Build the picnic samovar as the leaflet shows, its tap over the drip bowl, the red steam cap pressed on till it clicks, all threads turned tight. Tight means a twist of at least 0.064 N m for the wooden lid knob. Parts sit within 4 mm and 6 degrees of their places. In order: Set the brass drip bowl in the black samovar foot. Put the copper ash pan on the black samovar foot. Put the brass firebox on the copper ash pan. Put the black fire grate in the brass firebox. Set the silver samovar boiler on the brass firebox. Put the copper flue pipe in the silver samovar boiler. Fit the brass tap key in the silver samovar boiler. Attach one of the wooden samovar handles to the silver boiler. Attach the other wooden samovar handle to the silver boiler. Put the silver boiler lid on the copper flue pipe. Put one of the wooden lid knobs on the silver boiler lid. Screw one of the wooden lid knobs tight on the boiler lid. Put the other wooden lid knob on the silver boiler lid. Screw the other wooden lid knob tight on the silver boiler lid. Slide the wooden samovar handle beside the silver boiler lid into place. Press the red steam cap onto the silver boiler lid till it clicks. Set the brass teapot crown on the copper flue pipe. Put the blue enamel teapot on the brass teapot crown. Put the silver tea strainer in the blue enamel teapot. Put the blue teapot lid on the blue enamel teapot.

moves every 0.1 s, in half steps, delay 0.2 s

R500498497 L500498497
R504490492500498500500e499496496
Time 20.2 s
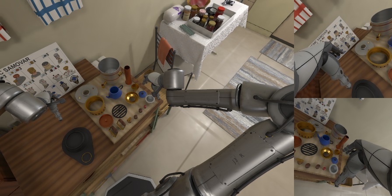C560 R514654350500600500446500584103t509490633i525612635m507613635r489613631e583559275 L400652322500600500555500416104t509510633i525388635m507387635r489387631e354610236

R512478483500496500500e502488480
R525462470502490499500e500474456 L499498496
R537446460502486499500e514474435
R540438455502484499500e540500432
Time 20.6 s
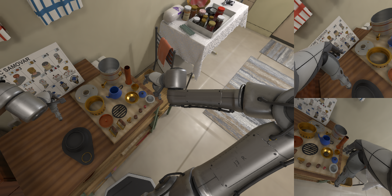C560 R516651349500600500444500583103t509490633i525612635m507613635r489613631e583557272 L400652322500600499555500416104t509510633i525388635m507387635r489387631e354610236

R539442453499484498500e557526441
R531456462499486498500
R518470475497490497500
R509482485497494497500
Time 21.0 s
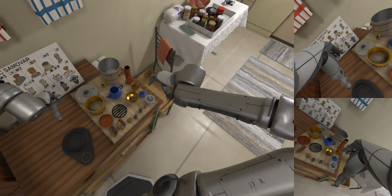C560 R524639340499600501435499576103t509490633i525612635m507613635r489613631e590556257 L400651321500600500555500416104t509510633i525388635m507387635r489387631e354610236

hold
hold
hold
hold
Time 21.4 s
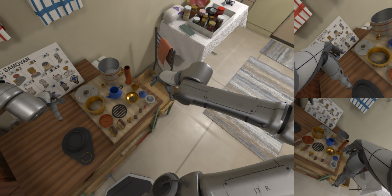C560 R525636338500600500432500573103t509490633i525612635m507613635r489613631e594558252 L400652322500600500555500416104t509510633i525388635m507387635r489387631e354610236

hold
hold
R499496493
hold
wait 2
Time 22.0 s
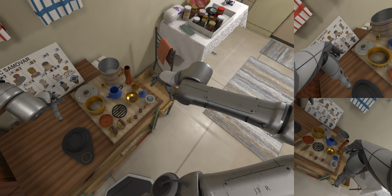C560 R526636337500600500432500574103t509490633i525612635m507613635r489613631e594558252 L400652322500600500555500416104t509510633i525388635m507387635r489387631e354610236

hold
B500498500
B499493500
B499486500
B498479499
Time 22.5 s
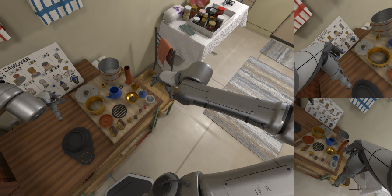C560 R526636338501600500432500574103t509490633i525612635m507613635r489613631e595558253 L400652322500600500555500416104t509510633i525388635m507387635r489387631e355610237

B497472499
B496465499
B496458499
R502498499 B496453498
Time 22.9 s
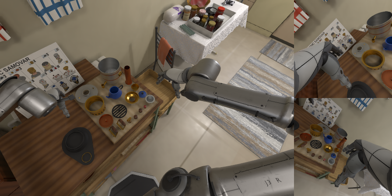C560 R535636342501600500432500574103t509490633i525612635m507613635r489613631e601558256 L409652326500600500555500416104t509510633i525388635m507387635r489387631e362610241

B495448498
B494443498
B494439498
B494436498
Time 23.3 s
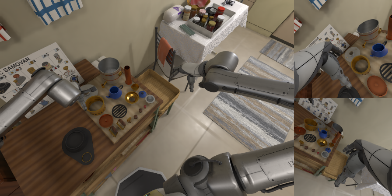C560 R557636353501600500433500574103t509490633i525612635m507613635r489613631e625558267 L431652338500600500554500416104t509510633i525388635m507387635r489387631e385610253

B494434498
B494432498
B493431498
B493430498
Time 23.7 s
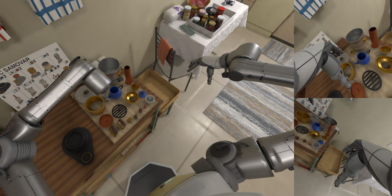C560 R579636364500600500433500574103t509490633i525612635m507613635r489613631e643558276 L454651350500600500554500416104t509510633i525388635m507387635r489387631e404610263

B493431498
B494432498
B494434498
B494437498
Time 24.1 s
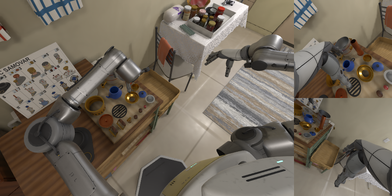C560 R607636377500600500434500575103t509490633i525612635m507613635r489613631e670558289 L481651363500600500553500415104t509510633i525388635m507387635r489387631e430610277

B494441498
B494445498
B495450498
B496456499
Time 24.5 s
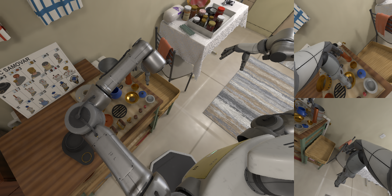C560 R631636388500600500434500575103t509490633i525612635m507613635r489613631e694558300 L505652376500600500553500415104t509510633i525388635m507387635r489387631e455610290

B496462499
B497467499
B498474499
B498481499
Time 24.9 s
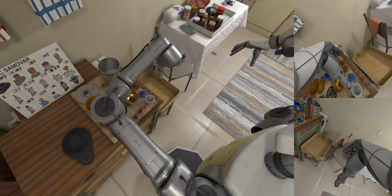C560 R648636396500600500434500575103t509490633i525612635m507613635r489613631e712558308 L522652384500600499552500415104t509510633i525388635m507387635r489387631e472610299

B499489500
hold
hold
hold
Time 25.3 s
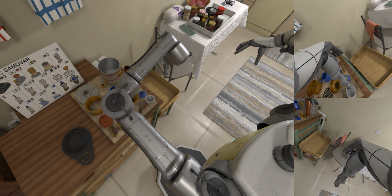C560 R655636399500600500434500575103t509490633i525612635m507613635r489613631e720558312 L529651387500600500552500415104t509510633i525388635m507387635r489387631e480610303

hold
hold
L500504487511506491500t500498501i500502501m500502500r500502500
L494510477522512480500t501495501i500505501m500506500r500506500
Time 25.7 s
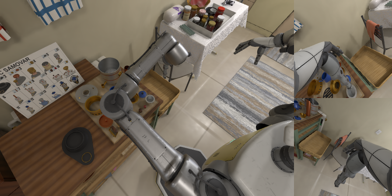C560 R654636399500600500434500575103t509490633i525612635m507613635r489613631e720558312 L528652387500600500552500415104t509510633i525388635m507387635r489387631e480610303

L486514470527516476500t501492501i500509501m500509500r500509500
L487514472528516475500t502490500i500509499m500510500r500510500
L491516473528516475500t502490500m500511500r500511500
L496516475527516476500t501492500m500505500r500505500
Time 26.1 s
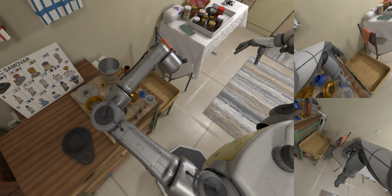C560 R654636399500600500434500575103t509490633i525612635m507613635r489613631e720558312 L527654383516597516544508410088t510502634i525399638m506396635r489396631e469619290

L494516474527516476500t500497500i500499499m500505500r500505500
L491516473528516475500t500498500i500503500
L491518473527516473500t500497500m500501500
L491518473527516473500t500486500i500510501m500503500
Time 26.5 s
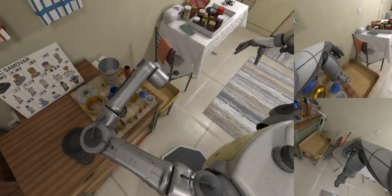C560 R654636399500600500434500576103t509490633i525612635m507613635r489613631e720558312 L527657380532590529536517408077t511495634i525400635m506403635r489402631e463627279

L493518475528516475500t500500499i500502500m500501500
L494518477528516475500t500503500
L494520477528516475500m500499500
L494518477527516476500
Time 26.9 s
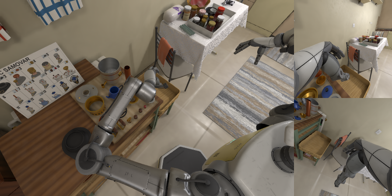C560 R654636399500600500434500575103t509490633i525612635m507613635r489613631e720558312 L526660375551576540529529409066t512489634i525407636m506405635r489404631e458640263

L494516479524514478500e497520458
L495512484519510479500e505536468
L494512489517508483500e532602469
L494510492513504487500e542616476
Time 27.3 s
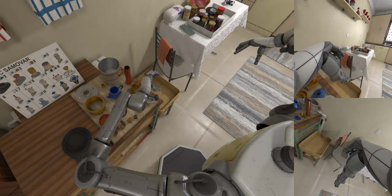C560 R654636399500600500434500575103t509490633i525612635m507613635r489613631e720558312 L526663371567559546525540412073t511494634i525405635m506404635r489404631e457646252

Le530574486
L500500497503500497500
hold
hold
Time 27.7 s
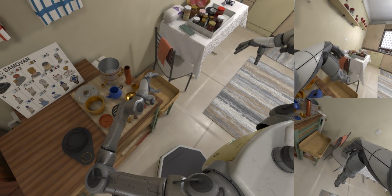C560 R654636399500600500434500575103t509490633i525612635m507613635r489613631e720558312 L525664370572551547525544414073t511494634i525405635m506404635r489404631e463663247

hold
hold
hold
L502496496
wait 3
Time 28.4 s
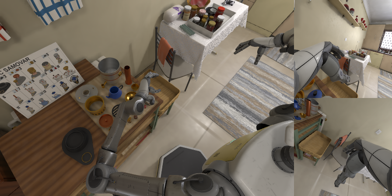C560 R654636399500600500434500575103t509490633i525612635m507613635r489613631e720558312 L525664370572551547525544414073t511494634i525405635m506404635r489404631e463663246

L502496499
L503492497498500494500
L507480497496500483500
L512466496492500468500e499498506
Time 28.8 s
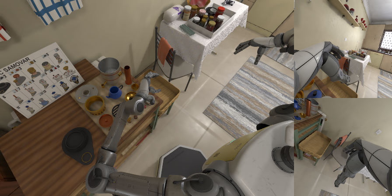C560 R654636399500600500434500575103t509490633i525612635m507613635r489613631e720558312 L525664370572551547525544414073t511494634i525405635m506404635r489404631e462663247

L515452496488500453500e496492508
L514438499484500439500
L513426500477500424500
L507418502471500410500
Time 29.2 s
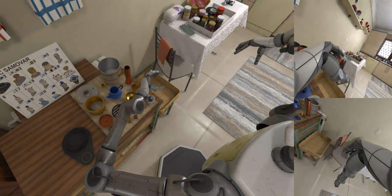C560 R654636399500600500434500575103t509490633i525612635m507613635r489613631e720558312 L528655370584533544535529411073t511494634i525405635m506404635r489404631e462661247

L499418506465500400500
L490422510459500392500
L480430516451502382500
L469446522445502378500
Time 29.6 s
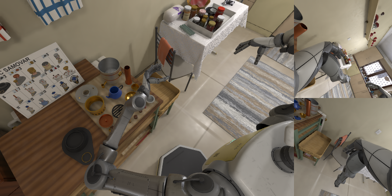C560 R654636399500600500434500575103t509490633i525612635m507613635r489613631e720558312 L529637371589483542538480410073t511494634i525405635m506404635r489404631e462660250

L464468529438502373500
L465492533431502370500
L474520534426500370500e498484517
L483544529421498374500e497484515
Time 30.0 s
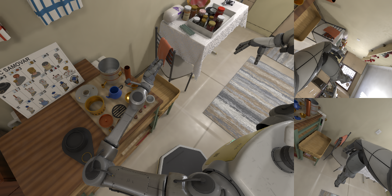C560 R654636399500600500434500575103t509490633i525612635m507613635r489613631e720558312 L520625379544437564482424437073t511494634i525405635m506404635r489404631e460655253

L496564521418498379500e497482515
L509580511414496384500
L524588498415494391500
L536592484415492401500
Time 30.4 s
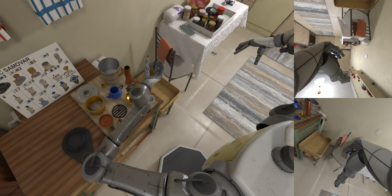C560 R654636399500600500434500575103t509490633i525612635m507613635r489613631e720558312 L516637385500462593424440476073t511494634i525405635m506404635r489404631e460653256

L544588472418492412500
L549578463423490424500
L550568457427490435500
L547556457435492445500e494472512
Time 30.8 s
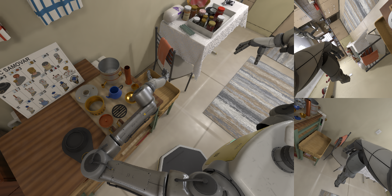C560 R654636399500600500434500576103t509490633i525612635m507613635r489613631e720558312 L524659382490527596401495491073t511494634i525405635m506404635r489404631e460650258

L540544457445492454500e495474509
L534532462457494466500
L526522471468496477500
L516512482480498488500
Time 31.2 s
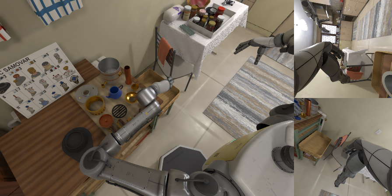C560 R654636399500600500434500575103t509490633i525612635m507613635r489613631e720558312 L534672373503568573405526480073t511494634i525405635m506404635r489404631e459647260

hold
hold
hold
hold
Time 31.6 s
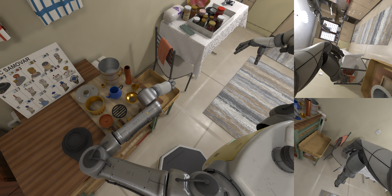C560 R654636399500600500434500575103t509490633i525612635m507613635r489613631e720558312 L537675369507576565408530475073t511494634i525405635m506404635r489404631e459646260

hold
L497500497
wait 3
L499484498497498500500
L493474501492496499500
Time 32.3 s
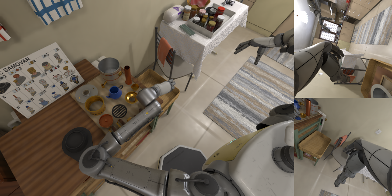C560 R654636399500600500434500575103t509490633i525612635m507613635r489613631e720558312 L536675369507576565408530475073t511494634i525405635m506404635r489404631e459646260

L473480509486496501500
L454494519481494502500
L433510528474490503500
L420524534468488502500
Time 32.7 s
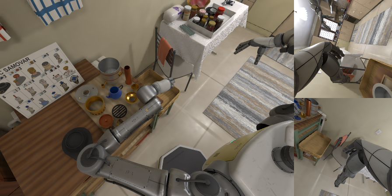C560 R654636399500600500434500575103t509490633i525612635m507613635r489613631e720558312 L534672370506579560408528472073t511494634i525405635m506404635r489404631e458640262

L415530538467488501500
L415532538467488501500
L416534537467488501500
L415538535466488499500
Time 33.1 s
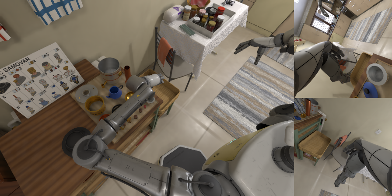C560 R654636399500600500434500576103t509490633i525612635m507613635r489613631e720558312 L518677377501590543411520460073t511494634i525405635m506404635r489404631e458629268

L416542537466488499500
L421546536468488498500
L437546527472488497500
L454546519477490498500
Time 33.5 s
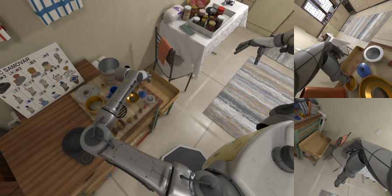C560 R654636399500600500434500576103t509490633i525612635m507613635r489613631e720558312 L500686385499598519414509449073t511494634i525405635m506404635r489404631e463629279

L473536509484492500500
L491524502490496500500
L499512498
hold
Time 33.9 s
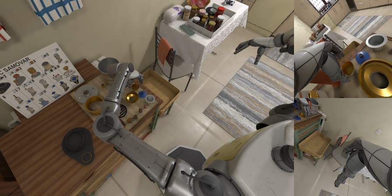C560 R654636399500600500434500575103t509490633i525612635m507613635r489613631e720558312 L490696389501600501419502442073t511494634i525405635m506404635r489404631e471633291

hold
hold
L497514497500498503500
L496528498e509510514
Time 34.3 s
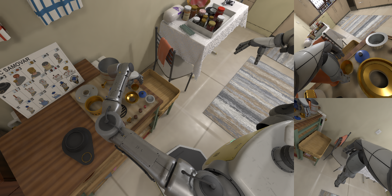C560 R654636399500600500434500575103t509490633i525612635m507613635r489613631e720558312 L490698389501600500419501442073t511494634i525405635m506404635r489404631e471633291

L497532500
L499524498
L502516496
L500504497
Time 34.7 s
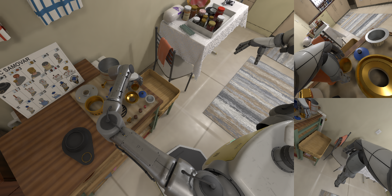C560 R654636399500600500434500576103t509490633i525612635m507613635r489613631e720558312 L489702390500600500419500441073t511494634i525405635m506404635r489404631e472635292

hold
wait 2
L499496496
L499494496
hold
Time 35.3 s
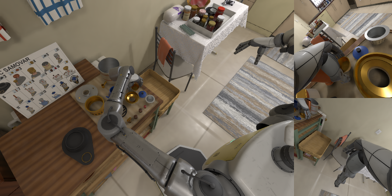C560 R654636399500600500434500575103t509490633i525612635m507613635r489613631e720558312 L489705390500600500419500441073t511494634i525405635m506404635r489404631e472636292

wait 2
Lt500498500i500504500m500504500r500504500
Lt501497500i500505500m500505500r500505500
Li500505500m500505500r500505500
Lt501497500i500505500m500505500r500505500
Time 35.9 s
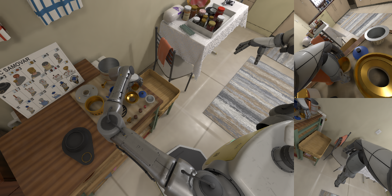C560 R654636399500600500434500575103t509490633i525612635m507613635r489613631e720558312 L489704389500600500419500441071t511493634i525406635m506406635r489406631e472636292

Lt501497500i500505500m500505500r500505500
Lt501496500i500505500m500505500r500505500
Lt501496500i500505500m500505500r500505500
Lt501496500i500505500m500505500r500505500
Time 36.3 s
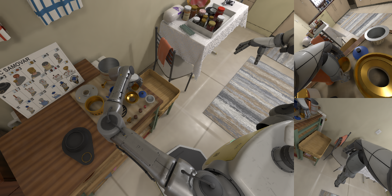C560 R654636399500600500434500575103t509490633i525612635m507613635r489613631e720558312 L489704389500600500419500441062t512490634i525412635m506412635r489411631e472636292

Lt501496500i500505500m500505500r500505500
Lt501496500i500505500m500505500r500505500
Lt501495500i500505500m500505500r500505500
Lt501495500i500505500m500505500r500505500
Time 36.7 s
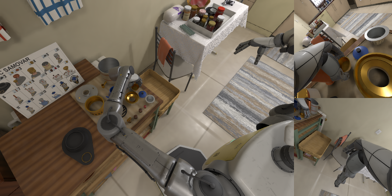C560 R654636399500600500434500575103t509490633i525612635m507613635r489613631e720558312 L489704389500600500419500441051t513486634i525418635m506418635r489417631e472636292

Lt500500499i500499500m500505500r500505500
Lt500496500i500502500m500501500r500504500
Lt501491499i500504499m500501499
Lt501486499i499507499m500502499
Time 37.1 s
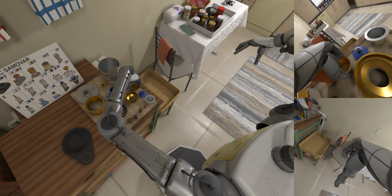C560 R654636399500600500434500575103t509490633i525612635m507613635r489613631e720558312 L489704389500600500419500441046t513484634i525421636m506422636r489423631e472636292

Lt501488499
Lt501488499i499508499m500505499r500502500
Lt501488499
Lt500488498
Lt500488498
L500492497t500488498
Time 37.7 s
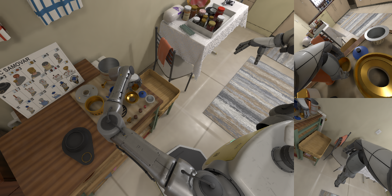C560 R654636399500600500434500575103t509490633i525612635m507613635r489613631e720558312 L489704389500600500419500441044t513481634i525421636m506422636r489427631e472636292

L500480497t500488498
L498460494t500489498
L494436487t500489498
L484426467t500489498e474458467
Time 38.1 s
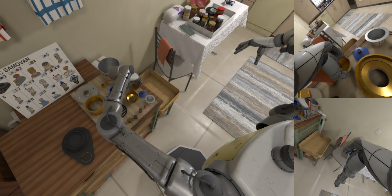C560 R654636399500600500434500575103t509490633i525612635m507613635r489613631e720558312 L489702389500600500419500441043t513481634i525421636m506422636r489428631e472635292

L469430440t500488498e461456442
L456444417500498500500t500488499
L450460404t500488499
L447476399t500488499
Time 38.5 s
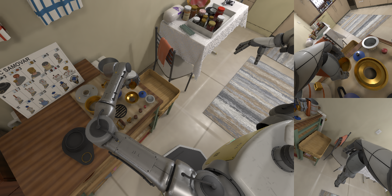C560 R654636399500600500434500575103t509490633i525612635m507613635r489613631e720558312 L485688381499600500419499441043t513481634i525421636m506422636r489428631e466627284

L447484396499498498500t500488498e467486408
L447490396t500488498e473480409
L446494395497498497500t500488498
L446498395t500488498
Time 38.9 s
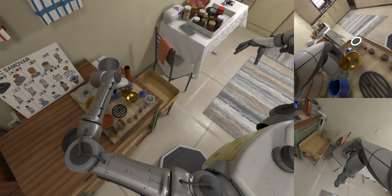C560 R654636399500600500434500575103t509490633i525612635m507613635r489613631e720558312 L472682358499600501420499440043t513481634i525421636m506422636r489428631e455621258

L444500396499498498500t500488498
L444504396t500488498
L447506396497498500500t500489498e498482422
L447506396t500489498e502480426
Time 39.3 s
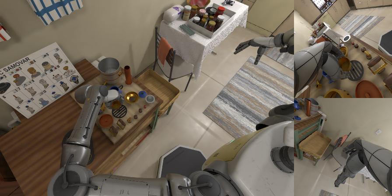C560 R654636399500600500434500575103t509490633i525612635m507613635r489613631e720559312 L462682339499600501421500439043t513481634i525421636m506422636r489428631e452619243

L447508396499498498500t500488498e506478428
L447512396t500488499
L448512398499498498500t500488499
L448514398t499488499
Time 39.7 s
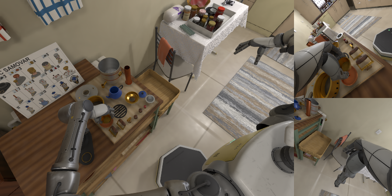C560 R654636399500600500434500575103t509490633i525612635m507613635r489613631e720558312 L450684318500600500422500438043t513481634i525421636m506422636r489428631e453615226

L448516401497498500500t499488498
L448520401t499488498
L450522399497498500500t499488498
L450526404t499488498
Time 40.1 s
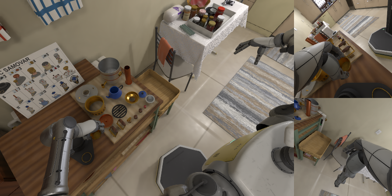C560 R654636399500600500434500575103t509490633i525612635m507613635r489613631e720558312 L438688297500600500423500437043t513481634i525421636m506422636r489428631e455612212

L454532408500498500500t499488498
L464540426t499488498e502502490
L475544450t499488498
L488536476t499489498
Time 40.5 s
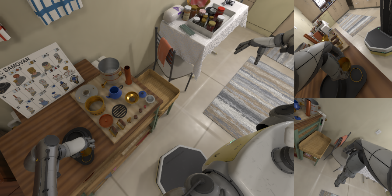C560 R654636399500600500434500575103t509490633i525612635m507613635r489613631e720558312 L428694277501600500424501436043t513481634i525421636m506422636r489428631e458611204

L497520490t499489498
L500506497t499488498
L503502500498500501500t499488498
Lt499488498
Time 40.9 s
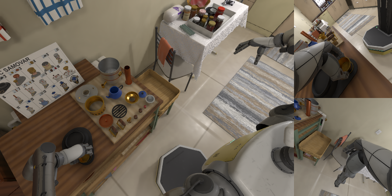C560 R654636399501600500434500575103t509490633i525612635m507613635r489613631e720558312 L425701272501600500424500436043t513481634i525421636m506422636r489428631e457612205

L503500500t499488498
Lt499489498
Lt499489498m500505498
Lt499489499
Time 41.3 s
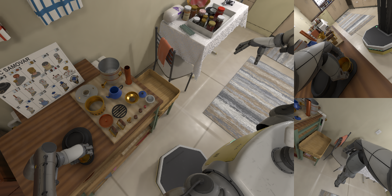C560 R654636399500600500434500575103t509490633i525612635m507613635r489613631e720558312 L425702272500600499424500436043t513481634i525421636m506422636r489428631e457613205

Lt499488499
Lt499488499
Lt499488498m500504499
Lt499488498
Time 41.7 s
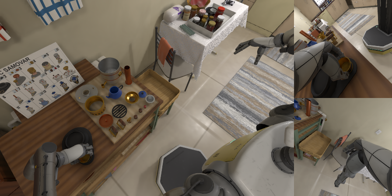C560 R654636399500600500434500575103t509490633i525612635m507613635r489613631e720558312 L425702272500600499424500436043t513482634i525422636m506422635r489428631e457613205

L504498499t499488498
Lt499488498
Lt499488498
L503496500t499488498
Lt498488498
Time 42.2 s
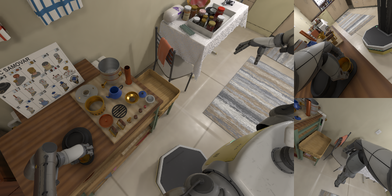C560 R654636399500600500434500575103t509490633i525612635m507613635r489613631e720558312 L425702272500600499424500436043t513482634i525422636m506422635r489428631e457613205

Lt498488498
L501502502499500498500t498488498
L500506503496500495500t498488498
L500506503t498488499
L501506502t498488499
L503506500t498488498
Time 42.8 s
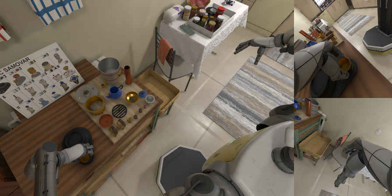C560 R654636399500600500434500575103t509490633i525612635m507613635r489613631e720558312 L425703273502600498424500436043t513482634i525422636m506422635r489428631e457615206

L502504499t498488498
L502502499t498488498
Lt498488498
Lt498488498
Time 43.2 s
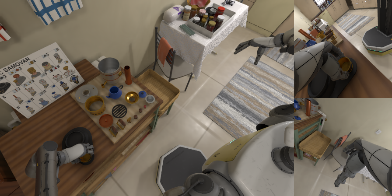C560 R654636399500600500434500575103t509490633i525612635m507613635r489613631e720558312 L425704273503600497424500436043t513482634i525422636m506422635r489428631e456615207

Lt498488498
Lt498488498
Lt498488498
Lt498491499i500506499m500503499
Lt499497500i500502500m500501500
Lt500501500i500499500m500499500
Lr500499500
Li500499500m500499500r500498500
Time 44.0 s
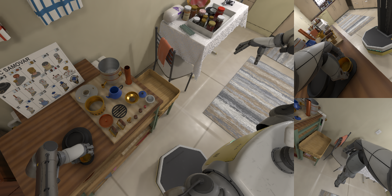C560 R654636399500600500434500575103t509490633i525612635m507613635r489613631e720558312 L425705273503600497424500436046t513483634i525421636m506421635r489428631e456615207

Lt500501500i500499500m500499500
Lt500503500i500497500m500497500r500496500
Lt499506500i500492500m500492500r500491500
Lt499508500i500489500m500489500r500486500
Lt499509500i500488500m500488500r500484500
Lt499505500r500487500
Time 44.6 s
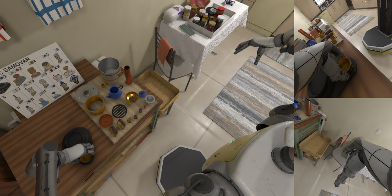C560 R654636399500600500434500575103t509490633i525612635m507613635r489613631e720558312 L425705273503600497424500436056t512487634i525415636m506416635r489421631e456615207

Lt500502500
hold
Lt500499500
hold
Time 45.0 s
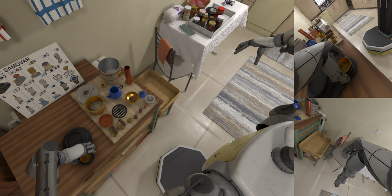C560 R654636399500600500434500575103t509490633i525612635m507613635r489613631e720558312 L425705273502600497424500436071t511493634i525405636m506406635r489405631e456615207

hold
L502486499t501496500i500501500m500504500r500503500
L503472500t501493500i500505500m500507500r500507500
L505456503t502490500i500508500m500510500r500510500
L509450511t502489500i500510499m500511500r500511500
L515456531500498500500t502490500i500510499m500511500r500511500
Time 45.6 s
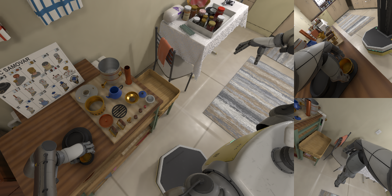C560 R654636399501600500434500575103t509490633i525612635m507613635r489613631e720558312 L425701273502600497424500436063t512488634i525408636m506411635r489410631e457614206

L522470556500496500500t502490500i500510500m500511500r500511500
L530480579501496502500t501491500i500511500m500505500r500505500
L536486592501496502500t501493500i500506500m500505500r500505500
L538490595501494502500t500498500i500505500m500503500r500504500
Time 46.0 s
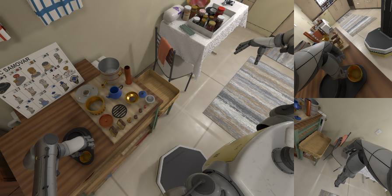C560 R654636399501600500434500576103t509490633i525612635m507613635r489613631e720558312 L429693282502600497425500434037t514476634i525421635m506424636r489423631e457611207

L540494597504494502500t500501500i500501500m500501500e486514547
L540496597504494502500t500497499i499503499m500501499e487514551
L538498595t500499500i500501500m500501500e490518554
L537502591501496502500m500501500
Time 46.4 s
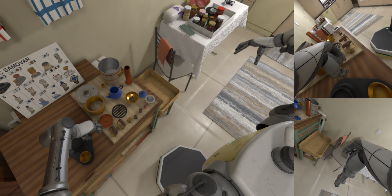C560 R654636399501600500434500575103t509490633i525612635m507613635r489613631e720558312 L437692302501600499427500431030t515473634i525427635m506427636r489428631e454614215

L534506583503494503500t500497500i500502500m500502500
L526516564t501491498i499506499m500503499
L518524542t500499500i500501500m500501500
L509522521t500502501m500499501
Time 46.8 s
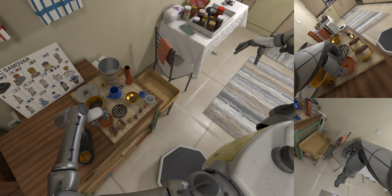C560 R654636399501600500434500575103t509490633i525612635m507613635r489613631e720558312 L444693321500600499430500429025t515470634i525429635m506429635r489428631e452618226

L505518506m500498501
L502510499m500499500
Lt500501500
hold
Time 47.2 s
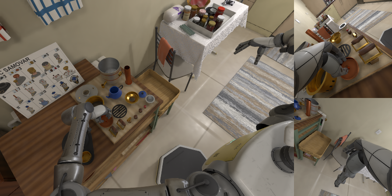C560 R654636399500600500434500575103t509490633i525612635m507613635r489613631e720558312 L446698326500600499430500429025t515470634i525429635m506428636r489428631e452622231

hold
L500514500
L499528498503498500500
L499532498
L499524498
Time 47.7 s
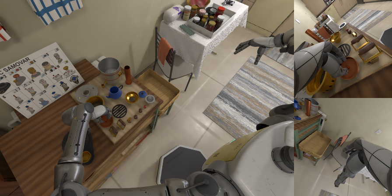C560 R654636399500600500434500576103t509490633i525612635m507613635r489613631e720558312 L446700326500600500430500429025t515470634i525429635m506428635r489428631e452624231

L502514499
L502506499r500499500
hold
hold
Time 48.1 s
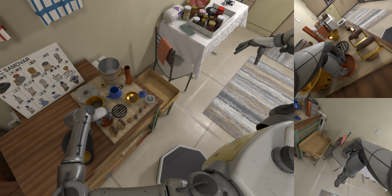C560 R654636399500600500434500575103t509490633i525612635m507613635r489613631e720558312 L445704326500600501430501428025t515470634i525429635m506428635r489429631e452626232

L503498500r499498500
L503496500497502500500
hold
Lr500498501
L502496499
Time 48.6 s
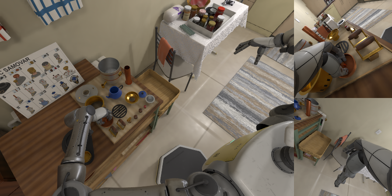C560 R654636399500600500434500575103t509490633i525612635m507613635r489613631e720558312 L445704326500600500430500428025t515470634i525429635m506428635r488428631e452626232

hold
L502498499
hold
Lr500501500
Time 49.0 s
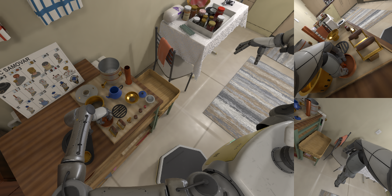C560 R654636399500600500434500575103t509490633i525612635m507613635r489613631e720558312 L445704326500600500430500429025t515470634i525429635m506428635r488427632e452626232

hold
Lt501497500i500503500m500503500r500504500
Lt501495500i500504500m500505500r500506500
Li500505500r500506500
Lt501496500i500505500m500505500r500506500
Lt501496500i500505500m500505500r500506500
Li500505500m500505500r500506500
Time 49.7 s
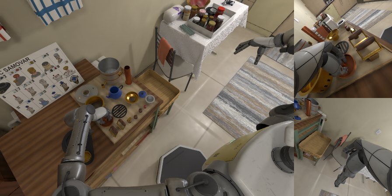C560 R654636399500600500434500575103t509490633i525612635m507613635r489613631e720558312 L445704326500600500430500429016t516466634i525433635m506433635r488433632e452626232

Lt501496500i500505500m500505500r500506500
Lt501496500i500505500m500505500r500506499
Li500505500m500500499r500505499
Lt500501500m500499499
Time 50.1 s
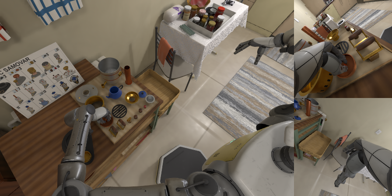C560 R654636399500600500434500575103t509490633i525612635m507613635r489613631e720558312 L445704326500600500430500429006t517461634i525440636m506439636r488442632e452626232

Lt500496499i499502499m500502499r500502500
Lt501492497i499503498m500505499
Lt501492498i499504498
Lt500493498r500501500
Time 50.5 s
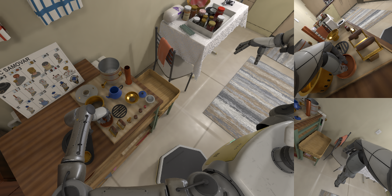C560 R654636399500600500434500575103t509490633i525612635m507613635r489613631e720558312 L445704326500600500430500429005t517461634i525441636m506438635r488445631e452626232

Lt500493498
Lt500493498
Lt500493498
L502490499e500490503
L502478499
L495464494
L483458483
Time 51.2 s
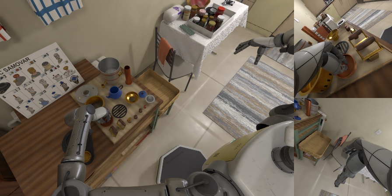C560 R654636399500600500434500575103t509490633i525612635m507613635r489613631e720558312 L445704326500600500430500429003t517460634i525442635m506439636r488446631e452625232

L464456468500498500500t500493498m500505498
L444462453500496500500t500492498
L428470440500494500500t500490497i499505498
L423476434500494500500t500490496m500506497e501484482
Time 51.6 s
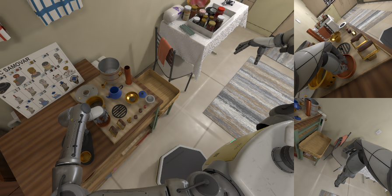C560 R654636399500600500434500575103t509490633i525612635m507613635r489613631e720558312 L441696323500600500430500428003t517460634i525442635m507439636r488446631e452621229

L422480432500496500500t500489496i499506498r500501500
L422480435500496500500t500490497m499507497
L424484435497494500500t500490497
L430490439t500490497i499504498
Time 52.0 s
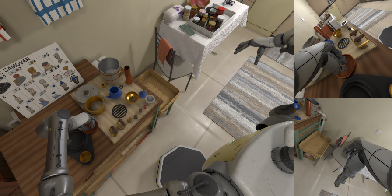C560 R654636399500600500434500575103t509490633i525612635m507613635r489613631e720558312 L425691310500600500433500426002t517459634i525442635m507439636r488446631e453618224

L440502448498496501500t500489497i499504499
L456512461t500489497
L474518477t500490497
L491516489t500490497
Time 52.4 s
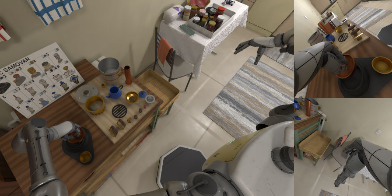C560 R654636399500600500434500575103t509490633i525612635m507613635r489613631e720558312 L410690297501600500435500424001t517459634i525443635m506440636r488447631e453620224

L499510496t500490497
L502504499t500490497
L503502500t499490496
Lt499490496
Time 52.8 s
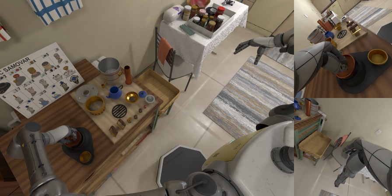C560 R654636399500600500434500575103t509490633i525612635m507613635r489613631e720558312 L406693294500600500436500423001t517459634i525443635m506440636r488447631e453622225

Lt499490496
Lt499490497m500507496
Lt499491497
Lt499491497
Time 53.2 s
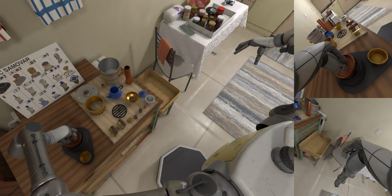C560 R654636399501600500434500575103t509490633i525612635m507613635r489613631e720558312 L406694294500600499436500423001t517459634i525443635m506440636r488447631e453623226

Lt499490497i499503499
L502500499502500499500t499490497
L502502499506500495500t499490497
L502502499507500492500t499490497
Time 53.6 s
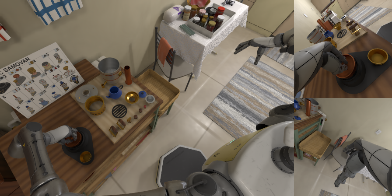C560 R654636399500600500434500575103t509490633i525612635m507613635r489613631e720558312 L406694294500600499436500423001t517459634i525443635m506440635r488447631e453623226

L500502497507500492500t499490497
L500504497t498490497e499508514
L502510499502500499500t498490497e499504514
L503512500t498490497
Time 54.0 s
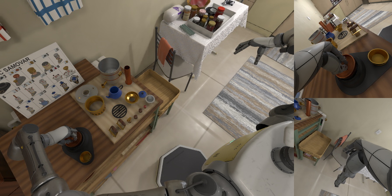C560 R654636399500600500434500575103t509490633i525612635m507613635r489613631e720558312 L406695294505600503436506423001t517459634i525443635m506440635r488447631e452625227

L503512500t498490497
L502508499t498490497m500508497
L502504499t498490497
Lt498491496
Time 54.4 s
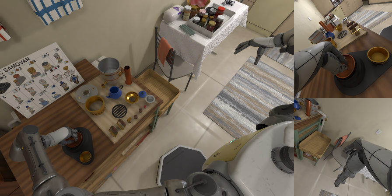C560 R654636399500600500434500575103t509490633i525612635m507613635r489613631e720558312 L406698294506600504436507423001t517459634i525443635m506440635r488447631e452626229

Lt498491496
Lt498491497
Lt498490497
Lt498490497
Lt499495498i500501499m500504498
Lt500500499i500501500m500501500
Lt500501500i500499500m500499500r500499500
hold
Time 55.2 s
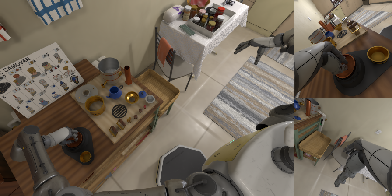C560 R654636399500600500434500575103t509490633i525612635m507613635r489613631e720558312 L406699294505600504436507423001t517459634i525443635m506440636r488447631e452626229

Lt500501500i500498500m500499500r500498500
Lt500501500m500499500r500498500
Lt499505500i500494500m500495500r500494500
Lt499508500i500487499m500490499r500488500
Li499488499m501491499r500488500
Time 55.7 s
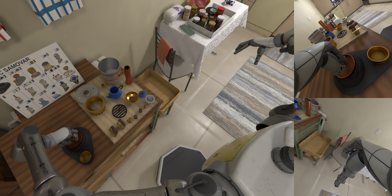C560 R654636399500600500434500575103t509490633i525612635m507613635r489613631e720558312 L406699294505600504436507423006t517461634i525441636m506438636r488445631e452626229

Lt499503500i499493500m501496499r500490500
Li500499500
Lm500501500
Li500501500
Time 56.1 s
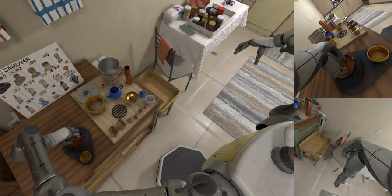C560 R654636399500600500434500575103t509490633i525612635m507613635r489613631e720558312 L406699294505600504436507423023t515469634i525429635m506429635r488433631e452626229

hold
hold
L502484499
L503470500
L505456503
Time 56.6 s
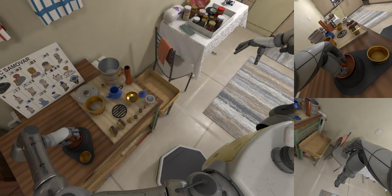C560 R654636399501600500434500575103t509490633i525612635m507613635r489613631e720558312 L406698294505600504436507423022t515468634i525430635m506430635r488430631e452626229

L510450515500498500500
L517454537500494500500
L526464564498490501500
L534474586500488503500
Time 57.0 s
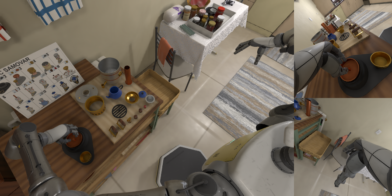C560 R654636399501600500434500575103t509490633i525612635m507613635r489613631e720558312 L407690297505600504437506423022t515468634i525430635m506430635r488430631e452623227

L538478595500486503500e495488529
L541482598498486504500e499486537
L539484599498486504500
L540486601500484503500
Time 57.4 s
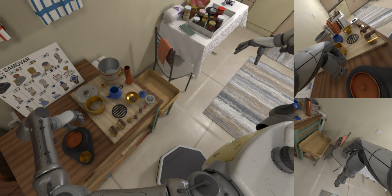C560 R654636399501600500434500575103t509490633i525612635m507613635r489613631e720558312 L415684317503600502445504416022t515468634i525430635m506430635r488430631e452619233

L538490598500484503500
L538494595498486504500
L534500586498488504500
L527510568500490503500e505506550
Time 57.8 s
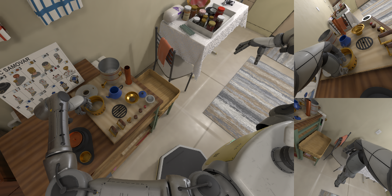C560 R654636399501600500434500575103t509490633i525612635m507613635r489613631e720558312 L422683336501600501453502412022t515468634i525430635m506430635r488430631e452619240

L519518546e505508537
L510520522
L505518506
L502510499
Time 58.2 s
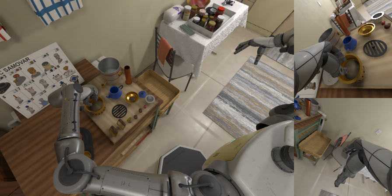C560 R654636399500600500434500575103t509490633i525612635m507613635r489613631e720558312 L427685349500600500458500409022t515468634i525430635m506430635r488430631e453620250

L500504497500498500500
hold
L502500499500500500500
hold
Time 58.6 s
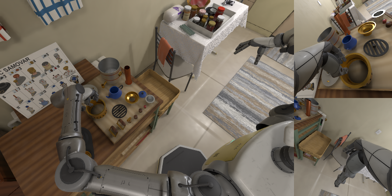C560 R654636399500600500434500576103t509490633i525612635m507613635r489613631e720558312 L427688349500600500459500409022t515468634i525430635m506430635r488430631e453621251

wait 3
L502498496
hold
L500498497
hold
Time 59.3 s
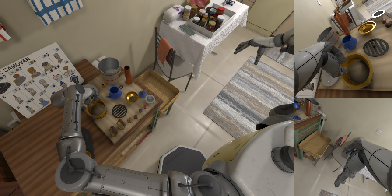C560 R654636399500600500434500575103t509490633i525612635m507613635r489613631e720558312 L427688349500600500459500409022t515468634i525430635m506430635r488430631e453622251

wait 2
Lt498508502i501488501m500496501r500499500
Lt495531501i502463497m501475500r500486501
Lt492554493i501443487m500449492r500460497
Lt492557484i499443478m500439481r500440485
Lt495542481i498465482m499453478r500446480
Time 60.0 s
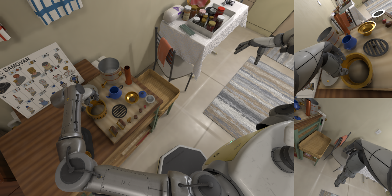C560 R654636399500600500434500575103t509490633i525612635m507613635r489613631e720558312 L427688349500600500459500409041t514477636i526417636m507423636r488427631e453622251

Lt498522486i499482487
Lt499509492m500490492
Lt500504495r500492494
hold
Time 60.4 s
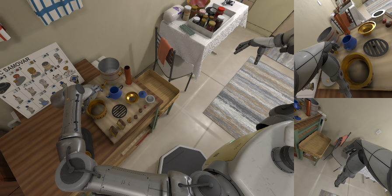C560 R654636399500600500434500575103t509490633i525612635m507613635r489613631e720558312 L427688349500600500459500409104t506535619i525361615m506361615r488364614e453622251

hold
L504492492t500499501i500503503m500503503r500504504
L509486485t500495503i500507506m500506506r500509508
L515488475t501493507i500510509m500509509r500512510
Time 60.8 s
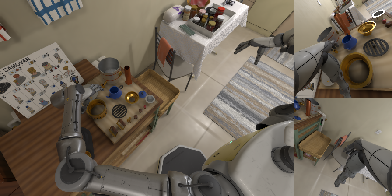C560 R654636399500600500434500575103t509490633i525612635m507613635r489613631e720558312 L427688349500600500459500409104t506539615i525358612m507358613r488357609e453622251

L521496465t501490509i500511509m500511509r500511509
L516504472t500493507i500499500m500501500r500503503
L509508485t500495502i500502501m500502500r500503502
L503506495t500500501i500501501m500502502r500501501
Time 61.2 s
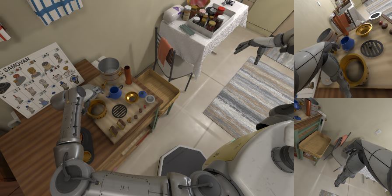C560 R654636399500600500434500575103t509490633i525612635m507613635r489613631e720558312 L429686344500600500459500409104t506532621i525367621m506366621r488368619e452620245

L502502496t500497501i500505504r500502502
Li500504504m500504504
Lt500499500i500500499m500500499
L502498499t499497502i500501501m500501500r500501500
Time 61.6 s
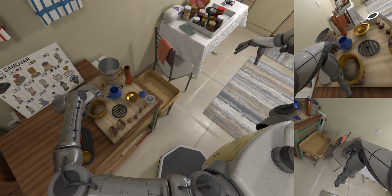C560 R654636399500600500434500575103t509490633i525612635m507613635r489613631e720558312 L430688343500600500459500409104t507528625i525370623m506369623r488371621e452620243

Lt500501500i500501501m500501501
Li500499500m500499500
Lt499499500i500502501m500501501
L502504499t500500499i500501501m500501501
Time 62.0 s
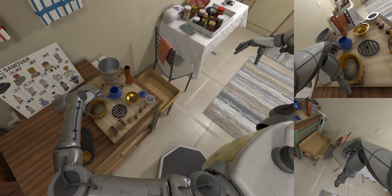C560 R654636399500600500434500575103t509490633i525612635m507613635r489613631e720558312 L430688342500600500459500409104t507525627i525371624m506371624r488372622e452620243

L500514500t499499501i500503502m500501501
L500526500t500501500i500501501
L500534500t500501499m500500501
L502532499e502512509
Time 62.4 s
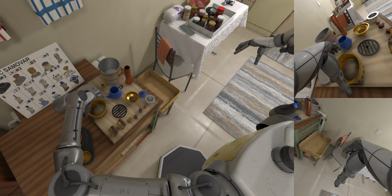C560 R654636399500600500434500575103t509490633i525612635m507613635r489613631e720558312 L430689343500600500459500409104t507524627i525373625m506372625r488372622e452621243

L502524499
L502512499m500501500
L502506499
L502500499
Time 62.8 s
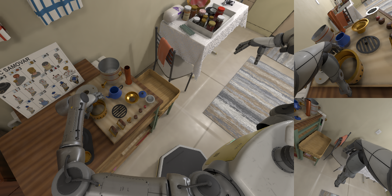C560 R654636399500600500434500576103t509490633i525612635m507613635r489613631e720557312 L430696343500600500459500409104t507525626i525373626m506372626r488372622e453623245

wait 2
Lt500498500i500502501m500502501r500501501
Lt501495502i500505504m500505504r500504503
Lt501495502
Lt501495502i500505503m500505503r500505503
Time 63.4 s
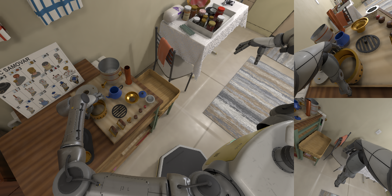C560 R654636399500600500434500576103t509490633i525612635m507613635r489613631e720557312 L430697343500600500459500409104t507524626i525373626m506373626r488372622e453624245

Li500507503m500506503r500504503
Li500506503m500505503r500504503
Lt500498502m500504503r500504503
Lt500502499i500498499m500504503r500505503
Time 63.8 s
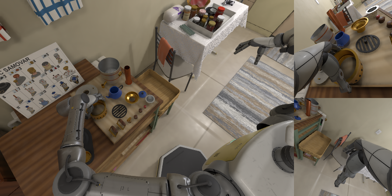C560 R654636399500600500434500575103t509490633i525612635m507613635r489613631e720557312 L430697343500600500459500409104t508518628i525380630m506379631r489378626e453624245

Lm500505503r500505503
Lm500506502r500505503
Lm500506501r500505502
Lm500505500r500506501
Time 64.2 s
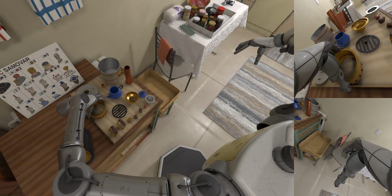C560 R654636399500600500434500576103t509490633i525612635m507613635r489613631e720557312 L430697343500600500459500409104t508519628i525380630m506385635r489383629e453624245

Lm501500500r500503500
Lt500493502i500504501m500502500
Lt500485504i500508503m500504501
Lt500480505i500511504m500506501
Lt499485504m500507501
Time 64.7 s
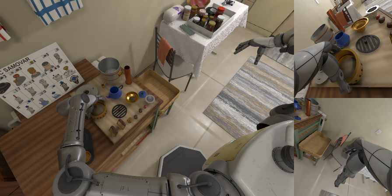C560 R654636399500600500434500575103t509490633i525612635m507613635r489613631e720557312 L430697343500600500459500409104t508518628i525380630m507389635r489389631e453624245

Lt498488503i499512504m500510501
Lt498488502
Lt498487502
Lt498486502i499511503m500509500
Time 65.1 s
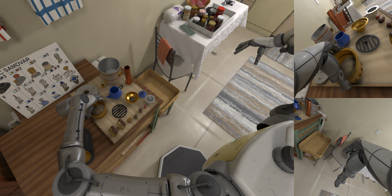C560 R654636399500600500434500575103t509490633i525612635m507613635r489613631e720557312 L430697343500600500459500409104t509513631i525381631m507389636r489389631e453624245

L503498500t498487502
L503486500t498488502
L502468499t498488502
L496446485t498488502m500510501
L488434469501502502500t498488502
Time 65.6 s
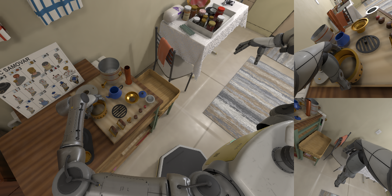C560 R654636399501600500434500576103t509490633i525612635m507613635r489613631e720557312 L430696343500600500459500409104t509512631i526382631m506388635r489389631e453624245

L475438440500504500500t498488502
L462450418500506500500t497488502
L453464404500506500500t497489502i498511504e503476446
L451472401499506498500t497489502e505478452
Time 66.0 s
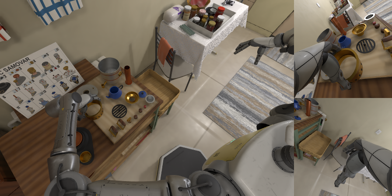C560 R654636399500600500434500575103t509490633i525612635m507613635r489613631e720557312 L426684335499600500457500410104t509512631i526382631m506388635r489389631e452618238

L452478400499506498500t497488502e506486454
L452482400t497488502m501510501e506488457
L454490401499504498500t497488501e507494464
L456494407500506500500t497489501e504496473
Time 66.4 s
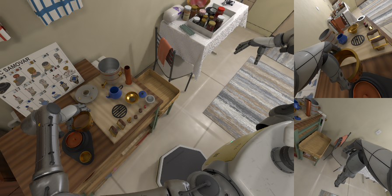C560 R654636399500600500434500575103t509490633i525612635m507613635r489613631e720558312 L414678311499600501453500412104t509512631i525381631m506388636r489389631e453613224

L467508424t497489501i498513504
L477516446t496490501m500511501
L490520472t496491501i498514504
L497514490497500500500t496491501
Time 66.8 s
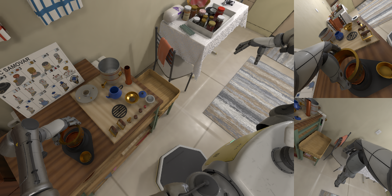C560 R654636399500600500434500575103t509490633i525612635m507613635r489613631e720558312 L407680297499600501451501413104t509511631i525380631m507388636r489389631e454612219

L502506499t496490501
L503502500t496490501
Lt496490501
Lt496490501m501511500
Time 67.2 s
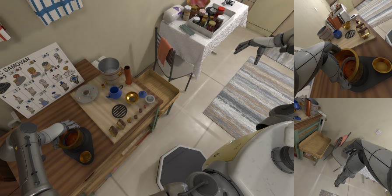C560 R654636399501600500434500575103t509490633i525612635m507613635r489613631e720558312 L405683295500600500451500413104t509511631i525382631m507388636r489389631e454614219

L502496499t496490501
Lt495490501
Lt495490501
Lt495491501
Lt495490501
Lt495490501i499512504
L504496499t495490501
L506494501t495491501
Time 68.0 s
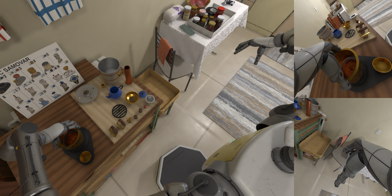C560 R654636399501600500434500575103t509490633i525612635m507613635r489613631e720558312 L405683295499600500451500413104t509512631i525382631m507389636r489389631e454614219

Lt495491501i498513504
Lt495491501
L502496499t495491501
Lt495491501
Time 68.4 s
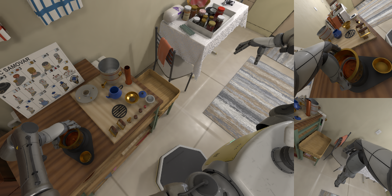C560 R654636399501600500434500575103t509490633i525612635m507613635r489613631e720558312 L406683295499600500451500413104t509512631i526381631m507389636r489389631e454614219

L503498500t495491501
L503504500500500497500t495491501
L503506500t495491501
L500508500500500497500t495491501
L500508500t495490501
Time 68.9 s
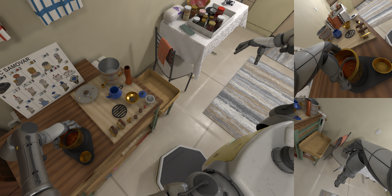C560 R654636399500600500434500575103t509490633i525612635m507613635r489613631e720558312 L406684295501600500451500413104t509512631i526381631m507389636r489389631e453615219

L503508500t495490501
L504510499t495490501
L504514499t495490501
L502512499t495491501
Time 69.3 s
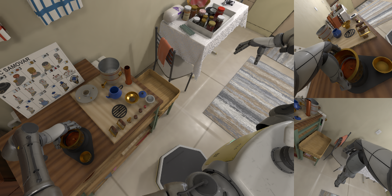C560 R654636399501600500434500575103t509490633i525612635m507613635r489613631e720558312 L405687295502600500451501413104t509512631i526381631m507389636r489389631e453616221

L502508499t495491501m501511501
L502504499t495491501
Lt495491501
L504498499t495490501
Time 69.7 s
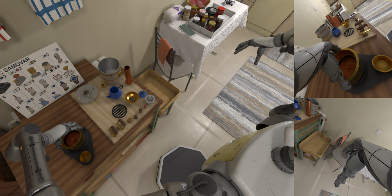C560 R654636399501600500434500575103t509490633i525612635m507613635r489613631e720558312 L405690295502600500451501413104t509512631i526381631m507389636r489389631e453618221

Lt495490501
Lt495490501
Lt495490501
Lt495491501
Lt495491501i498514504
L502496499t495491501
L502498499498500501500t495491501
L503500500t495490501i498513504
L503500500t495490501
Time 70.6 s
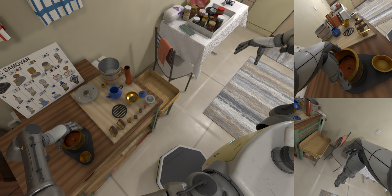C560 R654636399501600500434500575103t509490633i525612635m507613635r489613631e720558312 L405691295502600500451501413104t509512631i526382631m507389636r489389631e453619221

Lt496490501
Lt496490501
Lt496491501
Lt496491501
L503500497t498495500i499507502m500506500
Lt500499500i500500501m500500501
Lt500501500i500499500m500499500r500499500
Lt500501500
Lt500501500i500501500m500499499r500498500
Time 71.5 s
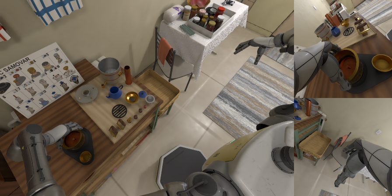C560 R654636399500600500434500575103t509490633i525612635m507613635r489613631e720558312 L405691295501600500451500413104t508514630i526378630m507387636r489388631e453619221

Lt500501499i500501499m500499499r500498500
Lt499505498i500497496m500495496r500494498
Lt499510496i499493494m500490493r500490495
Li499493495m500489493r500488493
Lt499504499i499497499r500491494
Li500501502
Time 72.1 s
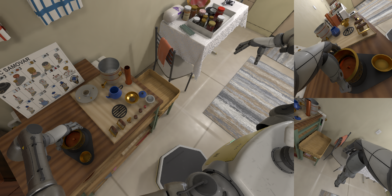C560 R654636399500600500434500575103t509490633i525612635m507613635r489613631e720558312 L405692295501600499451500413104t508519628i526376627m507382632r489383629e453619221

Li500503502
hold
Lm499500500
hold
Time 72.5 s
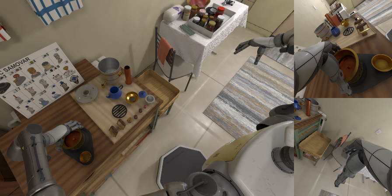C560 R654636399500600500434500575103t509490633i525612635m507613635r489613631e720558312 L405691295501600499451500413104t507523627i525373626m507374628r489374623e453619221

hold
L503484500t500498500i500501502m500504503r500504503
L503468500t501495502i500505504m500507505r500507505
L503450500t501491504i500508506m500510506r500510506
L507442502t501490505i500511506m500511505r500511505e502468499
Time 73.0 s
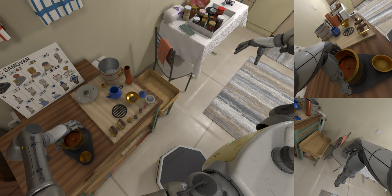C560 R654636399501600500434500575103t509490633i525612635m507613635r489613631e720558312 L405690295501600499451500413104t507522627i525375627m506376629r489375625e453618221

L521450514t501493504i500511505m500511503r500511503e502472496
L538466528t500498501i500511503m500511501r500511502e504482492
L559484547500498500500t500502499i500511502m500510501r500510501e502488493
L575496561t500500499i500509501m500510501r500510500e503492495
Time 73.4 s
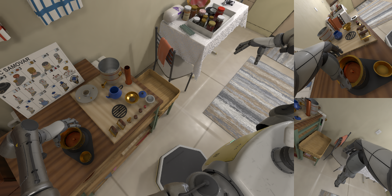C560 R654636399501600500434500575103t509490633i525612635m507613635r489613631e720558312 L409679298501600499451500413104t508512632i525389635m506391635r489391631e454612219

L584502569500496500500t500496501i500508500m500511500r500510500e501494502
L587506569503496500500t501492503i500509500m500511500r500511500e499496506
L587510569503496500500t501490503i500510500m500511500r500511500e499500511
L585512567503496500500t501491501i500511500m500511500r500511500e495506522
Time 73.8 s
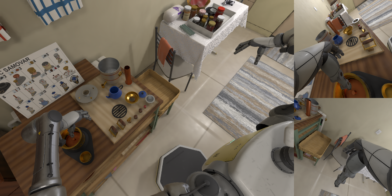C560 R654636399501600500434500575103t509490633i525612635m507613635r489613631e720558312 L424679310500600499453499412094t509511632i525400636m506403635r489402631e454610218

L585514567503496500500t501492500i500511500m500511500r500511500e494508528
L585516567503496500500t501492500i500511500m500511500r500511500
L585522567500496500500t501491500i500511500m500511500r500511500
L584524569500496500500t502490500i500511500m500511500r500511500
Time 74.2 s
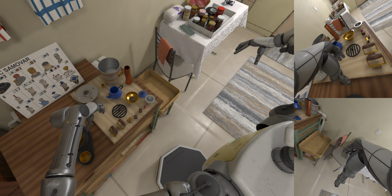C560 R654636399501600500434500575103t509490633i525612635m507613635r489613631e720558312 L442683324500600500455500411069t510500634i525413636m506417635r489416631e453611222

L580532564503496500500t502489500i500511500m500506500r500505500
L572538557503496500500t502489500i500506500m500504500r500505500e496524549
L553544540t502489500i500504500r500502500e497526544
Re501502504 L532546523t502489500e500526531
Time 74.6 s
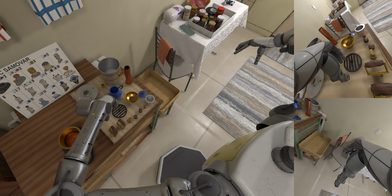C560 R654636399500600500434500575103t509490633i525612635m507613635r489613631e720558312 L461690340500600499458500409042t513486634i525428636m506428636r489427631e452616234

L515540509t502489500
L504524502t501496500i500501500
L499508498t500495499i500504499m500502499
L500504497t500499500i500500499m501500500
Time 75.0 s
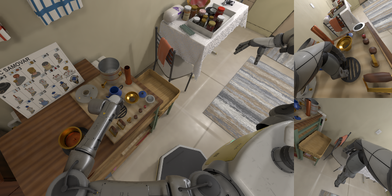C560 R654636399500600500434500575103t509490633i525612635m507613635r489613631e720558312 L465697343501600500459500409030t514475634i525429636m506429636r489429631e452620238

L500500497t501496500i500499500
Lm500499500
Lt500495499i500503500m500502499
Lt500500501i500501500m499500500
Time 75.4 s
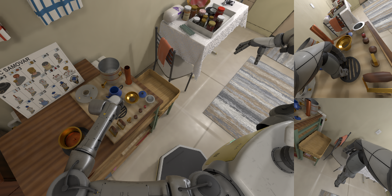C560 R654636399500600500434500575103t509490633i525612635m507613635r489613631e720558312 L465698343500600500459500409026t515472634i525430635m507429635r489429631e452620238

Lt500498500i500501500m500501500
Lt500500501i500498501m500499501
L500500497i500498500m500499500
Li500499500
L499500498
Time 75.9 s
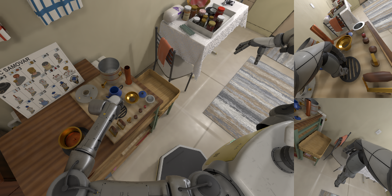C560 R654636399500600500434500575103t509490633i525612635m507613635r489613631e720558312 L465698343500600500459500409023t515469634i525430636m506430635r489429631e452620238

hold
hold
hold
L499510498
L497520500501500502500
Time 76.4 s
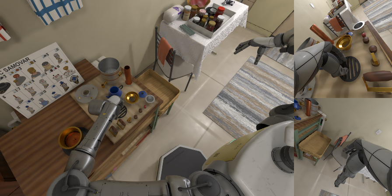C560 R654636399500600500434500575103t509490633i525612635m507613635r489613631e720558312 L465699343500600500459500409024t515469635i525429635m506429635r489429631e452621238

L498524501
L500518500
L502510499
L502504499
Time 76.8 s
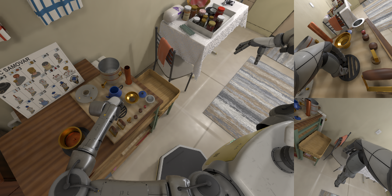C560 R654636399500600500434500575103t509490633i525612635m507613635r489613631e720558312 L464703344500600500459500409024t515469635i525429635m506429635r489429631e452623239

hold
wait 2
Lt501496500i500504500m500503500r500503500
Lt501494500i500505500m500505500r500505500
Li500505500r500505500
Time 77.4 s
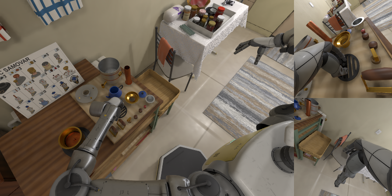C560 R654636399500600500434500575103t509490633i525612635m507613635r489613631e720558312 L464704344500600500459500409024t515469635i525429635m506429635r489429631e452624239

Lt501495500i500505500m500505500r500505500
Lt501495500i500505500m500505500r500505500
Lt501495500i500506500m500505500r500505500
Lt500500499i500506500m500505500r500505500
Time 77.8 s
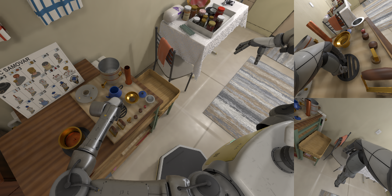C560 R654636399500600500434500575103t509490633i525612635m507613635r489613631e720558312 L464704344500600500459500409012t516463635i525435636m506434635r489434631e452624239

Lt500501499i500501499m500505500r500505500
Lm500505500r500505500
Li500502499m500502500r500505500
Lt500495499i499506499m500500499r500505500
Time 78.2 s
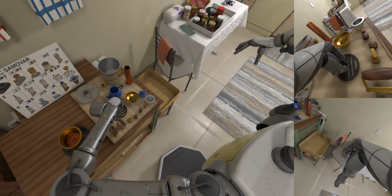C560 R654636399500600500434500575103t509490633i525612635m507613635r489613631e720558312 L464704344500600500459500409006t516463634i525439636m506440635r489440631e452624239

Lt501493499
Lt500494499
Lt500495499
hold
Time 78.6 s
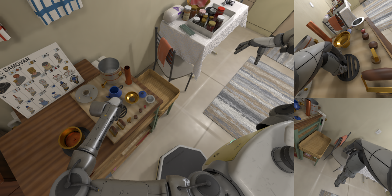C560 R654636399500600500434500575103t509490633i525612635m507613635r489613631e720558312 L464704344500600500459500409004t517462634i525440636m506442635r489447631e452624239

hold
L500484497t500495498
L499468496t500495498
L492444491t500494498i499506498m500501500
L482428481t500493498m500502499
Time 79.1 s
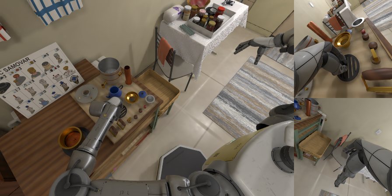C560 R654636399500600500434500575103t509490633i525612635m507613635r489613631e720558312 L464701343500600500459500409004t517461634i525441636m506441635r489447631e452622238

L458422464500502500500t500493498
L442432447500504500500t500492498i499506498m500503499
L427444435499504498500t500491498i499507498e504466458
L419456429499504498500t500491498e506472459
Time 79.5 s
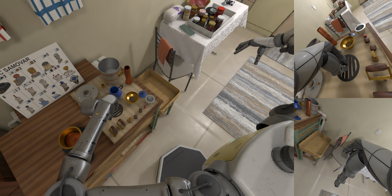C560 R654636399500600500434500575103t509490633i525612635m507613635r489613631e720558312 L458688338499600501458500409004t517461634i525441636m506442635r489447631e452616233

L417464429499504498500t500491498e507480461
L417468426499504498500t500491497e505490468
L417474426497506500500t500491497e505492475
L416478424t500491497e503494482
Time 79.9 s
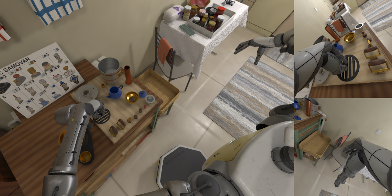C560 R654636399500600500434500575103t509490633i525612635m507613635r489613631e720558312 L441680324500600501455501411003t517461634i526441636m506442635r489447631e453610223

L414480425500504500500t500491497e503496487
L414484425500504500500t500491497
L419490429497504500500t500492497
L425496432497504500500t500492497
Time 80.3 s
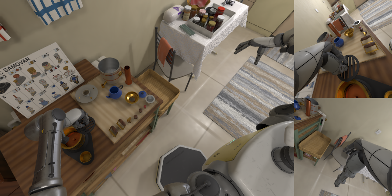C560 R654636399500600500434500575103t509490633i525612635m507613635r489613631e720558312 L422676309500600501452501412003t517460634i526441636m506442635r489447631e454608218

L439506444t500492497
L457516460t500491497
L478518479t500491497
L494512492t500491497
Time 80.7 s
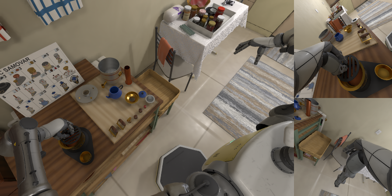C560 R654636399500600500434500575103t509490633i525612635m507613635r489613631e720558312 L408677296501600500450501413003t517461634i526442636m506442635r489447631e454611218

L502504499t500491497
L503502500t500492497
Lt500492497m500503498
Lt500492498
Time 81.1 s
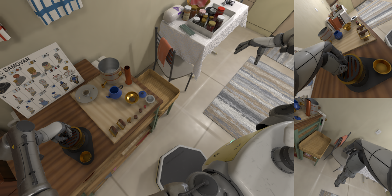C560 R654636399500600500434500575103t509490633i525612635m507613635r489613631e720558312 L405679295501600500450500413003t517461634i526441636m506442635r489447631e454613219

L502498499t500491498i498507497r500501500
Lt500491498
Lt500491497
Lt500491497
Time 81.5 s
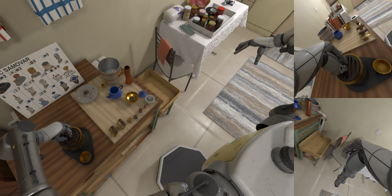C560 R654636399501600500434500575103t509490633i525612635m507613635r489613631e720558312 L405680295500600499450500413003t517461634i526442636m506442634r489447631e454613219

Lt500491497
Lt500491497
L504494499t500491497
Lt500491497
Lt500491498
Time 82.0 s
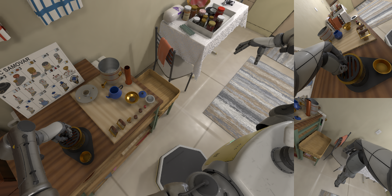C560 R654636399501600500434500575103t509490633i525612635m507613635r489613631e720558312 L405680295500600499450500413003t517461634i525442636m506442634r489448631e454613219

L504496499t500491498
Lt500491497
Lt500491497
L502498499503498497500t500491497
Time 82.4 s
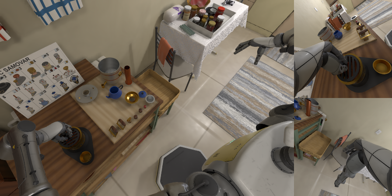C560 R654636399501600500434500575103t509490633i525612635m507613635r489613631e720558312 L406680295500600499450500413003t517461634i525442636m506442634r489448631e454613219

L502498499506494495500t500491497
L503502500506492495500t500491497
L502504499t500491497
L502506499502498499500t500491497
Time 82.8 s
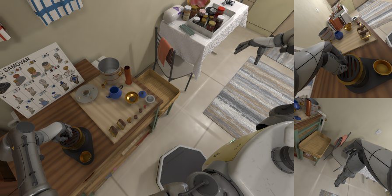C560 R654636399500600500434500575103t509490633i525612635m507613635r489613631e720558312 L406680295502600502452502412003t517461634i525442636m506442634r489448631e454613219

L503506500t500491497
L504512499t499491497
L503520497t499491497
L502524499t499491497e498510510
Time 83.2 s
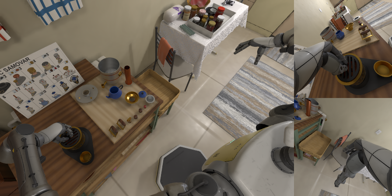C560 R654636399500600500434500575103t509490633i525612635m507613635r489613631e720558312 L406682295504600503454505411003t517461634i525442636m506442634r489448631e454615218

L502522499t499491497e498508510
L502516499t499491497e498506510
L504512499t499491497m500502499
L503504500t499491497
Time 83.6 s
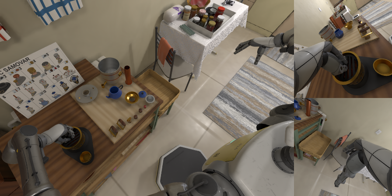C560 R654636399501600500434500576103t509490633i525612635m507613635r489613631e720558312 L406688295504600503454505411003t517461634i525442636m506442634r489448631e453617220

Lt499491497
L503498500t499491497
Lt499491497
Lt499491498
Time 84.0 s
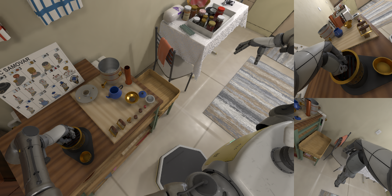C560 R654636399500600500434500575103t509490633i525612635m507613635r489613631e720558312 L406690295504600503454505411003t517461634i525442636m506442634r489448631e453617220

Lt499491498
Lt499491498
Lt500495499i499503499m500501500
Lt500500499i500501500m500501500
Lt500501500i500499500m500499500r500499500
hold
L503498497t500501500i500499500m500498500r500498500
Li500499500m500498500r500498500
Lt499505500i500494500m500494500r500494500
Lt499507500i499490500m500489500r500489500
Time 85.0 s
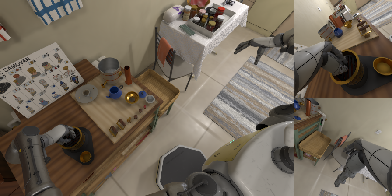C560 R654636399500600500434500575103t509490633i525612635m507613635r489613631e720558312 L406690295504600503454505411006t516463635i526440636m506441635r489447631e453617220

Lt499505500r500488500
Lm500495501r500490500
Li500499500r500493500
hold
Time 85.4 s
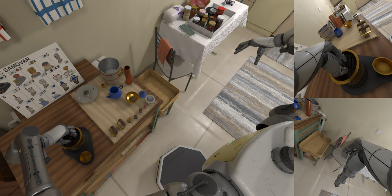C560 R654636399500600500434500575103t509490633i525612635m507613635r489613631e720558312 L406690295504600503454505411021t515469634i525431636m506431635r489437631e453617220

hold
hold
L502484499i500499500m500499500r500499500
L503468500
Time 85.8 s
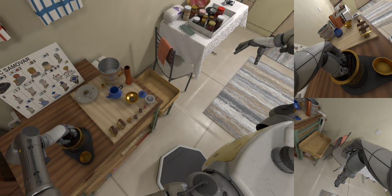C560 R654636399500600500434500575103t509490633i525612635m507613635r489613631e720558312 L406690295504600503454505411022t515469634i525430636m506430636r489430631e453617220

L503448500
L504436505
L512440524
L521456552503498500500
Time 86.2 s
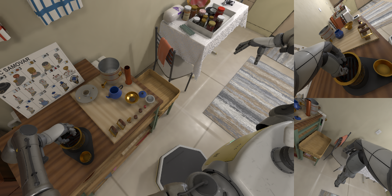C560 R654636399501600500434500575103t509490633i525612635m507613635r489613631e720558312 L406684295504600503454505411023t515469634i525429636m506429636r489429631e454615219

L530470579506492498500
L537476596507488497500e494500533
L540480604509488498500e495498538
L541482605509488498500e496500542
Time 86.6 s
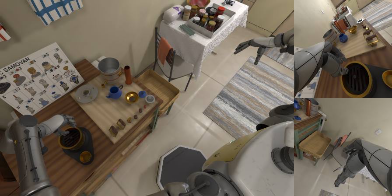C560 R654636399501600500434500576103t509490633i525612635m507613635r489613631e720558312 L411674308505600506458507410023t515469634i525429636m506429636r489429631e453612223

L540486604510486497500
L540486607512486498500
L540488607512486498500
L540488607512486498500
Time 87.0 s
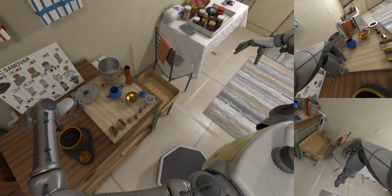C560 R654636399501600500434500575103t509490633i525612635m507613635r489613631e720558312 L419671331506599512467513407023t515469634i525429636m506429636r489429631e452613232

L541490605512486498500e501502558
L541490605513486500500
L541490605511486501500
L541492605511486501500
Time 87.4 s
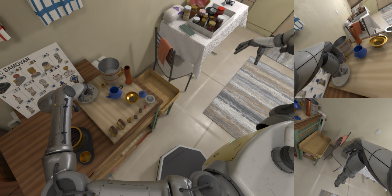C560 R654636399501600500434500575103t509490633i525612635m507613635r489613631e720558312 L427669354507598520476521405023t515469634i525429636m506429636r489429631e453614244

L541494605511486501500
L540496607511486501500e516500577
L539498602511486501500e519498580
L537502596510488500500e523502582
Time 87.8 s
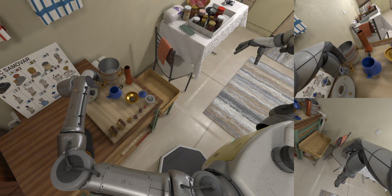C560 R654636399501600500434500575103t509490633i525612635m507613635r489613631e720558312 L435667374505596526484526405023t515469634i525429636m506429636r489429631e454615255

L530512576507492502500
L520518553504496502500
L510520528
L502516509
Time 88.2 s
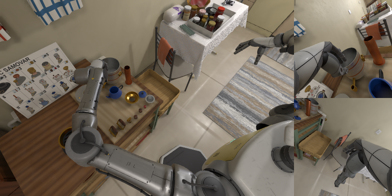C560 R654636399500600500434500576103t509490633i525612635m507613635r489613631e720558312 L443668394503595531492531405023t515469634i525429636m506429636r489429631e459614270

L499508498501498502500
hold
L502500496
hold
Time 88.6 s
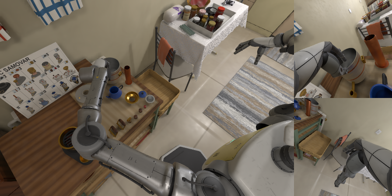C560 R654636399500600500434500575103t509490633i525612635m507613635r489613631e720558312 L444672398503595532493532406023t515469634i525429636m506429636r489429631e460617274

hold
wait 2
L500498497
L499498496
hold
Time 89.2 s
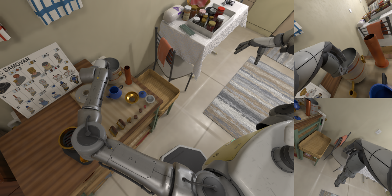C560 R654636399500600500434500576103t509490633i525612635m507613635r489613631e720558312 L444672398502595532493532406023t515469634i525429636m506429636r489429631e460617274

hold
hold
L499514498
L496530498
L497544497
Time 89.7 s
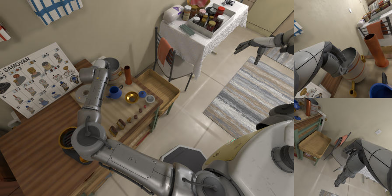C560 R654636399500600500434500575103t509490633i525612635m507613635r489613631e720558312 L444672398502595532493532406023t515469634i525429636m506429636r489429631e460617274

L497550497
L500554497503500500500
L503552497
L500542497
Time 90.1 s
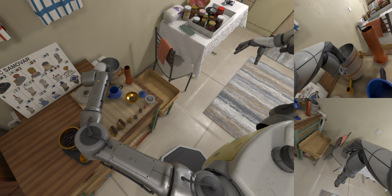C560 R654636399500600500434500575103t509490633i525612635m507613635r489613631e720558312 L443680398502595532493532406023t515469634i525429636m506429636r489429631e460622275

L500528497e506518513
L502514496
L502502499
hold
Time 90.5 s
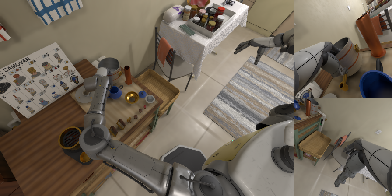C560 R654636399500600500434500575103t509490633i525612635m507613635r489613631e720558312 L443690398502594533493533406023t515469634i525429636m506429636r489429631e461628276

hold
hold
Lt501496500i500505500m500504500r500504500
L502498496t501495500i500507500m500506500r500505500
Lt501495500i500507500r500505500
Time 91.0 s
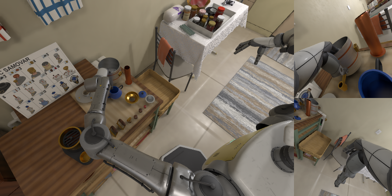C560 R654636399500600500434500575103t509490633i525612635m507613635r489613631e720558312 L443691398502594533493533406023t515469634i525429636m506429636r489429631e462628276

Lt501495500i500507499m500506499r500505500
Lt501496500i500507499m500506499r500505500
Lt501496500i500506500m500505500r500505500
Lt501496500i499500500m500504500r500505500
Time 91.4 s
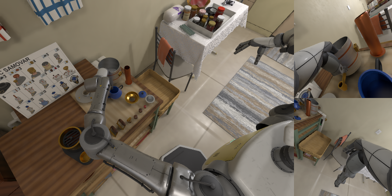C560 R654636399500600500434500575103t509490633i525612635m507613635r489613631e720558312 L443691398502594533493533406007t516462634i525439635m506438635r489436631e461628276

Lt501496500i500499500m500504500r500500499
Lt500499500i500500499r500501500
Lt501493497i499508498m500501499r500503499
L500498497t501485494i498513496m500503498
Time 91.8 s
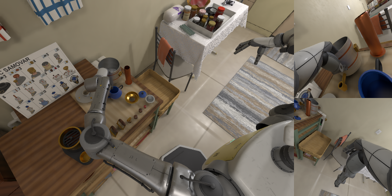C560 R654636399500600500434500575103t509490633i525612635m507613635r489613631e720558312 L443691398502594533493533406002t517460635i525440636m506442635r489437632e461628276

Lt502479491i498514495m500504497r500505498
Lt502480492i498510496r500505498
Lt502480492
Lt502480492
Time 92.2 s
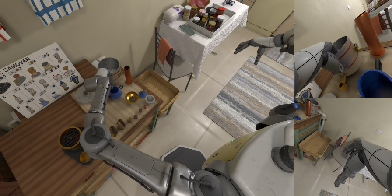C560 R654636399500600500434500575103t509490633i525612635m507613635r489613631e720558312 L443691398502594533493533406000t517458634i525444635m507443634r489439632e462628276

Lt501480492
Lt501481492
L500490497t501481492
L500478497t501481493
L489462493503498500500t501481493
L473448483503496500500t501480492
L460440463503490500500t501479491i499507497m499502499
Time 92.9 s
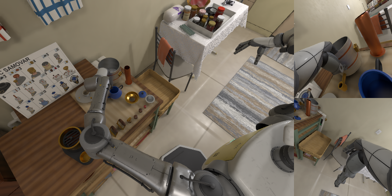C560 R654636399500600500434500575103t509490633i525612635m507613635r489613631e720558312 L443690398502595532493532406000t517459634i524444635m507444634r489439632e461627276

Re500502510 L453444432504480502500t501478491r500505498e475444440
L454454411504474502500t501479491e471444416
L463464404504472499500t501479492e472482402
L474470408506472498500t501479492
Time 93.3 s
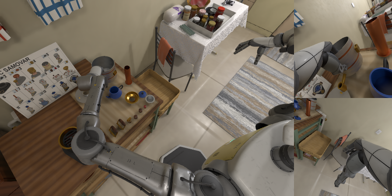C560 R654636399500600500434500575103t509490633i525612635m507613635r489613631e720558312 L435680391499595532500532405000t517459634i524445634m506444634r489439632e458619269

L478472402506468498500t501479492
L477468395504466499500t501478492
L478466390506466501500t501478492i499507498r500505498
L479466388504466502500t501478492
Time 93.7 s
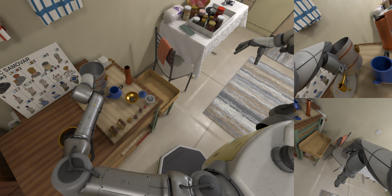C560 R654636399500600500434500575103t509490633i525612635m507613635r489613631e720558312 L427674371493595532521533408000t517460634i524445634m506444634r489439632e453619246

L484472387504464502500t501479491
L485474389504464502500t501478491
L488476386503464500500t500478491
L491474387503464500500t500478491
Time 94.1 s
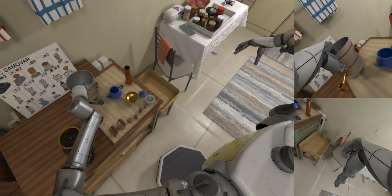C560 R654636399500600500434500575103t509490633i525612635m507613635r489613631e720558312 L422669348484594530543534417000t517460634i524445635m506444634r489440632e453619224

L494474387501464502500t500478491
L496476387501464502500t500478491
L499480385501464502500t500478491
L505482385500466503500t500478491
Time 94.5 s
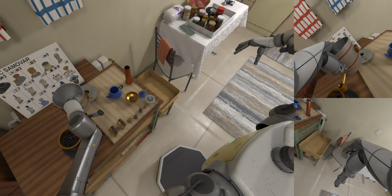C560 R654636399500600500434500575103t509490633i525612635m507613635r489613631e720558312 L419664321476594526566535433000t517460634i524445635m506444634r489440631e459609202

L509486387500470503500t500478491i499506497
L513492395500474503500t500478491
L518502414500482503500t500478492m500501500
L518510437500490503500t500478492
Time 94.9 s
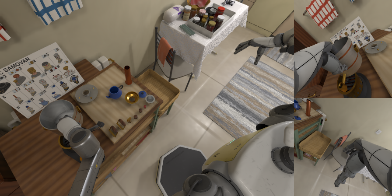C560 R654636399501600500434500575103t509490633i525612635m507613635r489613631e720558312 L419662300471593521578536448000t517460634i524445635m506444634r489440631e465598192

L512510464t500479492
L506506485t500478491
L502502496t499478491
Lt499478491
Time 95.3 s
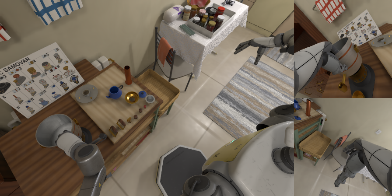C560 R654636399501600500434500576103t509490633i525612635m507613635r489613631e720558312 L422664287469593518582536455000t517460634i524444635m506444634r489440631e472588187

L503496497t499478491i499506498
Lt499478491r500505498
Lt499478491
L502494499502500506500t499478491
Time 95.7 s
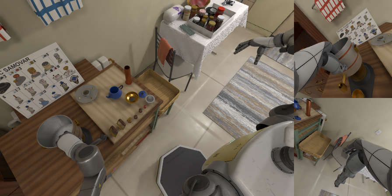C560 R654636399501600500434500575103t509490633i525612635m507613635r489613631e720558312 L422665286469594517582535455000t517459634i524444635m506444634r489440631e472588187

Lt499478491
Lt499478491
L504494499501500502500t499478491
L507500502500502500500t499478491
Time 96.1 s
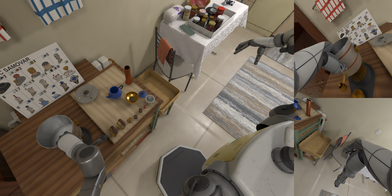C560 R654636399501600500434500575103t509490633i525612635m507613635r489613631e720558312 L422665286468593518582537455000t517459634i524444635m506444634r489440631e471588187

L507506505502502499500t499478491
L504506502t498479491
L502504499t498478491
L503502497t498478491
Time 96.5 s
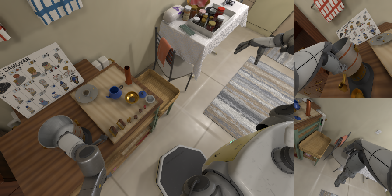C560 R654636399501600500434500575103t509490633i525612635m507613635r489613631e720558312 L422667287470594518582535454000t517459634i524444635m506444634r489440631e471589187

L504502499t498478491
L504500499t498478491
Lt498478491
Lt498478491
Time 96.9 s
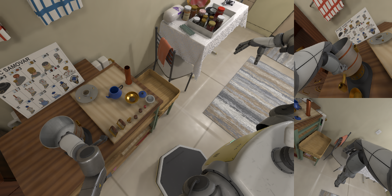C560 R654636399501600500434500575103t509490633i525612635m507613635r489613631e720558312 L422669287471594518582535455000t517459634i524444635m506444634r489440631e470591188

Lt498478491
Lt498478491i499506498
Lt498478491
Lt498478491
Lt498478491
L503492500t498478491
Lt497478491i499505498
Lt497478491
L504492499t497478491
Lt497478491
Lt497478491
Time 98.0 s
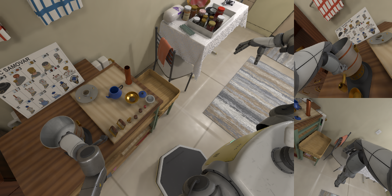C560 R654636399501600500434500575103t509490633i525612635m507613635r489613631e720558312 L422669287471594518582535455000t517459634i524444635m506444634r489440631e470591188

L504494499500504503500t497478491
L503494497500508503500t497478491m500502499
L502496496500508503500t497478491
L502496496t497478491
L504498499t497478491r500505497
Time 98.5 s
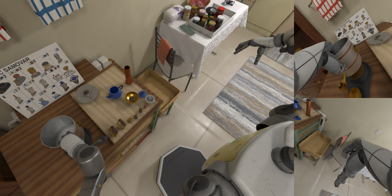C560 R654636399501600500434500575103t509490633i525612635m507613635r489613631e720558312 L422670287471594518581534452000t517459634i524444635m506444634r489441631e470590187

L503498500t497478491
L503498500t497478491
Lt496478491r500504498
Lt496479491
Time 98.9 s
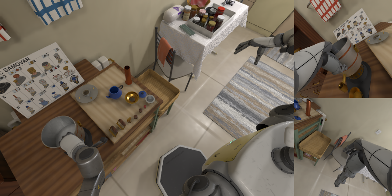C560 R654636399501600500434500575103t509490633i525612635m507613635r489613631e720558312 L422671287472594519580534451000t517459634i524444635m506444634r489441631e470591187

Lt496479491
Lt496480492
L502498499500500500500t498490497i500502500m500501500r500502499
Lt500500501i500499500m500499500r500499500
Lt500501500
Lm500499500r500499500
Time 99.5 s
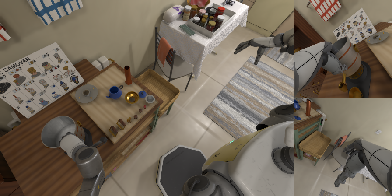C560 R654636399500600500434500575103t509490633i525612635m507613635r489613631e720558312 L422671287473594518580533451000t517460634i524443636m506444634r489440631e470591187

Lt500500499i500499500m500499500r500499500
Lt500501500i500498500m500498500r500498500
Lt499505500i500493500m500494500r500495500
Lt499509500i500488500m500489501r500491500
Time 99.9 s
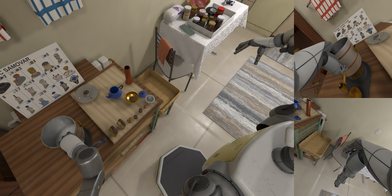C560 R654636399500600500434500575103t509490633i525612635m507613635r489613631e720558312 L422671287472594519580534451003t517462634i524441635m506442634r489438631e470591187

Lt498511500i500485500m500487501r500489500
Lt498511500i500487500m500486501r500488500
Lt499507500r500492500
Lt500503500r500496500
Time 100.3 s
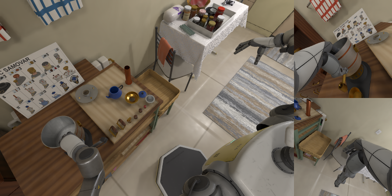C560 R654636399500600500434500575103t509490633i525612635m507613635r489613631e720558312 L422671287472594519580534451025t515471634i524428635m506431635r489429631e470591187

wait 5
L502500499
hold
hold
L502496499
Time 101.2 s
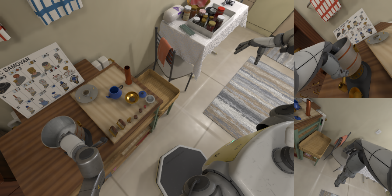C560 R654636399500600500434500575103t509490633i525612635m507613635r489613631e720558312 L422671287472594519580534451036t514475634i524423635m506424635r489423631e470591188

L502486499t499504500i501497500m500496500r500496500
L502472499t499507500i501493500m500493500r500493500
L503448497t499509500i500491500m500490500r500491500
L503428497e524466486
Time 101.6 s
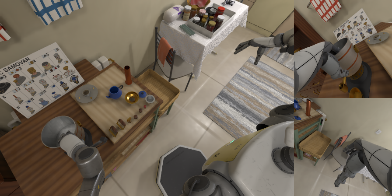C560 R654636399500600500434500575103t509490633i525612635m507613635r489613631e720558312 L422669287472594519580534451039t514477634i525422635m506422635r489421631e470590187

L502418499
L504424505
L514446524
L523466548
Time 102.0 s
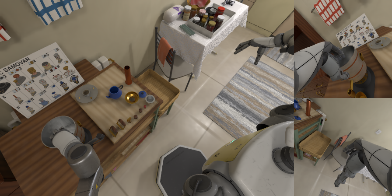C560 R654636399500600500434500576103t509490633i525612635m507613635r489613631e720558312 L422655287472594519580534451055t513484634i524414635m506413635r489413631e475584185

L535484575497500497500
L541492593496500495500
L546498599495502494500
L548500600495502494500
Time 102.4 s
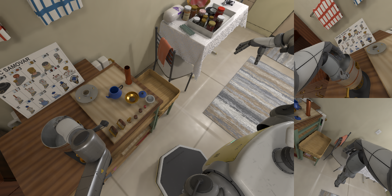C560 R654636399500600500434500576103t509490633i525612635m507613635r489613631e720558313 L429649302474595517581531450055t513485634i524414635m506413635r489413631e467594192

L548500600494502492500
L548500600494502492500e454572622
L549502602495502494500e467560627
L549504602495500494500e476550630
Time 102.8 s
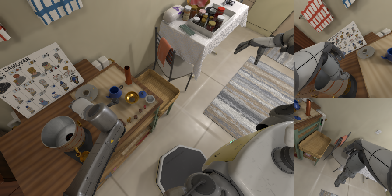C560 R654636399501600500434500575103t509490633i525612635m507613635r489613631e720558312 L438649320479597514582525448055t513485634i524414635m506413635r489413631e457609207

L548504600497500493500e488542628
L546504599497502493500e497528626
L546506599497502493500
L546506599495502494500
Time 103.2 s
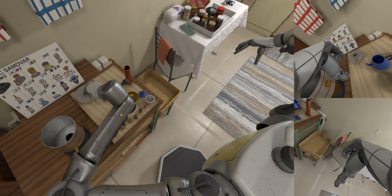C560 R654636399501600500434500576103t509490633i525612635m507613635r489613631e720558312 L448650342485598510583518447055t513485634i524414635m506413635r489413631e452620234

L545506600495502494500
L545506600497502493500
L546506599497502493500
L545508597497502493500e541502605
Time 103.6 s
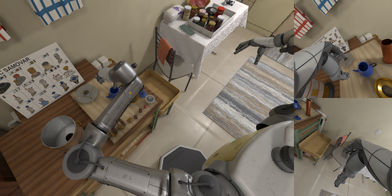C560 R654636399501600500434500576103t509490633i525612635m507613635r489613631e720558312 L458652363491599506583511445055t513485634i524414635m506413635r489413631e455624260

L545510597497502493500e546496599
L544512596497500493500
L541514593498500494500
L538518585
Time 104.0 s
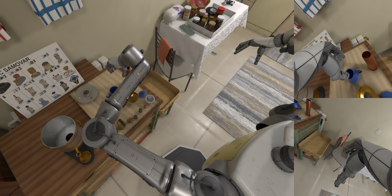C560 R654636399501600500434500576103t509490633i525612635m507613635r489613631e720558312 L469655384497600501583503444055t513485634i524414635m506413635r489413631e464624282

L530522566502500499500
L518526542
L505522519
L497514503
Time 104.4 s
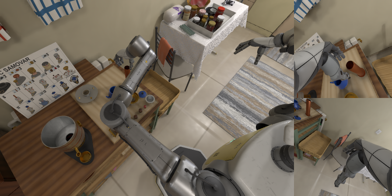C560 R654636399500600500434500575103t509490633i525612635m507613635r489613631e720559312 L477659401500600499583500444055t513485634i524414635m506413635r489413631e476625299

L497506497
L499502496
L500500497
hold
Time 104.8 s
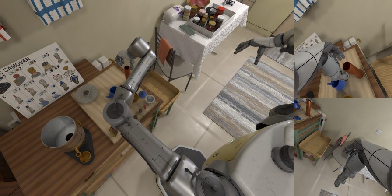C560 R654636399500600500434500575103t509490633i525612635m507613635r489613631e720559312 L477662403499600500583500444055t513485634i524414635m506413635r489413631e479627301

hold
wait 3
L498498494
hold
hold
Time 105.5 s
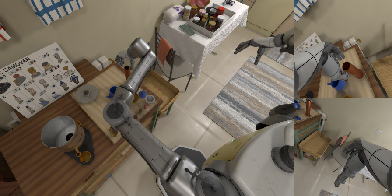C560 R654636399500600500434500575103t509490633i525612635m507613635r489613631e720559312 L477662403499600500583501444055t513485634i524414635m506413635r489413631e478627301

hold
L497508497
L496518498500502497500
L496528498
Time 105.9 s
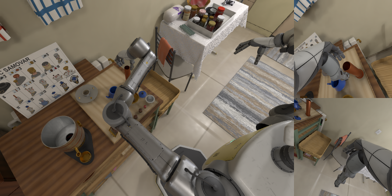C560 R654636399500600500434500575103t509490633i525612635m507613635r489613631e720559312 L477662402499600500583501444055t513485634i524414635m506413635r489413631e478627301

L497532497e500512497
L499528496
L500516497
L500508497
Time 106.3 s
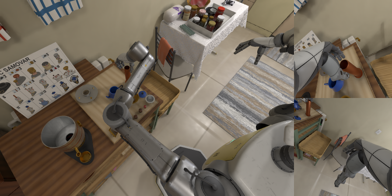C560 R654636399500600500434500576103t509490633i525612635m507613635r489613631e720558312 L476669402501600500582500443055t513485634i524414635m506413635r489413631e478630300

L500502497
hold
hold
Lt501496500i500501500m500502500r500502500
Lt501493500i500505500m500505500r500505500
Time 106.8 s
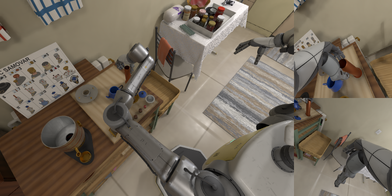C560 R654636399500600500434500575103t509490633i525612635m507613635r489613631e720558312 L477670403500600500582500443055t513485634i524414635m506413635r489413631e478631300

hold
Lt501495500i500504500m500505500r500505500
Lt501496500i500504500m501505500r500505500
Li500504500m501505500r500505500
Lt501496500i500504500m500505500r500505500
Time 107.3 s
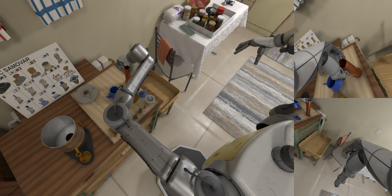C560 R654636399500600500434500575103t509490633i525612635m507613635r489613631e720558312 L477670403501600500582500443043t514478634i524419635m506419635r489419631e478631300

Lt501496500i500504500m500505500r500505500
Lt500501500i500504500m500505500r500505500
Lt500499500i500499500m500501500
Lt501492498i500502499m500501499
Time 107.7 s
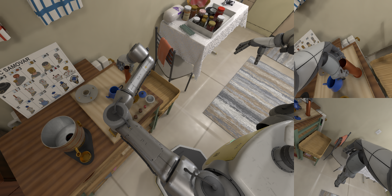C560 R654636399500600500434500575103t509490633i525612635m507613635r489613631e720558312 L477670403501600500582500443036t514475634i524423635m506423635r489424631e478631300

Lt502483497i500504499m500502499
Lt501486497
Lt501488498i499506499m500504499
Lt501489498i499508499m500505499r500501500
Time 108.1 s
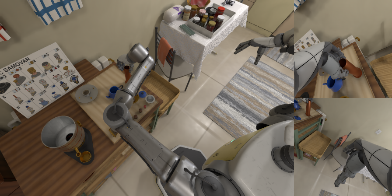C560 R654636399500600500434500575103t509490633i525612635m507613635r489613631e720558312 L477670403501600500582500443034t515474634i525423635m507424635r489428631e478631300

Lt501489498
Lt501488497
Lt501488497
L499490496t501488497m500505498
L499476496t501488497
L500460497t501487497
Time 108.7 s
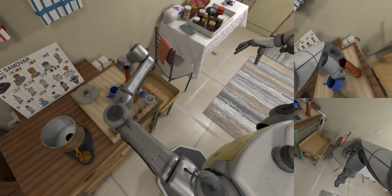C560 R654636399500600500434500575103t509490633i525612635m507613635r489613631e720558312 L477670402500600500582500443033t515473634i525423635m507424636r489429631e478631300

L499448496t501485496i499509498
L493436488t501484496m500506498
L484434474t501483496i499510498m500507498r500501500
L470436450t501483496
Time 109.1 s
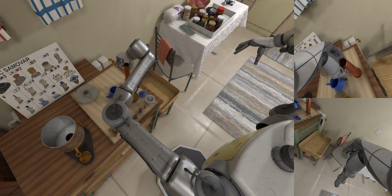C560 R654636399500600500434500575103t509490633i525612635m507613635r489613631e720558312 L476662402500600500582500443033t515473634i525423635m507424635r489429631e478628300

L457438427t501483496e455468444
L446442415500498500500t501483496
L443444410t501484496
L444448409499498498500t501484496i499511497
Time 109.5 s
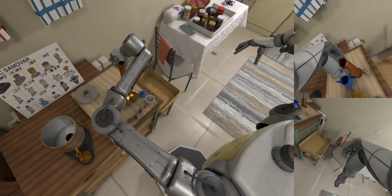C560 R654636399500600500434500575103t509490633i525612635m507613635r489613631e720558312 L468648389500600501583501444033t515473634i525423635m507424635r489430631e468620289

L444450409499498498500t501484496
L444452409t501484496
L443450407498498501500t501483496i498510498e470470419
L442452406498496501500t501483496
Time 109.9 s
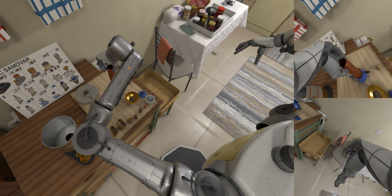C560 R654636399500600500434500575103t509490633i525612635m507613635r489613631e720558312 L456638371500600501583501445032t515473634i526424635m507424635r489430631e459616272

L442452406t501483496
L443454407499498498500t501483496
L443454407t501483496
L444456409500498500500t501483496
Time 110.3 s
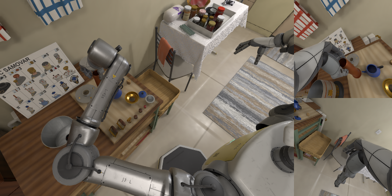C560 R654636399500600500434500575103t509490633i525612635m507613635r489613631e720559312 L445629354500600501584501446033t515473634i525424635m507424635r489430631e455612258

L443458407500496500500t501483496
L443458407t501483496e501470419
L443458407500498500500t501483496
L445460406t501483496
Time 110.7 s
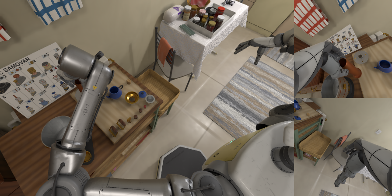C560 R654636399500600500434500575103t509490633i525612635m507613635r489613631e720559312 L432621335500600501585501448033t515473634i525424635m507424635r489430631e453607240

L445464406500498500500t501483496
L442466406498496501500t501483496
L442470406t501483496
L446480408500498500500t501483496
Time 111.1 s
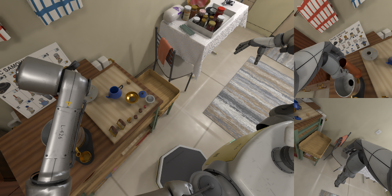C560 R654636399500600500434500575103t509490633i525612635m507613635r489613631e720558312 L420613316500600502586501448033t515473634i525424635m507424635r489430631e455601223

L452492415500498500500t501483496
L464516436t501483496
L477542459t501483496
L489574480t501483496
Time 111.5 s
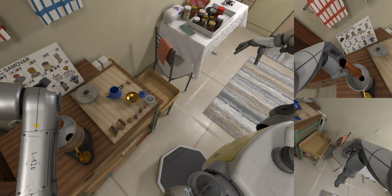C560 R654636399500600500434500575103t509490633i525612635m507613635r489613631e720558312 L408611298499600501587501450033t515473634i525424635m507424635r489430631e459597209

L498594494t501484496
L502602499t501484496
L504596499t501483496
L503578497t501483496
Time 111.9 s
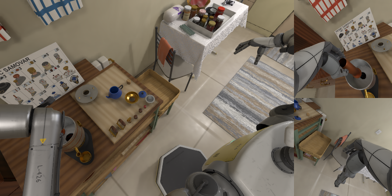C560 R654636399500600500434500575103t509490633i525612635m507613635r489613631e720558312 L405631294499600501587501450033t515473634i525424635m507424635r489430631e462597199

L503556497t501483496
L503528497t501484496
L504508499t501484496
L504500499t501484496
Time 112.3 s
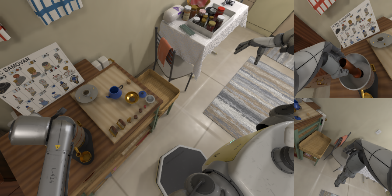C560 R654636399500600500434500575103t509490633i525612635m507613635r489613631e720558312 L405644294499600501587501450033t515473634i525424635m507424635r489430631e462598198

L503500500t501483496
L502500499t501484496
Lt501484496
Lt501484496i499511497
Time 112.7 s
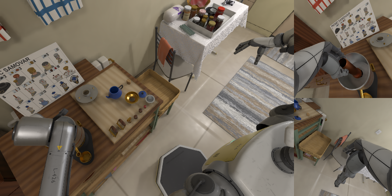C560 R654636399500600500434500575103t509490633i525612635m507613635r489613631e720558312 L406645294499600501587501450033t515473634i525424635m507424635r489430631e462599198

L503496497t501484496
Lt501484496
Lt501483496
Lt501483496
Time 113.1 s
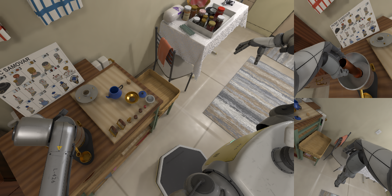C560 R654636399501600500434500575103t509490633i525612635m507613635r489613631e720558312 L406645294499600501587501450033t515473634i525424635m507425635r489430631e462599198

Lt501483496
L504496502t501483496
Lt501483496
Lt501483496
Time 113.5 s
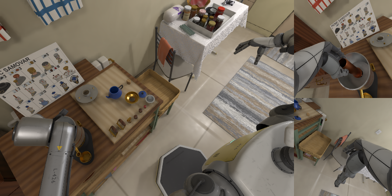C560 R654636399501600500434500575103t509490633i525612635m507613635r489613631e720558312 L406645294499600501587501450033t515473634i525424635m507425635r489430631e462599198

Lt501483496
Lt501483496
Lt501483496
L504498499503500500500t501483496
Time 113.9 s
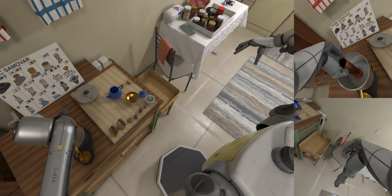C560 R654636399500600500434500575103t509490633i525612635m507613635r489613631e720558312 L406645294499600501587501450033t515473634i525424635m507425635r489430631e462599198

L506500501t501483496
L506504501502500499500t501483496
L504506499502500499500t501483496
L503510500t501483496
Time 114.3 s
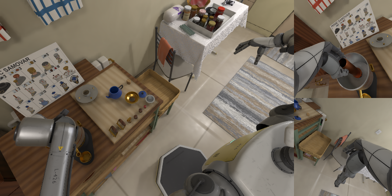C560 R654636399500600500434500575103t509490633i525612635m507613635r489613631e720558312 L406646295499600502587502450033t515473634i525424635m507425635r489430631e463598197

L502512499t501483496
L503512497t501483496
L503508497t501483496
Lt501483496
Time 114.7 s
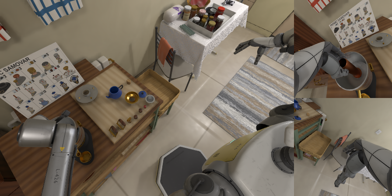C560 R654636399501600500434500575103t509490633i525612635m507613635r489613631e720558312 L406649295500600503587501450033t515473634i525424635m507425635r489430631e462599197

L503500500t501483496
Lt501483496
Lt501483496
Lt501483496
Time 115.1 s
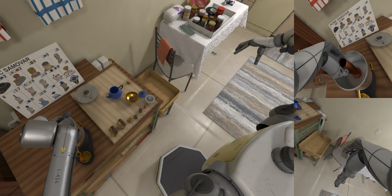C560 R654636399500600500434500575103t509490633i525612635m507613635r489613631e720558312 L406650295500600503587501450032t515473634i525424635m507425635r489430631e462599197

Lt501483496
Lt501483496
L503498497t500491498i499505499m500503499
Lt500499500i500501500m500501500
Lt500501500i500499500m500499500r500499500
hold
Lt500501500i500499500m500499500r500498500
Li500499500m500499500r500498500
Lt499505500i500495500m500495500r500494500
Lt499508500i499490500m500490500r500488500
L502498499m500493500r500488500
Li499496500
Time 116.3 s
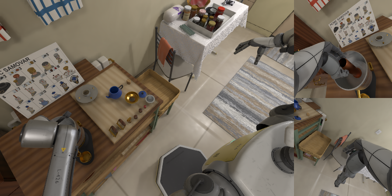C560 R654636399500600500434500575103t509490633i525612635m507613635r489613631e720558312 L406650295500600503587501450041t514477634i526419635m507420636r489425631e462599197

Li500501500
Li500503500m500501500
hold
hold
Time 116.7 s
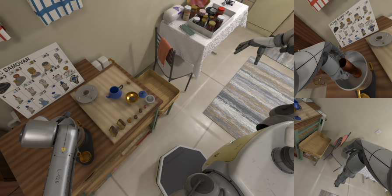C560 R654636399500600500434500575103t509490633i525612635m507613635r489613631e720558312 L406650295500600503587501450053t513483634i525414635m507415636r489415631e462599197

L502486499
L502470499
L501452502
L501442507e496492514
L503452523
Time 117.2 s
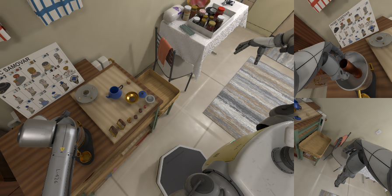C560 R654636399500600500434500575103t509490633i525612635m507613635r489613631e720558312 L406648295500600503587501450052t513484634i525415635m507415636r489415631e462599197

L511472540501502502500
L530502553500504503500
L550526562500506503500
L569542560501508504500
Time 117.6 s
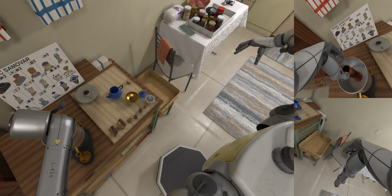C560 R654636399500600500434500576103t509490633i525612635m507613635r489613631e720558312 L407639300500600503586502449052t513484634i525415635m507415636r489415631e461599201

L580550554503508503500
L585552547503510503500
L584554543503510503500
L587556538503510503500
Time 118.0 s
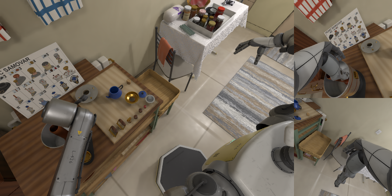C560 R654636399501600500434500575103t509490633i525612635m507613635r489613631e720558312 L420647312497600503584504445052t513484634i525415635m507415636r489415631e457606208

L589558534503510503500
L589558531503508503500
L591556527503508503500
L593556523503510503500e490546536
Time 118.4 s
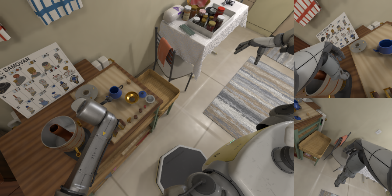C560 R654636399500600500434500575103t509490633i525612635m507613635r489613631e720558312 L438659320494600505579508440052t513484634i525415635m507415636r489415631e455614212

L592556518503510503500
L594556514503510503500
L594558509501510502500
L592556503501508502500
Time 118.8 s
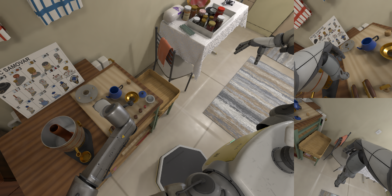C560 R654636399500600500434500575103t509490633i525612635m507613635r489613631e720558312 L457671326492599508575511435052t513484634i525415635m507415636r489415631e453624219

L586554498501508502500
L571548492501506502500
L550540488
L527528489
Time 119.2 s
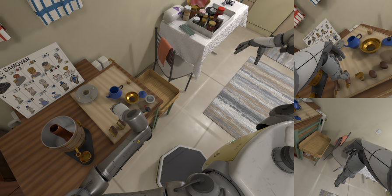C560 R654636399500600500434500575103t509490633i525612635m507613635r489613631e720558312 L476683327490599510571514431052t513484634i525415635m507415636r489415631e454638227

L511518494
hold
L499502498
L499500498
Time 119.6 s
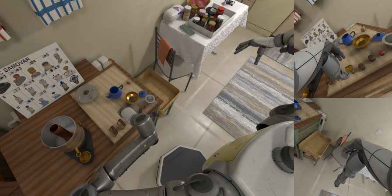C560 R654636399500600500434500575103t509490633i525612635m507613635r489613631e720558312 L483689325490599510570514430052t513484634i525415635m507415636r489415631e456646228

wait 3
L502498499
hold
Lt499502500i499496501m499505498r500501500
Lt498511501i497487502m499522486r499514496
Lt497520500i494478500m499531469r499533477
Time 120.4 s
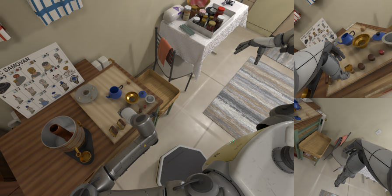C560 R654636399500600500434500575103t509490633i525612635m507613635r489613631e720558312 L483690325490599510570514430052t513484634i525415635m507415636r489415631e456646228

Lt497523499i494478498m500530455r500540452
Lt498517498i495485497m501517463r502526448
Lr502510468
Lm501502492r501501489
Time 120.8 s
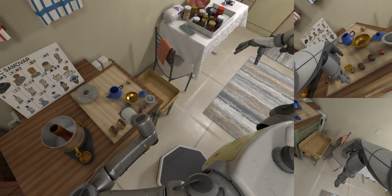C560 R654636399500600500434500575103t509490633i525612635m507613635r489613631e720558312 L483690325490599510570514430068t509505634i519391635m506450597r488454596e456646228

Li499500500m500500495r500500495
Lt500496501i499502501
L499504498t501493501i499505501
L499508498t502490501i500508501m500500499e498496501
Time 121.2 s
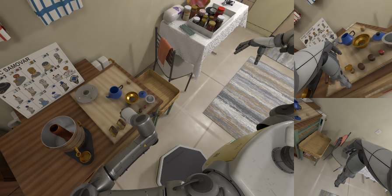C560 R654636399500600500434500575103t509490633i525612635m507613635r489613631e720558312 L483690325490599510570514430073t509510633i517388634m507454583r489457575e456646228

L499510498t502489500i500509501e500498503
L497508500501498502500t501490500i500510500
L499510498t501491500i500510500
L499510498t501491500i500510500
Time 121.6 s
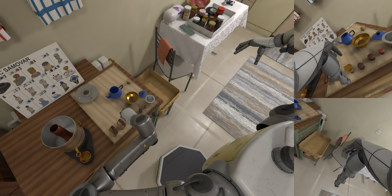C560 R654636399500600500434500575103t509490633i525612635m507613635r489613631e720559312 L483691325490599510570514430059t510500634i516396636m506453581r489457572e455646228

L499510498t502490500i500510500
L500510500t502490500i500511500
L502510499t501491500i500511500
L502510499t501491500i500511500
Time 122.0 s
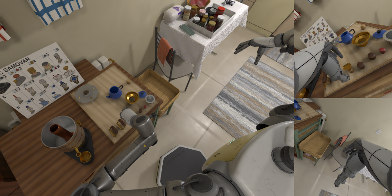C560 R654636399500600500434500575103t509490633i525612635m507613635r489613631e720559312 L482694325489599510570515431039t512487634i516410636m506453580r489457572e456648228

L499510498501498502500t501492500i500511500
L499508498t501493500i500511500
L500506497t501492500i500506500
Lt501492500i500506500
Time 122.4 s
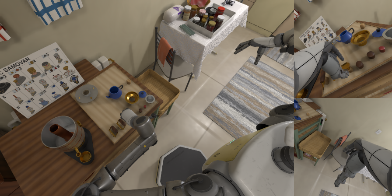C560 R654636399500600500434500575103t509490633i525612635m507613635r489613631e720559312 L482696326489599510571515431024t514478634i516422636m506453580r489457572e457649228

Lt500497499i500507498m500500499r500500499
Lt500501500i500503500m500499500
Lt500499500
Lt500496499i500503499
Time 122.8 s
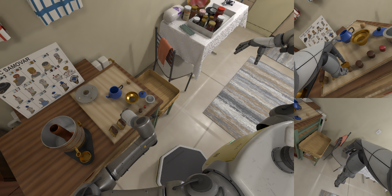C560 R654636399500600500434500575103t509490633i525612635m507613635r489613631e720559312 L482697325489599511571515431011t515469634i516431636m507453580r489457571e457650228

Lt501488498i502511497m500500497r500499498
Lt500499500i500499500m500501500r500500501
L499500498r500500501
Lm500500502
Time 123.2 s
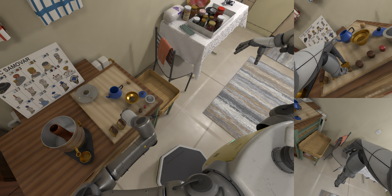C560 R654636399500600500434500575103t509490633i525612635m507613635r489613631e720559312 L482697325489599511571515431006t516466633i517436634m507452580r489457570e457650228

Lt500502501
hold
hold
hold
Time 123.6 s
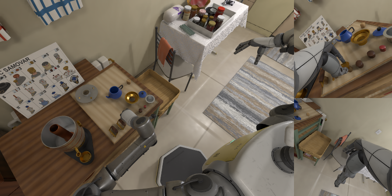C560 R654636399500600500434500575103t509490633i525612635m507613635r489613631e720559312 L482697326489599511571515431009t516468634i517432635m507453580r489457571e457650228

hold
hold
Lt501498500i500501500
Lt501494500i500504500
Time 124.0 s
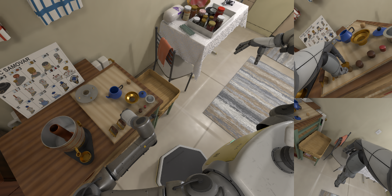C560 R654636399500600500434500575103t509490633i525612635m507613635r489613631e720559312 L482697326489599511571515431009t516468635i517431635m507453580r489457571e457650228

Lt501494500i500505500
Lt501494500i500505500
Lt501495500i501505500
Lt501495500i501505500
Lt501495500i501505500
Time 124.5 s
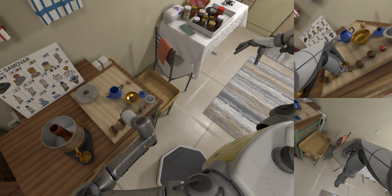C560 R654636399500600500434500575103t509490633i525612635m507613635r489613631e720559312 L482697326489599511571515431001t516462635i517436636m507453580r489457571e457650228

Lt500497499i500504499
Lt501493497i501508497m500500497r500500498
Lt501488495i502512495r500500497
Lt501488496i502510496m500500496r500500497
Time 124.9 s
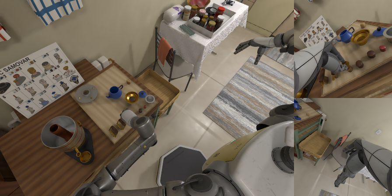C560 R654636399500600500434500575103t509490633i525612635m507613635r489613631e720558312 L482697326489599511571515431000t517459635i517438636m507453580r489457571e457650228

Lt501487496i501511496m500500497r500500497
Lt501487496i501511496m500500497r500500497
Lt501487496m500500497r500500497
hold
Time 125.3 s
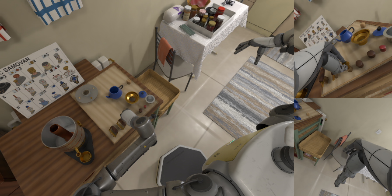C560 R654636399500600500434500575103t509490633i525612635m507613635r489613631e720559312 L482697326489599511571515431000t517459634i518440635m507453576r489457568e457650228

Lt501488496m500500497r500499497
L500490497
L499478498t501488496m500500497r500499497
L497464500
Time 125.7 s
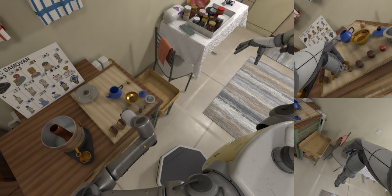C560 R654636399500600500434500575103t509490633i525612635m507613635r489613631e720559312 L482697325489599510571515431000t517459634i517440635m507452573r489456564e457650228

L491454502t501488496m500500497r500499498
L471442503t501488496m500500497
L449434500t501488496m500499497r500499499e487432477
L433428490t501488496r500498499e489416458
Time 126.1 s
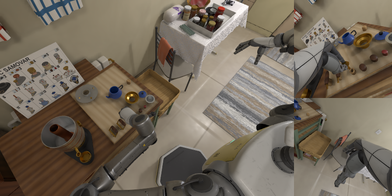C560 R654636399500600500434500575103t509490633i525612635m507613635r489613631e720558312 L481690326489599511571515431000t517459634i517440635m507452570r489455561e456646228

L427424479500502500500t501488496
L425424468t501488496
L427426461t501488496
L429428454t501488496
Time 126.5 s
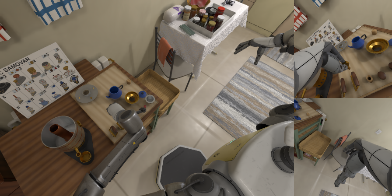C560 R654636399500600500434500575103t509490633i525612635m507613635r489613631e720558312 L466675324489599510570515430000t517459634i517440635m507451568r489453560e454630220

L431428450501502502500t501488496
L432430447t501488496
L433434443t501488496
L436436436t501488496
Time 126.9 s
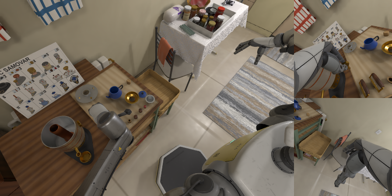C560 R654636399500600500434500575103t509490633i525612635m507613635r489613631e720559312 L449658313489599511569516430000t517459634i517440635m507451568r489453560e459606201

L438440432t501488496
L440446425501502502500t501488496
L443454420t501488496
L447468412t501488496e567430459
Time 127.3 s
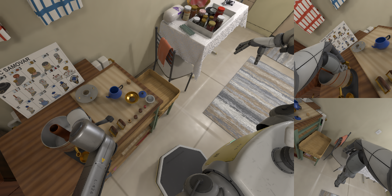C560 R654636399500600500434500575103t509490633i525612635m507613635r489613631e720559312 L437647302488599511569516430000t517459634i517440635m507451568r489453560e468591191

L453486410500500500500t501488496
L466514414t501488496
L480542424t501488496
L493568441t501488496
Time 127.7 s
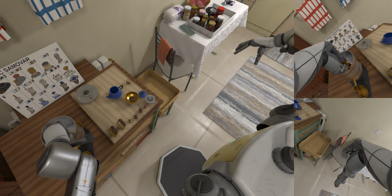C560 R654636399500600500434500576103t509490633i525612635m507613635r489613631e720558312 L426642284488599512568517429000t517459634i517440635m507451568r489453560e482576182

L502582458500500500500t501488496
L507580474500502500500t501488496
L507566487t501488496
L506540495t501488496
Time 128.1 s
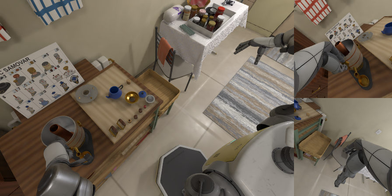C560 R654636399500600500434500575103t509490633i525612635m507613635r489613631e720559313 L424657273488599512568517429000t517459634i517440635m507451568r489453560e486575178

L504518499t501488496
L503506500t501488496
L502502499t501488496
L502500499t501488496
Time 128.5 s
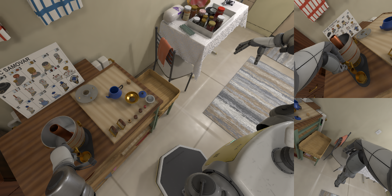C560 R654636399500600500434500575103t509490633i525612635m507613635r489613631e720558313 L425665272488599512568517428000t517459634i517440635m507451568r489453560e483580177

L502500499t501488496
Lt501488496
Lt501488496
Lt501488496
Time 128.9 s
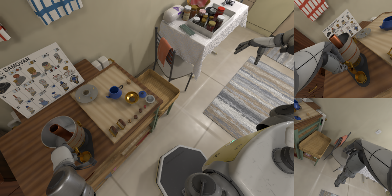C560 R654636399500600500434500575103t509490633i525612635m507613635r489613631e720558313 L425666272488599511568516428000t517459634i517440635m507451568r489453560e483580177

Lt501488496
Lt501488496
L502500499499502498500t501488496
L503504500499506496500t501488496
L504506502498506494500t501488496
L503504500499506496500t501488496
L503504500500504497500t501488496
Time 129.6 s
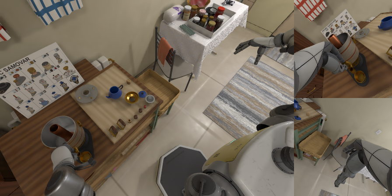C560 R654636399500600500434500575103t509490633i525612635m507613635r489613631e720558312 L425667272491599511566514427000t517459634i517440635m507451568r489453560e482580178

L502506499t501488496
L502508499t501488496
L502508499t501488496
L502514499t501488496
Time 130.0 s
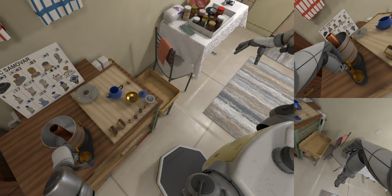C560 R654636399500600500434500575103t509490633i525612635m507613635r489613631e720558312 L425669272493599511565513425000t517459634i517440635m507451568r489453560e481580179

L503518500t501488496
L503518500t501488496
L502512499t501488496
Lt501488496
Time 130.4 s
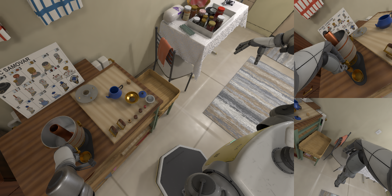C560 R654636399500600500434500575103t509490633i525612635m507613635r489613631e720558312 L425672273493599511565513425000t517459634i517440635m507451568r489453560e480582179

L503500497t501488496
L503500497t501488496
Lt501488496
Lt500488496
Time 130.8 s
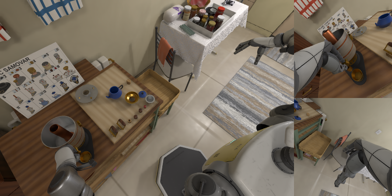C560 R654636399500600500434500575103t509490633i525612635m507613635r489613631e720558312 L425673272493599511565513425000t517459634i517440635m507451568r489453560e479583179

Lt500488496
Lt500488496
Lt500488496
Lt500488496
L503498500t500488496
Lt500488496
Lt500488496
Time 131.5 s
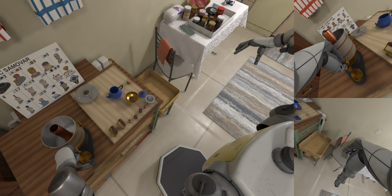C560 R654636399500600500434500575103t509490633i525612635m507613635r489613631e720558312 L425673272493599511565513425000t517459634i517440635m507451568r489453560e479583179

Lt500488496
Lt500488496
Lt500492498i501507498
Lt500499500i500501500
Lt500501500i500499500
hold
Lt500501499i500499499
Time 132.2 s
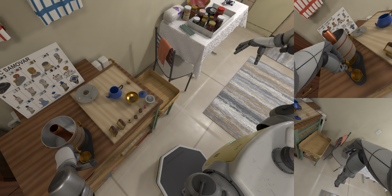C560 R654636399500600500434500575103t509490633i525612635m507613635r489613631e720558313 L425673272493599511565513425000t517460635i517439636m507451568r489453560e479583179

hold
Lt499504500i499496500
Li499496500
Lt499504500m500500501r500501501
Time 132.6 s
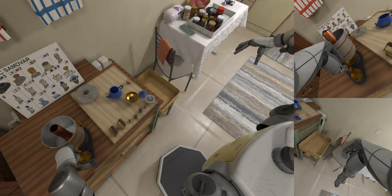C560 R654636399500600500434500575103t509490633i525612635m507613635r489613631e720558313 L425674272493599511565513425001t517461634i517437635m507451568r489453560e479583179

Li500499500m500501505r500502505
Lt500501500m500501504r500503507
Lm500501508r500503507
Lm500500504r500501506
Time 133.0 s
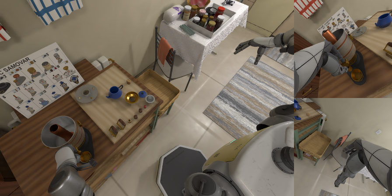C560 R654636399500600500434500575103t509490633i525612635m507613635r489613631e720558312 L425673272493599511565513425006t516465634i517434635m507452570r489455563e479583179

hold
Lm500500502r500500503
L503494497
L503480497m500500502
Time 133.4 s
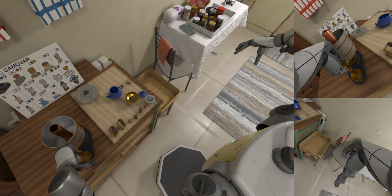C560 R654636399500600500434500575103t509490633i525612635m507613635r489613631e720558312 L425673272493599511565513425006t516465634i517434635m507452575r489456570e479583179

L503464497m500500502
L506444498497502500500m500500502
L515440506496508498500m499500502
L530452525493518495500m499500502e512458521
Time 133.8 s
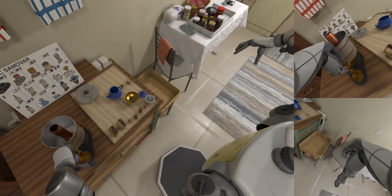C560 R654636399501600500434500575103t509490633i525612635m507613635r489613631e720558312 L425668272493599511565513425006t516465634i517434635m507453578r489457571e481581179

L542472543488528492500e494472533
L553494560481540489500m500500501e471502537
L562506568477552488500e447548530
L570512574473558489500
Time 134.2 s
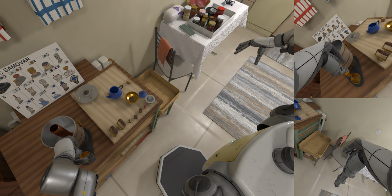C560 R654636399500600500434500576103t509490633i525612635m507613635r489613631e720558313 L432660278498600505553505415006t516465634i517434635m506453580r489457571e483573183

L574516576471562490500
L574522576469562494500
L574526579470564498500
L574528579470562501500e428634625
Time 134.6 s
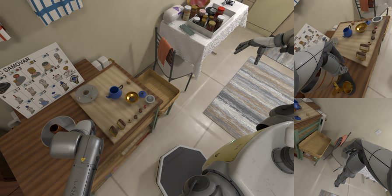C560 R654636399500600500434500575103t509490633i525612635m507613635r489613631e720559312 L449665295502598481507481402006t516465634i517434635m507453580r489457571e464598194

L574532579469562507500
L576534578470562511500
L575538573472562513500
L570544564476558514500
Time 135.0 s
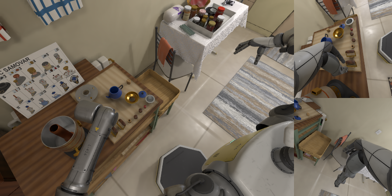C560 R654636399501600500434500575103t509490633i525612635m507613635r489613631e720559312 L462671308489593465471463412006t516465634i517434635m507453580r489457571e455618213

L558550553480548514500
L540552534488534510500
L523550515495520507500
L507538502498510504500
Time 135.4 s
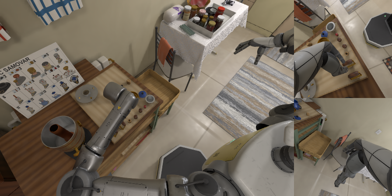C560 R654636399501600500434500575103t509490633i525612635m507613635r489613631e720559312 L475682321464583458444445438006t516465634i517434635m507453580r489457571e453633245

L499522496
hold
L499502496502500499500
L500500497
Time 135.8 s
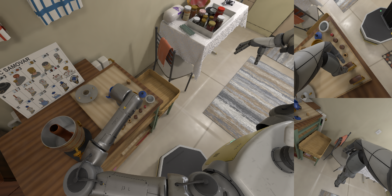C560 R654636399500600500434500575103t509490633i525612635m507613635r489613631e720559312 L476688322460582459442443441006t516465634i517434635m507453580r489457571e454636247

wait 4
L499498498
hold
hold
hold
Lt500502500i500497501m500500501
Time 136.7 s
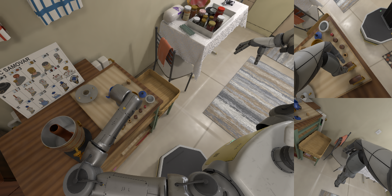C560 R654636399500600500434500575103t509490633i525612635m507613635r489613631e720559312 L475688322461583460442444441006t516465634i517434635m507453580r489457571e454636246

Lt498512502i500485503m499500514
Lt495528502i503469502m498483539
Lt494537500i506466501m498458551
Lt495534496i505470497m499445539
Lt497520496i506482497m502456518
Lm502472503
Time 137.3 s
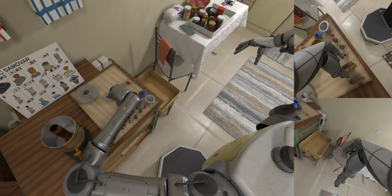C560 R654636399500600500434500575103t509490633i525612635m507613635r489613631e720559312 L475688322461583460442444441051t512490637i519406638m505439618r489457571e454636246

Lm502485500
Lm501497499
L499502496t500497501i500504501m500507500
L496506495t501493501i500507501m500512500
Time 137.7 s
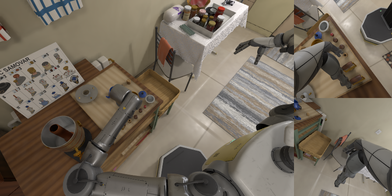C560 R654636399500600500434500575103t509490633i525612635m507613635r489613631e720559312 L475688322461583460442444441104t509509633i525388635m506391636r489457571e454636246

L495508497t502490501i500510500m500512500
L495508497t502489500i500510499m500511500
L496508495502500499500t501491500i500509500m500511500
L498510494t501491500i500509500m500511500
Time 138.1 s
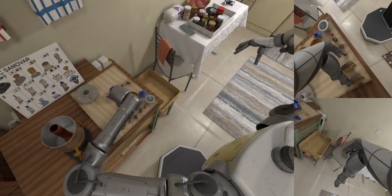C560 R654636399500600500434500575103t509490633i525612635m507613635r489613631e720559312 L475689321461582459442443441089t510503634i525396636m507401635r489457571e454637245

L498510494t502491500i500510500m500511500
L496510495t502491500i500510500m500511500
L496508495t501491500i500510500m500511500
L499508496t502490500i500510500m500507500
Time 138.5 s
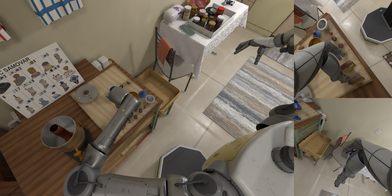C560 R654636399500600500434500575103t509490633i525612635m507613635r489613631e720559312 L474692321461583460442444441061t512490634i525409636m507416635r489457571e454638244

L499508496502500499500t502490500i500511500m500505500
L499508496t502490500i500511500m500504500
L499506496t501491500i500505500
L499502496t501496500i500504500
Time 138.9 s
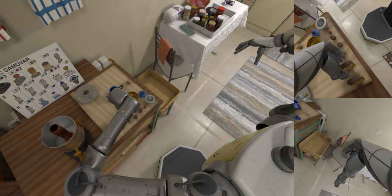C560 R654636399500600500434500575103t509490633i525612635m507613635r489613631e720559312 L473693320461583460442444441041t514480634i525420636m507425635r489457571e454639243

Lt500499500
Lt500497499i500504499m500503499r500500499
Lt500499500i500501500m500500499r499500500
Lt500498500m500499500r500500501
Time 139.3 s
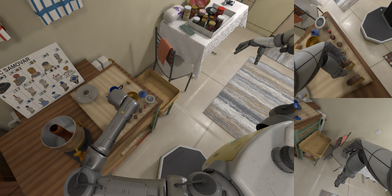C560 R654636399500600500434500575103t509490633i525612635m507613635r489613631e720559312 L473694320462583460441445441029t515473634i525428636m507428635r489457571e454639243

Lt500501500m500499500r500500501
Lt500498500i500504500m500504501
Lt501495500i500506500
Lt501496500m500505500
Lt501496500i500506500m500506500
Lt501496501i500506500m500506500
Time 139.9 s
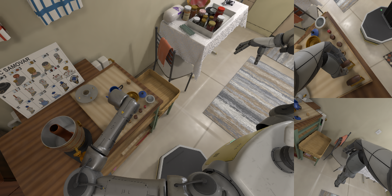C560 R654636399500600500434500575103t509490633i525612635m507613635r489613631e720559312 L473694320462583460441445441020t515469634i525432636m507432636r489457572e454639243

Lt500499500i500507500m500505500
L500500497t500496499i500502499m500501499r500500499
Lt501490497i499504498m500502498r500500497
Lt502483495i499505497m500504497
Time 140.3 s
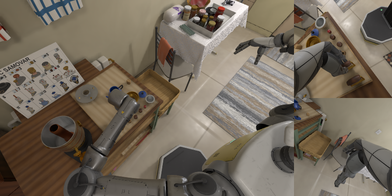C560 R654636399500600500434500575103t509490633i525612635m507613635r489613631e720559312 L473694320462583460441445441016t515468635i526436637m507436636r489457572e454639243

Lt501485495r500500497
Lt501485495i499509497m499508497r500500497
Lt501486496r500500497
Lt501486496r500500497
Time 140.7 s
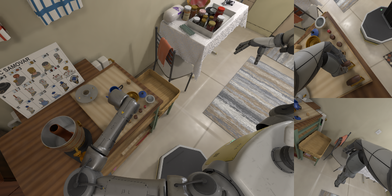C560 R654636399500600500434500575103t509490633i525612635m507613635r489613631e720559312 L473694320462583460441445441014t516466634i526436636m507435635r489457569e454639243

Lt501486496r500499497
Lt501485496r500499497
L500492500t501485496r500499497
L500480500t501485496r500499497
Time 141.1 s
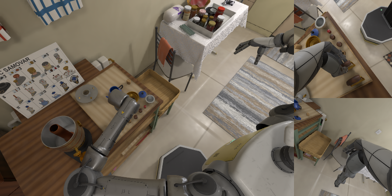C560 R654636399500600500434500575103t509490633i525612635m507613635r489613631e720559312 L473694320462583460441445441014t516466634i526437636m506436635r489456565e454639243

L500466497t502485495m500507497
L500456497t502485495r500499498
L490444498500500503500t502485495r500498499
L473432496498502504500t501485496
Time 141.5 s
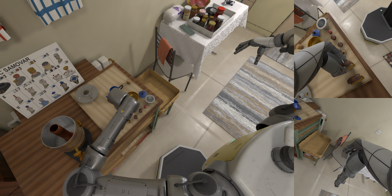C560 R654636399500600500434500575103t509490633i525612635m507613635r489613631e720559312 L473691320462583460441445441014t516466634i526437636m506436635r489455561e454637243

L454426494494502505500t501485496
L435424493492502506500
L425426494492502509500t502485495
L421426492490502510500t502485495
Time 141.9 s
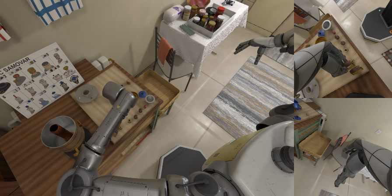C560 R654636399500600500434500575103t509490633i525612635m507613635r489613631e720559312 L467678319459582460442442442014t516466634i526437636m507436635r489453560e453630243

Re501502507 L418430491490502510500t502485495e500444510
L418432491492502512500t502485496e501440507
L420436490492502512500e503440510
L424444489492502509500e504450512
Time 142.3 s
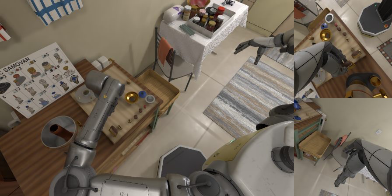C560 R654636399500600500434500576103t509490633i525612635m507613635r489613631e720559312 L451663318454577455445436447014t516466634i526437636m507436635r489453560e452620244

L434462489493502508500
L449482487
L467500491498502504500
L484508493
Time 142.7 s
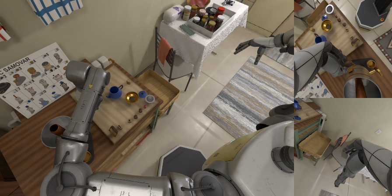C560 R654636399500600500434500576103t509490633i525612635m507613635r489613631e720559312 L433651316448571452449429451014t516466634i526437636m507436635r489453560e453609245

L496510495
L500506497
L500502497
L500502497
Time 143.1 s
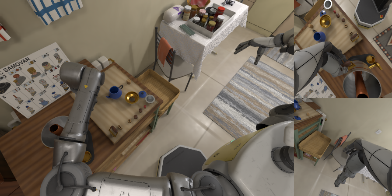C560 R654636399500600500434500575103t509490633i525612635m507613635r489613631e720559312 L429652315447570452449428452014t516466634i526437636m507436635r489453560e453610245

hold
hold
hold
L502502499501502502500
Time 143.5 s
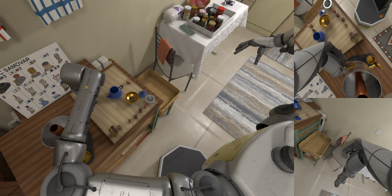C560 R654636399500600500434500575103t509490633i525612635m507613635r489613631e720559312 L429653315447570452449428452014t516466634i526437636m507436635r489453560e453610245

L502508499
L502508499501502502500
L502506499
L500506497
L499506496
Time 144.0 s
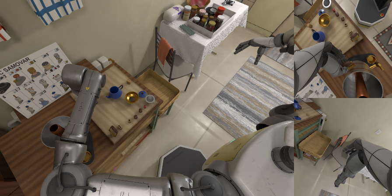C560 R654636399500600500434500575103t509490633i525612635m507613635r489613631e720559312 L429654315446569453450428452014t516466634i526437636m507436635r489453560e453611244

L499504496502500499500
L499504496503500497500
L499502496
L499500496
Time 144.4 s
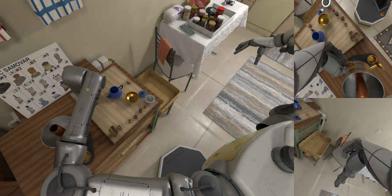C560 R654636399500600500434500575103t509490633i525612635m507613635r489613631e720559312 L429656315446570453449428452014t516466634i526437636m507436635r489453560e453612244

hold
hold
hold
L499500496505500493500
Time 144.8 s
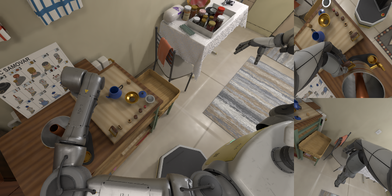C560 R654636399500600500434500575103t509490633i525612635m507613635r489613631e720559312 L428656314446571454449429451014t516466634i526437636m507436635r489453560e453612243

L495502491510500487500
L492504491511500486500
L494504492510500487500
L496506495508500491500
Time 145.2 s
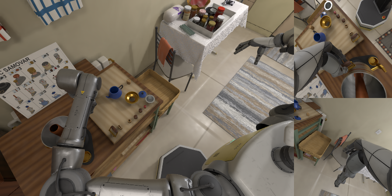C560 R654636399500600500434500575103t509490633i525612635m507613635r489613631e720559312 L428657314451576457445435448014t516466634i526437636m507436635r489453560e453612241

L499504496506500495500
L500502497503500497500
L500502497
hold
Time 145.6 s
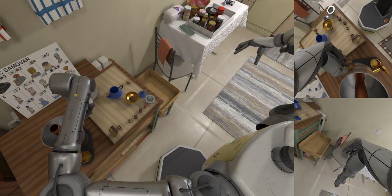C560 R654636399500600500434500575103t509490633i525612635m507613635r489613631e720559312 L427659313455581461441441445014t516466634i526437636m507436635r489453560e452612238

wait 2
Lt502492498i499504499m500503499
Lt500499500i500501500m500501500
Lt500501500i500499500m500499500
hold
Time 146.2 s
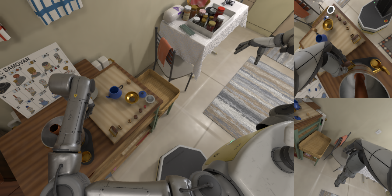C560 R654636399500600500434500575103t509490633i525612635m507613635r489613631e720559312 L427659313456581461441441445014t516467634i526436636m507436635r489453560e452613238

Lt500501500i500499500m500499500
Li500499500m500499500
Lt499504500i500495500m500495500
Li500496500m500496500
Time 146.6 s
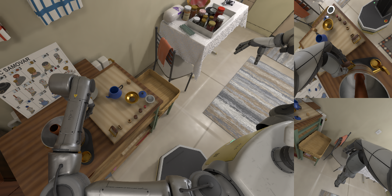C560 R654636399500600500434500575103t509490633i525612635m507613635r489613631e720559312 L427659313456581461441441445018t515469634i526435636m507434636r489453560e452613238

Lt500502500i500496500m500496500r500501502
Lt500499500i500497500r500503506
Li499498500r500503507
Lr500502507
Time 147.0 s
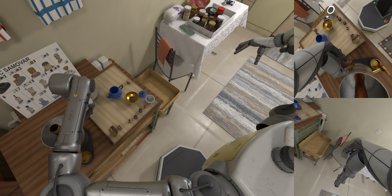C560 R654636399500600500434500575103t509490633i525612635m507613635r489613631e720559312 L427659313456581461441441445025t515472634i526431636m507430636r489454561e452613238

Lr500501505
hold
Lr500500502
hold
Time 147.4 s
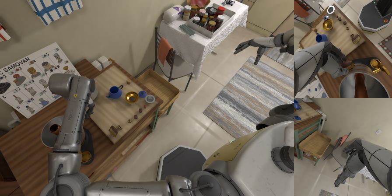C560 R654636399500600500434500575103t509490633i525612635m507613635r489613631e720559312 L427659313456581461441441445025t515470634i526429636m507429636r489457570e452613238

hold
L506484501i500499500m500499500
L512468506
L518458509
L524458511
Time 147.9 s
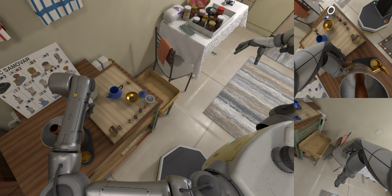C560 R654636399500600500434500575103t509490633i525612635m507613635r489613631e720559312 L428657314456581461441441445025t515470634i525429636m507429636r489456571e452612238

L538482508
L552512504500498497500
L567544497500496497500e498512488
L579562493502496499500e498518481
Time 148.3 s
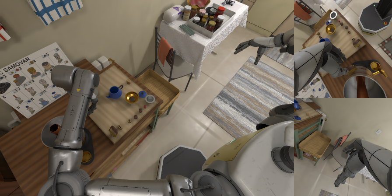C560 R654636399500600500434500575103t509490633i525612635m507613635r489613631e720559312 L436653316456581461441441445026t515470634i526428636m507428636r489456571e453611239

L582574490502496499500e499522486
Re497502503 L582578490502496496500
L579580490502494496500t500501500
L572578488502494496500
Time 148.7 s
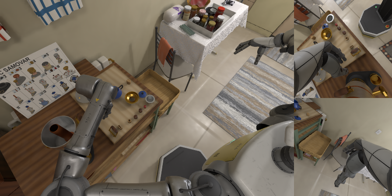C560 R654636399500600500434500575103t509490633i525612635m507613635r489613631e720558312 L450666315457581460442441443026t515470634i526428636m507428636r489456571e452613236

L557576485
L537566485502498496500
L517548489
L504528492
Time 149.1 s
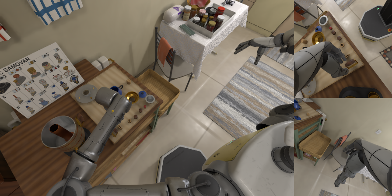C560 R654636399500600500434500575103t509490633i525612635m507613635r489613631e720558312 L464682312460582459443443441027t515471634i526428636m507428636r489456571e452620235

L499512496
hold
hold
L500498497
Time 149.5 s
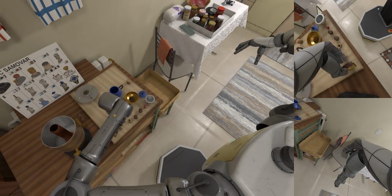C560 R654636399500600500434500575103t509490633i525612635m507613635r489613631e720558312 L465688311461583459442444441027t515471634i526428636m507428636r489456571e452623233

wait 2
L496514495
L491528492
L490532490500502500500
L492526491
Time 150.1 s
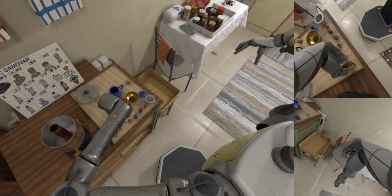C560 R654636399500600500434500575103t509490633i525612635m507613635r489613631e720558312 L464690310461583459442444441027t515471634i526428636m507428636r489456571e452624233

L497516493
hold
L500500497
hold
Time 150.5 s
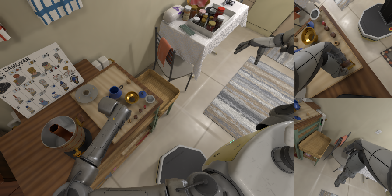C560 R654636399500600500434500575103t509490633i525612635m507613635r489613631e720558312 L463695309461583460442444441027t515471634i526428636m507428636r489456571e452626232

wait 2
Lt501496500i500505500m500504500
Lt501494500i500507500m500506500
hold
Lt501495500i500507500m500506500
Lt500500499i500502500m500506500
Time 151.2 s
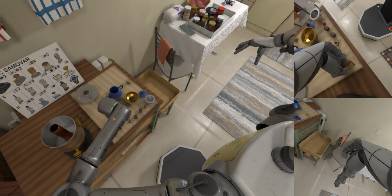C560 R654636399500600500434500575103t509490633i525612635m507613635r489613631e720558312 L463695309461583460442444441020t515468634i526432636m507431636r489456571e452626232

Lt500496499i500503499m500502499
Lt501490497i499505498m499503498r500500498
Lt502483495i499507497m499504496r500500497
Lt502484495m499506497r500500497
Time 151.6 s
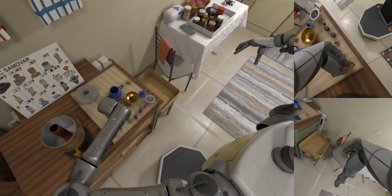C560 R654636399500600500434500575103t509490633i525612635m507613635r489613631e720558312 L463695309461583460442444441016t515468634i526435636m507436636r489456571e452626232

Lt501484495i499508497m500507497r500500497
Lt501485496r500500497
Lt501486496r500500497
Lt501486496r500499497
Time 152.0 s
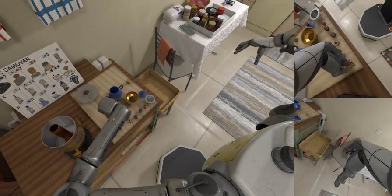C560 R654636399500600500434500575103t509490633i525612635m507613635r489613631e720558312 L463695309461583460442444441014t516465634i526435636m506435635r489456568e452626232

L502492499t501485496r500499497
L502482499t501485496r500499497
L502470499t501485496r500499497
L502458499t501485495
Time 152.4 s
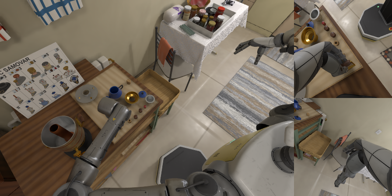C560 R654636399500600500434500575103t509490633i525612635m507613635r489613631e720558312 L463694309461583460442444441014t516465634i526435636m507435635r489455563e452625231

L502442493500494500500t501486495r500499498
L503422485500484500500t501486495r500499499
L499414473498468501500t501486496
L485414463497448503500t501486496
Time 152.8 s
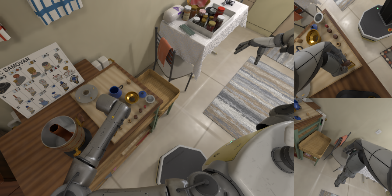C560 R654636399500600500434500575103t509490633i525612635m507613635r489613631e720558312 L463684308462583459444444439014t516465634i526435636m507435635r489454560e452619230

L473424457496436501500t501486496
L463432458496432501500t501485496
L455442457496430501500t501485496
L448446457494430499500t501485496i498508497
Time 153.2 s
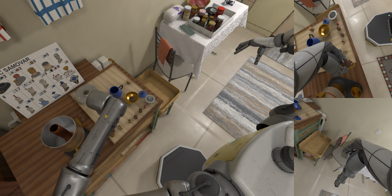C560 R654636399500600500434500575103t509490633i525612635m507613635r489613631e720558312 L461669302476582448466443426014t516465634i526436636m507435635r489454560e453612224

L445450457494432499500t501485495
L440454458493434501500t501485495
L436456459494432499500t501485495
L433458459494432499500t501486496
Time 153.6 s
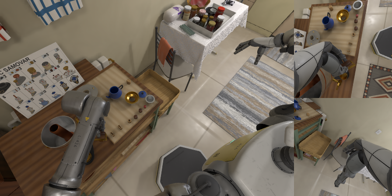C560 R654636399500600500434500575103t509490633i525612635m507613635r489613631e720558312 L451657293506580440506440420014t516465634i526436635m507435635r489454560e455604215

L432462460494434499500t501486496
L430466461496434501500t501486496
L429468463497432500500t501485496
L426470462496432498500t501485496
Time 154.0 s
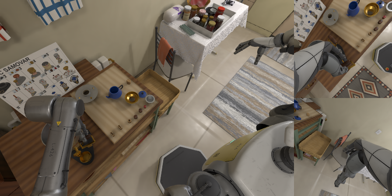C560 R654636399500600500434500575103t509490633i525612635m507613635r489613631e720558312 L438649285536577447542437435014t516465634i526435635m507435635r489454560e457601211

L424474464497434497500t501485496e498492510
L425478465497434497500t501485495
L425480468497434497500t501485495
L425484468497434497500t501485495
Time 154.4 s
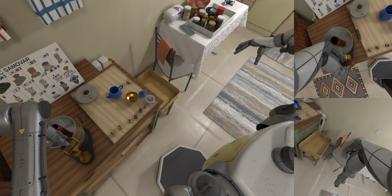C560 R654636399500600500434500575103t509490633i525612635m507613635r489613631e720558312 L423643278559575470566434465014t516465634i526435635m507435635r489454560e458599210

L423488472497432497500t501486496
L423494475499432498500t501486496
L424500479499434498500t501485496
L426508485499434498500t501485496
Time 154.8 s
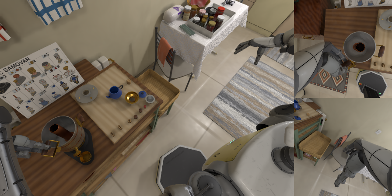C560 R654636399500600500434500576103t509490633i525612635m507613635r489613631e720558312 L404639273569572506572431506014t516465634i526435635m507435635r489454560e456600216

L428522494500436497500t501485495
L433538503502444499500t501485495i498508498
L450550512500458500500t501485495
L474554516498474501500t501485495
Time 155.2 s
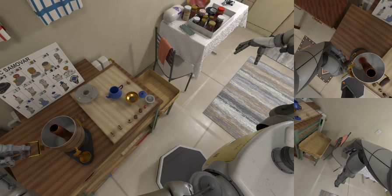C560 R654636399500600500434500575103t509490633i525612635m507613635r489613631e720558312 L388642272561569539559428537014t516465634i526435635m507435635r489454560e454604229

L493542513498488501500t501486496i499509497
L502522506t501486496
L504506502t501486496
L506502501500500503500t501485495
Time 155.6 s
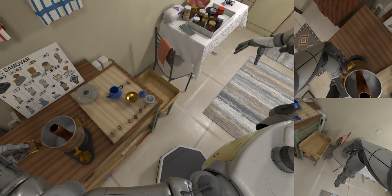C560 R654636399501600500434500575103t509490633i525612635m507613635r489613631e720558312 L382651275554569548551428546014t516465634i526435636m507435635r489454560e453608233

L504502502t501485495
Lt501485495
L504500502t501485495
Lt501485496
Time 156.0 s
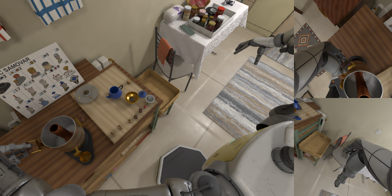C560 R654636399500600500434500575103t509490633i525612635m507613635r489613631e720558312 L382653275553570548552428547014t516465634i526436636m507435635r489454560e453608231

Lt501485496
L503496497t501485496
Lt501485495
L504500499t501485495
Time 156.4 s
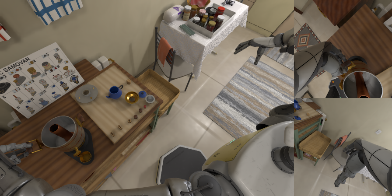C560 R654636399501600500434500575103t509490633i525612635m507613635r489613631e720558312 L382653275553570548552428547014t516465634i526436636m507435635r489454560e453609231

L506504501t501485495
L507506499502500499500t501485495
L506504498t501485495
L504504499t501485495
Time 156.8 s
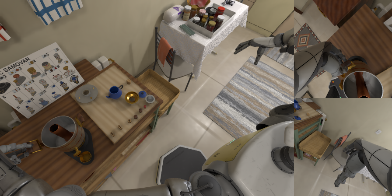C560 R654636399501600500434500575103t509490633i525612635m507613635r489613631e720558312 L383654275553570548552428547014t516465634i526436636m507435635r489454560e453609230

L506504501t501485496
L507504502498500501500t501485496
L507502502497500503500t501485496
L507502502t501485495
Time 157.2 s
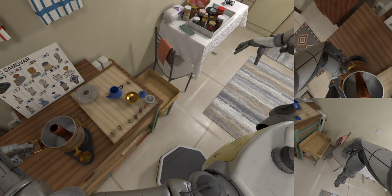C560 R654636399501600500434500575103t509490633i525612635m507613635r489613631e720558312 L383656276554569548552428546014t516465634i526436636m507435635r489454560e453610229

Lt501485495
Lt501485495
Lt501485495
Lt501485495
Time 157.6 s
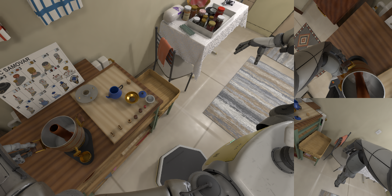C560 R654636399500600500434500575103t509490633i525612635m507613635r489613631e720558312 L384656276553570547552429547014t516465634i526436636m507435635r489454560e453610228

Lt501485496
Lt501485496
Lt501485496
Lt501485495
L506496501t501485495
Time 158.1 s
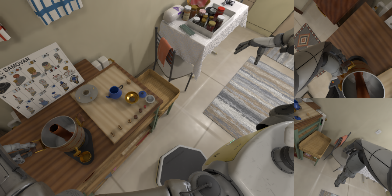C560 R654636399501600500434500575103t509490633i525612635m507613635r489613631e720558312 L384656276553570547552429547014t516465634i526436636m507435635r489454560e453610228

Lt501485495
Lt501485495
L504498499t501485495
Lt501485495
L504498499498500501500t501485495
L507498502495500504500t501485496e502494496
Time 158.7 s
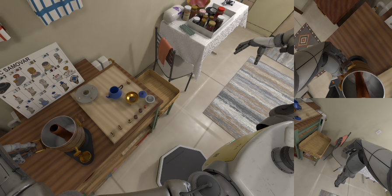C560 R654636399501600500434500575103t509490633i525612635m507613635r489613631e720558312 L384656276553570547552429547014t516465634i526436636m507435635r489454560e453610227

L509502505492500509500t501485496e501488486
L509504505490500510500t501485496e505490483
L508506504492500512500t501485495e500496484
L508506504492500509500t501485495e503500487
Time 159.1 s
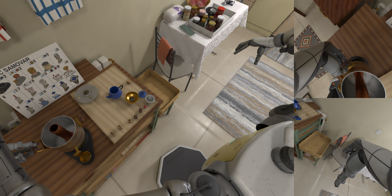C560 R654636399501600500434500575103t509490633i525612635m507613635r489613631e720558312 L385657277550575544555433550014t516466634i526436636m507435635r489454560e453608225

L507504502495500507500t501485495e501502492
L506502501t501485495
Lt501485495
Lt501485495
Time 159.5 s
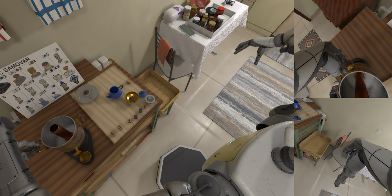C560 R654636399501600500434500575103t509490633i525612635m507613635r489613631e720558312 L385659277545579540559439553014t516466634i526436636m507435635r489454560e454607222

Lt501485495
L503498500t501485496m500506498
Lt501485496
Lt501489497i498506498m500505498
Lt500496499i499502499m500502499
Lt500500499i500499500m499500500
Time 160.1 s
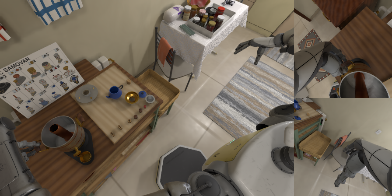C560 R654636399501600500434500575103t509490633i525612635m507613635r489613631e720558312 L385659277545579541559439553014t516466634i526436636m507435635r489454560e454608221

Lt500501500m500499500
Li500499500
Lt500501500i500499500m500499500
Lt500502500i500497500m500497500
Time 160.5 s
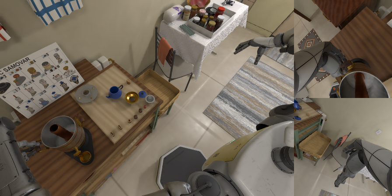C560 R654636399500600500434500575103t509490633i525612635m507613635r489613631e720558312 L385659278545579541559439553018t516468634i526434636m507434636r489454560e454608221

Lt499504500i500496500m500496500
Lt500503500i500496500m500496500r500501502
Lt500501500i500497500r500502504
Lt500499500r500501506
Lr500501506
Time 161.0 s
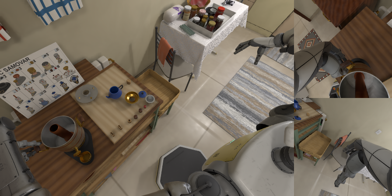C560 R654636399500600500434500575103t509490633i525612635m507613635r489613631e720558312 L385659278545579541559439553024t515471634i526430636m507430636r489454560e454608221

Lr500501506
Lr500501505
hold
L503496497t500501500i500499500m500499500
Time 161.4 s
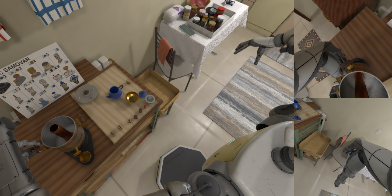C560 R654636399500600500434500575103t509490633i525612635m507613635r489613631e720558312 L385659278545579541559439553025t515470634i526429636m507429636r489456569e454608221

L499486496t499505500i500495500m500495500r500500501
L494474492t499508500i500492500m500492500
L488458492t498510500i500490500m500489500
L482450499498502501500t498511500i500489500m500489500
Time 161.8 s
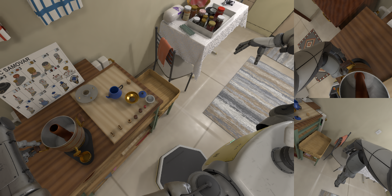C560 R654636399501600500434500575103t509490633i525612635m507613635r489613631e720558312 L385658277545579541559439553027t515471634i526428636m507428636r489456571e454607222

L477458526497506503500t498511500i500489500m500489500
L478474559497512505500t499509500i500491500m500492500
L484494595492522509500
L489508614490532513500
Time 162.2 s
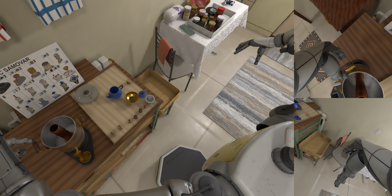C560 R654636399501600500434500576103t509490633i525612635m507613635r489613631e720558312 L381650278546580539560440552053t513484634i526414636m507414636r489456571e453606231

L498512602491532515500
L505512576493526513500
L507516556493522511500e528502583
L508514555496520511500e526496574
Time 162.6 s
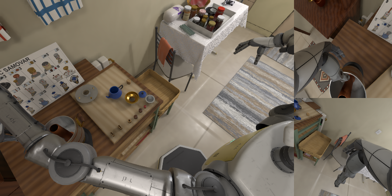C560 R654636400501600500434500575103t509490633i525612635m507613635r489613631e720558312 L378651300546585525575448541063t512489634i526409636m507410636r489456571e457607263

L511518574496526514500e526506561
L515528598495536519500e520516550
L521538622495544522500e531524570
L524546625496546524500e535532572
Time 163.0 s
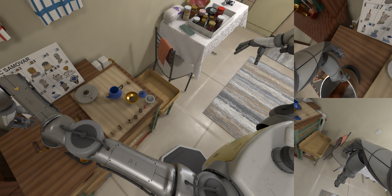C560 R654636399501600500434500575103t509490633i525612635m507613635r489613631e720558312 L379655311543589515584455530063t512489634i526409636m507410636r489456571e461607274

L527548625499546524500e516528533
L532552619500546526500e502526506
Re499502506 L538554614503546523500e500528503
L542558610506546523500e500534510
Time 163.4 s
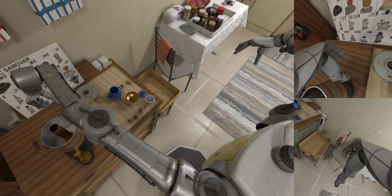C560 R654636399500600500434500575103t509490633i525612635m507613635r489613631e720558312 L383664337530595500595470502063t512489634i526409636m507410636r489456571e466612285

Re496486511 L545560610509546524500e503532507
L552572602509546521500
L554566590512542518500
L557574567511534514500
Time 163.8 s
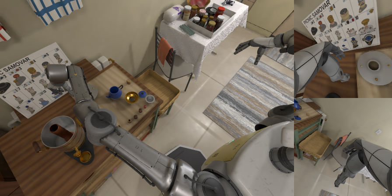C560 R654636399500600500434500576103t509490633i525612635m507613635r489613631e720559311 L391677360512599494594486469063t512489634i526409636m507410636r489456571e467618286

L550566542510524510500
L539560517507512505500
L526546500504506502500
L512526496
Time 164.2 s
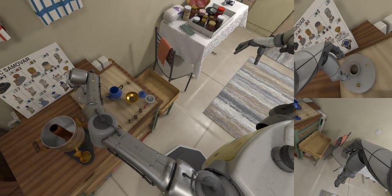C560 R654636399500600500434500575103t509490633i525612635m507613635r489613631e720558312 L402691376501600498584498445063t512489634i526409636m507410636r489456571e466625286

L505512496
hold
hold
L500500497
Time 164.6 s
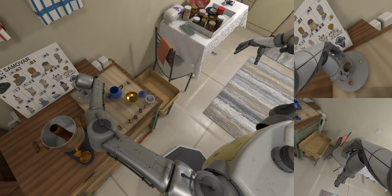C560 R654636399500600500434500575103t509490633i525612635m507613635r489613631e720558312 L405698377500600500582500443063t512489634i526409636m507410636r489456571e465629283

hold
hold
hold
hold
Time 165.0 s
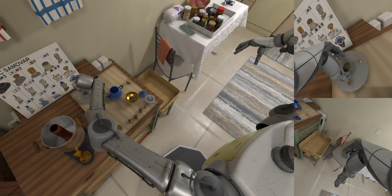C560 R654636399500600500434500575103t509490633i525612635m507613635r489613631e720558312 L405698377500600500582500443063t512489634i526409636m507410636r489456571e465629283

hold
L501498494
hold
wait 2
L499508496
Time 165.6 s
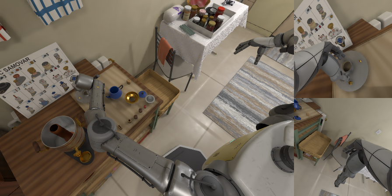C560 R654636399500600500434500575103t509490633i525612635m507613635r489613631e720558312 L405698376500600500582500443063t512489634i526409636m507410636r489456571e465629283

L499516496
L499520496500498500500
L500514497
L500508497
hold
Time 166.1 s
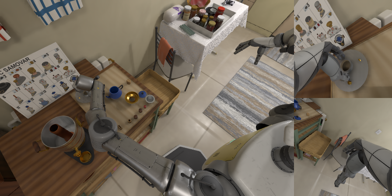C560 R654636399500600500434500575103t509490633i525612635m507613635r489613631e720558312 L404701376500600500582500443063t512489634i526409636m507410636r489456571e466631284

hold
Lt500497500i500501500m500502500
Lt501494500i500504500m500505500
hold
Li500505500m500505500
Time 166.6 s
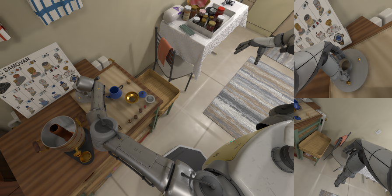C560 R654636399500600500434500575103t509490633i525612635m507613635r489613631e720558312 L404703376500600500583500444063t512489634i526409636m507410636r489456571e466632284

Lt501496500i500505500m500506500
Lt501496500i500505500m500506500
Li500506500m500506500
Lt500501500i500506500m500501500
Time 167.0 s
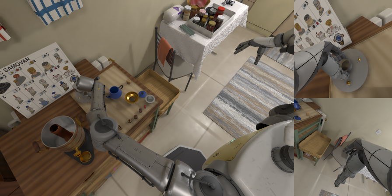C560 R654636399500600500434500575103t509490633i525612635m507613635r489613631e720558312 L404703376500600500583500444050t513482634i526416636m507417636r489456571e466632284

Lt500499499i500501499m500502499
Lt501491498i499504499m499505498r500500499
Lt501482497i499506499m499508498r500500497
Lt502478496i499510498m499510497
Lt501479496r500500497
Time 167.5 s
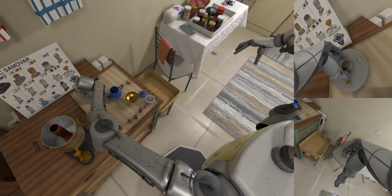C560 R654636399500600500434500575103t509490633i525612635m507613635r489613631e720558312 L404703376500600500583500444046t513482634i526419635m507420635r489456571e466632284

Lt501479496i499510498m500511497r500500497
Lt501479496r500500497
Lt501479496r500500497
Lt501479496r500499497
Lt501479496r500499497e505496509
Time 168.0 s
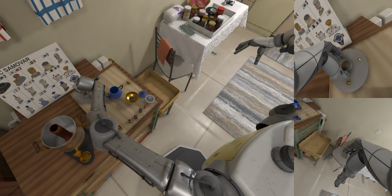C560 R654636399500600500434500575103t509490633i525612635m507613635r489613631e720558312 L404703376500600500583500444044t513481634i526420635m507420635r489456566e466632284

L502484496t501479496r500499497
L502468496t501479496r500499497
L500442487t501479496
L502418477t501479496r500499499
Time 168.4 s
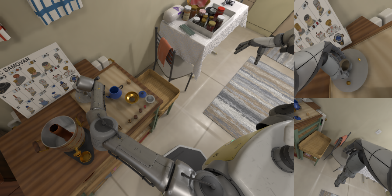C560 R654636399500600500434500575103t509490633i525612635m507613635r489613631e720558312 L404702376500600500583500444044t513481634i526420635m507420635r489455563e466631284

L502402458500502500500t501479496r500499499
L503400441t501479496e469432430
L505404429500502500500t501479496e471432423
L504408425499504498500t501479496e479440417
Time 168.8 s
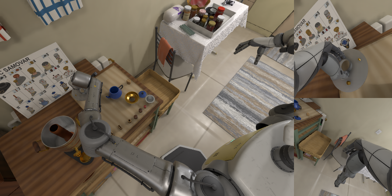C560 R654636399500600500434500575103t509490633i525612635m507613635r489613631e720558312 L404687372499600500582501443044t513481634i526420635m507420635r489454561e461621276

L503412421t501479496e484444420
L503414418500504497500t501479496
L505418414t501479496
L504418412499504498500t500479496
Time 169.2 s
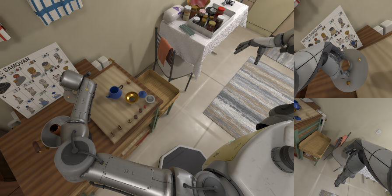C560 R654636399500600500434500575103t509490633i525612635m507613635r489613631e720558312 L404669357499600500581501442044t513481634i526420635m507420635r489454560e455608257

L504420409t500479496
L504424409497502497500t500479496
L504426409497504497500t500479496m500510498
L504428407499504498500t500479496
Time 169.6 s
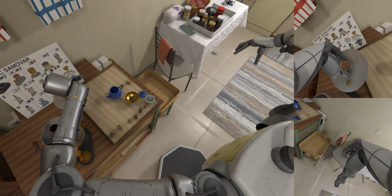C560 R654636399500600500434500575103t509490633i525612635m507613635r489613631e720558312 L405652339499600500580501440044t513481634i526420635m507420635r489454560e454598238

L505432401t500479496
L505436401499502498500t500479496m500510497
L505446398499504498500t500479496
L505460401499504498500t500479496
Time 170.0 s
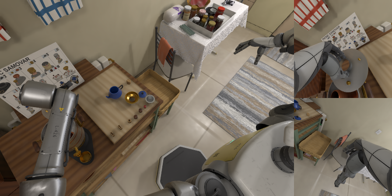C560 R654636399500600500434500575103t509490633i525612635m507613635r489613631e720558312 L405638320499600500579501438044t513481634i526420635m507420636r489454560e457592220

L503486415t500479496
L504512435499502498500t500479496
L504536461t500479496
L502546480t500479496
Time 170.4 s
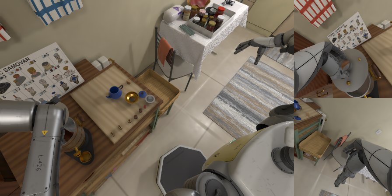C560 R654636399500600500434500575103t509490633i525612635m507613635r489613631e720558312 L406631298499600500577500437044t513481634i526420635m507420636r489454560e464590200

L501536492t500479496
L502518496t500479496
L503504497t500479496
L504500499t500479496
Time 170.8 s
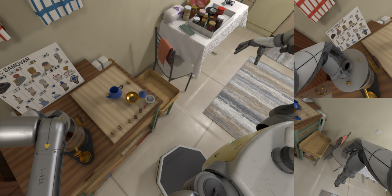C560 R654636399501600500434500575103t509490633i525612635m507613635r489613631e720558312 L405639295500600499577500436044t513481634i526420635m507420636r489454560e464591198

Lt500479496
L502498499t500479496
Lt500479496
Lt500479496
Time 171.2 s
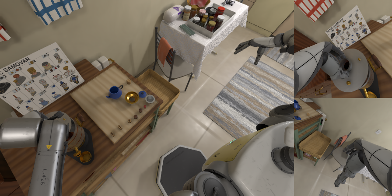C560 R654636399500600500434500575103t509490633i525612635m507613635r489613631e720558312 L406641295500600499577500436044t513481634i526420635m507420636r489454560e464591198

Lt500479496
Lt500479496
Lt500479496
Lt500479496
L503496500t500479496
Lt500479496
L503496500t500479496
Lt500479496
Lt500479496
Lt500479496
L503498500t500479496
L504502502500500503500t500479496
L504508502t499479496
L506512501t499479496
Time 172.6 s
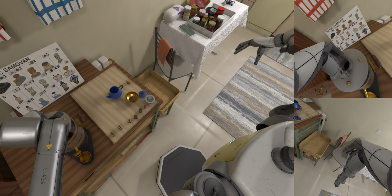C560 R654636399500600500434500575103t509490633i525612635m507613635r489613631e720558312 L406641295500600499577500436044t513481634i526420635m507420636r489454560e464591198

L504518499t499479496
L502526499t499479496
L502532499t499479496
L502532499t499479496
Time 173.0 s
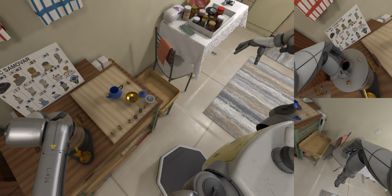C560 R654636399500600500434500575103t509490633i525612635m507613635r489613631e720558312 L406644295499600499577500436044t513481634i526420635m507420636r489454560e464591198

L504526499t499479496
L504516499t499479496
L503510497t499479496i498510499
Lt499479496
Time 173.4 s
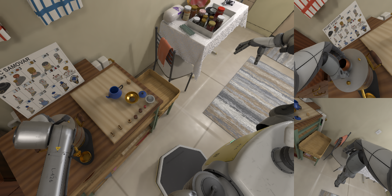C560 R654636399501600500434500575103t509490633i525612635m507613635r489613631e720558312 L406651295499600499577500436044t513481634i526420635m507420636r489454560e464592198

L502498499t499479496
Lt499479496
Lt499479496
Lt499479496
Lt499479496
L502498499t499489498i499505499m500505498
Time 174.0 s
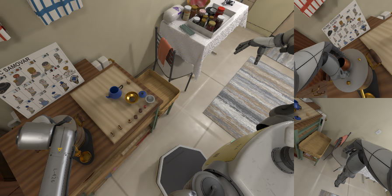C560 R654636399500600500434500575103t509490633i525612635m507613635r489613631e720558312 L406653295499600499577500436046t513481634i526419636m507420635r489454560e464593198

Lt500499500i500501500m500501500
Lt500501500i500499500m500499500
Li500499500
Lt500501500i500499500m500499500
Li500499500m500499500
Lt499504500i500495500m500495500r500500501
Lt499506500i500491500m500492500r500502505
Lt499505500i500494500r500503507
Lt500502500r500503507
Lr500501506
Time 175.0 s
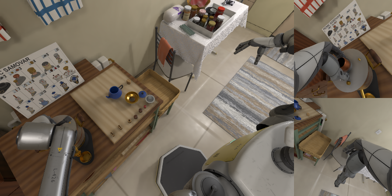C560 R654636399500600500434500575103t509490633i525612635m507613635r489613631e720558312 L406653295499600499577500436059t512487634i526412636m507413636r489455563e464593199

Lt500499500r500500504
hold
Lr500500502
Lr500500501
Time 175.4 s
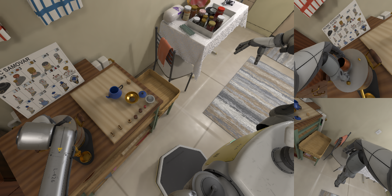C560 R654636399500600500434500575103t509490633i525612635m507613635r489613631e720558312 L406653295499600499577500436061t512488634i526410636m507410636r489457570e464593199

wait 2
L503486500t501497500i500503500m500504500
L503470500t501493500i500507500m500507500
L502448499t502490500i500510500m500510500
L504432499t502489500i500511500m500511500
L515436503t501497500i500505500m500506500
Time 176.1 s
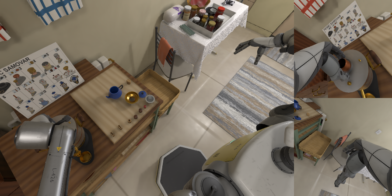C560 R654636399500600500434500575103t509490633i525612635m507613635r489613631e720558312 L406650296499600499577500436055t513485634i526413636m507414636r489457571e464592198

L528454509497504500500t500497500i500505500m500504500
L549484519498512501500t500501500
L569510529500520500500t500494499i499505499m500504499r500500499
L582528534502528499500t500499500i500501500m500501500r500499500
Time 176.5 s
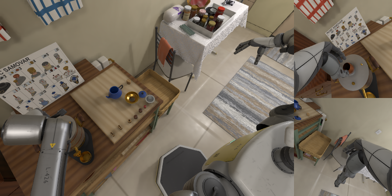C560 R654636399500600500434500575103t509490633i525612635m507613635r489613631e720558312 L408638296499600499576500435038t514477634i526423636m507423636r489457571e464591198

L585536535500534497500t500498500m500501500r500499500e501494502
L585540535500536497500m500499500r500500501
L583542536502536499500i500499500
L580548533502538499500
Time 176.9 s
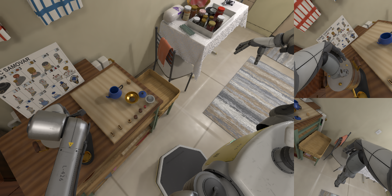C560 R654636399501600500434500575103t509490633i525612635m507613635r489613631e720558312 L426644304499600499560500420033t514474634i526426636m507425636r489456571e465590198

L580548533502538499500
L580548533500538497500
L579548534500538497500
L579550534502536499500
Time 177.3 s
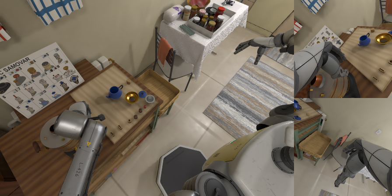C560 R654636399500600500434500575103t509490633i525612635m507613635r489613631e720558312 L441653310498600500540500408033t514474634i526425636m507425635r489457572e464591200

L580552533502536499500
L579552531500538497500
L576552531500538497500
L575554532500536500500
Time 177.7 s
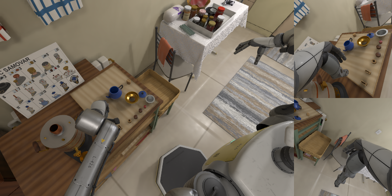C560 R654636399500600500434500575103t509490633i525612635m507613635r489613631e720558312 L458664318499600500514500401033t514474634i526425636m507425635r489457572e460594206

L575554532500536500500
L575556529502536499500e482524561
L572558529502536499500
L569564529502534499500
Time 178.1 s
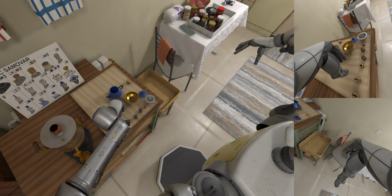C560 R654636399500600500434500575103t509490633i525612635m507613635r489613631e720558312 L474675324499600499487499401033t514474634i526425636m507425635r489457572e456599217

L563568527500528497500
L545564518500518497500
L528554509500510500500
L513536503
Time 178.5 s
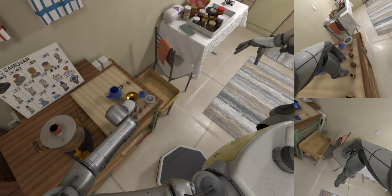C560 R654636399500600500434500576103t509490633i525612635m507613635r489613631e720558312 L489689331500600500463499407033t515474634i526425636m507425635r489457572e453606230

L504518499
L502506499
L500502497
hold
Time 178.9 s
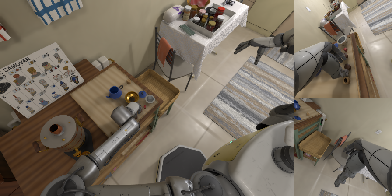C560 R654636399500600500434500575103t509490633i525612635m507613635r489613631e720558312 L492698332500600499459499409033t515474634i526425636m507425635r489457572e452613234

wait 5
L499500498
hold
hold
hold
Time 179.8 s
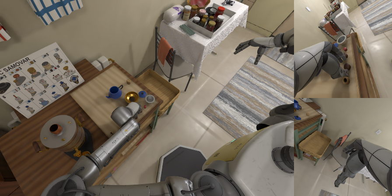C560 R654636399500600500434500575103t509490633i525612635m507613635r489613631e720558312 L492698332500600499459499409033t515474634i526425636m507425635r489457572e452613234

L500510500502500499500
L497520500
L497524500502500499500
L499520498
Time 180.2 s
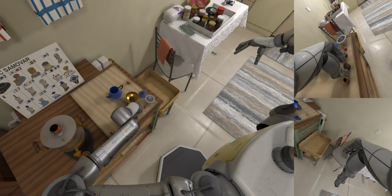C560 R654636399500600500434500575103t509490633i525612635m507613635r489613631e720558312 L492700332500600500459500409033t515474634i526425636m507425635r489457572e452614234

L502510499
L502504499
hold
hold
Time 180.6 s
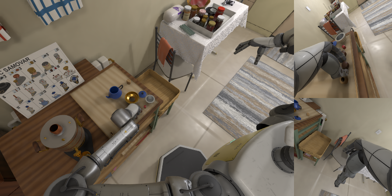C560 R654636399500600500434500575103t509490633i525612635m507613635r489613631e720558312 L492703333501600500459501409033t515474634i526425636m507425635r489457572e452617235

hold
L500498497t501497500i500504500m500503500
Lt501495500i500506500m500505500
Li500506500
Lt501496500i500506500m500505500
Lt501496500i500506500m500505500
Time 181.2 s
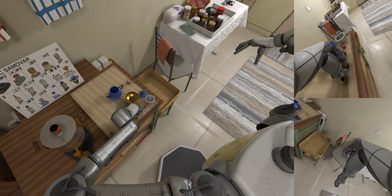C560 R654636399500600500434500575103t509490633i525612635m507613635r489613631e720558312 L492703332501600500459501409028t515472634i526428636m507427635r489457572e452617235

Lt500499500i500501500m500505500
Lt500501500m500505500
Lt500499500i499504499m500501500
Lt501492499i499507499m500502499r500500499
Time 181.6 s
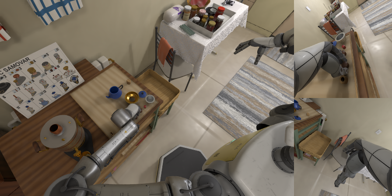C560 R654636399500600500434500575103t509490633i525612635m507613635r489613631e720558312 L492703332501600500459501409020t515469634i526432636m507433636r489457572e452617235

Lt501487497i499508498m499503498r500500497
Lt501490497i499505498
Lt501489497i499506498r500500497
Lt501490497i499508498r500500497
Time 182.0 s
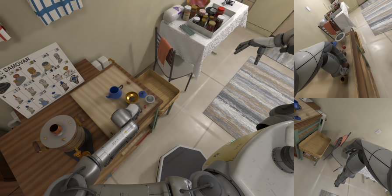C560 R654636399500600500434500575103t509490633i525612635m507613635r489613631e720558312 L492703332501600500459501409019t515469635i526433636m507435635r489457571e452617235

Lt501490498r500500497
Lt501490498r500500497
L502492499t500490498r500499497
L502482499t501490497r500499497
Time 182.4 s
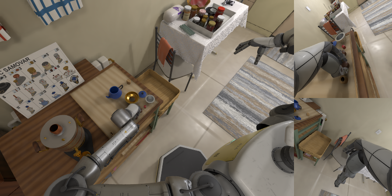C560 R654636399500600500434500575103t509490633i525612635m507613635r489613631e720558312 L492703332501600500459501409018t516468634i527433636m506435635r489456567e452617235

L495462497500496500500t500490497r500499497
L484440490500490500500t500490497r500499497
L466424484500476500500t500490497
L447418476502458499500t500490497i498508497r500499498
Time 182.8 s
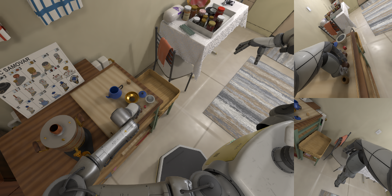C560 R654636399500600500434500575103t509490633i525612635m507613635r489613631e720558312 L491700332501600500460501408017t516468634i527433636m506435635r489455563e452614234

L432418470502444499500t500489497i498509497r500499499
L421420466500438500500t501487497i498510497m500503499
L418424466500436500500t501486497m500504499
L418426466500434500500t501486497e519462454
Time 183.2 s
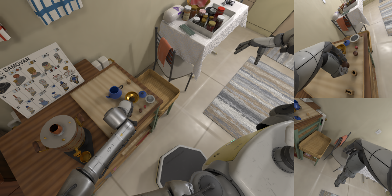C560 R654636399500600500434500575103t509490633i525612635m507613635r489613631e720558312 L481683328501600501487502401017t516468634i526433636m506436635r489454560e454606221

L415428465500432500500t500486496i498511496
L413430465500434503500t500486496
L413432462500434503500t500486496
L413432462498434501500t500486496
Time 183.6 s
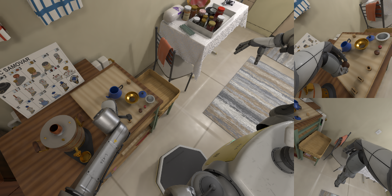C560 R654636399500600500434500575103t509490633i525612635m507613635r489613631e720558312 L463668321501600502534502406017t516468634i527433636m506436635r489454560e458598210

L411434464498434501500t500486496
L410438465498434501500t500486496m500503499
L411440464500436503500t500486496i497511497
L414446464498438501500t500486496
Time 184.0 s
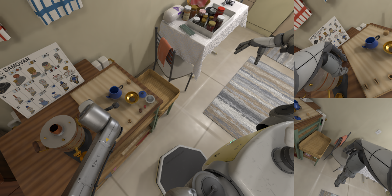C560 R654636399500600500434500575103t509490633i525612635m507613635r489613631e720558312 L444654314500600503574502433017t516468634i527433636m506436635r489454560e460594206

L422456468498448501500t500486496
L431470471498462501500t500486496e495494519
L446490477497476503500t500486496e496498514
L463510483497486503500t500486496e496502511
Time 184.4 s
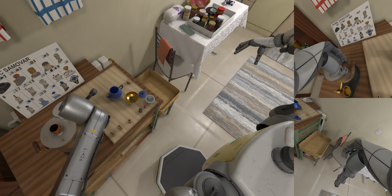C560 R654636399500600500434500575103t509490633i525612635m507613635r489613631e720558312 L426643307499600503595501470017t516468634i526433636m506436635r489454560e460593208

L480522491498492501500t500486496
L492516496t499490497i498509497m501500499
L499510498t499490497
L502504499t499490497
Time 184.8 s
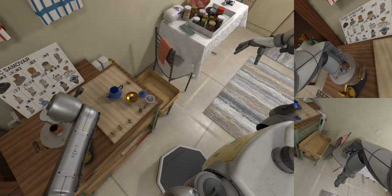C560 R654636399500600500434500575103t509490633i525612635m507613635r489613631e720558312 L417643304499600502599502483017t516468634i526433636m506436635r489454560e460593209

L503502497t499490497m500501500
L503502497t499490497
L502502499t499490497
Lt499490497
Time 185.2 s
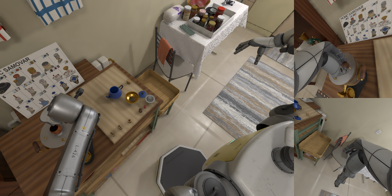C560 R654636399500600500434500575103t509490633i525612635m507613635r489613631e720558312 L417645304498600502599502483018t515468634i526433636m507435635r489454560e459593209

Lt499490497
Lt499490498
Lt499490498
L502500499500500503500t499489498
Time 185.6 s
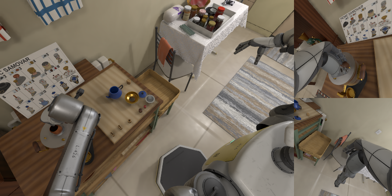C560 R654636399500600500434500575103t509490633i525612635m507613635r489613631e720558312 L416646304498600502599502483018t515469634i526433636m507435635r489454560e459593209

L504506499501500507500t499489497
L506510501t499489497
L503510500t499489497
L502508499t499490497
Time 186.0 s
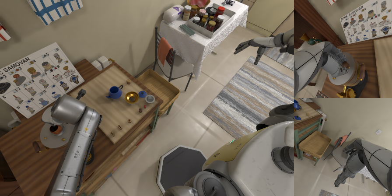C560 R654636399500600500434500575103t509490633i525612635m507613635r489613631e720558312 L417647304495600502598505483018t515469634i526433636m507435635r489454560e459594209

L502508499t499490497
L502508499t499490497
L502510499t499489497
L502508499t499490498
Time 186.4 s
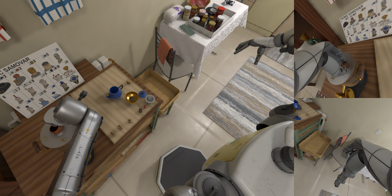C560 R654636399500600500434500575103t509490633i525612635m507613635r489613631e720558312 L417649304495600502598505483018t515469634i526433636m507435635r489454560e459594210

Lt499490498
Lt499490498
L502500499t499489497
Lt499489497
Lt499487497i499510497m500502500
Lt499486496m500503499
L502500499501508502500t500481494i498513495m500505498
L502498499498524501500t500480494
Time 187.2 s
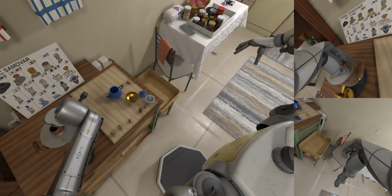C560 R654636399500600500434500575103t509490633i525612635m507613635r489613631e720558312 L417650304495600502598505483018t515468634i526433636m507435635r489454560e459595210

L502498499497552500500t500480494i497514495
L502498499496584501500t499484495i497513496m500504499
L500498497497602503500t499486496i498512496m500503499
L502498496497602503500t499484495i498513495m500504498
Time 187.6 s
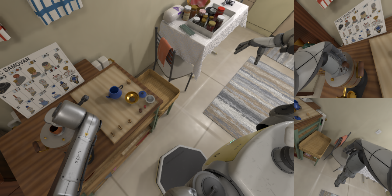C560 R654636399500600500434500575103t509490633i525612635m507613635r489613631e720558312 L417650304496600501590504457017t516467634i526433636m507436635r489454560e461594203

L500500497498594501500t499482494i498514495m499505497
L500500497497590500500t499481494i497515495m499506498
L500498497496590501500t499481494
L500498497496592501500t499481494m500505498
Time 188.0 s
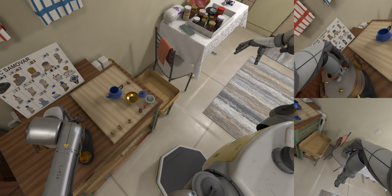C560 R654636399500600500434500576103t509490633i525612635m507613635r489613631e720558312 L417650304495600501547503412017t516467634i526433636m507436635r489454560e463592199

L500498500496598501500t499481494e472510567
L502498499497592500500t499481494
L503498500499556498500t499481494
L502498499499520498500t499481494
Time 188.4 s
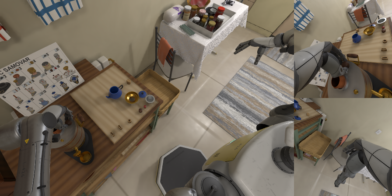C560 R654636399500600500434500575103t509490633i525612635m507613635r489613631e720558312 L416650304494600502482501402017t516468634i526433636m507436635r489454560e460594207

L503498497t499480494
Lt498484495i498512496m500502499
L503498497497500500500t498486496i498511497m500501500
Lt498488497i498510497
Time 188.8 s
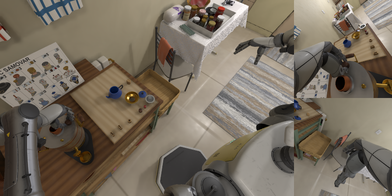C560 R654636399500600500434500575103t509490633i525612635m507613635r489613631e720558312 L416650304495600503458501409017t516468634i526433636m507436635r489454560e458595213

L502498499500498500500t499494499i499505499m500501500
L502498499500494500500t500499500i500500499
L502498499500490500500t500500499i500499500m500500499
L502498499500486500500m500499500
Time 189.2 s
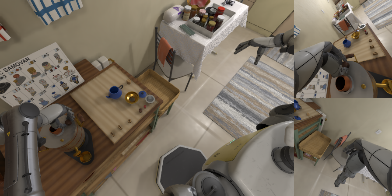C560 R654636399500600500434500575103t509490633i525612635m507613635r489613631e720558312 L416650304495600502458500409018t515469634i526433636m507436635r489454560e458595213

L500498497501462502500t500500499i500499500
L502500496503430500500t500501500i500498500m500498500
L503498495504410499500t499504501i500497500m500496500
L503496497506406501500t499503501i500497500
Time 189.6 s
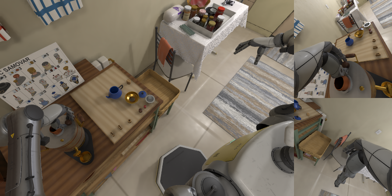C560 R654636399501600500434500575103t509490633i525612635m507613635r489613631e720558312 L416651304495600501472500404021t515470634i526431636m507435635r489454560e459594209

L504496502507408502500t500501500m500498500
L504498502508410501500t500499500m500497500r500502504
L504498502507406499500t500498500r500501506
L503498500506402501500t500499500r500501507
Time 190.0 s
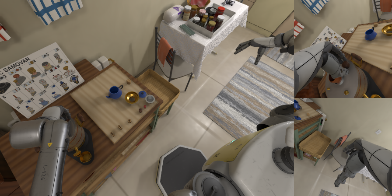C560 R654636399500600500434500576103t509490633i525612635m507613635r489613631e720558312 L416650303495600500537502407027t515473634i526428636m507431635r489454560e463592200

L501498502506394501500r500501506e478510549
L501496502506392501500r500501504
L501494502503428503500
L502496499500472503500
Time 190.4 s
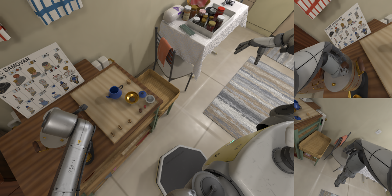C560 R654636399501600500434500576103t509490633i525612635m507613635r489613631e720558312 L416651304497600502589504454027t515472634i526427636m507429635r489456568e461594203

hold
Lt500498499
L502498499t500499500i500504500m500501501r500500502
L504498502500504500500i500507499m500504500
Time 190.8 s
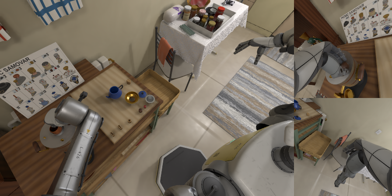C560 R654636399500600500434500575103t509490633i525612635m507613635r489613631e720558312 L416650304495600502599505485028t515472634i526427636m507428635r489456570e459595209

L507496502500508500500m500505500
L504496499498510501500i500505500m500506500
L503496497498510501500t500494499i499502500m500501499r500500499
L503498497500510500500t501487497i499504499m500504498r500500497
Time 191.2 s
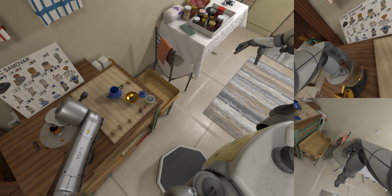C560 R654636399500600500434500575103t509490633i525612635m507613635r489613631e720558312 L417650304495600502598505481022t515471634i526433635m507432635r489456572e459595209

L502498499500520500500t502480494i498507497m499507496
L499498498497556500500t502481494i498509496m499508496r500500497
L500498497496592501500t501481494i498511496m500510496r500500497
L500498497496604501500t501482495m500509497r500500497
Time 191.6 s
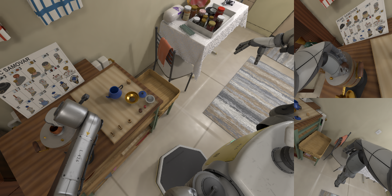C560 R654636399500600500434500575103t509490633i525612635m507613635r489613631e720558312 L417650304495600502596505472018t516468634i526434635m507433635r489456569e460594207

L500498497497600503500t501482495r500500497
L499498498498594501500t501482495r500499497
L497498500497590500500t501481494r500499497
L498498501496588501500t501481494r500499497e486498534
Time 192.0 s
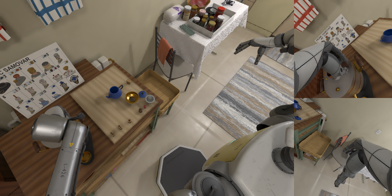C560 R654636399500600500434500576103t509490633i525612635m507613635r489613631e720558312 L417650304495600501556503417017t516468634i525435635m506434635r489456566e463593199

L500498500496594501500t501481494r500499497
L500498500496600501500t501481494m500507497
L501496502497580500500t500481494r500499498
L501496502499542498500t500481494r500499499
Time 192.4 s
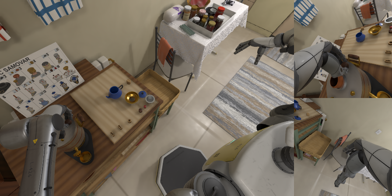C560 R654636399500600500434500575103t509490633i525612635m507613635r489613631e720558312 L417650304494600501494501400017t515468634i525435635m506434635r489455562e461593205

Lt500481494
Lt500481494i499509497
Lt500481494
Lt500481494
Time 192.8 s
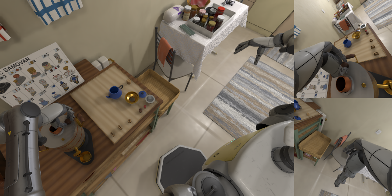C560 R654636399501600500434500575103t509490633i525612635m507613635r489613631e720558312 L416650305495600502458500409017t515468634i525435635m507434635r489454560e458595213

Lt500481494
Lt500481494
Lt500481494
Lt499481494
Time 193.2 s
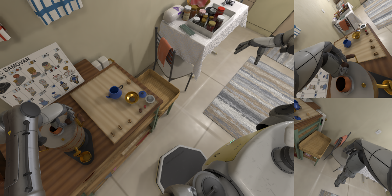C560 R654636399500600500434500575103t509490633i525612635m507613635r489613631e720558312 L416650305495600502458500409017t515468634i526435635m507434635r489454560e458595213

Lt499481494
Lt499481494
Lt499485496i498507498m500506498
L504496499500496500500t500495499i499502499m500502499
L504496499500492500500t500501500i500499500m500499500
L503496497500490500500
L502498499500482500500i500499500m500499500
L502498499503452500500t500501500i500499500m500499500
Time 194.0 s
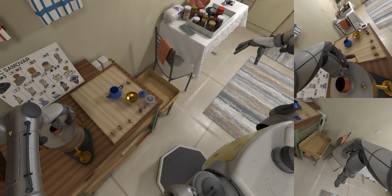C560 R654636399501600500434500575103t509490633i525612635m507613635r489613631e720558312 L417650305495600502461500408020t515470634i526434635m507433635r489454560e458595213

L500498497503422500500t500502500i500497500m500498500
L502498496504408499500
L503498497506408501500t500501500
L506498501508410501500t500499500
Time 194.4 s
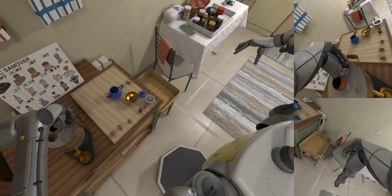C560 R654636399501600500434500575103t509490633i525612635m507613635r489613631e720558312 L416650305495600501493500400023t515471634i526432635m507431635r489454560e461593206

L504498502508408501500m500499500r500501501
L503500500506402501500
L503500500506396501500e483506537
L501498502506388501500i500499500m500499500r500501503
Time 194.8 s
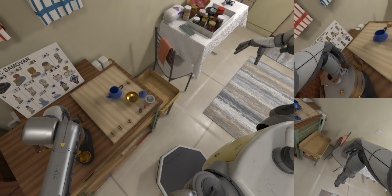C560 R654636399500600500434500576103t509490633i525612635m507613635r489613631e720558312 L417650305496600502557504418025t515471634i526430635m507430635r489454560e463592199

L500496500504404502500i500498500r500501505
L502498499501448502500m500499500r500501506
Lr500501506
Lr500501505
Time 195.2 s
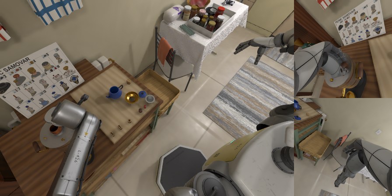C560 R654636399501600500434500576103t509490633i525612635m507613635r489613631e720558312 L417650305496600503597505478025t515471634i526430635m507429635r489455563e459594209

hold
Lr500500502
hold
L502500499500498500500r500500501
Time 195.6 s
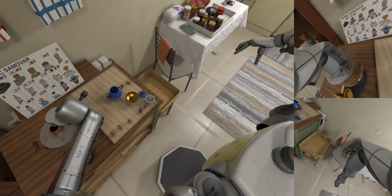C560 R654636399500600500434500575103t509490633i525612635m507613635r489613631e720558312 L417650305495600502599505485026t515471634i526428635m507428635r489457570e459594210

L502500499
L502500499500500500500
hold
hold
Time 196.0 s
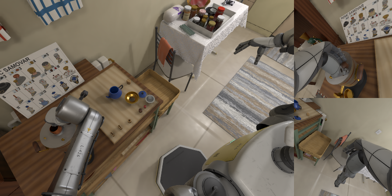C560 R654636399500600500434500575103t509490633i525612635m507613635r489613631e720558312 L417650305495600502599505485026t515471634i526428635m507428635r489457571e459594211

L500498497500504500500t501497500i499502500m500503500
L500500497500508500500t501495500i499504500m500505500
L500500497500510500500t501495500
L500498497498510501500t500501500i500504500m500505500
L500498497500510500500t500501500i500504501m500500499
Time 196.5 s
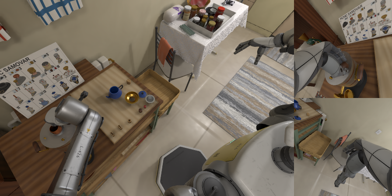C560 R654636399500600500434500575103t509490633i525612635m507613635r489613631e720558312 L416650305495600502598505482022t515469634i525430635m507431635r489457571e459594210

L502500499500520500500t501492498i500502500m500503499r500500499
L502500499497556500500t502482495i499504498m500506497r500500497
L503498497496592501500t503477493i499506497m500509497
L502498496497604503500t502479493i499507497r500500497
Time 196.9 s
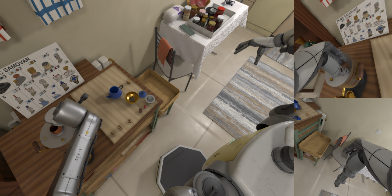C560 R654636399500600500434500575103t509490633i525612635m507613635r489613631e720558312 L416650305495600502596505472020t515470635i525434636m507432635r489457571e460594208

L500498497498600501500t502481494i499508497m499510496r500500497
L499498498498594501500t502481494m499511496r500500497
L497498500496588501500t502481494r500500497
L499496498496588501500t502481494r500499497e488496533
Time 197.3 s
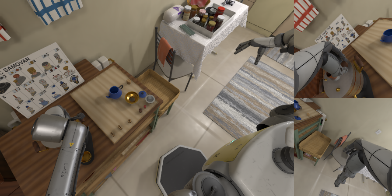C560 R654636399500600500434500576103t509490633i525612635m507613635r489613631e720558312 L417651305495600501556503417017t516466634i526433635m507432635r489456567e463593200

L500496500496592501500t502481494m500510496r500499497
L500496500497598500500t501481494r500499497
L503496500499580498500t501481494
L504496502499542498500t501481494r500499498
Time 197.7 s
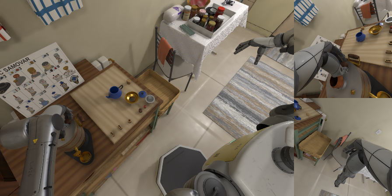C560 R654636399500600500434500575103t509490633i525612635m507613635r489613631e720558312 L416651304494600501495501400017t516466634i526433635m506432635r489456563e461592205

Lt501481494
Lt501481494r500498499
Lt501487496i499505499m500507497
L502496499t501487496
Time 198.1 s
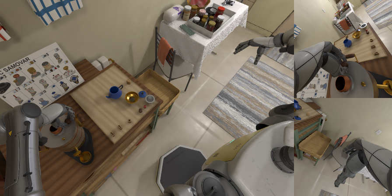C560 R654636399501600500434500575103t509490633i525612635m507613635r489613631e720558312 L416651305495600502459500409017t516466634i526433634m506433635r489455561e458594213

Lt501487496
L502494499t501486496
Lt501486496
Lt501486496
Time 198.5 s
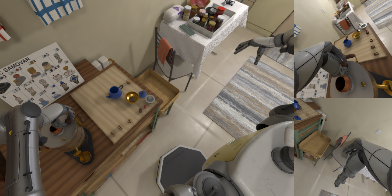C560 R654636399500600500434500575103t509490633i525612635m507613635r489613631e720558312 L416651305495600502460500409018t516467634i526433635m507432635r489453560e458594213

L503496497t501486496
Lt501486496
Lt500490497i499504499m500505498
L502496499500498500500t500496499i500501499m500502499
L502496499500494500500t500501500i500499500m500499500
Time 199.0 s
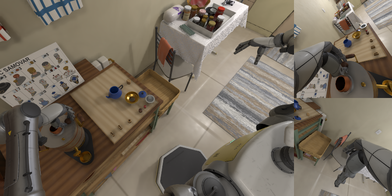C560 R654636399500600500434500575103t509490633i525612635m507613635r489613631e720558312 L416650305495600502460500409018t516467634i526433635m507432635r489453560e458594213

L502496499500488500500
L503498497501482502500t500501500i500499500m500499500
L503498497503454500500i500499500m500499500
L502498496503422500500t500502500i500497500m500498500
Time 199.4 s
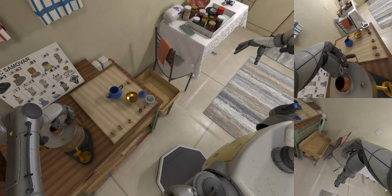C560 R654636399500600500434500575103t509490633i525612635m507613635r489613631e720558312 L416650305495600502467500405021t515469634i526432635m507430635r489453560e459594211

L502498496504408499500m500498500
L503498497506408501500
L504498502507412499500
L503498503508408501500
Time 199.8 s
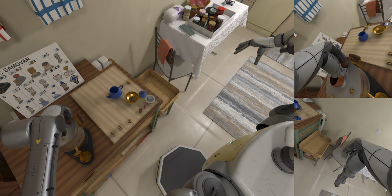C560 R654636399500600500434500575103t509490633i525612635m507613635r489613631e720558312 L416650304496600501519501402026t515470634i526429635m507428635r489453560e462592203

L503500500506404501500r500501502
L503498500506398501500r500502505e485504533
L502498499506388501500r500501506
L501496502504404502500r500501506
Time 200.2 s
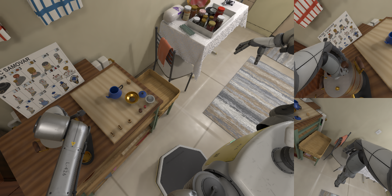C560 R654636399501600500434500575103t509490633i525612635m507613635r489613631e720558312 L417650304496600502582504444026t515471634i526429635m507428635r489454562e462593202

L501498502501448502500i500499500r500501505
L502498499498484501500r500502504
Lr500501503
hold
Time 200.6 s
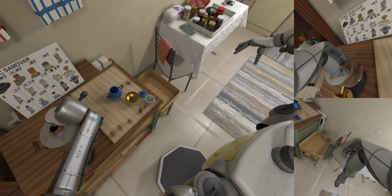C560 R654636399501600500434500575103t509490633i525612635m507613635r489613631e720558312 L416650305495600503599505484026t515471634i526428635m507428635r489456569e459594210

hold
hold
L500500500
L502500499
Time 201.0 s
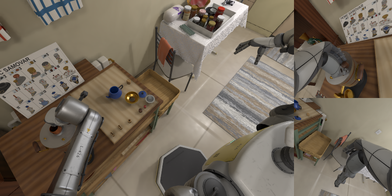C560 R654636399500600500434500575103t509490633i525612635m507613635r489613631e720558312 L416650305495600502599505484027t515471634i526428635m507428635r489456571e459594211

hold
hold
hold
L499498498500504500500t500499500m500501500
L499498498500508500500t501495500i500504500m500505500
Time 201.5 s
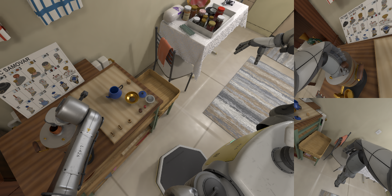C560 R654636399500600500434500575103t509490633i525612635m507613635r489613631e720558312 L416650305495600502599505484027t515471634i526428635m507428635r489456571e459594211

L499498498500508500500
L502498499500510500500t501495500m500505500
L502498499500512500500t500501500i500504501m500501500
L502498499498520501500
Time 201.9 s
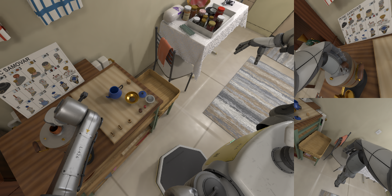C560 R654636399500600500434500575103t509490633i525612635m507613635r489613631e720558312 L416650305495600502598505480021t515468634i526430635m507431636r489456571e459594210

L502500499498556501500t501494498i499501499m500503498
L503500497496592501500t502485496i499503498m500506497r500500497
L503496495496602501500t502479494i499505497m500509496
L502496496498596501500t502479493i499508497m500510496r500500497
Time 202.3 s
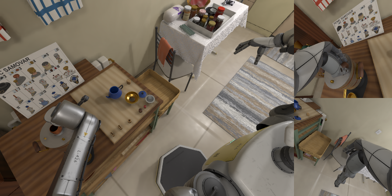C560 R654636399500600500434500575103t509490633i525612635m507613635r489613631e720558312 L416651305495600501591505460020t515469634i526433636m507432635r489456571e460594206

L500496497498592501500t502481494m499511496r500500497
L499496498498590501500t502481494r500500497
L500496500496588501500t501481494r500500497
L503496500496590501500t501481494r500499497e479500553
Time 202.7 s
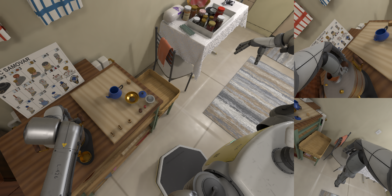C560 R654636399500600500434500576103t509490633i525612635m507613635r489613631e720558312 L416651304495600501535503406017t516466634i526432635m507432635r489456567e463592201

L503496500497598500500t501481494r500499497
L504494502497584500500t501481494r500499497
L504494502499546498500t501481494r500499497
Lt501481494
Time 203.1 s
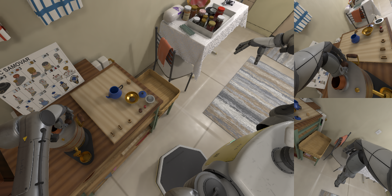C560 R654636399500600500434500575103t509490633i525612635m507613635r489613631e720558312 L416651304494600502478500403017t516466634i526433635m506433635r489455563e460593209

Lt501483495i499506499m500509497r500499499
Lt500487496i499505499m501507497r500499499
Lt500487496
Lt500489497i499504499m500506498
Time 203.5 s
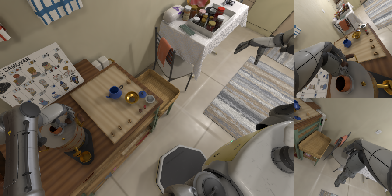C560 R654636399500600500434500575103t509490633i525612635m507613635r489613631e720558312 L416650305495600503459500409017t516466634i526433635m506433635r489454561e458594213

L502498499500496500500t500496499i500501499m499503499
L503498497500492500500t500499500i500499500m499500500r500501501
L503496497500490500500t500500499m500499500
L503496497500484500500t500500499i500499500m500499500
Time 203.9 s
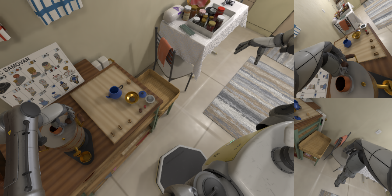C560 R654636399501600500434500575103t509490633i525612635m507613635r489613631e720558312 L416651305495600502460500409019t516467634i526432635m506432635r489454560e458594213

L502498499500456500500t500501500i500499500m500499500
L500500497503424500500t500502500i500497500m500498500
L502498496506410501500
L505496496506410501500i500498500
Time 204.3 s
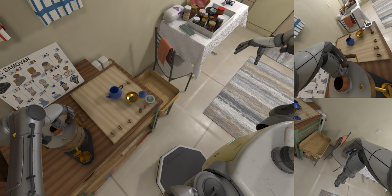C560 R654636399501600500434500575103t509490633i525612635m507613635r489613631e720558312 L416651305495600501476500403022t515469634i526431635m506431636r489455561e459593210

L506496501507410499500
L504498505508408501500
L503500503506404501500i500501500m500499500r500501503
L503498500506398501500r500501506
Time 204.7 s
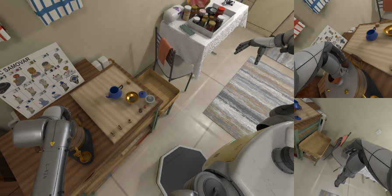C560 R654636399500600500434500576103t509490633i525612635m507613635r489613631e720558312 L416650304496600501540502408026t515470634i526428635m506429636r489455561e463592200

L502498499506388501500t500501500r500502507e477504554
L502498499504400502500r500501506
L501494502503442503500i500499500r500501505
Lr500500503
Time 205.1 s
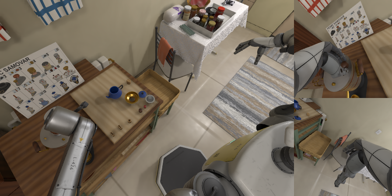C560 R654636399501600500434500576103t509490633i525612635m507613635r489613631e720558312 L417651304497600502592504460026t515470634i526428635m506428636r489456566e461593205

hold
hold
hold
L502500499500504500500m501502499
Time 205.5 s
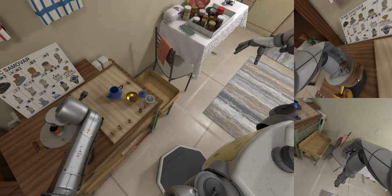C560 R654636399500600500434500575103t509490633i525612635m507613635r489613631e720558312 L416650305495600503599505484027t515471634i526428635m506428636r489457571e459593210

L502498499500506500500t501497500i500504500m501505499
L502498499498508501500t501496500m500506499
L502498499498510501500i500504500m500505500
L502498499500512500500t500502500i500504500m500499500
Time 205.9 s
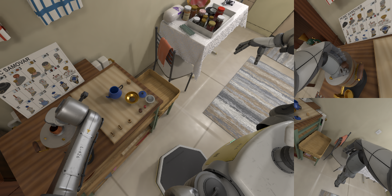C560 R654636399500600500434500575103t509490633i525612635m507613635r489613631e720558312 L416650305495600502598505482025t515471634i526428635m507430635r489457571e459593210

L502498499500520500500t500498500i499501500m500501500
L502498499497556500500t501490498i499504499m500504498r500500498
L502498496494592499500t501483496i498506498m499508497r500500497
L502498496496604501500t501482494i499508497m499509496r500500497
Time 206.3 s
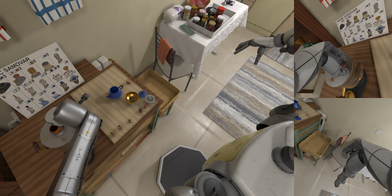C560 R654636399500600500434500575103t509490633i525612635m507613635r489613631e720558312 L417650305495600502594505467021t515469634i526432635m507432635r489457571e461593206

L502498496498598501500t501483494m499510496r500500497
L500498497498592501500t501482494i499510497m500511496r500500497
L499496498498588501500t501483494r500500497
L499496498496588501500t501482495i498509498r500499497
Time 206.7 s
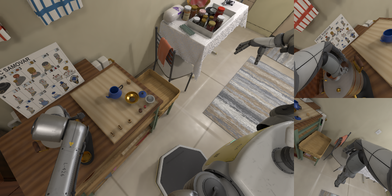C560 R654636399500600500434500576103t509490633i525612635m507613635r489613631e720558312 L417651305495600501556503418017t516466633i526433635m506433635r489457568e463592200

L500496497496592501500t501482494r500499497
L503496500496598501500t501482494r500499497e474506570
L504496502497584500500t501481494r500499497
L504496502499546498500t501481494i499508497m500509496
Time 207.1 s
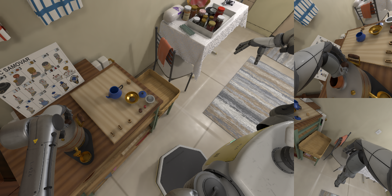C560 R654636399500600500434500576103t509490633i525612635m507613635r489613631e720558312 L416651304494600501495501400017t516467634i525434635m507433635r489456564e461592205

Lt501481494r500499499
L505496496499502498500t501481494r500498499
Lt500487497i499505499m500507498
Lt500487497i499504499
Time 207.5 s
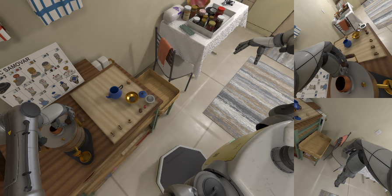C560 R654636399501600500434500575103t509490633i525612635m507613635r489613631e720558312 L416651305495600503458500409017t516467634i526434635m507433635r489455561e458593213

Lt500487497
Lt500486496
L502496499t500486496
Lt500486496
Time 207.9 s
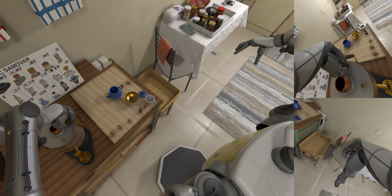C560 R654636399500600500434500575103t509490633i525612635m507613635r489613631e720558312 L417650305495600502458500409018t515468634i526434635m507433635r489453560e458593214

Lt500486496m499507497
Lt500486496
Lt500486496
Lt500489497i499504499m500505498
L502496499500496500500t500496499i500501499m500502499
L502496499500492500500t500501500i500499500m501500500
L503496497500490500500m500499500
L503496497500484500500t500501500i500499500
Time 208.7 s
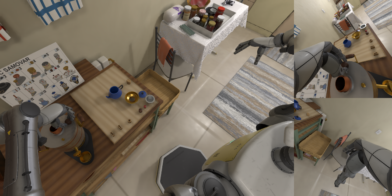C560 R654636399500600500434500575103t509490633i525612635m507613635r489613631e720558312 L416650305495600502460500408020t515469634i526433635m507433636r489453560e458593213

L502498499501456502500i500499500m500499500
L500500497503424500500t500502500i500497500m500497500
L502498496504408499500t500503500
L505498496506408501500t500502500i500498500
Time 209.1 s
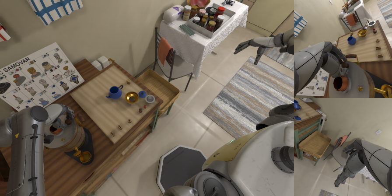C560 R654636399501600500434500575103t509490633i525612635m507613635r489613631e720558312 L416650305495600501483500402022t515470634i526431635m507432636r489453560e460593210

L506498501507412502500
L504498502508412501500
L503500500507408499500t500499500m500499500r500502504
L503500500506402501500r500503507
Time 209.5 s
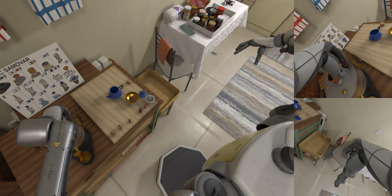C560 R654636399500600500434500576103t509490633i525612635m507613635r489613631e720558312 L417650304495600501547503412027t515472634i526429635m507429636r489453560e463591200

L501498502506392501500i500499500r500503507e477504554
L500496500506394501500r500501506
L502496499501432502500r500501504
L502498499498474501500r500500503
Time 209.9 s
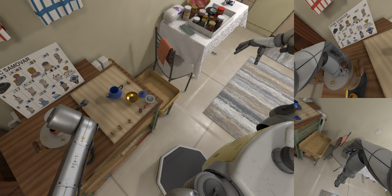C560 R654636399501600500434500576103t509490633i525612635m507613635r489613631e720558312 L417650305496600503597505475027t515471634i526428635m507428636r489456568e460593208

Lr500500502
hold
hold
hold
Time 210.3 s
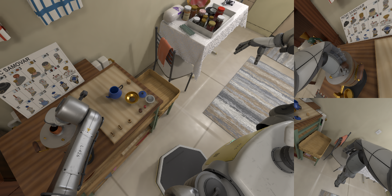C560 R654636399500600500434500575103t509490633i525612635m507613635r489613631e720558312 L417650305495600502599505486027t515471634i526428635m507428636r489456571e459593210

L502500499
L502502499
hold
hold
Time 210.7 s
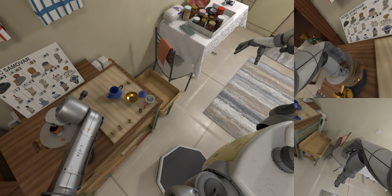C560 R654636399500600500434500575103t509490633i525612635m507613635r489613631e720558312 L417650305495600502599505486027t515471634i526428635m507428636r489456571e459593211

Lt500499500m500501500
L502498499500504500500t501495500i500503500m500505500
L502500499500508500500t501494500i500504500m500506500
L502500499500510500500i500504500m500506500
L502498499500510500500t500500499i500505500m500501499
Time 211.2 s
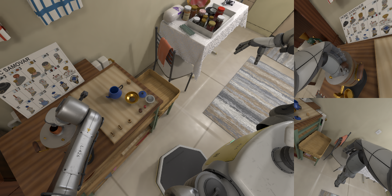C560 R654636399500600500434500575103t509490633i525612635m507613635r489613631e720558312 L417651305495600502599505484023t515469634i526429635m507430636r489456571e459593211

L500498497498512501500t501495499i499501500m500503499
L502500499498520501500t501487497i499504499m500507497r500500498
L503500497497556500500t502480494i499506497m500510496r500500497
L502500496496592501500t501484496i499505498m500508497r500500497
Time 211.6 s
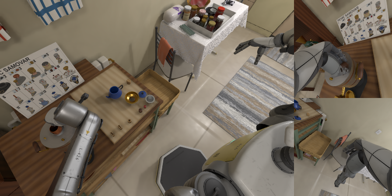C560 R654636399500600500434500575103t509490633i525612635m507613635r489613631e720558312 L416651305495600501597505475020t515469634i526432635m507432636r489456571e460593209

L499498496497604503500t501485495i499506498r500500497
L500498497498598501500t501484495i499507498m499510496r500500497
L499498498497592500500t502480493i499508497m499511495r500500497
L499498498496590501500t502481493r500500497
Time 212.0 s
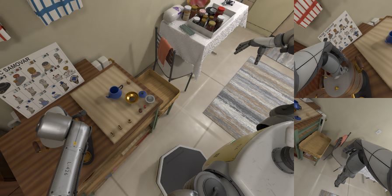C560 R654636399500600500434500576103t509490633i525612635m507613635r489613631e720558312 L417651304495600501564504423018t516466634i526432635m507432636r489456567e463592201

L500498500496588501500t501480494i498508498r500499497
L500498500497592500500t501481494r500499497e480500552
L502498499497600500500t501480494r500499497
L503496500497586500500t501481494r500499498
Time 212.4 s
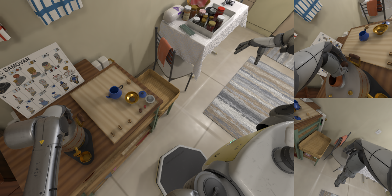C560 R654636399500600500434500575103t509490633i525612635m507613635r489613631e720558312 L416651304494600501504501400017t516466634i525433635m506433635r489456563e462592202

L504496502499548498500t501480494
Lt501480493m500510496r500498499
Lt501480493
Lt500486496i500505499m500508498
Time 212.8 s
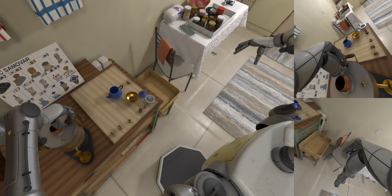C560 R654636399501600500434500575103t509490633i525612635m507613635r489613631e720558312 L416651305495600503458500409017t516467634i525433635m506433635r489454561e458593213

L502498499t500486496m500508497
Lt500489497i500504499m500506498
L502498499498496501500t500496499i499502499m500502499
L502498499500492500500t500499500i499500500m500500499
L502498499500490500500t500500499i499499500m500499500
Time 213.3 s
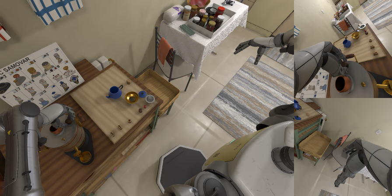C560 R654636399500600500434500575103t509490633i525612635m507613635r489613631e720558312 L417651305495600502458500409018t516467634i526433635m507433636r489453560e458593214

L502498499500484500500t500500499i500499500m500499500
L502498499502456499500i500499500m500499500
L502498496503426500500t500502500i500497500m500497500
L502498496504410502500t500502500i500496500
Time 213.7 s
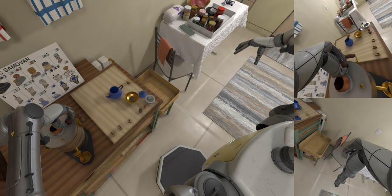C560 R654636399500600500434500575103t509490633i525612635m507613635r489613631e720558312 L416651305495600502469500405022t515469634i525431635m507431636r489453560e459593212

L503496497506410501500
L504496502507414499500
L504498502507412499500i500501500r500502504
L504498502507406502500r500501505
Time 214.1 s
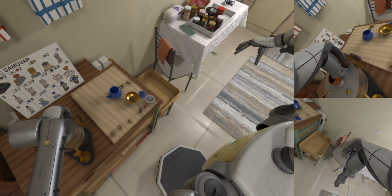C560 R654636399500600500434500575103t509490633i525612635m507613635r489613631e720558312 L416651304496600500538502407027t515471634i525427635m507428636r489453560e463591200

L503498500507400502500i500501500r500501506
L503498500506392501500r500501506e479502550
L500498500506392501500r500501505
L501496502503428503500r500502504
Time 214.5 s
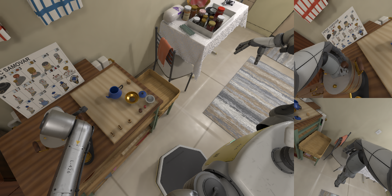C560 R654636399501600500434500576103t509490633i525612635m507613635r489613631e720558312 L417651304496600502590504456026t515471634i525428635m507428636r489455567e461592204

hold
hold
Lr500500501
L502496496500500500500
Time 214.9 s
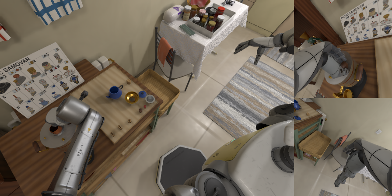C560 R654636399500600500434500575103t509490633i525612635m507613635r489613631e720558312 L416651305495600502599506486026t515471634i525428635m507428636r489457571e459593211

L502498499
L500498500500502500500t500498500i500503500m500504499
L499496498500506500500t501496500i500504500m500506499
L499494496500508500500i500504500
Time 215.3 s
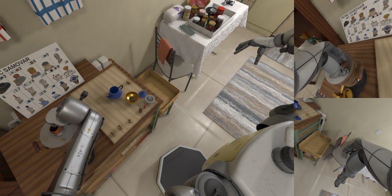C560 R654636399500600500434500575103t509490633i525612635m507613635r489613631e720558312 L417651305495600502599505486026t515471634i525428635m507428636r489456571e459593211

L502496496500508500500t500501500i500504500m500504500
L502498499500510500500t500497500i500501500m500501500
L502498499498512501500t501489497i499504498m500504498r500500498
L502498499497536500500t502481495i499507498m499506497r500500497
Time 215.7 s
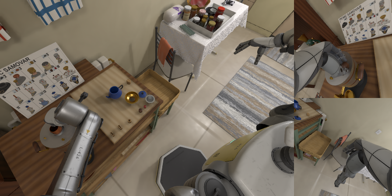C560 R654636399500600500434500575103t509490633i525612635m507613635r489613631e720558312 L416650305495600502598505480021t515470634i526432636m507433635r489456571e460593210

L502498499496578501500t502480494i499508497m499508496r500500497
L502498496496602501500t501481494i499509497m499509496r500500497
L502498496498602501500t501482494i499510497r500500497
L500498497498596501500t501482494r500500497
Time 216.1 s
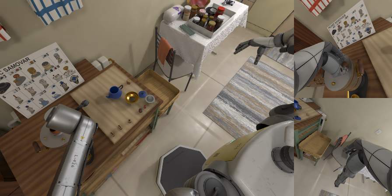C560 R654636399500600500434500575103t509490633i525612635m507613635r489613631e720558312 L416650305495600501583504444017t516467634i526433635m506434635r489456568e461592204

L499498498496592501500t501482495m500509497r500500497
L499498498496590501500t501483495r500499497
L500498500497590500500t501482494r500499497e484498541
L500498500497596500500t501482494r500499497
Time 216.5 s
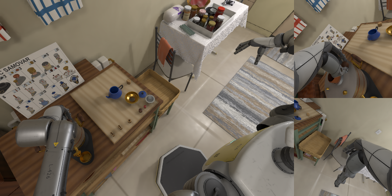C560 R654636399500600500434500576103t509490633i525612635m507613635r489613631e720558312 L416651304495600501528502404017t516467634i526433635m506434635r489456565e463591200

L503496500497598500500t501482494
L503496500497568500500t501482494r500499498
L503496500499528498500t501482494
Lt501482494r500498499
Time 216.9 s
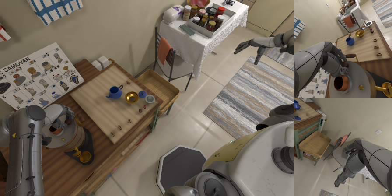C560 R654636399501600500434500575103t509490633i525612635m507613635r489613631e720558312 L416651305495600502460500408017t516467634i526433635m506434635r489455561e458593213

Lt500485495i498507498m500507497
Lt500485495
Lt500484495
Lt500484495
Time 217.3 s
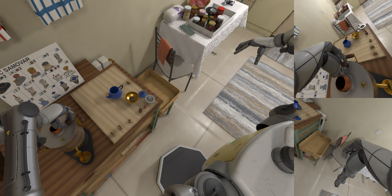C560 R654636399500600500434500575103t509490633i525612635m507613635r489613631e720558312 L416650304495600502458500409017t516467634i526433635m506434635r489453560e458593214

Lt500484495
Lt500484495
Lt500484495
Lt500484495
L502496499t500484495
L502496499498498501500t500491498i499504499m500504499
L503496500500494500500t500499500i500501500m500501500
L503496497500490500500t500501500i500499500m500499500
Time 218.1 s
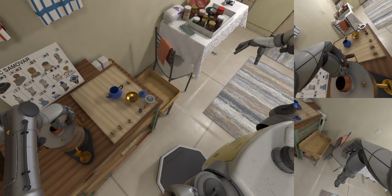C560 R654636399500600500434500575103t509490633i525612635m507613635r489613631e720558312 L416650305495600502458500409017t516467634i526433635m506434635r489453560e458593214

L503496497501488502500
L503496497501474502500t500500499i500499500m500499500
L502498499502442499500t500501500i500499500m500499500
L500500497504416499500t500502500i500498500m500497500
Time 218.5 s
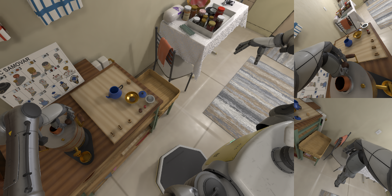C560 R654636399500600500434500575103t509490633i525612635m507613635r489613631e720558312 L416650305495600502466500406021t515469634i526432635m506433635r489453560e459593211

L503498497506408501500i500498500
L504496499506412501500t500501500m500499500
L504496502507414499500
L504498502506410501500t500499500m500499500r500501502
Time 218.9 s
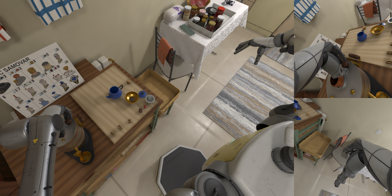C560 R654636399500600500434500575103t509490633i525612635m507613635r489613631e720558312 L416650304495600500515501401025t515471634i526429635m506430635r489453560e462591202

L503498500506404501500i500499500m500498500r500502506
L503498500507396502500r500503507e485500538
L500498500506386501500r500502507
L501496502504408502500m501499500r500501505
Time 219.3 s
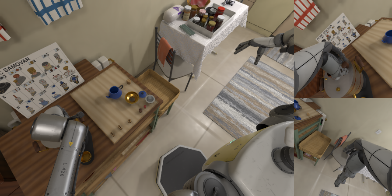C560 R654636399501600500434500576103t509490633i525612635m507613635r489613631e720558312 L416650304496600501573503431025t515471634i526429635m506429635r489454562e463592201

L503498500500452503500t500501500r500500504
Lr500500502
hold
L500498497500500500500
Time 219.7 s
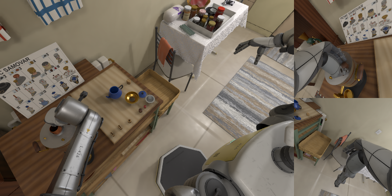C560 R654636399501600500434500575103t509490633i525612635m507613635r489613631e720558312 L416650305495600502599505485026t515470634i526428635m507428635r489456570e459592211

hold
hold
L502498499
hold
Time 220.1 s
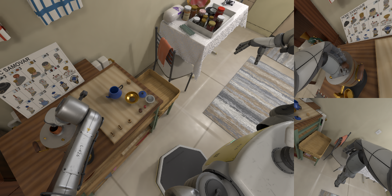C560 R654636399500600500434500575103t509490633i525612635m507613635r489613631e720558312 L416650305495600502599505486027t515471634i526428635m507428635r489456571e459592211

L502498496
hold
hold
hold
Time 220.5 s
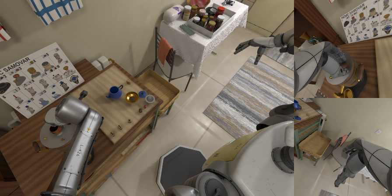C560 R654636399500600500434500575103t509490633i525612635m507613635r489613631e720558312 L416650305495600502599505486027t515471634i526428635m507428635r489456571e459592211

L503500497500504500500t500497500i499504500m500504500
L503500497500508500500t501496500i499505500m500505500
L503498497500510500500t501496500i500505500m500505500
L502498499500510500500t500501500i500502500m500502500
L502498499500510500500t500493499i500503499m499503499
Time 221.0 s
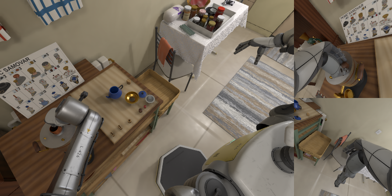C560 R654636399500600500434500575103t509490633i525612635m507613635r489613631e720558312 L416650304495600502598505482022t515469634i525431636m507431635r489456571e460592210

L502498499498520501500t501486496i499507498m499506497r500500497
L502500499496556501500t502480494i498509497m499508496
L500500497496594501500t501481494r500500497
L502498496496604501500t501481494i498510497m500509497r500500497
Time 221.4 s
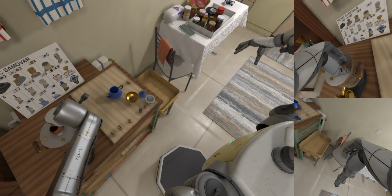C560 R654636399500600500434500575103t509490633i525612635m507613635r489613631e720558312 L417650305495600502596505474019t516468634i526433635m506433635r489456570e460592208

L502498496498598501500t501482494i499511497r500500497
L500498497497592500500t501482494r500500497
L499498498497590500500t501481494r500499497
L500500500496590501500t501481494r500499497
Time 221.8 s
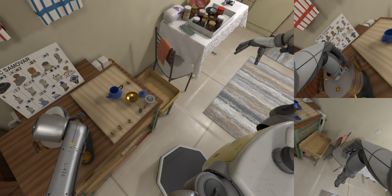C560 R654636399500600500434500576103t509490633i525612635m507613635r489613631e720558312 L417651304495600501557504418017t516467634i525433635m506433635r489456566e463591200

L500498500496594501500t501481494r500499497e480500552
L502498499496600501500t501481494
L503498500497584500500t501481494r500499498
L504498502499546498500t501481494
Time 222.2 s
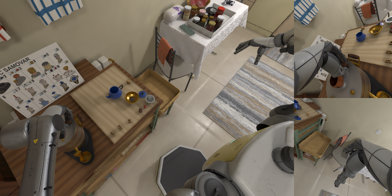C560 R654636399500600500434500575103t509490633i525612635m507613635r489613631e720558312 L416651304494600501486500401017t516467634i526434635m506433635r489455562e460592209

Lt501481494r500499499
L504496499499502498500t501480494
Lt500486496i498507498m500505498
L502498499t500486496
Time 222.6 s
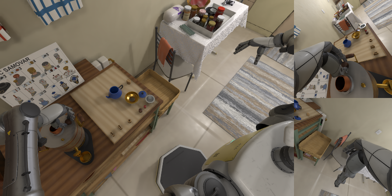C560 R654636399500600500434500575103t509490633i525612635m507613635r489613631e720558312 L416651305495600503458500409017t516467634i526434635m506434635r489454560e458593213

Lt500490497i499505498m500504498
L502498499500496500500t500496499i500502499m500502499
L502498499500492500500t500500499i501500500m499500500
L502498499500490500500t500501500i500499500m500499500
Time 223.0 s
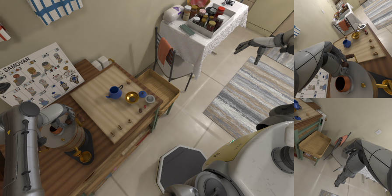C560 R654636399500600500434500575103t509490633i525612635m507613635r489613631e720558312 L417651305495600502458500409018t516468634i526433635m506433635r489454560e458593214

L502498499501482502500i500499500m500499500
L500498497501454502500i500499500
L502498496503424500500t500502500i500497500m500497500
L502498496504410499500i500497500
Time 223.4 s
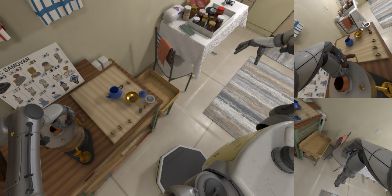C560 R654636399500600500434500575103t509490633i525612635m507613635r489613631e720558312 L416651305495600502470500405022t515470634i526432635m506432635r489454560e459592212

L503498497507410499500i499497500
L504498499506412501500i500499500
L504498502506410501500i500499500m500499500r500501503
L504500502506406501500t500499500r500502506
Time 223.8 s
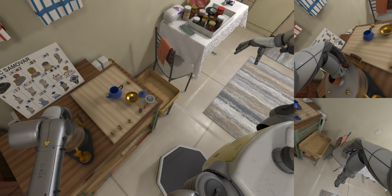C560 R654636399500600500434500575103t509490633i525612635m507613635r489613631e720558312 L416651304496600501539502408027t515472634i526428635m506429635r489454560e463591200

L503498500507402502500i499500500r500503507e489500527
L502498499506392501500r500502507
L501496502506394501500
L501498502503432503500r500500503
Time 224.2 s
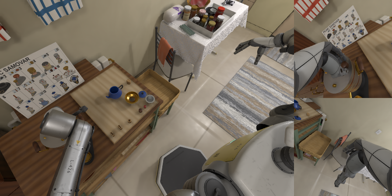C560 R654636399501600500434500575103t509490633i525612635m507613635r489613631e720558312 L417651304496600502585504448026t515471634i526428635m506428635r489457567e463592202

L502498499500474503500
Lm501499500r500500501
hold
Lt500498500i500502500m500502500
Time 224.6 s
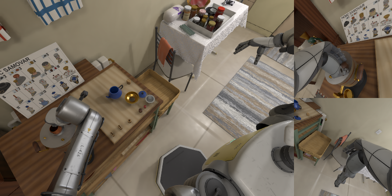C560 R654636399500600500434500575103t509490633i525612635m507613635r489613631e720558312 L417650305495600503599506486026t515471634i525428635m506428635r489457571e459592211

L500500500500504500500t501495500i500505500m500505500
L501500502499508498500
L500498500498510501500t500501500i500505500m500505500
L500498497498510501500t500496499i500502499m500501499
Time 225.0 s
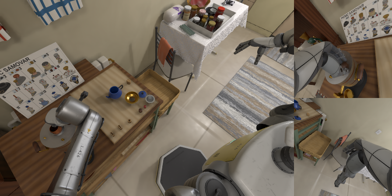C560 R654636399500600500434500575103t509490633i525612635m507613635r489613631e720558312 L417651305495600502599505484021t515469634i526432636m507431635r489457571e459592210

L502498499500512500500t501488497i499505498m500504498r500499498
L502498499500524500500t502479494i499507497m500506497r500500497
L502498499497562500500t502480494i499508498m499507497r500500497
L502498499496596501500t502480494i499510497m499508497r500500497
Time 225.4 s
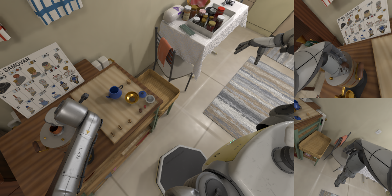C560 R654636399500600500434500575103t509490633i525612635m507613635r489613631e720558312 L416651305495600502596505472018t516467634i525433635m507433635r489456569e460592208

L500498497497604503500t502481494m499509497r500500497
L500498497498596501500t501482494i498510497r500500497
L499498498497590500500t501482494r500499497
L499498498496588501500t501482494r500499497
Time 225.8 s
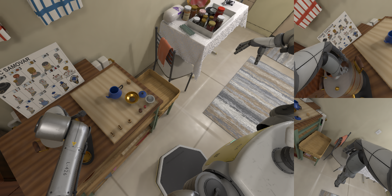C560 R654636399500600500434500576103t509490633i525612635m507613635r489613631e720558312 L417651305495600501556504417017t516466634i526433635m506433635r489457565e463591200

L500498500497586503500t501482494r500499497e488492536
L501498502500566500500t501482494r500499497
L501496502500532500500t501481494
L502496499499508498500t501481494r500499499
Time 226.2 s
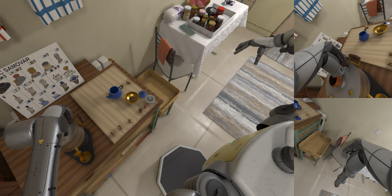C560 R654636399500600500434500575103t509490633i525612635m507613635r489613631e720558312 L416651305494600502506502400017t516466634i526433635m506433635r489456562e462591203

Lt501481494r500498499
L502498499t501481494
Lt501488496i499506498m500505498r500499500
L502498499500496500500t500497500i500501500m500501500r500501501
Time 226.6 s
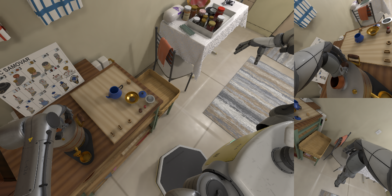C560 R654636399500600500434500575103t509490633i525612635m507613635r489613631e720558312 L416651305495600502498502400017t516466634i526433635m506433635r489453560e462590205

L502498499500492500500t500501500i500499500m500499500
L502498499500488500500
L502498499500478500500i500499500m500499500
L500498497503450500500t500500499i500499500m500499500
L502498496504426499500t500502500i500497500m500497500
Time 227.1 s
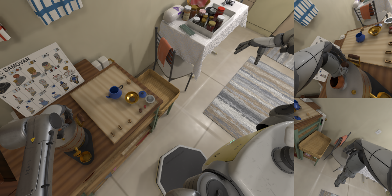C560 R654636399500600500434500576103t509490633i525612635m507613635r489613631e720558312 L416651305495600502503502400021t515469634i526432635m506432635r489454561e462590205

L506498498506414501500
L506498501506410501500i499498500
L503500500506406501500r500502504
L501500502506400501500m501499500r500502507
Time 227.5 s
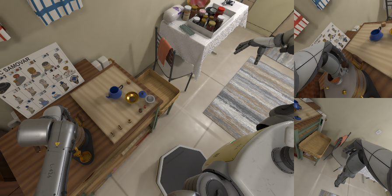C560 R654636399500600500434500575103t509490633i525612635m507613635r489613631e720558312 L416651305496600501548503412024t515470634i526429635m506430635r489454561e464591200

L501498502504418502500r500502507
L500496500501458502500r500500506
L500498497500488500500r500500504
L502498496
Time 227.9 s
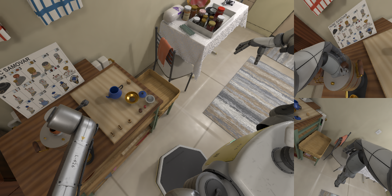C560 R654636399501600500434500576103t509490633i525612635m507613635r489613631e720558312 L416651305495600502592505461026t515471634i525428635m507428635r489456567e461592206

hold
L502498499498502501500t501496500i500504500m500503500
L502498499498506501500t501495500i500505500m500505500
L502498499500508500500t501495500i500505500
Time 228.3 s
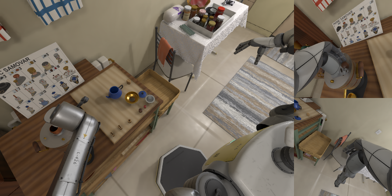C560 R654636399500600500434500575103t509490633i525612635m507613635r489613631e720558312 L416650305495600502594505466026t515471634i525428635m507428635r489456571e461592207

L502498499500510500500t500501500i500505500m500505500
L502498499500510500500t501492498i500503499m500502499r500500499
L502498499500512500500t501485495i499507497m500505497r500500497
L502498499498536501500t502477493i499508497m500507496
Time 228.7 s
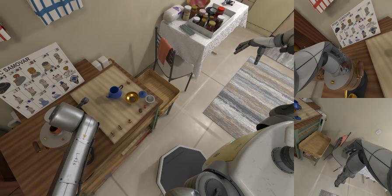C560 R654636399500600500434500575103t509490633i525612635m507613635r489613631e720558312 L416650305495600502591505460020t515469635i526433636m507433636r489456571e461592206

L503498497496572501500t502480493r500500497
L502498496496596501500t502480494i498509497m499508497r500500497
L500496497496598501500t502481494i498510497r500500497
L499498498497590500500t501482494r500500497
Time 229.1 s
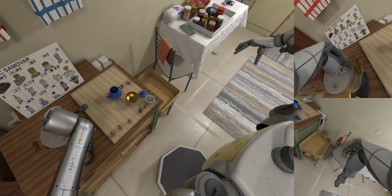C560 R654636399500600500434500575103t509490633i525612635m507613635r489613631e720558312 L416651305495600501577504436017t516466634i526433635m507432635r489456568e462592202

L499498498497586500500t501481494r500499497e492492525
L500498497496588501500t501481494r500499497
L503496500497588503500t501481494r500499497
L503496500499562498500t501481494
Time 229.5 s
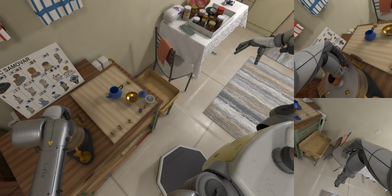C560 R654636399500600500434500576103t509490633i525612635m507613635r489613631e720558312 L416651305495600501513502401017t516466634i526433635m506433635r489456564e462590204

L503496500500528497500t501481494r500499498
Lt501481494
Lt501481494r500498499
Lt501481494
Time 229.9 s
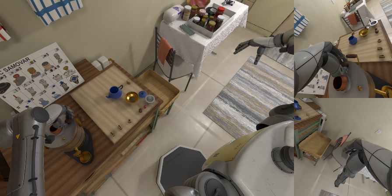C560 R654636399501600500434500575103t509490633i525612635m507613635r489613631e720558312 L416651305495600502477501403017t516466634i526433635m506433635r489455561e460591209

Lt501481494
Lt501481494
L503496500t501481494
Lt501481494
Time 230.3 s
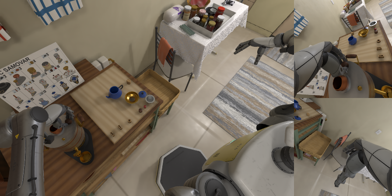C560 R654636399500600500434500575103t509490633i525612635m507613635r489613631e720558312 L416651305496600502477501403017t516466634i526433635m506433635r489453560e460591210

Lt501481494
Lt501481494
Lt501481494
Lt500488497i499506498m500505498
L503496500498496501500t500498500i500501500m500501500
L503496500501490502500t500501500i500499500m500499500
L503496497501488502500
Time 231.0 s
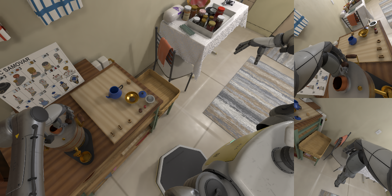C560 R654636399501600500434500575103t509490633i525612635m507613635r489613631e720558312 L416651305496600502477501403018t516467634i526433635m506433635r489453560e460591210

L502498496500476500500t500500499i500498500m500499500
L500498497502446499500m500499500
L502498499504422499500t500502500i500497500m500497500
L503498497506414501500
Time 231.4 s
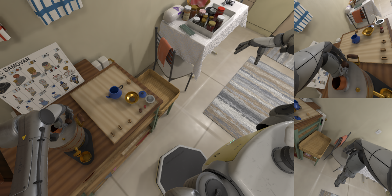C560 R654636399500600500434500576103t509490633i525612635m507613635r489613631e720558312 L416650305495600501493501400021t515469634i526431635m506431635r489453560e461591207

L504498499506412501500m500499500
L504498502506410501500m500499500r500502504
L504498502506406501500r500503507
L503498500506406501500m501499500r500503507
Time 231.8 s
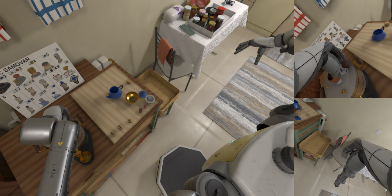C560 R654636399500600500434500576103t509490633i525612635m507613635r489613631e720558312 L416650305496600501553503415025t515470634i526428635m506429635r489453560e463591200

L502498499506416501500r500501506
L500498500503448503500r500500504
L502498499r500500503
L502498496498496501500
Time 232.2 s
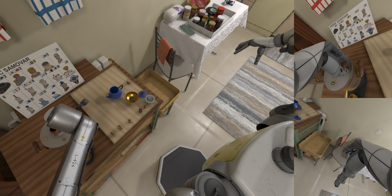C560 R654636399501600500434500575103t509490633i525612635m507613635r489613631e720558312 L416650305496600503592505462026t515471634i526428635m507428635r489456569e461592205

hold
L502498499r500500501
hold
hold
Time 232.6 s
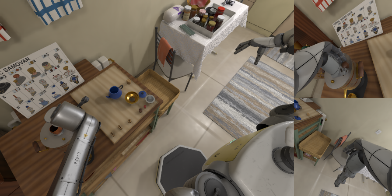C560 R654636399500600500434500575103t509490633i525612635m507613635r489613631e720558312 L416650305495600502594506466026t515471634i526428635m507428635r489456571e461592207

L502500499
hold
hold
hold
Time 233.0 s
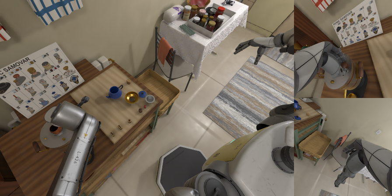C560 R654636399500600500434500575103t509490633i525612635m507613635r489613631e720558312 L416650305495600502594506465026t515471634i526428635m507428635r489456571e460592207

L502500499500504500500t501496500i500504500m500503500
L502500499500508500500t501495500i500505500m500504500
L502500499500510500500i500505500m500504500
L502498499500510500500t500501500i500504500m500505500
L502498499500512500500t500496499i499502499m500501499
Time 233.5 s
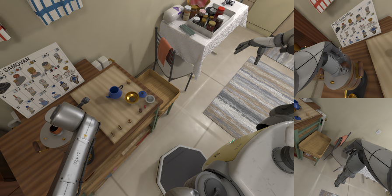C560 R654636399500600500434500575103t509490633i525612635m507613635r489613631e720558312 L416651305495600502592506462021t515468634i526431636m507431635r489456571e461592206

L502500499500520500500t501488497i499506498m500504498r500500497
L502500496497552500500t502479494i498508497m499506497
L502498496496586501500t502479493i498509497m499508497r500500497
L500498497496596501500t502480493i498510497r500500497
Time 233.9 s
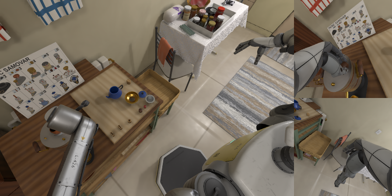C560 R654636399500600500434500575103t509490633i525612635m507613635r489613631e720558312 L416651305495600502586505449019t516467634i526433635m507432635r489456570e461592205

L499498496496592501500t501481494m500509497r500500497
L500498497496588501500t501481494r500500497
L500498497497588500500t501482494r500500497
L502498499497588500500t501481494r500499497e482500548
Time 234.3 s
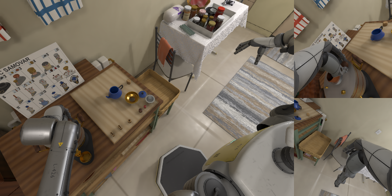C560 R654636399500600500434500576103t509490633i525612635m507613635r489613631e720558312 L416651305495600501536503407017t516466634i526433635m506432635r489456566e463591200

L503498500497574500500t501481494r500499497
L503496500500540500500t501481494m500508497r500499497
Lt501481494
L503498497t501480494r500499498
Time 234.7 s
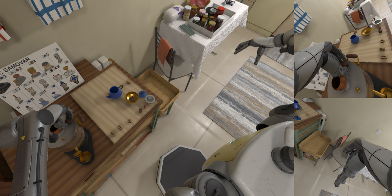C560 R654636399500600500434500575103t509490633i525612635m507613635r489613631e720558312 L416651305495600503480501402017t516466634i526433635m506433635r489455562e460592208

Lt501481494
Lt501481494r499498499
Lt500484495i499508498m500506498r500499500
L503498500498496501500t500494498i500503499m500502499
L503498500500492500500t500501500i500499500m500499500r501501500
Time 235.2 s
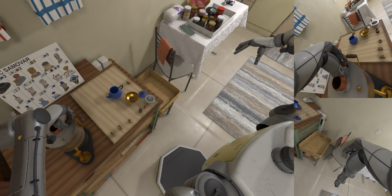C560 R654636399500600500434500575103t509490633i525612635m507613635r489613631e720558312 L416651305495600503480502402017t516466634i526433635m506433635r489454560e460592208

L503498497500490500500r500501500
L503498497500486500500i499498500m500499500
L500498497500460500500t500500499m500499500
L500498497502432499500t500502500i500497500m500497500
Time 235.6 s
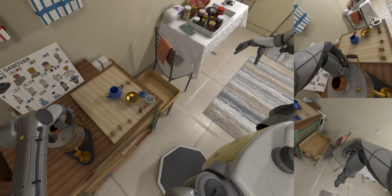C560 R654636399500600500434500575103t509490633i525612635m507613635r489613631e720558312 L416651305495600502486501401021t515469634i526432635m506431635r489454560e461591207

L503498497504418499500t500503500i500497500
L504498499507414499500
L504498502507412502500t500501500r500502505
L503498500506406501500r500503507
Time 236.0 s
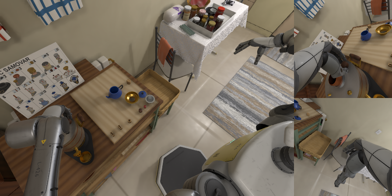C560 R654636399500600500434500575103t509490633i525612635m507613635r489613631e720558312 L416651304496600500526501403025t515470634i526429635m506429635r489454560e463591202

L503500500506394501500r500502508
L500498500506406501500r500500506e483500542
L501496502503448503500
L502496499500484503500r500500503
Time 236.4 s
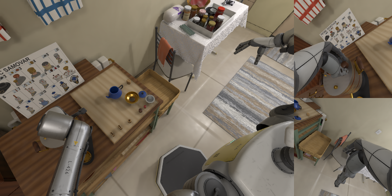C560 R654636399501600500434500576103t509490633i525612635m507613635r489613631e720558312 L417651304496600501582504442027t515471634i525428635m506428635r489457567e462592202

hold
Lr500500501
L502498499500500500500
Lt500499500i500501500m500501500
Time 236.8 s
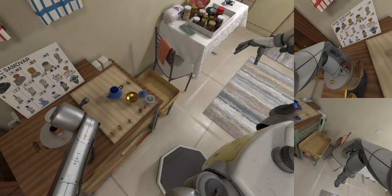C560 R654636399500600500434500575103t509490633i525612635m507613635r489613631e720558312 L416651305495600502593506463027t515471634i525428635m506428635r489457571e461592206

L502498499500502500500t501496500i500505500m500504500
L500498497500506500500
L499498496500510500500t501496500i500505500m500504500
L500498497500510500500t500501500i500501500
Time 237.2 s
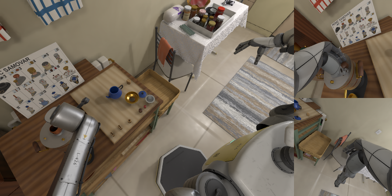C560 R654636399500600500434500575103t509490633i525612635m507613635r489613631e720558312 L416651305495600502592506462024t515470634i525429635m506429635r489457571e461592206

L502498499500512500500t501491497i499505498m500504498r500500499
L502498499498518501500t502480494i498510497m500508497r500500497
L502498499497548500500t503471490i498514495m500511495
L502498499496582501500t503473490r500500497
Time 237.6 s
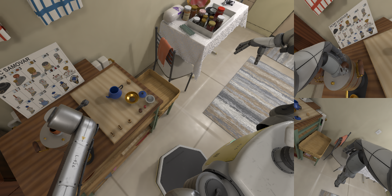C560 R654636399500600500434500575103t509490633i525612635m507613635r489613631e720558312 L416651305495600502589505455020t515469634i526432636m506433635r489457571e461592205

L502498496497594503500t503473490i498515495m499512495r500500497
L500498497498590501500t502474490m499512495r500500497
L500498497497586500500t502474490r500500497
L500498500496586501500t502474490r500499497
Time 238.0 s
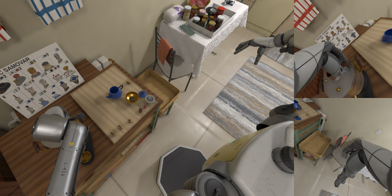C560 R654636399500600500434500575103t509490633i525612635m507613635r489613631e720558312 L416651304495600501551504414016t516466634i526433635m506433634r489456567e463591200

L501498502496584501500t502474490r500499497
L504498502497564500500t502474490r500499497
L503496500499538498500t502474490
L502496499499520498500t502473490r500499498
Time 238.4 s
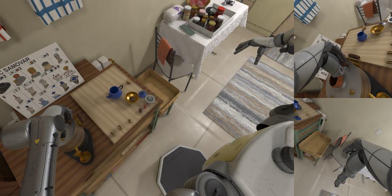C560 R654636399500600500434500575103t509490633i525612635m507613635r489613631e720558312 L416651304494600501499501400016t516466634i526433635m506434634r489456563e462591205

L503496500500510500500t502473490m500510496
Lt502474490r500498499
Lt502473490
Lt502473490
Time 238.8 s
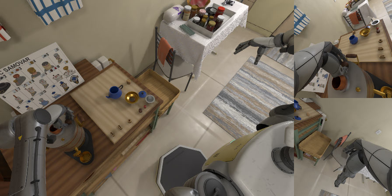C560 R654636399500600500434500575103t509490633i525612635m507613635r489613631e720558312 L416651305495600502481501402016t516466634i526433635m506434634r489455561e460592208

Lt502473490
L503498500500502500500t502474490
L503498500498512501500t502474490e497496515
L501496502498518501500t502473490
L501496502498516501500t502473490
Lt502473490
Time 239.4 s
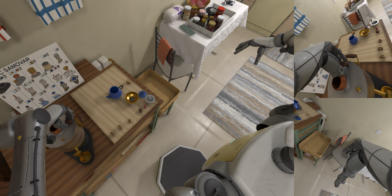C560 R654636399500600500434500575103t509490633i525612635m507613635r489613631e720558312 L416651305495600502476501403016t516466634i526433635m505434634r489453560e460591210

L503498500499504498500t501473490
Lt501474490m501509496
Lt501473490
Lt501473490
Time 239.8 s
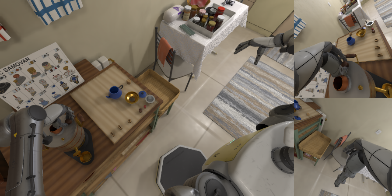C560 R654636399500600500434500575103t509490633i525612635m507613635r489613631e720558312 L416651305495600502471500404016t516466634i526433635m505435634r489453560e459592211

Lt501475490
L502498499500498500500t500488496i499507498m500504498
L502498499500494500500t500501500i499500500m499500500
L503498497501492502500i500499500m500499500
L503498497501492502500m500499500
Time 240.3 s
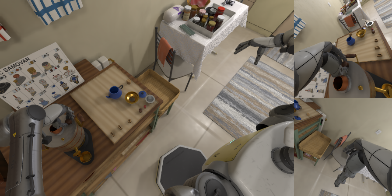C560 R654636399500600500434500575103t509490633i525612635m507613635r489613631e720558312 L416651305495600502472501404016t516466634i526433635m506435634r489453560e459592211

L502498499500492500500t500500499i500499500m500499500
L502498499500494500500t500501500i500499500m500498500
L502498499500496500500t499504500i500495500m500494500r500501501
L502498499500496500500t499505500i500495499m501494500r500502505
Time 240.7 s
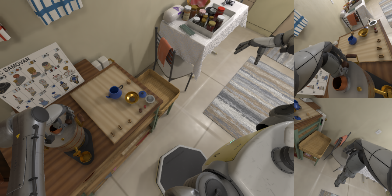C560 R654636399500600500434500576103t509490633i525612635m507613635r489613631e720558312 L416651305495600502478501403020t515469634i526431636m506433635r489453560e460591210

Lt499503500r500501506
L503498497i499499500r500501506
Lm500499500r500501506
hold
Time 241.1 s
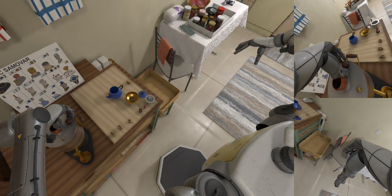C560 R654636399500600500434500575103t509490633i525612635m507613635r489613631e720558312 L416651305495600502480501402030t515473634i526426635m506427635r489455565e460591209

Lt500501500i500499500m500498500r500501503
L502490499
L502478499
L506466501
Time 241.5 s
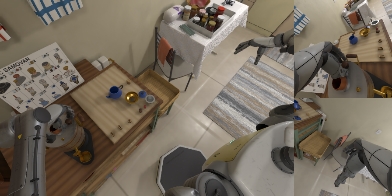C560 R654636399500600500434500575103t509490633i525612635m507613635r489613631e720558312 L416651305495600502480501402031t515473634i525426635m507426635r489456570e460591209

L510458502
L527468511
L548492521
L569516532500498500500
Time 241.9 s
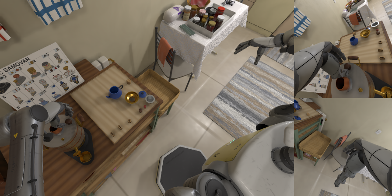C560 R654636399500600500434500575103t509490633i525612635m507613635r489613631e720558312 L417645305495600502480501402033t515474634i526425635m507425635r489456571e461590209

L584532537499496498500
L592540541500496497500
L594544543e496498511
L594546543502496499500
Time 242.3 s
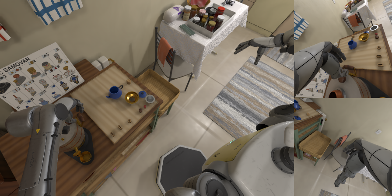C560 R654636399501600500434500575103t509490633i525612635m507613635r489613631e720558312 L430647311495600501482500402033t515474634i526425635m507425635r489456571e461590207

L592546541500496497500
L591550540500496497500
L590550541500496497500
L590552541502496499500
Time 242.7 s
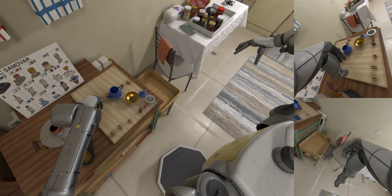C560 R654636399500600500434500576103t509490633i525612635m507613635r489613631e720558312 L452658321497600500485500401033t515474634i526425635m507425635r489456571e459591212

L590552541502496499500
L588554539502496499500e484524559
L588554539500496497500e482536563
L587556540e482548566
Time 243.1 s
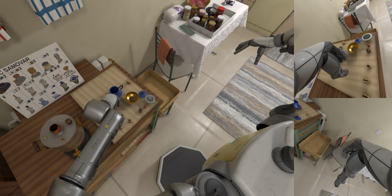C560 R654636399500600500434500575103t509490633i525612635m507613635r489613631e720558312 L468668329497600500488500401033t515474634i526425635m507425635r489456571e457595219

L585560539502496499500e485558574
L580562536502496499500
L575564532502496499500
L559564525
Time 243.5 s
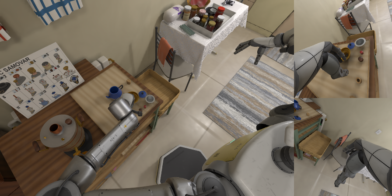C560 R654636399500600500434500575103t509490633i525612635m507613635r489613631e720558312 L487681337499600499490499400033t515474634i526425635m507425635r489456571e453604234

L538560515502498499500
L519544508
L506526501502500499500
L500512497
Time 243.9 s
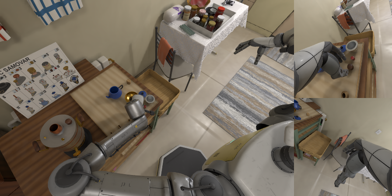C560 R654636399500600500434500575103t509490633i525612635m507613635r489613631e720558312 L499694343499600499492499400033t515474634i526425635m507425635r489456571e453617245

hold
hold
hold
hold
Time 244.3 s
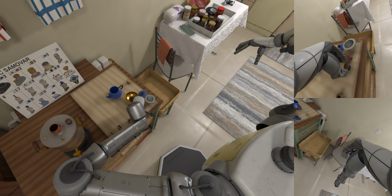C560 R654636399500600500434500575103t509490633i525612635m507613635r489613631e720558312 L500698343500600500492500400033t515474634i526425635m507425635r489456571e453621246

L500500497
L499500496
hold
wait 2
L497510500
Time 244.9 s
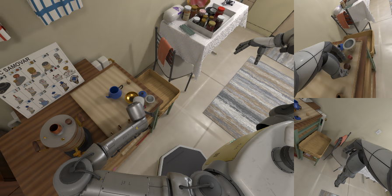C560 R654636399500600500434500575103t509490633i525612635m507613635r489613631e720558312 L500698343500600500492500400033t515474634i526425635m507425635r489456571e453621246

L496520501
L497524500
L499520498
L500512497
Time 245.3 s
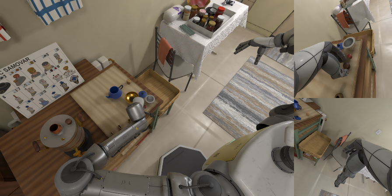C560 R654636399500600500434500575103t509490633i525612635m507613635r489613631e720558312 L499701344500600500492500400033t515474634i526425635m507425635r489456571e453623246

hold
hold
hold
Lt500497500i500503500m500502500
L499500498t501496500i500505500m500504500
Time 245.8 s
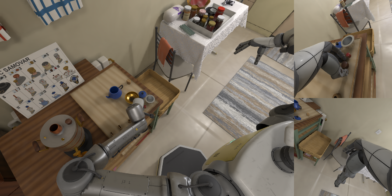C560 R654636399500600500434500575103t509490633i525612635m507613635r489613631e720558312 L499703343500600500492500400033t515474634i526425635m507425635r489456571e453625246

Lt501496500
Lt501496500i500505500m500504500
Li500505500m500504500
Lt500497500i500505500
Lt500502501i500500499m500504501
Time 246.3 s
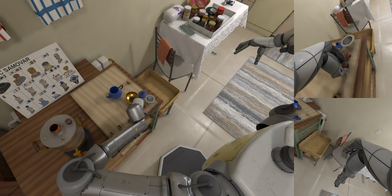C560 R654636399500600500434500575103t509490633i525612635m507613635r489613631e720558312 L499703344500600500492500400024t515470634i526430635m507429635r489456571e453625246

Lt500502500i500499499m500504500
Lt500501500m500504500
Lm500505500
Li500498501m500505500
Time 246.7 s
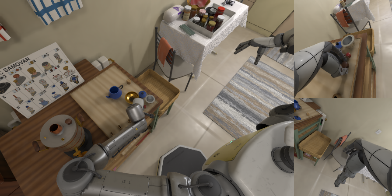C560 R654636399500600500434500575103t509490633i525612635m507613635r489613631e720558312 L499703344500600500492500400022t515471634i526431635m507434635r489456571e453625246

Lm500505500
Lt501495499i499501500m500501499
Lt501489498i499505499m500502498r500500498
Lt501490498r500500497
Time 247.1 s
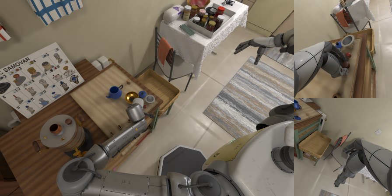C560 R654636399500600500434500575103t509490633i525612635m507613635r489613631e720558312 L499703344500600500492500400020t515471634i526429636m507439635r489456571e453625246

L502498499t500494499r500500497
Lt500496499m500501500r500500497
Lt500496499i499505498r500500497
Lt500495499r500500497
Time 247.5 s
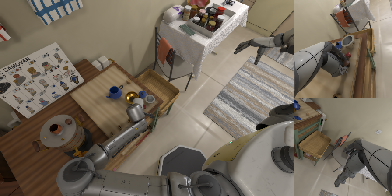C560 R654636399500600500434500575103t509490633i525612635m507613635r489613631e720558312 L499703344500600500492500400014t516466634i526430636m507440634r489456568e453625246

Lt500494499i499505499m500501500r500499497
Lt500494498r500499497
L500492497t500493498
L500482497t500492498i499507498m500502499r500499498
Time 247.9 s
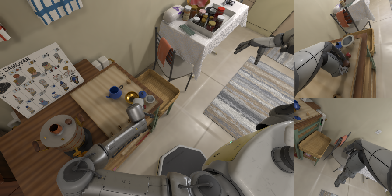C560 R654636399500600500434500575103t509490633i525612635m507613635r489613631e720558312 L499703344500600500492500400014t516466634i525430635m507441634r489456564e453625246

L495462494502496499500t500492498r500499498e498468494
L487436490502494499500t500491498
L468418480502486499500t500491497r500499499
L443408464500472497500t500490497i499508498
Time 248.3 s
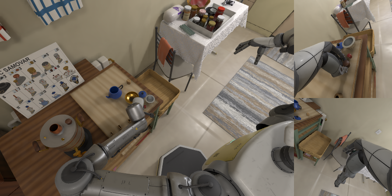C560 R654636399500600500434500575103t509490633i525612635m507613635r489613631e720558312 L499700343500600500493500400013t516466634i525431635m507442634r489455562e453622246

L424408454502460496500t500489497m500502499
L413414447503450495500t500488497i499509498m500503499
L408420443503446495500t500488497
L405424440503446495500t500488497i499510497
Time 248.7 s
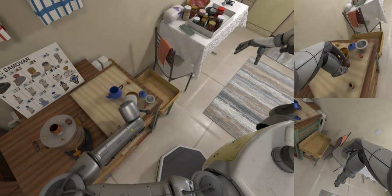C560 R654636399500600500434500575103t509490633i525612635m507613635r489613631e720558312 L488682337502600502512502401013t516465634i525430636m507442633r489454561e453609233

L403426440503446495500t500488497i498512497
L401428438505444496500t500488496
L401432438504444499500t500487496m500501500
L398436438504444499500t500487496
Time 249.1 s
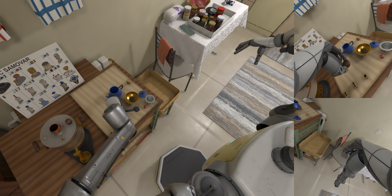C560 R654636399500600500434500575103t509490633i525612635m507613635r489613631e720558312 L468665326505600507549503413011t516464634i526430636m507444633r489454561e457599214

L398438438504444499500t500488496
L397440436504444499500t500488496
L397442436506446501500t500488496
L396444435506446501500t500488496
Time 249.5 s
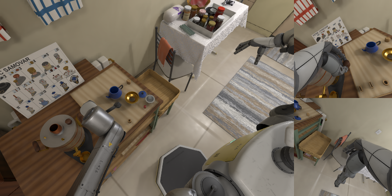C560 R654636399500600500434500575103t509490633i525612635m507613635r489613631e720558312 L447652313503599512579505440011t516464634i526430636m507444633r489454561e462593202

L393448435506444501500t500487496
L392454433505444503500t500487496
L394464436505446503500t499488496i498512496
L400476440504450505500t499488496
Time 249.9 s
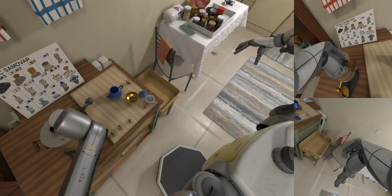C560 R654636399500600500434500575103t509490633i525612635m507613635r489613631e720558312 L424640300499598517597506475011t516464634i526430636m507445633r489454561e465591196

L413496447503460503500t499488496m500500501
L429518457503472503500t499487496e495502509
L451538468500482503500t499487496
L473548483500490503500t499487497
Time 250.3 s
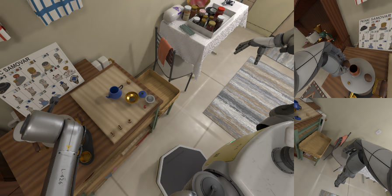C560 R654636399500600500434500575103t509490633i525612635m507613635r489613631e720558312 L403635289491598519599507510011t516465634i526431636m507445633r489454561e465591196

L491544492t499487497
L499524498t499487497
L502508499t499487496
L502502499t499487496
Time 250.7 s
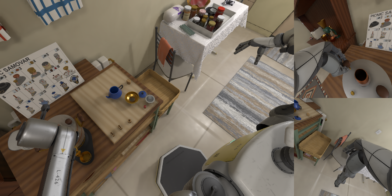C560 R654636399500600500434500575103t509490633i525612635m507613635r489613631e720558312 L396644284489598519598508518011t516465634i526431636m507445634r489454561e464592197

L502502499t499487496
Lt499487496
Lt499487496
Lt499487496
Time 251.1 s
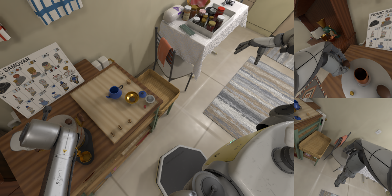C560 R654636399500600500434500575103t509490633i525612635m507613635r489613631e720558312 L396646284489598519598508518011t516465634i526431636m507445634r489454561e464592197

Lt499487496
Lt499487496
Lt499487496
Lt499487496
Lt499487496
L504498499t499487496
Lt499487496
Lt498487496m500499500
Lt498487496
Lt498487496
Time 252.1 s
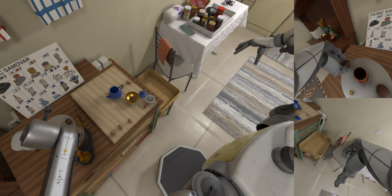C560 R654636399500600500434500575103t509490633i525612635m507613635r489613631e720558312 L396646284488598519598508518011t516465634i526431636m507445634r489454561e464592197

L502498499t498487496
L501502502496500501500t498487495
L501506502493500501500t498487495
L501508502t498487496
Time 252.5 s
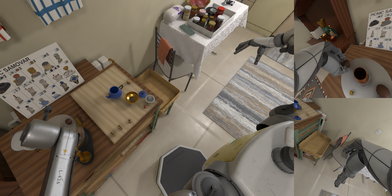C560 R654636399500600500434500575103t509490633i525612635m507613635r489613631e720558312 L396646284488598518598508518011t516465634i526431636m507444634r489454561e464592197

L503510500t498488496
L503510497t498488496
L503508497t498487496
L502508499t498487496
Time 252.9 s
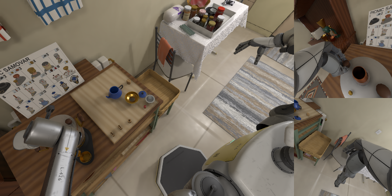C560 R654636399500600500434500575103t509490633i525612635m507613635r489613631e720558312 L396649285488598516598509518011t516465634i526431636m507444634r489454561e463593199

L502508499t498487496
L502504499t498488496
L502500499t498488496
Lt498488496
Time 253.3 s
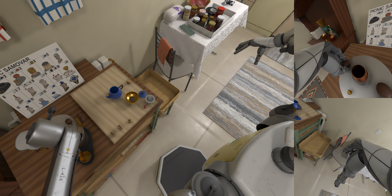C560 R654636399500600500434500575103t509490633i525612635m507613635r489613631e720558312 L396651285488598516598509518011t516465634i526430636m507444634r489454561e463594199

Lt498487496
Lt497487496
Lt497488496
L502498499498502501500t498485496i498513496m500501500
L502498499498514504500t498483494i498515495m500502499
L503496500497534505500t498482494
L503496497492568509500t498482494i498516495
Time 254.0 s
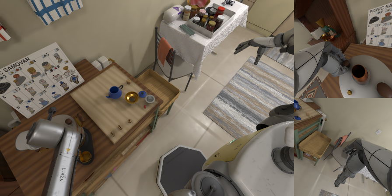C560 R654636399500600500434500575103t509490633i525612635m507613635r489613631e720558312 L396651285488598515598510516011t516465634i526431636m507445634r489454561e463594199

L504498499489596514500t498482494
L506498498490598516500t498483494
L504496499493588513500t497484495i497516495
L504498499492580512500t497484495i497517494
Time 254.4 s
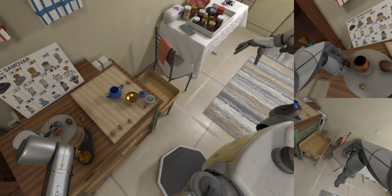C560 R654636399500600500434500575103t509490633i525612635m507613635r489613631e720558312 L395651284488598514592516464009t516463633i527429636m507446633r489454561e467592191

L503498500493572511500t497484495i497518494
L506498501493566511500t497485495i497519494
L506498501493564511500t497484495
L506498501492568509500t497484495m500500501
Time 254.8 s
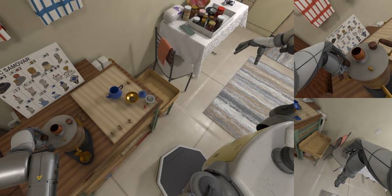C560 R654636399500600500434500575103t509490633i525612635m507613635r489613631e720558312 L395651284488598515557519420009t516463634i527429636m507446633r489454561e470590188

L507498502490572510500t497484495
L507498502490576510500t497484494
L507498502493562508500t497483494
L507498502497532503500t497483494e485502530
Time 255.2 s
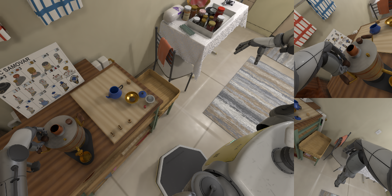C560 R654636399500600500434500575103t509490633i525612635m507613635r489613631e720558312 L395651284487598515511517402009t516464634i526430636m506446634r489454561e467591193

Lt497482494m500499500
Lt497482493
L506498498498500501500t497482493
Lt497482493
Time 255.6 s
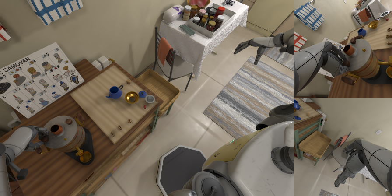C560 R654636399501600500434500575103t509490633i525612635m507613635r489613631e720558312 L395651284488598516489515402009t516464634i526431636m506446633r489454561e463592199

L503498500500500500500t497482494
Lt497482494
Lt497482494
Lt497481494m500498501
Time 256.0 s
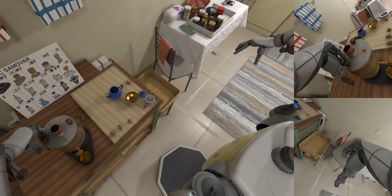C560 R654636399501600500434500576103t509490633i525612635m507613635r489613631e720558312 L395651285489598516489515402009t516464634i526431636m506446633r489454561e463592200

Lt498485496i498513496m500499501
L504498499500496500500t499494498i499505498m500499500
L506498498500492500500t500500499i500499500m500500499
L506500498500488500500t500500499m500499500
L506498498500484500500t500501500i500499500
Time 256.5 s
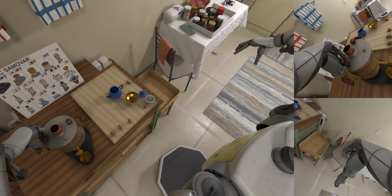C560 R654636399501600500434500575103t509490633i525612635m507613635r489613631e720558312 L395651285489598516489515402010t516465634i526431636m506446634r489454561e463592200

L504498499502464496500i500499500m500498500
L503498497507444492500t500502500i500497500m500496500
L505498496508432491500t499505500i500494500m500489501r500501503
L503498497508430491500t499506500i499496500m501483502r500501506
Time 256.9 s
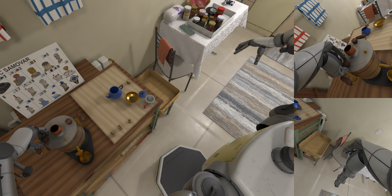C560 R654636399501600500434500575103t509490633i525612635m507613635r489613631e720558312 L395651284488598515504516401014t516468634i526429636m506445633r489454561e465591196

L504496502511432491500t499504500i499499499m501484501r500501506
L505496503512436493500t500500501i499502500m500492501r500501506
L504496502511436494500t500498500i500503500r500502505
L504496502511426491500
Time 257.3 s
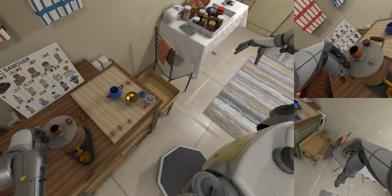C560 R654636399500600500434500576103t509490633i525612635m507613635r489613631e720558312 L396651284489598514556518419030t515473634i525425635m507428635r489455566e470590188

L504498502512414490500
L504496502514404489500r500500501
L503496503514392486500t500498500
L503496503513404487500
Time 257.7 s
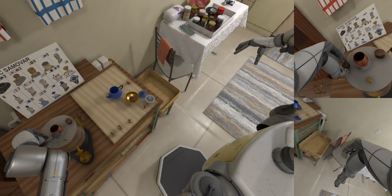C560 R654636399501600500434500576103t509490633i525612635m507613635r489613631e720558312 L396651284489598515592516464028t515472634i526428636m506427635r489457571e468591191

L504496502505444493500
hold
hold
Lt500498499
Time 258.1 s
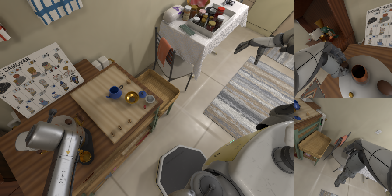C560 R654636399501600500434500575103t509490633i525612635m507613635r489613631e720558312 L396651284488598516598509517028t515472635i526428636m506427635r489457571e463594198

L501496502i500504500m500502500
L503492507501504502500t500499500i500506500m500505500
L506490508500508503500t500500501i500506500
L505492503498510501500t500501500i500504500m500505500
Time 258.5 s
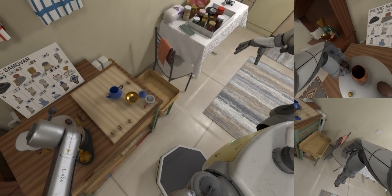C560 R654636399500600500434500575103t509490633i525612635m507613635r489613631e720558312 L396651284488598515598509518027t515471634i526428636m506428635r489457571e463594199

L504496499498510501500t500498500m501500500
L502498499498512501500t501490497i499505498m500503498r500500498
L502498499497530505500t502482495i499508497m500506497r500500497
L502498499493568511500t501482495r500500497
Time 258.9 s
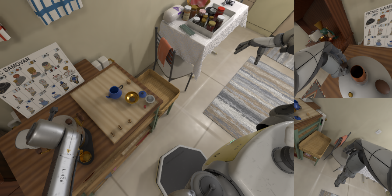C560 R654636399500600500434500575103t509490633i525612635m507613635r489613631e720558312 L396650286488598515599511511022t515471634i526434636m506432635r489457571e463594198

L502498499489594514500t501483495i498509497m500507497r500500497
L503498497489596514500t501483495m500508497r500500497
L500498497490588513500t501483495r500500497
L499498498493578511500t501484495r500500497
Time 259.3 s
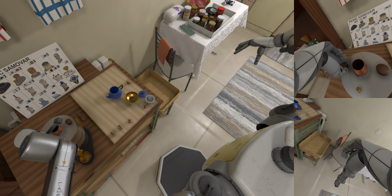C560 R654636399500600500434500575103t509490633i525612635m507613635r489613631e720558312 L396650286488598515594516469018t516468634i526435635m507432635r489457568e467592191

L499498498493570511500t501484495r500499497
L499498498493566511500t500484495r500499497
L499498498493566511500t500484495m499509496r500499497
L499498498493570511500t500484495r500499498
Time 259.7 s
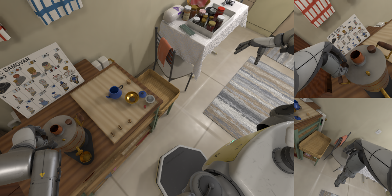C560 R654636399500600500434500576103t509490633i525612635m507613635r489613631e720558312 L396650286488598514559518422017t516467633i525435635m507432635r489456564e469590189

L500498500492574512500t500484495
L501498502492576512500t500484495m500509496r500498499e470508555
L503496503495554507500t500484495
L503496503498524501500t500484495
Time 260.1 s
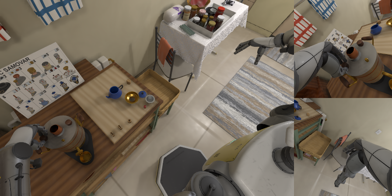C560 R654636399500600500434500575103t509490633i525612635m507613635r489613631e720558312 L396650286487598515506516401017t516467633i525435635m506433635r489455561e464592197

Lt500484495
L503496497t500484495i499509497
Lt499484495
Lt500491498i499505499m500505498
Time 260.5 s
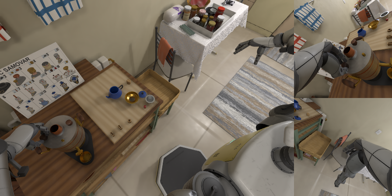C560 R654636399501600500434500575103t509490633i525612635m507613635r489613631e720558312 L396650286488598516488514402017t516467633i525435635m506433635r489453560e463592200

L502496499500494500500t500499500i499500500m500501500
L502496499500490500500t500501500i499499500m500499500
L503498497502488499500
L503498497503478497500t500500499i500499500m500499500
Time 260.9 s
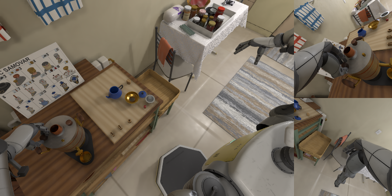C560 R654636399501600500434500575103t509490633i525612635m507613635r489613631e720558312 L396650286488598515491514401019t515469634i525434635m506432635r489453560e463592200

L500498497505456493500t500501500i500499500m500499500
L500498497507438492500t500501500i500498500m500499500
L503498497508432491500
L504498499511432491500
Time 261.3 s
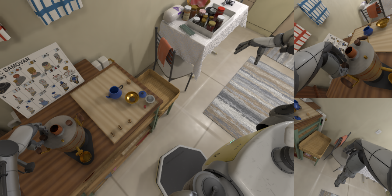C560 R654636399501600500434500575103t509490633i525612635m507613635r489613631e720558312 L396650286488598515509516402022t515470633i525432636m506430635r489453560e465591196

L504498499509434492500t500499500i500501499
L504498502509436492500
L503498500511432491500
L503500500512420490500t500499500
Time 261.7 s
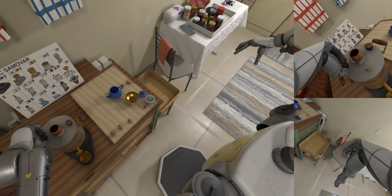C560 R654636399500600500434500575103t509490633i525612635m507613635r489613631e720558312 L396650286489598514560518422024t515470634i525431635m506429635r489453560e469591189

L503498500511410488500
L502498499511398486500
L500498500513388484500
L502498499510416490500
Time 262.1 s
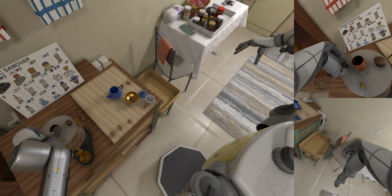C560 R654636399501600500434500576103t509490633i525612635m507613635r489613631e720558312 L396650286489598516591516463023t515469634i525431635m506429635r489453560e468591191

L503498500503462495500
L503498497499490498500
hold
hold
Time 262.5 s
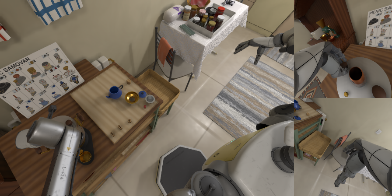C560 R654636399501600500434500575103t509490633i525612635m507613635r489613631e720558312 L396650286488598516598509519022t515469634i525431635m506429635r489453560e463594199

hold
Li500501501
L502498499500502500500t500499501i500498501m501503500r500503511
L502500499500504500500t500497501m501505500
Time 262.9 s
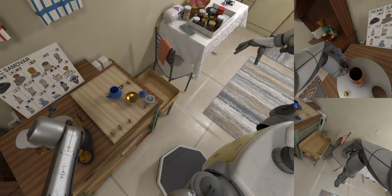C560 R654636399500600500434500575103t509490633i525612635m507613635r489613631e720558312 L396650286488598516598509520023t515469634i525431635m506429635r489453560e462594200

L502500499498508501500t501496501m500505500
L502500499498510501500t500498499i500502499m500501499
L502500499498510501500t501490497i500507499m499504498r500500499
L500500497498512501500t502483494i499510497m500508496r500500497
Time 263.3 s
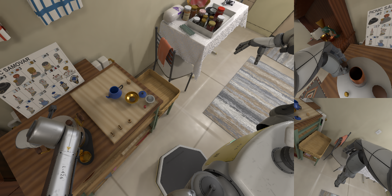C560 R654636399500600500434500575103t509490633i525612635m507613635r489613631e720558312 L396650286488598515598510516022t515469635i525429636m507432636r489456571e463594200

L500498497498526504500t502481494i499509497m500510496
L500500497493564511500t501486496i499506498m500507497r500500497
L503498497489594514500t501485495i499506498m499508497r500500497
L505498493489596514500t501483495i499507498m499509497r500500497
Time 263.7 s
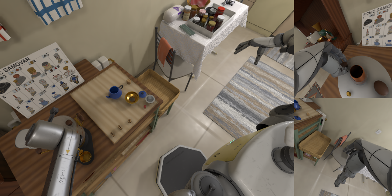C560 R654636399500600500434500575103t509490633i525612635m507613635r489613631e720558312 L396650286488598515599511505018t516467634i526433635m507432635r489456569e464594197

L503498495491588515500t501482495i498509498m499511496r500500497
L502498496492580512500t501483495i498509497r500499497
L500498497493574511500t501484495m500512495r500499497
L500498497493568511500t501484495i498510497r500499497
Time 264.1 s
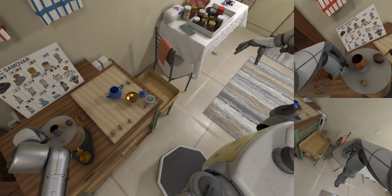C560 R654636399500600500434500576103t509490633i525612635m507613635r489613631e720558312 L396650286488598514575519436017t516465634i526432635m506431636r489456565e469591189

L500498497493566511500t501484495
L500498497493568511500t500484495r500499498
L502498499492572512500t500484495
L503498500490576510500t500484495r500498499e470506555
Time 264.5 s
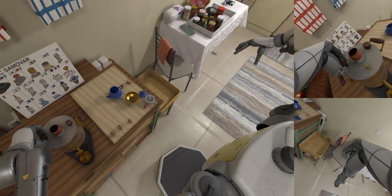C560 R654636399500600500434500575103t509490633i525612635m507613635r489613631e720558312 L396650285488598515540518410017t516465634i526432635m506431636r489455562e468591190

L504496502493560508500t500484495
L504496502498530504500t500484495
L504498499t500484494i499509497
Lt499490497i499506498m500509496
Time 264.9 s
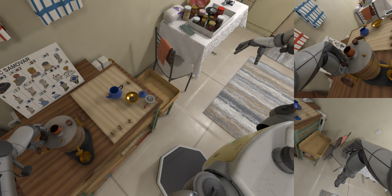C560 R654636399500600500434500575103t509490633i525612635m507613635r489613631e720558312 L396650286487598516491515401017t516465634i525433635m506431636r489453560e464592199

Lt499490497
Lt499489497i499505499
Lt499492498i499503499m500506497
L502496499500496500500t500497500i500501500m500502500
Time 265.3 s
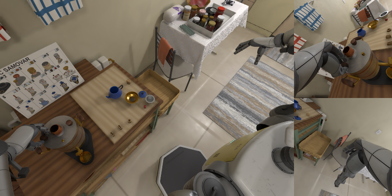C560 R654636399500600500434500575103t509490633i525612635m507613635r489613631e720558312 L396650285488598516488514402018t516466634i526434635m506431636r489453560e463592200

L503498497502492499500t500500499i500499500m500499500
L503498497502488499500t500500499
L503498497503482497500t500501500i500499500m500499500
L502498499503462495500t500501500i500499500
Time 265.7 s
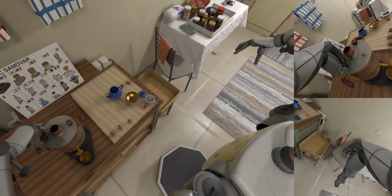C560 R654636399500600500434500575103t509490633i525612635m507613635r489613631e720558312 L396650285488598515494515401021t516468634i526432635m507429636r489453560e464592199

L500498497507442492500t500502500i500498499m500498499
L503498497508432491500i500498499m500498499
L503498497509432492500t500501500
L503496500509434492500
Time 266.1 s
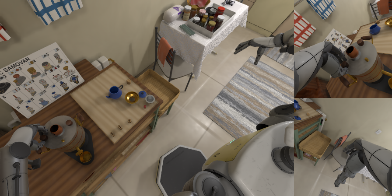C560 R654636399501600500434500575103t509490633i525612635m507613635r489613631e720558312 L396650285488598514524517404024t515469634i526430635m507428636r489453560e466591194

L504496502511436491500
L504498502511434491500i499501500
L503498500511424491500
L503498500511412488500
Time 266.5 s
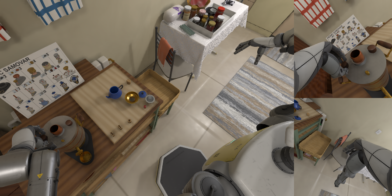C560 R654636399501600500434500575103t509490633i525612635m507613635r489613631e720558312 L396650285489598515567518428025t515470634i526429634m507427636r489453560e469590189

L500496500513402487500
L500498500513390484500
L503498500510404487500i500502500
L504498499505448493500i501501500
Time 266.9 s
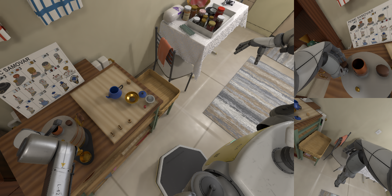C560 R654636399501600500434500576103t509490633i525612635m507613635r489613631e720558312 L396650285489598516598514486025t515470634i525429635m507427636r489453560e467592192

hold
hold
hold
L498498501498504501500t500499501i499498501m500504500r500504511
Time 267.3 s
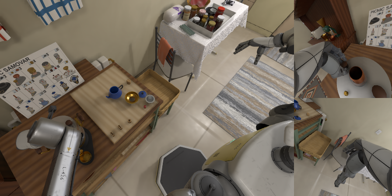C560 R654636399501600500434500575103t509490633i525612635m507613635r489613631e720558312 L396650285488598516598509519025t515470634i526430635m507427636r489453560e463594199

L497498503498508501500t500497501m500506500
L498498501498508501500
L502496499498508501500t500499500i500501500r500500503
L503498497498512501500t501492498i500505499m500503498r500499500
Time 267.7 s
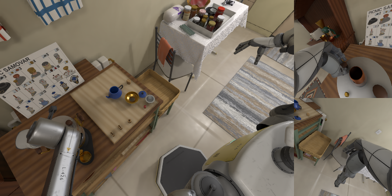C560 R654636399500600500434500575103t509490633i525612635m507613635r489613631e720558312 L396650286488598516598510516024t515469635i525428636m507431636r489457570e463594199

L502498496498520504500t501486496i499508498m500506497r500500497
L502498499493556508500t502482494i499509497m500508496
L503498497489592514500t501483494r500500497
L503498495490598516500t501482494i499507498m500509496r500500497
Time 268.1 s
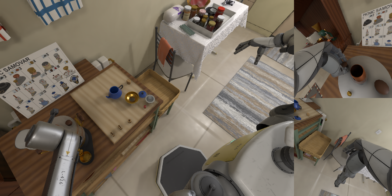C560 R654636399500600500434500575103t509490633i525612635m507613635r489613631e720558312 L396650286488598515599512502019t516467634i525431635m507432635r489457569e464593197

L503496495491590515500t501484495i499508498r500500497
L502496496492582512500t501485495m499511495r500500497
L500496497492574512500t501485495r500499497
L502496499493568511500t501485495r500499497
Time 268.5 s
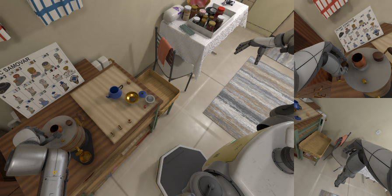C560 R654636399500600500434500576103t509490633i525612635m507613635r489613631e720558312 L396650285488598515577518439018t516465633i526431635m507431635r489457566e469591189

L502496499493566511500t500485495r500499497
L503496497493568511500t500485495
L503496497490572510500t500485495r500499498
L504496502490576510500t500486495e472508551
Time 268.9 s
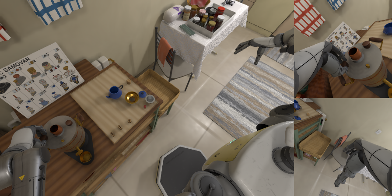C560 R654636399500600500434500575103t509490633i525612635m507613635r489613631e720558312 L396650285488598515537518409017t516465633i526431635m506431635r489456562e469590190

L505494503495564509500t500486495r500498499
L505494503498536504500t500486495
L504496499t500485496
Lt499487497i498506498m501509496
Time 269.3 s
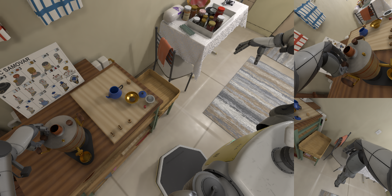C560 R654636399501600500434500575103t509490633i525612635m507613635r489613631e720558312 L396650285487598516490515402017t516465633i526432635m506431635r489454560e464592198

Lt499491498i499504499m501508497
Lt499490498
Lt499492498i499503499m500506498
L504498499500496500500t500497499i500501500m500502499
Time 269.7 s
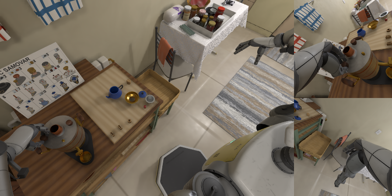C560 R654636399501600500434500575103t509490633i525612635m507613635r489613631e720558312 L396650285488598516488514402018t516466634i526432635m507431635r489453560e463592200

L504496499502492499500t500500499i499500500m499500500
L504496499502490499500i500499500m500499500
L503496497502486499500t500500499i500499500
L502498499505466496500t500501500i500499500m500499499
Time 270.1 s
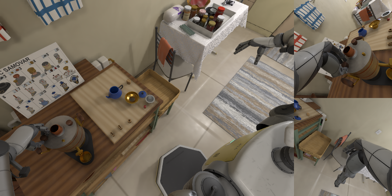C560 R654636399501600500434500575103t509490633i525612635m507613635r489613631e720558312 L396650285488598515492515401020t516468634i525431635m506430636r489453560e464592199

L502498499507444492500i500498500m500499499
L502498496508434491500
L503498497509432492500m500499500
L503498500509434492500
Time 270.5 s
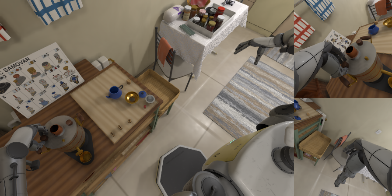C560 R654636399501600500434500575103t509490633i525612635m507613635r489613631e720558312 L396650285489598515522517404023t515469634i526429635m506429635r489453560e466591194

L504496502509436492500
L504496502509436492500
L504498502511426491500t500501500r500501503
L503498500512414490500
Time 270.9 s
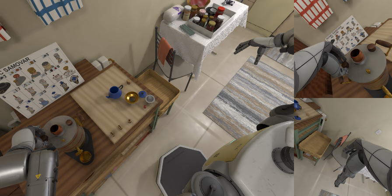C560 R654636399501600500434500575103t509490633i525612635m507613635r489613631e720558312 L396650285489598514564518426024t515469634i526428635m506428635r489453560e469590189

L500496500513402487500r500502505
L500496500513392484500m500499500r500502505
L503498500511398486500r500501505e463512566
L503498500507438492500t500501500r500501504
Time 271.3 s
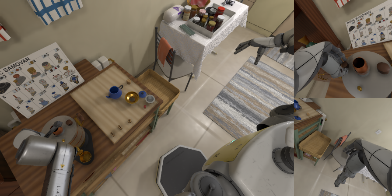C560 R654636399501600500434500576103t509490633i525612635m507613635r489613631e720558312 L396650285488598516597514482025t515470634i526428635m506428635r489455564e468591191

Lr500500503
hold
Lr500500502
Lt500499500i500501500m500502500
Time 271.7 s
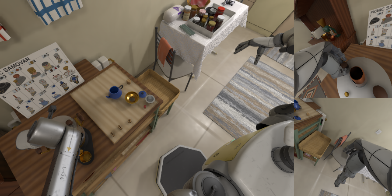C560 R654636399501600500434500575103t509490633i525612635m507613635r489613631e720558312 L396650285488598516598509519026t515470634i526428635m506428635r489456570e463593199

L501498504498504501500t500497500i500504500m500505500
L501498504498508501500
L501498502498510501500t500497501i500504500m501505500
L502496499498510501500t500502500i500504500m501500500
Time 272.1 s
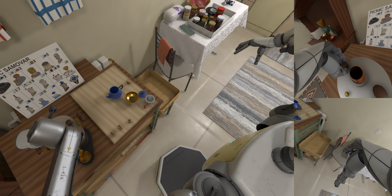C560 R654636399500600500434500575103t509490633i525612635m507613635r489613631e720558312 L396650286488598515598510517022t515469634i526430635m506430635r489456571e463593200

L502498499498512501500t500496499i500501500m500502499
L502498499498526504500t501488496i499504498m499506497r500500497
L503498497493564511500t502483495i499505498m499507497
L505498496489594514500t501486496r500500497
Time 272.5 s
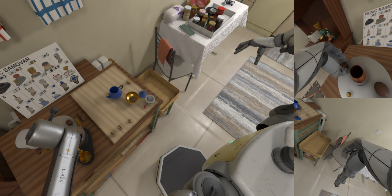C560 R654636399500600500434500575103t509490633i525612635m507613635r489613631e720558312 L396650286488598515599511508020t515469634i526433635m507432635r489456571e463593199

L503498495489598514500t501485496i499506498m500508497r500500497
L503496495490590513500t501484495i499508497m500509496r500500497
L502498496492582512500t501484495m500510496r500500497
L500498497493574511500t501485496r500500497
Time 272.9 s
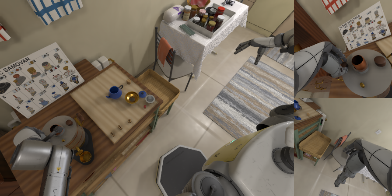C560 R654636399500600500434500576103t509490633i525612635m507613635r489613631e720558312 L396650286488598514584517448018t516466633i526433635m506432635r489456567e468591190

L500496497493568511500t501485496i498508498r500499497
L500496497493566511500t501485496r500499497
L502498499493570511500t501485495
L504498499492574512500t501485495r500499498
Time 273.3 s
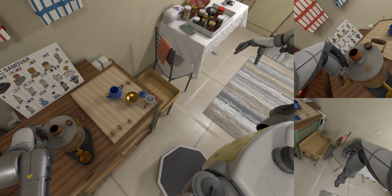C560 R654636399500600500434500575103t509490633i525612635m507613635r489613631e720558312 L396650285488598515544518412017t516466633i526433635m506431636r489456563e469591189

L506496501492576512500t500485495m500511495
L504494502495556507500t500486495r499499499
Lt500485495r499499499
L504496499500506500500t500486496i499507498
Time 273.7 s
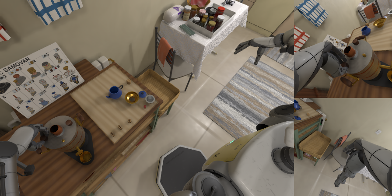C560 R654636399500600500434500575103t509490633i525612635m507613635r489613631e720558312 L396650285487598515494515401017t516466633i525433635m507431636r489454561e465592196

Lt500491498i499504499m500507497
L504496499t500491498
Lt500491498
L503496500500498500500t500496499i500502500m500503499
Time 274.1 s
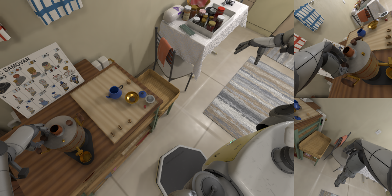C560 R654636399500600500434500575103t509490633i525612635m507613635r489613631e720558312 L396650285488598516488515402018t516467633i525433635m507432636r488454560e463592199

L503496500500494500500t500499500i501500500m499500500
L503496497502490499500t500500499i500499500m500499500
L503498497502486499500m500499500
L502498499502470496500t500500499i500499500m500499500
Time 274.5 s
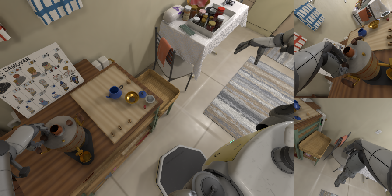C560 R654636399501600500434500575103t509490633i525612635m507613635r489613631e720558312 L396650286488598515491514401020t515468634i526433635m506431636r488454560e463592199

L502498499507448492500t500501500i500498500m500499500
L502498496508436491500
L503498497508432491500
L504498499509434492500
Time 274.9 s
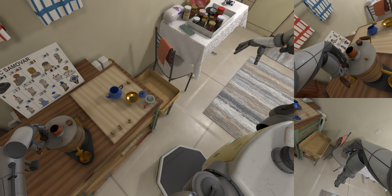C560 R654636399501600500434500575103t509490633i525612635m507613635r489613631e720558312 L396650285488598515519517403023t515469633i526431635m507429636r488454560e466591194

L504498502509436492500t500499500
L503498500509436492500i500501499
L503500500511428491500
L503500500512416490500
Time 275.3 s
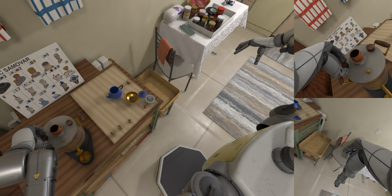C560 R654636399501600500434500575103t509490633i525612635m507613635r489613631e720558312 L396650285489598514567518428023t515469633i526430635m507429636r488454560e470590188

L503498500513406487500
L502496499513394484500
L502498499513392484500i499501500e462510567
L503498500508430491500
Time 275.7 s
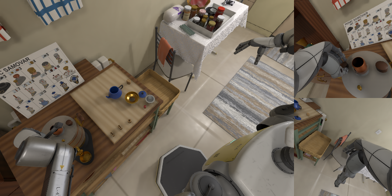C560 R654636399501600500434500576103t509490633i525612635m507613635r489613631e720558312 L397650285489598516596515477023t516468633i526430634m507429636r488454560e468591191

L503496500500472497500
hold
hold
Li501500500
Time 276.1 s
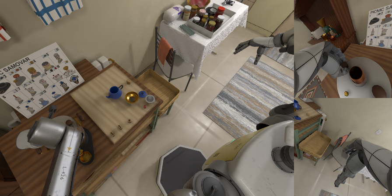C560 R654636399501600500434500575103t509490633i525612635m507613635r489613631e719557312 L396650286488598516598509520023t516469633i525430634m507429636r488454560e463593199

hold
L502498499500502500500t500500501i500497501m500505499r501503511
L500500500498506501500t500498501m500506499
L499500498498508501500
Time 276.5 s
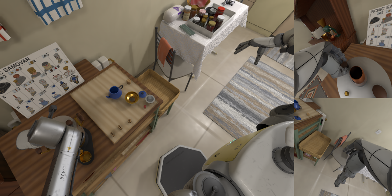C560 R654636399500600500434500576103t509490633i525612635m507613635r489613631e720557312 L397650286488598516598509519023t515469633i526430635m507429636r489455562e463593200

L500500497498510501500t500499500i500501500m500501500
L502500499500510503500t501492498i500504499m500503499
L502500499500512503500t501484495i499508498m500506497r500500497
L502498499497534505500t502480493i499509497m500509496
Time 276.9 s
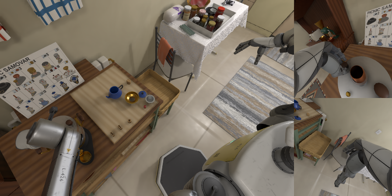C560 R654636399500600500434500575103t509490633i525612635m507613635r489613631e720557312 L396650285488598515599510513022t515469635i525428635m507432636r489457571e463593199

L503498497492568509500t501482494r500500497
L503498495490590513500t501484495i499507498r500500497
L503498495489598514500t501483495i499509498m499511496r500500497
L503498495490592513500t501484495r500500497
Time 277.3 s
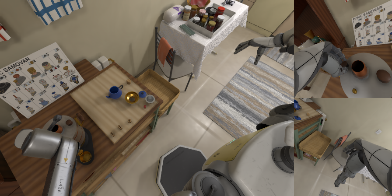C560 R654636399500600500434500575103t509490633i525612635m507613635r489613631e720558312 L396651286488598515597515479018t516465633i525430635m507432635r489457568e466592194

L502498499493580513500t501484495r500499497
L502498499494570512500t501484495r500499497
L500498497493564511500t501484495r500499497
L503498497492564509500t501484495m500512495
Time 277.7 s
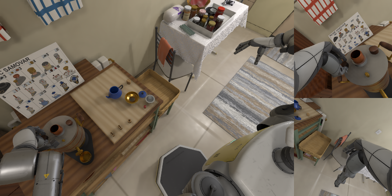C560 R654636399500600500434500576103t509490633i525612635m507613635r489613631e720558312 L396651285488598515559519421017t516465633i526430635m506432636r489456563e470590188

L503498497492566509500t500484495r500499498
L504496499493560508500t500485495
L504496502497538505500t500485495r500498499
Lt500484495
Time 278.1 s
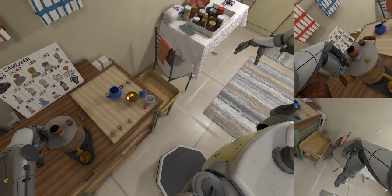C560 R654636399500600500434500575103t509490633i525612635m507613635r489613631e720558312 L396651285488598515522518404017t516465633i526431635m507432636r489455561e468590192

L504496499t500487496i499507498m500510495
Lt500489497i499505499m500509496
Lt500491498i499504499m500507497
L504496499501496502500t500497499i500501499m500502499
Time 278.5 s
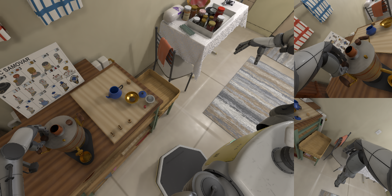C560 R654636399501600500434500575103t509490633i525612635m507613635r489613631e720557312 L396651285488598515511517402018t516466633i526431635m507432636r489453560e466591194

L504496499501492502500t500500499i500499500m500499500
L504496499502488499500t500500499
L503498500502482496500i500499500m500499500
L502498499503464495500t500501500i500499500
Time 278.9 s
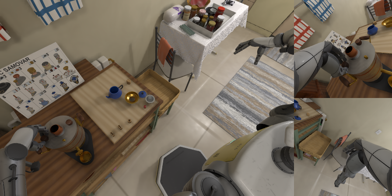C560 R654636399501600500434500575103t509490633i525612635m507613635r489613631e720557312 L396650285488598515514517403021t516467633i526430635m507431636r489453560e466591194

L500498497507446492500i500498500m500498499
L503498497509436492500
L504498499509436492500m500499500
L506498501509436492500
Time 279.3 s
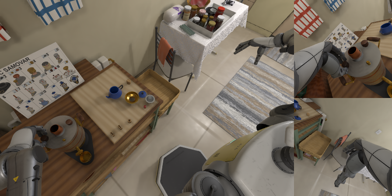C560 R654636399501600500434500575103t509490633i525612635m507613635r489613631e720557312 L396651285489598515543518412023t516468633i526428635m507429636r489453560e468590190

L504498502509432492500
L503498500510420490500r500501501
L500498500513410487500t500501501m500498500r500502505
L500498500513404487500t500502501m500499499r500501506
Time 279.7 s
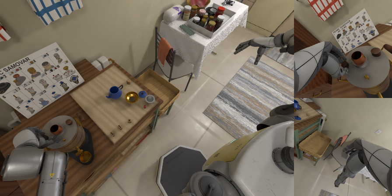C560 R654636399501600500434500576103t509490633i525612635m507613635r489613631e720558312 L397650285488598515581518444024t516468633i526428635m507429636r489453560e470590188

L502496499511412488500r500501506
L503498500505446493500r500501505
L502498499500480497500
L503498497
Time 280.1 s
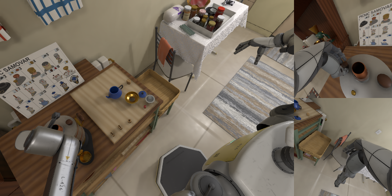C560 R654636399501600500434500575103t509490633i525612635m507613635r489613631e720557312 L396650285488598517599512504026t515470634i526428635m507428635r489455567e465593195

hold
Lt500498500i500501500m500502500r500501502
L501498502498504501500t501495500i500504500m500505500
L501500504498508501500
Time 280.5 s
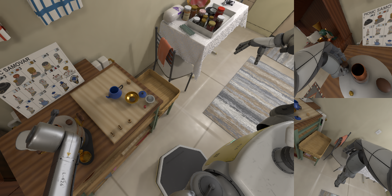C560 R654636399500600500434500575103t509490633i525612635m507613635r489613631e720557312 L397650285488598516599511508026t515470634i526428635m507428635r489456569e464593197

L503500503498510501500t500501500i500504500m500505500
L502498499498510501500t500499500i499500500m500501500
L502498499498512501500t501491498i499503499m500504498r500499499
L503498500498520504500t502483495i499507498m499507497r500500497
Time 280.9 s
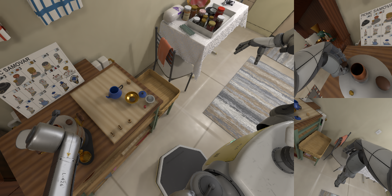C560 R654636399500600500434500575103t509490633i525612635m507613635r489613631e720557312 L397650286488598515599512503021t515469634i526431635m507432636r490457571e464593196

L503498500493552508500t502479493i499509497m499509496
L503498497492582512500t501481494r500500497
L503498495490588513500t501482494i498510497m500510496r500500497
L503498495490584513500t501483495r500500497
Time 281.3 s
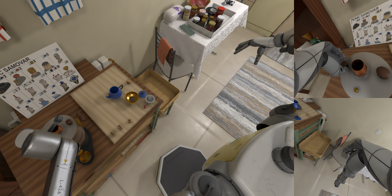C560 R654636399500600500434500575103t509490633i525612635m507613635r489613631e720558312 L396651286488598514596515475018t516465634i526431635m506432635r490457568e466592193

L500498497492576512500t501483495r500500497
L499498498493570511500t501483495r500499497
L500498497495564509500t501483494r500499497
L502498499493564511500t500483494i499510497r500499497
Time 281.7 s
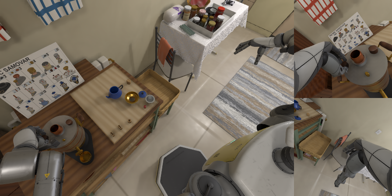C560 R654636399500600500434500576103t509490633i525612635m507613635r489613631e720558312 L397651285488598514564519425018t516465634i525431635m506432635r490457565e470590188

L502498499492566509500t500483494m500511495
L503498497492570509500t500483495r500499498
L506496501493560508500t500483495
L504496502497532505500t500483495r499498499
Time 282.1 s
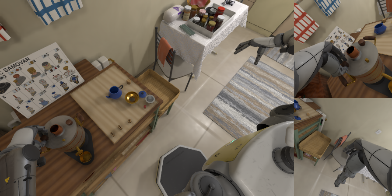C560 R654636399500600500434500575103t509490633i525612635m507613635r489613631e720558312 L396651285488598515521517404017t516465633i526431635m507432636r489455561e468591192

Lt500483494
Lt500485495i498507498m500509496
Lt499488497i499506499m500508497
Lt499493498i499503499m500504498
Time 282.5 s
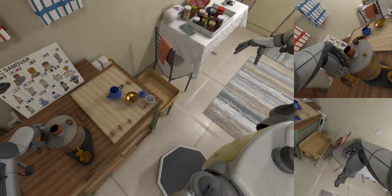C560 R654636399501600500434500575103t509490633i525612635m507613635r489613631e720557312 L396651285487598515500516401017t516466634i526432635m507432635r489453560e465592196

L504498499502496499500t500499500i500501500m500501500
L504496499502492499500t500500499i500499500m500499500
L504496499502488499500t500500499
L503498497502476496500t500500499i500499500m500499500
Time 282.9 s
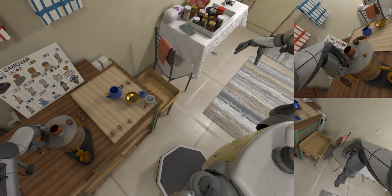C560 R654636399501600500434500575103t509490633i525612635m507613635r489613631e720557312 L396651285488598516502516401020t516467634i526431635m507431636r489453560e465592196

L502498496505456493500t500501500i500499499m500499499
L500498497507442492500i500498499m500498499
L502496499509436492500
L503498500509436492500i500498500m500499500
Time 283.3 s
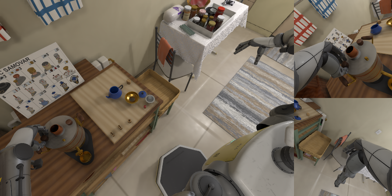C560 R654636399501600500434500575103t509490633i525612635m507613635r489613631e720557312 L396651285488598515526517405022t516468633i526430635m507429636r489453560e467591193

L506498501509436492500
L504498502511432491500t500501500i500500501m500499500r500501502
L503498500511422491500r501502506
L501498502511412488500t500502501r501503507
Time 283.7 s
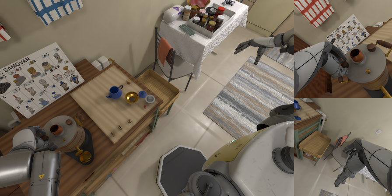C560 R654636399501600500434500575103t509490633i525612635m507613635r489613631e720558312 L397651285489598515567518428025t515469634i526428634m507428635r489453560e470590188

L501496502513404487500r501502507
L500496500513402487500r500501505
L503496500508430491500r500500504e474512541
L504498499502470496500
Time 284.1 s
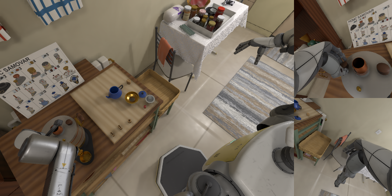C560 R654636399501600500434500576103t509490633i525612635m507613635r489613631e720557312 L397651285488598516598514485027t515471634i526428635m507427635r490457568e467592192

L503496497
hold
hold
hold
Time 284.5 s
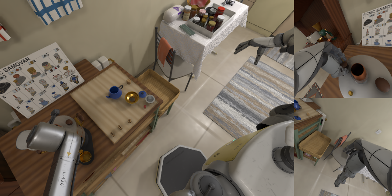C560 R654636399500600500434500575103t509490633i525612635m507613635r489613631e719557312 L397650285488598516599511508027t515471635i526428635m507427635r489456571e464593197

hold
L501500502
hold
L502498499
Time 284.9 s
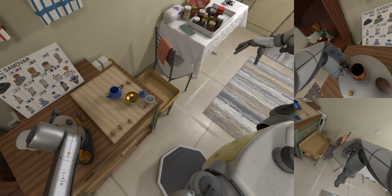C560 R654636399500600500434500575103t509490633i525612635m507613635r489613631e720557312 L397651285488598515599511507027t515471635i526428635m507427635r489456571e464593197

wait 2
L502496499500504500500t501496500i500502500m500502500
L500496500498508501500t501494500i500505500m500505500
L502496499498508501500
L502498499500508503500t500500499i499505500m500505500
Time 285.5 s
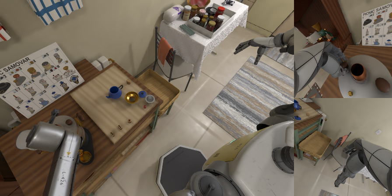C560 R654636399500600500434500575103t509490633i525612635m507613635r489613631e720557312 L396651285488598515599511506026t515470635i526428635m507428635r489456571e464593197

L502498499500512503500t501495499i499501500m500501500
L502498499498520504500t501487496i499504498m500504498r500500498
L503498497495548507500t502479494i499507497m500507497r500500497
L503498497490578510500t502478493i499510497m499509496r500500497
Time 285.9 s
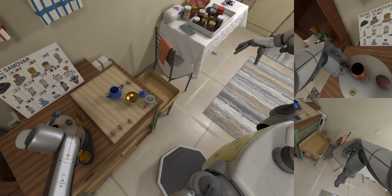C560 R654636399500600500434500575103t509490633i525612635m507613635r489613631e720557312 L396650286488598515599513499021t515469634i526432636m507432636r489456571e465593196

L502498496490590513500t502480494r500500497
L502498496491586515500t501481494i498510497r500500497
L502498496492578512500t501482494m500510496r500500497
L500498497492572512500t501482494r500500497
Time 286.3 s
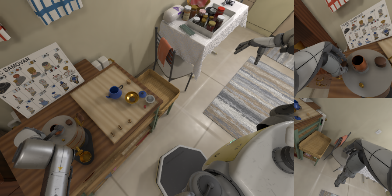C560 R654636399500600500434500575103t509490633i525612635m507613635r489613631e720557312 L397651285488598515582518446017t516465634i526432635m506431635r490456567e469590189

L500498497493568511500t501482494r500499497
L500498497493566511500t501482494r500499497
L502498499492568509500t501483494i498511497m500511495r500499497
L503498500490572510500t501483494
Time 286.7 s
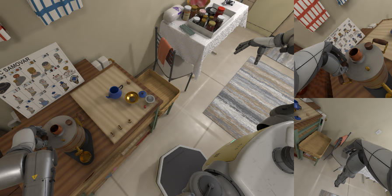C560 R654636399500600500434500576103t509490633i525612635m507613635r489613631e720557312 L396651285488598515548519414017t516465634i526432635m506431636r490456564e469590189

L504496502493556508500t500483495r499499498
Lt500482494i498510497
L504496499500506500500t500482494r500498499
L504496499t500481494
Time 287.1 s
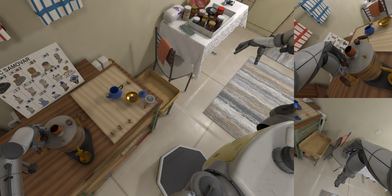C560 R654636399500600500434500575103t509490633i525612635m507613635r489613631e720557312 L396651285487598515504516401017t516465634i526432635m506431636r489455561e465592195

Lt500482494r500499500
Lt500488496i499506498m500507497
L503496500500496500500t500497499i500501499m500502499
L503496500502492499500t500501500i500499500m500499500r500501500
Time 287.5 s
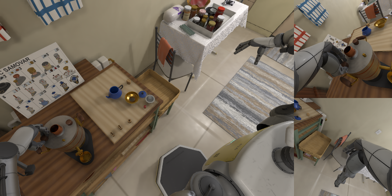C560 R654636399500600500434500575103t509490633i525612635m507613635r489613631e720557312 L396651285488598515501516401017t516465634i526432635m506431636r489453560e465592196

L503496497502490499500
L503498497503482497500i500499500m500499500
L502498496503460495500t500501500i500499500m500499500
L500498497507442492500t500502500i500497500m500497500
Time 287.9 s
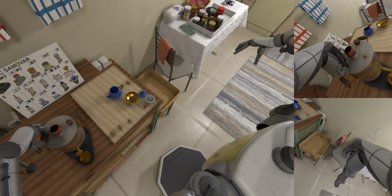C560 R654636399501600500434500575103t509490633i525612635m507613635r489613631e720557312 L396650285488598515506516401021t516467634i526431635m506429636r489454560e465592195

L502498499509434492500t500503500
L504498499509434492500t500502500m500499500
L506498501509436492500
L504496502511436491500
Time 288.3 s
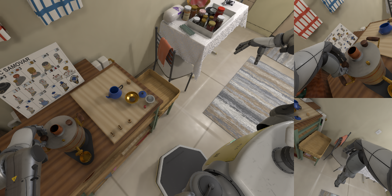C560 R654636399500600500434500575103t509490633i525612635m507613635r489613631e720557312 L396651285488598514547518414026t515470634i526428635m506427636r489454560e469590189

L503498503512424490500i500501500
L501498502511410488500r500500502
L500498500513400487500r500501506
L502496499513400487500t500501500r500503507
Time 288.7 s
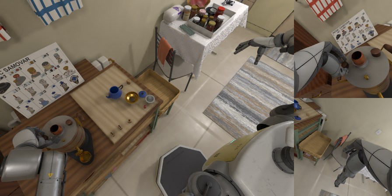C560 R654636399501600500434500576103t509490633i525612635m507613635r489613631e719557312 L397651285489598515580518443026t515470634i526428635m506427636r489454560e470590188

L503496500508430491500r500502507
Lr500501505
L503498497499494498500r500500504
hold
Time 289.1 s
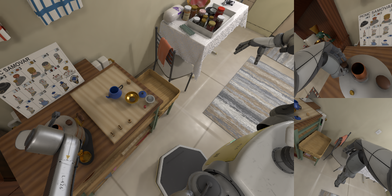C560 R654636399501600500434500575103t509490633i525612635m507613635r489613631e719557312 L396650285488598517599512504026t515470634i526428635m506427636r489457567e464594196

Lt500499500i500501500m500502499
L500500500498504501500t501496500i500504500m500506499
L498500501498508501500i500505500
L500500500498508501500t501496500i500505500m500505500
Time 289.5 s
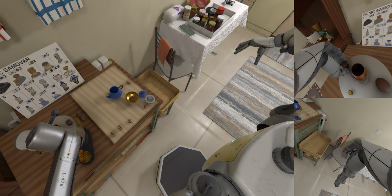C560 R654636399500600500434500575103t509490633i525612635m507613635r489613631e720557312 L397650285488598516599511507026t515471634i526428635m506427636r489457571e464594196

L502498499498508501500t500499500i499501500m501500500
L502498499498510501500t501491498i499503499m500503499r500500499
L502498499498516501500t501483495i498507497m500506497r500500497
L502500499495542507500t502480493i499509496m499509496
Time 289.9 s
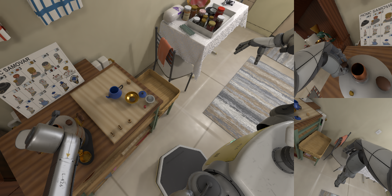C560 R654636399500600500434500575103t509490633i525612635m507613635r489613631e720557312 L396650286488598515599512500021t515469634i526432636m507432635r489457571e464594196

L503500497492576512500t501482494i499509497r500500497
L503498495490590513500t501481494i499511497m500509496r500500497
L503498495490586513500t501483495m500510496r500500497
L502498496492578512500t501483495r500499497
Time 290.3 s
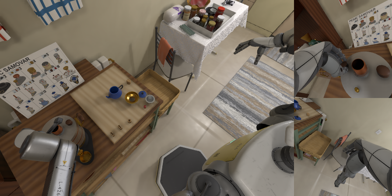C560 R654636399500600500434500575103t509490633i525612635m507613635r489613631e720557312 L396651286488598515594516470017t516466633i526432635m506432635r489457568e467592191

L500498497493572511500t501483495r500499497
L500498497493566511500t501483495r500499497
L502498499493564511500t501483495r500499497
L503498497493568511500t501483495
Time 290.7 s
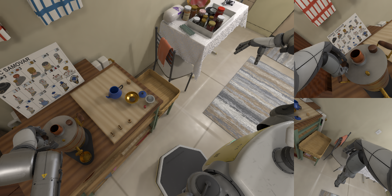C560 R654636399500600500434500576103t509490633i525612635m507613635r489613631e720557312 L396651285488598515556519419017t516466634i526432635m507432635r489456564e469590189

L503498497492572509500t501483495r500499498
L504498502493562508500t501483495r500499499
L504496502497536505500t501483495
Lt501482495
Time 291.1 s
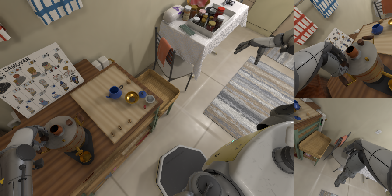C560 R654636399500600500434500575103t509490633i525612635m507613635r489613631e720557312 L396651285488598515516517403017t516465634i527432635m506432635r489455561e466592193

Lt501482494
Lt501482494
Lt501482494
Lt501485495i498508497m500509496
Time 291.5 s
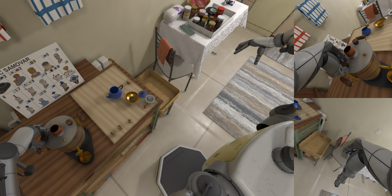C560 R654636399501600500434500575103t509490633i525612635m507613635r489613631e720557312 L396651285488598515500515401017t516466634i526433635m506432635r489454561e465593196

L504498499500496500500t500494498i499504499m500504498
L504498499502494499500t500501500i500499500m500499500
L504498499502490499500
L503498500502486499500i500499500m500499500
L502498499505470496500t500501500i500499500m500499500
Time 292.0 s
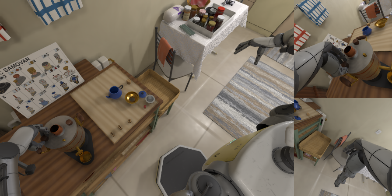C560 R654636399501600500434500575103t509490633i525612635m507613635r489613631e720557312 L396651285488598515503516401019t516467634i526432635m506432635r489454561e465593196

L500498497507448492500t500502500i500497500m500498500
L502498496508436491500i500497500m500497500
L504496499509434492500m500498500
L506496501509436492500
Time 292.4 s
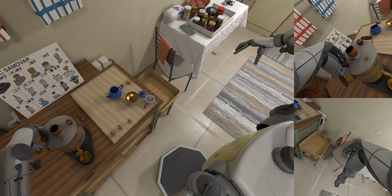C560 R654636399501600500434500575103t509490633i525612635m507613635r489613631e720557312 L396651285489598515525517405023t515469634i527430635m506430636r489454561e467591192

L504498502509436492500r500501502
L503500500511430491500i499500500r500501505
L503498500511420488500t500501500r500501506
L501498502511412488500r500501506
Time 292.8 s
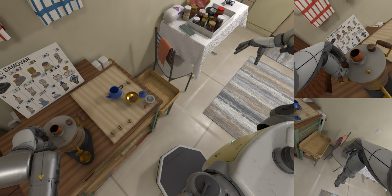C560 R654636399501600500434500576103t509490633i525612635m507613635r489613631e720557312 L397651285489598515572519433026t515470634i527428635m506428636r489454562e470590188

L501498502511404488500r500501505
L500496500511412488500r500501504
L502496499507446492500r500501503
L503498497
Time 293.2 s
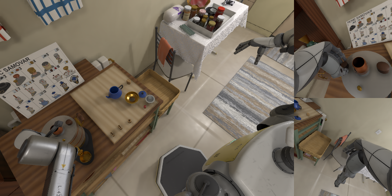C560 R654636399501600500434500576103t509490633i525612635m507613635r489613631e720557312 L397651285488598516597515483027t515471634i526428635m506428636r489456568e467593192

hold
hold
hold
L501498502498504501500m500501500
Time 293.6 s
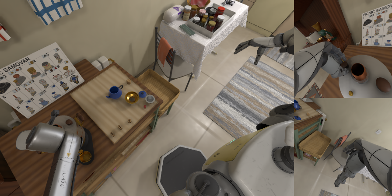C560 R654636399500600500434500575103t509490633i525612635m507613635r489613631e719557312 L397651285488598516599511507027t515471634i526428635m506428636r489457571e464595196

L500498503498508501500t501496500i500504500m500505500
L501498502498508501500i500505500m500506500
L503498497498510501500t501496500i500505500m500506500
L503498497498512501500t500501500m500501499
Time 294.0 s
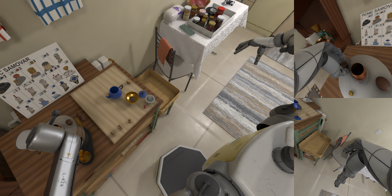C560 R654636399500600500434500575103t509490633i525612635m507613635r489613631e720557312 L396651286488598516599512504025t515470634i526428635m506429636r489457571e464595196

L503498497498518504500t500493498i499503499m500504498r500500499
L502498499495548507500t501485496i499506498m500507497r500500497
L503498497490578510500t502479494i499508497m500510496
L502498496490588513500t502481494r500500497
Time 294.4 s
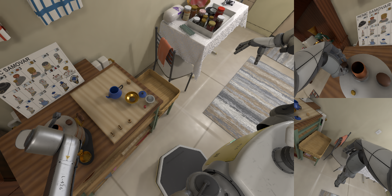C560 R654636399500600500434500575103t509490633i525612635m507613635r489613631e720557312 L396651285488598515599513494021t515469634i526432636m506432635r489457571e465594194

L502496496491586515500t501482494i498510497m500511496r500500497
L500496497493578513500t501482494r500500497
L500498497493570511500t501483495r500499497
L500498497493564511500t501483495r500499497
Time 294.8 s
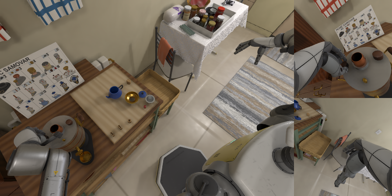C560 R654636399500600500434500576103t509490633i525612635m507613635r489613631e720557312 L397651285488598515578518440017t516466634i526432635m507432636r489457567e470590189

L502498499492564509500t501483495m499512495r500499497
L502498499492568509500t501483495r500499497
L503496500492570509500t501483495
L504496499495552507500t501482495i499510497r500499498
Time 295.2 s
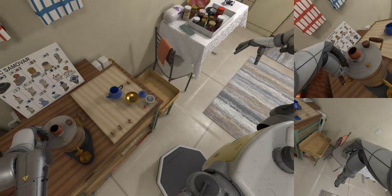C560 R654636399500600500434500576103t509490633i525612635m507613635r489613631e720557312 L396651285488598515539519410018t516466634i525432635m507432636r489456563e469590190

L504496502498524504500t501482495r500499499e489502519
L504496499t501482494r500498499
Lt501482494
Lt501482494
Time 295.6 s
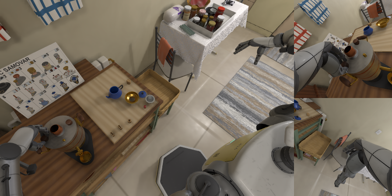C560 R654636399501600500434500575103t509490633i525612635m507613635r489613631e719557312 L396651285488598515504516401017t516466634i526433635m507433636r489454561e465593195

Lt501484495i498508498m500510495
L503496500500498500500t500493498i499504499m500505498
L503496500502494499500t500501500i501500500m499500500
L504496499502490499500i500499500m500499500
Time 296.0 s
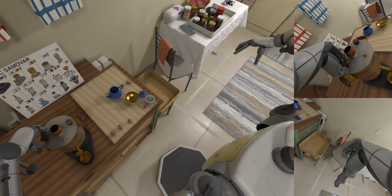C560 R654636399501600500434500575103t509490633i525612635m507613635r489613631e720557312 L396651285488598515504516401018t516466634i526433635m507433636r489453560e465592195

L503498497502488499500i500499500
L503498497503472497500t500500499i500499500m500499500
L500498497505452493500t500501500i500498500m500498500
L502498496508440491500t500503500i500497500m500497500
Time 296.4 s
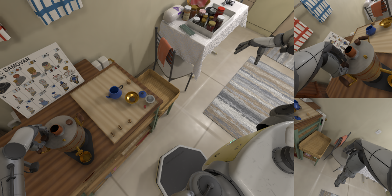C560 R654636399501600500434500575103t509490633i525612635m507613635r489613631e720557312 L396651285488598515513517402021t515468634i526431635m507431637r489453560e466592194

L503498497509436492500i500497499m500498499
L504498502509436492500t500501500
L504496502509436492500
L504498502511428491500i499500500m500499500r500502504
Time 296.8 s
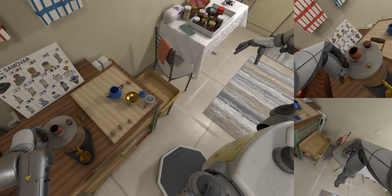C560 R654636399500600500434500575103t509490633i525612635m507613635r489613631e720557312 L397651285489598515558519421027t515471634i526428635m507428636r489453560e470590188

L503500500511414488500i499501501r500503507
L501498502513404487500r500503507
L500496500513400487500r500501506
L502496499510422490500r500501504
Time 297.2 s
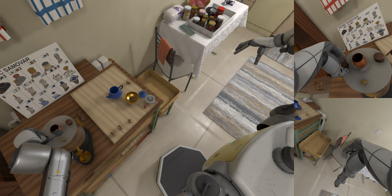C560 R654636399501600500434500576103t509490633i525612635m507613635r489613631e720557312 L397651285489598516594516469027t515470634i525428635m507427636r489456566e468591191

L503498500503462495500m500501500r500500503
hold
L503498497498498501500
Lr500500501
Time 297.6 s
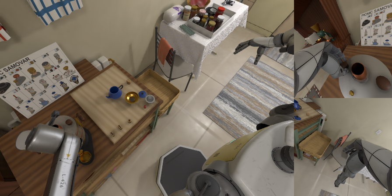C560 R654636399501600500434500575103t509490633i525612635m507613635r489613631e719557312 L397651285488598516599511504026t515470634i525428636m507428636r489456571e464594196

hold
hold
L500498500500504500500t500498501i500504500m500504500
L500496500498508501500t501496501i500506500m500506500
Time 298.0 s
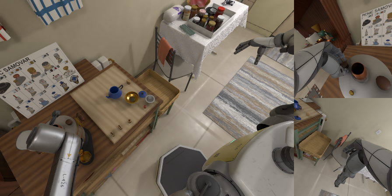C560 R654636399500600500434500575103t509490633i525612635m507613635r489613631e720557312 L397651285487598516599512505026t515470634i525428636m506428636r489456571e464594196

L502496499498510501500
L502498499498510501500t500497499i500501499m500501499
L502498499498512501500t501490497i499504499m500504498r500500498
L503498500500518503500t502483494i499507497m500507496r500500497
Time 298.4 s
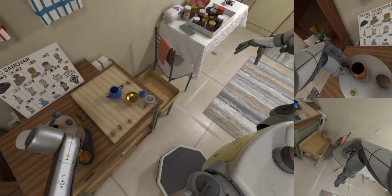C560 R654636399500600500434500575103t509490633i525612635m507613635r489613631e720557312 L396650285488598515599513499020t515469635i526432636m506432636r489456572e465594195

L502498499495548507500t502480493i499510497m500509496r500500497
L503498497490578513500t501481494r500500497
L503496495489588514500t501481494i498511497m500510496r500500497
L503496495490584513500t501482495r500500497
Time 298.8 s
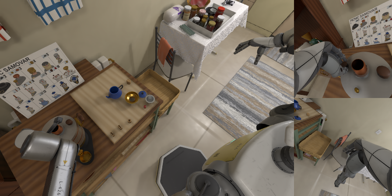C560 R654636399500600500434500575103t509490633i525612635m507613635r489613631e720557312 L396651286488598515595515474018t516466634i526432635m507433635r489456569e466593193

L500496497493576511500t501482495r500499497
L499498498493570511500t501482494r500499497
L500498497493566511500t501482494r500499497
L502498499493566511500t501482494r500499497
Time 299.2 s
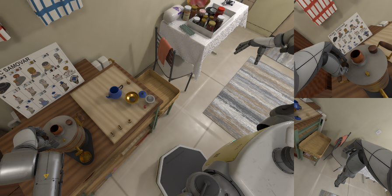C560 R654636399500600500434500576103t509490633i525612635m507613635r489613631e720557312 L397651285488598515563519424017t516466634i526432636m507432636r489456565e470590188

L502498499490570510500t501483494m499511495r500499497
L503496500490572510500t501482494r500499498
L504496502495554507500t501483495r500499499
Lt501482494
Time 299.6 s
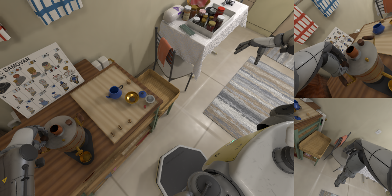C560 R654636399500600500434500575103t509490633i525612635m507613635r489613631e720557312 L396651285487598515511516402017t516466634i526432636m507432636r489454561e466592194

L504496499500506500500t501482494
Lt501482494
Lt501482494
Lt501482494
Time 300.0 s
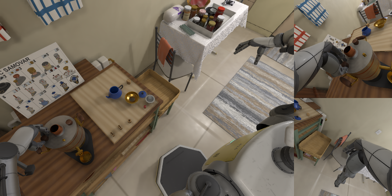C560 R654636399500600500434500575103t509490633i525612635m507613635r489613631e720557312 L396651285488598516500516401017t516466634i526433635m506432636r489454560e465593196

Lt501482494
L503496497t501482494
L505494496t501482494
Lt501482494
Lt501482494
Lt501482494
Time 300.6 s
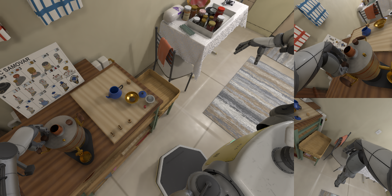C560 R654636399501600500434500575103t509490633i525612635m507613635r489613631e720557312 L397651285488598516500516401017t516466634i526433635m506432636r489454560e465593196

Lt500482494
Lt500488497i499507498m500507497
L503496500500496500500t500497499i500502499m500502499
L503496500500492500500t500501500i500499500m500499500
L504496499503488500500
L504498499503480497500t500500499i500499500m500499500
L503498497503462495500t500500499i500499500m500499500
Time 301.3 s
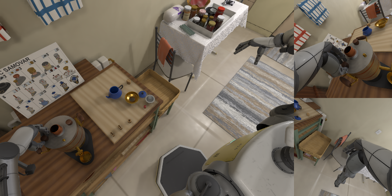C560 R654636399501600500434500575103t509490633i525612635m507613635r489613631e720557312 L396650285488598515503516401020t516468634i526432635m506432636r489454560e465593195

L500498497507444492500t500502500i500497500m500497500
L503498497508436491500m500497499
L503498497509436492500i499498500m500498500
L503498500509436492500t500499500
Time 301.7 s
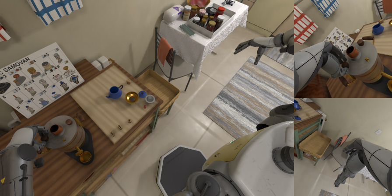C560 R654636399501600500434500575103t509490633i525612635m507613635r489613631e720557312 L396651285488598515530517406023t515469633i526430636m506430636r489454560e468591191

L504498502509436492500t500499500
L504498502510424490500r500501502
L503498500511412488500t500501500m500500499r500502505
L500498500513404487500r500501506
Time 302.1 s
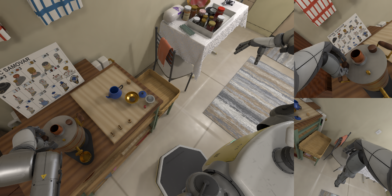C560 R654636399501600500434500576103t509490633i525612635m507613635r489613631e720557312 L397650285489598515570518431026t515469634i525428636m506427636r489454560e470589188

L500498500513402487500r500501506e467524545
L503498500508432491500r500501506
L503496500502470499500
hold
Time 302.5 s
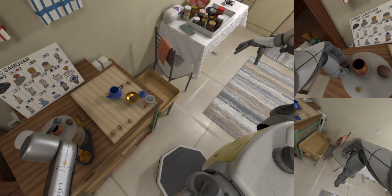C560 R654636399501600500434500576103t509490633i525612635m507613635r489613631e719557312 L397651285489598516599513491026t515470634i525428636m506428635r489455567e466593193

Lr500500501
hold
hold
hold
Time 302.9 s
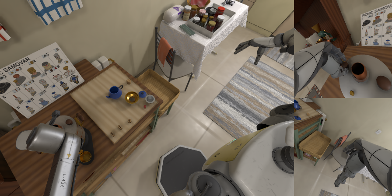C560 R654636399500600500434500575103t509490633i525612635m507613635r489613631e719557312 L397650285487598516599512505026t515470634i525428636m506427635r489456571e464594196

L502500499
hold
L502498499
hold
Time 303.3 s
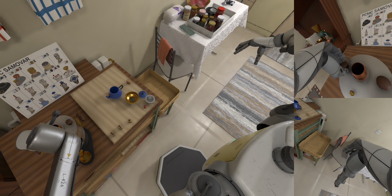C560 R654636399500600500434500575103t509490633i525612635m507613635r489613631e719557312 L397651285487598515599512504026t515470634i525428636m506427635r489456571e464594196

hold
L501498502500504500500t500499500i500504499m500502500
L501498502500508500500t500497501i500506500m500504501
L503498500498510501500
L502498499498510501500t500501500i500504500m500505500
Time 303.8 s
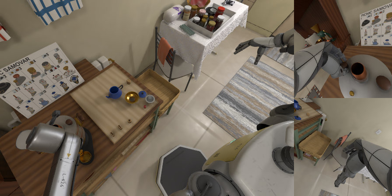C560 R654636399500600500434500575103t509490633i525612635m507613635r489613631e719557312 L396651285488598515599512503025t515470634i525430635m506428635r489456571e464594196

L502498499498512501500t500495499m500503499
L502498499498520504500t501485496i499507498m500506497r500500498
L503500497493556508500t502476492i499510496m500509495r500500497
L503498497490590513500t503474491i498512496m500510495r500500497
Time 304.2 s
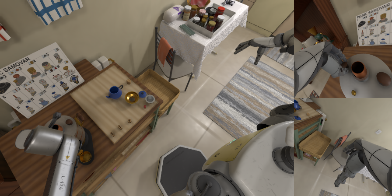C560 R654636399500600500434500575103t509490633i525612635m507613635r489613631e719557312 L396651286488598515599513494020t515469634i525433636m506432636r489456571e465593195

L502496496491590515500t503473490i498513495m500512495r500500497
L502496496493574513500t502475491i497514495r500500497
L500498497493566511500t502475491m499513494r500500497
L500498497492564509500t502476491r500499497
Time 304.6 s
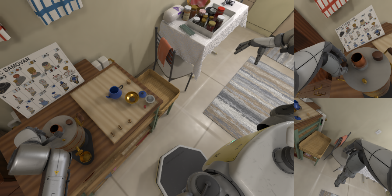C560 R654636399500600500434500576103t509490633i525612635m507613635r489613631e720557312 L397651285488598515579519442017t516466634i526433635m507432635r489456567e469590189

L500496497492564509500t502476491r500499497
L502498496493564511500t502476491r500499497
L503496497493564511500t502477491i498516494r500499497
L504494499493554508500t501478492m501514494
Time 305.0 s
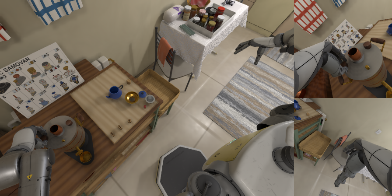C560 R654636399500600500434500576103t509490633i525612635m507613635r489613631e720557312 L396651285488598515543519412016t516465633i525432636m506432635r489455563e469590189

L506496501497540505500t501479492i498518493r500499498
L507496499498524501500t501479492i497519493m501512494r500499499
L507498499498514501500t501479492
Lt501478492m500510495
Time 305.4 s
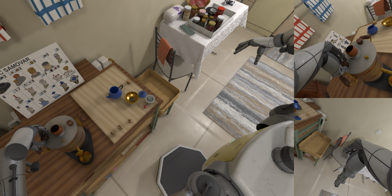C560 R653636399501600500434500575103t509490633i525612635m507613635r489613631e719557312 L396651285487598516511517402015t516464633i526430636m506434635r489454560e466592193

Lt501478492
Lt501478492
Lt501478492
Lt500478492
L506498498498506501500t500478492
L507498497498512501500t500478492
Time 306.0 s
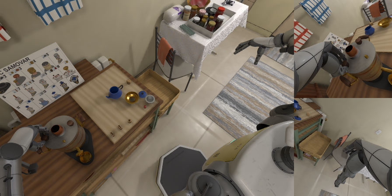C560 R654636399501600500434500575103t509490633i525612635m507613635r489613631e719557312 L396651285488598516507517402016t516464633i526430636m506434635r489454560e465592195

L507498497498512501500t500478492
L506498498498508501500t500478492i497520493
Lt500478492
Lt500478492m500508496
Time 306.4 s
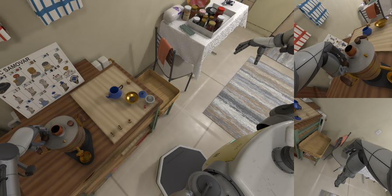C560 R654636399501600500434500575103t509490633i525612635m507613635r489613631e719557312 L396650285488598516501516401015t516464633i526430636m506435634r489454560e465592195

L506500498500502500500t500478492
Lt500478492
Lt500478492
L504496499500500500500t500478492
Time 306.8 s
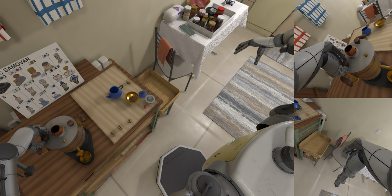C560 R654636399501600500434500575103t509490633i525612635m507613635r489613631e719557312 L396651284487598516500516401015t516464633i526430636m506435634r489454560e465593195

Lt499478492
Lt499478492
L504498499t499478492
Lt499478492m501507497
L504496499t499478492
Lt499478492
Lt499478492
Lt499478492
L504496499500500500500t499486496i498514496m500505498
L507498499500496500500t500497499i500503499m500501499
L509500498500494497500t500501500i500499500m500499500
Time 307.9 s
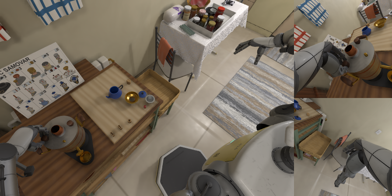C560 R654636399501600500434500575103t509490633i525612635m507613635r489613631e719557312 L396650285487598516500516401015t516464633i526430636m507435635r489454560e465593196

L509500498500492497500
L507500499502492499500t500501500i499500500m500499500
L506498501500494500500i500499500
L504496499500494500500t500502500i500496500m500497500
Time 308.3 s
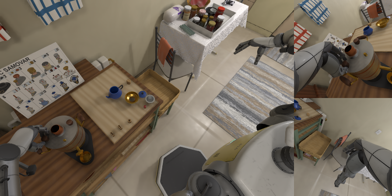C560 R654636399501600500434500575103t509490633i525612635m507613635r489613631e719557312 L396651284488598516505516401020t516467634i526429636m507433635r489454560e465592195

L503496500t499505500m500493500r500502504
L503498500502498499500t499506500i500498499m500492499r500501506
Lm500495500r500501506
Lt500501501i500501500m500499501r500501506
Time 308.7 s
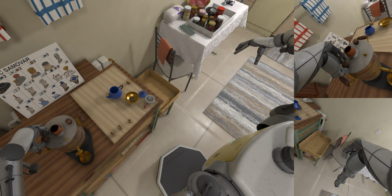C560 R654636399501600500434500575103t509490633i525612635m507613635r489613631e719557312 L397651285488598515508517402027t515470634i526425636m506428635r489455562e466592194

Lm500501501r500501505
Lr500501504
L503496497
hold
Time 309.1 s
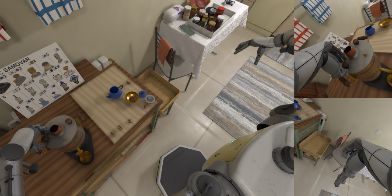C560 R654636399501600500434500575103t509490633i525612635m507613635r489613631e720557312 L397651285488598516509517402031t515473634i526426636m506426636r489456570e466592194

L503496497r500500501
L503496497
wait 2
L502482499t500498500i500501500m500501500
L502466499498496501500i500502500m500502500
L500460497493480498500
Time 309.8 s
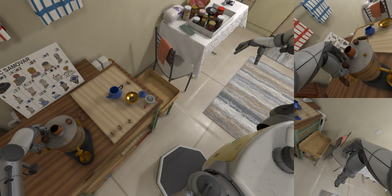C560 R654636399500600500434500575103t509490633i525612635m507613635r489613631e719557312 L397651284488598516509517402030t515473635i526426636m506426636r489456572e466592194

L496464495486460496500
L492478493484446493500
L489490493484440493500
L488500492484438490500
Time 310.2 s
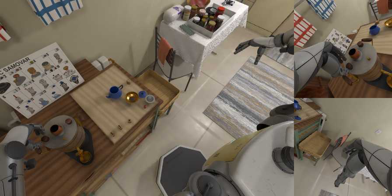C560 R654636399501600500434500575103t509490633i525612635m507613635r489613631e719557312 L396643283488599507528510405027t515471635i526428636m506428636r489456572e467590192

L488504492484436487500
L485504491486436486500
L484504490486436486500
L486504489489436483500
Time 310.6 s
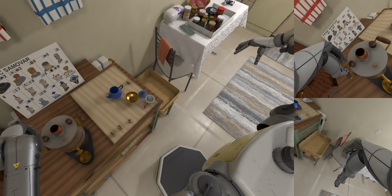C560 R654636399501600500434500576103t509490633i525612635m507613635r489613631e719557312 L394643281497600494563497422026t515471635i526428636m506428636r489456572e465592195

L487504487491436482500
L487506487492438481500
L486506486495438481500e479510550
L486506486498438478500
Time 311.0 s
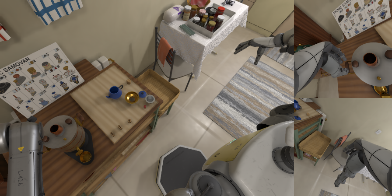C560 R654636399500600500434500575103t509490633i525612635m507613635r489613631e719557312 L391644279514598488590483460026t515471635i526428636m506428636r489456572e461595203

L487506484501436479500
L489510483502436480500
L489508483505438481500
L491510482508438481500
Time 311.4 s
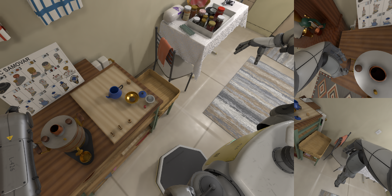C560 R654636399500600500434500575103t509490633i525612635m507613635r489613631e719557312 L388646276534594501594466509026t515471635i526428636m506428636r489456572e457598214

L492510483509438482500
L496512485509442485500
L497512487510448487500
L501514492509462492500
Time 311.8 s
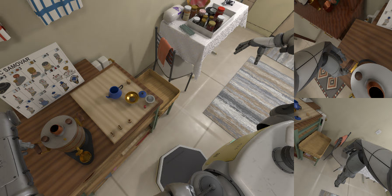C560 R654636399500600500434500575103t509490633i525612635m507613635r489613631e719557312 L386648274542588521578453542026t515471635i526428636m506428636r489456572e456600218

L503512497505478496500
L504506499
L503502500500498500500
hold
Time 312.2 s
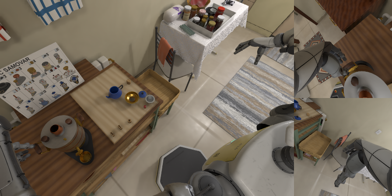C560 R654636399500600500434500575103t509490633i525612635m507613635r489613631e719557312 L385651273539584538560446559026t515471635i526428636m506428636r489456572e455601218

hold
hold
L507506502
L508514507503500500500
L510524510
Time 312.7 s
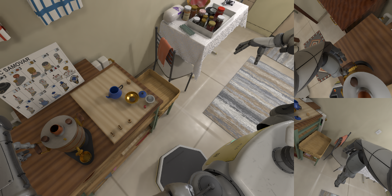C560 R654636399500600500434500575103t509490633i525612635m507613635r489613631e719557312 L385652273539584538559446559026t515471635i526428636m506428636r489456572e455601218

L510528510503500497500
L508524507
L507516502503500500500
L506506501
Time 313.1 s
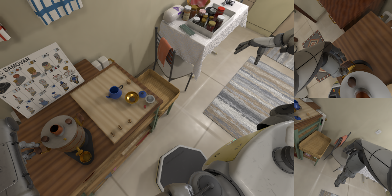C560 R654636399500600500434500575103t509490633i525612635m507613635r489613631e719557312 L387657275539583540559444558026t515471635i526428636m506428636r489456572e455602217

L504500499
hold
hold
hold
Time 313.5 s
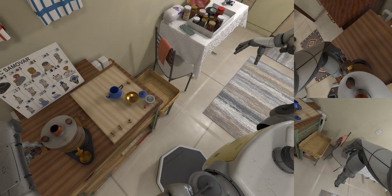C560 R654636399500600500434500575103t509490633i525612635m507613635r489613631e719557312 L387659276539583541559444558026t515471635i526428636m506428636r489456572e455603216

hold
L503496500498500501500
L503496500497500500500e500494510
L502496499
L502494499
hold
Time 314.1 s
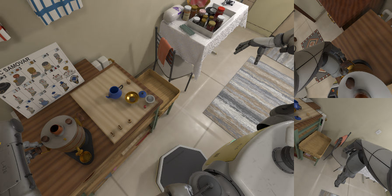C560 R654636399501600500434500575103t509490633i525612635m507613635r489613631e719557312 L387659276539583540559444558026t515471635i526428636m506428636r489456572e455602217

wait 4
L503498500
hold
hold
hold
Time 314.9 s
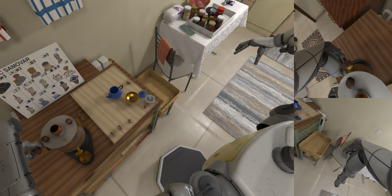C560 R654636399501600500434500575103t509490633i525612635m507613635r489613631e719557312 L387659276539583539559444559026t515471635i526428636m506428636r489456572e455602217

Lt501496500i500504500m500504500
Lt501495500i500506500m500506500
Lt501495500
Lt501495500i500506500m500506500
Lt500497500i500506500m500506500
Lt500497499i499502499m500502499
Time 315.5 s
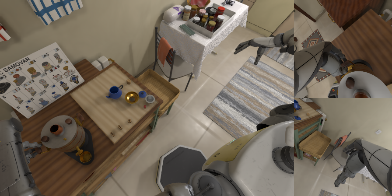C560 R654636399501600500434500575103t509490633i525612635m507613635r489613631e719557312 L387659276539583539559444559017t516466635i526433636m506433636r489456572e455602217

Lt501490497i499503498m500503498r500500498
Lt502484495i498504498m500504497r500500497
Lt502484495i499506498m500506497r500500497
Lt501485496i499508498m500507497r500500497
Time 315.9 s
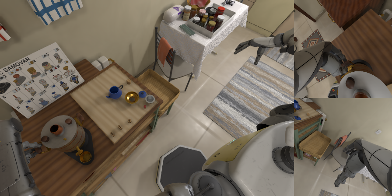C560 R654636399501600500434500575103t509490633i525612635m507613635r489613631e719557312 L387659276539583539559444559014t516465634i526434635m507434636r489456570e455602217

Lt501486496r500500497
Lt501486496m499508497r500500497
Lt501486496r500500497
L502498499t502481494i498510497m499510496r500499497
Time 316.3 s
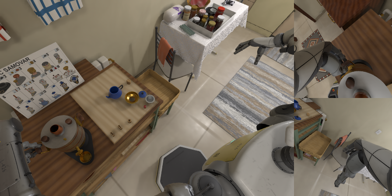C560 R654636399500600500434500575103t509490633i525612635m507613635r489613631e719557312 L387659276539583539559444559014t516464634i526435636m507434636r489456566e455602217

L501498502498502501500t502480493i498510496r500499497
L500498503498504501500t502480493r500499497
L498498504500504500500t502480493
L498498504500504500500t502480493r500499498
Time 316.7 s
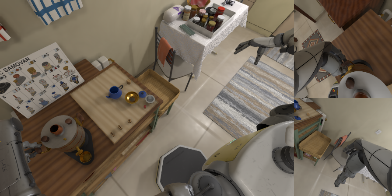C560 R654636399500600500434500575103t509490633i525612635m507613635r489613631e719557312 L387659276540583539560445558013t516465634i526435635m506435635r489455563e455602217

L498498504501504502500t502480493
L497498503501504502500t501480493r500498499
L497498503500504500500t501480493
L498498504500504500500t501480493
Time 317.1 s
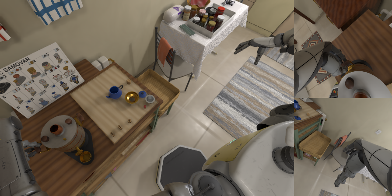C560 R654636399500600500434500575103t509490633i525612635m507613635r489613631e719557312 L386659277541583538562445556013t516464634i526435635m506435635r489454561e455603219

L498498504t501480493
L497498503501504502500t501480493
Lt501480493
L500498503500504500500t501480493
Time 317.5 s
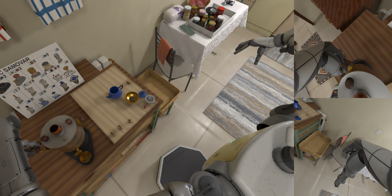C560 R654636399500600500434500575103t509490633i525612635m507613635r489613631e719557312 L385659278542583537563445555013t516464634i526435635m506435635r489453560e454603221

L500498503t501480493
Lt501480493
Lt501480493
Lt501480493
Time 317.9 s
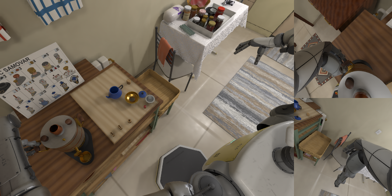C560 R654636399500600500434500575103t509490633i525612635m507613635r489613631e719557312 L385659278543583535564444553013t516464634i526435635m506435635r489453560e454604222

Lt501480493
Lt501480493
L501498502t501480493
L500498503t501480493
L500498503t501480493
L500498503t501480493
Lt500480493
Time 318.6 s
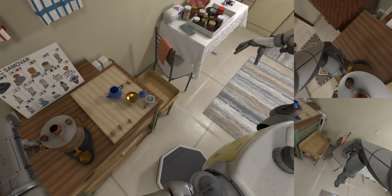C560 R654636399500600500434500575103t509490633i525612635m507613635r489613631e719557312 L385659278543583535564444553013t516464634i526435635m506435635r489453560e454604222

L500498503t500480493
Lt500480493
Lt500480493
Lt500480493
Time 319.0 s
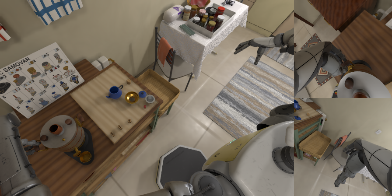C560 R654636399500600500434500575103t509490633i525612635m507613635r489613631e719557312 L384659279543583535564444553013t516464634i526435635m506435635r489453560e454604223

Lt500480493
Lt500480493
L503498497501498502500t500480493
L505500496505496503500t500480493
L505500496508496504500t500480493
L503500495510496502500t500480493
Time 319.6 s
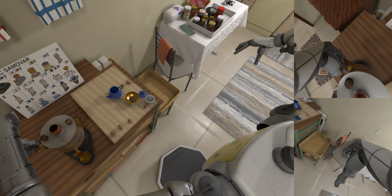C560 R654636399500600500434500575103t509490633i525612635m507613635r489613631e719557312 L384659279542583536564444553013t516464634i526435635m506435635r489453560e454604222

L502498496507496502500t500480493
L502498496t500480493
Lt500480493
Lt500480493
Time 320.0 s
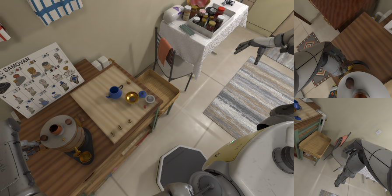C560 R654636399500600500434500575103t509490633i525612635m507613635r489613631e719557312 L385659278540582541563443552013t516464634i526435635m506435635r489453560e455603218

Lt500480493
Lt500480493
Lt499480493
Lt500490497i499505499m500505498
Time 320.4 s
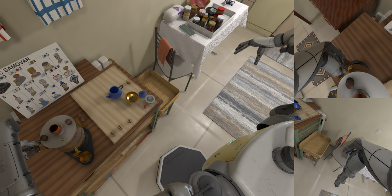C560 R654636399500600500434500575103t509490633i525612635m507613635r489613631e719557312 L385659278540582542563443552013t516464634i526435635m506435635r489453560e455603218

Lt500499500i500500501m500501500
Lt500501500i500499500m500499500
L503498500
Lt500500499i500499499m500499499
Lt500501500i500498500m500499500
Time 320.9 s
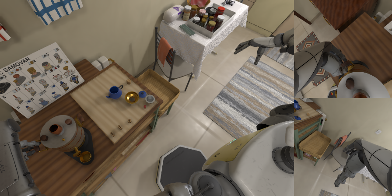C560 R654636399500600500434500575103t509490633i525612635m507613635r489613631e719557312 L385659278539582542563443552017t516467635i526433636m506434636r489453560e455603218

Lt499504500i500495500m500495500
Li500496500
Li500498500r500501502
Lm500499500r500502505
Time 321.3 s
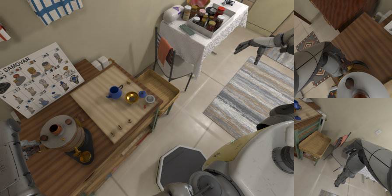C560 R654636399501600500434500575103t509490633i525612635m507613635r489613631e719557312 L385659278539582542563443552022t515469634i526430635m507431635r489453560e455603218

Lt500499500r500501506
Lr500501506
Lr500501505
Lr500502504
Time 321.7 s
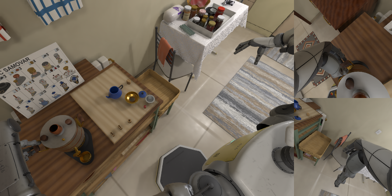C560 R654636399500600500434500575103t509490633i525612635m507613635r489613631e719557312 L385659278539582542563443552025t515470634i526429635m507429635r489455566e455603218

Lr500501503
L500492497r500501502
L498484494
L497464490
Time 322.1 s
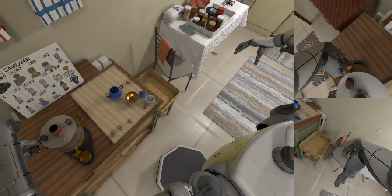C560 R654636399501600500434500575103t509490633i525612635m507613635r489613631e719557312 L384659278539582542563443552024t515470634i526429635m507429635r489456571e455603218

L493438482
L502422477498502501500
L525422483498504501500
L555436494497508503500
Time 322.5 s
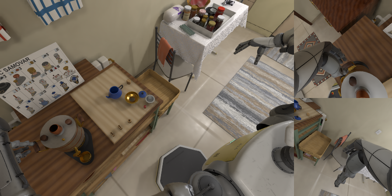C560 R654636399501600500434500575103t509490633i525612635m507613635r489613631e719557312 L383648275539582542564443552024t515469634i526429635m507429635r489457571e456600218

L584456509494512505500
L603478522492516506500
L610496534493520508500
L609510543492522509500
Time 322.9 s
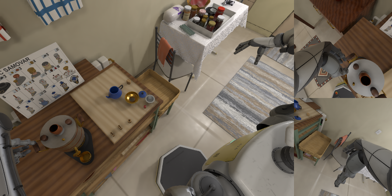C560 R654636399501600500434500576103t509490633i525612635m507613635r489613631e719557312 L398639276539585535570448549024t515469634i526429635m507429635r489457571e460594207

L607518547492522509500
L604524549493522508500
L604530549493522508500
L603534551492522509500e493502516
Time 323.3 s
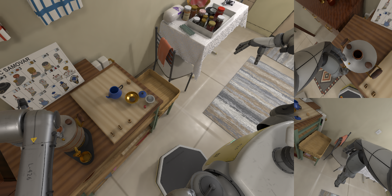C560 R654636399501600500434500576103t509490633i525612635m507613635r489613631e719557312 L420642285536590525581457540024t515469634i526429635m507429635r489457571e462592201

L600536553493522508500e489504527
L599538556495522509500
L598540557496522511500
L594542555496522511500
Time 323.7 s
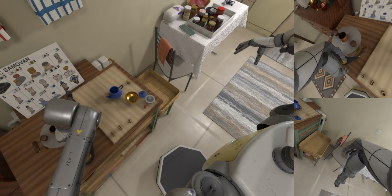C560 R654636399501600500434500575103t509490633i525612635m507613635r489613631e719557312 L439649294532593516588464531024t515469634i526429635m507429635r489457571e461593204

L591542555496522511500
L592544557496522511500
L591546558496520511500
L589548559497520513500
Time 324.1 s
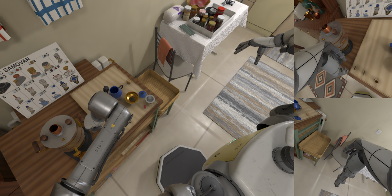C560 R654636399501600500434500575103t509490633i525612635m507613635r489613631e719557312 L458658305525596508595474517024t515469634i526429635m507429635r489457571e457598215

L587548560499522511500e486540601
L586550562499522511500
L583550561499520511500
L582552563500520513500e509550616
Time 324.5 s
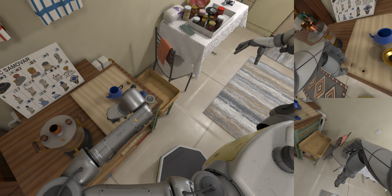C560 R654636399501600500434500575103t509490633i525612635m507613635r489613631e719557312 L479670320516599502599484500024t515469634i526429635m507429635r489457571e453609242

Re501500504 L580552564500522513500e522528619
L577554566500522513500e527526617
L572558567502520512500e536526612
L564556567503516510500e543518604
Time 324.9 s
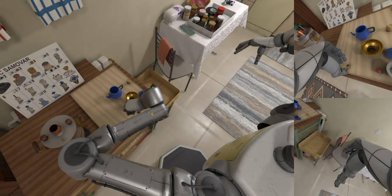C560 R654636399501600500434500576103t509490633i525612635m507613635r489613631e719556313 L493680332508600499599492487024t515469634i526429635m507429635r489457571e455615261

L553556565503512507500e545524594
L537552558501508504500
L517548543501504502500
L503534526
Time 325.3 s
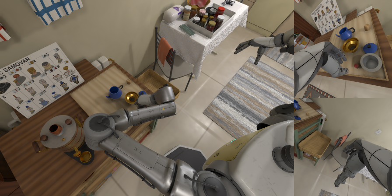C560 R654636399500600500434500576103t509490633i525612635m507613635r489613631e720557312 L506692346500600499597500476024t515469634i526429635m507429635r489457571e464620283

L498518510
L497506500
L497502497
hold
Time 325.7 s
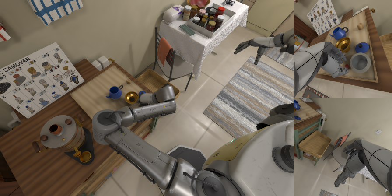C560 R654636399500600500434500575103t509490633i525612635m507613635r489613631e720557312 L508699352500600499597500475024t515469634i526429635m507429635r489457571e469625289

hold
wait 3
L497500497
L496500495
hold
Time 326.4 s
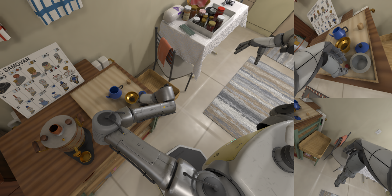C560 R654636399500600500434500575103t509490633i525612635m507613635r489613631e720557312 L507699351500600500597500475024t515469634i526429635m507429635r489457571e468626289

hold
hold
L499510498
L497522497
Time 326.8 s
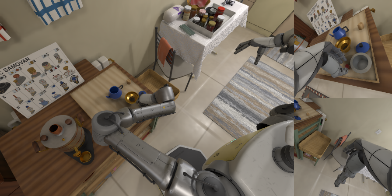C560 R654636399500600500434500575103t509490633i525612635m507613635r489613631e720557312 L507699351500600500597500475024t515469634i526429635m507429635r489457571e468626288

L497524497502500499500
L497520497
L500512497
L500504497
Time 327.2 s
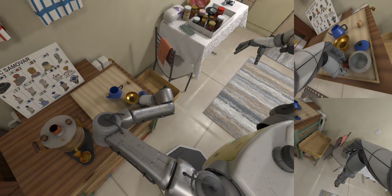C560 R654636399500600500434500575103t509490633i525612635m507613635r489613631e720557312 L507703351500600500597500475024t515469634i526429635m507429635r489457571e468628288

hold
hold
Lt501496500i500504500m500504500
Lt501494500i500505500m500505500
Li500505500m500505500
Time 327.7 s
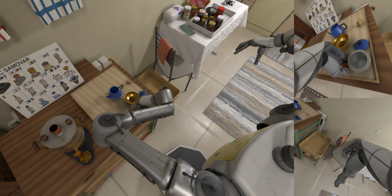C560 R654636399500600500434500575103t509490633i525612635m507613635r489613631e720557312 L507705351500600500597500475024t515469634i526429635m507429635r489457571e468630288

Lt501495500i500506500m500505500
Lt501495500i500506500m500505500
Lt500500499i500501500m500505500
Lt500500499m500506499
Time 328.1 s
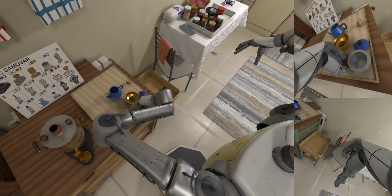C560 R654636399500600500434500575103t509490633i525612635m507613635r489613631e720557312 L507705351500600500597500475013t516464635i526435636m507435636r489457571e468630288

Lt501496499i499504499m500501499
Lt502486497i499509498m500503498r500500499
Lt502479494i498511497m500506497r500500497
Lt502480493
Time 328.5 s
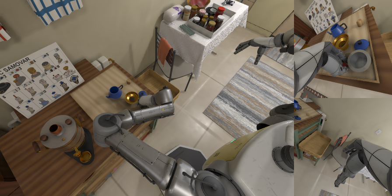C560 R654636399500600500434500575103t509490633i525612635m507613635r489613631e720557312 L507705351500600500597500475011t516465635i526436636m507438635r489457571e468630288

Lt502482494i497511496m500508497r500500497
Lt502482494i497512496m499508496r500500497
Lt502482494r500500497
Lt502482494r500500497
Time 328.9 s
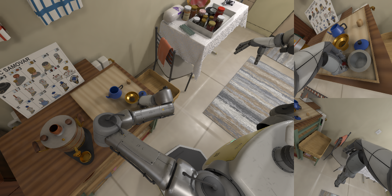C560 R654636399500600500434500575103t509490633i525612635m507613635r489613631e720557312 L507705351500600500597500475008t517461634i526437636m507438635r489457568e468630288

L500492497t502482494r500499497
L500482497t502482494r500499497
L491466492500504500500t502482494m500507497r500499497e491474489
L475450479501506502500t501482494e476458468
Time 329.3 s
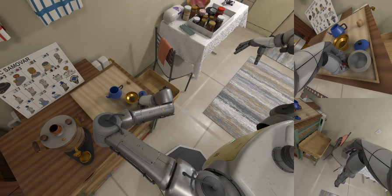C560 R654636399500600500434500575103t509490633i525612635m507613635r489613631e720557312 L507704351500600500597500475007t517461634i526437636m506439635r489456564e468629288

L453436464501516502500t501482493i498512495r500499498e461446436
L432432447501532502500t501481493i498513495e447440393
L417430436501546502500t502478492i497514495m500509496r500498499e441430354
Re499500506 L412432430503554500500t502476491i496514495e453430327
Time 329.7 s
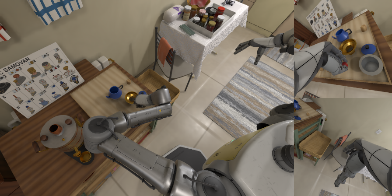C560 R654636399500600500434500575103t509490633i525612635m507613635r489613631e720557312 L498691345499600501593501463007t517462634i527437636m506439635r489455561e460618274

L409432429503560500500t502476490i496514494m500510495e471432308
L407436429503562500500t502476491i497515494e493438300
L405434427503562500500t502476491e516438307
L405436427504560499500t502476491e534442323
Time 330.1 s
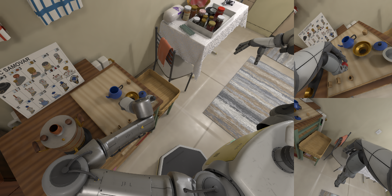C560 R654636399500600500434500575103t509490633i525612635m507613635r489613631e720557312 L481679333499600503573502432007t517461634i526437636m507439635r489453560e453607247

L409438429504558499500t502476490e545446355
L413442434504554499500t502476491e546456388
L418446440503552497500t502476491e539472417
L421450443503548497500t502476491
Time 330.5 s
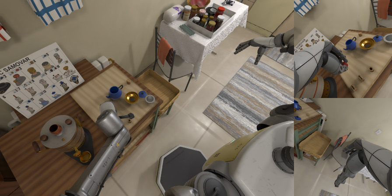C560 R654636399500600500434500576103t509490633i525612635m507613635r489613631e720557312 L460665317500600505533504406007t517461634i527437636m507439635r489453560e461592204

L422452445503546497500t502476491
L424452444503548497500t502476491
L422448442502552499500t502476491
L420448439500554497500t502476491i496515494
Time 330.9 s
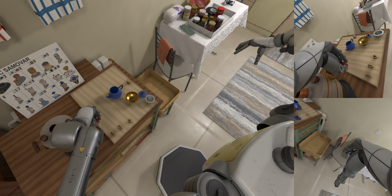C560 R654636399500600500434500575103t509490633i525612635m507613635r489613631e720557312 L445656306503600507504506400007t517461634i527437636m507439635r489453560e466590196

L416450437502554496500t502476491
L417454439502552496500t502476491
L425466445500540497500t502476491m499509496
L439484454497526497500t502476491e479500553
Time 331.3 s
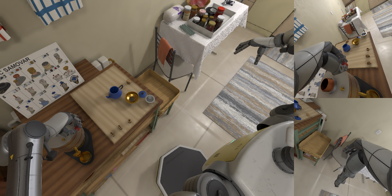C560 R654636399500600500434500575103t509490633i525612635m507613635r489613631e720557312 L427646294506599508466509406007t517461634i527437636m507439635r489453560e465589198

L457506466496514498500t502476491
L475518479t502477491
L491518489497502500500t502477491
L499508496t502477491
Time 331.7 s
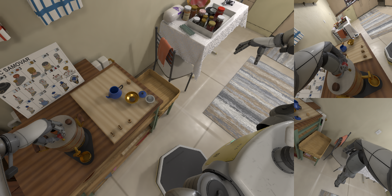C560 R654636399500600500434500575103t509490633i525612635m507613635r489613631e720557312 L414645285509599507451510413007t517461634i527437636m507439635r489453560e461590207

L502504499t502477491i496516494
L503504500t502477491
Lt502477491
L502500499t502477491
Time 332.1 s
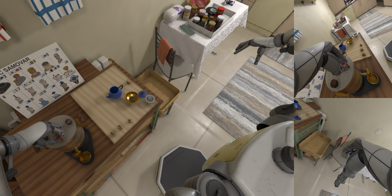C560 R654636399500600500434500575103t509490633i525612635m507613635r489613631e720557312 L414647284509599506451510414007t517461634i526437636m507439635r489453560e461590208

Lt502477491
Lt502477491
Lt502477491
Lt502477491
Lt501477491
Lt501477491
L506498501t501477491
Lt501477491
L504496499t501477491
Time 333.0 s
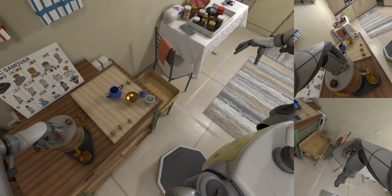C560 R654636399500600500434500575103t509490633i525612635m507613635r489613631e720557312 L414647285509599506451510413007t517461634i526437636m507439635r489453560e460590208

Lt501477491
Lt501477491
Lt501477491
L504502499t501477491
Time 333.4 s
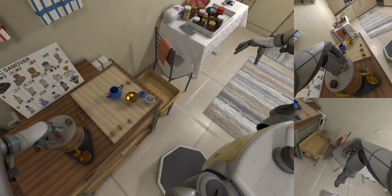C560 R654636399500600500434500575103t509490633i525612635m507613635r489613631e720557312 L414647285509599506451510413007t517461634i526437636m507439635r489453560e461590208

L506506498499500498500t501477491
L504508499t501477491i497517493
L503508500t501477491
L503510500t501477491
L503512497t501477491
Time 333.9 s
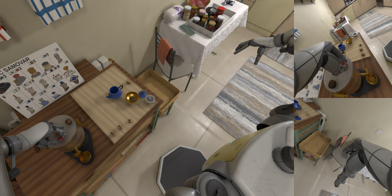C560 R654636399500600500434500575103t509490633i525612635m507613635r489613631e720557312 L415649285510599505451509413007t517461634i526437636m507439635r489453560e460591208

L503512497t501477491i495515494
L503514497t501477491
L503512500t501477491
L503508500t501477491i496516493m500508496
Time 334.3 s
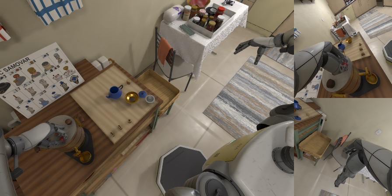C560 R654636399500600500434500575103t509490633i525612635m507613635r489613631e720557312 L415652285510599505451509413006t517461634i527438636m507439635r489453560e460592208

L502510499t501477491
L502514499t501477491
L502514499t501477491
L502516499t501477491
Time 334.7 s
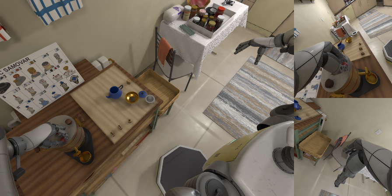C560 R654636399500600500434500575103t509490633i525612635m507613635r489613631e720557312 L415653285509599506451509413007t517461634i526437636m507439635r489453560e460592208

Lt503476490i498514495m499510495
Lt502476491m499511495
Lt502477491
Lt502477491
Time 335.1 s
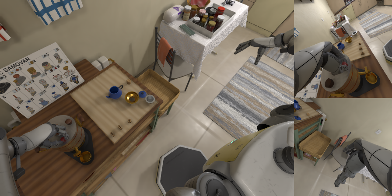C560 R654636399500600500434500575103t509490633i525612635m507613635r489613631e719557313 L415653284509599505451509413006t517460634i526437636m506438635r489453560e460592209

Lt502479492i497513495m500510495
L503510500t501490497i498506498m500504498
L503504500t500501500i500499500m500500501
L502500499m500499500
L502498499i500499500m500499500
Lt500501500i500499500
L503496500t500502500i500498500m500498500
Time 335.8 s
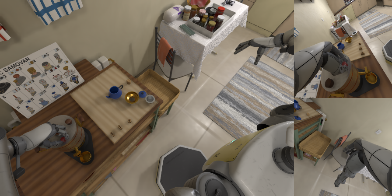C560 R654636399500600500434500575103t509490633i525612635m507613635r489613631e720557313 L415653285510599505451509413009t517462634i527435636m506437636r489453560e460592209

Lt499506500i499494500m500494500r500501502
Lt499508500i499494499m500491500r500502505
L503496497i499496499m500494500r500503507
Lt499503500m501498500r500502507
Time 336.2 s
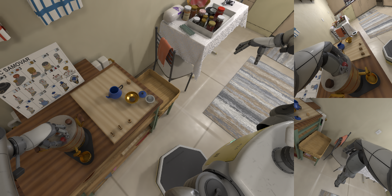C560 R654636399500600500434500576103t509490633i525612635m507613635r489613631e720557312 L415653285510599505451509413020t516467634i527430636m506432635r489454562e460592208

Li499500500r500501506
L502498499
hold
Lt501496500i500503500m500504500r500500501
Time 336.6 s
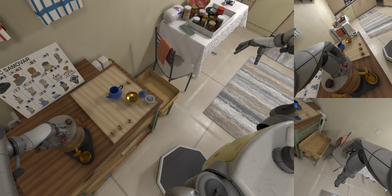C560 R654636399500600500434500575103t509490633i525612635m507613635r489613631e720557312 L415652285510599505451509413024t515470634i525429635m507430635r489457571e460592208

Li500504500m500505500
Li500504500
Lt500497500i500504500m500505500
Lt500497500i500504500
Li500505500
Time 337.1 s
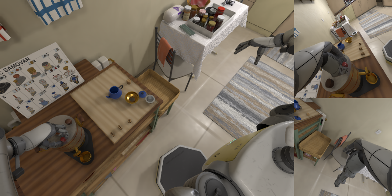C560 R654636399500600500434500575103t509490633i525612635m507613635r489613631e720557312 L415652285510599505451509413017t516466634i525432635m507434635r489457571e460592208

Lt500497501m499500500
Lt500498499i500501499m500502499
Lt500493498i499502499m500504499r500500498
Lt500493497m500504498r500500497
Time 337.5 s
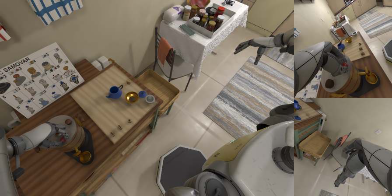C560 R654636399500600500434500575103t509490633i525612635m507613635r489613631e720557312 L415652285510599505451509413012t516464635i526436636m507436635r489457571e460592208

Lt500493498i499504499m500504499r500500497
Lt500493498r500500497
Lt500493499i499505499r500500497
Lt500493498r500500497
Lt500494498r500500497
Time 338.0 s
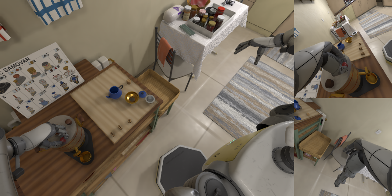C560 R654636399500600500434500575103t509490633i525612635m507613635r489613631e720557312 L415652285510599505451509413010t516463634i525436635m507438635r489456567e460592208

Lt500497499i500502499m500502499r500499500
Lt500500499i500499500m500499500r500500502
Lt500501500
Li500499500m500499500
Lt500501500i500499500m500499500
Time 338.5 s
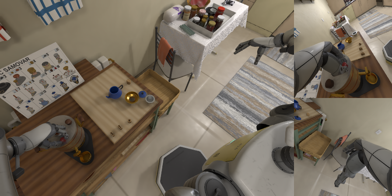C560 R654636399500600500434500575103t509490633i525612635m507613635r489613631e720557312 L415652285510599505451509413012t516464634i525435636m507437635r489456566e460592208

Lt500502500i500497500m500498500
Lt499505500i500494500m500493500r500500501
Li500495500m500493500r500500502
Lr500500503
Lt500501500r500500503
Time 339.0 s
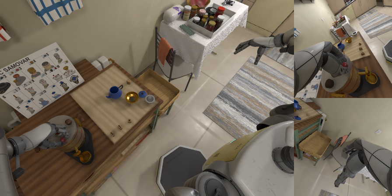C560 R654636399500600500434500575103t509490633i525612635m507613635r489613631e720557312 L415652285510599505451509413020t516468634i525431636m507432635r489457567e460592208

hold
hold
L502486499r500500501
L503470500
L504452499
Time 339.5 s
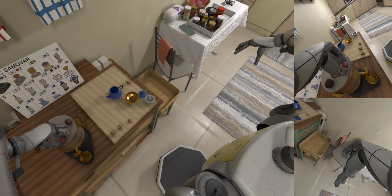C560 R654636399500600500434500575103t509490633i525612635m507613635r489613631e720557312 L415652285510599505451509413025t515470634i525429636m507429636r489457571e460592208

L507442502
L518456516
L532480533498500501500
L550504555
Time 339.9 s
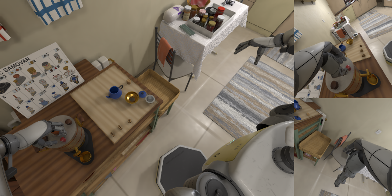C560 R654636399500600500434500575103t509490633i525612635m507613635r489613631e720557312 L415643285510599505451510413025t515470634i525429636m507429636r489457571e461590207

L562520571500498503500e498494510
L571532579500498503500e497494515
L574534579500498503500
L574538579500496503500
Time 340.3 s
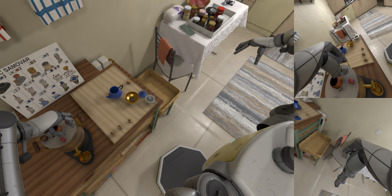C560 R654636399501600500434500576103t509490633i525612635m507613635r489613631e720557312 L424644295509600504451508413025t515470634i525429636m507429636r489457571e461589208

L573540580500496503500
L573542580500498503500
L573542580500498503500e489500550
L571542579501496504500e490498554
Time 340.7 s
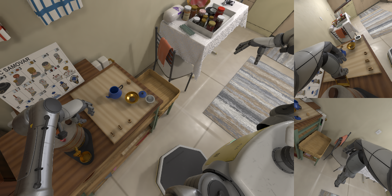C560 R654636399501600500434500575103t509490633i525612635m507613635r489613631e720557312 L441653314506600503453505412025t515470634i525429636m507429636r489457571e459590216

L573544577501496504500e489500560
L572546576e490504567
L570548577500496503500e492504576
L570548577e495506583
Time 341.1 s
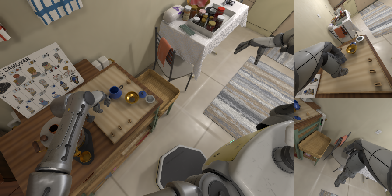C560 R654636399501600500434500575103t509490633i525612635m507613635r489613631e720557312 L454661329504600502455503411025t515470634i525429636m507429636r489457571e457589225

L570548577501496504500e500502590
L569552576501496504500e506502593
L568554574501498504500e511504599
L564558569500498503500e515506598
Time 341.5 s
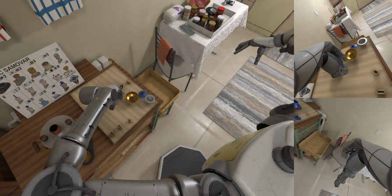C560 R654636399501600500434500576103t509490633i525612635m507613635r489613631e719557312 L469672345502600500457501410025t515470634i525429636m507429636r489457571e457590242

L556560563500498503500
L539560545
L523556525
L509538508
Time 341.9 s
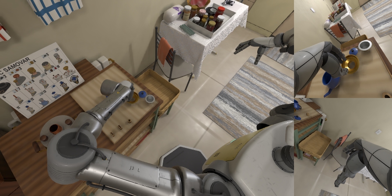C560 R654636399500600500434500576103t509490633i525612635m507613635r489613631e719557312 L482684360500600499458499409025t515470634i525429636m507429636r489457571e460591262

L501522502
hold
L500504497
L500500497501498502500
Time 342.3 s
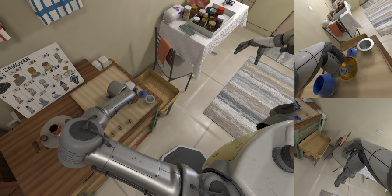C560 R654636399500600500434500575103t509490633i525612635m507613635r489613631e720557312 L485692364500600499458499409025t515470634i525429636m507429636r489457571e461595269

hold
hold
hold
hold
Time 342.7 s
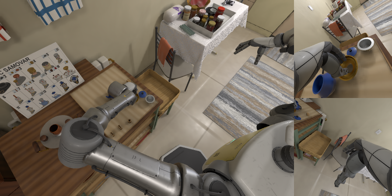C560 R654636399500600500434500576103t509490633i525612635m507613635r489613631e720557312 L485693364500600500459499409025t515470634i525429636m507429636r489457571e461595269

hold
L500500497
L499500496
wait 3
Lt500501501i500498501
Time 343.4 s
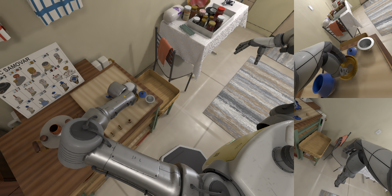C560 R654636399500600500434500575103t509490633i525612635m507613635r489613631e720557312 L485693364500600500459500409025t515470634i525429636m507429636r489457571e461595269

Lt498509502i501488502m500493501r500501505
Lt496523502i500474502m500480502r499499526
Lt495534500i499469500m500467501r498471554
Lt495531497i499471497m499472500r498441554
Lt497520497m499477498r501440533
Lr501460508
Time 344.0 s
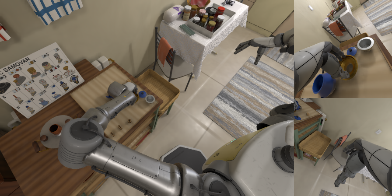C560 R654636399500600500434500575103t509490633i525612635m507613635r489613631e720557312 L485693364500600500459500409067t512490636i526405638m507410638r488456599e461595269

Lr501482498
Lm500498499r500489498
L499504498r500493499
L498514501502502499500
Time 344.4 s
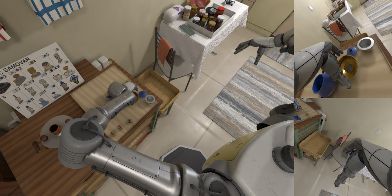C560 R654636399500600500434500575103t509490633i525612635m507613635r489613631e720557312 L485693364500600500459500409104t509510633i525388635m506388636r488394632e461595269

L500520500
L500518500
L500512497
L500506497
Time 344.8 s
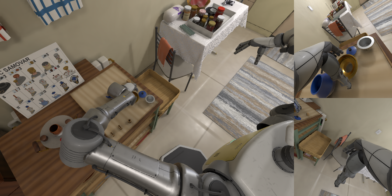C560 R654636399500600500434500575103t509490633i525612635m507613635r489613631e720557312 L485696365500600500458500409104t509510633i525388635m506387635r488387631e461597270

hold
hold
hold
Lt501494501i500503501m500504500r500504500
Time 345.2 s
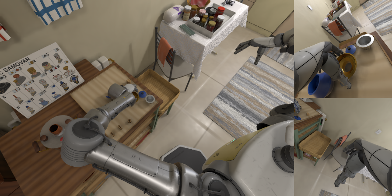C560 R654636399500600500434500575103t509490633i525612635m507613635r489613631e720557312 L485698365500600500458500409104t509510633i525388635m506387635r488387631e460598270

Lt501493501i500505500m500505500r500505500
Lt501493500m500505500r500505500
Lt501496500i500503500m500505500r500505500
Lt500501500i500504500m500505500r500505500
Li500505500m500505500r500505500
Lm500505500r500505500
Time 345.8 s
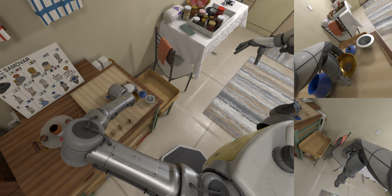C560 R654636399500600500434500575103t509490633i525612635m507613635r489613631e720557312 L485698365500600500458500409094t510503634i525393635m506393635r488393631e460598270

Li500499500m500505500r500505500
Lm500505500r500505500
Li500501500m501500500r500505500
Lt500494501i500505500m500501500r500503500
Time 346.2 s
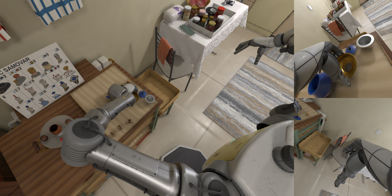C560 R654636399500600500434500575103t509490633i525612635m507613635r489613631e720557312 L485698365500600500458500409091t509505634i525397635m506399635r489399631e460598270

Lt500488502i499508501m500503500
Lt500484502i499509501m500505500
Lt500485502
Lt500486501m500505500
Lt500486501
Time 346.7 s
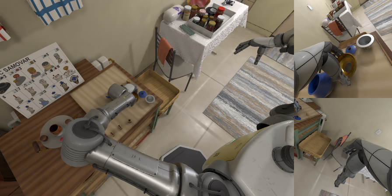C560 R654636399500600500434500575103t509490633i525612635m507613635r489613631e720557312 L485698365500600500458500409087t510503634i525399636m506399635r489404631e460598270

Lt499487501
Lt499487501
Lt499487501
L502492496t499487501
L502480496t499487501e503488500
L494458492t499487501e501476489
L483436483t499487501e497470471
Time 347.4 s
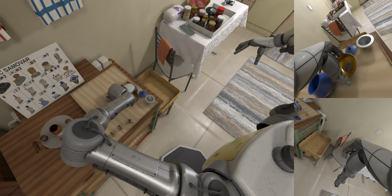C560 R654636399500600500434500575103t509490633i525612635m507613635r489613631e720557312 L485697364500600500458500409087t510502634i525399636m506400635r489404631e460598270

L471420467t499487501
L454418452500498500500t499487502
L442420444t498487502
L435424439499498498500t498487501
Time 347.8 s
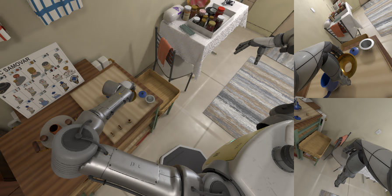C560 R654636399500600500434500575103t509490633i525612635m507613635r489613631e720557312 L480684360500600501458501409087t510502634i525399636m506400635r489404631e460592263

L433426436497498500500t498486501e495484427
L431428437497496500500t498486501e499484432
L431430437t498487501e501488435
L432434434t498487501e502494439
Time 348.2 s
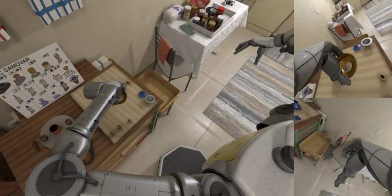C560 R654636399500600500434500576103t509490633i525612635m507613635r489613631e720557312 L466668348500600501460501408087t510502634i525399636m506400635r489404631e457588245

L429434434497498500500t498487501e506492444
L428434433t498487501e507492451
L428436433497496500500t498487501e506496454
L428436433t498487501e507494461
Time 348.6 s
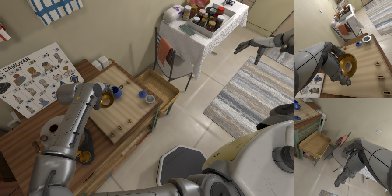C560 R654636399500600500434500575103t509490633i525612635m507613635r489613631e720557312 L451655335500600500462500408087t510502634i525399636m506400635r489404631e458586231

L428440433t498487501e508494468
L428440433497498500500t497487501e507494474
L426442431t497487501e505498481
L426444431497496500500t497487501e504498486
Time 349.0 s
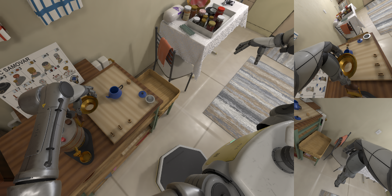C560 R654636399500600500434500575103t509490633i525612635m507613635r489613631e720557312 L436642321500600500463500407087t510502634i525399636m506400635r489404631e459585221

L424448428t497487501e503496495
L424450428t497487501e501496502
L428462433498498501500t497487501i500508501e499498508
L435480439t497487501
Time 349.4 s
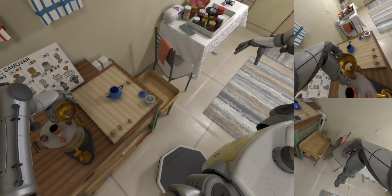C560 R654636399500600500434500575103t509490633i525612635m507613635r489613631e720557312 L419631307500600499465499406087t510502634i525399636m506400635r489404631e460584217

L451502452t497487501
L468526470t497487501
L485532484t497487501
L497520493t497487501m501505500
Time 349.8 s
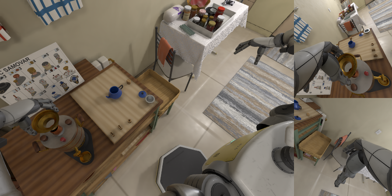C560 R654636399500600500434500575103t509490633i525612635m507613635r489613631e720557312 L407629296500600499465499406087t510502634i525399636m506400635r489404631e460585217

L503506497t497487501
L504502499t496487501
Lt496487501m500505500
L502500499t497487501
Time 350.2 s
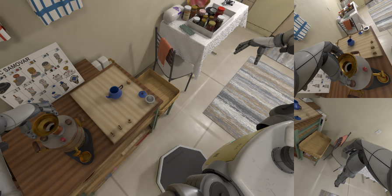C560 R654636399500600500434500575103t509490633i525612635m507613635r489613631e720557312 L405633295500600499465499406087t510502634i526399636m507400635r489404631e459586217

L502500499t497487501
Lt497487501
Lt497487501
Lt497487501
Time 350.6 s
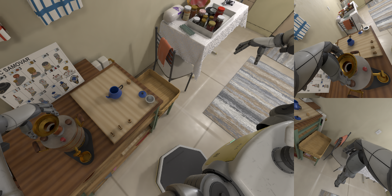C560 R654636399501600500434500575103t509490633i525612635m507613635r489613631e720557312 L405634295500600498466499406087t510502634i526399636m507400635r489404631e459586217

Lt497487501
Lt497487501
Lt497487501
L504496499t497487501
L506494501t497487501
Lt497487501
Lt497487501
Lt497487501
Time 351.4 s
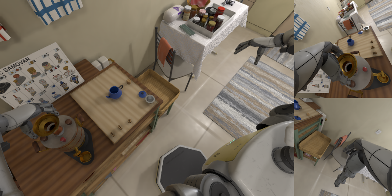C560 R654636399501600500434500575103t509490633i525612635m507613635r489613631e720557312 L406634295500600499466499406087t510502634i526399636m507400635r489404631e459586217

L502498499t497487501
L501502502500500497500t497487501
L501504502t497487501
L501508502499500498500t497487501
L503514500t497487501
L503522497t497487501
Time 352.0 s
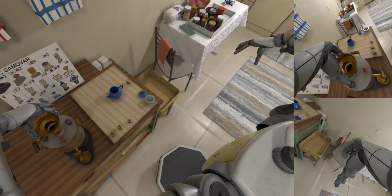C560 R654636399500600500434500575103t509490633i525612635m507613635r489613631e720557312 L406635296501600499466499406087t510502634i526399636m507400635r489404631e459587218

L503526497t497487501
L503520497t497487501
L502512499t497487501
L502506499t497487501
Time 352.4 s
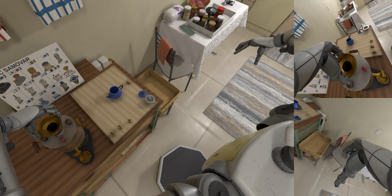C560 R654636399500600500434500575103t509490633i525612635m507613635r489613631e720557312 L406639296502600498466499406087t510502634i526399636m507400635r489404631e459588218

Lt497487501
L504498499t497487501
Lt497487501
Lt497487501
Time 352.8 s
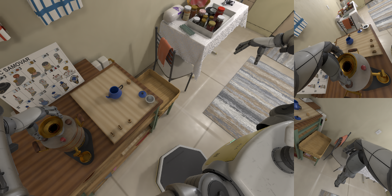C560 R654636399500600500434500575103t509490633i525612635m507613635r489613631e720557312 L405642296501600498466499406087t510502634i526399636m507400635r489404631e458589218

Lt497487501
Lt498490501i499506500m500504500
Lt499497500i500502500m500501500
Lt500501500i500499500m500499500
Lr500499500
Li500499500m500499500r500498500
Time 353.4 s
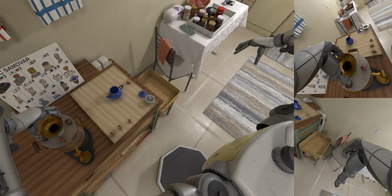C560 R654636399501600500434500575103t509490633i525612635m507613635r489613631e720557312 L406642296501600498466499406088t510503634i526399635m507400635r489404631e458589218

Lt500500501i500499500m500499500
Lt500502500i500497500m500497500r500496500
Lt499505499i499495501m500492500r500492500
Li499495500m500491500r500489500
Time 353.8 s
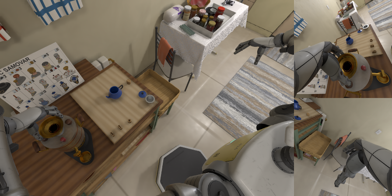C560 R654636399500600500434500575103t509490633i525612635m507613635r489613631e720557312 L406642296501600498466499406092t509506634i526396635m507398635r489401631e458589218

Li499496500r500490500
Li500498499m499497500
Lt500499500i500496499r500497500
hold
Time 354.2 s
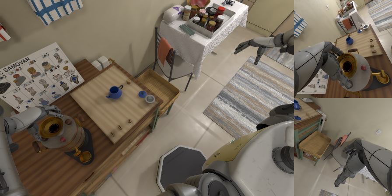C560 R654636399500600500434500575103t509490633i525612635m507613635r489613631e720557312 L406642296501600498466499406102t509509633i525393636m507389635r488390631e458589218

hold
L502486499t500502500i500497499m500499500r500498500
L504472499
L510454497500498500500e506484498
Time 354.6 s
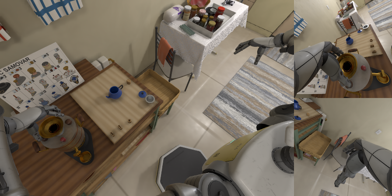C560 R654636399500600500434500575103t509490633i525612635m507613635r489613631e720557312 L406641296501600498466499406104t509509633i525389635m506388635r488388631e459589218

L520444496500496500500e510482487
L541452503500494500500e511482476
L559474516500490500500
L573498536500482500500
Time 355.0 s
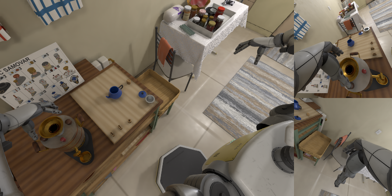C560 R654636399501600500434500575103t509490633i525612635m507613635r489613631e720557312 L408632296501600498468499405104t509510633i525389635m506388635r488386631e460586216

L578518555502474499500
L577534566503472500500
L572542570503470500500
L566546572501470502500
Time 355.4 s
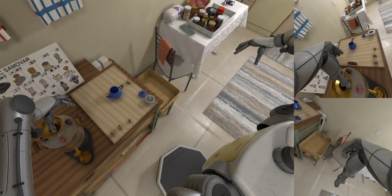C560 R654636399501600500434500576103t509490633i525612635m507613635r489613631e720557312 L423633304502600498482499402104t509510633i525389635m506388635r488386631e462585209

L560548575501468502500e493496529
L556550578503468500500
L554552580503470500500
L550554581501470502500
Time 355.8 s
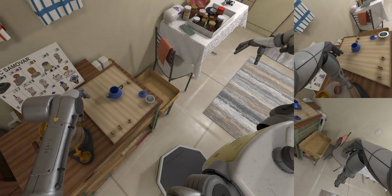C560 R654636399501600500434500575103t509490633i525612635m507613635r489613631e720557312 L436643320501600498505498400104t509510633i525389635m506388635r488386631e462585211

L547554580503470503500
L544556583504470502500
L539558584504470502500
L535560585501468502500e488526603
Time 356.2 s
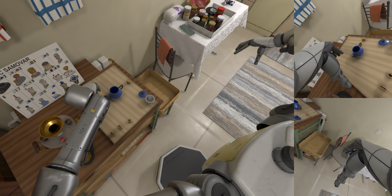C560 R654636399501600500434500575103t509490633i525612635m507613635r489613631e720557312 L447654337501600499526499404104t509510633i525389635m506388635r488386631e459585224

L531560586501468502500e493530609
L524562586501470502500e500534611
L519564585503470503500
L511564581503474503500
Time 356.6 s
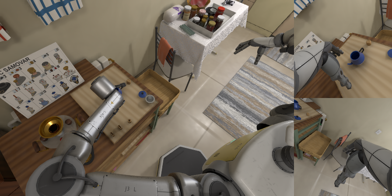C560 R654636399501600500434500576103t509490633i525612635m507613635r489613631e719557312 L454667355502600499547499412104t509510633i525389635m506388635r488386631e456590244

L502562573501478502500
L494558553500486503500
L492550535
L491534515501498502500
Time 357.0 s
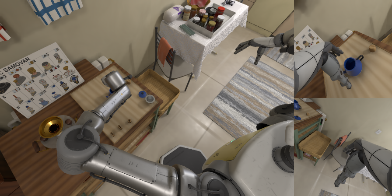C560 R654636399500600500434500575103t509490633i525612635m507613635r489613631e719557312 L457681373501600499563499422104t509510633i525389635m506388635r488386631e459601268

L493518503
L496506498
L499502498
hold
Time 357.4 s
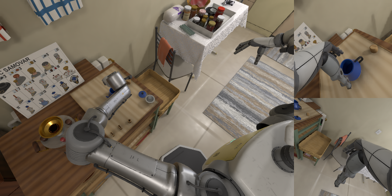C560 R654636399500600500434500575103t509490633i525612635m507613635r489613631e720557312 L455686375501600500563499422104t509510633i525389635m506388635r488386631e460605271

hold
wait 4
L499500496
hold
hold
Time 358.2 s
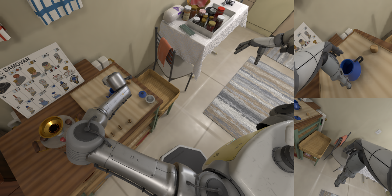C560 R654636399500600500434500575103t509490633i525612635m507613635r489613631e720557312 L455687375500600500563500422104t509510633i525389635m506388635r488386631e460605271

hold
L499510498
L497522497
L499536496501498502500e502522512
L500542497e502526512
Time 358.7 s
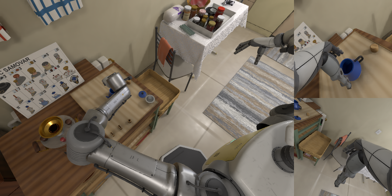C560 R654636399500600500434500575103t509490633i525612635m507613635r489613631e720557312 L455688375500600500563500422104t509510633i525389635m506388635r488386631e460606271

L499544498e502532512
L499544498e503532513
L500534497
L500522497
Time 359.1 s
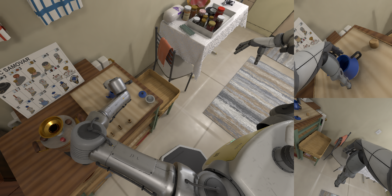C560 R654636399500600500434500575103t509490633i525612635m507613635r489613631e720557312 L455698375500600500564500423104t509510633i525389635m506388635r488386631e460611273

L500508497
L502502499
hold
hold
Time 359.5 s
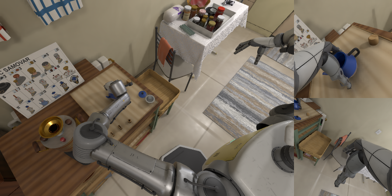C560 R654636399500600500434500575103t509490633i525612635m507613635r489613631e720557312 L455702375500600500564500423104t509510633i525389635m506388635r488386631e460615273

hold
Lt501494501i500502500m500503500r500504500
Lt501492501i500503500m500505500r500505500
Lr500505500
Lt501496500i500497499m500505500r500505500
Lt500501500i500494498m500505500r500505500
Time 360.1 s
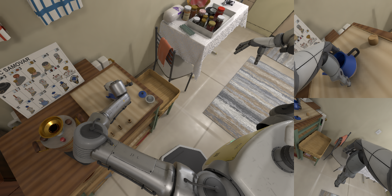C560 R654636399500600500434500575103t509490633i525612635m507613635r489613631e720557312 L455702375500600500564501423095t510504634i525394637m506391635r489391631e460615273

Lm500505500r500505500
Lm500505500r500505500
Lm500505500r500505500
Lm500505500r500505500
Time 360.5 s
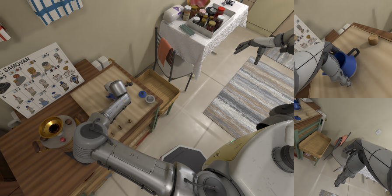C560 R654636399500600500434500575103t509490633i525612635m507613635r489613631e720557312 L455702375500600500564501423093t510505634i524393636m506397635r489396631e460615273

Lm500505500r500505500
Lt500496501i500497499m500501500r500498500
Lt500487502i500502501m500503500r500497500
Lt500479502i500506502m500505500
Lt500480501i500507501
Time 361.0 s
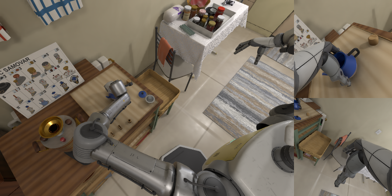C560 R654636399500600500434500575103t509490633i525612635m507613635r489613631e720557312 L455702375500600500564500423091t510504634i524393636m506401635r489401631e460615273

Lt499483501m500509500
Lt499484500m500509499
Lt499483501
Lt499482501m500507499
Lt499482501
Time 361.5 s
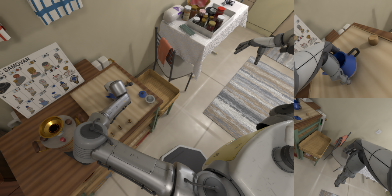C560 R654636399500600500434500575103t509490633i525612635m507613635r489613631e720557312 L455702375499600501564501423086t510501634i524395637m506401636r489399631e460615273

Lt499482501
L500498497t499482501
L500488497t499482501
L499472496t499482501
L497442493t499482501
L493418485t499482501
L486404470t499482501e495434465
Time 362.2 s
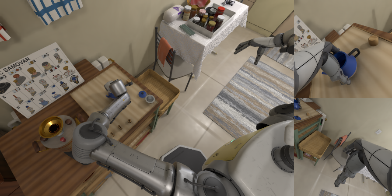C560 R654636399500600500434500575103t509490633i525612635m507613635r489613631e720557312 L455699375500600500564501423086t510501634i525395637m506401635r489399631e459612272

L476400458500502500500t499482501
L469402445t499482501
L464410436499502498500t499482501
L459414430499502498500t499482501
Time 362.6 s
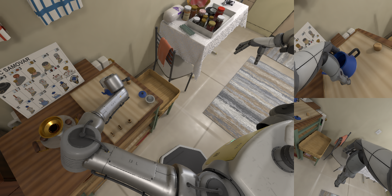C560 R654636399500600500434500575103t509490633i525612635m507613635r489613631e720557312 L452682370499600501563501423086t510501634i525395637m506401635r489399631e458601265

L457418427500504500500t498482501e500454423
L455422426t498482501e502460423
L456426423499502498500t498482501e505466424
L456428420499504498500t498482501m501507500e508472424
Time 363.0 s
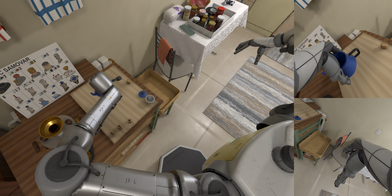C560 R654636399500600500434500575103t509490633i525612635m507613635r489613631e720557312 L443664356500600501562501421086t510501634i525395637m506401635r489399631e457591248

L453430420t498482501e511476424
L452432418498502501500t498482501
L451434417498502501500t498482501
L452436415t498482501
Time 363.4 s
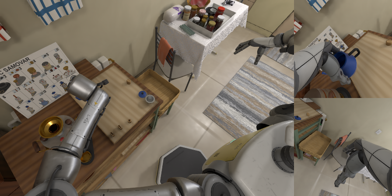C560 R654636399500600500434500575103t509490633i525612635m507613635r489613631e720557312 L434649340500600502560501420086t510501634i525396637m507401636r489399631e458585230

L452438415499504498500t498482501
L451442414t498482501
L451444414500504500500t498482501
L448450411t498482501
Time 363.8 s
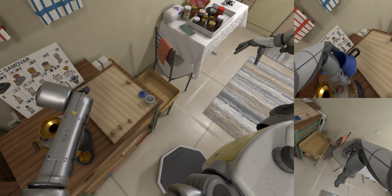C560 R654636399500600500434500575103t509490633i525612635m507613635r489613631e720557312 L422635321500600501558501419086t510501634i525396637m507401636r489399631e462584212

L450458412t498482501
L455476418498502501500t498482501
L463494432t498482501
L476518455t498482501
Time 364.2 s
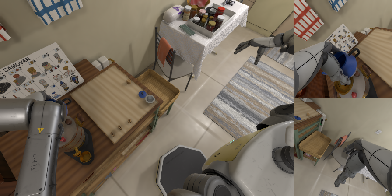C560 R654636399500600500434500575103t509490633i525612635m507613635r489613631e720557312 L412627305500600502557501418086t510501634i525396637m507401636r489399631e464585203

L488532476t498482501
L497528490t498482501
L500512497t498482501
L503502497t498482501
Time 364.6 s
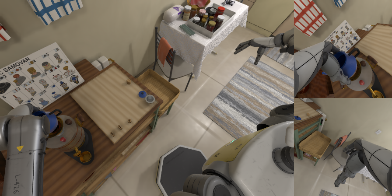C560 R654636399500600500434500576103t509490633i525612635m507613635r489613631e720557312 L405630295499600501556501417086t510501634i525396637m507401636r489399631e466587198

L504500499t498482501
Lt498482501
L503498500t498482501
Lt499482501
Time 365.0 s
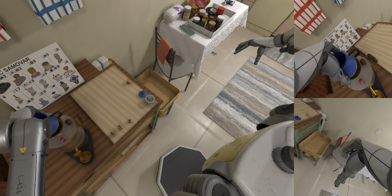C560 R654636399500600500434500575103t509490633i525612635m507613635r489613631e720557312 L405632294499600501556501417086t510501634i525396637m507401636r489399631e466587197

L502498499t499482501
Lt499482501
Lt499482501
Lt499482501
Lt499482501
L504494499t499482501
L506494501t499482501
Lt499482501
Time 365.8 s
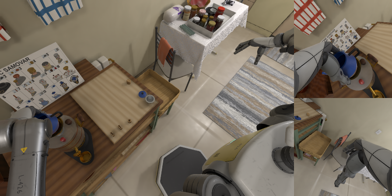C560 R654636399500600500434500575103t509490633i525612635m507613635r489613631e720557312 L405633294499600501556501417086t510501634i525396637m507401636r489399631e466587197

Lt499482501
Lt499482501
Lt499482501
L503500500502500499500t499482501
L503504500505498496500t499482501
L503508500t499482501
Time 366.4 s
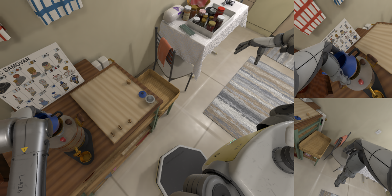C560 R654636399501600500434500575103t509490633i525612635m507613635r489613631e720557312 L405633295499600501556501417086t510501634i525396637m507401636r489399631e466587197

L502512499t499482501
L502512499t499482501
L502512499t499482501
L504508499t499482501
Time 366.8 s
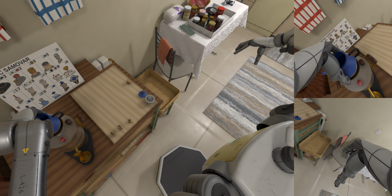C560 R654636399500600500434500575103t509490633i525612635m507613635r489613631e720557312 L405635295501600503557502418086t510501634i525396637m507401636r489399631e466587197

Lt499482501
L502498499t499482501
L502498499t499482501
Lt499482501
Lt499482501
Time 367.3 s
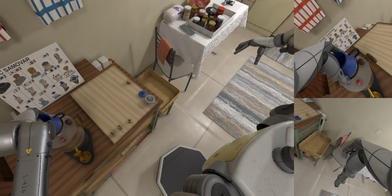C560 R654636399500600500434500575103t509490633i525612635m507613635r489613631e720557312 L406637295501600503557502418086t510501634i525396637m507401636r489399631e466588197

Lt499482501
L502500499t499491501i499502501m500503500
Lt500501500i500499500m500501500
Li500499500m500499500r500499500
Lt500501500
Li500501500m500499500r500498500
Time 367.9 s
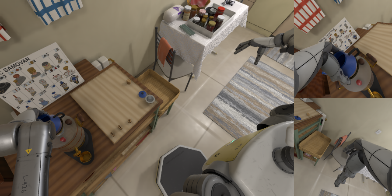C560 R654636399500600500434500575103t509490633i525612635m507613635r489613631e720557312 L405637295501600503557502418089t510503634i525394637m507400636r489399631e466588197

Lt500501500m500499500r500498500
Lt499503500m500496500r500496500
Lt499504500
Lt500502500
Lr500499500
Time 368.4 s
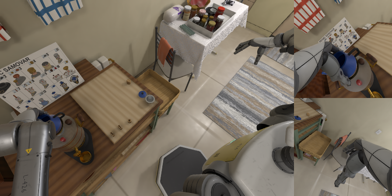C560 R654636399500600500434500575103t509490633i525612635m507613635r489613631e720557312 L405637295501600503557502418091t510504634i525395637m507398636r489396631e466588197

hold
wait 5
L503486497t500498500i500498499m500503500r500503500
L503470497t501494500i500502499m500504500r500505500
L502444499t501491500i500505499m500504500
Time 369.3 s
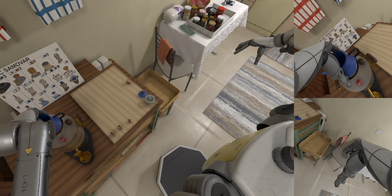C560 R654636399500600500434500575103t509490633i525612635m507613635r489613631e720557312 L405637295501600503557502418094t509506634i525395637m507396636r489394631e466588197

L503426500t500499500i500499500m499500500
L510426502t500494500i500502500m500503499r500504500
L518440509t500486501i500507501m500507500r500503500
L538468521t500498499i500502499m500503500e500486510
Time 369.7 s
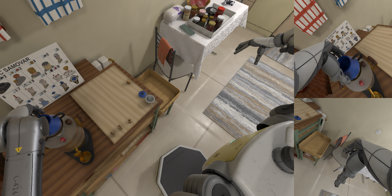C560 R654636399501600500434500575103t509490633i525612635m507613635r489613631e720557312 L405628295501600503557502418084t510499634i525398636m507399636r489399631e466586198

L559498535t500500499i500500499
L576522546i500499499
L587538553t500498500i499500500m500501500
L591546555t500501500i500502500m500500499
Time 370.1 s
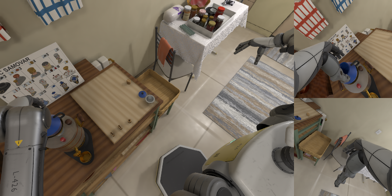C560 R654636399501600500434500576103t509490633i525612635m507613635r489613631e720557312 L413620299501600503557502418077t511495634i525400636m506403636r489401631e466584199

L591550555499500498500t500501500i500502500m500500499
L590552554m500499500
L590552554
L588554552
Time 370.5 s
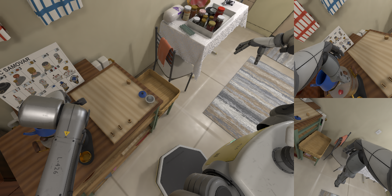C560 R654636399501600500434500575103t509490633i525612635m507613635r489613631e720557312 L431630311501600502557501418077t511495634i525402636m506403635r489401631e465585202

L588554552500500500500e484494554
L586556552
L587554553
L586558552
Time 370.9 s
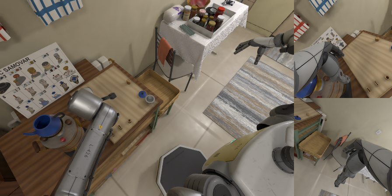C560 R654636399501600500434500575103t509490633i525612635m507613635r489613631e720557312 L450642322501600501558501418077t511496634i525402636m506402635r489402631e462584211

L586556552500500500500
L586558552e486510594
L586558552e491512600
L587558550
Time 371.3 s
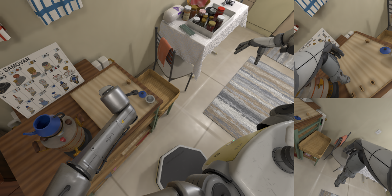C560 R654636399501600500434500576103t509490633i525612635m507613635r489613631e720557312 L468654333500600501558501418077t511496634i525402636m506402635r489402631e458586227

L584558550500500500500
L584558550
L583560551500500500500e512536614
L581560550e521536612
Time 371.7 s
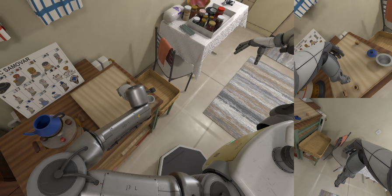C560 R654636399501600500434500576103t509490633i525612635m507613635r489613631e720557312 L486666344500600501558500418077t511496634i525402636m506402635r489402631e457590249

L583560549500500500500
L578562545
L572560542
L552556530e531546570
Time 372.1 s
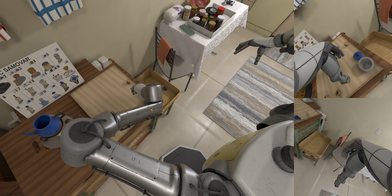C560 R654636399501600500434500575103t509490633i525612635m507613635r489613631e720557312 L504680355500600500558500419077t511496634i525402636m506402635r489402631e461598272

L534546519
L515530506
L504514499
L499504496
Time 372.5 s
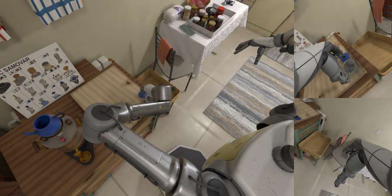C560 R654636399500600500434500575103t509490633i525612635m507613635r489613631e720557312 L516692363500600500558500419077t511496634i525402636m506402635r489402631e468607287

L499502498
hold
hold
hold
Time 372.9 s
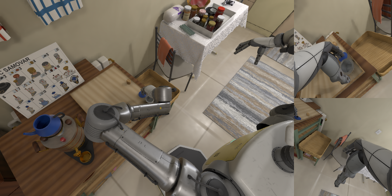C560 R654636399500600500434500575103t509490633i525612635m507613635r489613631e720557312 L517694363500600500558500419077t511496634i525402636m506402635r489402631e468609288

hold
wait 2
L496500495
hold
hold
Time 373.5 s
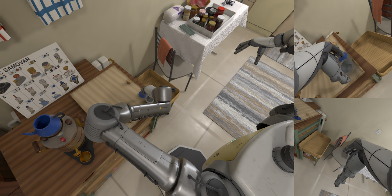C560 R654636399500600500434500575103t509490633i525612635m507613635r489613631e720557312 L516694363500600500558500419077t511496634i525402636m506402635r489402631e468610288

hold
L496508498
L495518497
L495520497
L497516497503498500500
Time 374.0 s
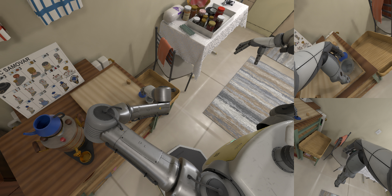C560 R654636399500600500434500575103t509490633i525612635m507613635r489613631e720557312 L516695363500600500558500419077t511496634i525402636m506402635r489402631e468610287

L499510498
L500504497
L500500497
hold
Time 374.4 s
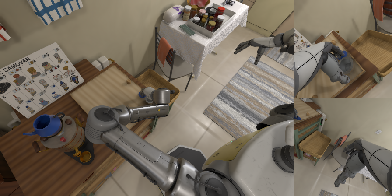C560 R654636399500600500434500575103t509490633i525612635m507613635r489613631e720557312 L515699363500600501559501419077t511496634i525402636m506402635r489402631e467614287

hold
Lt501496500i500503500m500503500r500503500
Lt501495500i500504500m500505500r500505500
Lt501495500i500504500m500505500r500505500
Lt501495500i500504500m500505500r500505500
Lt501495500i500504500m500505500r500505500
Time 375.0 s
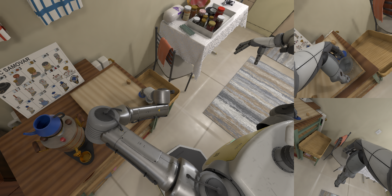C560 R654636399500600500434500575103t509490633i525612635m507613635r489613631e720557312 L515699363500600501559501419072t511493634i525405636m506404635r489404631e467614287

Li500504500m500505500r500505500
Lt501495500i500505500m500505500r500505500
Li500505500m500505500r500505500
Lt500499500i500501500m500501500r500504500
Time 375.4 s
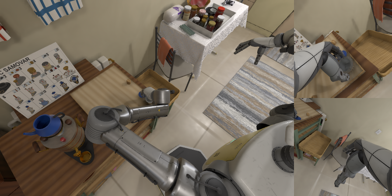C560 R654636399500600500434500575103t509490633i525612635m507613635r489613631e720557312 L515699363500600501559501419061t512488634i525409636m506411635r489410631e467614287

Lt500494500i500502500
Lt500490500i500503500m500501500
Lt500490500
Lt500491499i500505499m500504499r500502500
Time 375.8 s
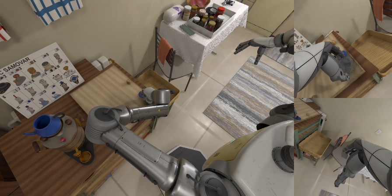C560 R654636399500600500434500575103t509490633i525612635m507613635r489613631e720557312 L515699363500600501559501419059t512487634i525411636m506412636r489415631e467614287

Lt500492499i499506499
Lt500492499
Lt500491499
hold
L500492497
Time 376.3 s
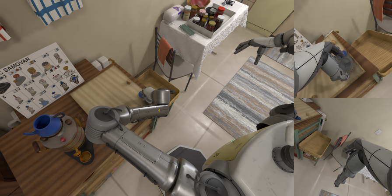C560 R654636399500600500434500575103t509490633i525612635m507613635r489613631e720557312 L515699363500600501559501419058t513486634i525411635m506413635r489417631e467614287

L500482497
L491464492t500491499i500505500e491470486
L475444482500502500500t500491499e488452469
L456428471t500491499e475442443
L442422460500502500500t500491500e470440421
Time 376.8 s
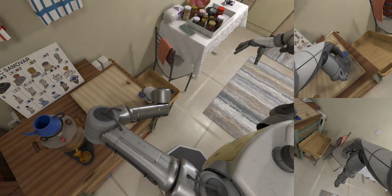C560 R654636399500600500434500576103t509490633i525612635m507613635r489613631e719557312 L515695362500600501559501419058t513486634i525411635m506413635r489417631e467611286

L432418454500504500500t500491500e471436407
L427426451499506498500t500491500e475444399
L427424451499506498500t500491499e481450397
L424426451500506500500t500491499e487454395
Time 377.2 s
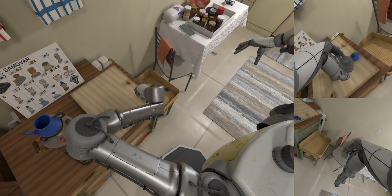C560 R654636399500600500434500575103t509490633i525612635m507613635r489613631e720558312 L503680355500600501557501418058t513486634i525411635m506413635r489417631e461598271

L426428449500506500500t500491499e495458396
L426426449498506501500t500491499
L426426449498506501500t500491499
L424428451500506500500t500491499
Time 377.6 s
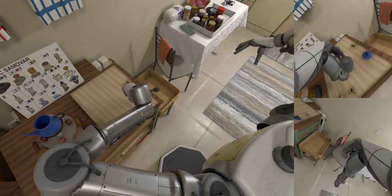C560 R654636399500600500434500575103t509490633i525612635m507613635r489613631e720557312 L487665346501600502553501415058t513486634i525411635m506413635r489417631e457588248

L423430449500506500500t500491499
L423430449500506500500t500491499
L423430449500506500500t500491499
L423430449498504501500t500491499
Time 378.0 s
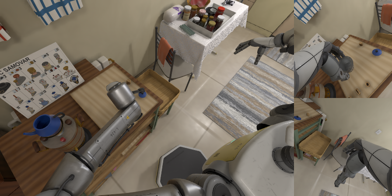C560 R654636399500600500434500575103t509490633i525612635m507613635r489613631e720557312 L471650335500600501549501413058t513486634i525411635m506413635r489417631e459583227

L424430448498504501500t500491499
L423432449498506501500t500491500e516492453
L422432448498506501500t500491500e515492462
L423434449500506500500t500491500
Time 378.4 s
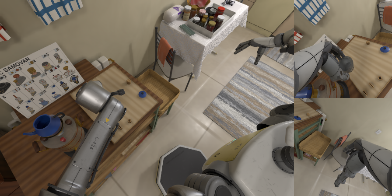C560 R654636399500600500434500575103t509490633i525612635m507613635r489613631e720557312 L455635325501600501545501411058t513486634i525411635m506413635r489417631e462582212

L422436448500506500500t500491499
L420438446498506501500t500491499
L420438446498506501500t500491499
L418440446498506501500t500491499
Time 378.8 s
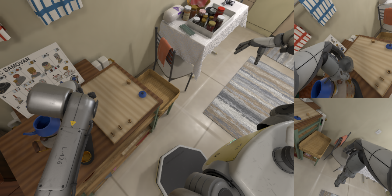C560 R654636399500600500434500575103t509490633i525612635m507613635r489613631e720557312 L438622315501600502541501409058t513486634i525411635m506413635r489417631e465582204

L418448446498506501500t500491499
L416456444498504501500t500491499
L424472448498504501500t500491499
L439496457t500491499
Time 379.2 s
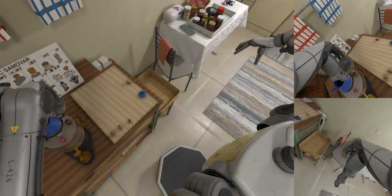C560 R654636399500600500434500575103t509490633i525612635m507613635r489613631e720557312 L417609302501600501536500407058t513486634i525411635m506413635r489417631e465581204

L458520470t500491499
L479538484t500491499
L494536492501500502500t500491499
L500520497t500491499i499506500
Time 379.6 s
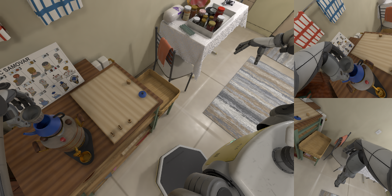C560 R654636399500600500434500575103t509490633i525612635m507613635r489613631e720557312 L406609295501600501534500406058t513486634i525411635m506413635r489417631e465582205

L502506499t500491499
L502502499t500491499
L502502499t500491500
Lt500491500
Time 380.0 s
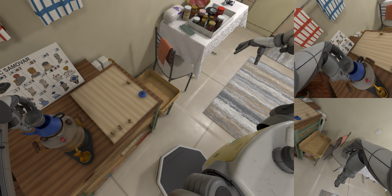C560 R654636399500600500434500575103t509490633i525612635m507613635r489613631e720557312 L405614294500600501534501406058t513486634i525411635m506413635r489417631e465583203

Lt500491500
L504498499t500491499i499505500
Lt500491499
Lt500491499
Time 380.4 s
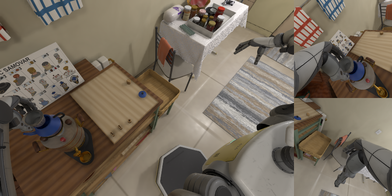C560 R654636399500600500434500575103t509490633i525612635m507613635r489613631e720557312 L404615294500600501534501406058t513486634i525411636m506413635r489417631e465583203

Lt500491499
Lt500491499
Lt500491499
L504498499t500491499
Lt499491499
L504496499t499491499m501503500
Lt499491499
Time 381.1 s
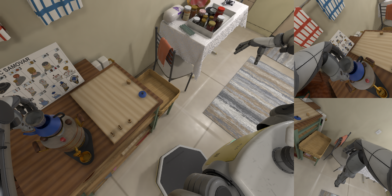C560 R654636399500600500434500575103t509490633i525612635m507613635r489613631e720557312 L405615294500600501534501406058t513486634i524411636m506413635r489417631e465583203

Lt499491499
Lt499491499
L503504500502500496500t499491499
L503508500503500495500t499491499e501494504
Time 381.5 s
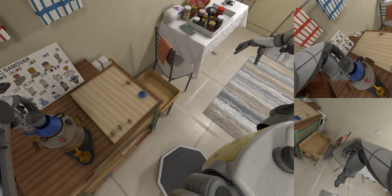C560 R654636399500600500434500575103t509490633i525612635m507613635r489613631e720557312 L405615294500600501535501406058t513486634i524411636m507412636r489417631e465583203

L503512500502500496500t499491499
L503514497t499491499
L503522497t499491499
L502526499t499491499
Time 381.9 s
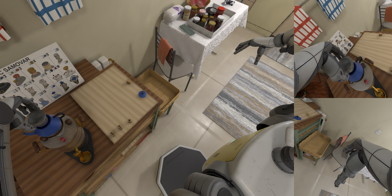C560 R654636399500600500434500575103t509490633i525612635m507613635r489613631e720557312 L405617295503600502534501406058t513486634i524411636m507412636r489417631e465583203

L502528499t499491499
L503528497t499491499i500506499
L503520497t499491499
L503512500t499491499
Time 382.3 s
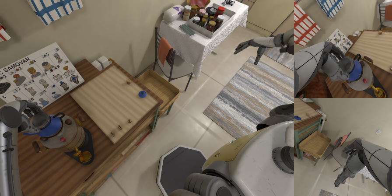C560 R654636399500600500434500575103t509490633i525612635m507613635r489613631e720557312 L405623295503600502535501406058t513486634i524411636m507412636r489417631e465584202

L503504500t499491499m499503499
L503502497t499491499
L503500497t499491499
Lt499491499m500503500
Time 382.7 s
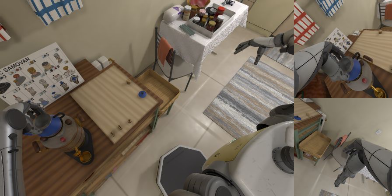C560 R654636399500600500434500575103t509490633i525612635m507613635r489613631e720557312 L405626295503600502534501406058t513486634i525411635m507412635r489417631e465584202

Lt499491499
Lt499491499
Lt499494500i500504500m500502500
Lt500498500i500501500m500501500
Lt500501500i500499500m500499500
Lr500499500
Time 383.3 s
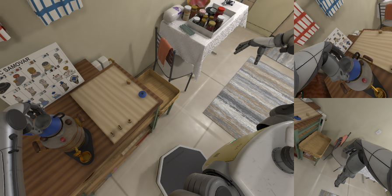C560 R654636399500600500434500575103t509490633i525612635m507613635r489613631e720557312 L405626295503600502534501406058t513486634i525411635m506412635r489417631e465585201

Lt500501500i500499500m500499500r500498500
Lt500501500i500499500m500499500
Lt500503500i500497500m500497500r500496500
Lt499507500i500494500m500493500r500491500
Lt499508500i500493500m500492500r500487500
Li500496500
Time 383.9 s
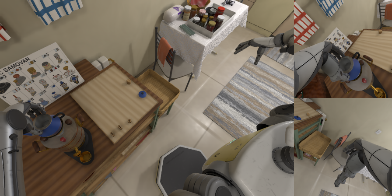C560 R654636399500600500434500575103t509490633i525612635m507613635r489613631e720557312 L405626295503600502534501406064t512489634i525408635m506409635r489414631e465585201

hold
hold
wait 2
L502488499t501496500i500504500m500503500r500503500
L503474500t501492500i500508500m500507500r500507500
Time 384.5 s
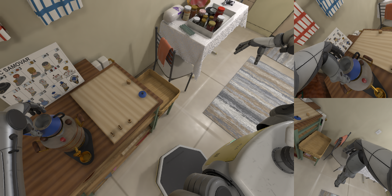C560 R654636399500600500434500575103t509490633i525612635m507613635r489613631e720557312 L405626295503600502534501406077t511496634i525403635m506402635r489402631e465585201

L507458502t502489500i500511500m500510500r500510500
L515450509t502489500i500511500m500511500r500511500
L532462523t502489500i500511500m500511500r500511500
L550484539t502490500i500511500m500511500r500511500
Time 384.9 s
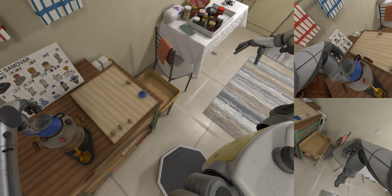C560 R654636399501600500434500575103t509490633i525612635m507613635r489613631e720557312 L406619295503600502535501406057t513486634i525413635m506412636r489412631e465583202

L565510555500502500500t501491500i500511500m500511500r500511500
L576528562t501491500i500505500m500505500r500505500
L579540562500502500500t500497500i500505500m500505500r500505500
L579544562t500498500m500503500r500503500e495492519
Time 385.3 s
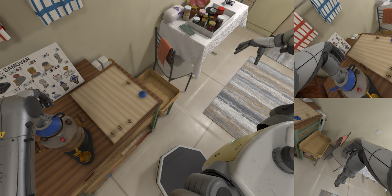C560 R654636399501600500434500576103t509490633i525612635m507613635r489613631e720557312 L417619304503600502534501406035t514476634i525425635m506424636r489424631e465583203

L577548564500502500500t500502500i499500500m500501500
L576548562t500496499i499502499m500501499
L575552561501502502500t500500501i500501500m500501500
L575552561501502502500t500500501i500499500m500501500
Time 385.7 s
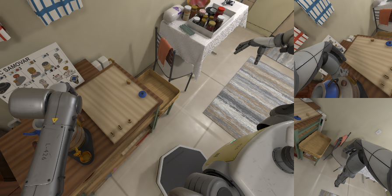C560 R654636399501600500434500576103t509490633i525612635m507613635r489613631e720557312 L433629318503600501533500406030t515473634i525428635m506427636r489427631e464582207

L575554561t500498500i500501500m500502500
L573554559500502500500t500498500i500500501m500501500e487500557
L573556559500504500500i500501500e488500561
L573556559e488504568
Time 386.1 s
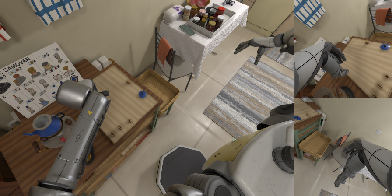C560 R654636399501600500434500575103t509490633i525612635m507613635r489613631e719557312 L451642333502600501532500405026t515471634i525429635m506429635r489428631e460582219

L572558557e488510571
L572558557501502502500
L571558559
L571560559
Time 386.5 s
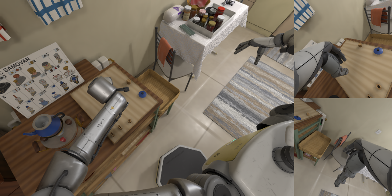C560 R654636399500600500434500575103t509490633i525612635m507613635r489613631e720557312 L464653344502600500531500405025t515471634i525429635m506429635r489428631e459583230

L569560557500502500500
L568560556e500536590
L568562556501502502500e505538589
L568562556503504500500e509544588
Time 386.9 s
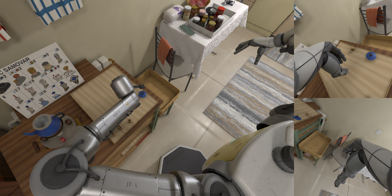C560 R654636399501600500434500576103t509490633i525612635m507613635r489613631e720557312 L479665356501600499529499404025t515471634i525429635m506429635r489428631e457589248

L567566554e512550585
L563568552501502502500
L556568547
L548568541
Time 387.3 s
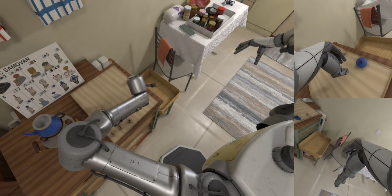C560 R654636399500600500434500575103t509490633i525612635m507613635r489613631e720557312 L495681370500600499527499404025t515471634i525429635m506429635r489428631e461600271

L534560526
L518550513
L505530503
L499514498
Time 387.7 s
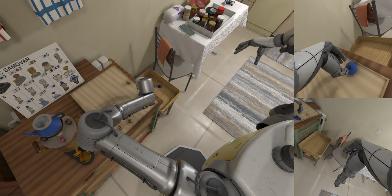C560 R654636399500600500434500575103t509490633i525612635m507613635r489613631e720557312 L503693376500600499527499404025t515471634i525429635m506429635r489428631e464609281

L497504497
L500502497
hold
hold
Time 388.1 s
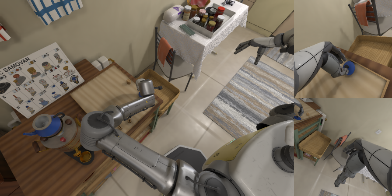C560 R654636399500600500434500575103t509490633i525612635m507613635r489613631e720557312 L503697376500600500527500404025t515471634i525429635m506429635r489428631e464613282

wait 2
L497498497
L496498495
Le501494502
hold
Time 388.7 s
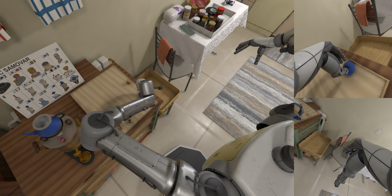C560 R654636399500600500434500575103t509490633i525612635m507613635r489613631e720558312 L503697376500600500527500404025t515471634i525429635m506429635r489428631e464613282

L499498498
hold
L499500498
L499510498
L497520497
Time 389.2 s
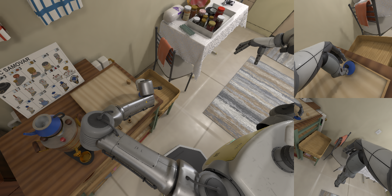C560 R654636399500600500434500575103t509490633i525612635m507613635r489613631e720558312 L503697376500600500527500404025t515471634i525429635m506429635r489428631e464612282

L497524497
L499518498
L499510498
L500504497
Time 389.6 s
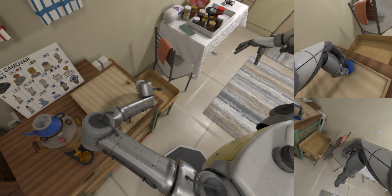C560 R654636399500600500434500575103t509490633i525612635m507613635r489613631e720558312 L503701376500600500527500404025t515471634i525429635m506429635r489428631e464616282

L500500497
hold
hold
Lt501496500i500502500m500504500r500504500
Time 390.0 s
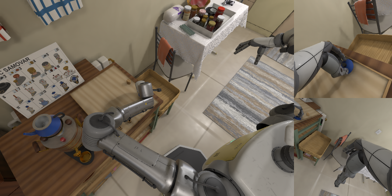C560 R654636399500600500434500575103t509490633i525612635m507613635r489613631e720558312 L503702376500600500527500404025t515471634i525429635m506429635r489428631e464617282

Lt501495500i500504500m500505500r500505500
Lt501495500m500505500r500505500
Lt501495500i500504500m500505500r500505500
Lt501495500i500504500m500505500r500505500
Li500504500m500505500r500505500
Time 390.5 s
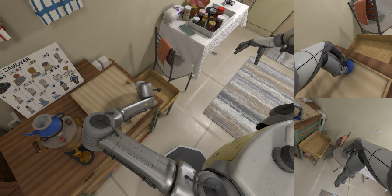C560 R654636399500600500434500575103t509490633i525612635m507613635r489613631e720558312 L503702376500600500527500404015t516465634i525433635m506434635r489433631e464617282

Lt500500499i500504500m500505500r500506500
Li500504500m500506499r500505500
Li500504500r500506500
Li501500500m500506500
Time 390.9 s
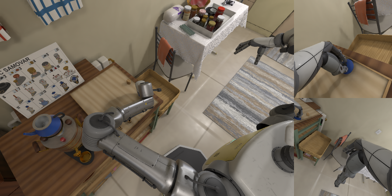C560 R654636399500600500434500575103t509490633i525612635m507613635r489613631e720558312 L503702376500600500527500404010t516464634i525437635m506439636r489439632e464617282

Lt500495499i500501499m500500499
Lt501491498i499503498m500500499
Lt501489498i499504499
Lt500493498i499503499
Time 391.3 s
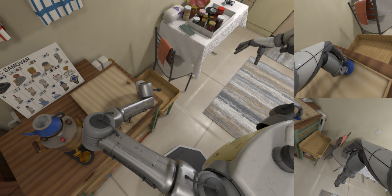C560 R654636399500600500434500575103t509490633i525612635m507613635r489613631e720558312 L503702377500600500527500404009t516465634i525438635m506441636r489444632e464617282

Lt500496499
Lt500495499m500502500
Lt500496499
Lt500495499
L499498498t500493498
L500490497t500493498
L499476493t500492498i500504499m500502499
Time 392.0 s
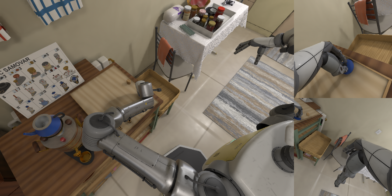C560 R654636399500600500434500575103t509490633i525612635m507613635r489613631e720558312 L503702376500600500527500404008t516464634i525438635m506441635r489444632e464617282

L500456477t500494498i500504499m500502499
L496442457t500496499i500503499e485454466
Re498498507 L483432437500502500500t500496499e479442442
L468428426t500495499i499504499e477438424
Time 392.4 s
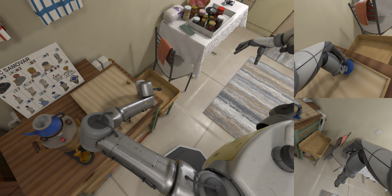C560 R654636399500600500434500575103t509490633i525612635m507613635r489613631e720558312 L503697375500600500527500404007t516463634i525438635m506440636r489444632e463614280

L458428423499502498500t500493498
L452426425t500493498
L448428426499502498500t500492498i499506498m500503499r500501500
L445428429t500492498
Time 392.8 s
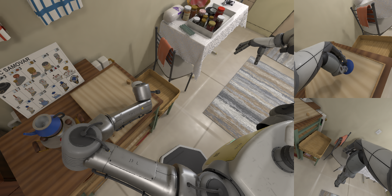C560 R654636399500600500434500575103t509490633i525612635m507613635r489613631e719557312 L497683361500600501526501403008t516463634i525438635m506440636r489444632e458601265

L442428428499502498500t500492498e503448402
L439430431499504498500t500492498e509452403
L438430432t500492498e513458402
L436432433t500492498
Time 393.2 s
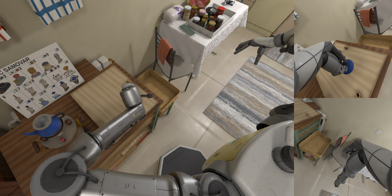C560 R654636399500600500434500575103t509490633i525612635m507613635r489613631e720557312 L486668346501600501525501403007t516463634i525438635m507441636r489445632e456591243

L434432435500502500500t500492498
L433432436t500492498
L431432437499502498500t500492498
L431432440497502500500t500492498
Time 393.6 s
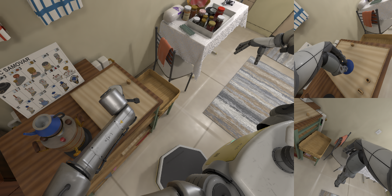C560 R654636399500600500434500575103t509490633i525612635m507613635r489613631e719557312 L472654333501600501523501403007t516463634i525438635m507441636r489445632e459584222

L428432440498502501500t500492497
L428434440500502500500t500492497
L427434441500504500500t500492497
L424434444t500492498
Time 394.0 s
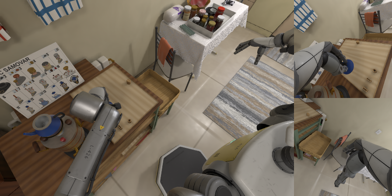C560 R654636399500600500434500575103t509490633i525612635m507613635r489613631e719557312 L455639319501600502521501402007t516463634i525438635m507441636r489445632e464584203

L422436445t500492498
L420438446499502498500t500492498
L417440449t500492498
L414442451t500492498
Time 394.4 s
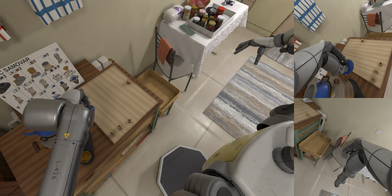C560 R654636399500600500434500575103t509490633i525612635m507613635r489613631e719557312 L441627309502600502520501402007t516463634i525438635m507441636r489445632e466584198

L411446454498502501500t500492498
L411452456t500492498e494482528
L414470467500502500500t500492498
L424486479t500492498
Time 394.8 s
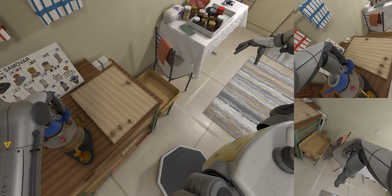C560 R654636399500600500434500575103t509490633i525612635m507613635r489613631e719557312 L423616299503600502518501402007t516463634i525438635m507441636r489445632e466584199

L444514491t499492498
L466526499t499492498
L486522501t499492498
L497508500t499494498i499505499
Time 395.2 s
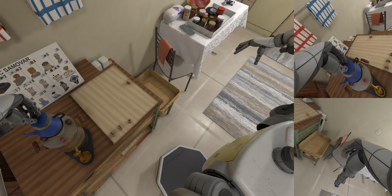C560 R654636399500600500434500575103t509490633i525612635m507613635r489613631e719557312 L407613295504600502517501401007t516463634i525438635m507441636r489445632e465581206

L503502497t499495498i499504499m500502499
L504502499t499495498
Lt499494498
L502500499t499494498
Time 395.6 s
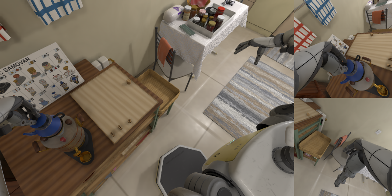C560 R654636399500600500434500575103t509490633i525612635m507613635r489613631e719557312 L405617295503600501517501402007t516463634i525438636m507441636r489445632e464582207

Lt499494498
Lt499494498
Lt499494499
Lt499494499
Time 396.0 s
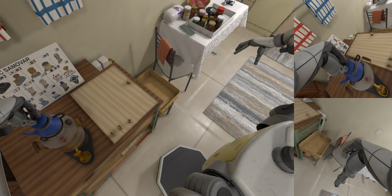C560 R654636399501600500434500575103t509490633i525612635m507613635r489613631e719557312 L405618295503600501517501402007t516463634i525439636m507441636r489445632e464582206

Lt499494499
Lt499494498
L504496499t499494498
L506496501t499494498
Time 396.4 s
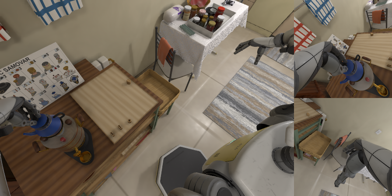C560 R654636399500600500434500575103t509490633i525612635m507613635r489613631e719557312 L405617295503600501517501402008t516464634i525439636m507441636r489445632e464582206

Lt499494498
Lt499494498
Lt499494499
Lt499494499
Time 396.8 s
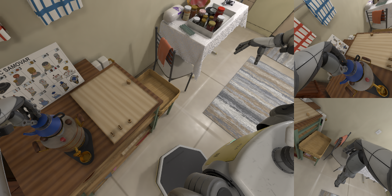C560 R654636399500600500434500575103t509490633i525612635m507613635r489613631e719557312 L405617295503600501517501402007t516463634i525439636m507441636r489445632e464582206

L503500497503500500500t499494499
L506504498508500501500t499494498
L506508498508500501500t499494498
L505510496t499494498
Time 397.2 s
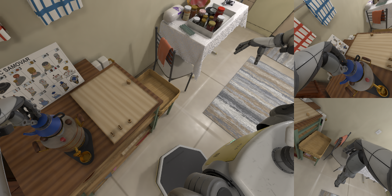C560 R654636399500600500434500575103t509490633i525612635m507613635r489613631e719557312 L405618295503600503518502402008t516464634i525439636m507441636r489445632e464582205

L503510497t499494498
L502508499t499494498
L503506500t499494499
Lt499494499
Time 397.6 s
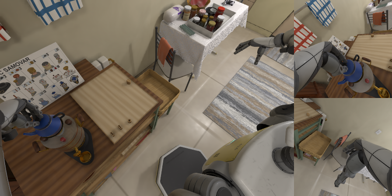C560 R654636399500600500434500575103t509490633i525612635m507613635r489613631e719557312 L406620295502600506517505402007t516463634i525439636m507441636r489445632e465583204

L503500497t499494499
Lt499494498
Lt499495498
Lt499494498i499505498
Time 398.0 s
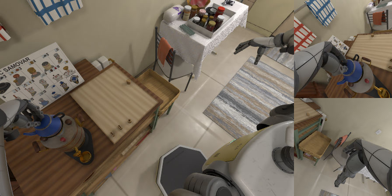C560 R654636399500600500434500575103t509490633i525612635m507613635r489613631e719557312 L406621295502600506517505402007t516463634i525438636m507441636r489445632e465583203

Lt499495499i499504499
Lt499497499i500502499m500501500
Lt500499500i500499500m500500501
Lt500501500m500499500r500499500
Li500499500
Lt500501500i500499500m500498500r500498500
Lt500501500i500498500m500498500r500498500
Lt499505500i500495500m500493500r500494500
Lt499506500i500493500m500487500r500491500
Lt499504500r500488500
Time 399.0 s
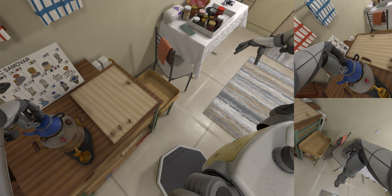C560 R654636399500600500434500575103t509490633i525612635m507613635r489613631e719557312 L406621295502600506517505402012t516465634i525436636m507439635r489443631e465583203

Lt500501500m500495500r500490500
hold
hold
Lm500501500
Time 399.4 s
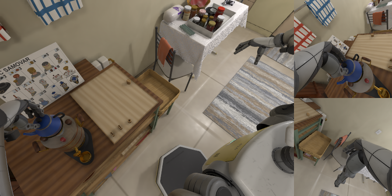C560 R654636399500600500434500575103t509490633i525612635m507613635r489613631e719557312 L406621295502600506517505402025t515470634i525430636m507428635r489430631e465583203

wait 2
L502484499t500503500i500497500m500497500r500497500
L504468499t499506500i500493500m500493500r500493500
L512450498t499509500i500490500m500490500r500490500
L523440494t498511500i500489500m500489500r500489500
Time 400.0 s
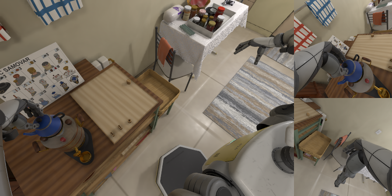C560 R654636399501600500434500575103t509490633i525612635m507613635r489613631e719557312 L406619295502600506517505402027t515471634i525428636m507428635r489428631e465583204

L548436489498500501500t498511500i500489500m500489500r500489500
L571438483496500501500t498511500i500489500m500489500r500489500
L587442481494500502500t498510499i500490500m500490500r500490500
L592448480494500502500
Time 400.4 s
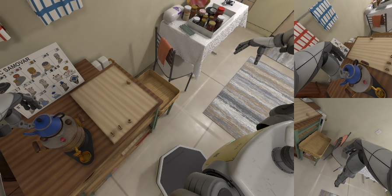C560 R654636399501600500434500575103t509490633i525612635m507613635r489613631e719557312 L412607294502600505518505402053t513483634i525415636m507414635r489414632e466582202

L587458481m500497500
L577470484496502498500
L560488488496502498500
L542504492497500500500
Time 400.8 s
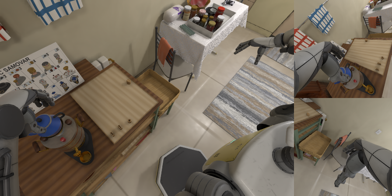C560 R654636399500600500434500575103t509490633i525612635m507613635r489613631e719557312 L430598289500600502518502402069t512491634i525407636m507406635r489406632e469583194

L523516494
L510518497
L503512497
hold
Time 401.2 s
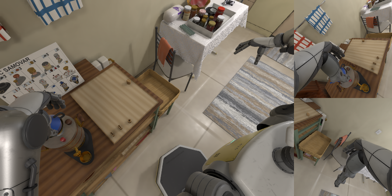C560 R654636399500600500434500575103t509490633i525612635m507613635r489613631e719557312 L438599288500600500518500402069t512492634i525407636m507406635r489406632e471585189

hold
hold
hold
hold
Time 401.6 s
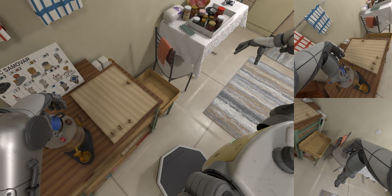C560 R654636399500600500434500575103t509490633i525612635m507613635r489613631e719557312 L438600288500600500518500402069t512492634i525407636m507406635r489406632e471586189

hold
hold
hold
hold
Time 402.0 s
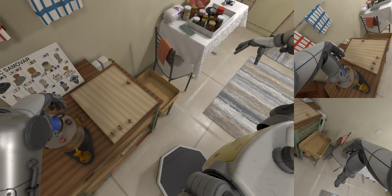C560 R654636399500600500434500575103t509490633i525612635m507613635r489613631e719557312 L438600288500600500518500402069t512492634i525407636m507406635r489406632e471586189

hold
hold
hold
hold
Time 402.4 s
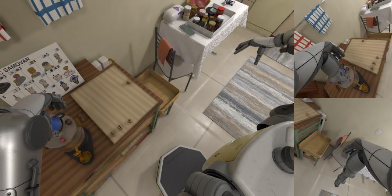C560 R654636399500600500434500575103t509490633i525612635m507613635r489613631e719557312 L438600288500600500518500402069t512492634i525407636m507406635r489406632e471586189

done
